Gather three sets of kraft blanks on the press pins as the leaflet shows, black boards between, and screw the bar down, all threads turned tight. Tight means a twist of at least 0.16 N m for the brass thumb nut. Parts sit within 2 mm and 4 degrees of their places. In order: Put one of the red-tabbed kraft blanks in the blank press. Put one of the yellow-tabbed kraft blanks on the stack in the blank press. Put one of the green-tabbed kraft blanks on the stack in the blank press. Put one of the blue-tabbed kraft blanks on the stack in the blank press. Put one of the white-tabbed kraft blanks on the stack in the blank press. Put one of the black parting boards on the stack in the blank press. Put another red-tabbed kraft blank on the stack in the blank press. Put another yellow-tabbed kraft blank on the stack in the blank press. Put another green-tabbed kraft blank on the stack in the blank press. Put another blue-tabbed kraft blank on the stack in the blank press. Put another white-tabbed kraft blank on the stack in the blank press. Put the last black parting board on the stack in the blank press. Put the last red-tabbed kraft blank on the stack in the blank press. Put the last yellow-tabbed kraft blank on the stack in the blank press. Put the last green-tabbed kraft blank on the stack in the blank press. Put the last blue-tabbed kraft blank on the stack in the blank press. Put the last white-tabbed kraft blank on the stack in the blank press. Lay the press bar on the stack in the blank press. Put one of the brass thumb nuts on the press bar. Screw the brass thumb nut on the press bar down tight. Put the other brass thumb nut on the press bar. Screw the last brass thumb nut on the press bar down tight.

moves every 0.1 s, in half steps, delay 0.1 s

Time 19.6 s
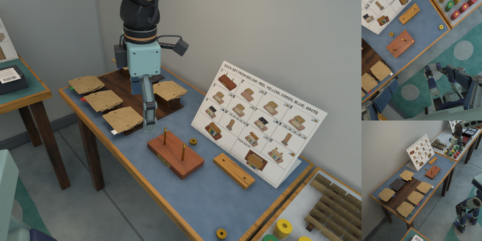C541 R486594370500600500531500405138e426486319

hold
B500501500
B501504500
B502508500
B504512500
B505515500
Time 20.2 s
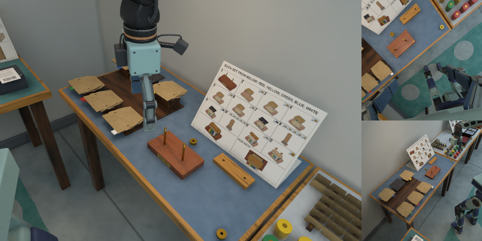C541 R486594372500600501531500405138e425486321

B506518500
B507522500
B507525499
B508528499
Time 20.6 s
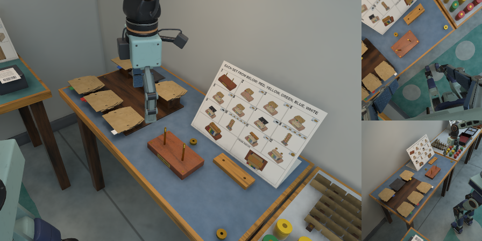C541 R486594381500600501531500405138e425486332

B509531500
B510533500
B511535500
B511537499
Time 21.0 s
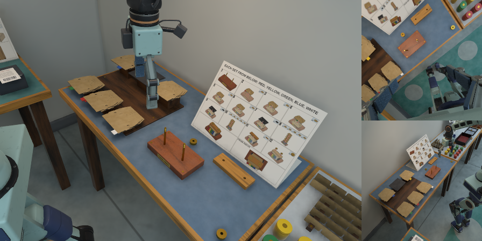C541 R485594395500600500531500405138e425486346

B511538499
B512538500
B512538500
B512538499
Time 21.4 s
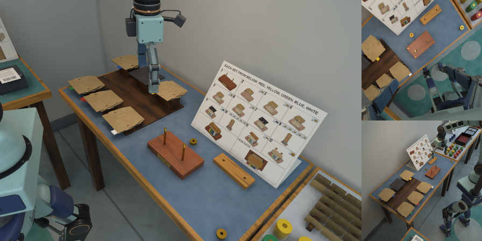C541 R485594411500600500531500405138e425486359

B511537499
B511537500
B511536500
B511536500
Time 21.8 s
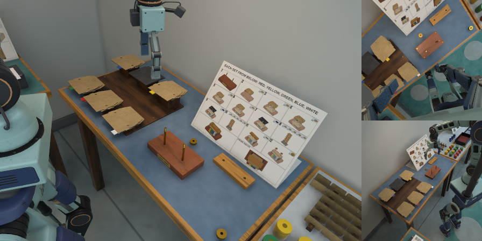C541 R485594430500600500531500405138e425486381

B510533500
B509531499
B509529499
B508525500
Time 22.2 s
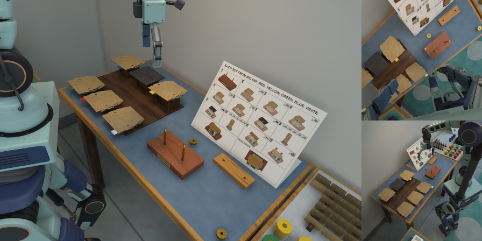C541 R485594443500600500531500405138e425486392

B507523500
B506519500
B505516500
B503512500
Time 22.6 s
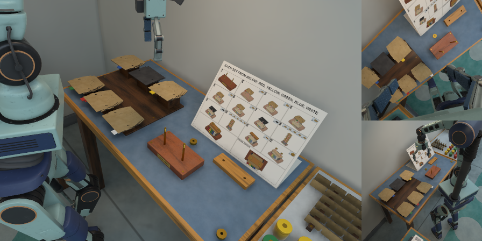C541 R485594454500600500531500405138e425486402

B502508500
B501505500
hold
hold
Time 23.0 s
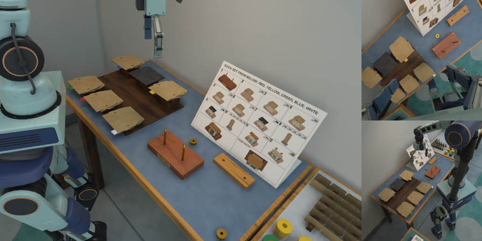C541 R485594458500600500531500405138e424486407

hold
hold
hold
R491486504500500500477
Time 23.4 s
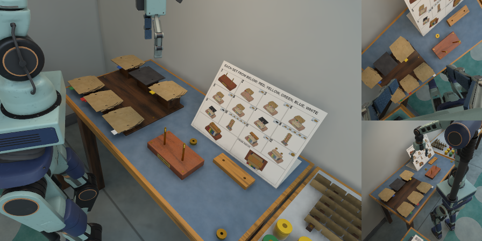C541 R485594458500600500531500405138e424486407

R477474509
R449474520500506500500
R421482530500512500500
R406490536500522500500
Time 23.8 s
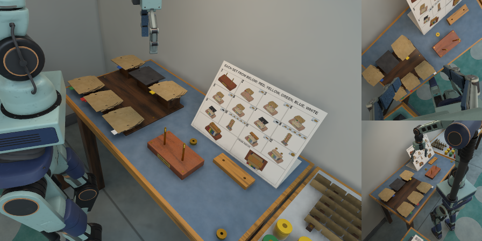C541 R480590460500600501529501404120e421485404

R404494536500530500500
R404498538500536502500
R406500538500538502500
R406508538498538502500
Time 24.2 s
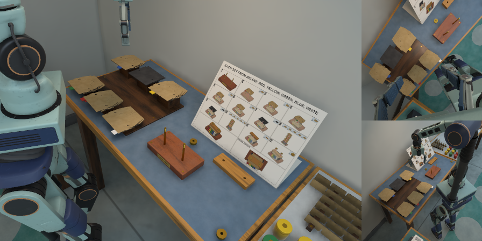C541 R459588467501600501508500400115e413484400

R409516535500536502500
R423540530500536502500
R436564525500536502500
R449584520500538502500
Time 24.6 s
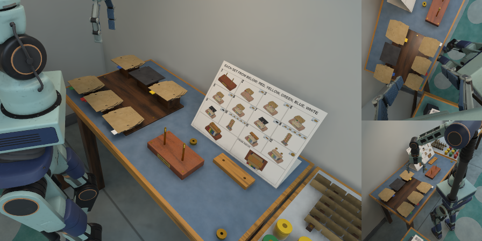C541 R438594475501600500477500403115e413484404

R463590517502538502500
R472594511502536502500
R479598507500536500500
R485598505500536500500
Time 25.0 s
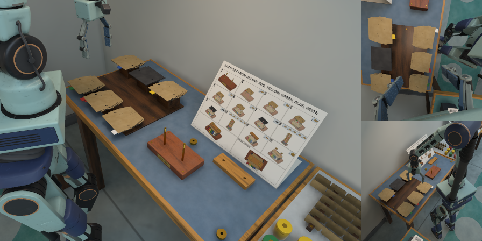C541 R430614478500600499451500413115e418487416

R487600505502538500500
R490600502502536500500
R492602502502532500500
R497600503502522500500
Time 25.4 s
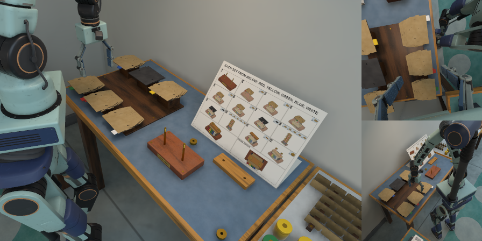C541 R427636479500600499429499430115e422495434

R498594500502512500500
R498580500
R500564500
R500544500
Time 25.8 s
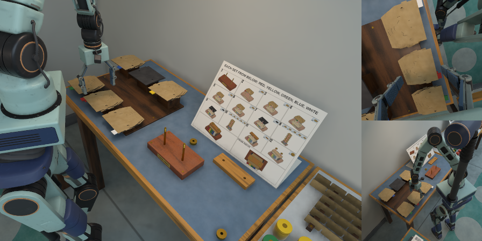C541 R427654480500600499423499436115e424503447

R500526500
R500510500
hold
hold
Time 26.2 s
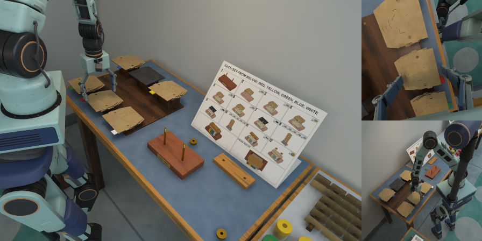C541 R427661480500600500423500436115e424508452

R500500500
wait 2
R500514502
R498526502
R498530502
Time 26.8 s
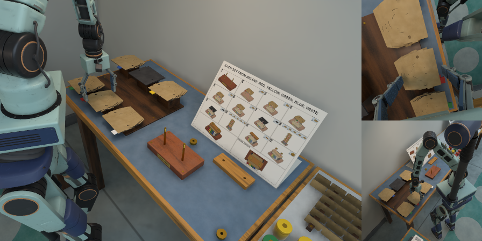C541 R427662480500600500423500436115e424509453

R498526502
R498520500
R500512500
R500506500
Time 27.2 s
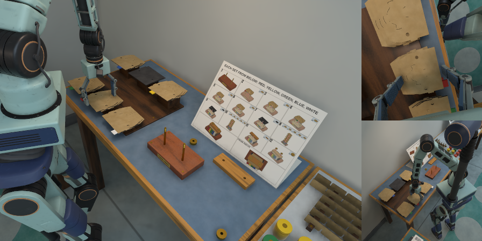C541 R426667480500600500423500436115e424513457

hold
hold
hold
R500500500500500502490
hold
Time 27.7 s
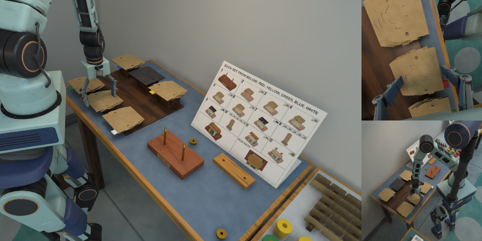C541 R426668480500600500423500436115e424514458

hold
hold
hold
hold
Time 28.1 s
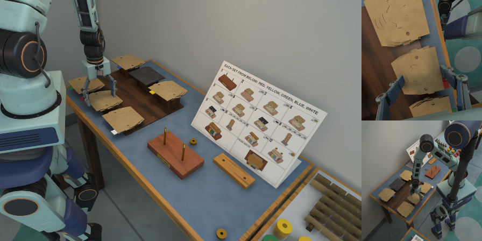C541 R427668481500600501423500436107e424513458

R497486497
R499466496
R509438494e511452448
R517420486500500500497e514440427
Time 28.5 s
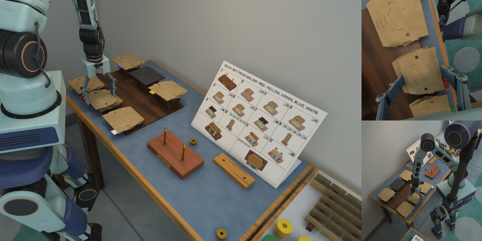C541 R426664480499600501423500436106e424510455

R533416472
R548428456
R565448442498498500500
R574470436
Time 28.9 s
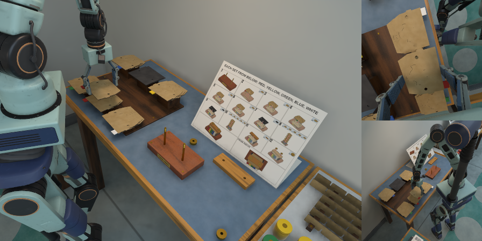C541 R433647475500600501423501436106e428498438

R575488434
R579496431
R579500431498498500500
R579500431
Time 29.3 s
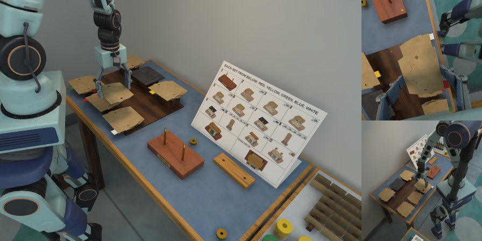C541 R450643460499600501424500435106e435494426

R581500430
R579500431500498498500
R579500431
R579500431
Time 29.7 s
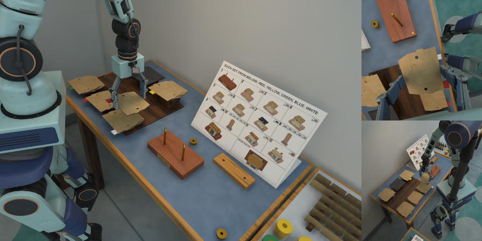C541 R467643446499600501425500434106e444494416

R577500431
R579500431e536510453
R581500430500498500500
R579500433
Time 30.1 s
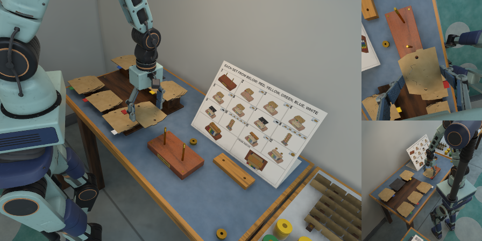C541 R486643429499600501426500433106e454497403

R573500434
R568500439
R556500450
R545502461
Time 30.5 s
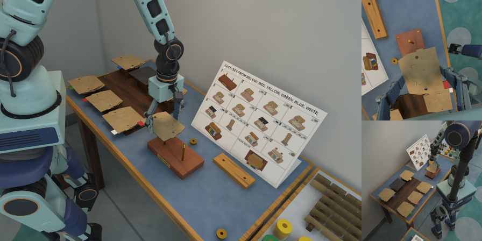C541 R500643416499600501426500433106e459499397

R529504475
R515504486
R507504494
hold
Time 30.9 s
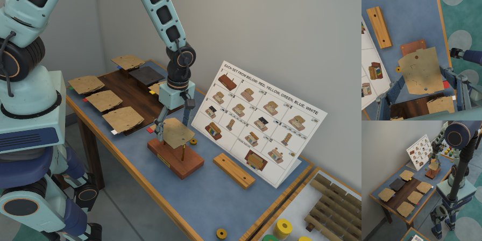C541 R507644410499600501426500433106e462501393

R500500500
R498498500500500498500
hold
R500500500
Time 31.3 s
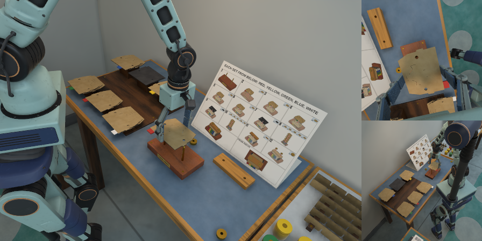C541 R507644410500600501426500433106e462501394

hold
hold
R502508502
R504514501
R504514501
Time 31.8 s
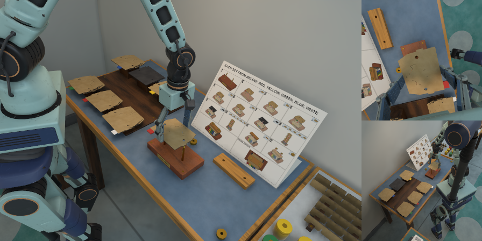C541 R508645410500600500426500433106e463502394

R502508502500498500500
R500504502
hold
hold
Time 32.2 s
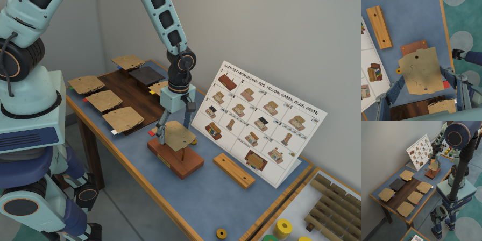C541 R508647411500600500427500432106e464503394

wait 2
R498502498
hold
R498506500
R500512500
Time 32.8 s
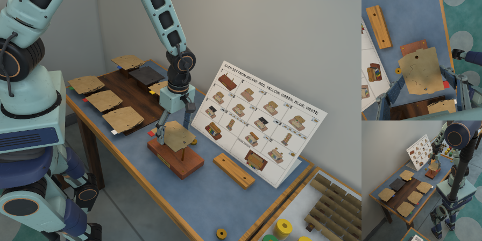C541 R508647411500600500427500432106e464503394

R500520500
R500532500
R500550500
R498564500
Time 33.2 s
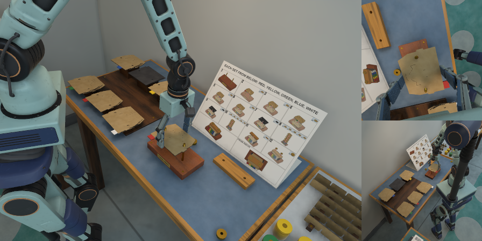C541 R508653411500600501427500432107e467506395

R498568500498500500500
R498558498
R498542498
R498528498500500500510
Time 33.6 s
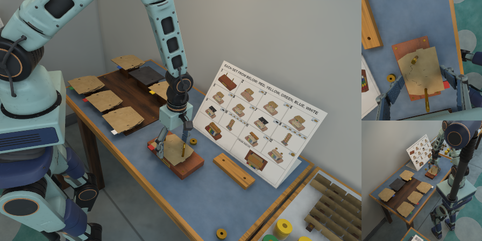C541 R508666411500600500427500432106e476514399

R498512498500500500508
R500504500
hold
hold
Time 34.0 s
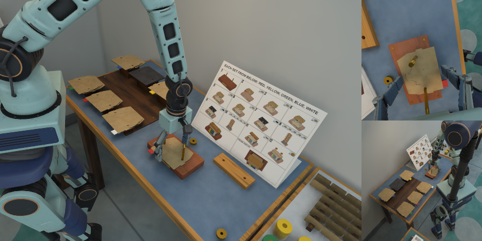C541 R508669410499600500426499432114e478517399

hold
R500482500
R499460504
R498436519e463456490
R496424538e452450498
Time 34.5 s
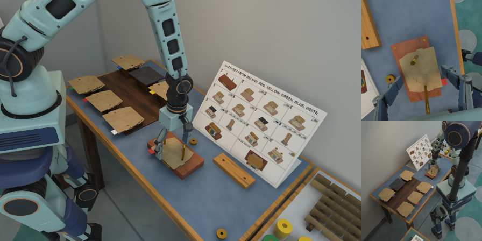C541 R508663411500600500427500432115e473511398

R494432563
R489448589
R488472601500498500500
R489488603
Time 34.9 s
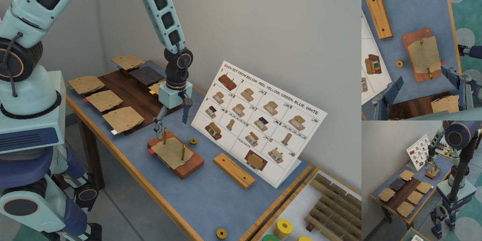C541 R506650426500600500427500432115e465505406

R487498607
R488500609500498500500
R487500607
R487500607
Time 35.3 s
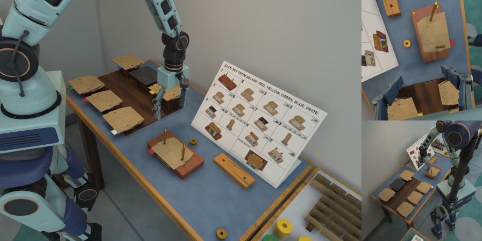C541 R503649450500600499428499431115e464508420

R487502607502498500500e499524549
R487502607
R490500599
R489502597500498500500
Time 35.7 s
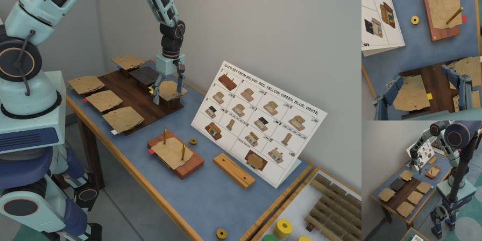C541 R500649473500600500428500430115e463513431

R491504580
R494506563
R496508538
R497510521
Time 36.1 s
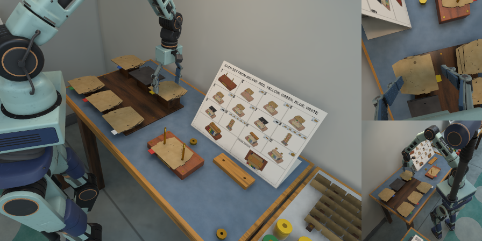C541 R498650487499600499429499430115e462518438

R500506508
R500502502502500500500
hold
hold
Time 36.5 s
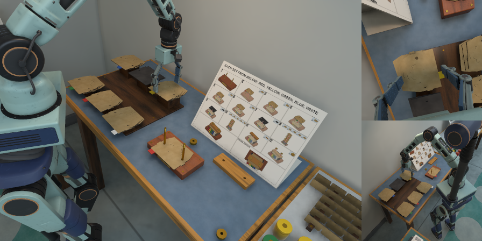C541 R498651490500600500429499430114e462519440

hold
R500510502
R500518502502500500500
R500522502
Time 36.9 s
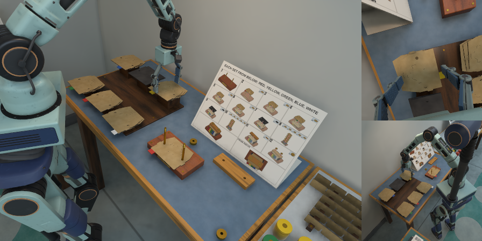C541 R498652491500600500429500430114e462520440

R502518500
R500514502
R500510500
hold
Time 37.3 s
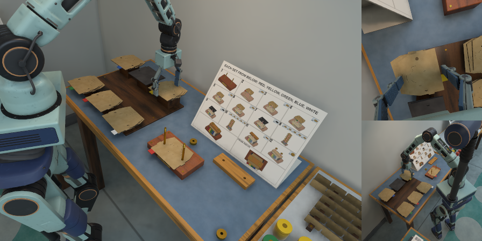C541 R498656491500600501429500430115e464522442

hold
R500500500500500500490
hold
hold
hold
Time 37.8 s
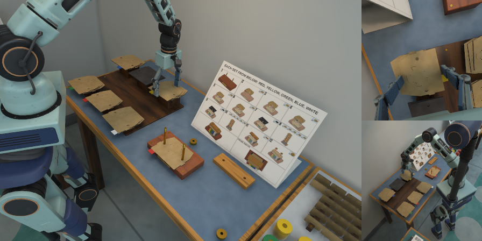C541 R499656491500600501429501430109e463522442

hold
hold
R499486496498500502497
R500468490
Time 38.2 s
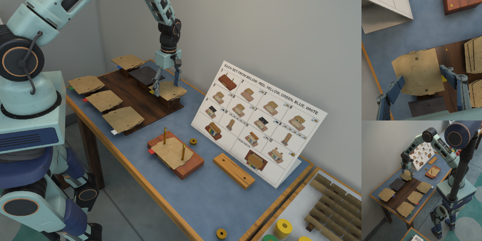C541 R498655491500600501429501430106e463521441

R503454467
R507450439
R512462415e498454439
R511478405500502500500e504462438
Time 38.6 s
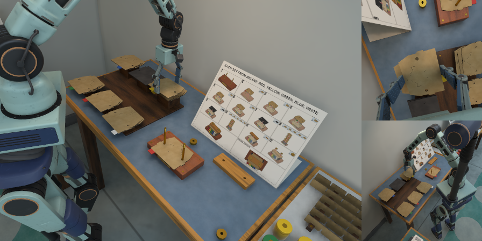C541 R499646481500600501429501430106e461515435

R512490399
R512496399498502500500
R512500399
R513500396498502502500
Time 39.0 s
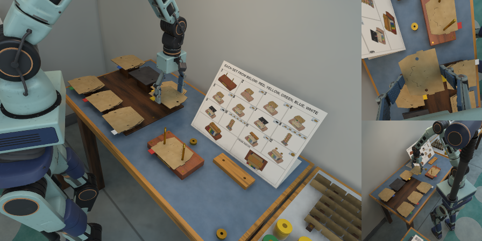C541 R502644460500600501428501431106e462507422

R513500395498504502500
R513500395
R511500395498502500500
R512500399
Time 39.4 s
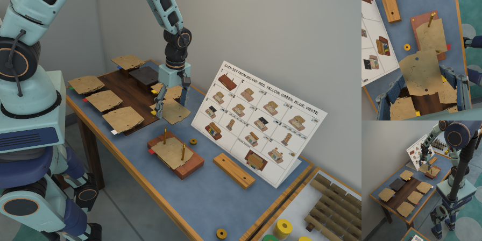C541 R505644437500600500427500432106e462504410

R511502403498502500500
R511504411
R509504424
R508506443e504502464
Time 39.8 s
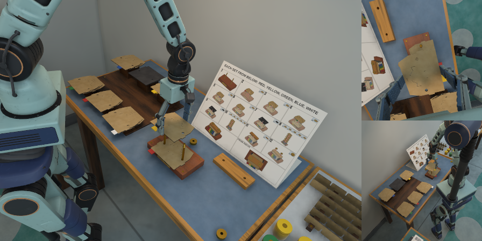C541 R508645417500600500426500433106e463502400

R504510464
R502510481
R501506494
hold
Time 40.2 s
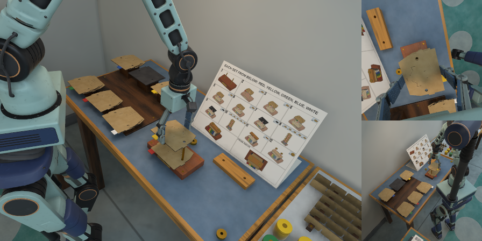C541 R509646410499600500426499433106e464503394

hold
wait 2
R500502502
R500502502500500498500
R500506500
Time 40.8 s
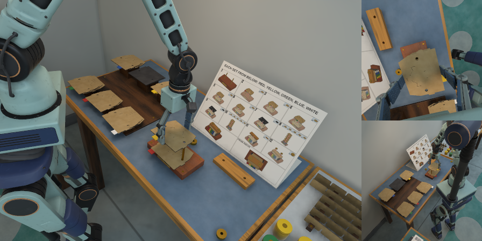C541 R509647410500600499426500433106e464503395

R500510500
R500520500
R500532500
R500548500
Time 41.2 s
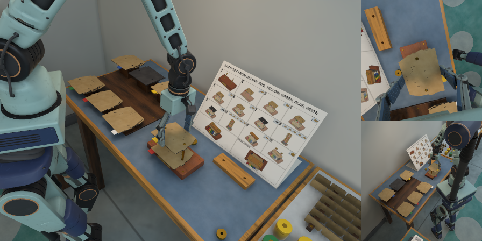C541 R509650410500600499426500433106e466504395

R498562500
R498564500
R498558500
R498544500
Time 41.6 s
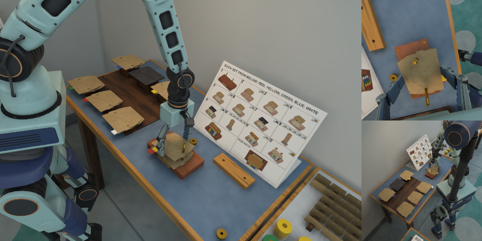C541 R509664410500600499426500433107e475514399

R498530500500500500508
R498514500
hold
hold
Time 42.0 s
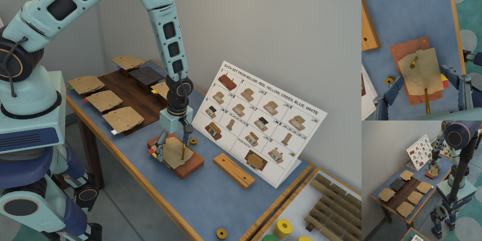C541 R509668410500600500426500433115e478517399

hold
hold
R497484505
R487470513
R462466533
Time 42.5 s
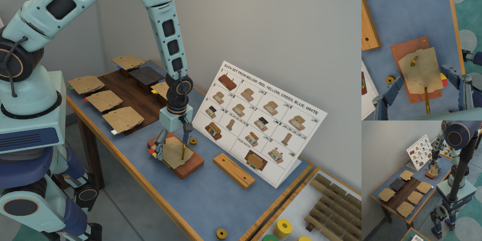C541 R508666411500600499426500433115e477516400

R441474554
R427484568
R422492571500502500500
R422496571
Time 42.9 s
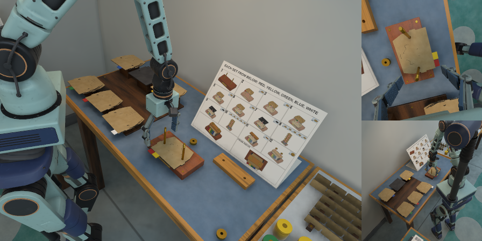C541 R493661424501600500425500433115e467508412

R420498572500500502515
R420500572500500502500
R420502572
R420500572
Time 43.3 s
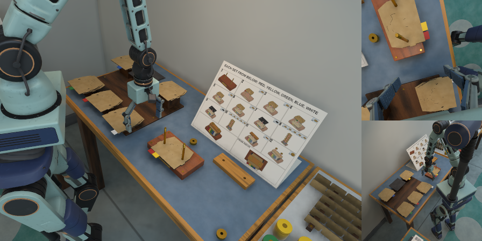C541 R477660438500600500425500434130e460506423

R420500573
R422500571500502500500
R420500573
R420500573
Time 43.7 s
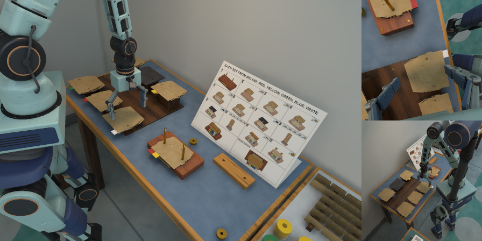C541 R460661454501600499424500435130e447506437

R420500573e446502541
R422500571e446504535
R420500573502500502500e439506536
R420500572e434508533
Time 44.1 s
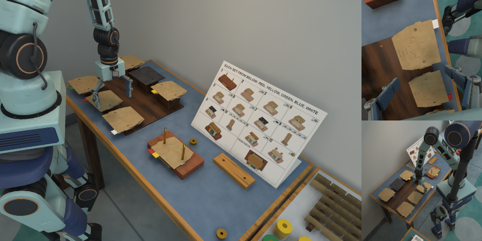C541 R440660472500600500424500435130e429507449

R422500571e437510531
R422500571500502500500e439512528
R422500573e438514524
R422502573
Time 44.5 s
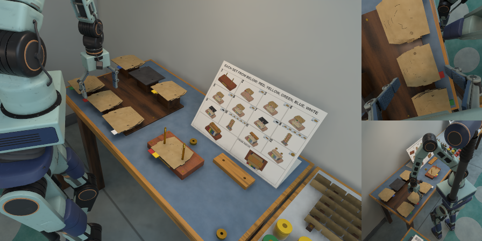C541 R424660485501600499424500436130e418508454

R420500573
R423500569
R428502563
R439504555
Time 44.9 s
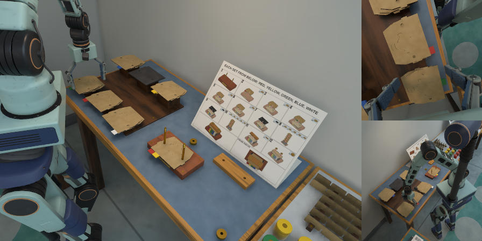C541 R407661500500600499424500436130e405513459

R453506546
R473508527
R485510514
R493506506
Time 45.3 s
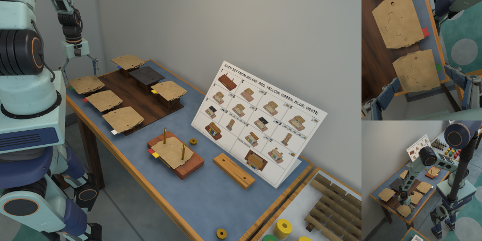C541 R399662508500600499424500436130e397517462

hold
R500500500
hold
hold
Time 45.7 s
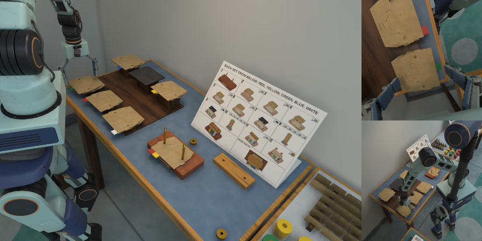C541 R398663509500600500424500435130e397518463

hold
R500512500502500502500
R500524498
R500528498500500502500
R498524498
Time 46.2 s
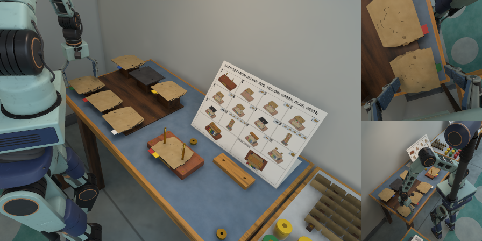C541 R398666508499600500424500435130e398521465

R500518500
R500512498
hold
hold
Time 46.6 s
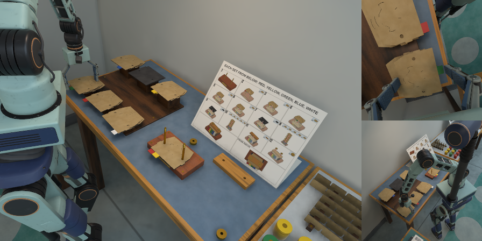C541 R398669508499600500424499435130e398522466

R498500500500500500491
hold
hold
hold
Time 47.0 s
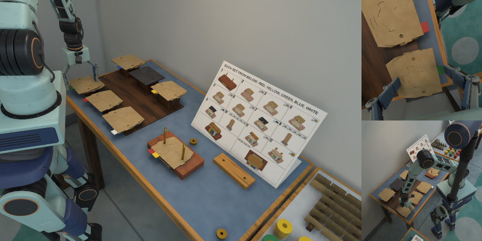C541 R398669508499600501423500436124e398522466

hold
R500504498
hold
hold
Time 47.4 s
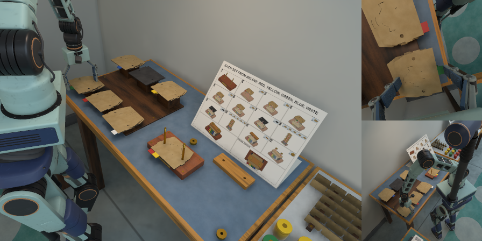C541 R398669508500600501424500435122e397522466

R500486498
R501464496
R508436492
R521416483
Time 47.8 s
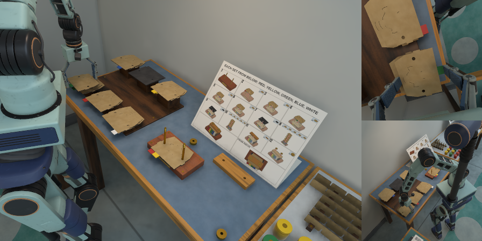C541 R398661507499600501424500435122e398517462

R538416467
R554428451
R568456437
R576476429498498500500
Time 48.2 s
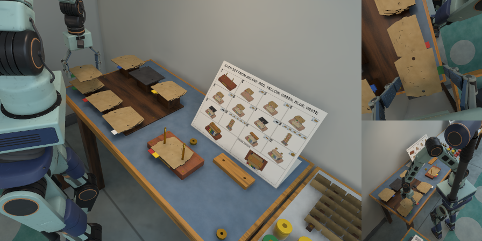C541 R407647500499600501424500435122e402506452

R578492427
R578498427
R578500429
R580500427
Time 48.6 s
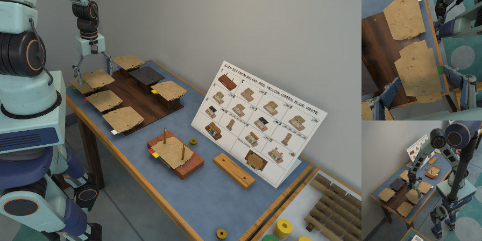C541 R424645484499600501424500435122e413499444

R578500427500498498500
R580500427e554488465
R580500427
R582500426
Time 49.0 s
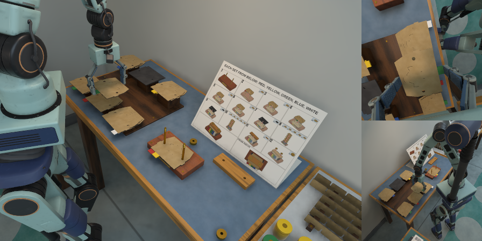C541 R442645468499600501425500434122e424496436

R578500429
R578500427
R579500425498498500500
R578500427
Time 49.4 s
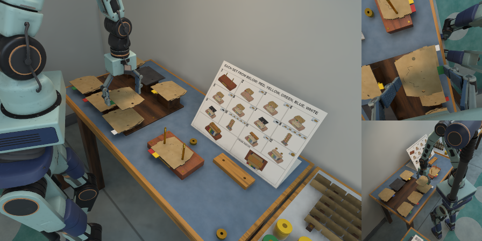C541 R459645452499600501425500434122e435495428

R578500429
R578500429
R580500427
R580500427
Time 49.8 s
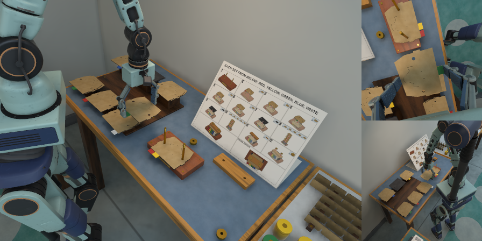C541 R476645437499600501426500433122e445496419

R580500427
R580502427500498498500
R573502432
R571502435
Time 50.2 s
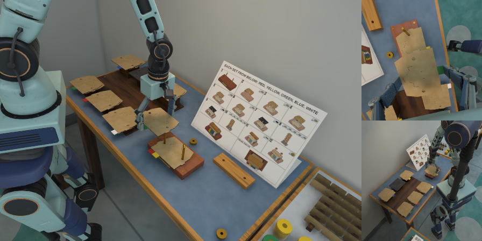C541 R494646421499600501426500432122e454498409

R559504446
R548508456
R529510475
R516510488
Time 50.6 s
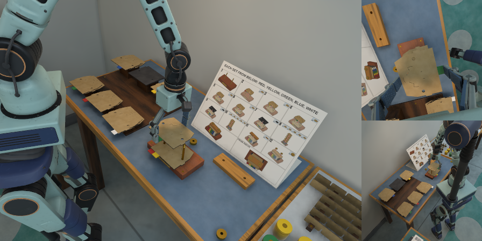C541 R506647410499600501426500432122e461501403

R507506494
R502502498
hold
hold
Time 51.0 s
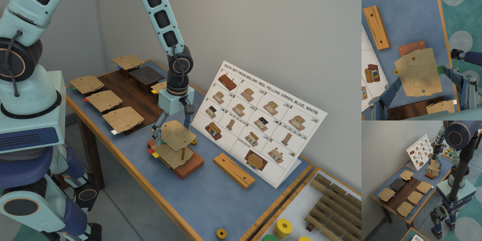C541 R507648409499600501426500432122e463503402

hold
R500502500
R498504500500500498500
R498508500
R498512500
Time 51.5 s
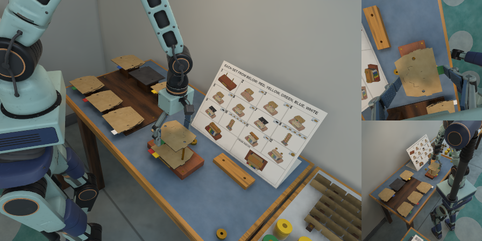C541 R507648409500600500426500432122e463503403

R500520498
R500530498498502500497
R498548500
R500560500500500500500
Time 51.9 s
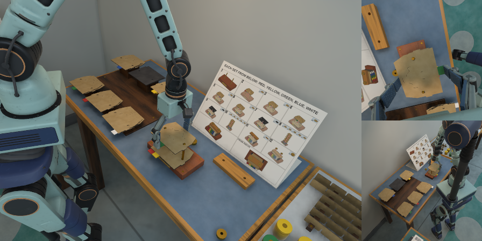C541 R507654409500600500426500433122e468507404

R498562500
R498556500500500500497
R498540500500500500500
R498526500500500500507
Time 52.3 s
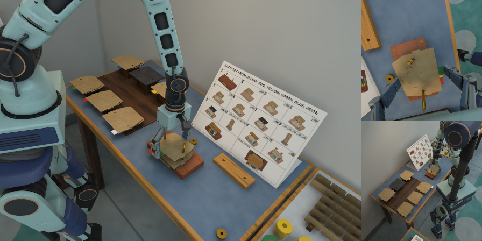C541 R507665409500600500426500433122e474514405

hold
R500504500
hold
hold
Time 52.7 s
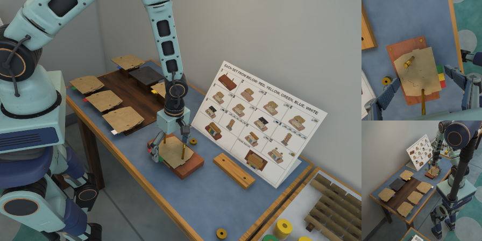C541 R506668409500600500426500433129e477516406

hold
R500482502
R497460505
R492434520
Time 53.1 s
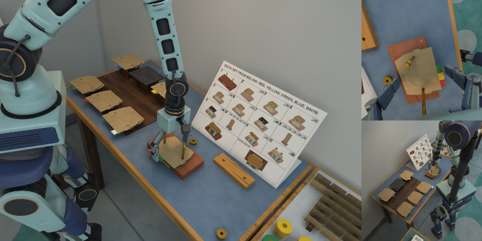C541 R507666409500600500426500433129e476515406

R484422537
R473430563e439450522
R462450585e446466535
R460474595e458482551
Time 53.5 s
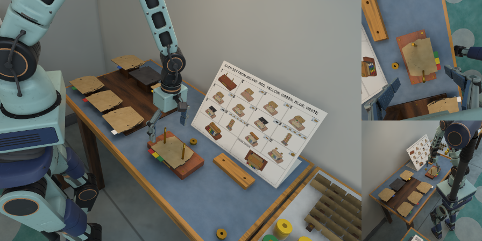C541 R502651420501600500426501433129e464504408

R457490598500498502485e468494557
R456498602e472500558
R456500602
R455500600
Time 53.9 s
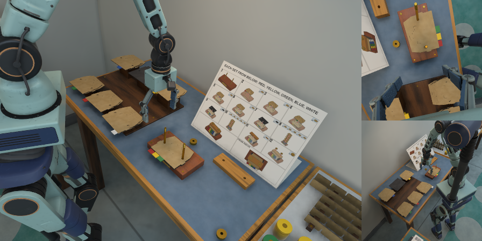C541 R492649441500600500427500432115e456502420

R457500598
R457500602
R457500600500498500500
R457500602
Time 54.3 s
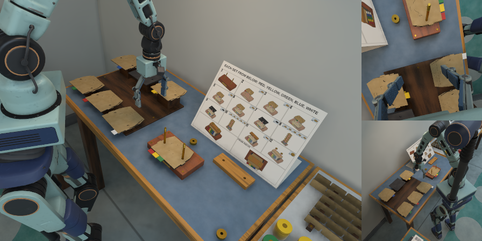C541 R483649463500600499427500432114e449504433

R457500600
R455502600
R455500600
R457500600502498500500
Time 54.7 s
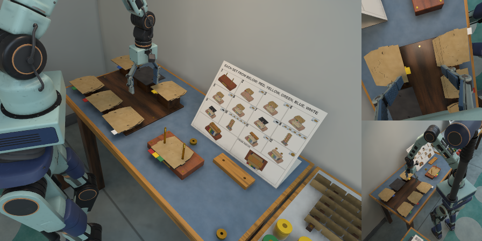C541 R473649485500600499427499432114e441507444

R457500600
R457500600
R457500600e478532540
R457502600
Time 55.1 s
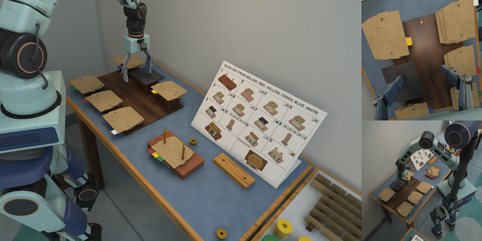C541 R463649506500600499428500431114e434513454

R456502602
R454502603
R457500600502498500500
R459500598
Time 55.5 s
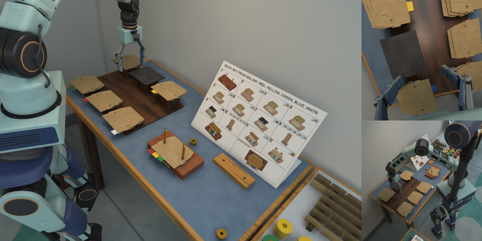C541 R453649528500600499428499431114e429523464

R461502589
R468504575
R474506559
R484510538
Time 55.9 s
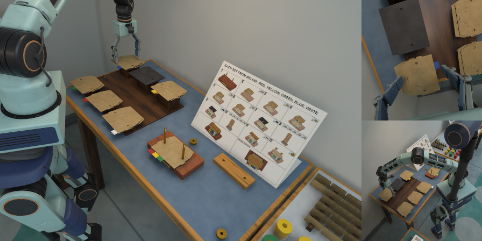C541 R445649548500600499428499430114e424538474

R492510520
R498506509
hold
hold
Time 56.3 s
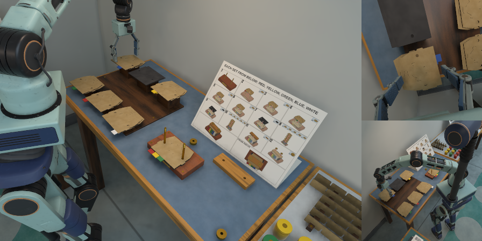C541 R444651551500600500428500430114e423541475

R500500500
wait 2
R498510498
R498518498
R498522500500500502500
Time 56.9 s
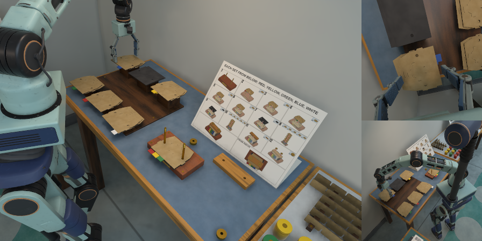C541 R443652550500600500428500430114e423541475

R498520502
R500514500
R500508500
hold
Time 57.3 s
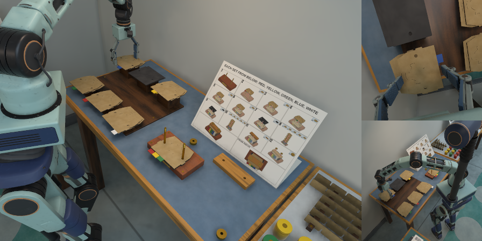C541 R443656551499600500428500430114e424544476

hold
R500500500500500500490
hold
hold
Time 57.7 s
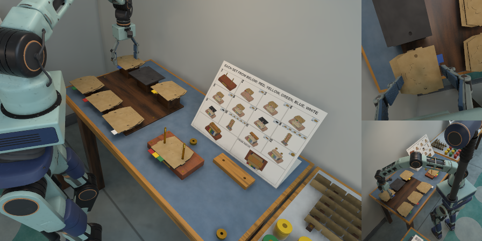C541 R443656551499600501428500430110e424544476

hold
R500504498
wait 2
R499486496
R502468489
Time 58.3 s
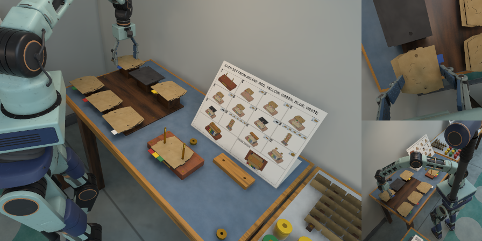C541 R443655551499600501428500430107e424544476

R515452468
R528448442
R538458422
R541476409
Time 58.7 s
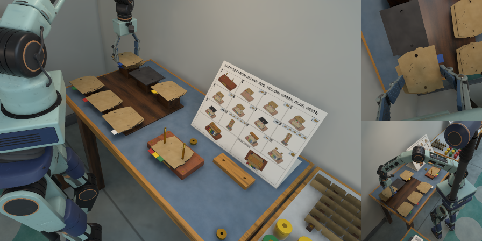C541 R448645539499600501428500430106e425528469

R543492402
R544496404
R544498404498502500500
R544500404
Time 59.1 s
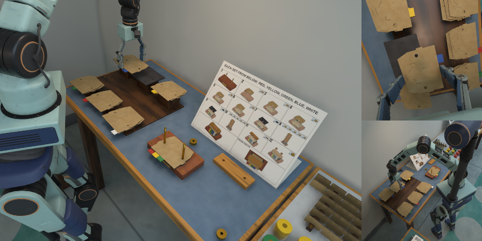C541 R457644521499600501428500430106e429519461

R544500404
R544500404
R543498402
R543500402498502498500
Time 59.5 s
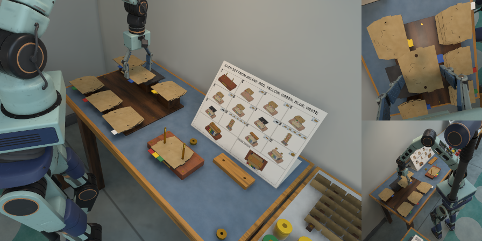C541 R466644500499600501428500431106e434510451

R543500402
R542500404e532478452
R544500404e534480451
R545500402e528484453
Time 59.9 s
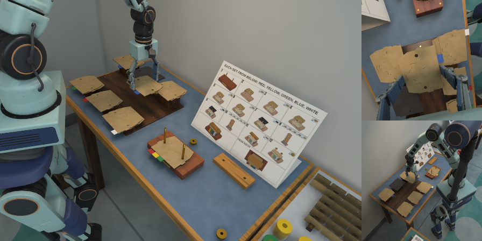C541 R476644479500600501427501431106e440504441

R542498404
R543500402498502500500
R544500406
R542500406
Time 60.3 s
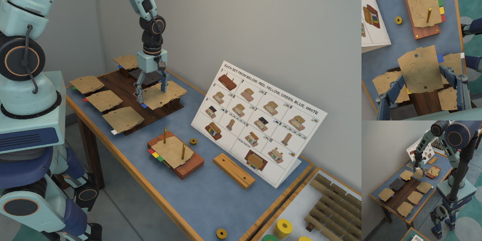C541 R486644458500600500427500432106e446501430

R542500404
R543500400
R544500404
R544500404
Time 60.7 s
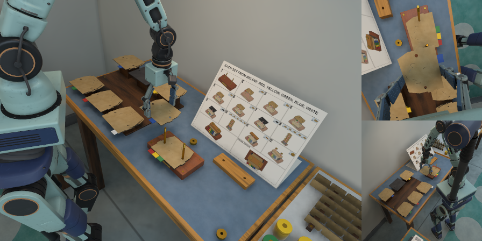C541 R495644437500600500427500432106e452500420

R541502409
R538502413
R533504429
R526506445
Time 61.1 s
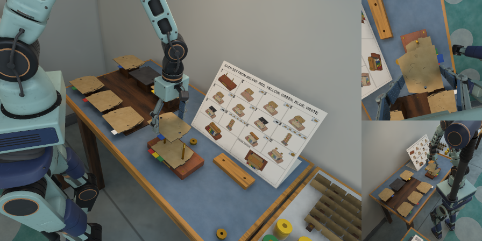C541 R504644418500600500427500432106e458500410

R515510466
R506510482
R503508493
hold
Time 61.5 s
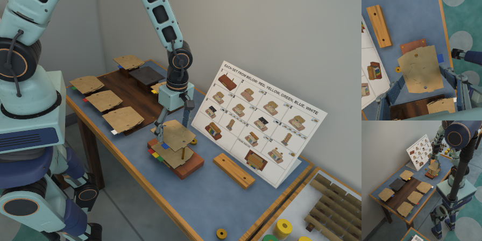C541 R507646411500600500427500432106e461502405

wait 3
R500500502
R500502502
R500506502
R500510502
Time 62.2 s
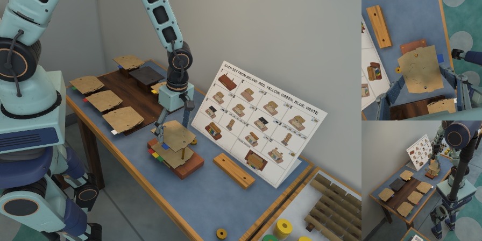C541 R507647411500600500427500432106e462502406

R500518500
R500530500500500500497
R500546500
R500558500
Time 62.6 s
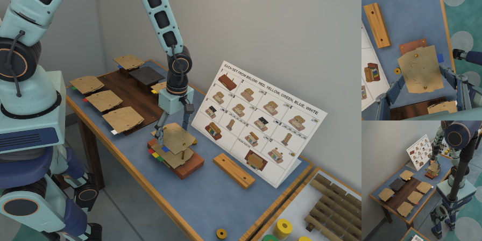C541 R507651412500600500427500432106e464505406

R498560500
R498554500
R498538500
R500524500502500500508
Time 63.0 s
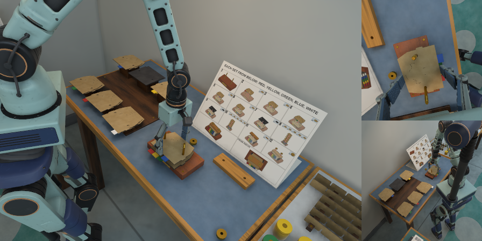C541 R507663412500600500426500432107e473513408

R500510500
R500504500500500500500
hold
hold
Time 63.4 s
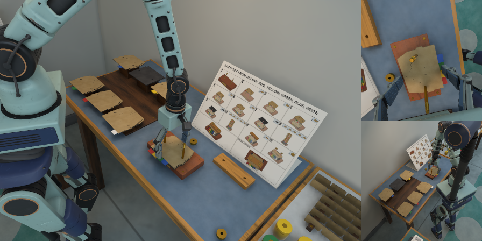C541 R507666412500600500426500432115e475515408

hold
R493486506
R483472514
R458472530
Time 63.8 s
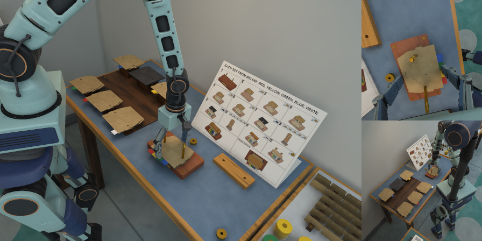C541 R507665412500600500426500432115e474514408

R433478548500502500500
R419488559
R418494562500502500500
R414498563
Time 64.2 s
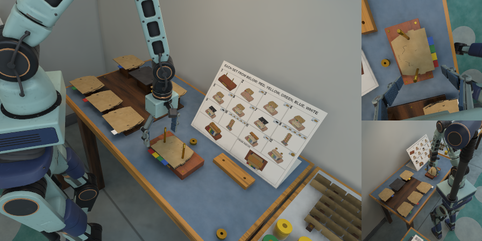C541 R494661421501600500426501433115e466508415

R414500563500502500500
R412500563
R414500563500502502500
R419500559500502502500
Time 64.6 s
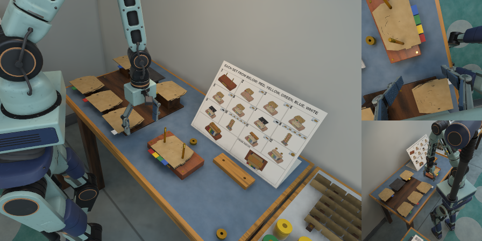C541 R475660435501600500425501434115e456505427

R423502557500502502500
R435504548
R451506538
R468508524
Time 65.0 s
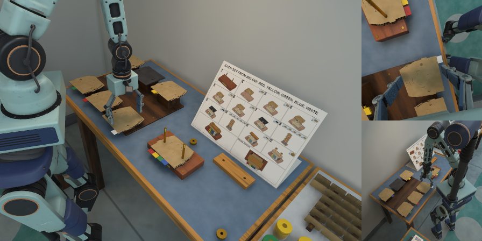C541 R459661447501600500424500435115e445505437

R482508512
R493506506
hold
hold
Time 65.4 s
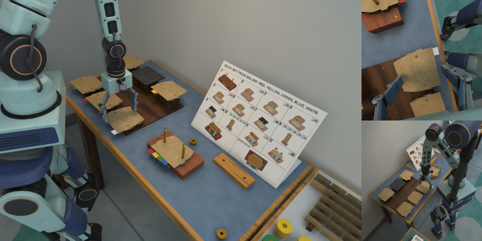C541 R454662450500600500424500435115e443506441

hold
hold
R500510500
R502520502
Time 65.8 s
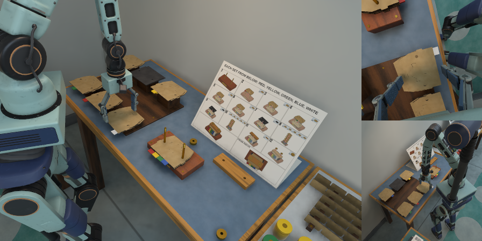C541 R454663450500600500424500435115e444507441

R502524502502500502500
R502520500
R500514498
R500510500
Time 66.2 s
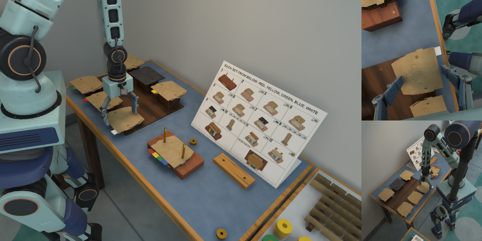C541 R454667450499600501424500435115e449510442

hold
hold
hold
R500500500500500500490
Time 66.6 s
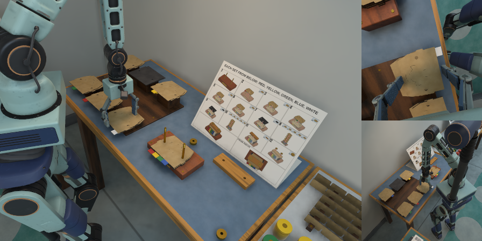C541 R454668450499600501424500435115e450511442

hold
hold
R495502497
hold
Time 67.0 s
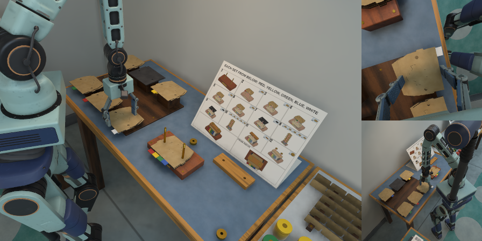C541 R455668450500600502424501435107e450511442

hold
hold
R498484498
R502462498
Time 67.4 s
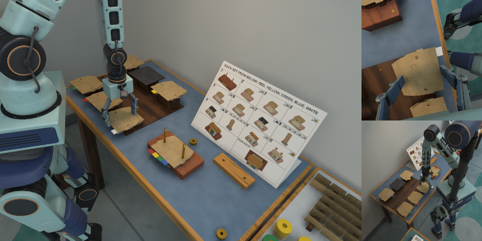C541 R454668450500600502424501435106e450511442

R511432493
R523414483498498500500
R542416468e456442432
R562432455e484458430
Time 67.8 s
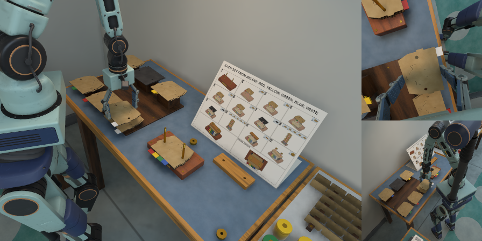C541 R457655448500600501424501435106e440500434

R579458443500498500500e510478442
R586480435e530496458
R589492433e543506466
R590498435498498500500e548510469
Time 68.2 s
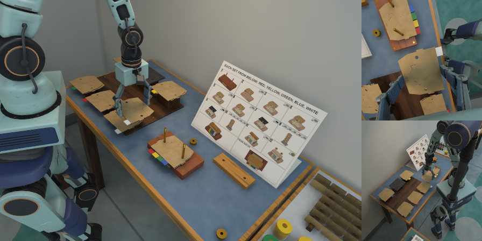C541 R472644437500600502425501433106e441494421

R588502435
R588502435
R584502436
R580502439500498498500
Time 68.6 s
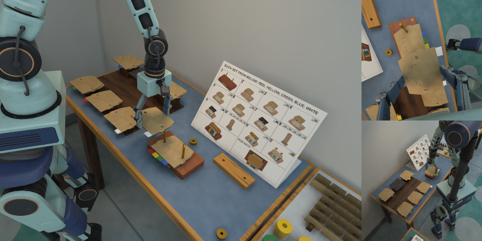C541 R494644421499600501426500433106e454498412

R567504452
R551506464
R534510476
R517512486
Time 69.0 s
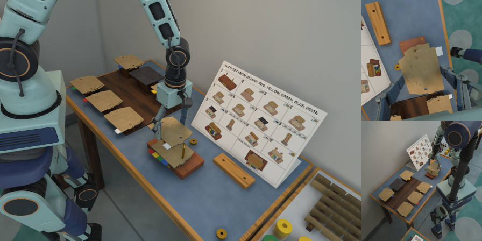C541 R506645412499600501427500432106e460501409

R507508494
hold
hold
hold
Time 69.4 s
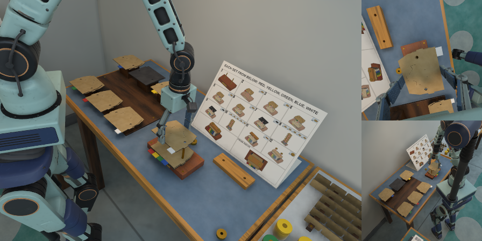C541 R508647411499600501427500432106e462503408

hold
R498502500
R496504501500500498500
R496506501
R498510500
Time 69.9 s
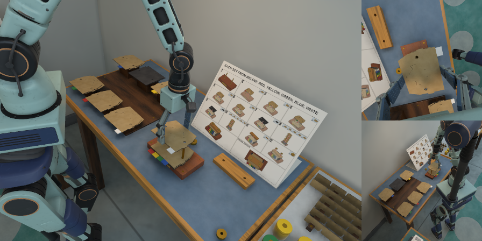C541 R508647411500600501427501432106e462503408

R500518500
R500528500498500500497
R500546500
R500556500500500500500
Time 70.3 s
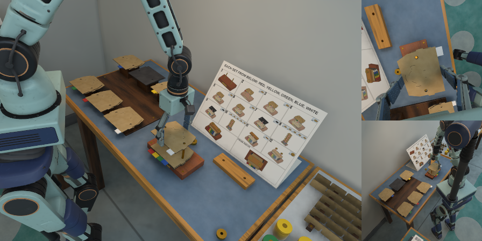C541 R508651411501600500427501432106e464505409

R500556500
R498550500
R500538500
R500522500500500500508
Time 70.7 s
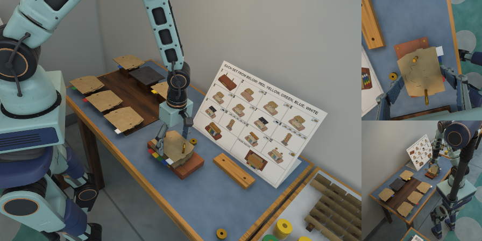C541 R508664411500600500427500432106e474514410

R500510500
hold
hold
hold
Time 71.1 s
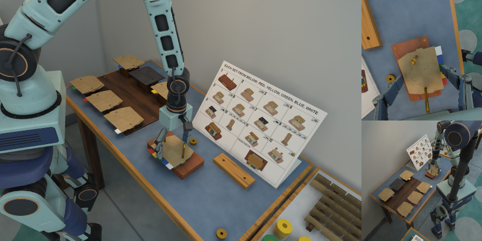C541 R508666411500600500427500432114e474515410

hold
R498482502
R497462507
R493444524
R486436546
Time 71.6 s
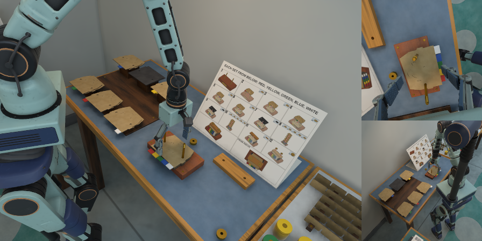C541 R507658413500600500427501432114e469510411

R478444573
R471464591
R469484597
R469496599500498500500
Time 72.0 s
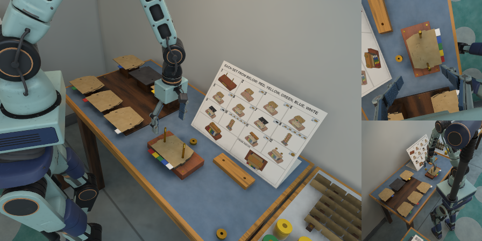C541 R502650428500600500427500432114e460504418

R466498604
R466500602
R467502600
R470500601
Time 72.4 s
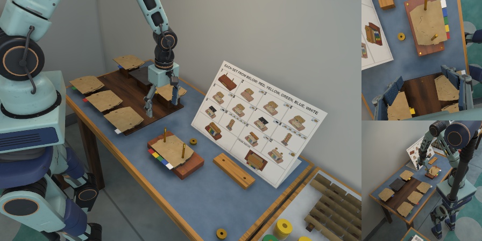C541 R494650453500600500427500432114e451506434

R469500599
R468500602500498500500
R468500602
R467500600
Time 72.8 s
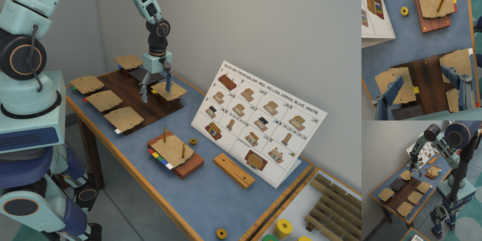C541 R487650475500600499427500431114e444510445

R467500600
R468502602502498500500
R468502602e480528537
R468500602
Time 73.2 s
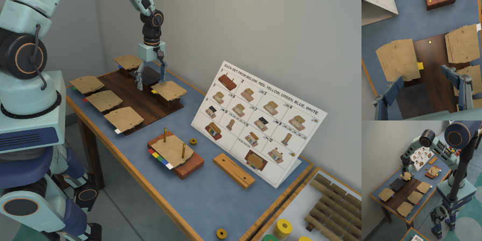C541 R481650494500600499428500431114e439514452

R469500597
R471502589
R476504573
R482506557
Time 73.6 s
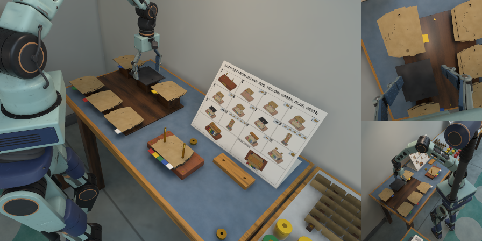C541 R474650514500600499428500431114e435521461

R488508538
R494510520
R498506509
hold
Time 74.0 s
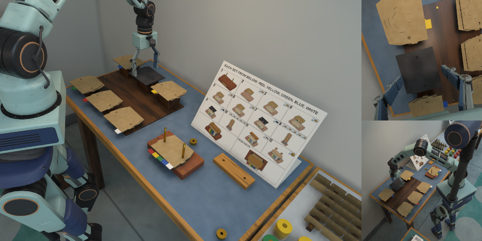C541 R471652521500600500428500430114e433526465

hold
hold
hold
R500510500
R500520500
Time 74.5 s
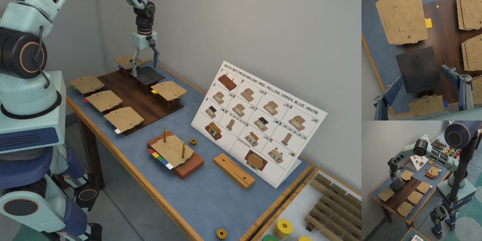C541 R471652521500600500428500430114e433527465

R500522500500498502500
R500518500
R500514500502500500500
R498510500
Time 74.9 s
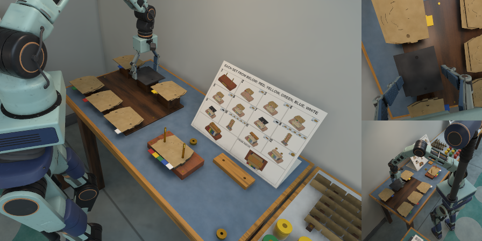C541 R471656521499600500429500430114e435529466

R493504495
R490502492
R490500490
R492500492
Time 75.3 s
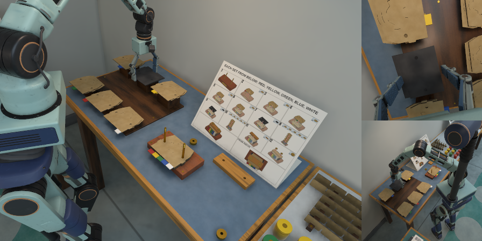C541 R470657520500600501428501430115e434528466

hold
hold
R500500500498500500490
hold
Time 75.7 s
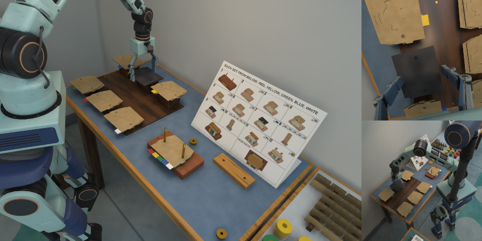C541 R469657519500600501428501430114e433527466

hold
hold
hold
R498506498500500502497
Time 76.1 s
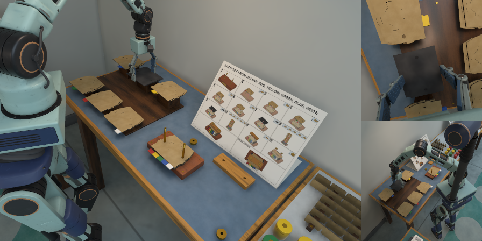C541 R469656519500600501428501430107e433527466

hold
hold
R499488496
R502470489
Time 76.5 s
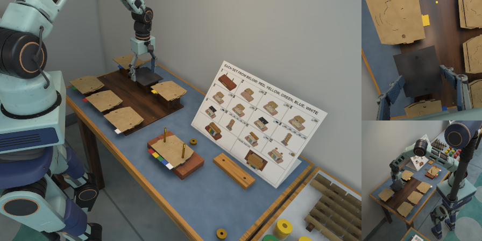C541 R469656519500600501428501430106e433527465

R510450471
R519444447
R528456424
R533474410498500500500
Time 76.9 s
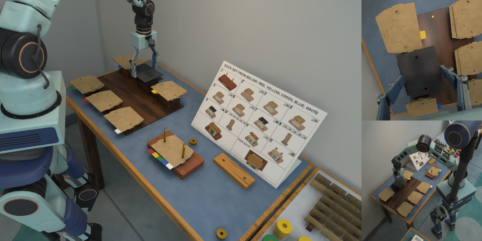C541 R472646511500600502429501430106e433519460

R536488404
R536496404498502500500
R535500400
R533500400498502500500
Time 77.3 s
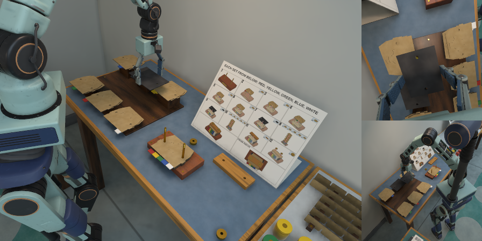C541 R481644487500600501428501431106e439509447

R535498400
R536500404
R535500402498502500500
R535500402
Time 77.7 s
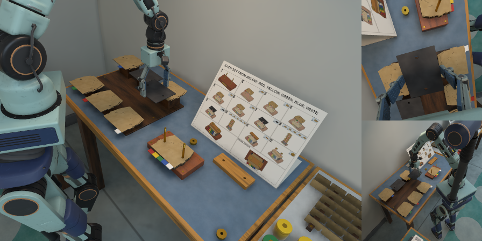C541 R487644469500600501428501431106e443505440

R534500404
R533500402498502498500
R535500400
R535500400
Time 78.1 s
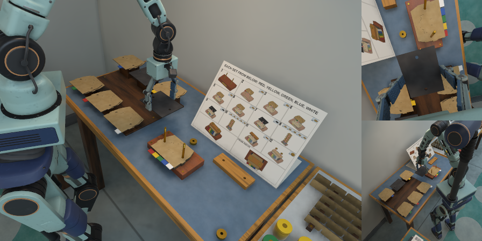C541 R495644447501600500427501432106e448502430

R533500402
R535500402
R533500409
R530502415
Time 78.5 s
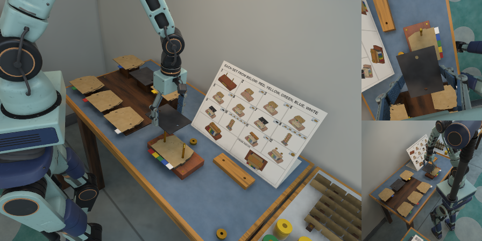C541 R504644424501600500427501432106e456501417

R525506429498502500500
R518508445
R513510466
R506510482
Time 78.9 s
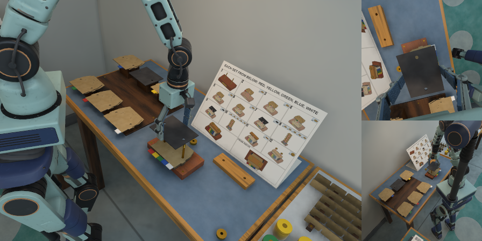C541 R508645412500600500426500433106e459502412

R503506493
hold
hold
hold
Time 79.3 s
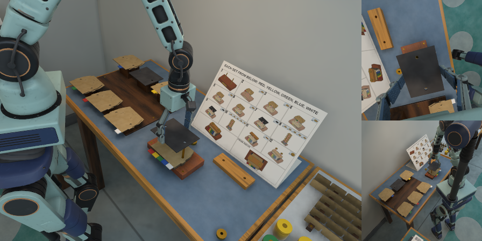C541 R508646411501600500426500433106e461503411

hold
R498502500
R498504500502500502500
R498508500
R500510500
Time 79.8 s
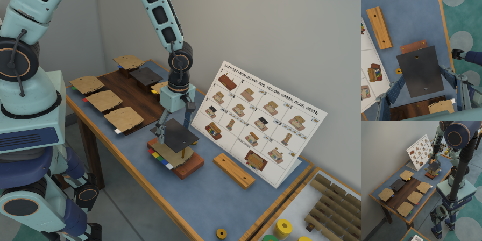C541 R508647411500600500426500433106e461503410

R498516500
R498526500
R498542500
R500554500
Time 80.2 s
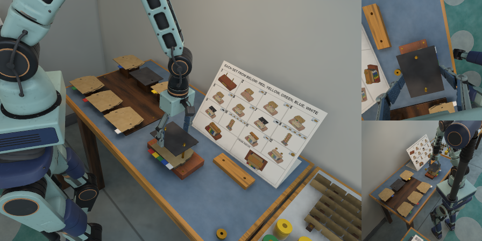C541 R508653411500600500426500433107e466507411

R498558500
R498548500
R498536500
R498522500500500500508
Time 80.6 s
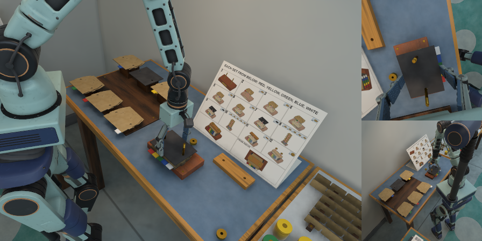C541 R508663411500600500426500433106e472512411

R498510500
hold
hold
hold
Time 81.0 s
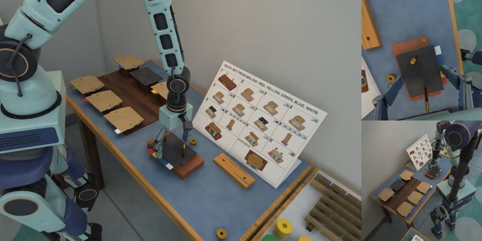C541 R508665411500600500426500433115e474515411

hold
R495488505
R487476513
R465474535
R442480552
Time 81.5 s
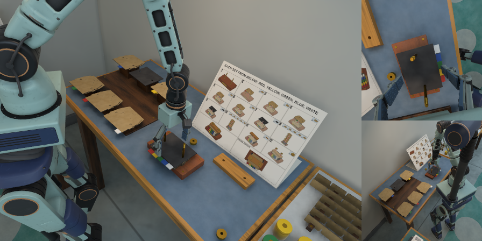C541 R506662413500600500426500433115e469511413

R431488565
R425494568
R423498569
R424500571500500500500
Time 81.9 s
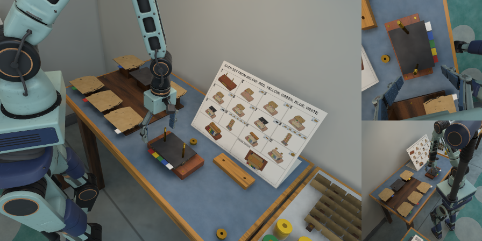C541 R492659425500600500426500433115e463507420

R425500568
R424500571
R424500571
R423500569
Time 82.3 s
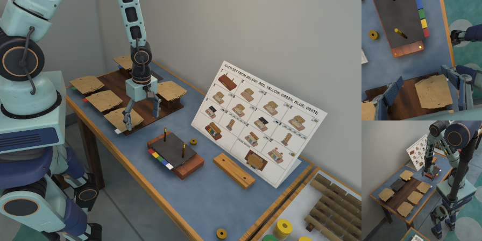C541 R475659440500600500426500433115e452505432

R421500569
R424500571
R424500571
R423500569
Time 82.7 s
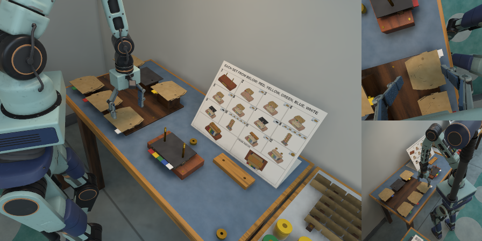C541 R459659455500600500426500433115e439505442

R423500569
R426500570500498500500
R429502567
R432506561
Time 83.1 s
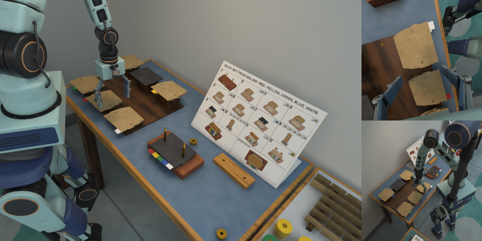C541 R442659470500600500426500433115e422506451

R446510549
R459512538502500500500
R475516524
R488516511
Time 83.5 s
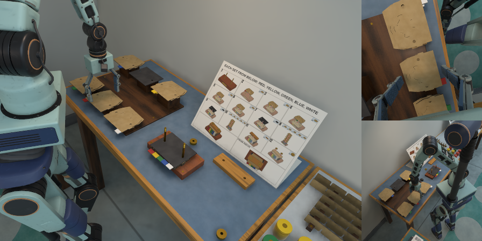C541 R429662481501600500426500432115e409511457

R497510503
hold
hold
hold
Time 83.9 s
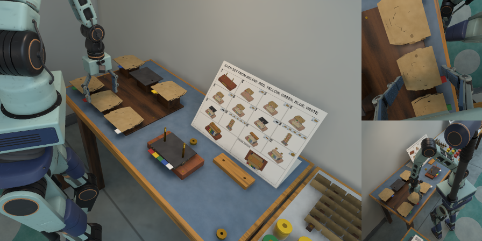C541 R428664482500600500426500432115e410511458

hold
R502510500500498502500
R502518498500494502500
R503522497
R502520498
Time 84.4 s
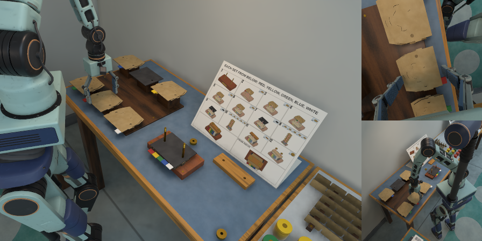C541 R428666482500600500428500431115e412513459

R500514500
R500510498
R491504490500498502500
R484502483
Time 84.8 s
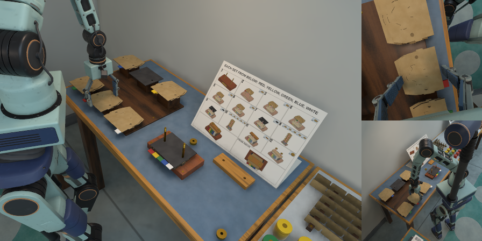C541 R429669482500600500428500431115e415515461

R482500484
R482500484
R490500490
hold
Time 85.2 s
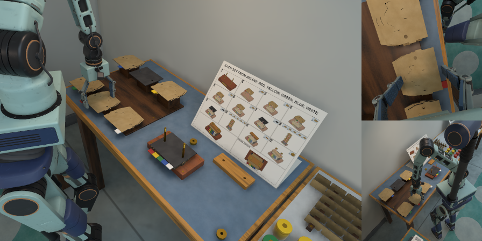C541 R425669478499600501429500430115e415514460

hold
R500500500500500500490
hold
hold
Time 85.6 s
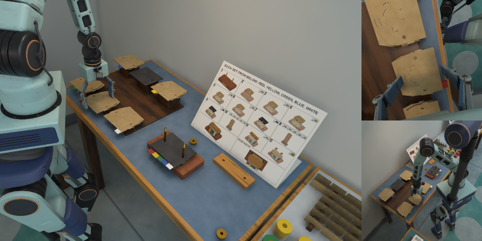C541 R425669478500600501429501430108e415514459

hold
hold
hold
R500488498498500500497
R501466496
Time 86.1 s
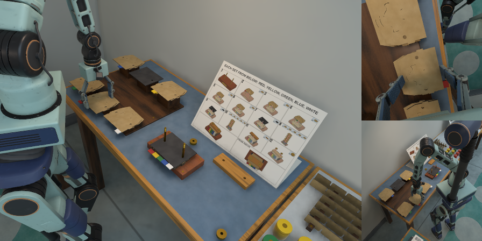C541 R425668478500600501429501430107e415513459

R507438494
R516418488
R533414474
R550426460498502500500
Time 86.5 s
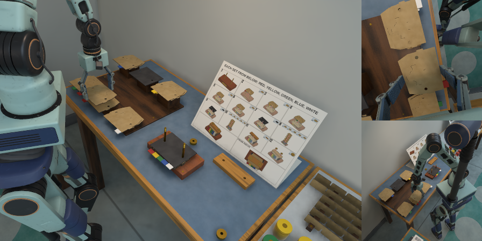C541 R428652475499600501429500430106e409501446

R566448446
R576470438
R581488434
R581496432500502500500
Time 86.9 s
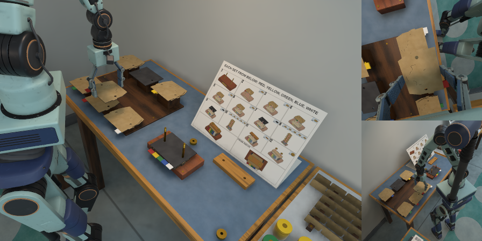C541 R442644464499600501428500430106e414496438

R583500432
R583500432498502498500
R581500434
R581502434
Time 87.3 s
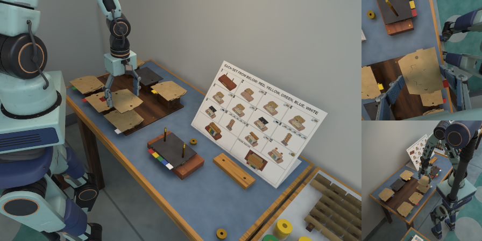C541 R460644450499600501427500431106e426494432

R579502433
R581500432500502498500
R581500434
R580500435
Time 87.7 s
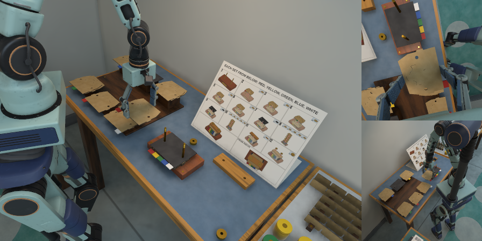C541 R478644435499600501427500432106e438496427

R581500434
R580500435
R576502438
R573504440500502498500
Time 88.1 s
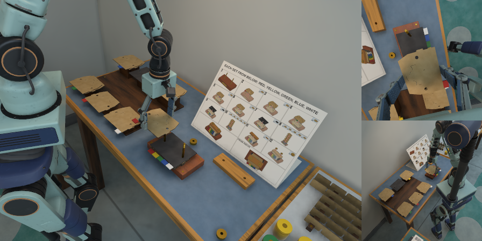C541 R495644421499600501427500432106e449498421

R561506451
R547506463
R528508477
R514510489
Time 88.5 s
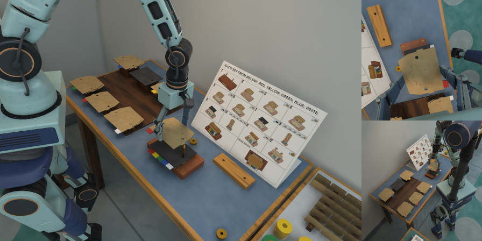C541 R507645412500600501426500432106e458503417

R505508497
hold
hold
hold
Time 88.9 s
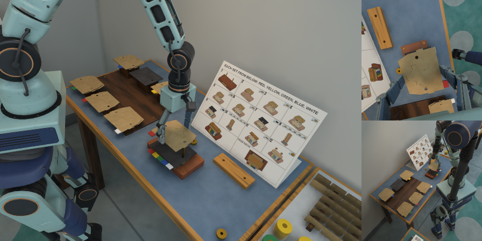C541 R508646411500600501426501432106e460504417

hold
hold
R498502498
R498506498
R500512500
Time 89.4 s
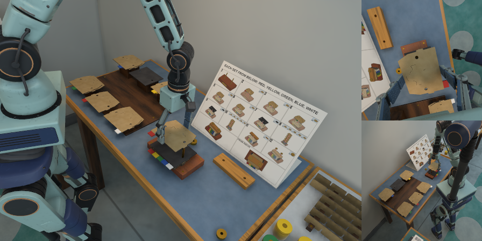C541 R508647411500600501426501432106e460504417

R500518502
R500526500
R500540500
R500552500
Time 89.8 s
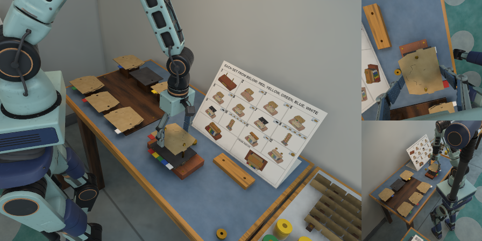C541 R508651411500600501426501432106e463506417

R500552500
R498546500500500500500
R498532500
R500522500500500500508
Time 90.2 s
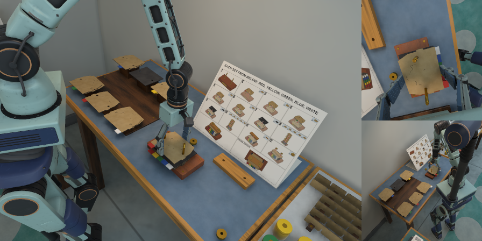C541 R508662411500600500426500432106e470513417

R500510500
hold
hold
R500500500
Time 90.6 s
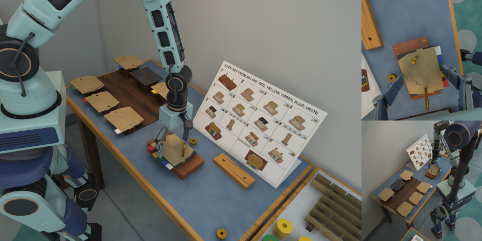C541 R508664411500600500426500432115e472515417

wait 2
R500482502
R499464506
R498446527
R495440552
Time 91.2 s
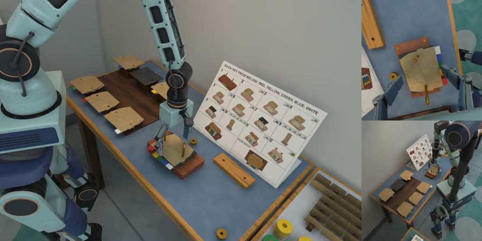C541 R508660411500600500426500432115e469512417

R493448579
R491468594
R491486605
R491496607
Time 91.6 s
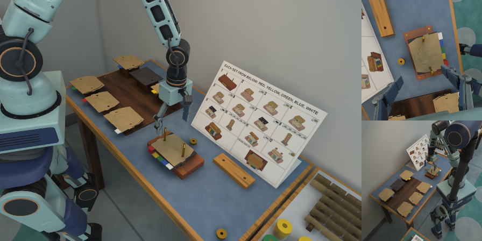C541 R506649429500600500426500432115e457507429

R491500607
R491500605
R491502605500500500500
R489500607
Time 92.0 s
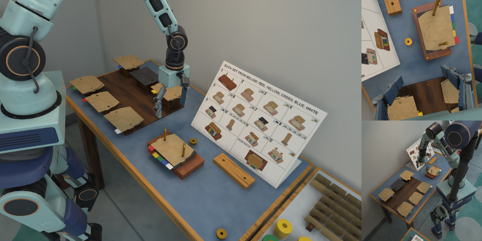C541 R504649449500600500426500433115e453510438

R489500605
R491500605
R492502600
R492504592
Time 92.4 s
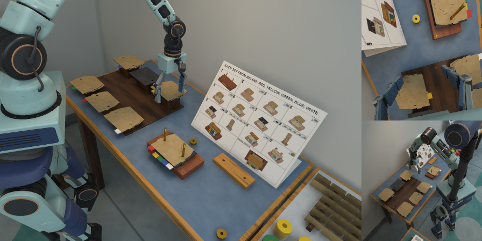C541 R502649475500600499426499433115e446517451

R493504577
R495506559
R498508537
R499510521
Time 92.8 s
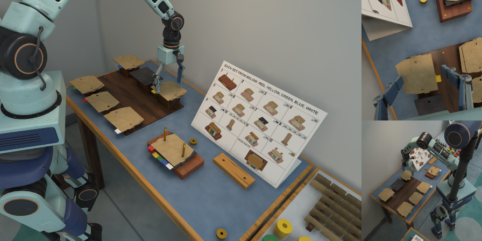C541 R500650490499600499426499433115e445523457

R500506508
hold
hold
hold
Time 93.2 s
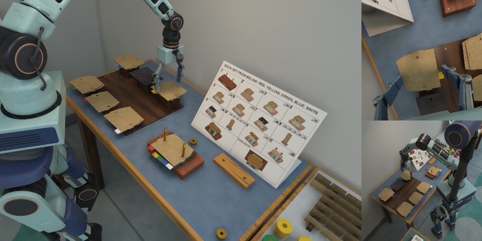C541 R500651492500600500426500433115e445523458

hold
R502510500500504500500
R502520502500506500500
R502524502500506500500
R500520502
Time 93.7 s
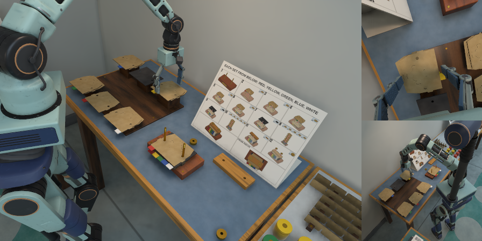C541 R500655492500600500424500435115e446526459

R500514500
R500510498502500500500
R490504492
R480500484
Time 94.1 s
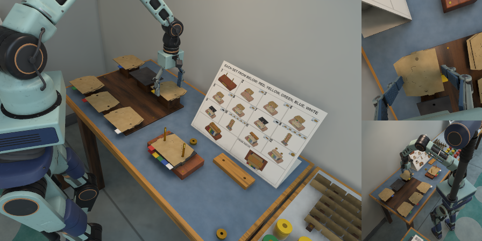C541 R500657492500600501424500435115e447527459

R478500483
R482500484
R490500490
hold
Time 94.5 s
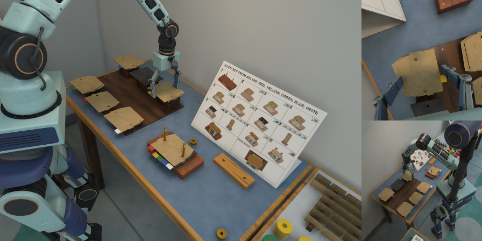C541 R496657488500600501424501435115e445523458

hold
R500500500498500500490
hold
hold
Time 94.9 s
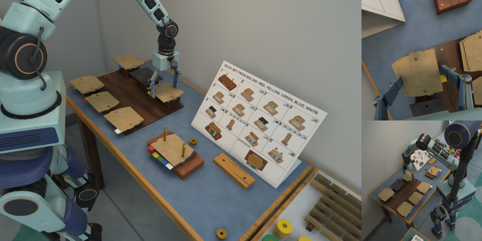C541 R496657488500600500424500435112e445523458

R498504498500500502500
hold
hold
R499488496498500500497
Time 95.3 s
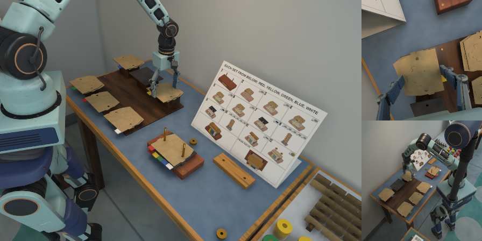C541 R496656489500600501424501435107e445523457

R500470492
R506450472
R508446447
R511456424
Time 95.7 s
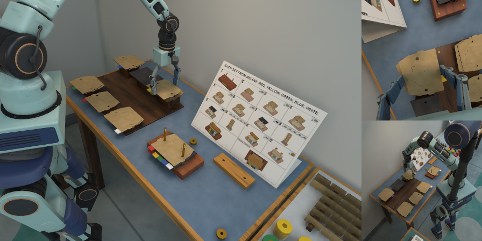C541 R497649484500600500424500435106e443519455

R514472407500498500500
R516488400
R518496398498498500500
R514500400498498500500
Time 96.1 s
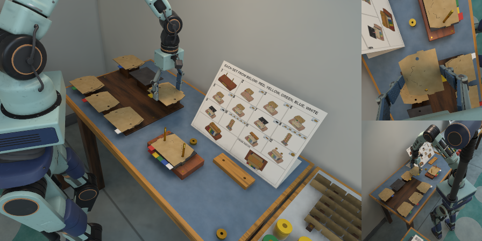C541 R500644464500600501424501434106e445509444

R514500398498498500500
R516498400498498500500
R516500398498498500500
R516500398498498500500
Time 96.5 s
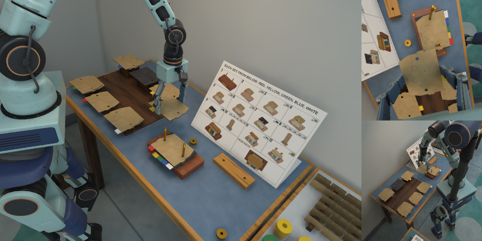C541 R504644442500600500426501433106e450505434

R514500398498498500500
R514502407
R513504413
R512504427
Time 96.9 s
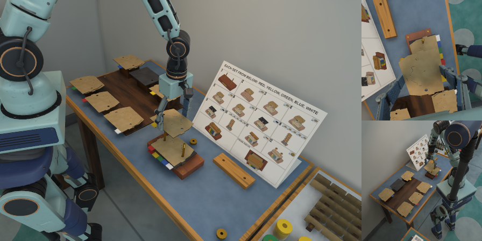C541 R507644419501600500427500432106e456503421

R508506443
R504510464
R502512483
R503508493
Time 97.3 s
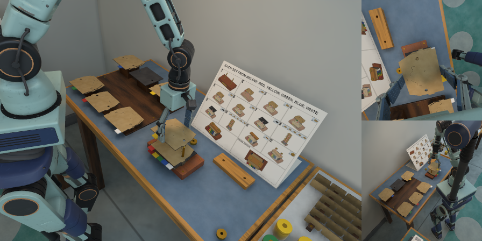C541 R508646410500600500426500432106e459503417

hold
hold
hold
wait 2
R498504500
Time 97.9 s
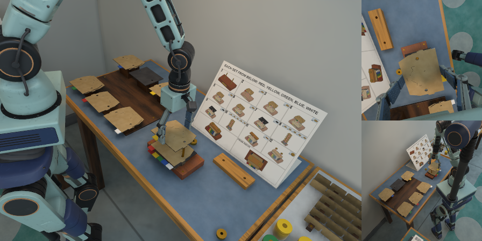C541 R509646410501600499426500432106e460504417

R498508500502498502500
R500512500
R500516500500500500500
R500528500
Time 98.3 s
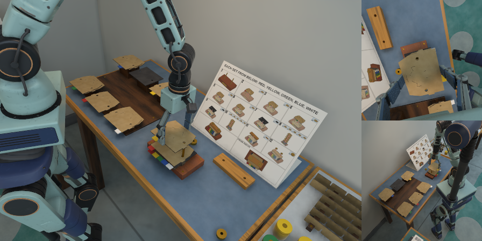C541 R509648410500600500427500432107e461504416

R498544500
R498550500
R498550500
R498546500
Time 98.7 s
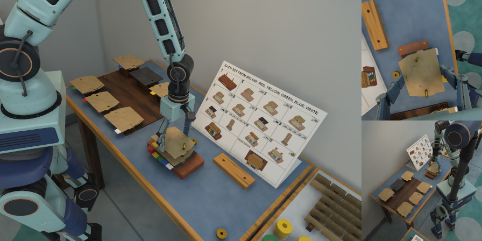C541 R509657410500600500427500432107e466509417

R498534500
R498520500502500500508
R498510500
R500502500500500500500
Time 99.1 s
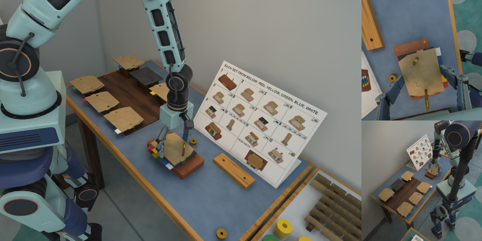C541 R508663410500600500427501432111e472514416

hold
hold
hold
R495488505
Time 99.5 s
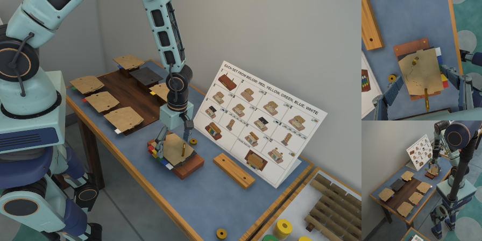C541 R508663410500600500427500432115e472514416

R485476516
R461474536
R439480557
R428488570
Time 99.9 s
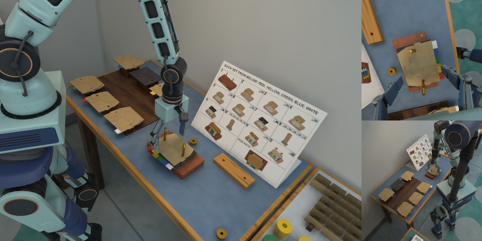C541 R503659415500600500427501432115e467510418

R421494575
R418498574
R420500573500500500515
R422500573
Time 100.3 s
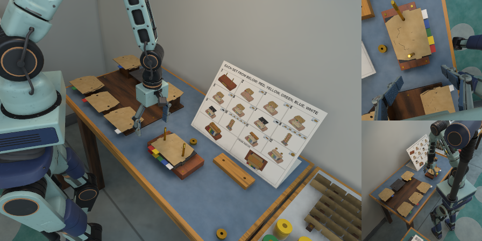C541 R485658431501600500427501432115e456506427

R422500573
R420500573
R423500575
R421500575
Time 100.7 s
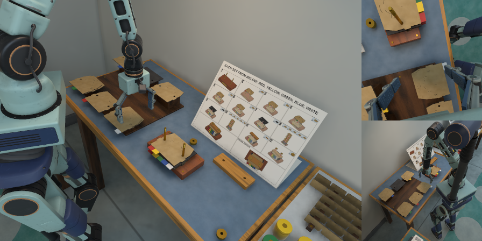C541 R468658447501600500426501432130e444504438

R421500575
R421500575
R421500575
R422500573
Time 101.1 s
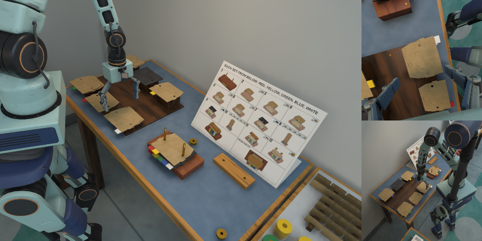C541 R451658463501600500427500432130e428505447

R422500573
R422500573
R422500573
R421500575
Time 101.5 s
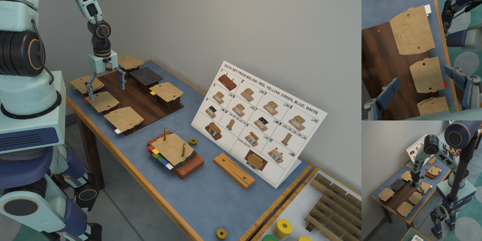C541 R433658479500600500426500432130e411507454

R422500573
R421500575
R421502575
R424504573
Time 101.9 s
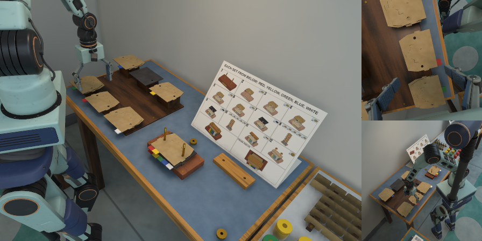C541 R416658495500600500426500432130e394512457

R431508565
R444514552
R456520541
R475522524
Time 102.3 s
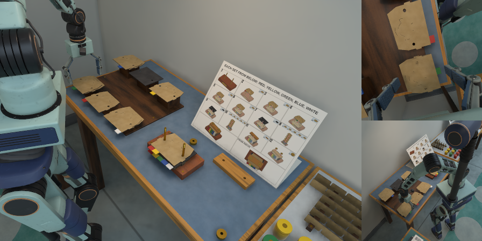C541 R401661509500600499427500432130e381521461

R490520510
R497512503
hold
hold
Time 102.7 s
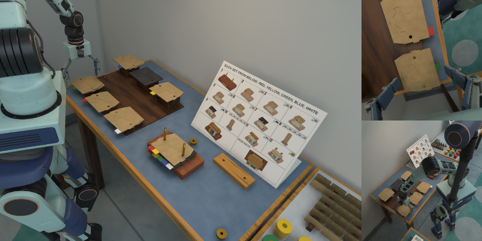C541 R400664510500600500427500432130e381523462

hold
hold
R500512500500498500500
R498524500500494502500
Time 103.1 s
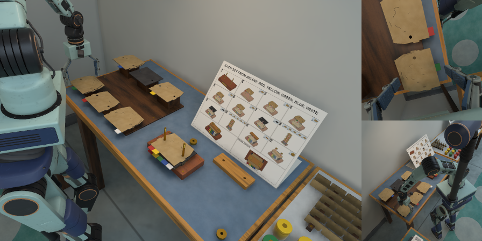C541 R400664510500600500427500432130e381523462

R498528500
R498524500500496502500
R500518500
R500512500
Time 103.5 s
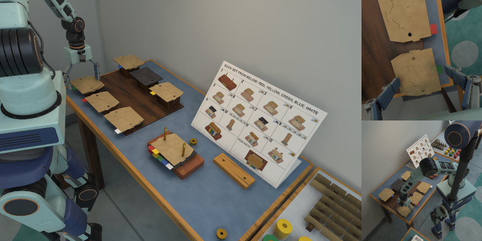C541 R399669510499600500429499429130e383526465

R492504494
R484500485
R481500482
R484500485
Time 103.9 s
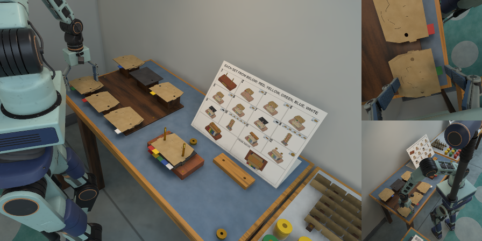C541 R397670508499600500429499429130e382526465

R492500492
hold
hold
R500500500500500500491
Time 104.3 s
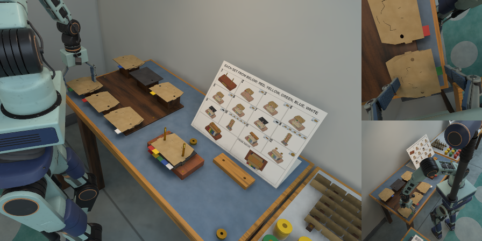C541 R396670506499600500429499429130e381525464

hold
hold
hold
hold
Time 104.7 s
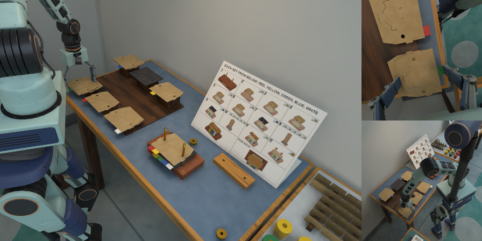C541 R396670507499600501429500430123e381525464

R498504498498500500497
hold
hold
R498486498
R499464496
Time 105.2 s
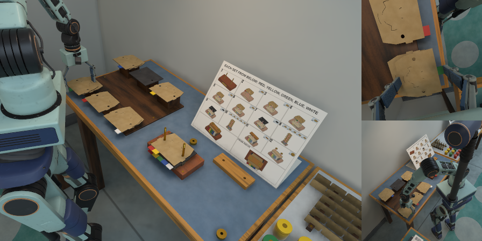C541 R396670507500600501429500430122e381525464

R509434494e496456466
R519416485e500442453
R536414467e515436447
R553426453e527438449
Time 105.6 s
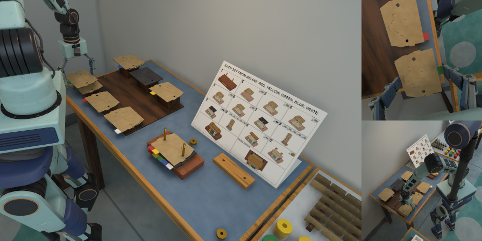C541 R398657505499600501429500429122e381516457

R568450439498502500500
R577474431
R582490428
R580496428
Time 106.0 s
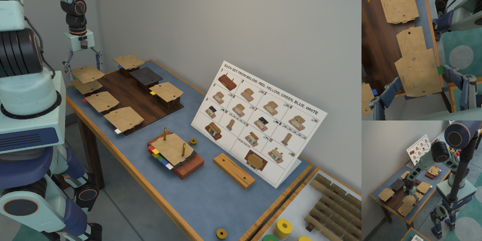C541 R412646493499600501429500430122e389504447

R580500428500502498500
R582500426
R584500426
R582500428
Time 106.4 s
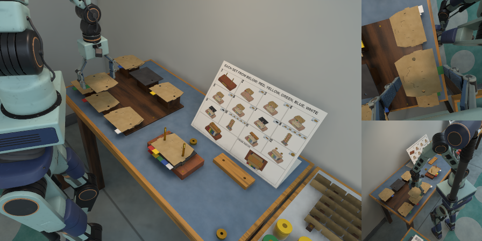C541 R429645477499600501428500430122e402499443

R580502428498502498500
R578502427
R580500428
R582500426
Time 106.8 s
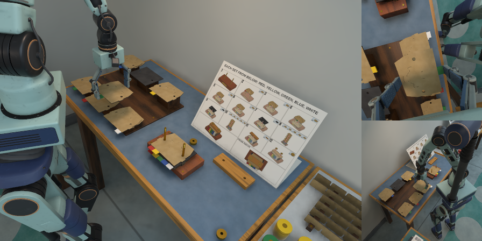C541 R447645462499600501428500431122e416497439

R580500427
R580500427498502500500
R582500428
R580502428e552508484
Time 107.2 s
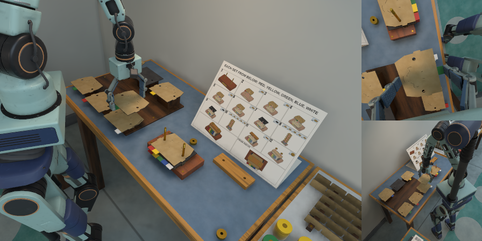C541 R465645446499600501427500431122e429496434

R580500428500502498500e551510482
R578500429
R580500428
R580502428
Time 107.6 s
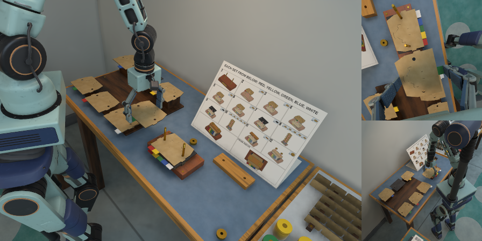C541 R485645428499600501427500432122e445499428

R577502431
R574502436
R561504445
R548508456
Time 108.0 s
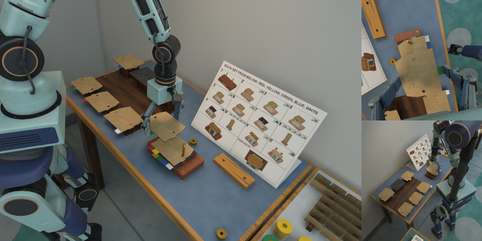C541 R499646416499600501427500432122e453502424

R531510473
R515510486
R505506497
R502502500
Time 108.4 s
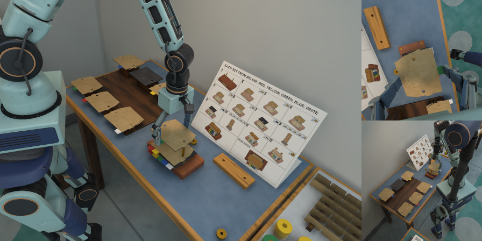C541 R507648409499600501427500432122e460505421

hold
hold
hold
R498502502
R498504502
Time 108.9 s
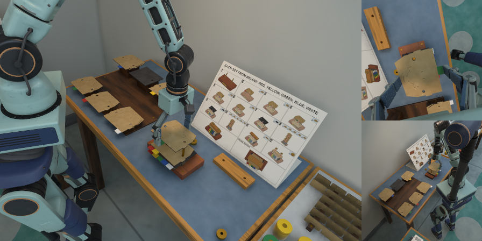C541 R507648409500600501427500432122e460505421

R498506500
R500510500
R500516500
R500526500
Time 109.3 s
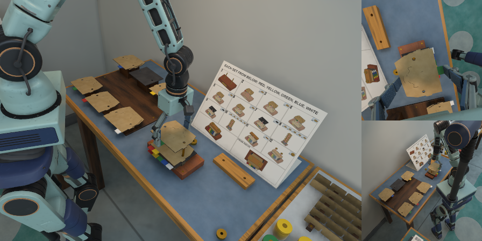C541 R507649409500600501427500432123e460506421

R500542498
R498552500
R500548500
R500542500500500498500
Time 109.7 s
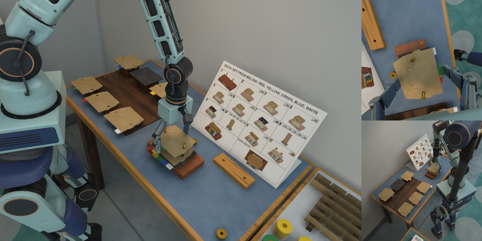C541 R507658409499600500426500432122e466511421

R500530500
R498518500500500500508
R498508500
hold
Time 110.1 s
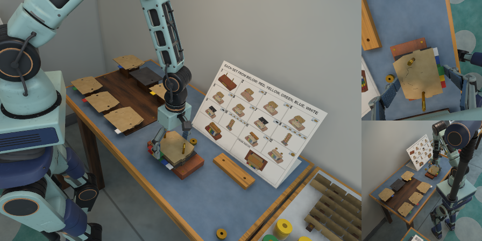C541 R507664409500600500426500432125e471515420

hold
hold
hold
R500482502
R497462507
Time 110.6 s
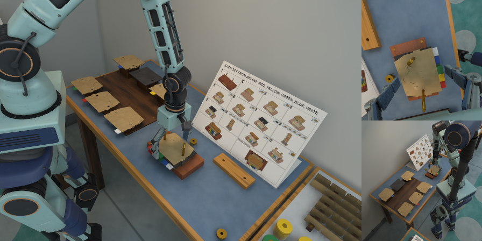C541 R507664409500600500426500432130e471515420

R488444527
R479438552
R470452575
R463472590
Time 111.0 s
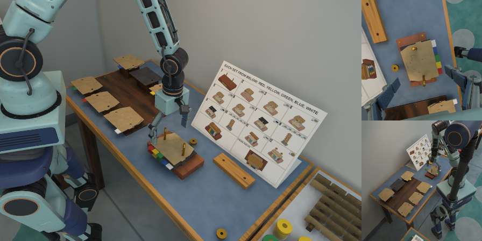C541 R502651420500600501426501432130e457506427

R461488599
R457496602500500500485
R457500602
R457500602e449508555
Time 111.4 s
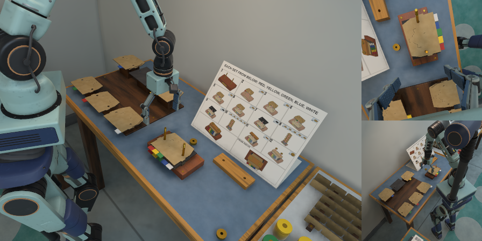C541 R494649438500600500426500432123e449505435

R459500601e448510553
R459500600
R459500598
R459500600
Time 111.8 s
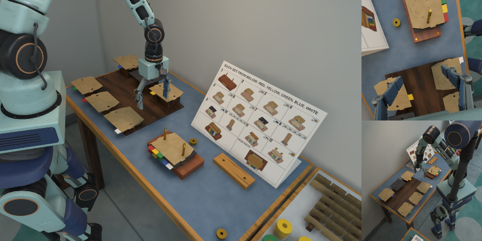C541 R485649460500600500426500433115e438507446

R456500604
R457500602
R459502598
R459500600
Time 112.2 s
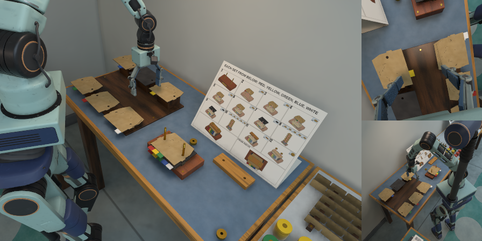C541 R476649482500600500426500432115e428511455

R459500600
R457500602
R457502602
R459500600
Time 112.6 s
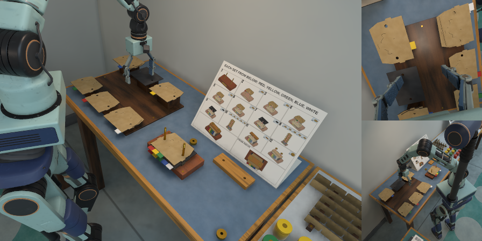C541 R466649503500600500426500432115e419518462

R459500601
R459500600
R457502602502500500500
R461502597e476556532
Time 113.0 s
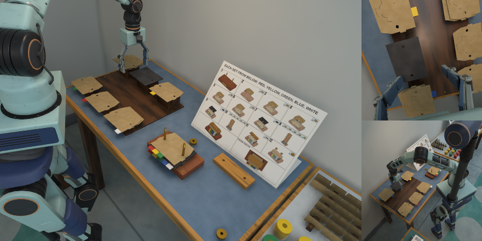C541 R457649525500600499426499433115e413527469

R460502595
R461502591
R468504577502500500500
R477506561
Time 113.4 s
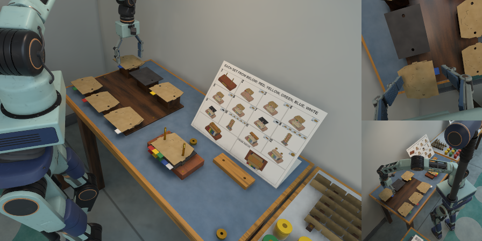C541 R447650547500600499426500433115e410543477

R486508538
R492510520
R497506507
hold
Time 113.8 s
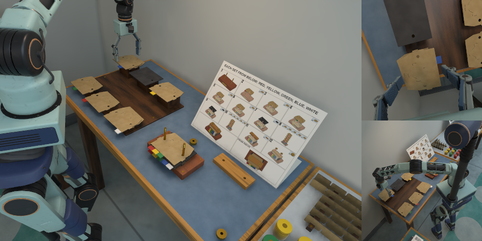C541 R445651552500600500426500433115e411548479

R500500500
hold
hold
R498510502500504502500
R497520503500506502500
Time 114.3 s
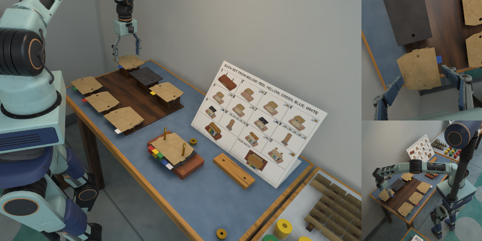C541 R445651552500600500426500433115e411548479

R497524503500506502500
R497520503
R498514502
R498510500
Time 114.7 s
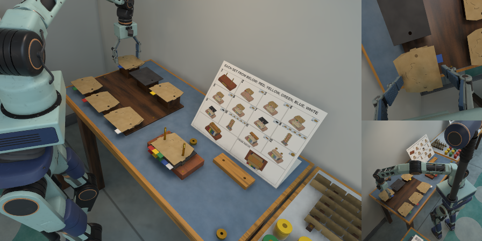C541 R445656553499600500424499436115e411551480

R492506494
R484502485
R480500484
R482500486
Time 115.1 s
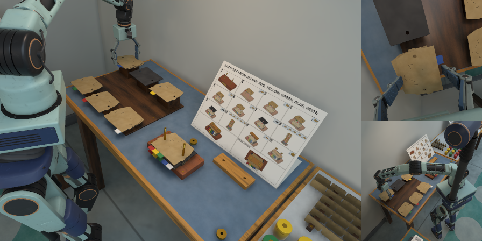C541 R443657552499600501424500436115e410550479

R490500490
hold
hold
R500500500500500500489
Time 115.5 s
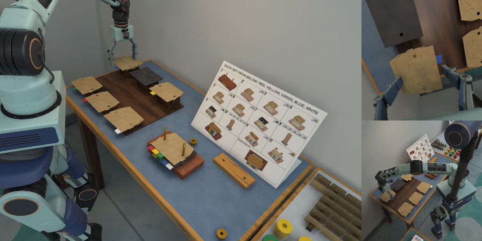C541 R440657549499600501424500435115e407547479

hold
hold
hold
hold
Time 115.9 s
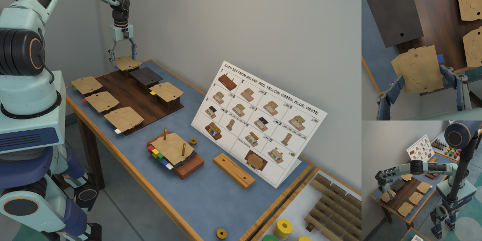C541 R441656550500600501424501435106e407547479

hold
R500488498
R502470491
R516450472
R528442444
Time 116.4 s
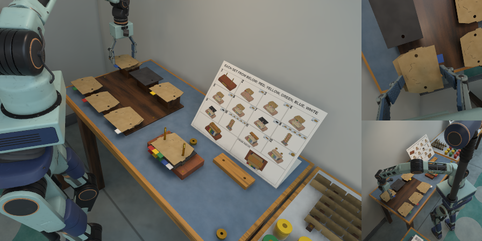C541 R441652548499600501424500435106e407544478

R538456424
R543474410
R546490403e509444467
R545496402
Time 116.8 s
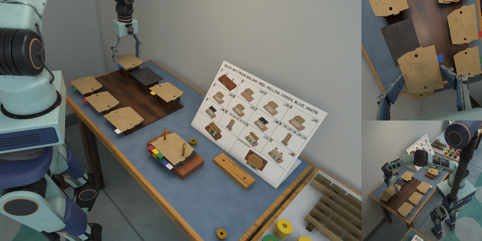C541 R450644531499600502424500435106e408529471

R544498404
R546498403498498498500
R547500401
R546500405
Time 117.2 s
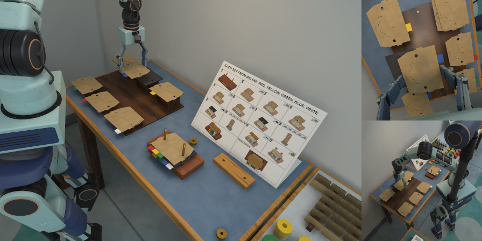C541 R461644507500600502424501435106e414516462

R546500405
R546500403498498500500
R546500403
R546500403e533480472
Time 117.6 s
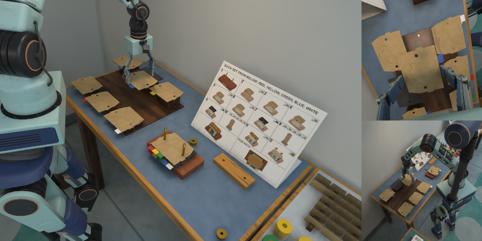C541 R469644489499600501425501434106e420511456

R545500402
R544500404
R546500405498498500500
R546500403
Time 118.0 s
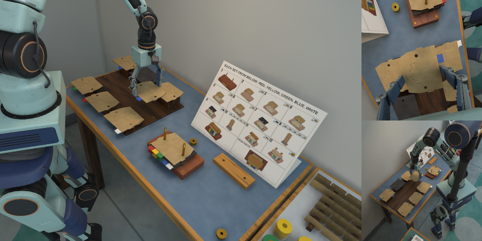C541 R480644468500600501425501434106e428506449

R544500404
R544498404
R546500403
R546500403
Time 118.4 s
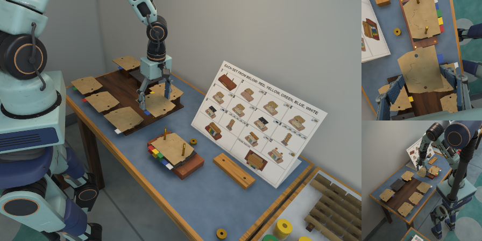C541 R490644448499600501426500433106e438503440

R548500403500498498500
R546500403
R543502408498500500500
R540504415
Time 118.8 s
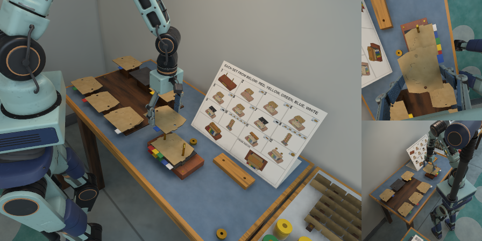C541 R500644427500600501426501432106e448502431

R532504431
R526506445e527508484
R516510463e521510493
R508512482
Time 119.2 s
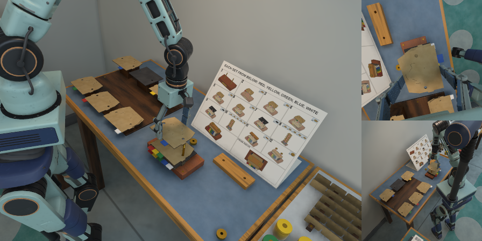C541 R507645413499600501426500432106e456504424

R505506493
hold
R500500500
hold
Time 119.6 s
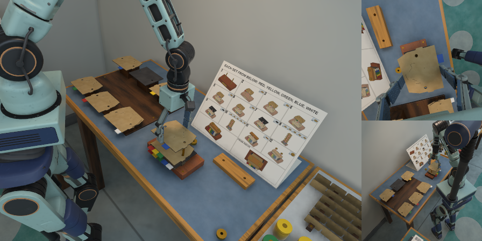C541 R507647411500600500426500432106e458505424

hold
R498502502
hold
R498506502
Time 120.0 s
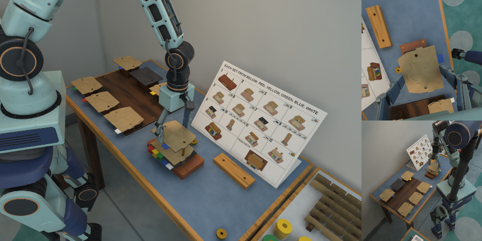C541 R507647412500600500426500432106e458505424

R500512500
R500522500
R498536500
R498550500
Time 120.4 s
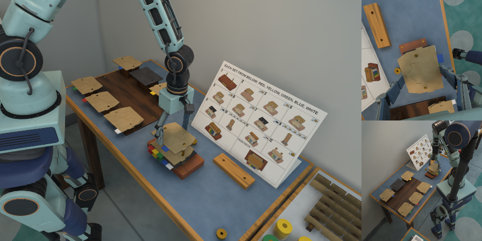C541 R507650412500600500426500432107e460507424

R500558500
R500548500500500500497
R498532500502500500508
R498514500
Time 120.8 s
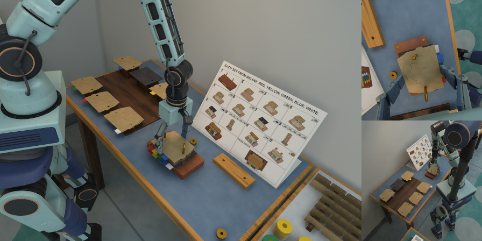C541 R507661412499600500426500432106e468514424

hold
hold
hold
hold
R493488506
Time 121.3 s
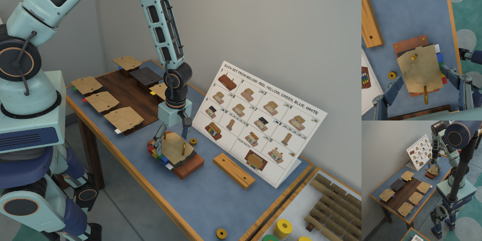C541 R507662412500600501426501432115e469514423

R483474514
R458474534
R436480551
R419488566498500500500
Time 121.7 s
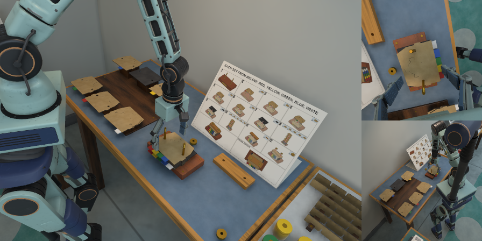C541 R501658417500600501426501432115e461509426

R415494568
R417500566
R415502567500500500500
R415500567
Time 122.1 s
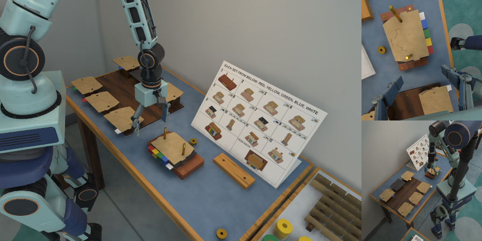C541 R484657429500600500426500433115e452505432

R417500566
R419506566
R425512560
R437520549
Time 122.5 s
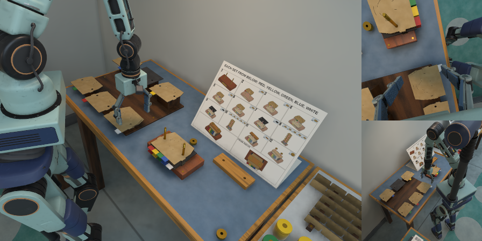C541 R464658445501600500426500433115e438504442

R455526535
R476526520
R492520510
R497510503
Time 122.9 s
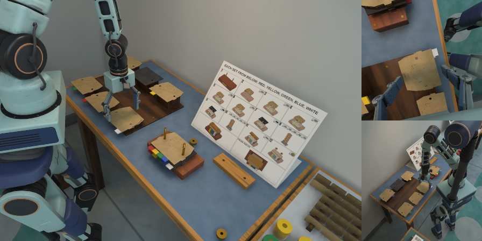C541 R456662451501600500426500433115e438507445

hold
R500500500
hold
hold
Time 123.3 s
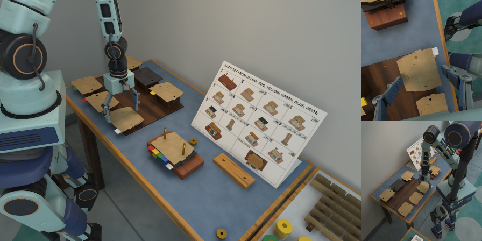C541 R455664452500600500426500432115e440508445

hold
R500510502500496500500
R501520504500494502500
R501522504500494502500
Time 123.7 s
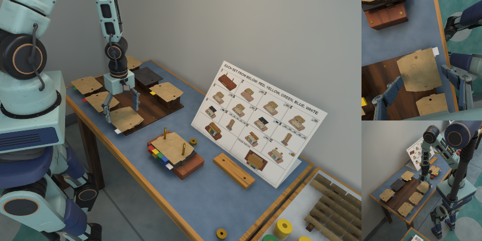C541 R455665452500600500427500431115e443509446

R500520502
R498514500
R498510498
R490504492
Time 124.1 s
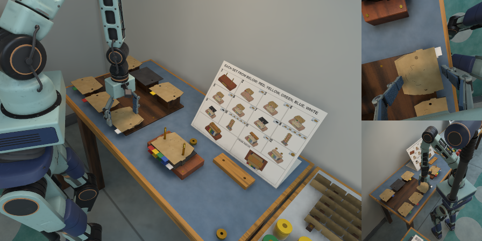C541 R456669452499600500429500430115e447512446

R482502484
R479500480
R481500482
R487502489
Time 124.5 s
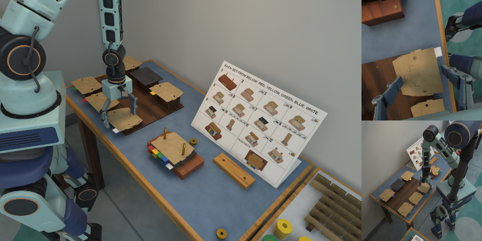C541 R453669450500600501429500430115e451512442

hold
R500502498
R500502498500500502489
hold
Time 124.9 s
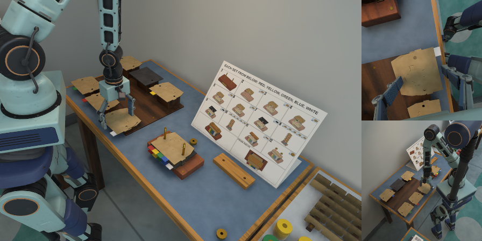C541 R451669448500600501429500430115e453512441

hold
hold
hold
R497506497498500502497
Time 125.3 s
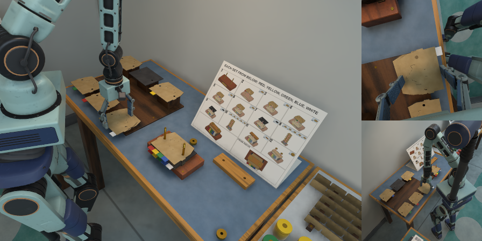C541 R452669449500600502429501430107e454511439

hold
hold
R497486497
R501464496496500501500
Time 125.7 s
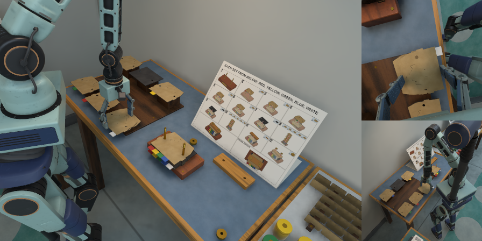C541 R451668448500600502429501430106e455511439

R513436493
R522416489
R539414475500502500500
R561424460
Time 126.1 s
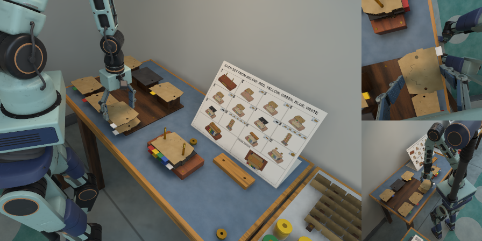C541 R455654446500600501429500430106e435501439

R578450447498502500500
R589474441498502500500
R594492436e549510491
R592500436498502498500
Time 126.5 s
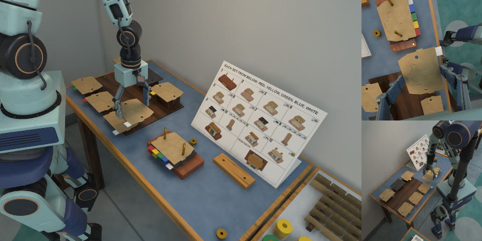C541 R474644433499600501428500431106e435496431

R595500438500504498500
R595500438
R591502438
R584504444
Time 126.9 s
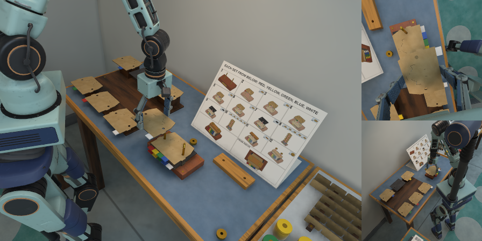C541 R492644421499600501427500432106e445499429

R573504451
R557506462
R537508475498502498500
R520512487
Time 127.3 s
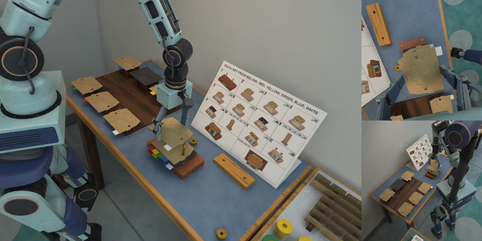C541 R507646411499600501426500432106e457506426

R507508494500500498500
R502502498
hold
hold
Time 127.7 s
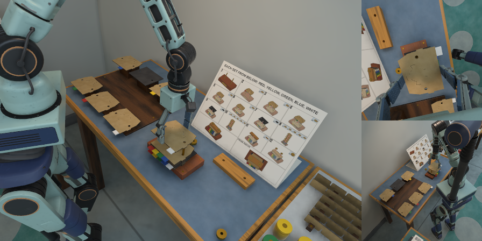C541 R508647411500600501427500432106e459506426

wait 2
R498502500
R498508500
R500512500
R500520500
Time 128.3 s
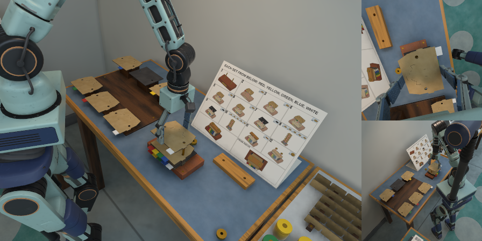C541 R508648411500600501426500432107e459507426

R500534500
R498548500
R498554500
R498544500
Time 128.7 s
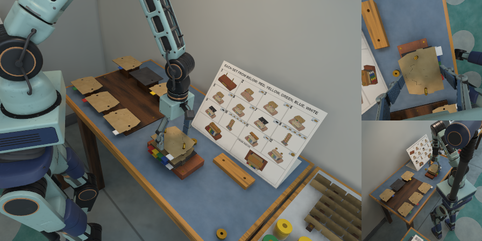C541 R508657411500600500426500432107e465512426

R498530500500500500510
R498514500500500500508
hold
R502500500
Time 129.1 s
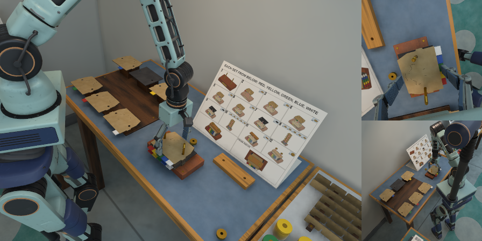C541 R508661411500600500426500432115e468515426

hold
hold
hold
R499480504e483490508
R497462513e467478516
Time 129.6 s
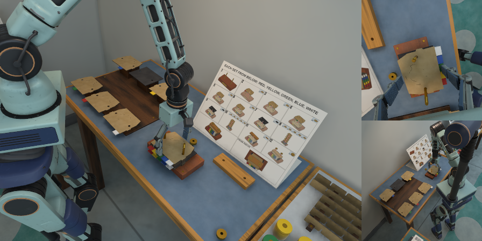C541 R508661411500600500426500432115e468515425

R487452542e451472528
R477456571e441472540
R470470593e440482551
R468484602e444494554
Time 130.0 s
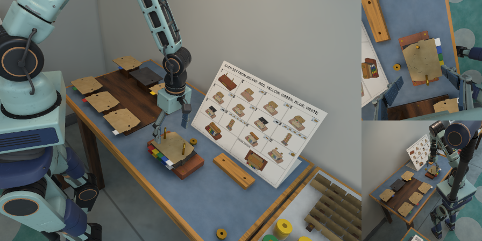C541 R504651422500600501426500432115e455508434

R467494608500500500500
R467500606
R465502608
R467500606
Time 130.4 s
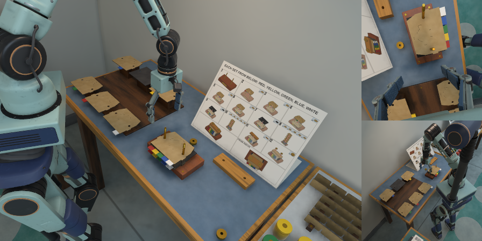C541 R496650445500600500426500433115e444510445

R467500608
R465500606
R465500606
R465500608
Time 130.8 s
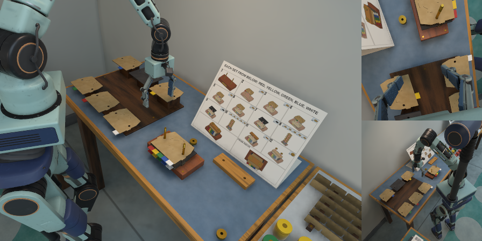C541 R490650465500600500426500432115e437512452

R467500606e454528543
R467502606e454532543
R465502606e461532537
R467500608500500498500e466534532
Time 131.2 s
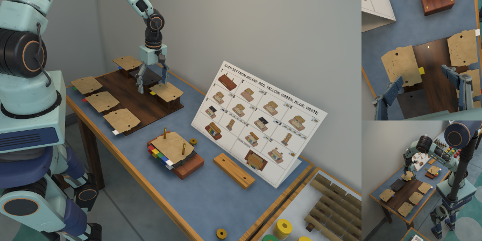C541 R482650488499600500426500433115e427518461

R468500604e472536531
R467502600502500500500e476538528
R473504582
R479506562
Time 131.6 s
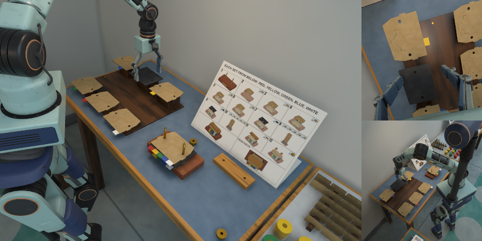C541 R474650513500600499426500433115e419529470

R487508542
R493510524
R498506511
R500502502
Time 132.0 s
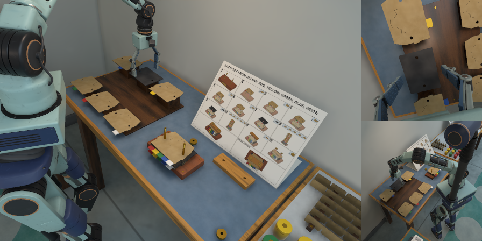C541 R471652521500600499426500433115e419532472

hold
hold
hold
R500510500
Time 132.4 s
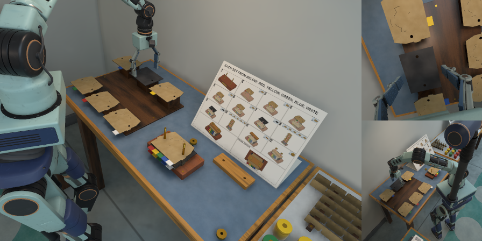C541 R471652521500600500426500433115e419532472

R500520502500502502500
R500524502500504502500
R502520500
R500514500502500500500
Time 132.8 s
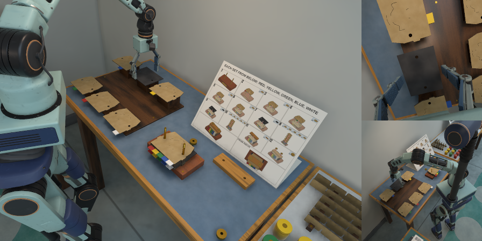C541 R471656521499600500425499434115e420534473

R500510500
hold
hold
R500500500500500500490
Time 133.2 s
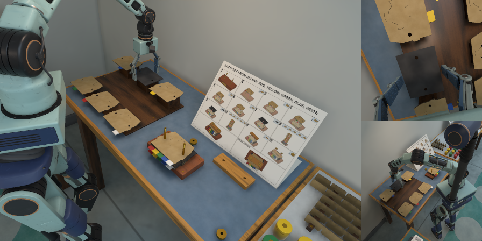C541 R471658521499600501425500434115e421535473

hold
hold
hold
hold
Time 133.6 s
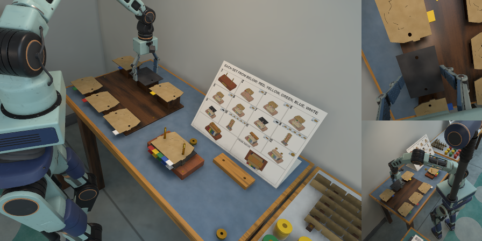C541 R471658521499600501425500434106e421535473

hold
R500482498
R503464493
R510448471
R519444447
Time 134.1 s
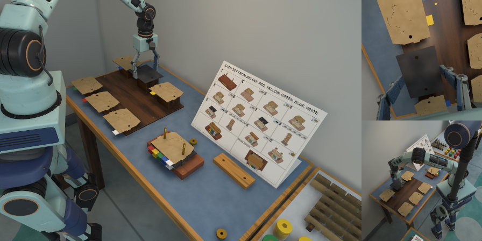C541 R472653520499600501425500434106e420533472

R525456422
R530474407e511452467
R533488400
R531496403
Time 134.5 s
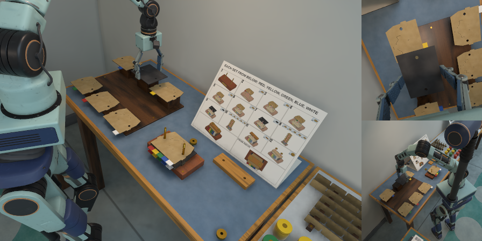C541 R478645500499600502425501434106e422519463

R534498398
R533500400
R532500398498498500500
R531500401
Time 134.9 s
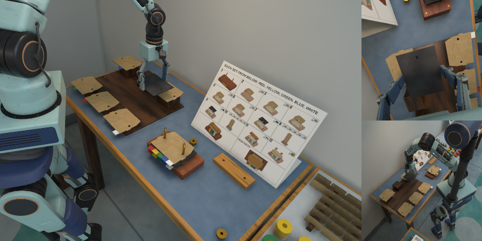C541 R486645478499600502426501433106e430512454

R533500400
R533500400e532486468
R531500401
R531500401
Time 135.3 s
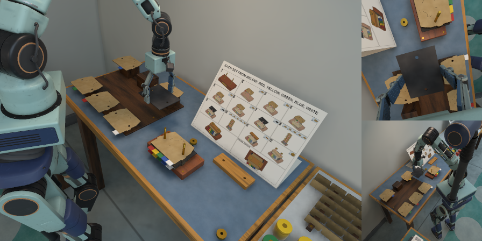C541 R492645459499600501426501433106e436508448

R532500398
R532500398
R533498400498498498500
R531500401
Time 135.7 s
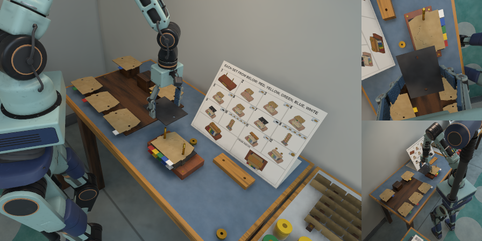C541 R499645437500600501426501433106e445506439

R530502405
R529502409
R524504427
R520506442e529510483
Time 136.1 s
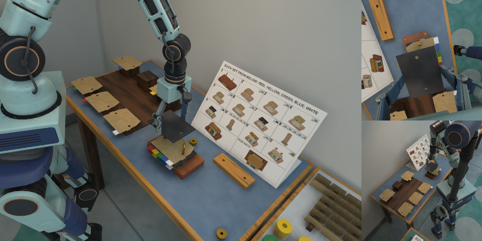C541 R506645416500600501427501432106e455505428

R512510464
R506512482
hold
hold
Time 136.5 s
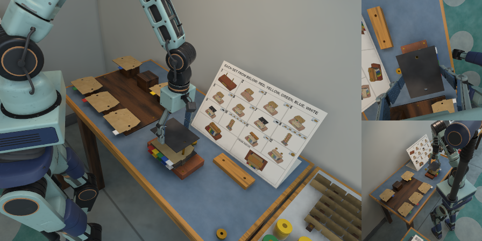C541 R508647411500600501427501432106e458507427

hold
R500500498
hold
hold
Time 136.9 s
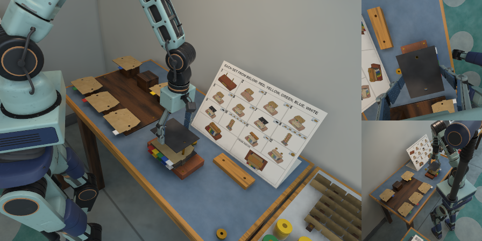C541 R508647410500600500427501432106e458507427

hold
R498502500500500502500
R498504500
R498508500
R500512500
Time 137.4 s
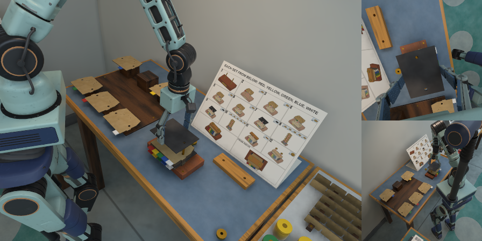C541 R508648410500600501426500432106e459507427

R500520500
R500530500500500500497
R500540500
R498548500
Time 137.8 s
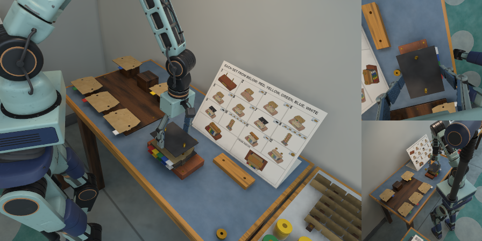C541 R508653411500600501426500432107e462510427

R498542500
R498528500500500500508
R498512500
hold
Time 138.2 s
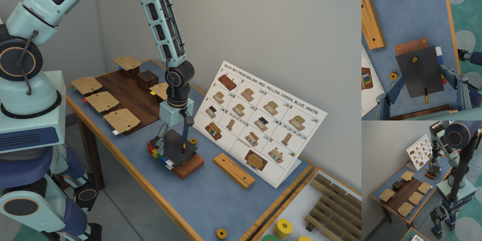C541 R508661411500600500427500432110e467515427

hold
hold
hold
R495486505
R485474514
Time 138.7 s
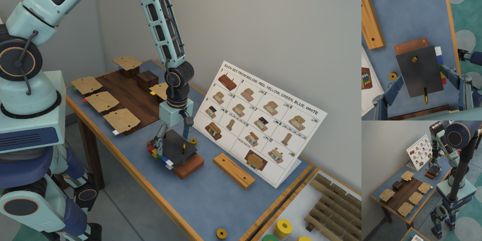C541 R508660411500600500426500432115e468515426

R462474533
R440482553
R427490568
R424494571
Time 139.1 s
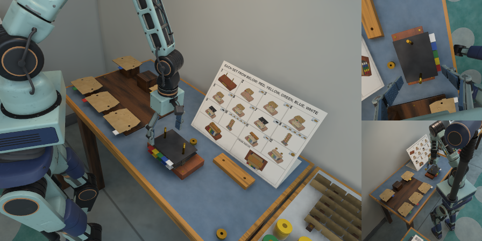C541 R498655419500600501426500432115e460509429

R424498571
R420500573
R422500571
R424500571
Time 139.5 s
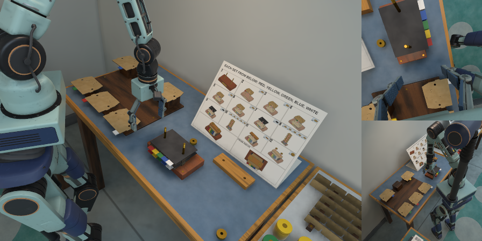C541 R481655435500600500426500432115e448505436

R424500571e437496537
R422500571500500500500
R422500571
R420500573
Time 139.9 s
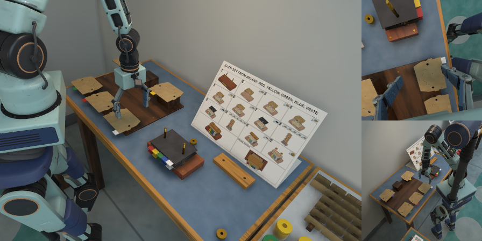C541 R462655452500600500426500432115e429504446

R422500571
R424500571
R422502573
R422504573
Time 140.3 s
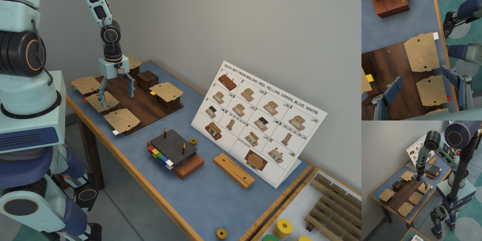C541 R447655465500600500426500432115e417505450

R429510565
R433518558
R447528547
R464534533
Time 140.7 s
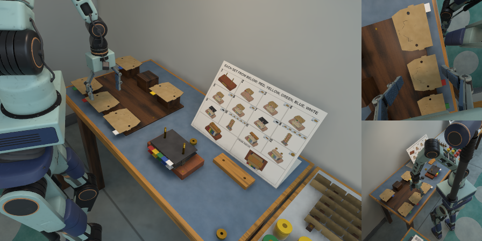C541 R431658479500600500426500432115e402509455

R484530518
R494522508
R500510502
hold
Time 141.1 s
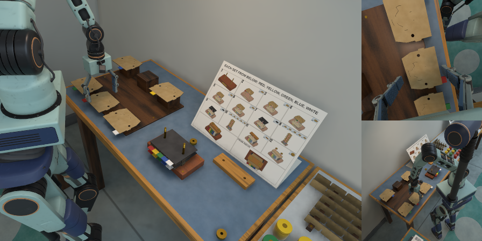C541 R428664482500600500426500432115e401514460

hold
hold
hold
R499510496500502500500
R497520495
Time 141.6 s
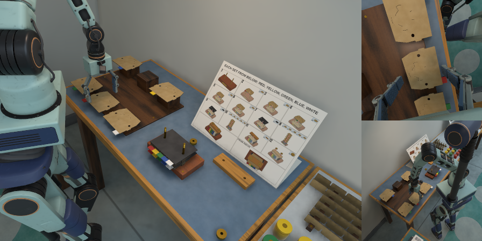C541 R428664482500600500426500432115e402514460

R497522495
R499518496502500502500
R498514498
R502510500
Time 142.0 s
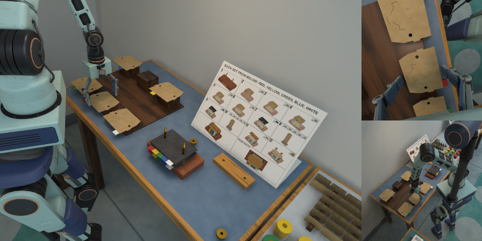C541 R427668481499600501426500433115e405516462

R500506500
hold
R500500500
R500500500500500500490
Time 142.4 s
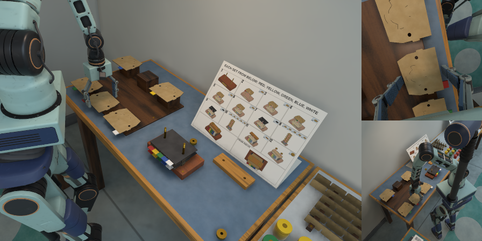C541 R428670481499600501426500433115e407517463

hold
hold
hold
hold
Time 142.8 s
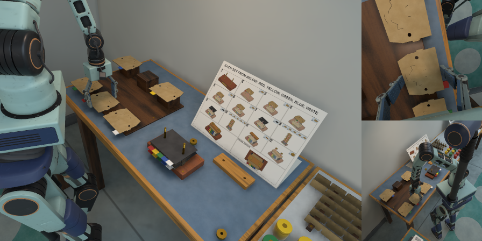C541 R428670481499600501426500433106e407517463

hold
R500482500
R502462500
R507434494
R517418486
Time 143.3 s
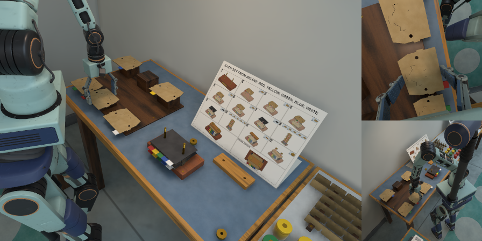C541 R428664481499600501426500433106e405514460

R532418470e477448442
R548426456e495454444
R563448445e524462453
R575468434e544474467
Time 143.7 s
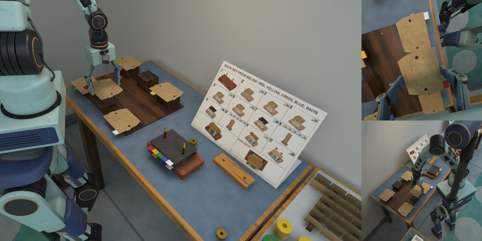C541 R436647474499600502426500433106e401503448

R578488429e553484482
R578496429e559492487
R580500428498500498500e563496488
R580502428e560500486
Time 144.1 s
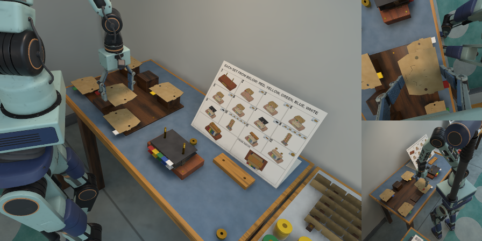C541 R453644459499600502426500433106e413498442

R577500431e559502487
R577500431e558504485
R579500431e558506485
R580502428e560510484
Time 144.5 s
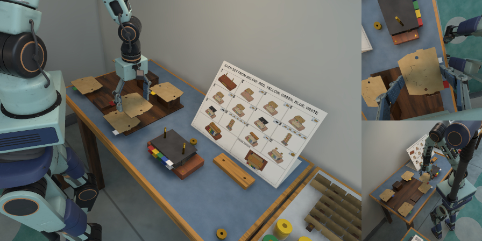C541 R470645444499600501426500433106e427498439

R577500431e558510485
R578500429e558512483
R579500431e557516481
R575502432500498500500e555518481
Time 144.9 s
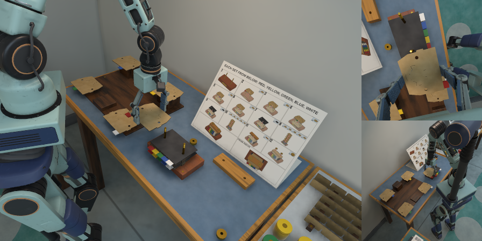C541 R487645429499600501426500433106e440500435

R573502434
R566502440
R558504450
R543506462
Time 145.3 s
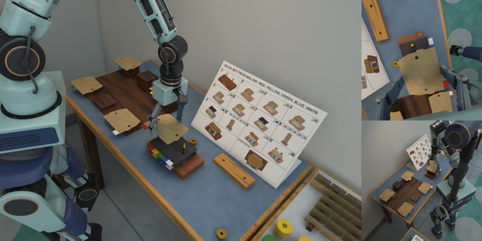C541 R503645415499600501427500432106e452505430

R527510475
R516510488
hold
R502502498
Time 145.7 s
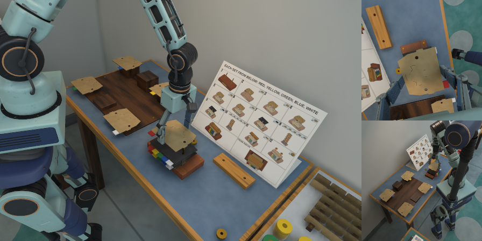C541 R508647410499600501427500432106e459508428

hold
hold
hold
R498502502
R497504503
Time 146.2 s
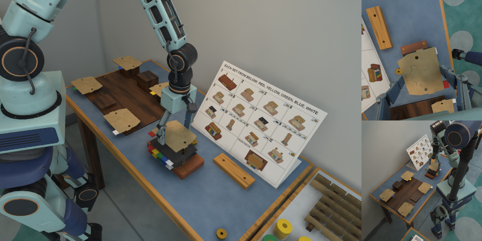C541 R508647410499600501427500432106e459508428

R497508503
R498512500
R500518500
R500528500
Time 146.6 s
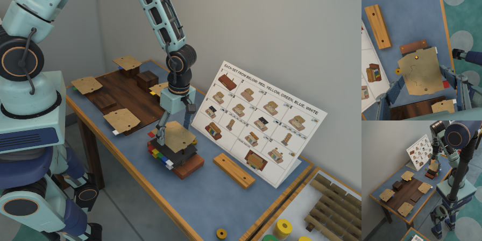C541 R508649411499600501427500432106e459509428

R500538500
R500546500
R500538500500500498497
R500526500500500498508
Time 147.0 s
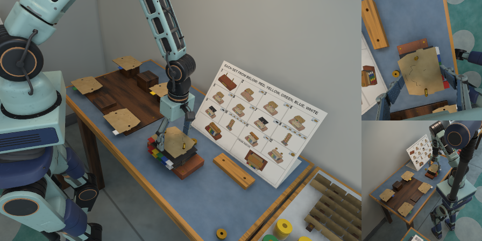C541 R508658411499600501426500432106e466514428

R498512500
hold
hold
hold
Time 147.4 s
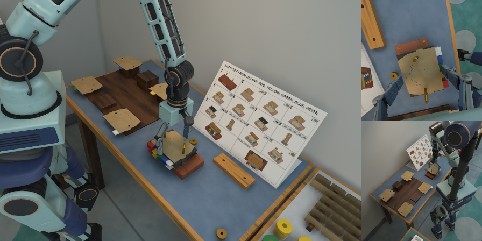C541 R508660411500600501427501432115e467515428

hold
R500484502
R498468511
R496458538
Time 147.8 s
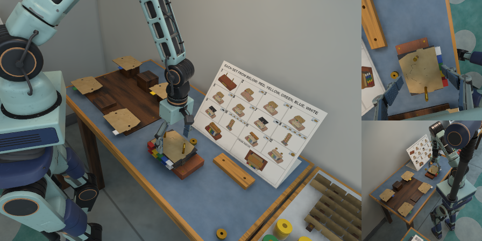C541 R508658411500600501426501432115e466514428

R493460569
R494472590
R493486596e458506559
R492496602e460514560
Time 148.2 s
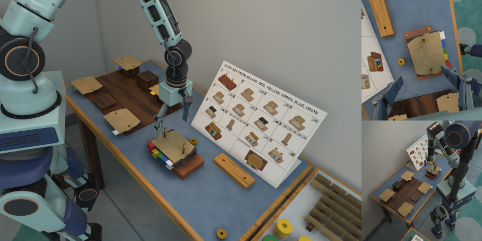C541 R506650426500600501426501432115e456510435

R491500605e462516552
R490500603500500500500e465518547
R490500603
R490500603
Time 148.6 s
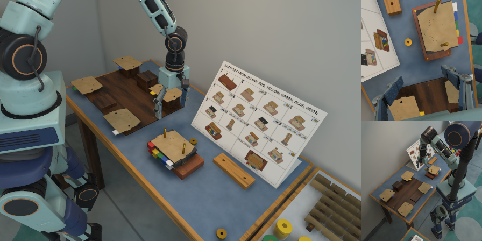C541 R504650451500600500426500432115e446515449

R490500603
R491500605
R492502600500500500500
R491502594
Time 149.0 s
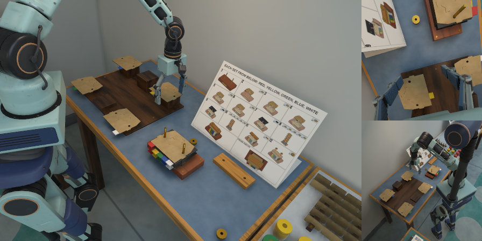C541 R502650474500600500426499432115e440521458

R491502588
R494504573502500498500
R496506556
R497508533
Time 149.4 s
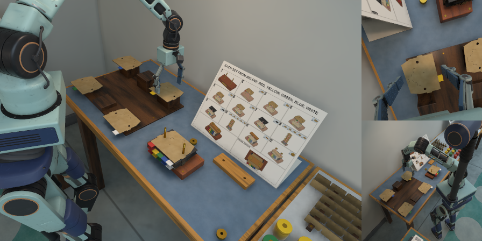C541 R500651490500600499426500433115e437527464

R498508519
R499506506
hold
hold
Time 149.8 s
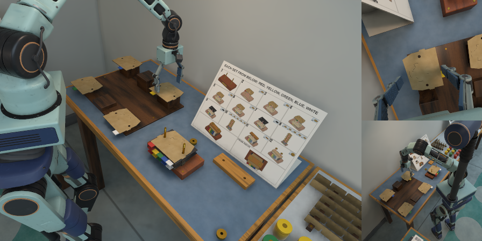C541 R500652492500600500426500433115e437528465

R500500500
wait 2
R499510496500500502500
R496520493
R496524493
R495520495
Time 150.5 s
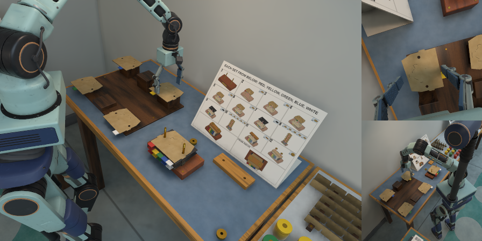C541 R500654491500600500426500433115e438529465

R497514497e501508506
R500510498e501506504
R500506500e500504502
Re500504502
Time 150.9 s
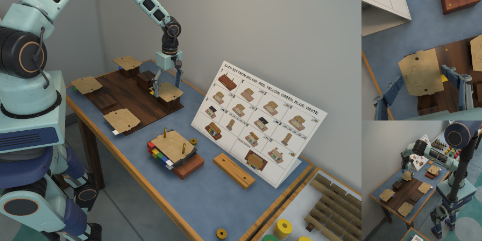C541 R499658491500600500426500433115e438530466

hold
hold
R500500500502500502490
hold
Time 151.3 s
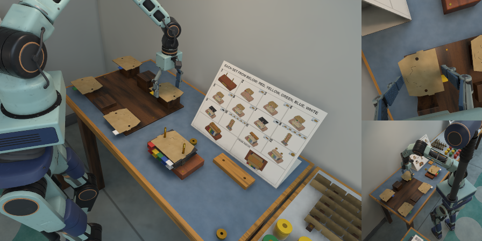C541 R499658491499600500426500432115e438531466

R500500500500502500500
hold
hold
hold
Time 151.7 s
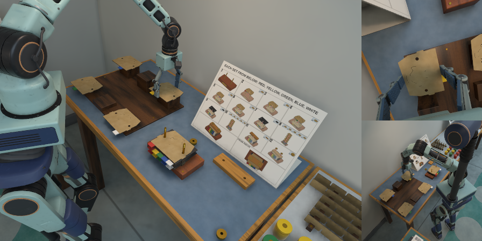C541 R499658491499600501426500433106e438530466

R502484498
R502464491
R504448470
R506444445
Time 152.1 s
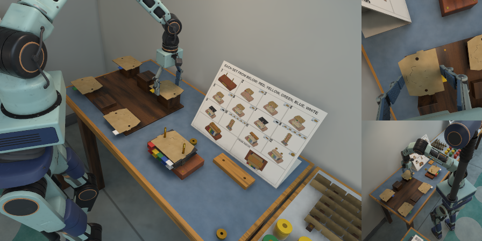C541 R499653489499600501426500433106e438528464

R509456420
R511474403
R513490396e516468463
R513496395e521474465
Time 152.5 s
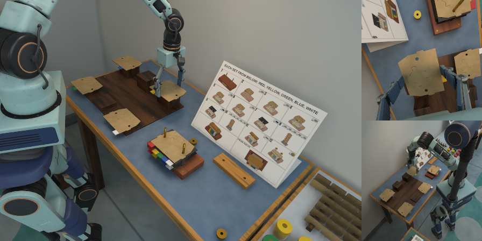C541 R501645471499600501426501433106e438517456

R511500395e526476461
R511500397e528478461
R511500397498498500500e530482460
R512498399e530484458
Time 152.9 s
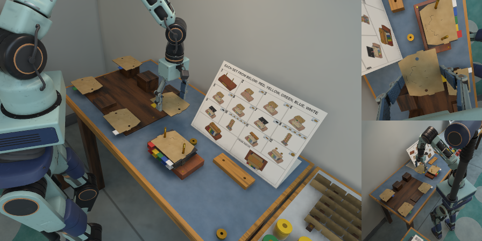C541 R504645449500600501426501433106e444511447

R511500395e531486456
R511500397e533490456
R510502401500500500500e533492458
R510502408
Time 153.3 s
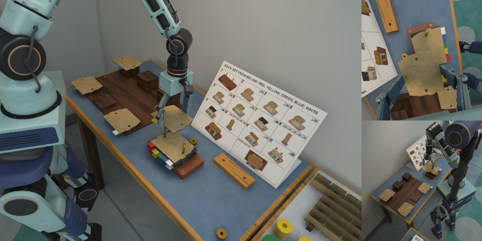C541 R507645424500600502426501432106e453507435

R507504424
R507506441
R504510464
R502512481
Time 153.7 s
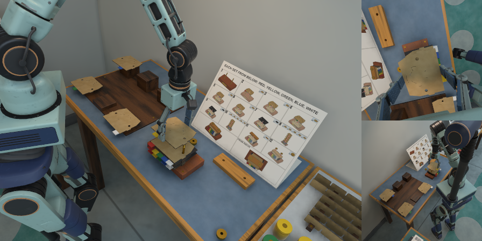C541 R509646411500600502427501432106e457507429

R500508492
hold
hold
hold
hold
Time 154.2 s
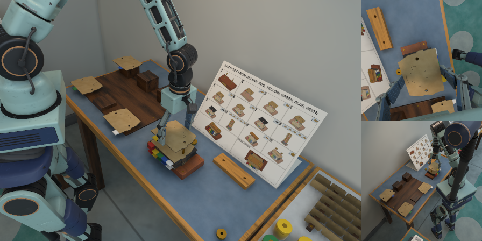C541 R509647410500600501426501432106e459508428

R500500502
R498502502
R498506502
R498512500
R500518500
R498528500500500500497
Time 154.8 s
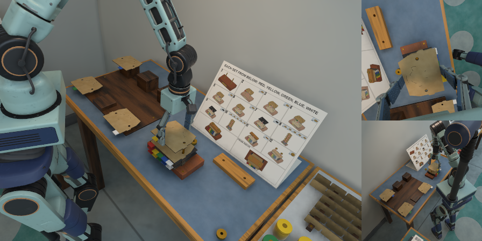C541 R509648410500600501426501432107e460509428

R500538500
R500542500
R498536500500500502497
R498522500500500500508
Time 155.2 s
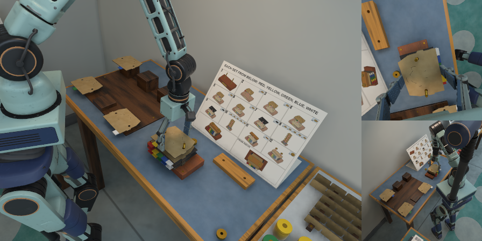C541 R509656410500600501426500432106e465513428

R500512500500500500500
hold
hold
hold
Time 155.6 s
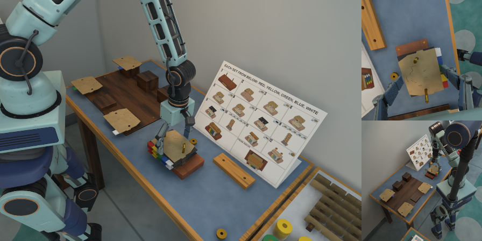C541 R509659410499600501426500432115e467515428

hold
R494486508
R483474516
R459472538
R437482557
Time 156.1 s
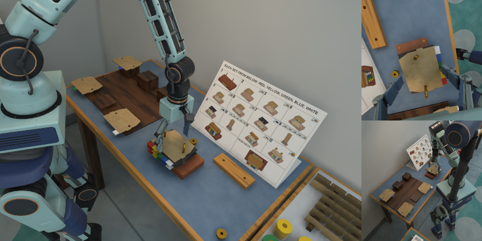C541 R507656412499600501426500432115e464512429

R426490570e437476539
R422496573e437482539
R421498575e440482534
R419500576500500500515e440484532
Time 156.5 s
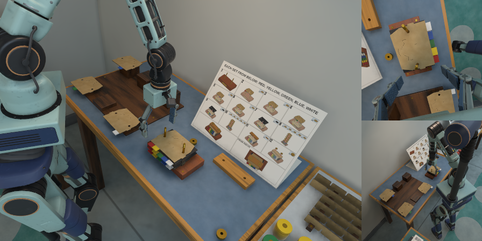C541 R492654426500600501426500432115e451507435

R419500576e437488531
R421500575e437492529
R421500575e435494529
R419500576e433496530
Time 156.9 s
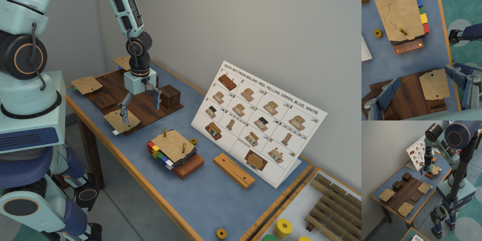C541 R472653444500600501426501433130e433504444

R421500575e430500528
R419500578e426502527
R419500576500500500500e425504523
R419500576
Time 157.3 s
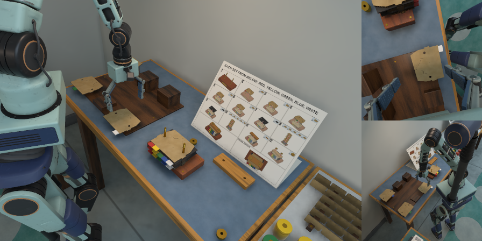C541 R454654460500600500426500433130e417504450

R419500576
R423500575
R419500578
R419500578
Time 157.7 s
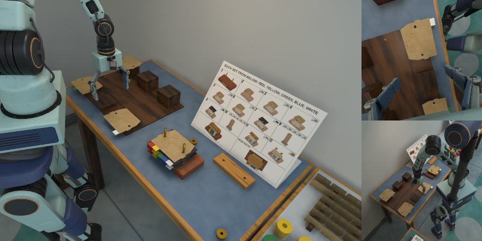C541 R437654476500600500426500433130e400507453

R421500575
R419500576
R419502576
R421504575
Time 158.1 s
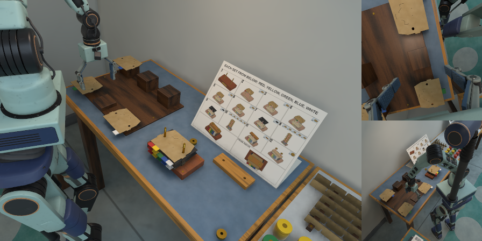C541 R419654493500600500426500433130e385512455

R424512573e443540511
R433522565e450544515
R447534549e468544522
R466540532e484538522
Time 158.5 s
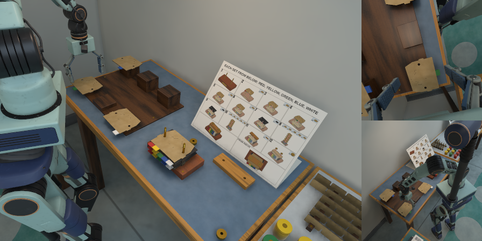C541 R405656506500600500426500433130e376520457

R483536516e496528517
R495524505e505514511
R500512500e506506507
R500504500e505500503
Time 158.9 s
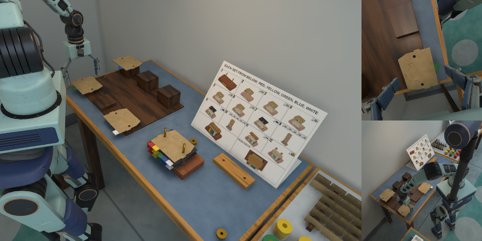C541 R400663510500600500426500433130e373526461

Re502498500
R500500500
hold
hold
R502512500
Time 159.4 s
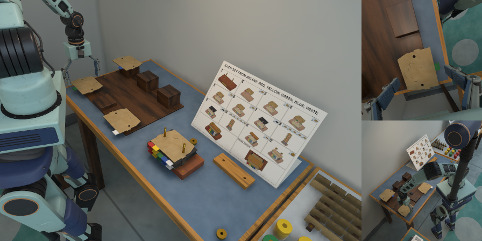C541 R400664510499600500426500433130e374526461

R502524500
R502528500500502502500
R502526500
R502518500
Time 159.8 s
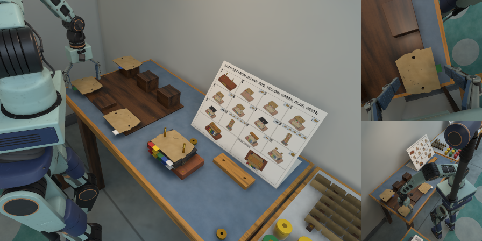C541 R400669510499600500425499433130e375529463

R500510502
R500506500
hold
hold
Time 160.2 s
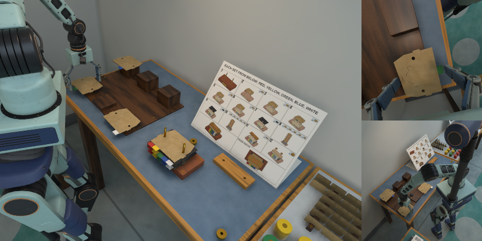C541 R400671510499600500426499433130e376530465

hold
R500500500500500500491
hold
hold
hold
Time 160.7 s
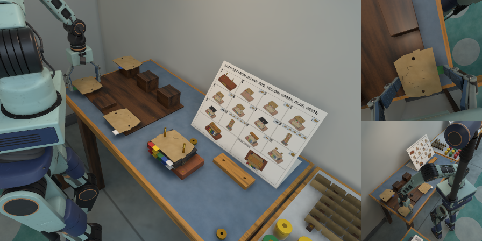C541 R400671510499600501426499433122e376530465

hold
hold
R500482500
R502460500
R509432494
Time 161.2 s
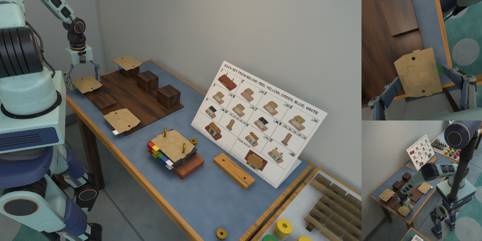C541 R400667510499600501426499433122e376528463

R519414483
R532416468
R549426452
R564450438
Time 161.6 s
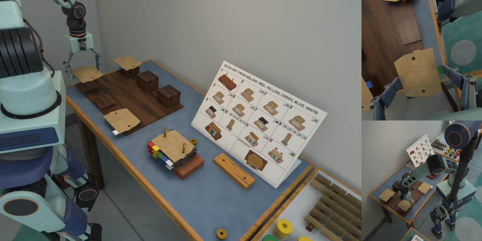C541 R406651505499600501426500433122e377517456

R572474430
R578490427
R577496425e545476490
R579500423498500498500
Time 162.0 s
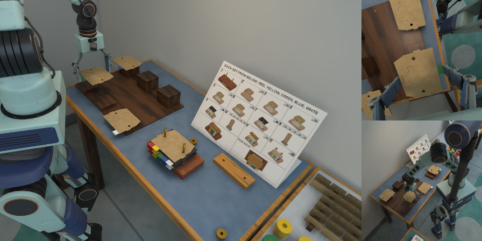C541 R422646490498600501426500433122e387507450

R579500425
R579500425
R577500425
R577500425
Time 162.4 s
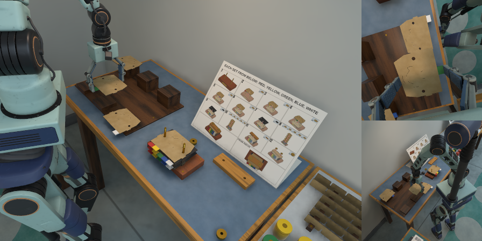C541 R439646474499600501426500433122e400502447

R577500425
R577500425
R577502425
R577502425
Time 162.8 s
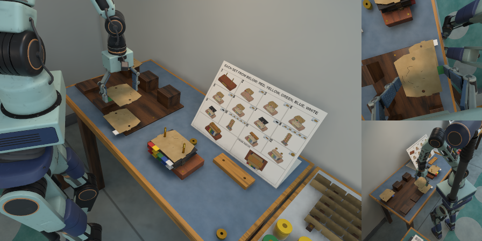C541 R456646458499600501426500433122e414499444

R577500425e557504487
R577500425
R577500425
R577500425
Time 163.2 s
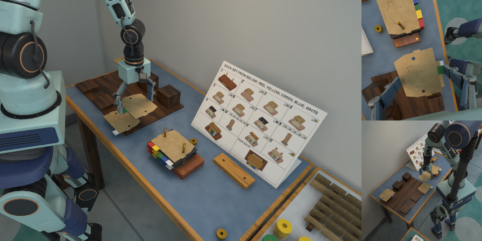C541 R475646440499600501426500433122e432500439

R579500425
R577500425
R579500425500498498500
R572502430
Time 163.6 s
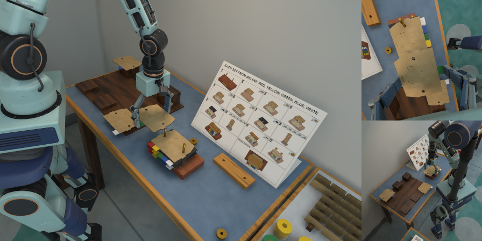C541 R490646426499600501426500433122e442502435

R569504433e552522486
R557504444e545522490
R544506457e536518488
R529508473e524514490
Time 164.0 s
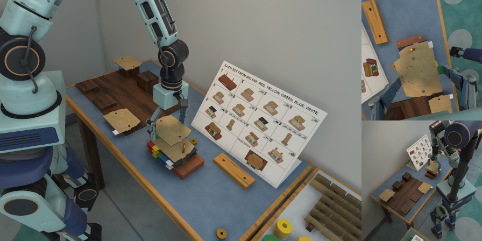C541 R504647412499600501427500432122e454506431

R515510486e516512496
R505508495e508506500
Re502502500
hold
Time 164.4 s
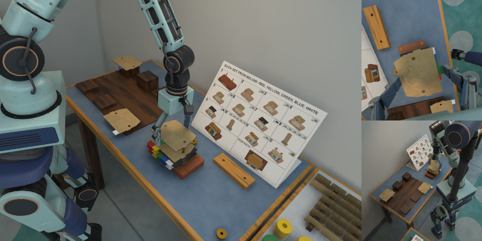C541 R507649409500600501426500432122e458509430

hold
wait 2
R498502500
R498508500
R498512500
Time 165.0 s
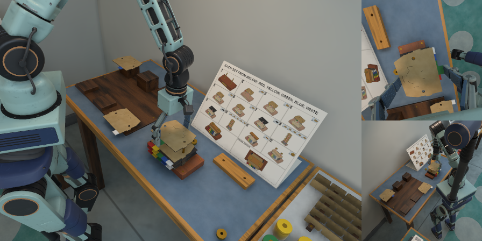C541 R506649410500600501426501432122e458509430

R500518500
R498526500
R498534500
R500538502
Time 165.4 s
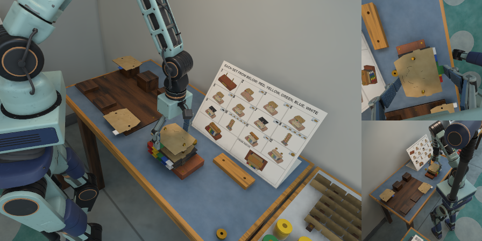C541 R506653409500600501426500432122e461511430

R500532500
R498522500500500500507
R498510502
hold
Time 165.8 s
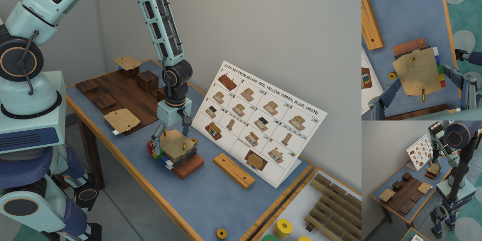C541 R506660410500600501426500432129e466515429

R502500500
hold
hold
hold
R498484502
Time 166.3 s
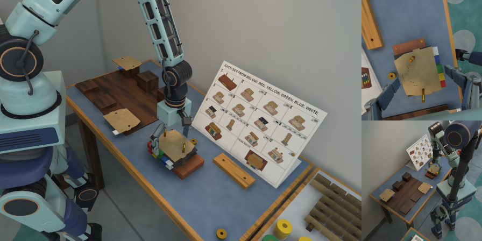C541 R506660410500600501426500432130e466515429

R496466511
R484458538
R472462568
R464474586
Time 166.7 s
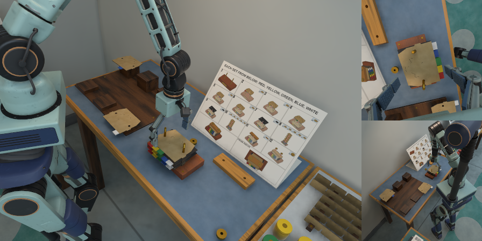C541 R504653415500600501426501432130e460511431

R460486595
R459496598
R459500598500500500485
R459500598
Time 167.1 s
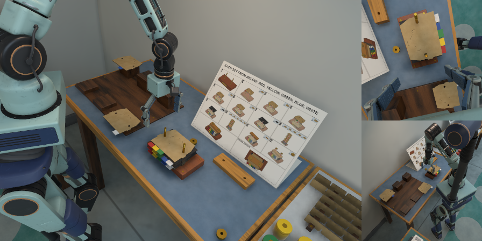C541 R494650438500600500426500433129e444508443

R461500597e447510547
R462500597
R461500599
R459502598
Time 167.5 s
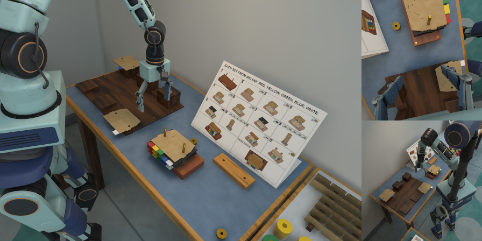C541 R486650457500600500426500433115e435510450

R459500600
R459500600
R461500597500500500500
R459500598
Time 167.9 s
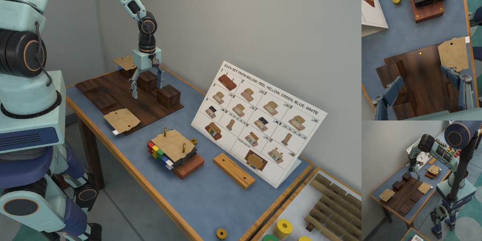C541 R476650481500600500426500433115e422515460

R459500600
R461500597e460532530
R461500597e462534529
R459502600e467536526
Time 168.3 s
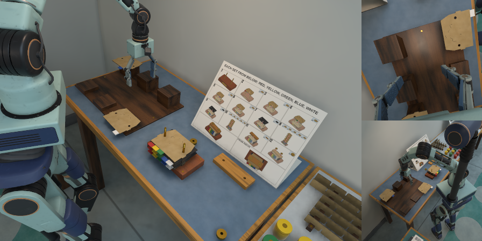C541 R467650502500600499426499433115e413522466

R459502598e471538525
R459500600
R461500597
R459502600
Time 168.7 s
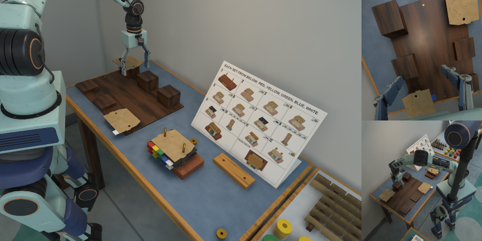C541 R459650521500600499426499433115e408529471

R459502598
R460502593
R464502586
R471504572
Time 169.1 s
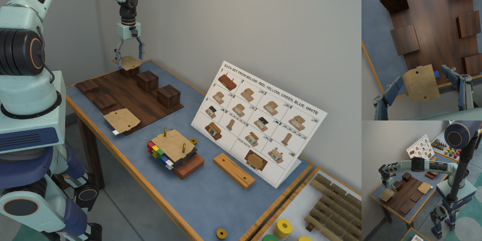C541 R450650541500600499426499433115e406540476

R478506556
R486508536
R492510520
hold
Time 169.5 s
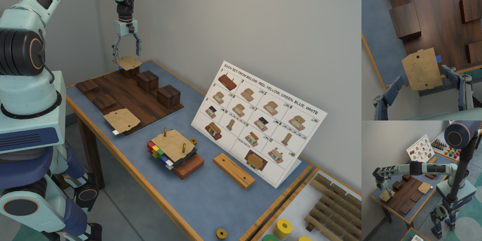C541 R445652552500600499426499433115e408551480

hold
hold
hold
hold
R496510501
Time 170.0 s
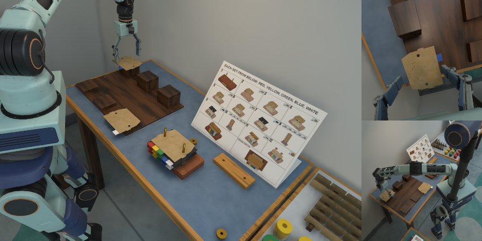C541 R445652552500600500426500433115e408551480

R494520499502498502500
R493524497
R498520498500498500500
R498514500
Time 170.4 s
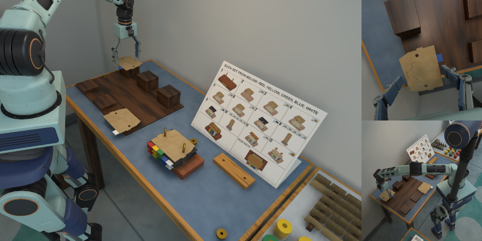C541 R445655552499600501427500432115e408551480

R500510500
hold
R500502500
hold
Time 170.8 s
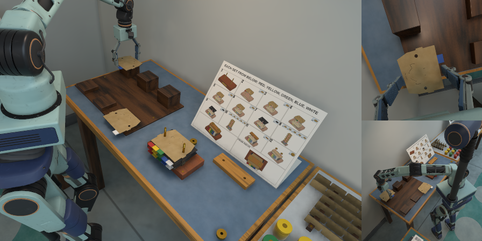C541 R444658552499600500427500432115e408553480

R500500500500500500490
hold
hold
hold
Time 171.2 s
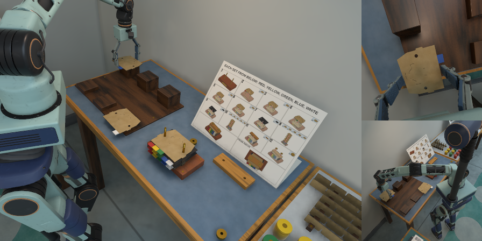C541 R444658552499600500427500432107e408553480

hold
hold
R502484498
R505464493e490476494
R512448471e484448485
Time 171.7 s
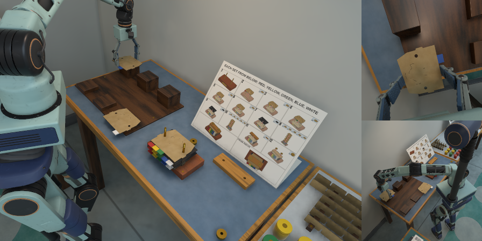C541 R445655552499600500427500432106e407550480

R523444446e486428476
R536454422e491422471
R541474409e497430470
R543490402e504438470
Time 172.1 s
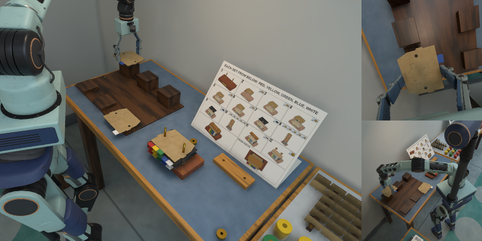C541 R449646541499600501427500431106e405538475

R544496404e510448473
R545500400e516452472
R545498400e519456473
R543498400
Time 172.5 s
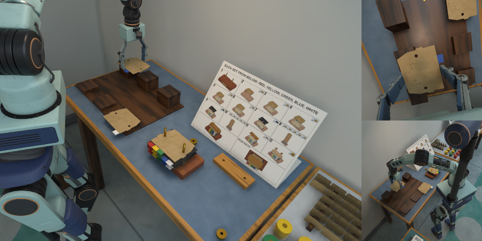C541 R459645520499600501427500432106e407525469

R543500402
R543500400498502500500
R545500400
R543500402
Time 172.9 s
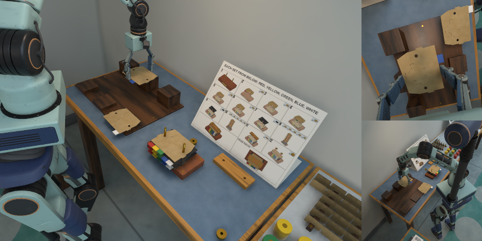C541 R468645499499600501427500432106e414517462

R543500402e531478474
R543500402498500498500
R542500404
R541500402
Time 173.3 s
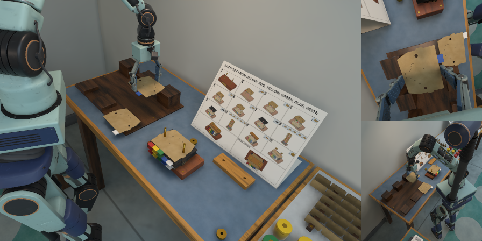C541 R478645478499600501427500432106e422511456

R543498402
R543500400
R542500404
R543500402498502500500
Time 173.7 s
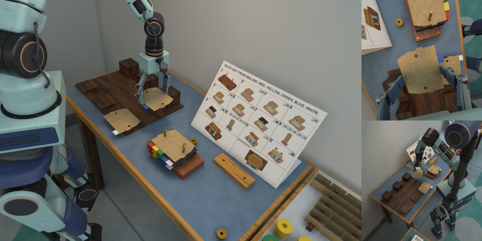C541 R487644457500600501427501432106e432507448

R544500404e545498471
R541500402e544500469
R541500402e547500465
R541500409e547502465
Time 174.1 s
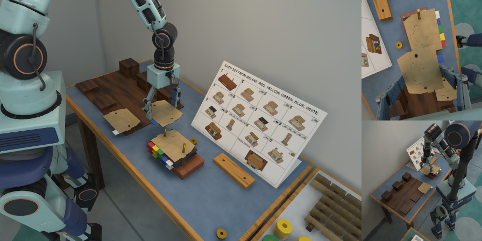C541 R497645435499600501426500432106e443506441

R538502413e546506467
R531506427e539508473
R524508443
R515510466
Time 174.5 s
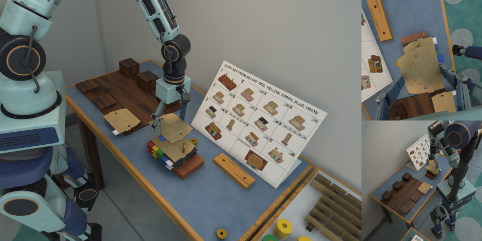C541 R505645417500600501426500432106e453507433

R508510482
R505506493
hold
hold
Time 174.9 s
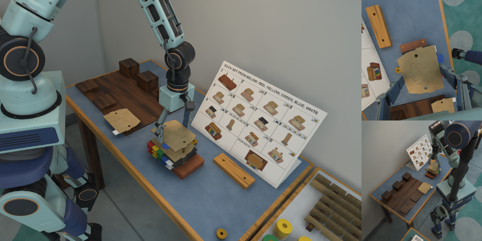C541 R507647412500600500426500432106e457508431

hold
hold
R498502500
R498504500
R498506500
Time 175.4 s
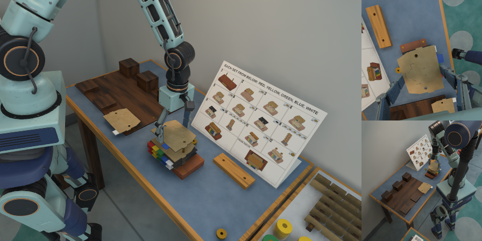C541 R507647412500600500426500432106e457509431

R500510500
R500518500
R500526500500500500497
R500536500
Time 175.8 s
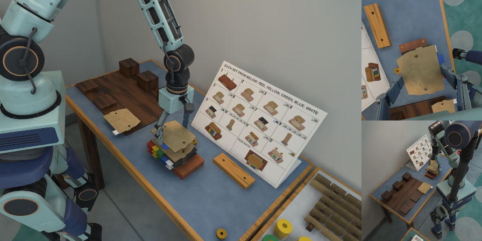C541 R507650412500600500426500432106e459510431

R500542500
R500538500
R500524500500500500509
hold
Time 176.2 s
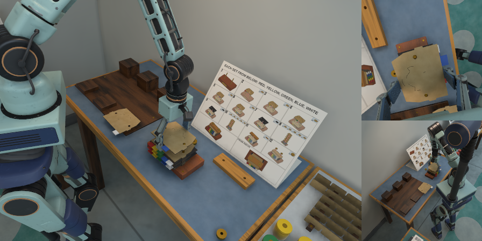C541 R507657412500600500426500432105e463514431

hold
R500500500
hold
hold
hold
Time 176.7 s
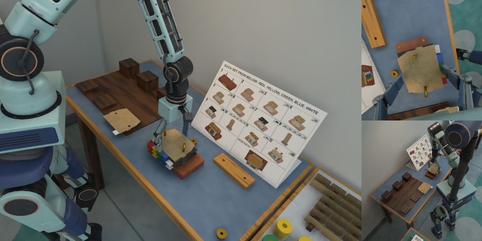C541 R507658412500600500426500432115e464514431

R495488503
R486476511
R463474529
R443480546
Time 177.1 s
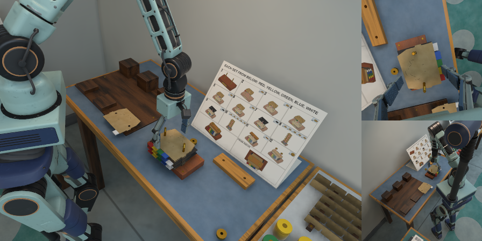C541 R505654414500600500426500432115e461512431

R429488557
R425494560
R423498560
R422500563e443486527
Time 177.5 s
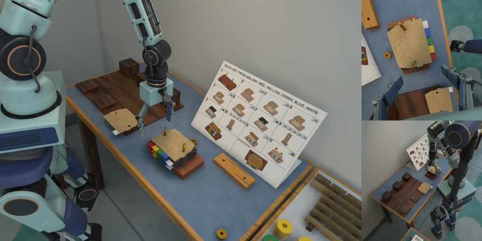C541 R489652426500600500426500432115e450506435

R420500563e441488528
R422500561e442490523
R423504560
R423510560
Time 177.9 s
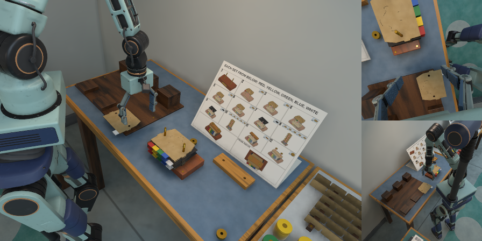C541 R472652439500600500426500432115e437503441

R429522557
R439534547500500500500
R460540532
R476542520
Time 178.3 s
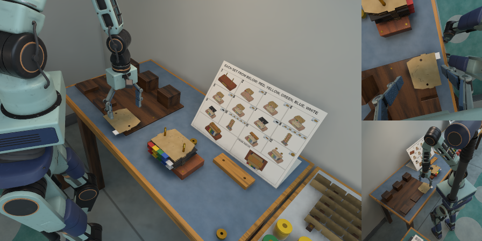C541 R457658450501600499426500433115e429504447

R492532510
R497520503
R500510500
R500502500
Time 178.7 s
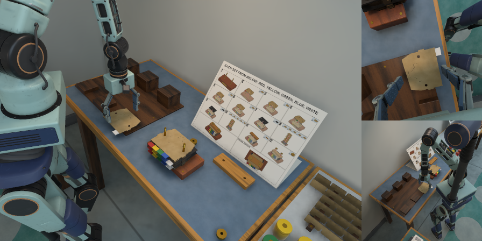C541 R455664452500600500426500433115e435509449

hold
hold
hold
R498510500500502502500
R496520499
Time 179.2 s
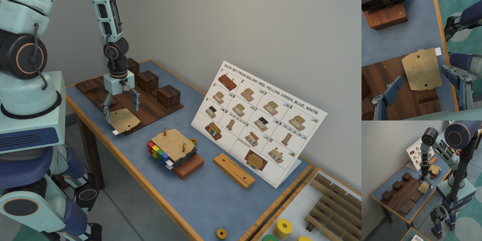C541 R455664452500600500426500432115e436509449

R498522498502502502500
R498520500
R498514500
R498508502
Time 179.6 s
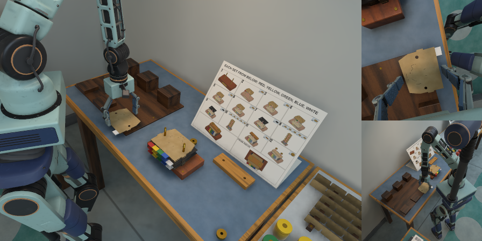C541 R455669452499600501425500434115e446512446

hold
R500502500
hold
R500500500500500500490
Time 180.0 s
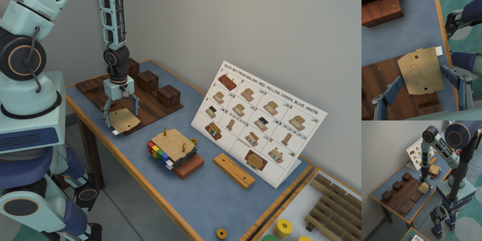C541 R455670452499600501425500434115e450513444

hold
hold
hold
hold
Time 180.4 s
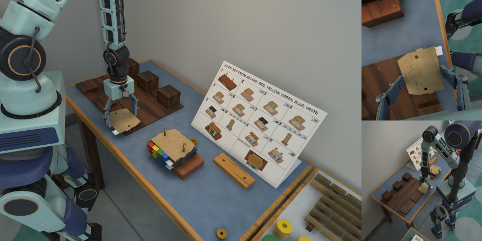C541 R455670452499600501425500434106e450513444

hold
R502482498
R503460497e398472538
R509430496e377456520
R522412487
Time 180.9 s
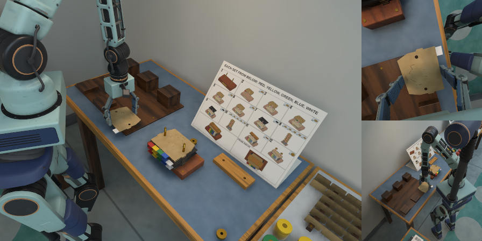C541 R455666451499600501425500434106e440510448

R540412466
R557428452
R575454442
R584478436498498498500
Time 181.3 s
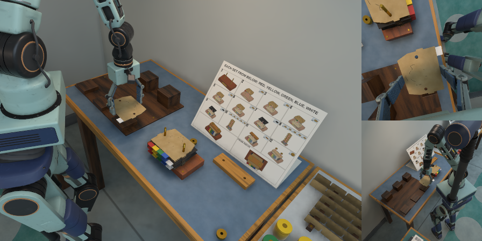C541 R463648445499600502425500433106e425499441

R589492431
R589498431
R587500431
R589500431e564522492
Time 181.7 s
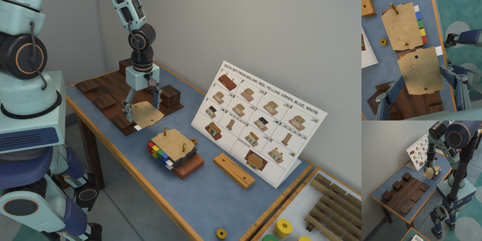C541 R481645431499600501426500433106e437500436

R585502433e562526492
R577504440500498500500
R564504449
R552506459
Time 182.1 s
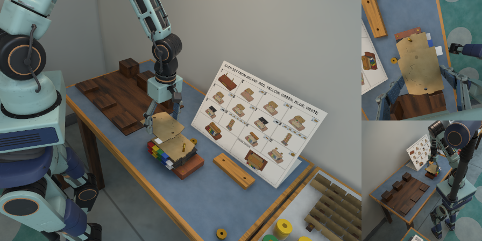C541 R501645416499600501427500432106e453506432

R533510474
R518512488
R507506496
hold
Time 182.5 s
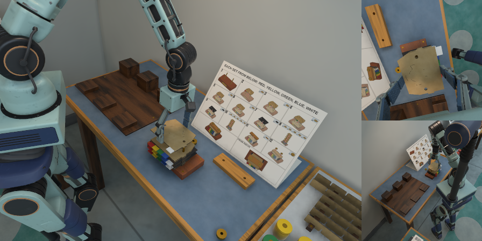C541 R508647411499600501427500432106e458509431

hold
R500500500
hold
hold
R498502500
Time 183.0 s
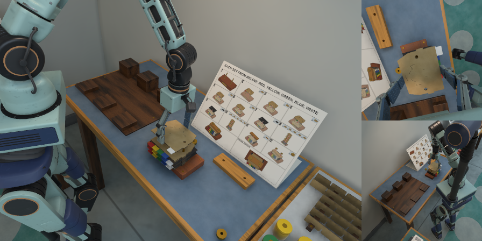C541 R508647411499600501427500432106e458509431

R498504500
R498508500
R500510500
R500516500
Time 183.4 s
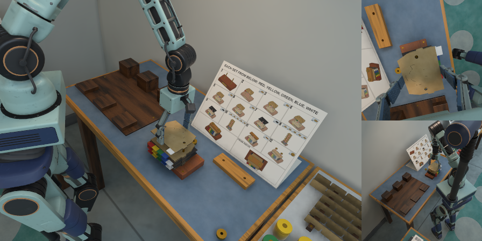C541 R508648411499600501427500432106e458509431

R500522500
R500528500
R500534500500500500500
R500528500
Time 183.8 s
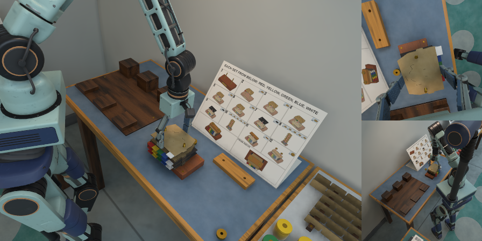C541 R508654411499600501427500432107e461512431

R500518500500500498508
hold
R498502500500500500500
hold
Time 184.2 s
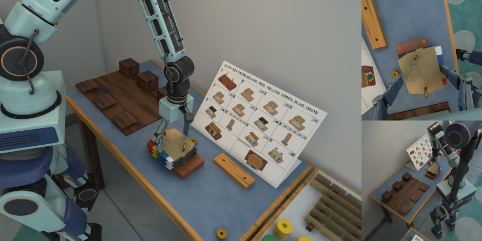C541 R508657411500600501426500432115e464514431

hold
hold
R500482500
R502462500
R506442499
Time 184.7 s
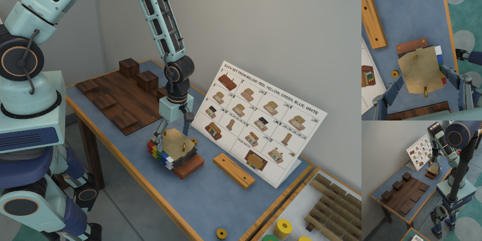C541 R508656411500600501427500432115e463513431

R516428496500502500500
R542432488e482488502
R572446482500502500460
R591468475498502502460
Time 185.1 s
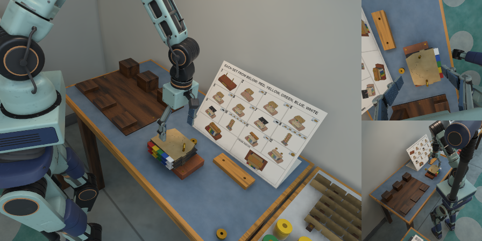C541 R512642410500600501426501433115e456508431

R598482472498502502460
R602494473500502500460
R601502473502502498468
R601510473
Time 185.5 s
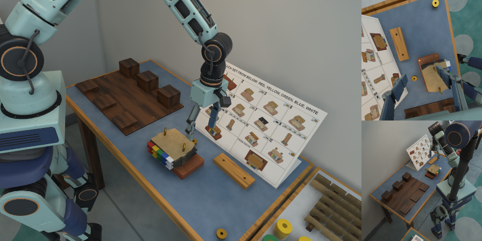C541 R532637405499600500425499434084e467516429

R599522474
R591542475500502498500
R578560480
R558574485e547580481
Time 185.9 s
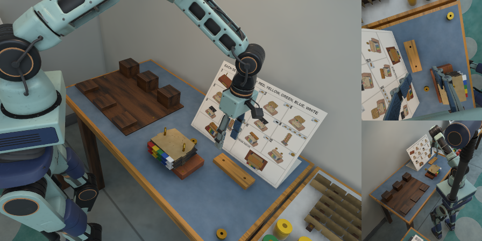C541 R553641399499600500424499435066e481530423

R537582492502502498500
R518572496
R506560499
R500542502
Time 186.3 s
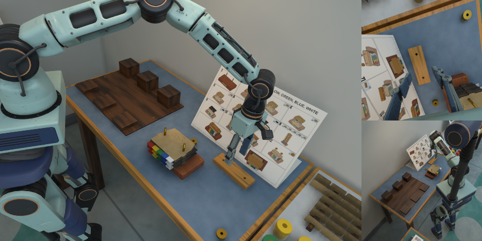C541 R562657397498600501423499436066e490546419

R500526500
R500510500
hold
R500500500
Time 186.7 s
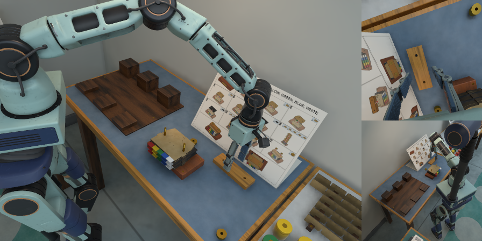C541 R562664397499600501423500436066e491550419

hold
hold
R502516502
R505530503498500498500
R504536501
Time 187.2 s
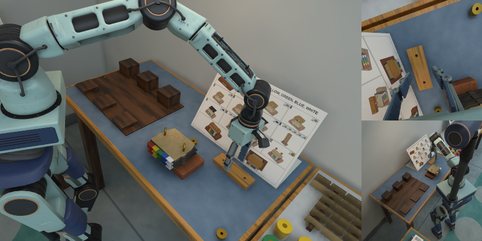C541 R563665397500600501423500436066e491550419

R502534502
R502528500
R500518502
R500506502
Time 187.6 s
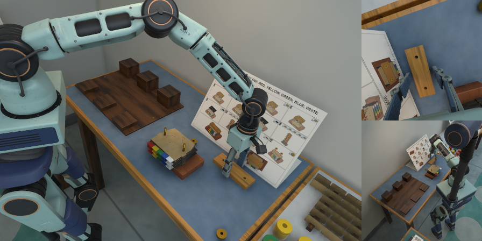C541 R563672397500600500423500436066e492556419

hold
R500500498500500500478
hold
R500500500
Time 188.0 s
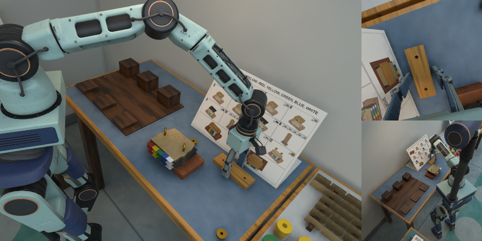C541 R563673397500600500423500436061e492556419

hold
hold
hold
hold
R500500500500500500490
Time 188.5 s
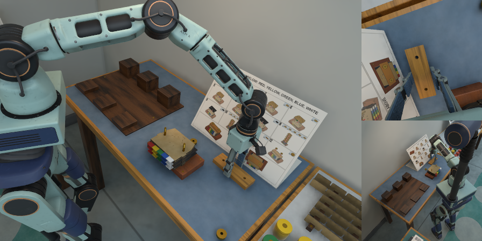C541 R563673397500600500423500436051e492556419

hold
hold
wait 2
R500484500
R500464500
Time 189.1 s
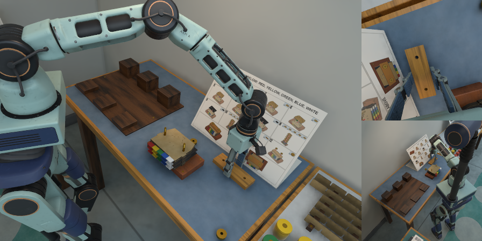C541 R563673397500600500423500436051e492556419

R498436500
R490414500500498500500e481444515
R478406503
R462406505
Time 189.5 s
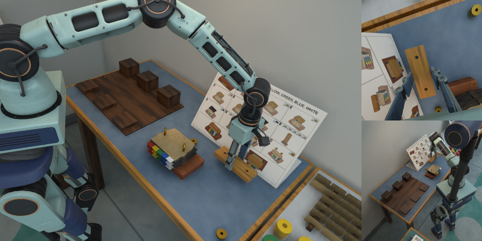C541 R562660397501600500424501435051e490547420

R442418505
R426434507500498502500
R412456510
R403472508498498502500
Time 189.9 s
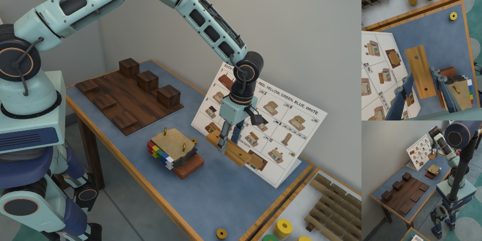C541 R549642399502600501424502434051e476524425

R397486509
R397496509e446450514
R398500511499498504500e447456512
R396500511e446454504
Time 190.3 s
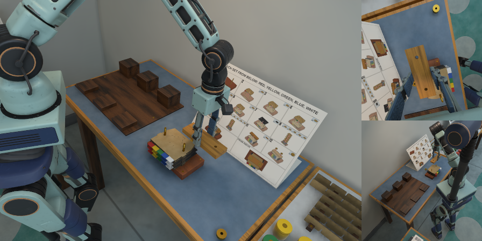C541 R526639400501600500425501434051e463512428

R404500510500498502500e449458499
R412502508
R428502506
R444502505
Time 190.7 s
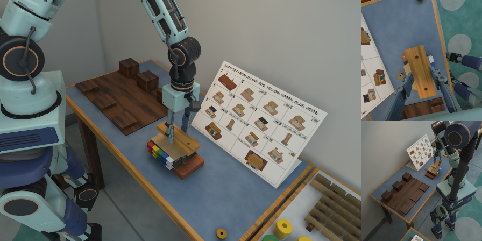C541 R508640402501600500426501433051e455505427

R464508504
R484510504
hold
R500502498
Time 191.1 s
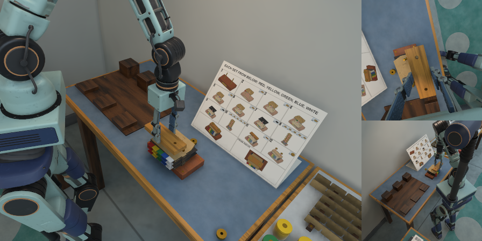C541 R500641403500600500426500433051e451502426

hold
R500500500
hold
hold
hold
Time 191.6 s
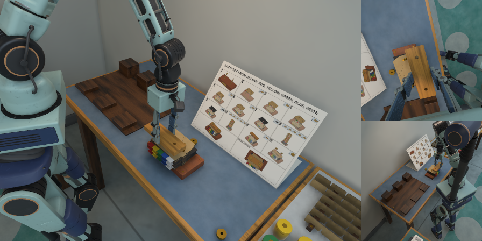C541 R500641403500600500426500433051e452502426

R508500508
R519502518
R527504527
R531504530
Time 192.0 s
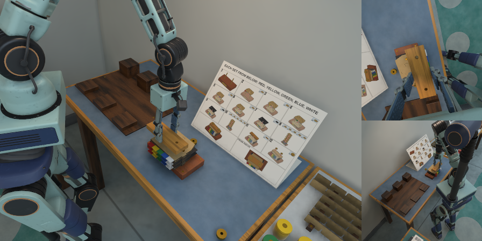C541 R502642405500600500426500433051e452503428

R527504527
R521504522
R513506513
R508506506
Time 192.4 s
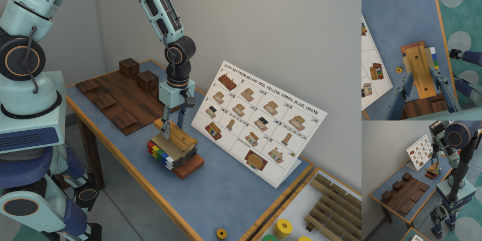C541 R507643411500600500426500433051e454506431

hold
hold
hold
hold
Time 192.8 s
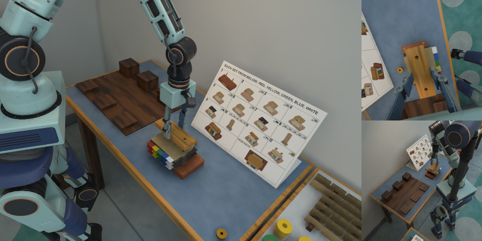C541 R508644411500600500426500433051e455507432

R500502500
R500508500
R500510500
R500500500
hold
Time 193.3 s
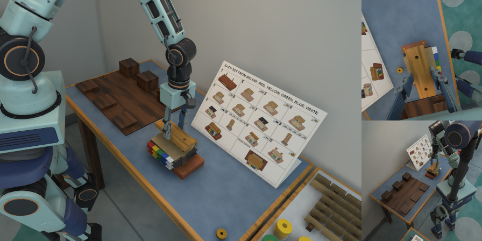C541 R508644411500600500426500433051e456508432

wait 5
R500498498
R499498496500498502500
hold
R502500500500500500500
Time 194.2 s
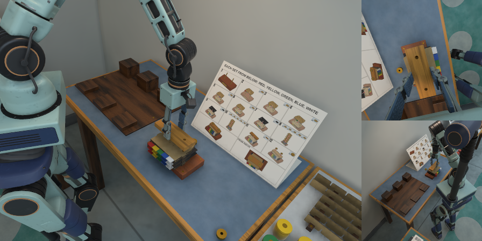C541 R508644411499600500426500432051e456508431

hold
hold
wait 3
R500500502
R500504502
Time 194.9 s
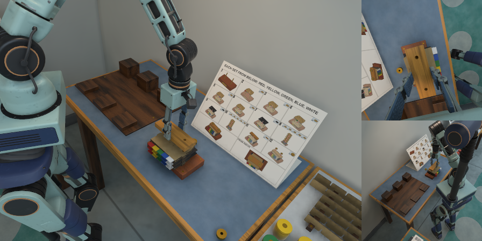C541 R508644411499600500426500432051e456508431

R500506502
R502508500
R500508500
hold
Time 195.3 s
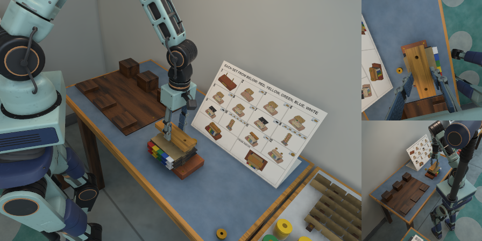C541 R508646411499600500426500432051e457509432

hold
hold
R500508498
R500516498
R502524500
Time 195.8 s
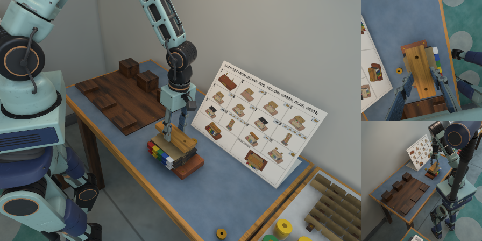C541 R508647411499600500426500432051e458510432

R502528500
R500522500
R500516500500500500515
hold
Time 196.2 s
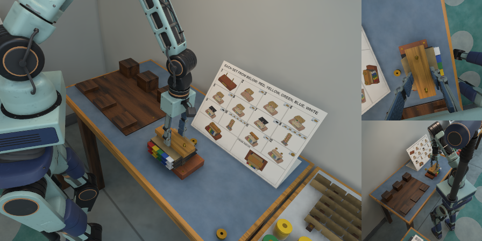C541 R508652411499600500426500432051e461512432

R500502500
hold
hold
hold
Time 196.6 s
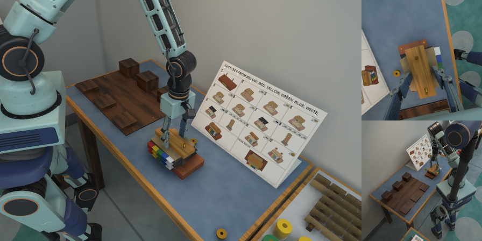C541 R508653411499600500426499432066e462513432

R500482500500498500500
R500462500500494500500
R500448502500484500500
R503442503500472500480
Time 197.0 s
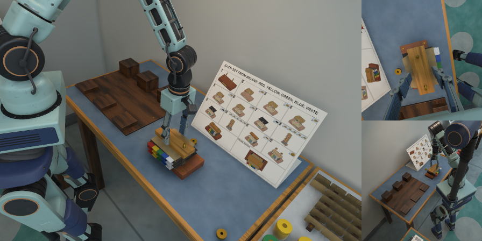C541 R508648411499600500429500430066e459510431

R507446505500466500500
R510450510500464500500
R518456516500462502500
R524462523500462502500
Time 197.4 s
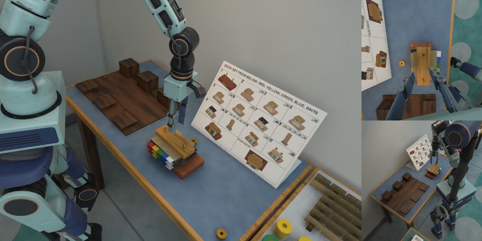C541 R510636412500600500449500414046e452503428

R531472530500464500500
R534482533500464500500
R535494535498464500500e514516515
R537502537500462500500e518520516
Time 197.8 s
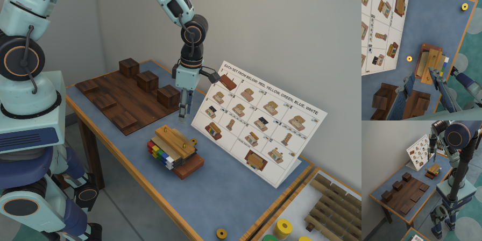C541 R518631420499600500478500403046e452504428

R535514535500462500500e525524511
R531526528500464500500e530524506
R526536523502466500500e532526505
R521542520502464500500
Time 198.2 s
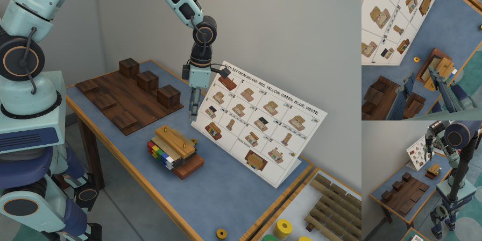C541 R524636426499600499505499400046e458509431

R516546515502464500500
R513548511500464500500
R510550508500464498500
R506550507502464498500
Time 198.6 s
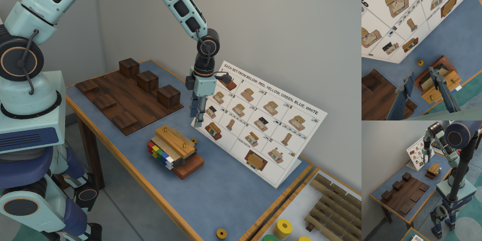C541 R527646429499600499533499406046e465515431

R503552503502464500500
R502552502500464500500
R502552502500468500500
R500552500500474500500
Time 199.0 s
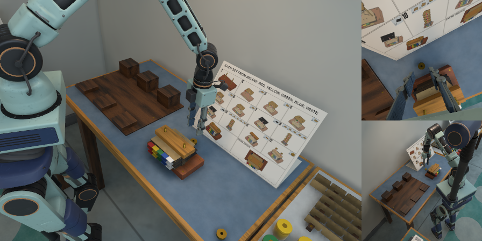C541 R528658430499600499556500417046e472521429

R500540500502484500500
R500524500
R500512500
hold
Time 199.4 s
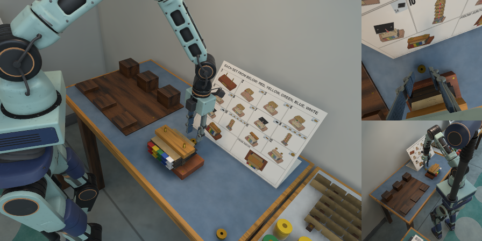C541 R528664430499600500562500422046e475525429

hold
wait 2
R500514500
R500526498
R500534498
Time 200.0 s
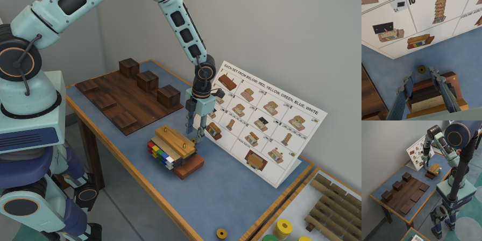C541 R528666430499600500562500421046e476527429

R500530500500500498500
R500524500
R500516500
hold
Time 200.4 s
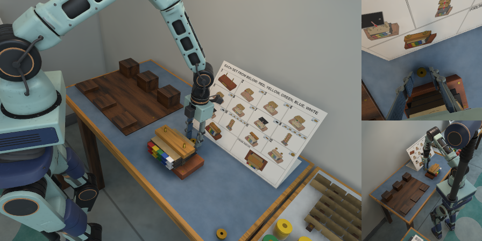C541 R528671430500600500562500421046e478530429

hold
R498500500500500500477
hold
R500500500
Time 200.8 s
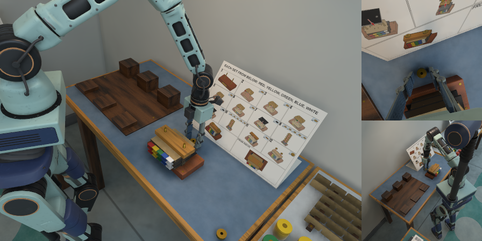C541 R528672430500600500562500421038e478530429

hold
hold
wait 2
R500500500500500500490
hold
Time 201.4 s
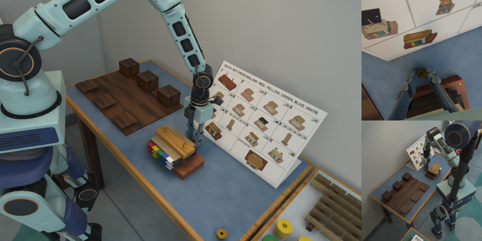C541 R528672430500600500562500421029e478530429

hold
hold
hold
R500484500500498500500
R500462500500494500500
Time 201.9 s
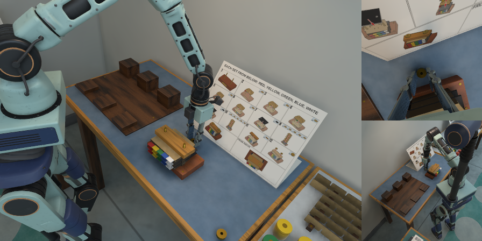C541 R528672430500600500562500422029e478530429

R500434500500484500500
R498416498500474500500e463444490
R493406497500470502500
R489400498500466502500
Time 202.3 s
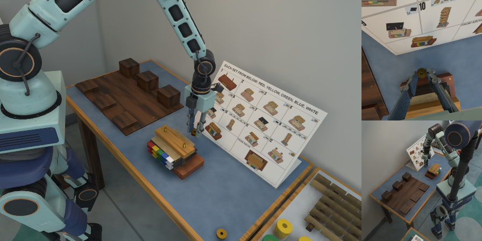C541 R528657430501600500572499431029e473521427

R481402496500464502500
R472410492498466502500
R456422487498466500500
R439438483500466500500
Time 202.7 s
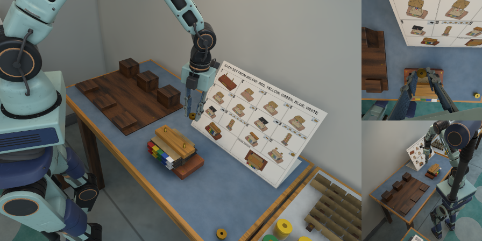C541 R523637428501600500588499452029e462507421

R426464480500468502500
R421488479498470502500
R430502481498474502500
R444504486500480502500
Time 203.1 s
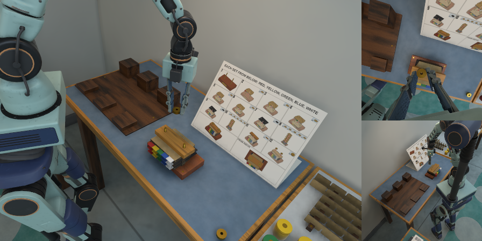C541 R507630424501600500597499474029e449496414

R467510491500488502500
R487514497
hold
R500504500500500500500
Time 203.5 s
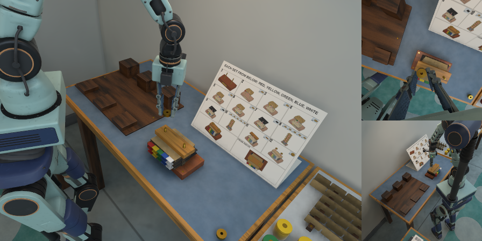C541 R501633422500600500598500482029e447494412

R500500500
hold
hold
R498512492
R497526486
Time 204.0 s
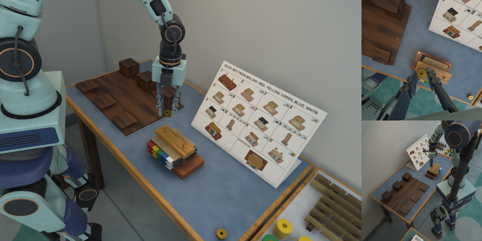C541 R501633422500600500598500482029e447494412

R496536484e523514509
R495538487
R496532493
R500526498
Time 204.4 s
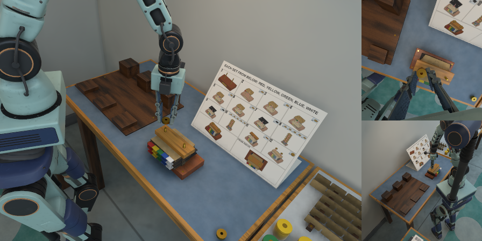C541 R500641419500600500598500482029e453498413

R500518500
R500514500
R500512500
R500514500
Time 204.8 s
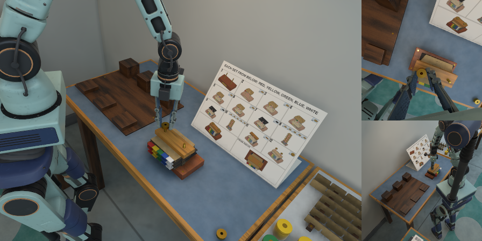C541 R500644419500600500598500482029e455499414

R500514500
R500512500
hold
hold
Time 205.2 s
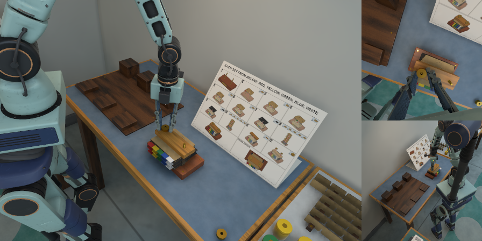C541 R500647419500600500598500482029e457501414

R500506500500546500500
R500504500500592500500
R500504500500610500500
R500504500500614498500
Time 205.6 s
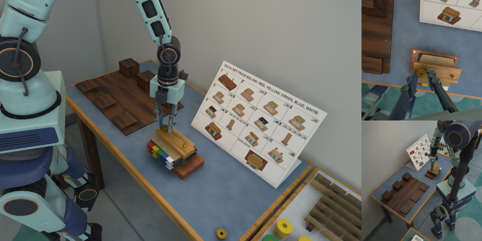C541 R500647419500600500582500442029e455501419

R502504500500612498500
R502504500500612500500e490514547
R503502497500612500500
R503502497500614498500
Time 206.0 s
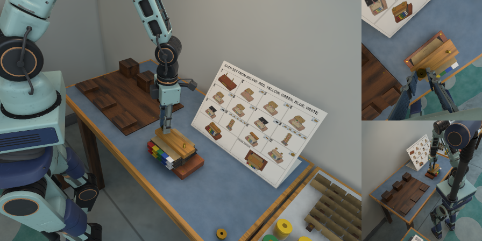C541 R500647419500600501523501403029e454503425

R503502495498614498500
R503502495498614498500
R503502495500614498500
R503500493500614498500
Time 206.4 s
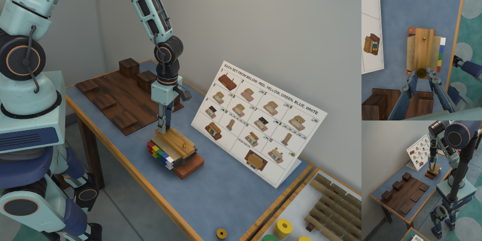C541 R500647420500600501444501417029e451506434

R503500493498612498500e486526548
R503500493498612498500
R502500491498616498500
R500498492498614500500e486532546
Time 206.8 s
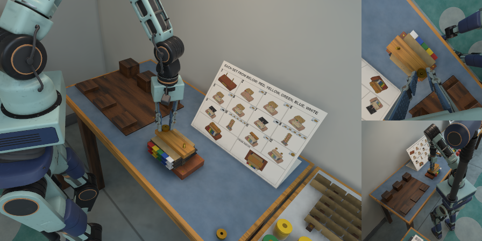C541 R500647420500600501401500486029e448510443

R500498492498614500500e484534547
R498498492498612498500e483534545
R498498492498612498500
R498498492498606500517
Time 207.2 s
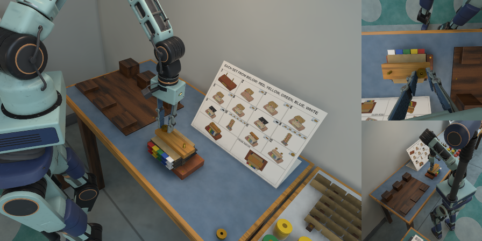C541 R500647420501600501423500564029e445516451

R499498494498566500500
R499498496498524500500
R498500500
R498500500498494500500
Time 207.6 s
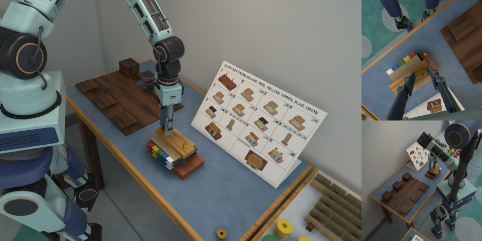C541 R500647419500600501464500593046e444520455

R500500500498456500500
R500500500500416500500
R502500500500398500500e510474471
R500500498500394502500
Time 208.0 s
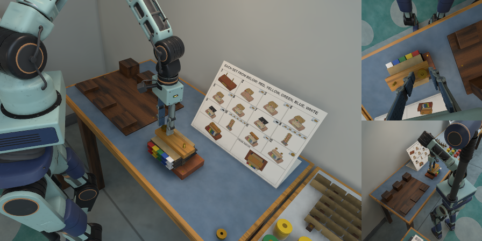C541 R500647419501600500437500577046e445518453

R498500500498394502500
R500500500500394500500
R500500500500394500500e510476463
R500500500500394500500
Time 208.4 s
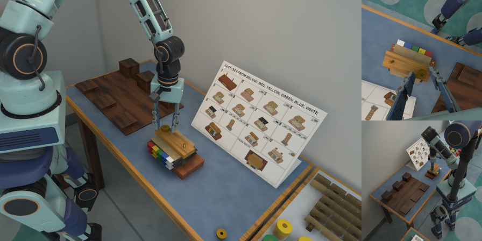C541 R500647419500600500400500509046e447512445

R500500500500394502500
R500500500500394502500
R500500500500394500500e510484465
R500500500500396500500
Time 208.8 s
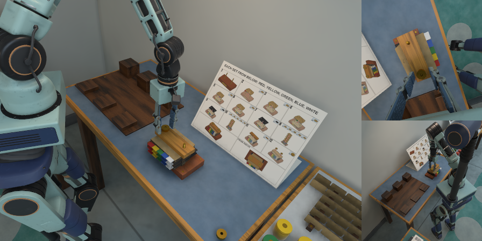C541 R500647419500600500431500428046e451506435

R498500500500396500500
R500500500500396500500
R500500500498394502500
R500500500498394502500
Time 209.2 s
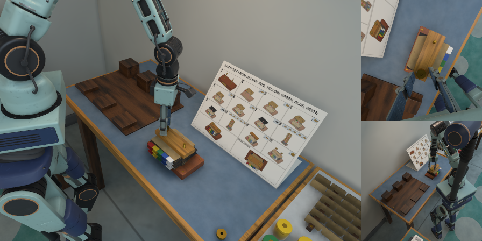C541 R500647419501600500493500400046e452504428

R500500500500396500500
R500498500502394500500e509492465
R500500500500396502500
R500500500500394502500
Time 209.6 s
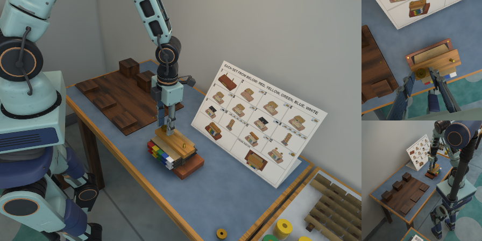C541 R500647419501600500566500425046e455502421

R500500500500396500500
R500500500500394500500
R498500500500396500500
R500500500500396500500
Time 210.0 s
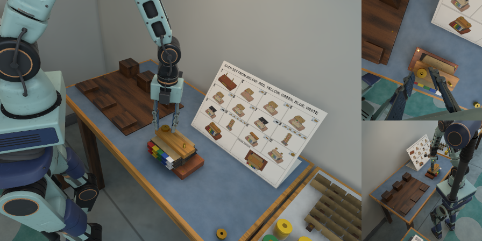C541 R500647419500600500600500505046e458501411

R500500500500394500500
R500500500500396502500
R500500500500396502500e510500471
R500500500500402500500
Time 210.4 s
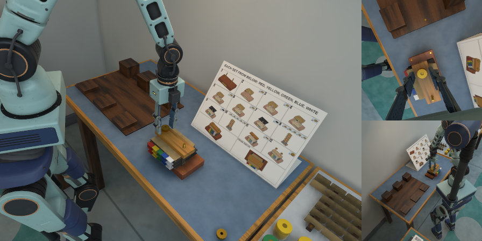C541 R500647419500600500566500575046e460501404

R500500502500440500500
R500500502500476500500
R500500502
hold
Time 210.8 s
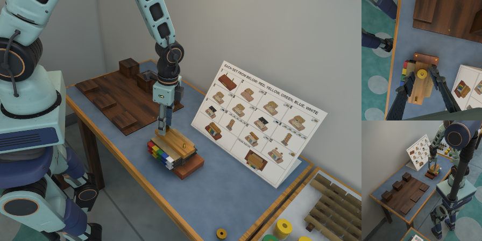C541 R500647419500600500534500594046e460501402

R500500500502502500477
hold
hold
hold
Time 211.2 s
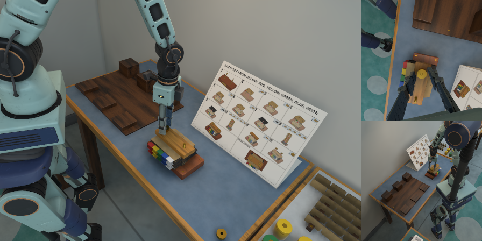C541 R500647419501600501534499594029e461501402

hold
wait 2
R498500500498500500490
hold
hold
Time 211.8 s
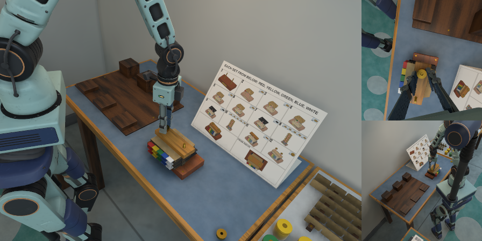C541 R500647419501600500534500594029e460501402

hold
hold
R498500500500544500500
R500500500500588500500
R500500500500606500500
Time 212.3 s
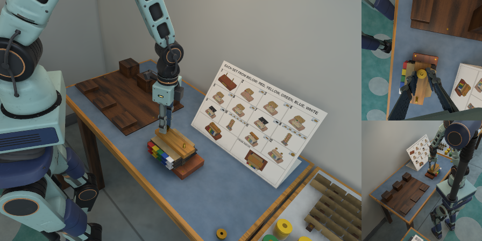C541 R500647419501600500546499589029e460500403

R500500500500606500500
R500500500500606500500
R500500500500606500500e488502538
R500500498500606500500
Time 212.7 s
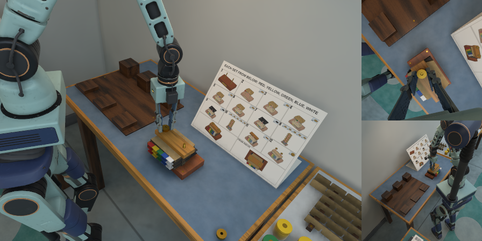C541 R500647419501600500596499529029e458501410

R500500498500606500500
R500500498500604500500
R500500498500606500500
R500500498498606500500
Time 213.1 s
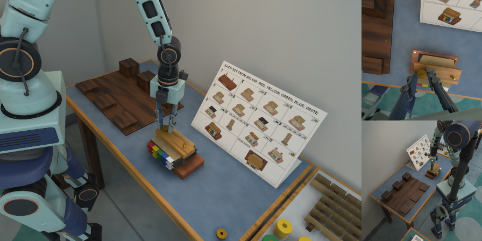C541 R500647419500600501588500452029e456501417

R500500498498608500500e486510546
R500500498500606500500
R500500498500606498500
R500500498498604498500
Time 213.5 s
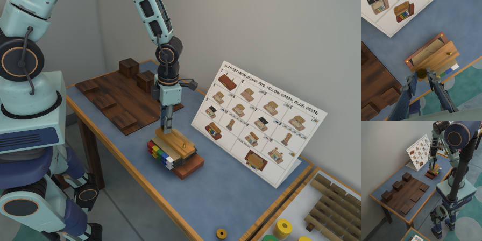C541 R500647420500600501517501401029e453504427

R500500498498606500500
R500500498500608500500e488518546
R500500498500606500500
R500500498498604500500
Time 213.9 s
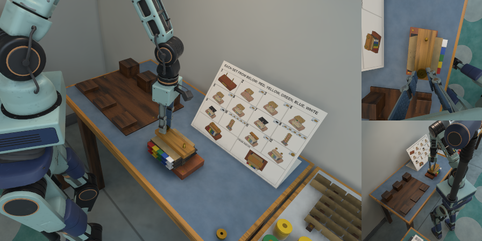C541 R500647420500600501441501419029e451507436

R500500498498604498500
R500500498498606498500
R500500498500606500500
R500498498500606500500e487528544
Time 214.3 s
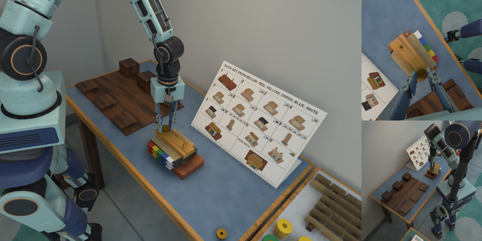C541 R500647420500600500403500475029e448510442

R500498498498606498500
R500498498498608498500
R502498498500600498511
R502498498500562500500
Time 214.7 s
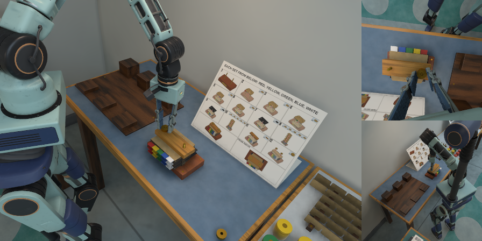C541 R500647420500600500420500560029e445517452

R502498498498520500500
hold
R498502502500492500500
R498502500500456500500
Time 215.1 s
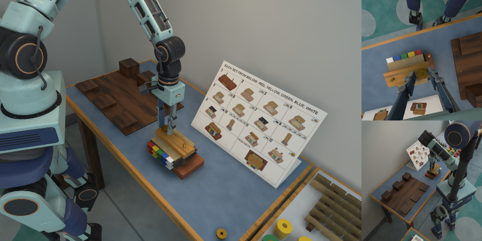C541 R500647419500600500432500573040e445518453

R500500500500416500500e505480476
R500500500500394500500
R500500500500390500500
R500500500500394500500
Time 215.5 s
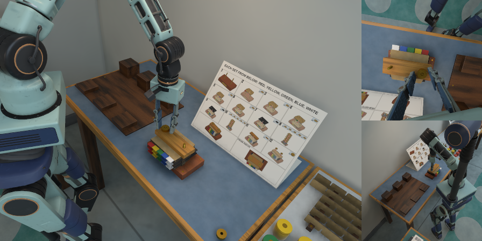C541 R500647419500600500404500529040e447514448

R500500500500394502500e511478467
R498500500498392502500
R500500500500392500500
R500500500500392500500
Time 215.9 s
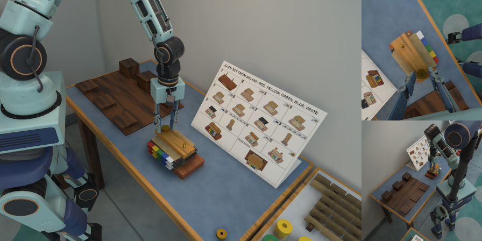C541 R500647419500600500413500452040e449509440

R500500500500394502500
R500500500500392502500
R500500500500394500500e510486465
R500500500500394500500
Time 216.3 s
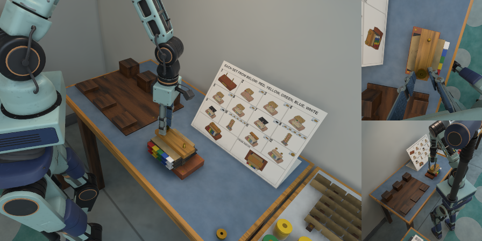C541 R500647419500600500476500403040e452505431

R498500500500394500500
R500500500500394500500
R500498500500392502500
R500500500500392502500
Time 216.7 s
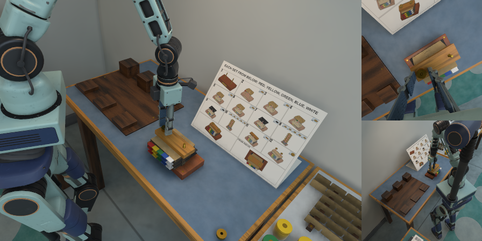C541 R500647419501600500553500415040e455502423

R500500500500392500500e508496472
R500500500500394500500
R498500502500392500500
R500500500500394500500
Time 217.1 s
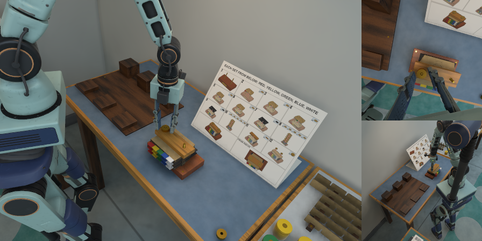C541 R500647419500600500598500481040e457501416

R500500500500394500500
R500500500500394500500
R500500500500392500500
R500500500500394502500
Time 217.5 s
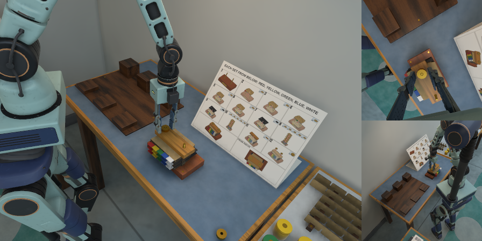C541 R500647419501600500582499557040e459501408

R498500500500394502500e510502471
R500500500500392500500
R500500500500400500500
R500500500500440500500
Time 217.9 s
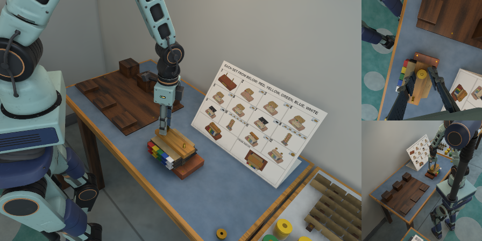C541 R500647419500600500506500600040e462501399

R500500500502478500500
hold
hold
hold
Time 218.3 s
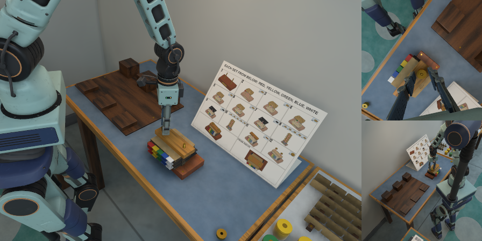C541 R500647419501600500487500599040e462501398

R500502500500502500483
hold
R500500500
hold
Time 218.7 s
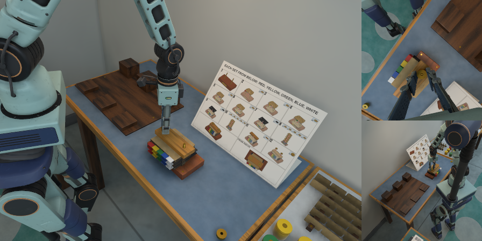C541 R500647419501600500488500599029e462501398

hold
hold
R500498500500500500490
hold
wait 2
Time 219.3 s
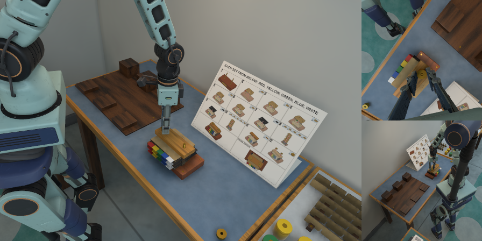C541 R500647419500600500488500599029e462501398

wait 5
R500498500500544500500
R500498500500588500500
R500498500498604500500
R500498500498604500500
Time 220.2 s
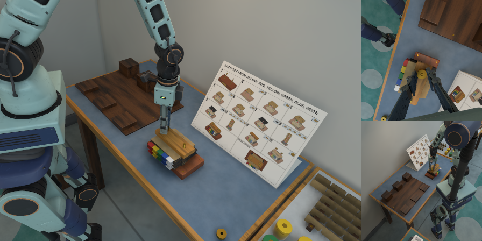C541 R500647419500600500529499596029e461501400

R500498500500604500500
R500498498500604500500e487498540
R500498498498604500500
R500498498498606500500
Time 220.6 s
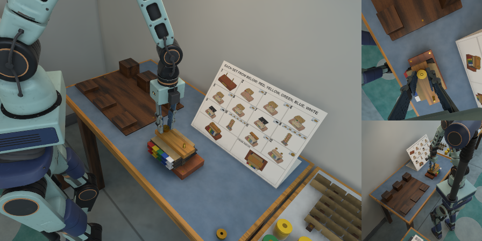C541 R500648420500600501589499546029e459501408

R500498498498604500500
R500498498500604500500
R500498498500606500500
R500496498498606500500
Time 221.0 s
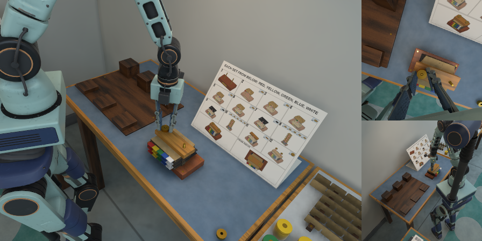C541 R500648420501600501595500470029e457501415

R500496498498606500500
R500496498500604500500
R498496498500604500500e485508542
R498496498498604500500
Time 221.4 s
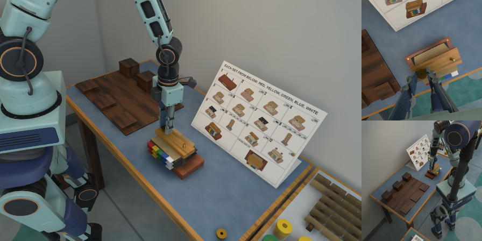C541 R500648420500600501546500411029e455503422

R498496498498606500500
R498496498500606498500
R498496498500604498500
R500496498500604500500
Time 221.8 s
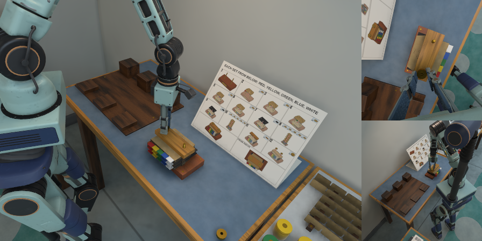C541 R500648419501600500469501405029e452505431

R500496498500606500500
R500496498500604500500e484520547
R500496500500604500500
R500496500498606498500
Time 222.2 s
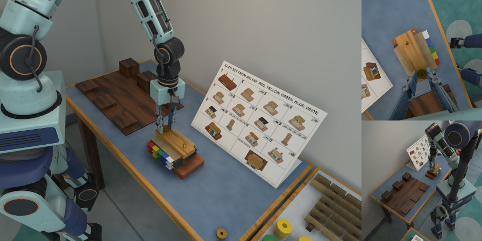C541 R500648419500600501411500455029e450509439

R500496500498606498500
R500496500500604498500
R500496500500606498500
R500496500500600498511e485526534
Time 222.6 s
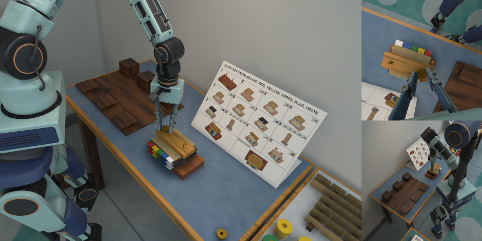C541 R500648419500600500405500532029e447514448

R502496500500562498500
R500498500500522500500
hold
R500500498500492500500
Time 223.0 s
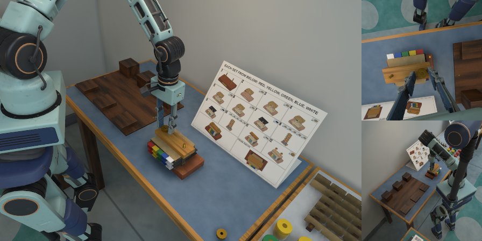C541 R500647419500600500424500565040e445517452

R498500498500454500500
R498500500500414500500e507480476
R500500500498396500500
R500500500498392500500
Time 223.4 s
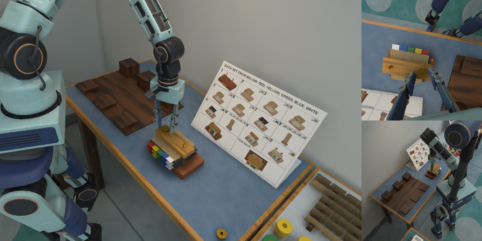C541 R500647419501600500404500527040e446515449

R500500500500392502500
R500500498500392502500
R500500500500392500500e512480462
R500500500500394500500
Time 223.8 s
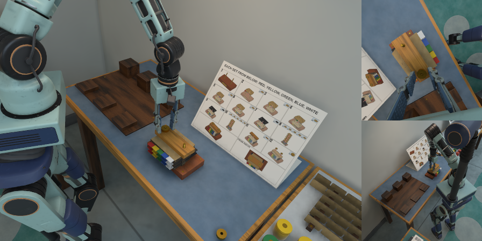C541 R500647419501600500419500441040e450508439

R500500500500392502500
R500500500500392502500
R500500500500392500500
R498500500500392500500
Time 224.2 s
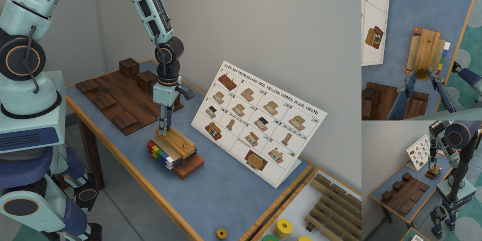C541 R500648419500600500478500403040e452505432

R500500500500394500500e509490467
R500500500500392500500
R498500500500392502500
R500500500500392502500
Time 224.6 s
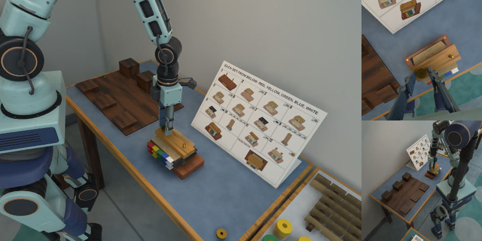C541 R500647419501600500555500416040e454503424

R500500500500392500500
R500500500500394500500
R500498500500394500500
R500500500500396500500e508498472
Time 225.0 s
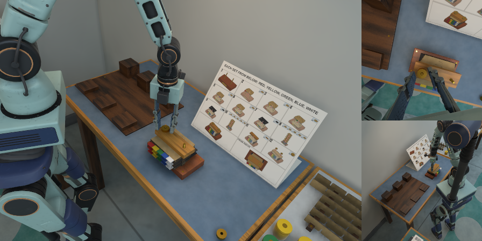C541 R500647419500600500598500481040e457501416

R500500500500392500500
R498500500500394502500
R500500500500394502500
R500500500500394500500
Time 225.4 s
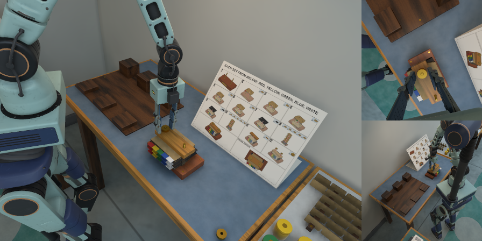C541 R500647419500600500581500559040e459501409

R500500500500394500500
R500500500500392500500e508502472
R500500500500392500500
R498500502502400500500e511504457
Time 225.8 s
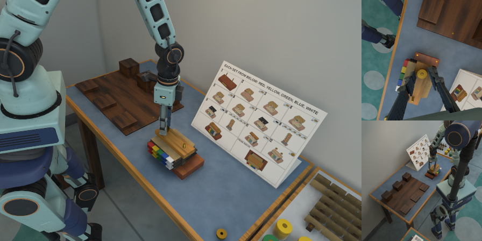C541 R500647419501600499504501600040e461501400

R500500500502438502500
R502500500500478500500
R500500502
R498500500500502500500
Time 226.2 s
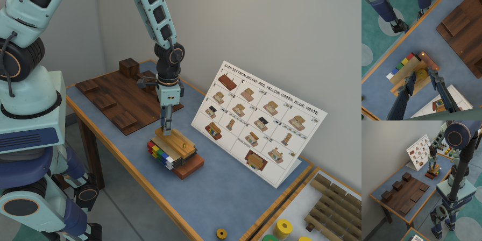C541 R500647419501600500475500597040e463502396

hold
R500500500500502500483
R500500502500500500500
hold
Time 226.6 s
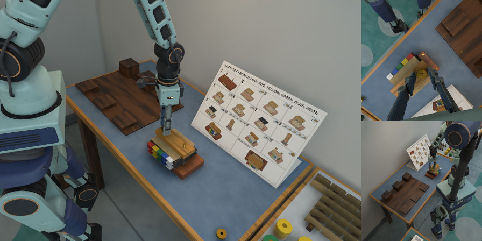C541 R500647419501600500476500597036e462502396

hold
hold
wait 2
R500500500500500500490
hold
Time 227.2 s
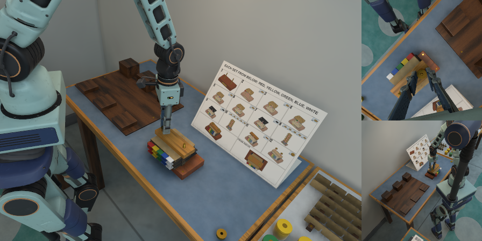C541 R500647419500600500476500597029e463502396

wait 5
R500502500
hold
hold
R500502500500544500500
R500502500500588500500
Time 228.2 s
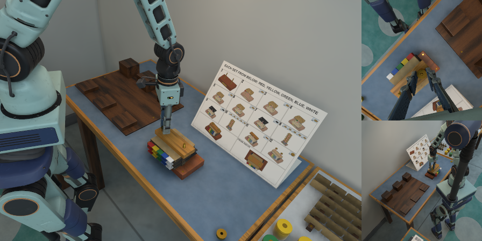C541 R500647419500600500479500598029e463502396

R500502500500608500500
R500502500500606500500
R500502500500604500500
R500502500500606500500
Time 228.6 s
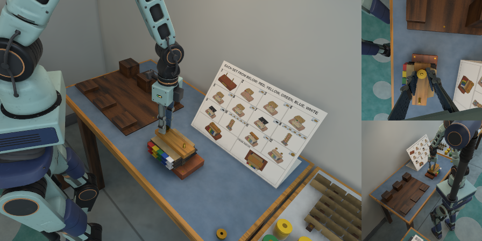C541 R500647419500600500554500584029e461501402

R500502498500608500500
R500502498500606500500
R500502498498608500500
R500502498498606498500e487504544
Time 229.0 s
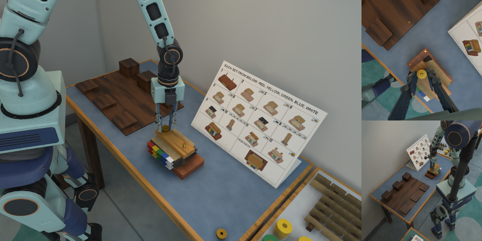C541 R500647420500600501598500520029e459501408

R500502498498606498500
R500502498500606500500
R500502498500608500500
R500502498498604500500e489508543
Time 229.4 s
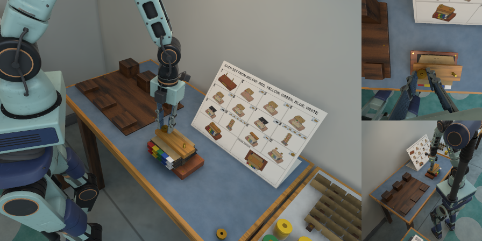C541 R500648420500600501582500443029e457502416

R500502498498606500500
R498502498498606500500
R498502498500604500500
R498502498500608500500
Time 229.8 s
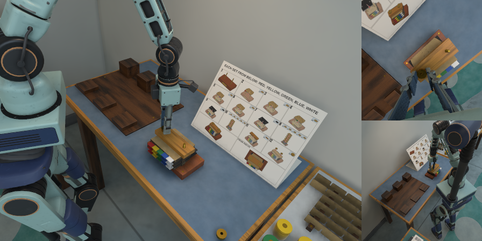C541 R500648420500600501516500401029e455503424

R498502498498606500500e486516548
R500502498498604500500
R500502498500604500500
R500502498500604498500
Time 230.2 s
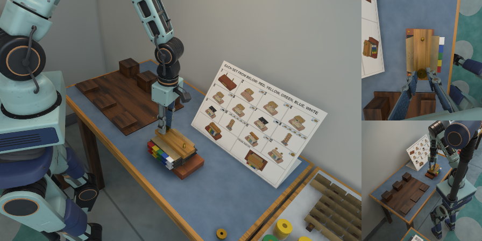C541 R500648419500600501440501420029e452506433

R500502498498606498500
R500500500498608500500e484524549
R500500500500604500500
R500500500500606498500
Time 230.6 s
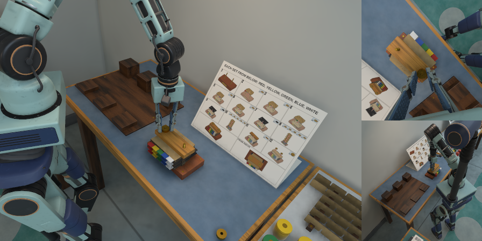C541 R500648419500600500401500487029e449510441

R500500500500606498500e485528544
R500500500500600500511
R502500500498562500500
R502500500498522498500
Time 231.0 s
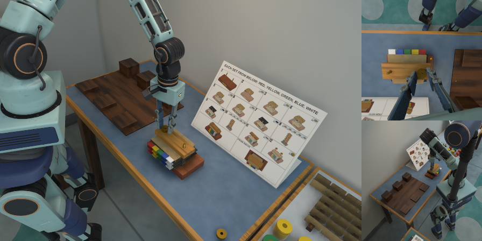C541 R500648419500600501418500557035e447515450

hold
R498500500500492500500
R498502500500452500500
R500502500500410500500
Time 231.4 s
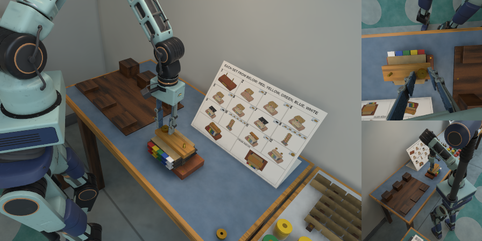C541 R500648419500600500416500555040e446516451

R500500498500392502500
R500500498500388502500e512478462
R500500500500388500500
R498500502500386500500
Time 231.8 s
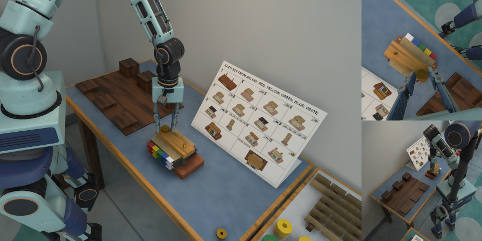C541 R500648419500600500402500478040e449511443

R500498500498388500500
R500500500498390500500
R500500500500388502500
R500500500500388502500
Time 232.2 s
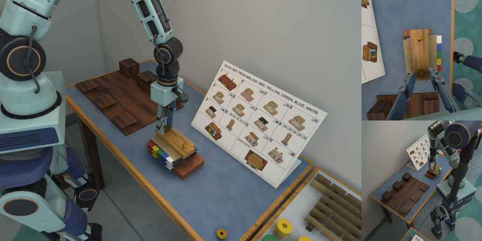C541 R500648420501600500451500413040e451506434

R500500500500390502500e513488466
R498500500500390502500
R500500500500388500500
R500500500500388500500
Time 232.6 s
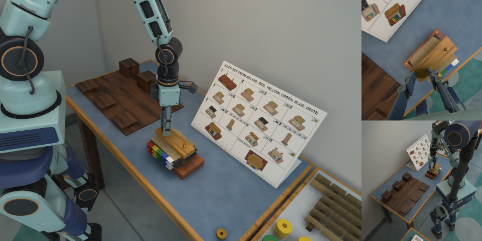C541 R500648419500600500542500409040e455503423

R500500500500390500500
R500500500500392502500
R500500500500388502500
R500500500500390500500e507496470
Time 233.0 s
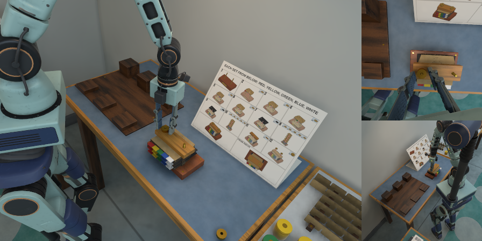C541 R500648419500600500592500460040e457502417

R500500500500388500500
R498500500500388500500
R500500500500390500500
R500500500500388502500
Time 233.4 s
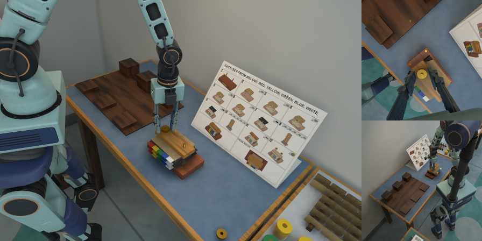C541 R500648419501600500586500551040e460501407

R500500500500390502500
R500500500500388500500e509502469
R498500500502390500500
R498500502500398500500
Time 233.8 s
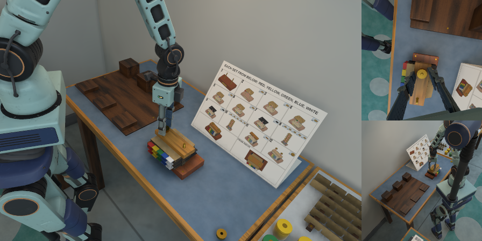C541 R500648419501600500529500596040e461501402

R500502500500436500500
hold
R500500500
hold
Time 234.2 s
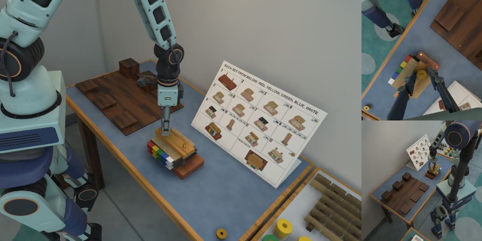C541 R500648419501600500491500600040e463502397

R500500500500500500479
hold
hold
hold
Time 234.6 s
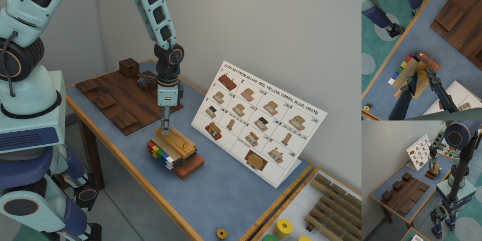C541 R500648419501600500491500600029e463502397

hold
hold
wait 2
R500500500500544500500
R500500500500590500500
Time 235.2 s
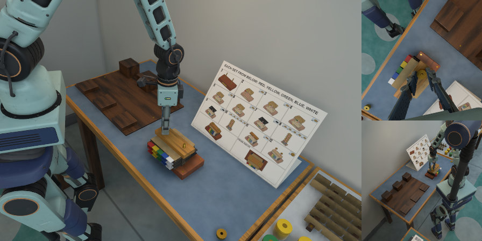C541 R500648419501600500495500600028e463502397

R500500500500606500500e488496538
R500500500500608500500
R500500500500608500500
R500500498500608500500
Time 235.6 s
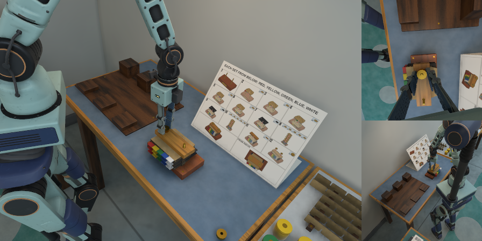C541 R500648420500600500567500574028e461501404

R500500498500606500500
R500500498500606500500
R500500498498608500500
R500500498498608500500e486502546
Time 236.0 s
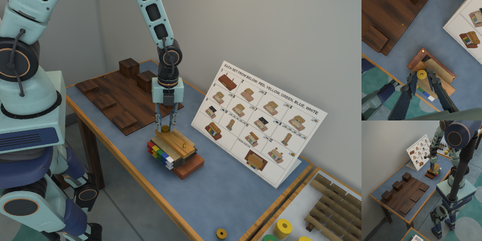C541 R500648420500600501600500503028e459501410

R500500498498606498500
R499500496498606500500
R499500496500606500500
R497498497500606500500
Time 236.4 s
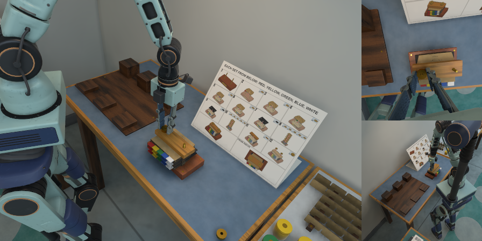C541 R500648420500600501564500423028e456503420

R498498498498604500500
R500498500498606500500
R502500500500608498500e486512546
R502498498500604498500
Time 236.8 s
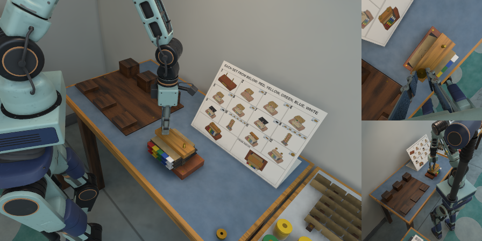C541 R500648420500600501489501401027e454505429

R502498498498592498500
R502498498498578498500
R502498498500566498500
R502498498500556500500
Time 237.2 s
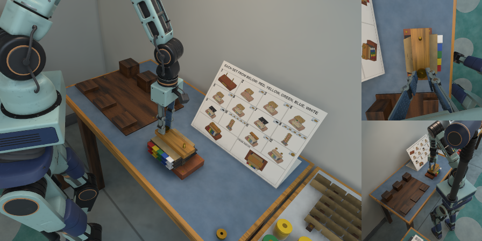C541 R500648420500600501434501425027e452507435

R502498498498546500500
R502498498498540498500
R502498498500536498500
R501498496500534500500
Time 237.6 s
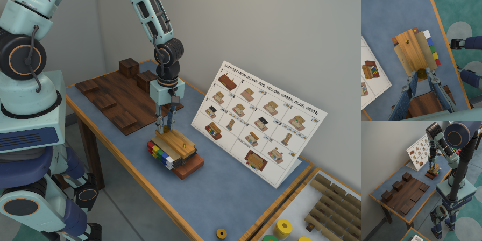C541 R500648420500600501414500450027e451509438

R501498496500534500500
R501498496498534498500
R502498498498532498500
R501498496500534498500e492510518
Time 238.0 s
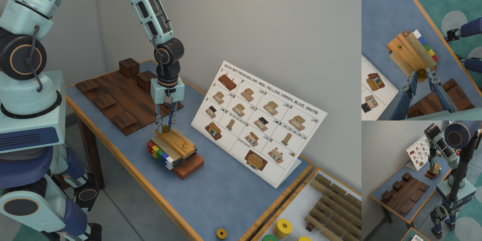C541 R500649420500600500404500473027e450510441

R501498496500534500500
R501498496498534500500
R501498496498534498500
R501498496498534498500
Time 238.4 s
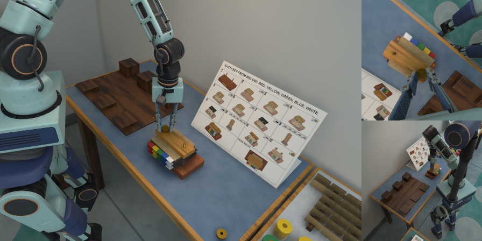C541 R500649420500600501400500496027e449512444

R501498496500534500500
R501498496500534500500
R501498496498534498500
R499498496498532498500
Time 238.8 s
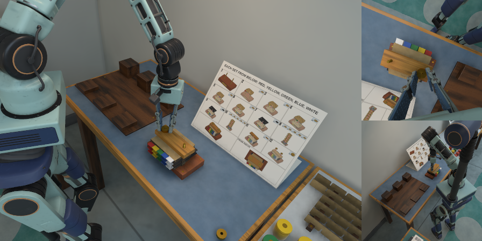C541 R500649420500600501402500522027e448513446

R499498496498534500500
R499498496498532500500
R499498496500520498500
hold
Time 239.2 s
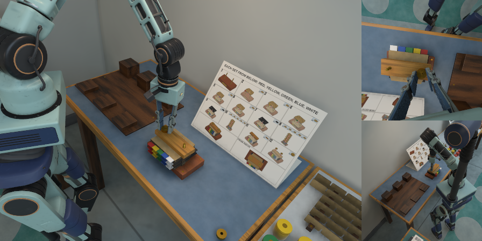C541 R500649420500600500410500543027e447515449

R499498496498502500500
hold
hold
R499498496500500500519
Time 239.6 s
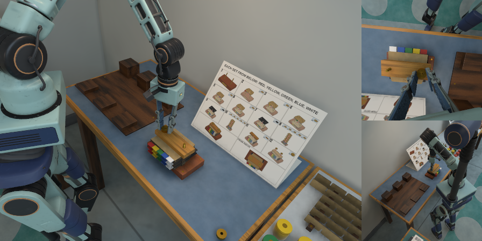C541 R500649420500600500411500545027e447515449

hold
hold
hold
hold
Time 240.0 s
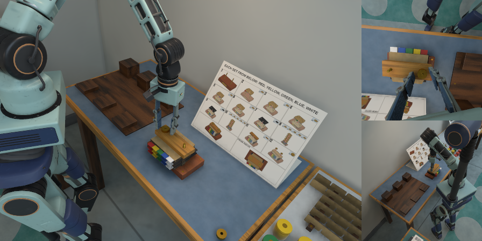C541 R500648419501600500411500545046e447515449

R500500500
hold
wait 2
R500482500500498500500
R503464495500494500500
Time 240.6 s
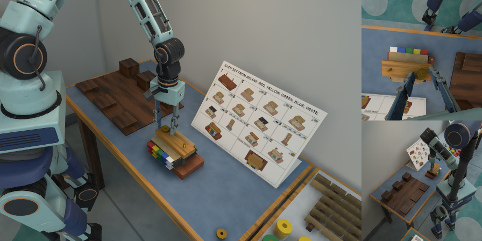C541 R500648419500600500411500545046e447515449

R514452472500486500500
R529454446500480500500e512482471
R543466420500474500500
R548482411500470502500
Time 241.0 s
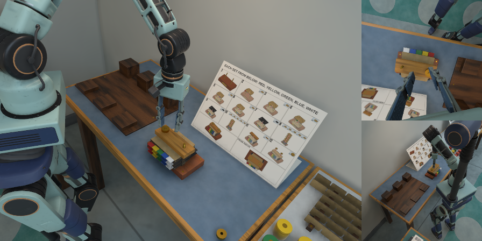C541 R504638411501600500406501534046e446510444

R550492405500468502500
R552496402498468500500
R550500405500470500500
R553500406500470498500e559522446
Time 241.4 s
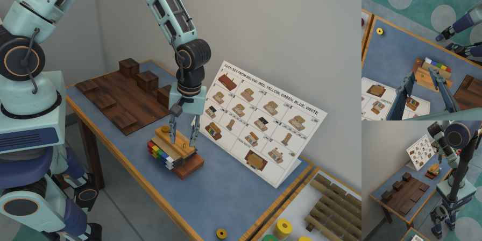C541 R516637391500600500401500511046e459511433

R552500404500470498500
R552500404500468498500
R550500403500468500500
R552502402500468500500
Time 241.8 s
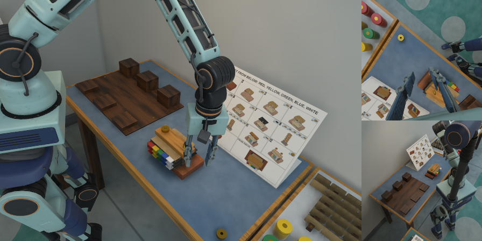C541 R529637367500600501401500484046e475518415

R553508406500470498500
R551518406500470498500e544544433
R546536412500468498500e544554433
R542556421500468498500
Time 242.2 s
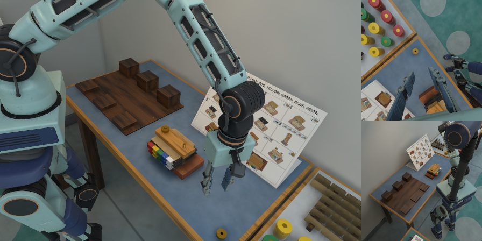C541 R538639349499600501407500464046e483524404

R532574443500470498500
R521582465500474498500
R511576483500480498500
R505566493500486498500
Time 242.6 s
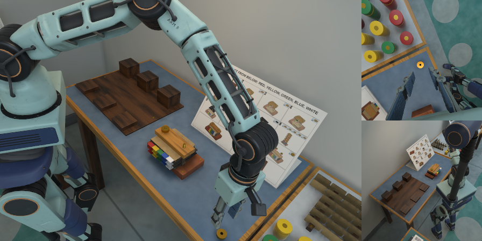C541 R544655338499600501416500445046e491538390

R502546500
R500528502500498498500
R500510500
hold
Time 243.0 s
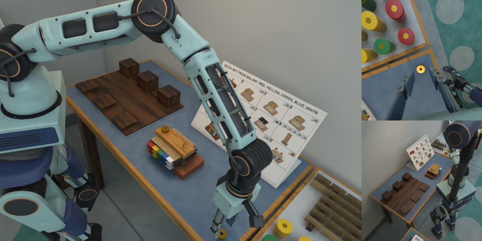C541 R545664338500600501419500441046e493544387

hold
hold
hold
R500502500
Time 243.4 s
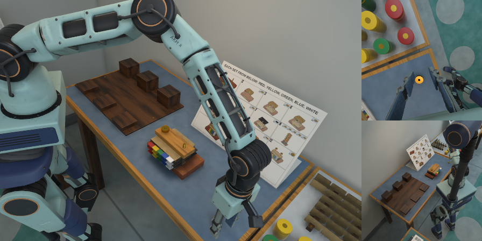C541 R545664338500600501419500441046e493544387

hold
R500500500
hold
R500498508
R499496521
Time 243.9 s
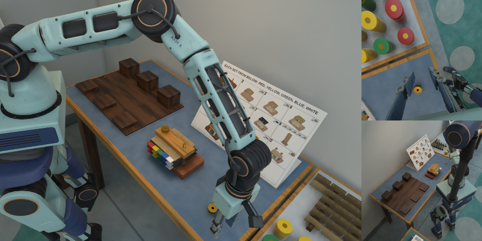C541 R545664338500600501419500441046e493544387

R499496525
R499498521
R498500511
hold
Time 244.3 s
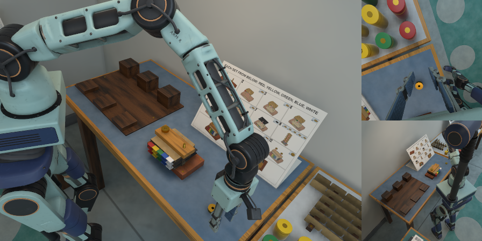C541 R544663342500600501419500441046e493543390

R500500502500498500500
hold
hold
hold
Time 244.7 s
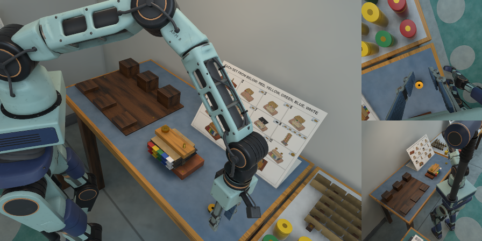C541 R544663342500600501420500441046e493542391

R498500511e499500515
R494500526
R491500543
R487500552
R489500550
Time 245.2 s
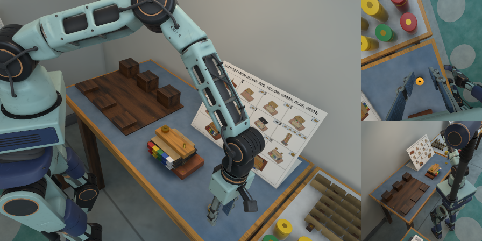C541 R543663348500600501420500441046e492541395

R491500541
R494500528
R496502517
R498502509
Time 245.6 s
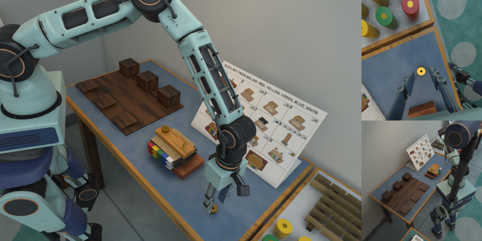C541 R541663357500600500420500441046e490538401

hold
hold
hold
hold
R498514500
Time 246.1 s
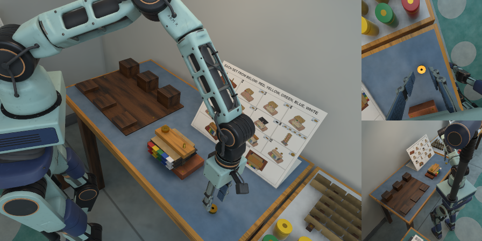C541 R541664358500600501420500441046e490538401

R498528502
R500536502
R502534500498500498500
R500526498
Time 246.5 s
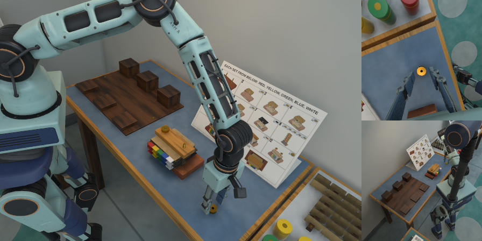C541 R541670358500600500420500441046e492541401

R500514500
R500506500
R500502500
hold
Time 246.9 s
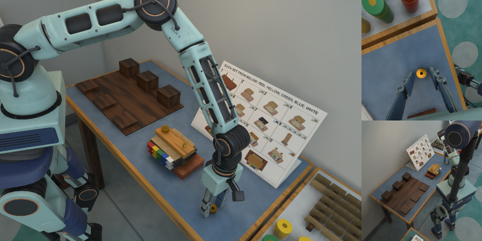C541 R541673358500600500420500441046e492543401

R500500500500500500477
hold
hold
hold
hold
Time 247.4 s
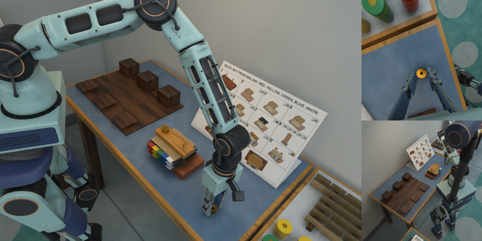C541 R541673358500600500420500441029e492543400

hold
hold
R500500500500500500490
hold
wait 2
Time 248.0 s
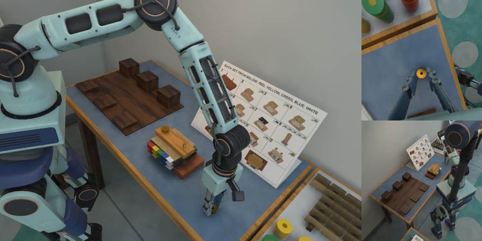C541 R541673358500600500420500441028e492543400

hold
R500482500500498500500
R500462500500494500500
R500440500500484500500e484462510
R498426502500472502500e480454511
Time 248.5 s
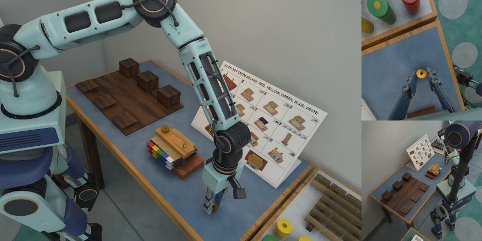C541 R541669358501600500421500439028e491540401

R497422507500466502500
R496424511500466502500
R493424514500466502500
R490424521500464500500
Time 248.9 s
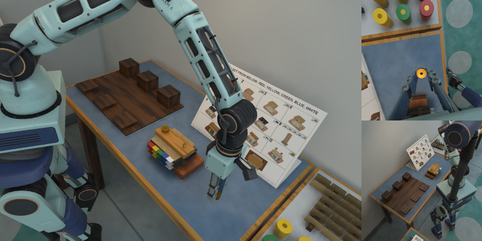C541 R540650360500600500440500420028e484526403

R486432530500464500500
R484436537500464502500
R478446546500466502500
R474456555500466502500
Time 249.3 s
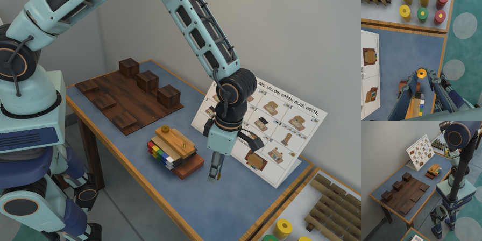C541 R537637365501600500460500408028e477517405

R469470564500464502500
R468484569500464502500e461470527
R468494569500464500500e463476527
R467498571500464500500
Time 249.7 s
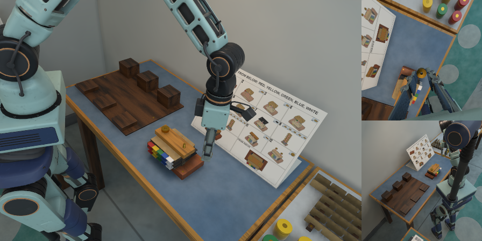C541 R531630378500600500486500401028e468508410

R465500570500466502500
R466502569500466502500
R471502562500470502500
R477504550502476500500
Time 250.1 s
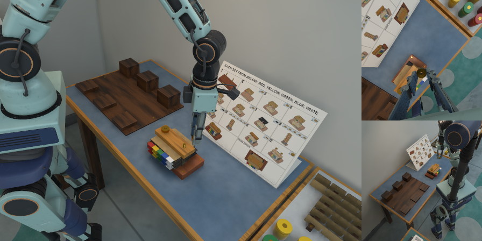C541 R523630393500600500512500401028e460503414

R485510532502484502500
R492512512
R499510504500498500500
hold
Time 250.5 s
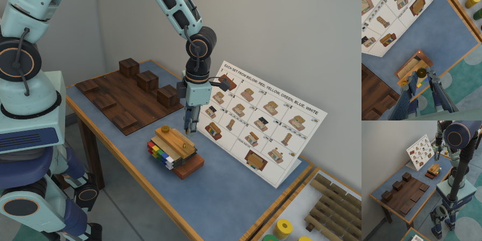C541 R520632401500600500525500403028e458502416

hold
hold
hold
R492512500
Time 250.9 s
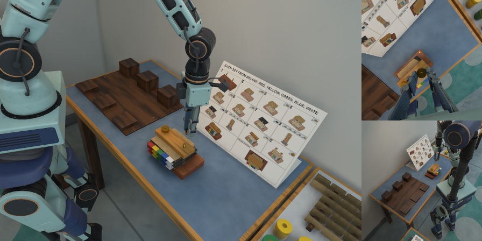C541 R519633401500600500525500403028e458502416

R486526501
R484536502
R488538501
R494530499
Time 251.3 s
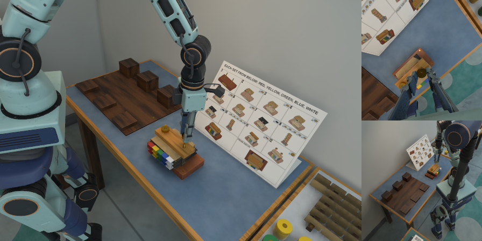C541 R517639401500600500525500403028e460503416

R496524499
R498518500
R500514500
R500514500
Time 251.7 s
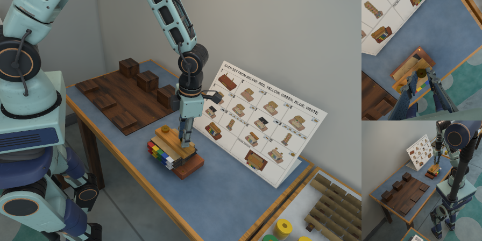C541 R516644401500600500525500403028e463506416

R500518500
R502522500
R500518500
hold
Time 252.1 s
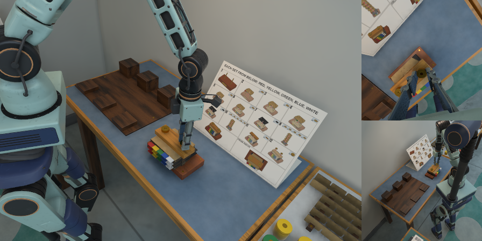C541 R516647401500600500525500403028e465508416

hold
R498502500500542500500e499508523
R498502500500584500500
R498502500500602500500
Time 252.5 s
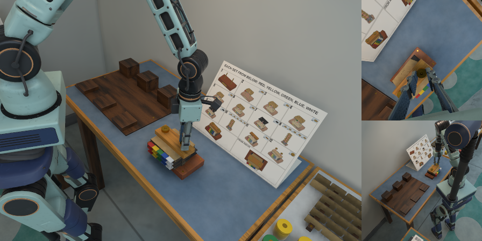C541 R516647401501600500495500400028e465509420

R498502498500602500500
R498502498500606500500
R498500498500604500500
R497500497500604500500e496524546
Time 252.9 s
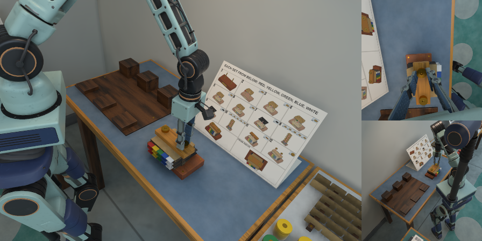C541 R517647401500600500435501424028e464511426

R497500497498606500500
R497500497498604500500
R495500495498606500500
R495500495498602500500
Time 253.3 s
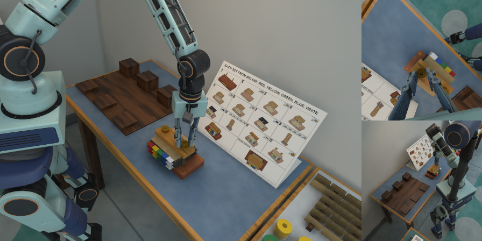C541 R517647402500600500400500491028e463516435

R493498497500606500504
R493498497500602500500
R493498497498602500500e495532540
R493498497498606502500
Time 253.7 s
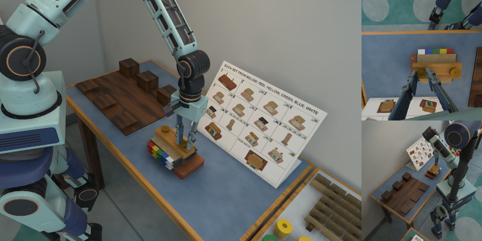C541 R517648401501600500429500570027e462523443

R493498497498604502500
R493498497500604500500
R494498499498596500519e494530530
R494498499498562502500
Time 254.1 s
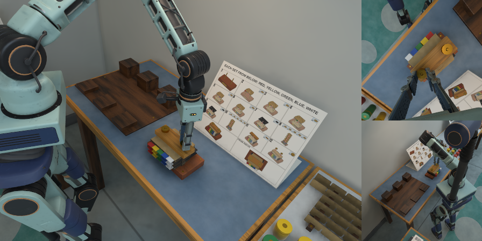C541 R517648401501600500496500600028e462529449

hold
hold
R500500500500492500500
R500500500500456500500
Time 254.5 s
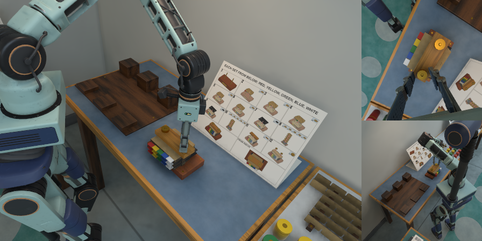C541 R516647401500600500505500600046e462530450

R500500498500416500500e502480481
R500500500500394500500
R500500500500390502500
R500498500500392502500
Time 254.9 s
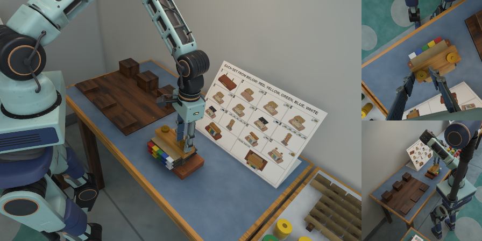C541 R516647401500600500446500584046e462526447

R500500500500392500500e502472471
R500500500500392500500
R500500500500392502500
R502500500500392502500
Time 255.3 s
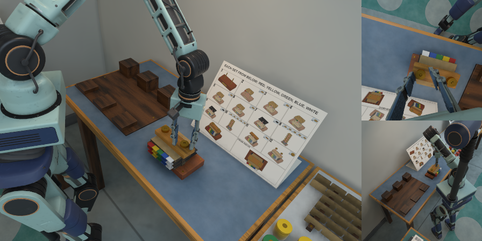C541 R516647401500600500402500518046e463520440

R500500500500394500500
R498498500500390500500e502476463
R498498500500394502500
R500500500500394502500
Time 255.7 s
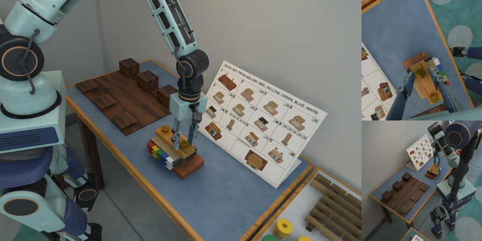C541 R516647401500600500425500433046e464513429

R502502500500394500500
R500500500500394502500e504484462
R498500500500394502500
R500500500502392502500
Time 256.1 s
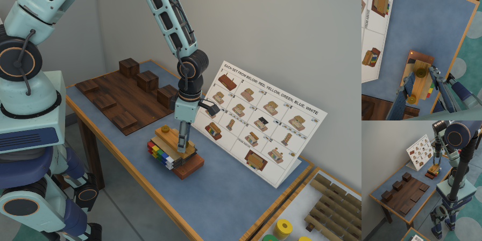C541 R516647401500600500485500401046e465510423

R498500500502392502500
R500500500500392500500e502490465
R500500500500392500500
R500500500500392500500
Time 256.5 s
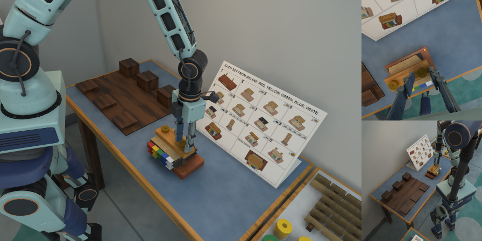C541 R516647401500600500562500422046e465507414

R500500500500394500500
R498500500500394502500e503496467
R500500500500394502500
R502500500502394500500
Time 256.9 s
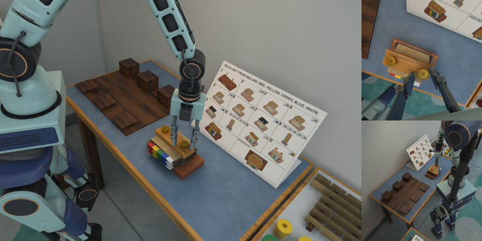C541 R516647401500600500600500490046e466506406

R500500500502392500500
R500500500500392500500
R500500502500400500500
R502500502500436502500e502502483
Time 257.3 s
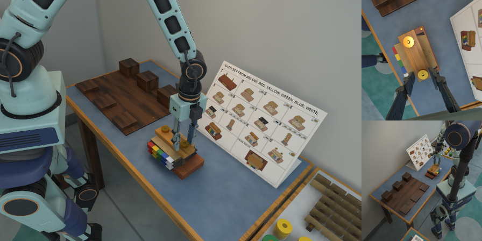C541 R516647401500600500570500572046e467505395

hold
R502500502500498500500
hold
R500500500500500500477
hold
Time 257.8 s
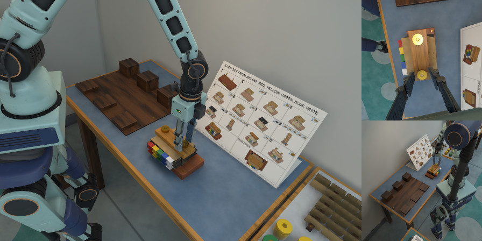C541 R517647401500600500563500578046e467506395

hold
hold
R500500498
hold
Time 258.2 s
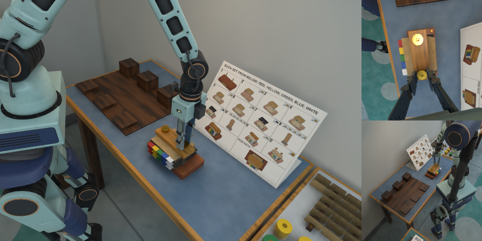C541 R517647401500600500563500578028e467506395

R500500498500500500493
R500500498500500500504
hold
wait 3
R500500498500544500500
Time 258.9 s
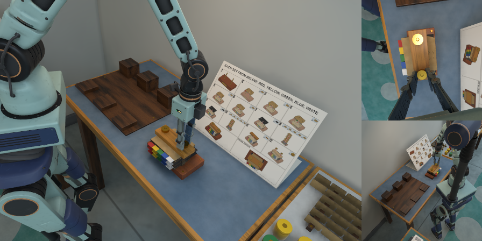C541 R517647401500600500563500578027e467506395

R500500498500588500500
R498500498498604500500
R498500498498606500500
R497500497498604500500
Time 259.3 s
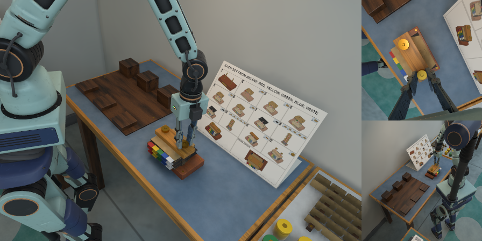C541 R517647401500600500593500537027e467506399

R497500497498604500500e498504546
R495500497498608500500
R495500497498606500500
R495500497498606500500
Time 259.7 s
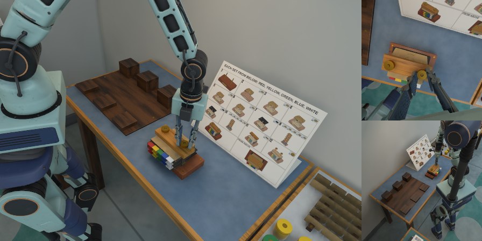C541 R517647402500600501593500462027e466506407

R493500497498606500500
R493500497498606500500
R493500497498606500500e495514548
R494500499498606502500
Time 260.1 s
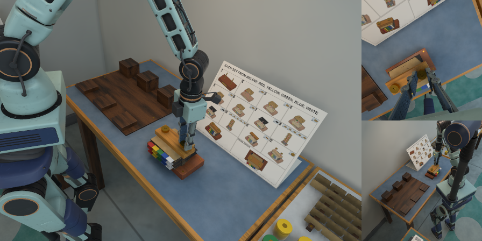C541 R518647401501600501539500408027e466508415

R492500500498606502500
R492500500500606500500
R492500502500604500500
R492500502500604502500e497522548
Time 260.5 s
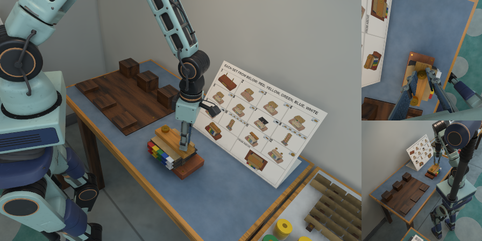C541 R517648401502600500453501412027e464511425

R494500501500604502500
R495500503500606502500
R495498503500606502500
R495498503500606500500
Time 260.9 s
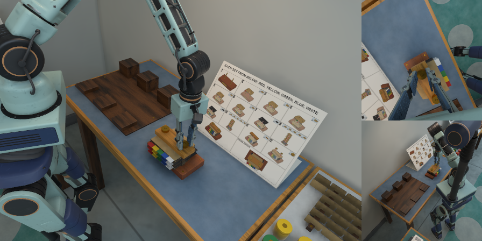C541 R517648401501600500405501469027e464516434

R497498503500606500500e494530544
R497498505500604500500
R499498504500604500500
R499498504500606500500
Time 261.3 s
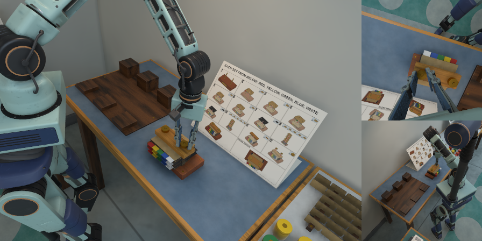C541 R517648401500600500407500537027e463521441

R499498504500600500513
R500498502500560498500
hold
R500502500500502500500
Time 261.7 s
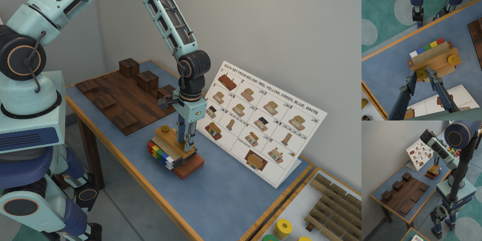C541 R517647401500600500449500586039e462525446

R500502500500492502500
R500500500500454502500e501494494
R500500500500412500500
R498500500500392500500
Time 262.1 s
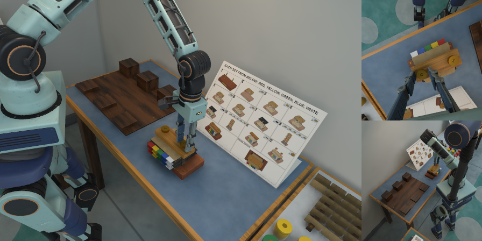C541 R517648401500600500438500578040e463525445

R500500500500388500500
R500500500500390500500e505472466
R500500500500386502500
R500500500500388502500
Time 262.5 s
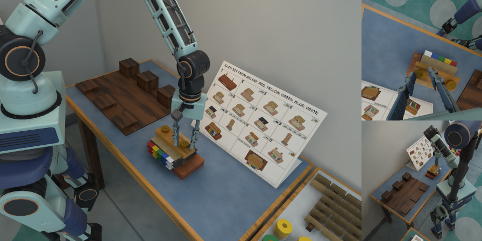C541 R516648401500600500400500498040e464517436

R500498500500388500500
R500498500500388500500
R500500500500390502500e504482462
R500500500500390502500
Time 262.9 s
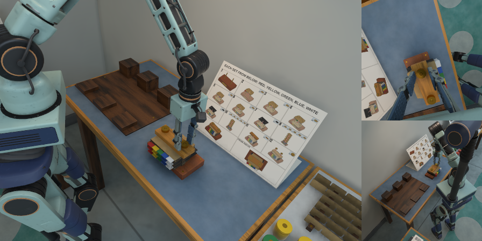C541 R517648401500600500435500424040e465512427

R500500500500390502500
R500500500500388500500
R500500500502388500500e503486460
R498500500500388502500
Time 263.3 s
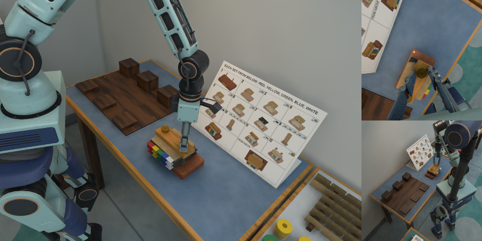C541 R517648401500600500502500400040e465509420

R500500500500390502500
R500500500500390500500
R500500500500388500500
R500500500500388500500
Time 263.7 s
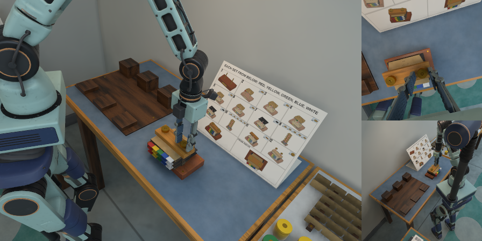C541 R517648401500600500575500434040e466507411

R500500500500388502500
R500500500502388502500e504496462
R500500500502388502500
R500500500500388500500
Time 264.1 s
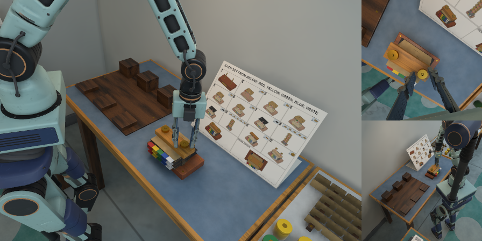C541 R517648401500600500599500513040e467506403

R500500500500388500500
R500500500500390500500
R500500500502396500500
R500500500502436502500
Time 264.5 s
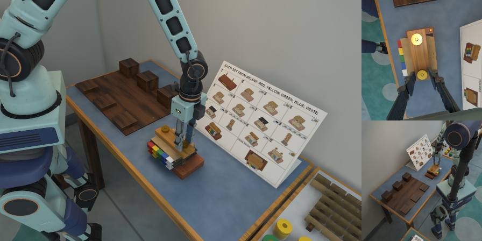C541 R517648401500600499557500582040e467506394

R500500500500478500500
hold
hold
hold
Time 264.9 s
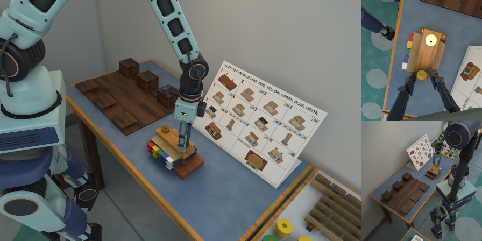C541 R517648401500600500531500595040e468506391

R500500500500500500483
hold
hold
hold
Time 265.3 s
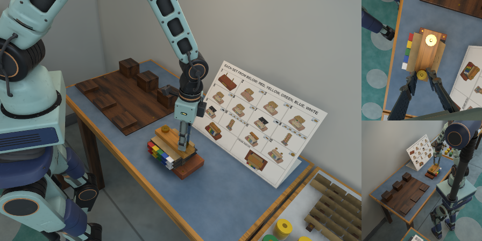C541 R517648401500600500531500595029e468506391

hold
hold
hold
R500500500500500500490
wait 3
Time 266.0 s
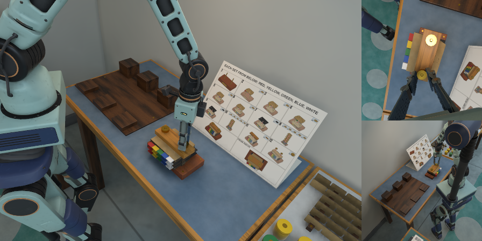C541 R517648401500600500531500595028e468506391

hold
R500500500500546500500
R500500500500592500500e498500535
R500500500500610500500
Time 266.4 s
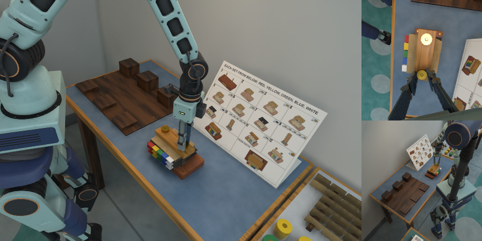C541 R517648401500600500552500586028e468506392

R498500498500610500500
R498500498500608500500
R498500498498610500500
R498500498498610500500e497504548
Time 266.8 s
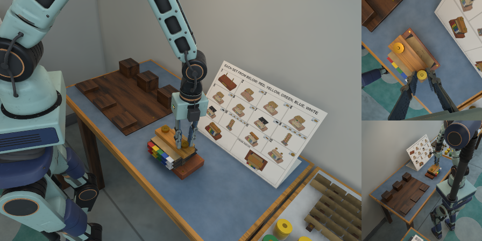C541 R517648401500600501598500521028e467506400

R495500497498610500500
R495500497498608500500
R495500497498608500500
R493500497498610500500
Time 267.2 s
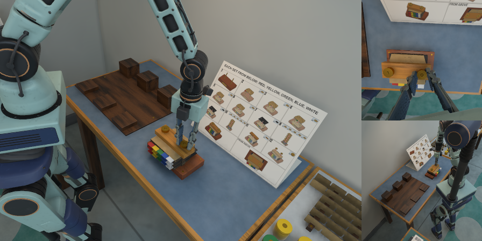C541 R517648401500600501581500442028e466507409

R493500497498608500500e497510548
R493500497498610500500
R494500499498608502500
R494500499498610502500
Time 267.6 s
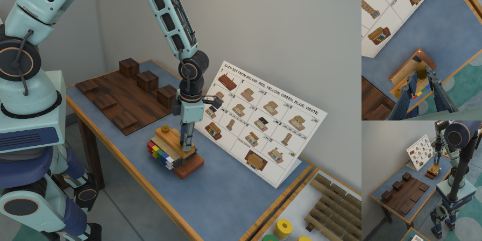C541 R517648401501600500503500400028e466509420

R494500499500610500500
R494500499500610500500e493520549
R494500501500608502500
R494500501500610502500
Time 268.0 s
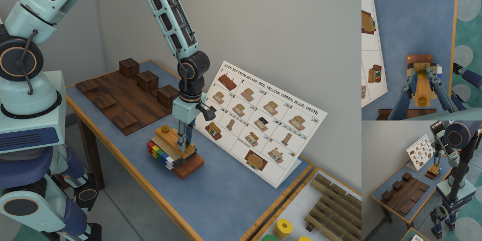C541 R517648401501600500437501423028e465512426

R495500503498608500500
R495500503498608500500
R497500503500610500500
R497498503502612500500e495530542
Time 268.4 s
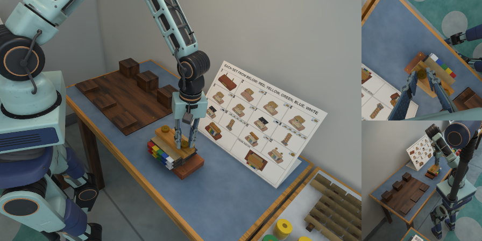C541 R517648401501600499400501494028e464517436

R497498503500608500500
R498498502500608500500
R498498502500600500511
R498498502500566500500
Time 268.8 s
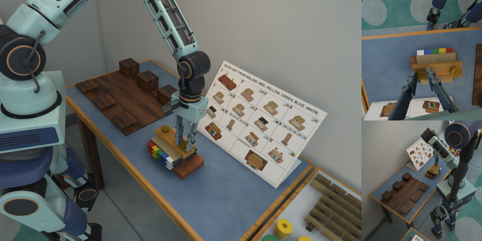C541 R517648401500600500426500568029e463523444

hold
hold
R500502498500492500500
R500502500500454500500e500492492
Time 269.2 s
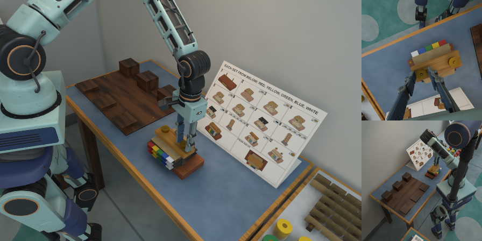C541 R517648401500600500440500580039e463525446

R500500500500412500500
R500500500500392500500
R500500498500388502500
R500500500500390502500e505474466
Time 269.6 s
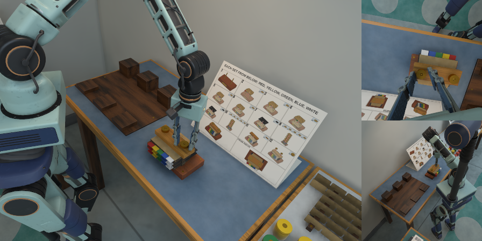C541 R517648401500600500404500529039e463521441

R500498500500388500500
R498500500500390500500
R500500500500390500500
R500500500500390502500e504480462
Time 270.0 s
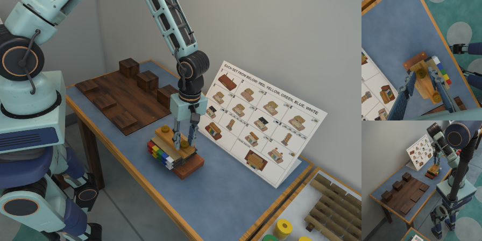C541 R516648401500600500415500448039e464515433

R500500500500390502500
R500500500500390502500
R500500500500390500500
R500500500500390500500e504486462
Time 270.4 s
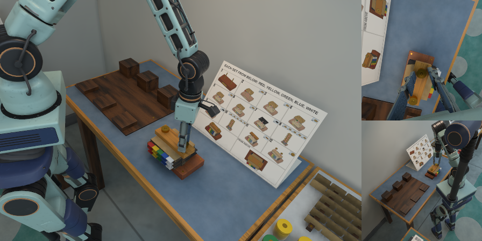C541 R517648401500600500482500402039e465511424

R500500500500390502500
R500500500500390502500
R500500500502388502500
R498500500502388502500
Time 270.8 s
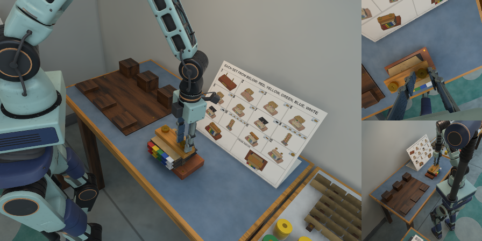C541 R517648401500600500561500420039e466508415

R500500500500388500500e502492465
R500500500500390500500
R500500500500392500500
R502500500502390500500
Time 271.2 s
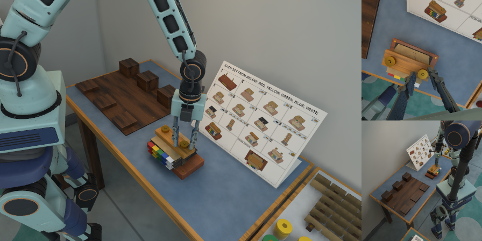C541 R517648401500600500600500502039e467506404

R500500500500388502500
R500500500500388502500e503498467
R498500502502388500500
R498500500502390500500
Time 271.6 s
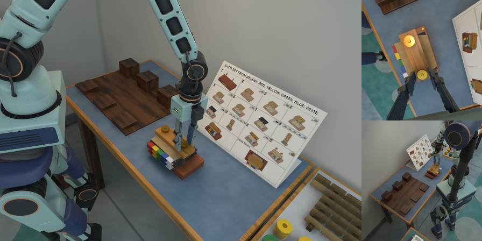C541 R517648401500600500573500569039e468506398

R500500500500398500500
R500500500500434500500
hold
hold
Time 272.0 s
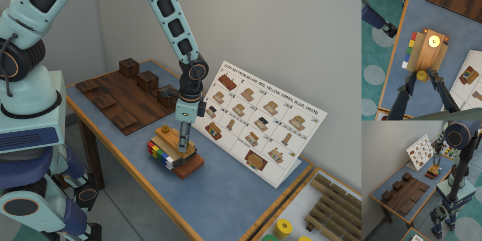C541 R517648401500600500521500598039e468506390

hold
R500500500500500500483
hold
hold
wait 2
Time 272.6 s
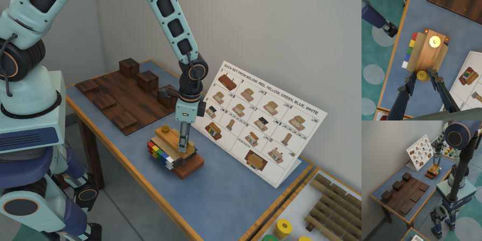C541 R516648401500600500521500598039e468506390

hold
hold
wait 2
R500500500500500500490
hold
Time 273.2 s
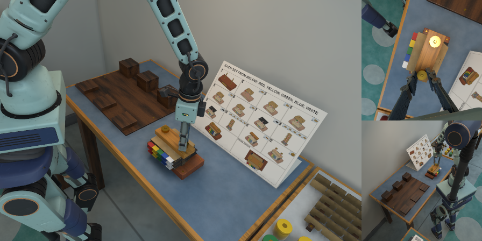C541 R516648401500600500521500598029e468506390

hold
hold
hold
R500500500500546500500
R500500500500594500500
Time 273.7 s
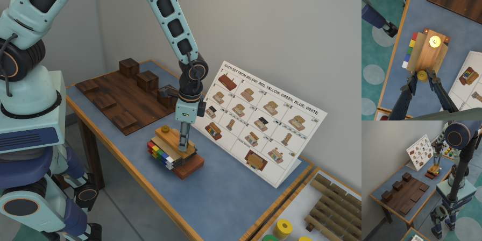C541 R516648401500600500525500597029e468506390

R500500500500610500500e498500546
R500500498500612500500
R500500498498612500500
R499500496498612500500
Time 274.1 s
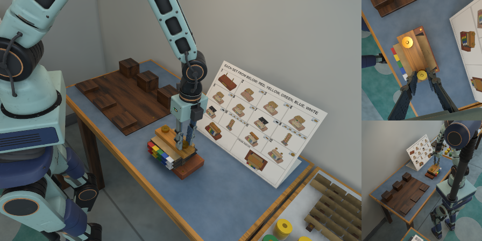C541 R517648402500600500588500548029e467506398

R497500497498612500500
R497500497498612500500
R495500497498612500500
R495500495498612500500e495508548
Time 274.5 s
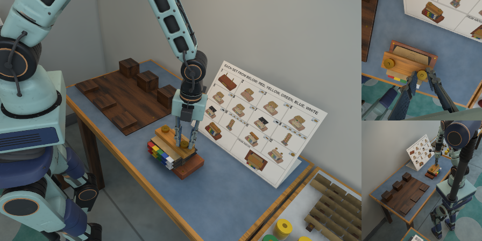C541 R517648402500600501595500468029e467506406

R493500495498614500500
R493500497498610500500
R493500497498612502500
R491500498498610502500
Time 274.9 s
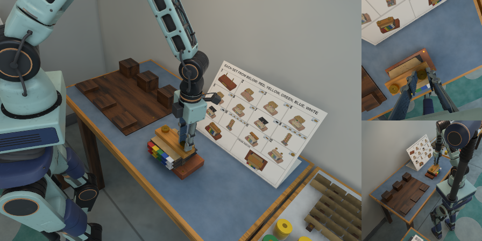C541 R518648401501600501539500408029e466508415

R491500498498608502500e495516548
R492500500498612502500e494520553
R492500500498610502500e495520548
R492500502500612500500e494520546
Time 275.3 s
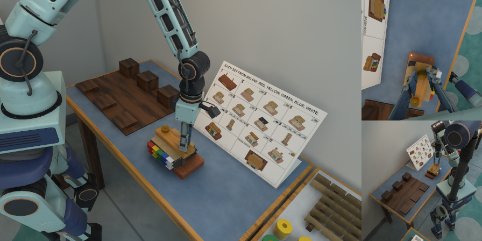C541 R518648401501600500448500414029e465513427

R492500502500610500500e494522544
R493498504500612500500e494524544
R495498503500610502500e495526542
R495498503500610500500
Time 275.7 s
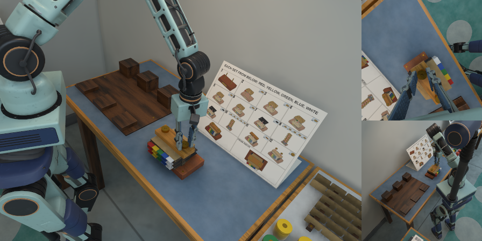C541 R517648401500600500402500481029e464518436

R497498505500610500500
R497498505500612500500
R499498504500608498500e494530538
R499498504500602498511
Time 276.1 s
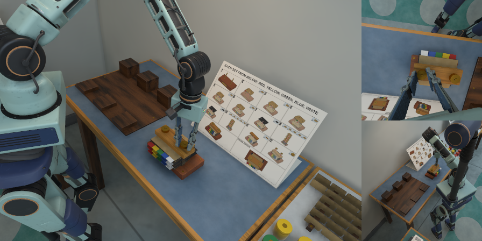C541 R517648401500600500419500559029e463524444

R499498504500566498500
R501498504500524498500
R498500498500504500500
R500502498500492500500
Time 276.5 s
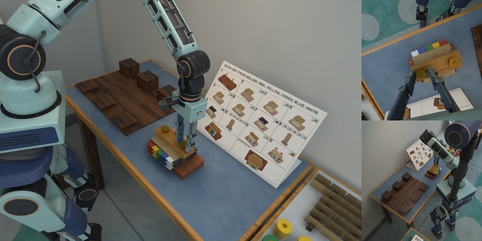C541 R517648401500600500440501580040e462526446

R500502500500452502500
R498500500500412502500e503480477
R500500498500392500500
R500500498500390500500
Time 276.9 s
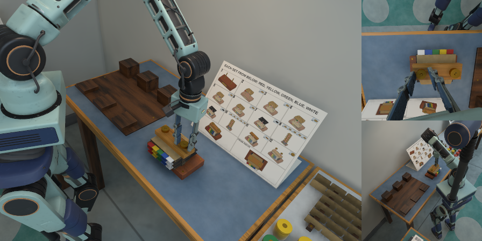C541 R517648401500600500412500547040e463523444

R500500500500388502500
R500500500500388502500e504476464
R500500500500388500500
R500500500500388500500
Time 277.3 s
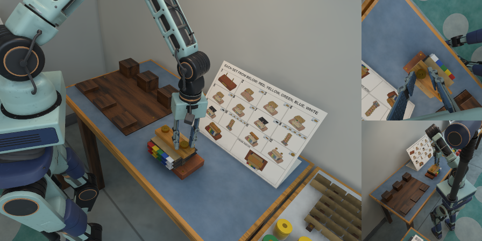C541 R517648401500600500406500465040e464517435

R500500500500390502500
R500500500500390502500e506482462
R500500500500390502500
R498500500500388502500
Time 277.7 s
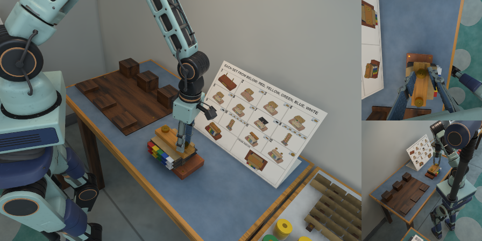C541 R517648401500600500464500407040e465513427

R500500500500390500500
R500498500502390500500
R500500500500388502500e504488462
R500500500500390502500
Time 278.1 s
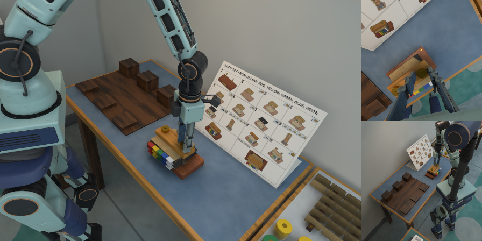C541 R517648401500600500545500410040e466509417

R500500502500390502500
R500500500500390500500
R500500500502388500500e502494463
R498500500502390502500
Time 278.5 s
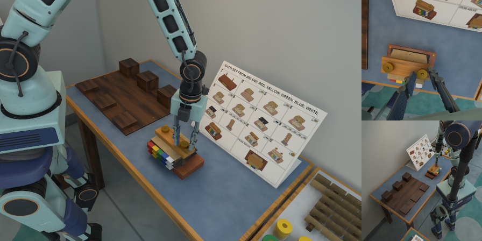C541 R517648401500600500599500484040e467507407

R500500500500390502500
R500500500500390500500
R500500500502390500500
R500500500502388500500
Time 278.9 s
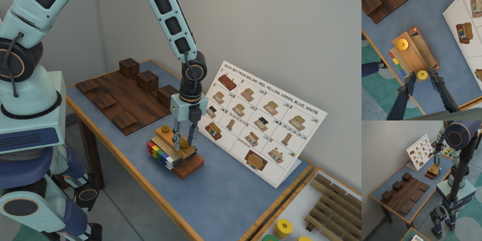C541 R517648401500600500585500553040e467506400

R500500500500388500500
R500500500500398500500e504500470
R500500500500436500500
hold
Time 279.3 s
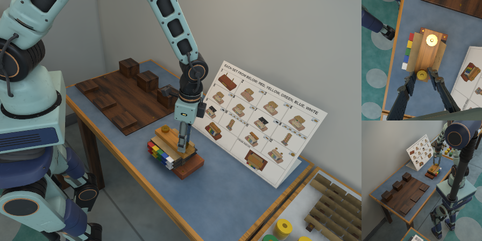C541 R517648401500600500523500597040e468506392

hold
hold
R498500500500500500483
hold
hold
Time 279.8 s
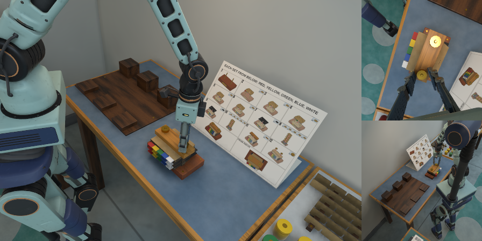C541 R517648401500600499519500598040e468506391

hold
hold
hold
R502500500500500500492
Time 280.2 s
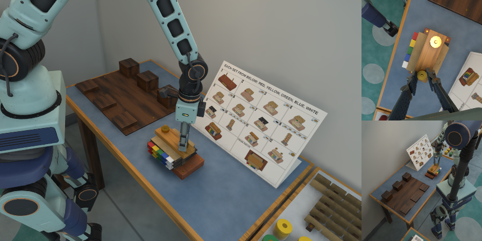C541 R516648401500600499519500598028e468506391

hold
hold
R500500500500546500500
R500500500500592500500
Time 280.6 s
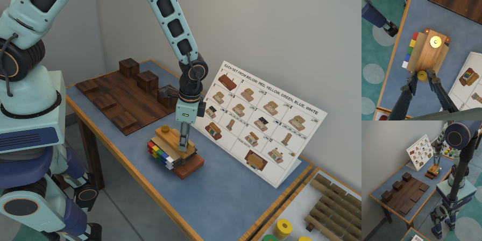C541 R517648401500600500532500595027e468506392

R500500500500610500504
R500500500500612500500
R500500498498610500500
R498500498498608500500e496502546
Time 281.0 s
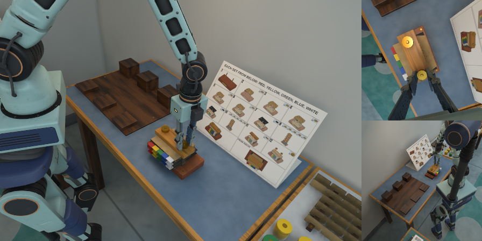C541 R517648401500600501587500550027e468506398

R497500497498610500500
R497500497498612500500
R495500497498610500500
R495500497498612500500
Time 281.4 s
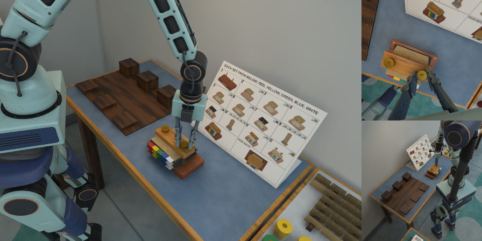C541 R517648402500600501596500470027e467507406

R495500497498612500500e495510550
R493500497498610500500
R493500497498610500500
R493500497498610502500
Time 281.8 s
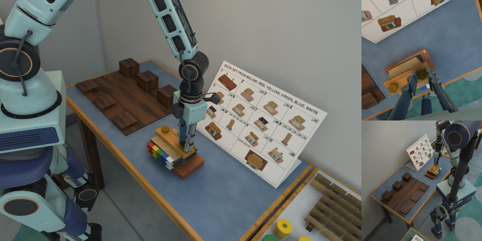C541 R518649401501600501542500409027e466508415

R492500500498610502500
R492500500498608502500e493518549
R492500500500610500500e493522551
R492498502500612500500
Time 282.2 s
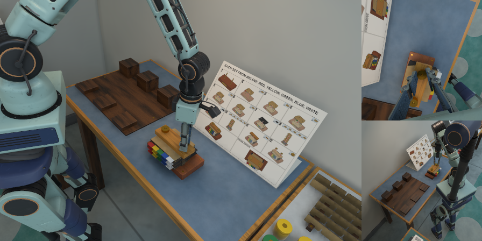C541 R518649401501600500462501407027e465512424

R492498502500612502500
R495498503500610502500
R495498503500610502500
R495498503500604500513
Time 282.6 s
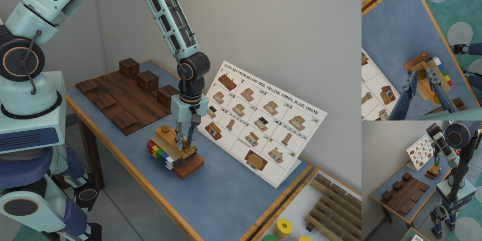C541 R517649401501600500406501466027e464516433

R497498505500562500500
R497498505500522500500e497510515
hold
hold
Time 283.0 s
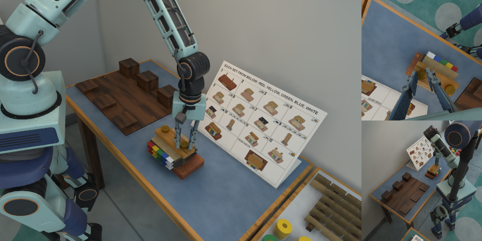C541 R517649401501600499400501505027e464520439

hold
hold
hold
R500500500500494500500
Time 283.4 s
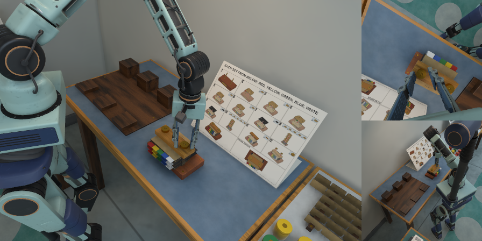C541 R517648401501600500400501504040e463520439

R500500498500458502500
R500502498500418502500
R500500498500398500500
R498500500500396500500
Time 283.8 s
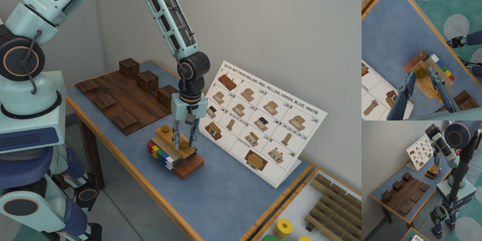C541 R517649401500600500411500455040e464516433

R498500500500398502500e505482466
R500500500500396502500
R502500500500396500500
R500500500500396500500
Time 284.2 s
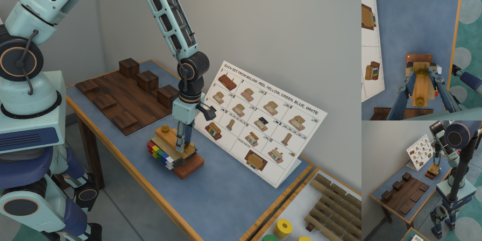C541 R517649401500600500459500409040e465513427

R500500500500396502500e504486464
R500500500500398502500
R500500502500396502500
R500500500500398500500
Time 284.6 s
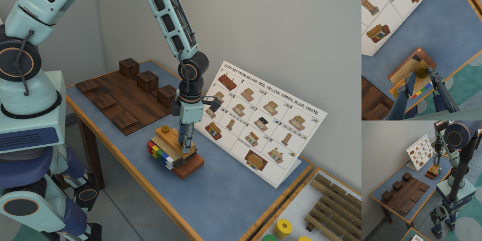C541 R517649401500600500544500410040e466509417

R500500500500396500500
R498500500500396502500e502492465
R498500500500398502500
R500500500502396502500
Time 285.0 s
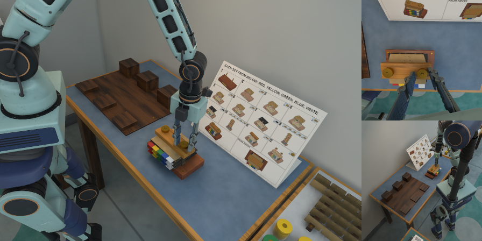C541 R516649401500600499591500458040e467507411

R500500500502398500500
R500500500500396500500e503496469
R500500500500396500500
R500500500500396502500
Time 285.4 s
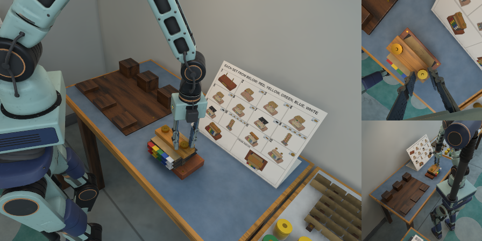C541 R516649401500600499594500535040e467506402

R500500500500400502500
R500500502502398500500e501500467
R500500500502398500500
R498500500500404500500e502502454
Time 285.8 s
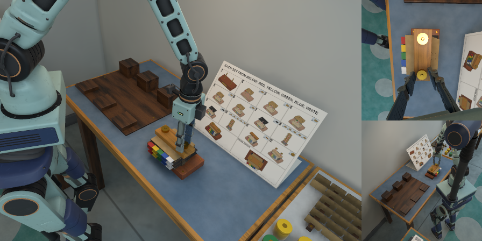C541 R517649401500600500543500590040e468506395

R500500500500440500500
hold
hold
hold
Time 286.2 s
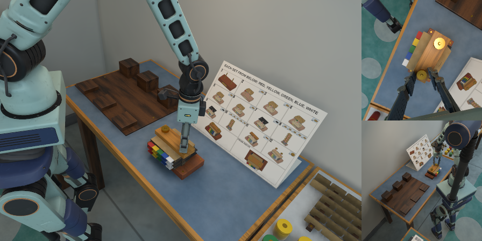C541 R517649401500600500508500600040e468507388

R500500500500500500479
hold
hold
hold
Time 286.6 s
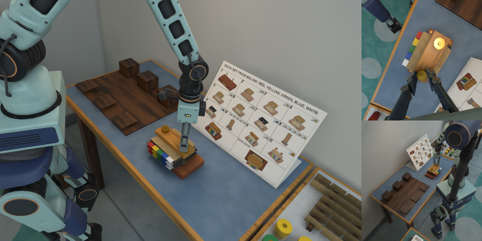C541 R517649401500600499508501600027e468507389

hold
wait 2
R500500502500500500490
hold
hold
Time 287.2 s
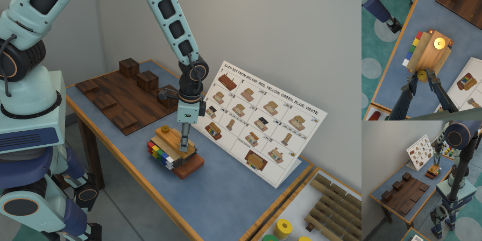C541 R517649401500600499508501600027e468507389

hold
hold
R500500502500528500500
R500500502500554500500
R500500500500568500500
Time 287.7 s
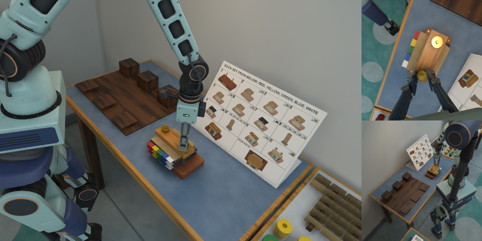C541 R517649401500600499522500598027e468507389

R500500500500570500500
R500500500500568500500
R500500500500556500500
R500500500500546500500
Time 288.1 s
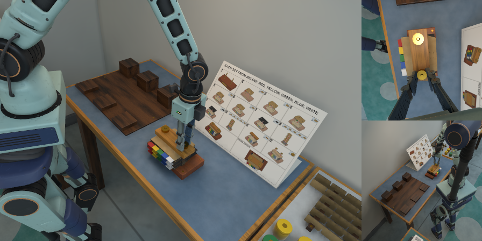C541 R517649401500600500569500572027e468506395

R498500498500540500500
R498500498500536500500
R498500498500536500500
R498500498500534500500
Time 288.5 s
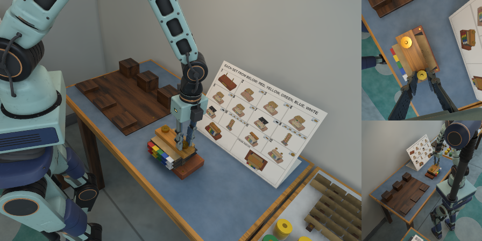C541 R517649401500600500585500552027e468506397

R498500498500534500500
R498500498500534500500
R498500498500534500500
R497500497500534500500
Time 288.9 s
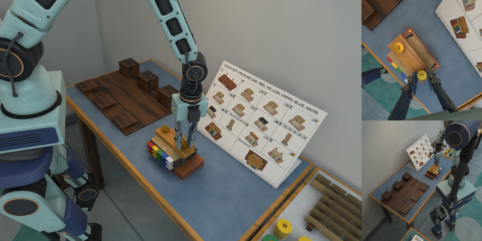C541 R517649401500600500597500526027e468506400

R497500497500534500500e497500521
R497500497498534500500
R495500497498534500500
R495500497498534500500
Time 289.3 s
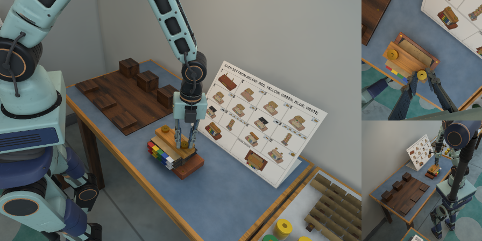C541 R517649402500600500600500503027e468507403

R495500497498534500500
R495500497498534500500
R495500497498534500500
R495500497500526500500
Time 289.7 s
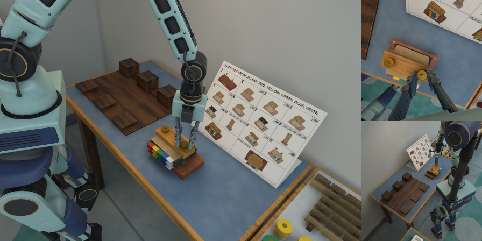C541 R517649402500600500598500479027e467507405

R500500500500496500500
hold
hold
hold
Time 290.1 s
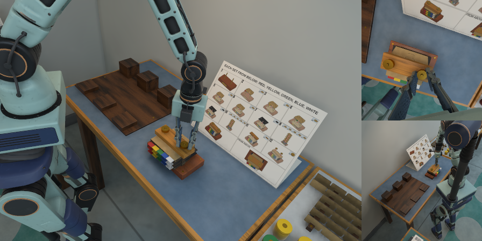C541 R517649401500600500597500476027e467507406

hold
R498500500500496500519
hold
hold
hold
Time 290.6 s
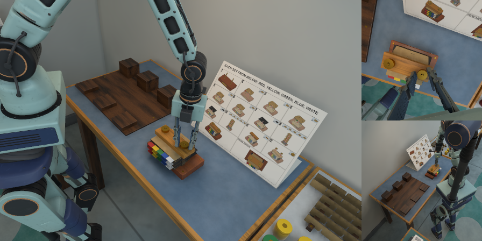C541 R517649402500600501597500477039e467507405

hold
hold
R502480500
R502458500
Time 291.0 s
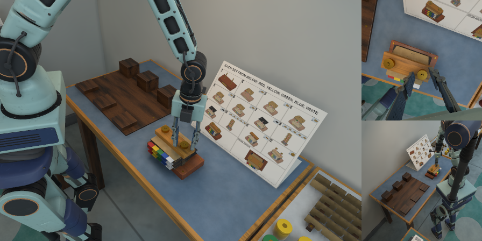C541 R517648402500600500597500478046e467507405

R500430500
R498408498
R490400492
R480406484
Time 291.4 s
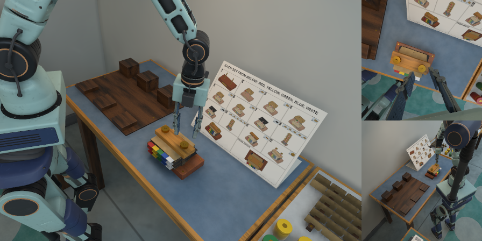C541 R516629401501600501598499478046e454497404

R474430475
R471450472
R476470477
R484482485
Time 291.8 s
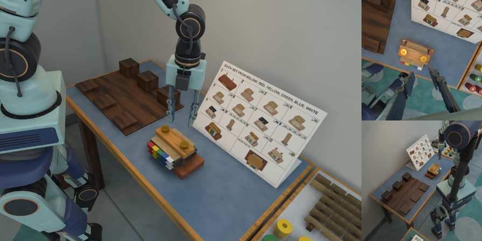C541 R511617396501600501597499478046e443491400

R492494494
R498498498
hold
hold
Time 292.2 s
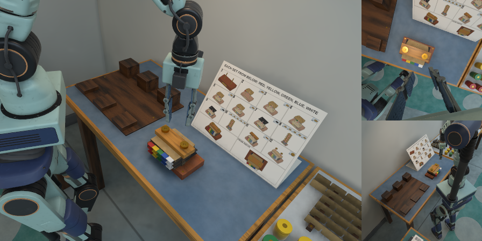C541 R510616395500600501597500478046e442490399

hold
hold
hold
hold
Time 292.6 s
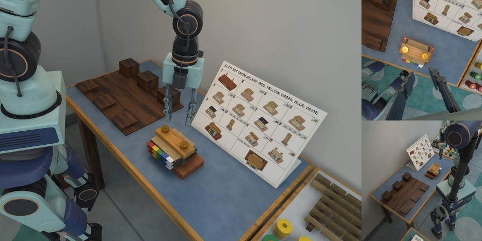C541 R510616395500600500597500478046e442490399

hold
hold
hold
hold
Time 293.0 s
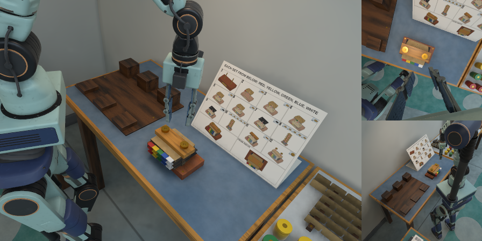C541 R510616395500600500597500478046e442490399

done
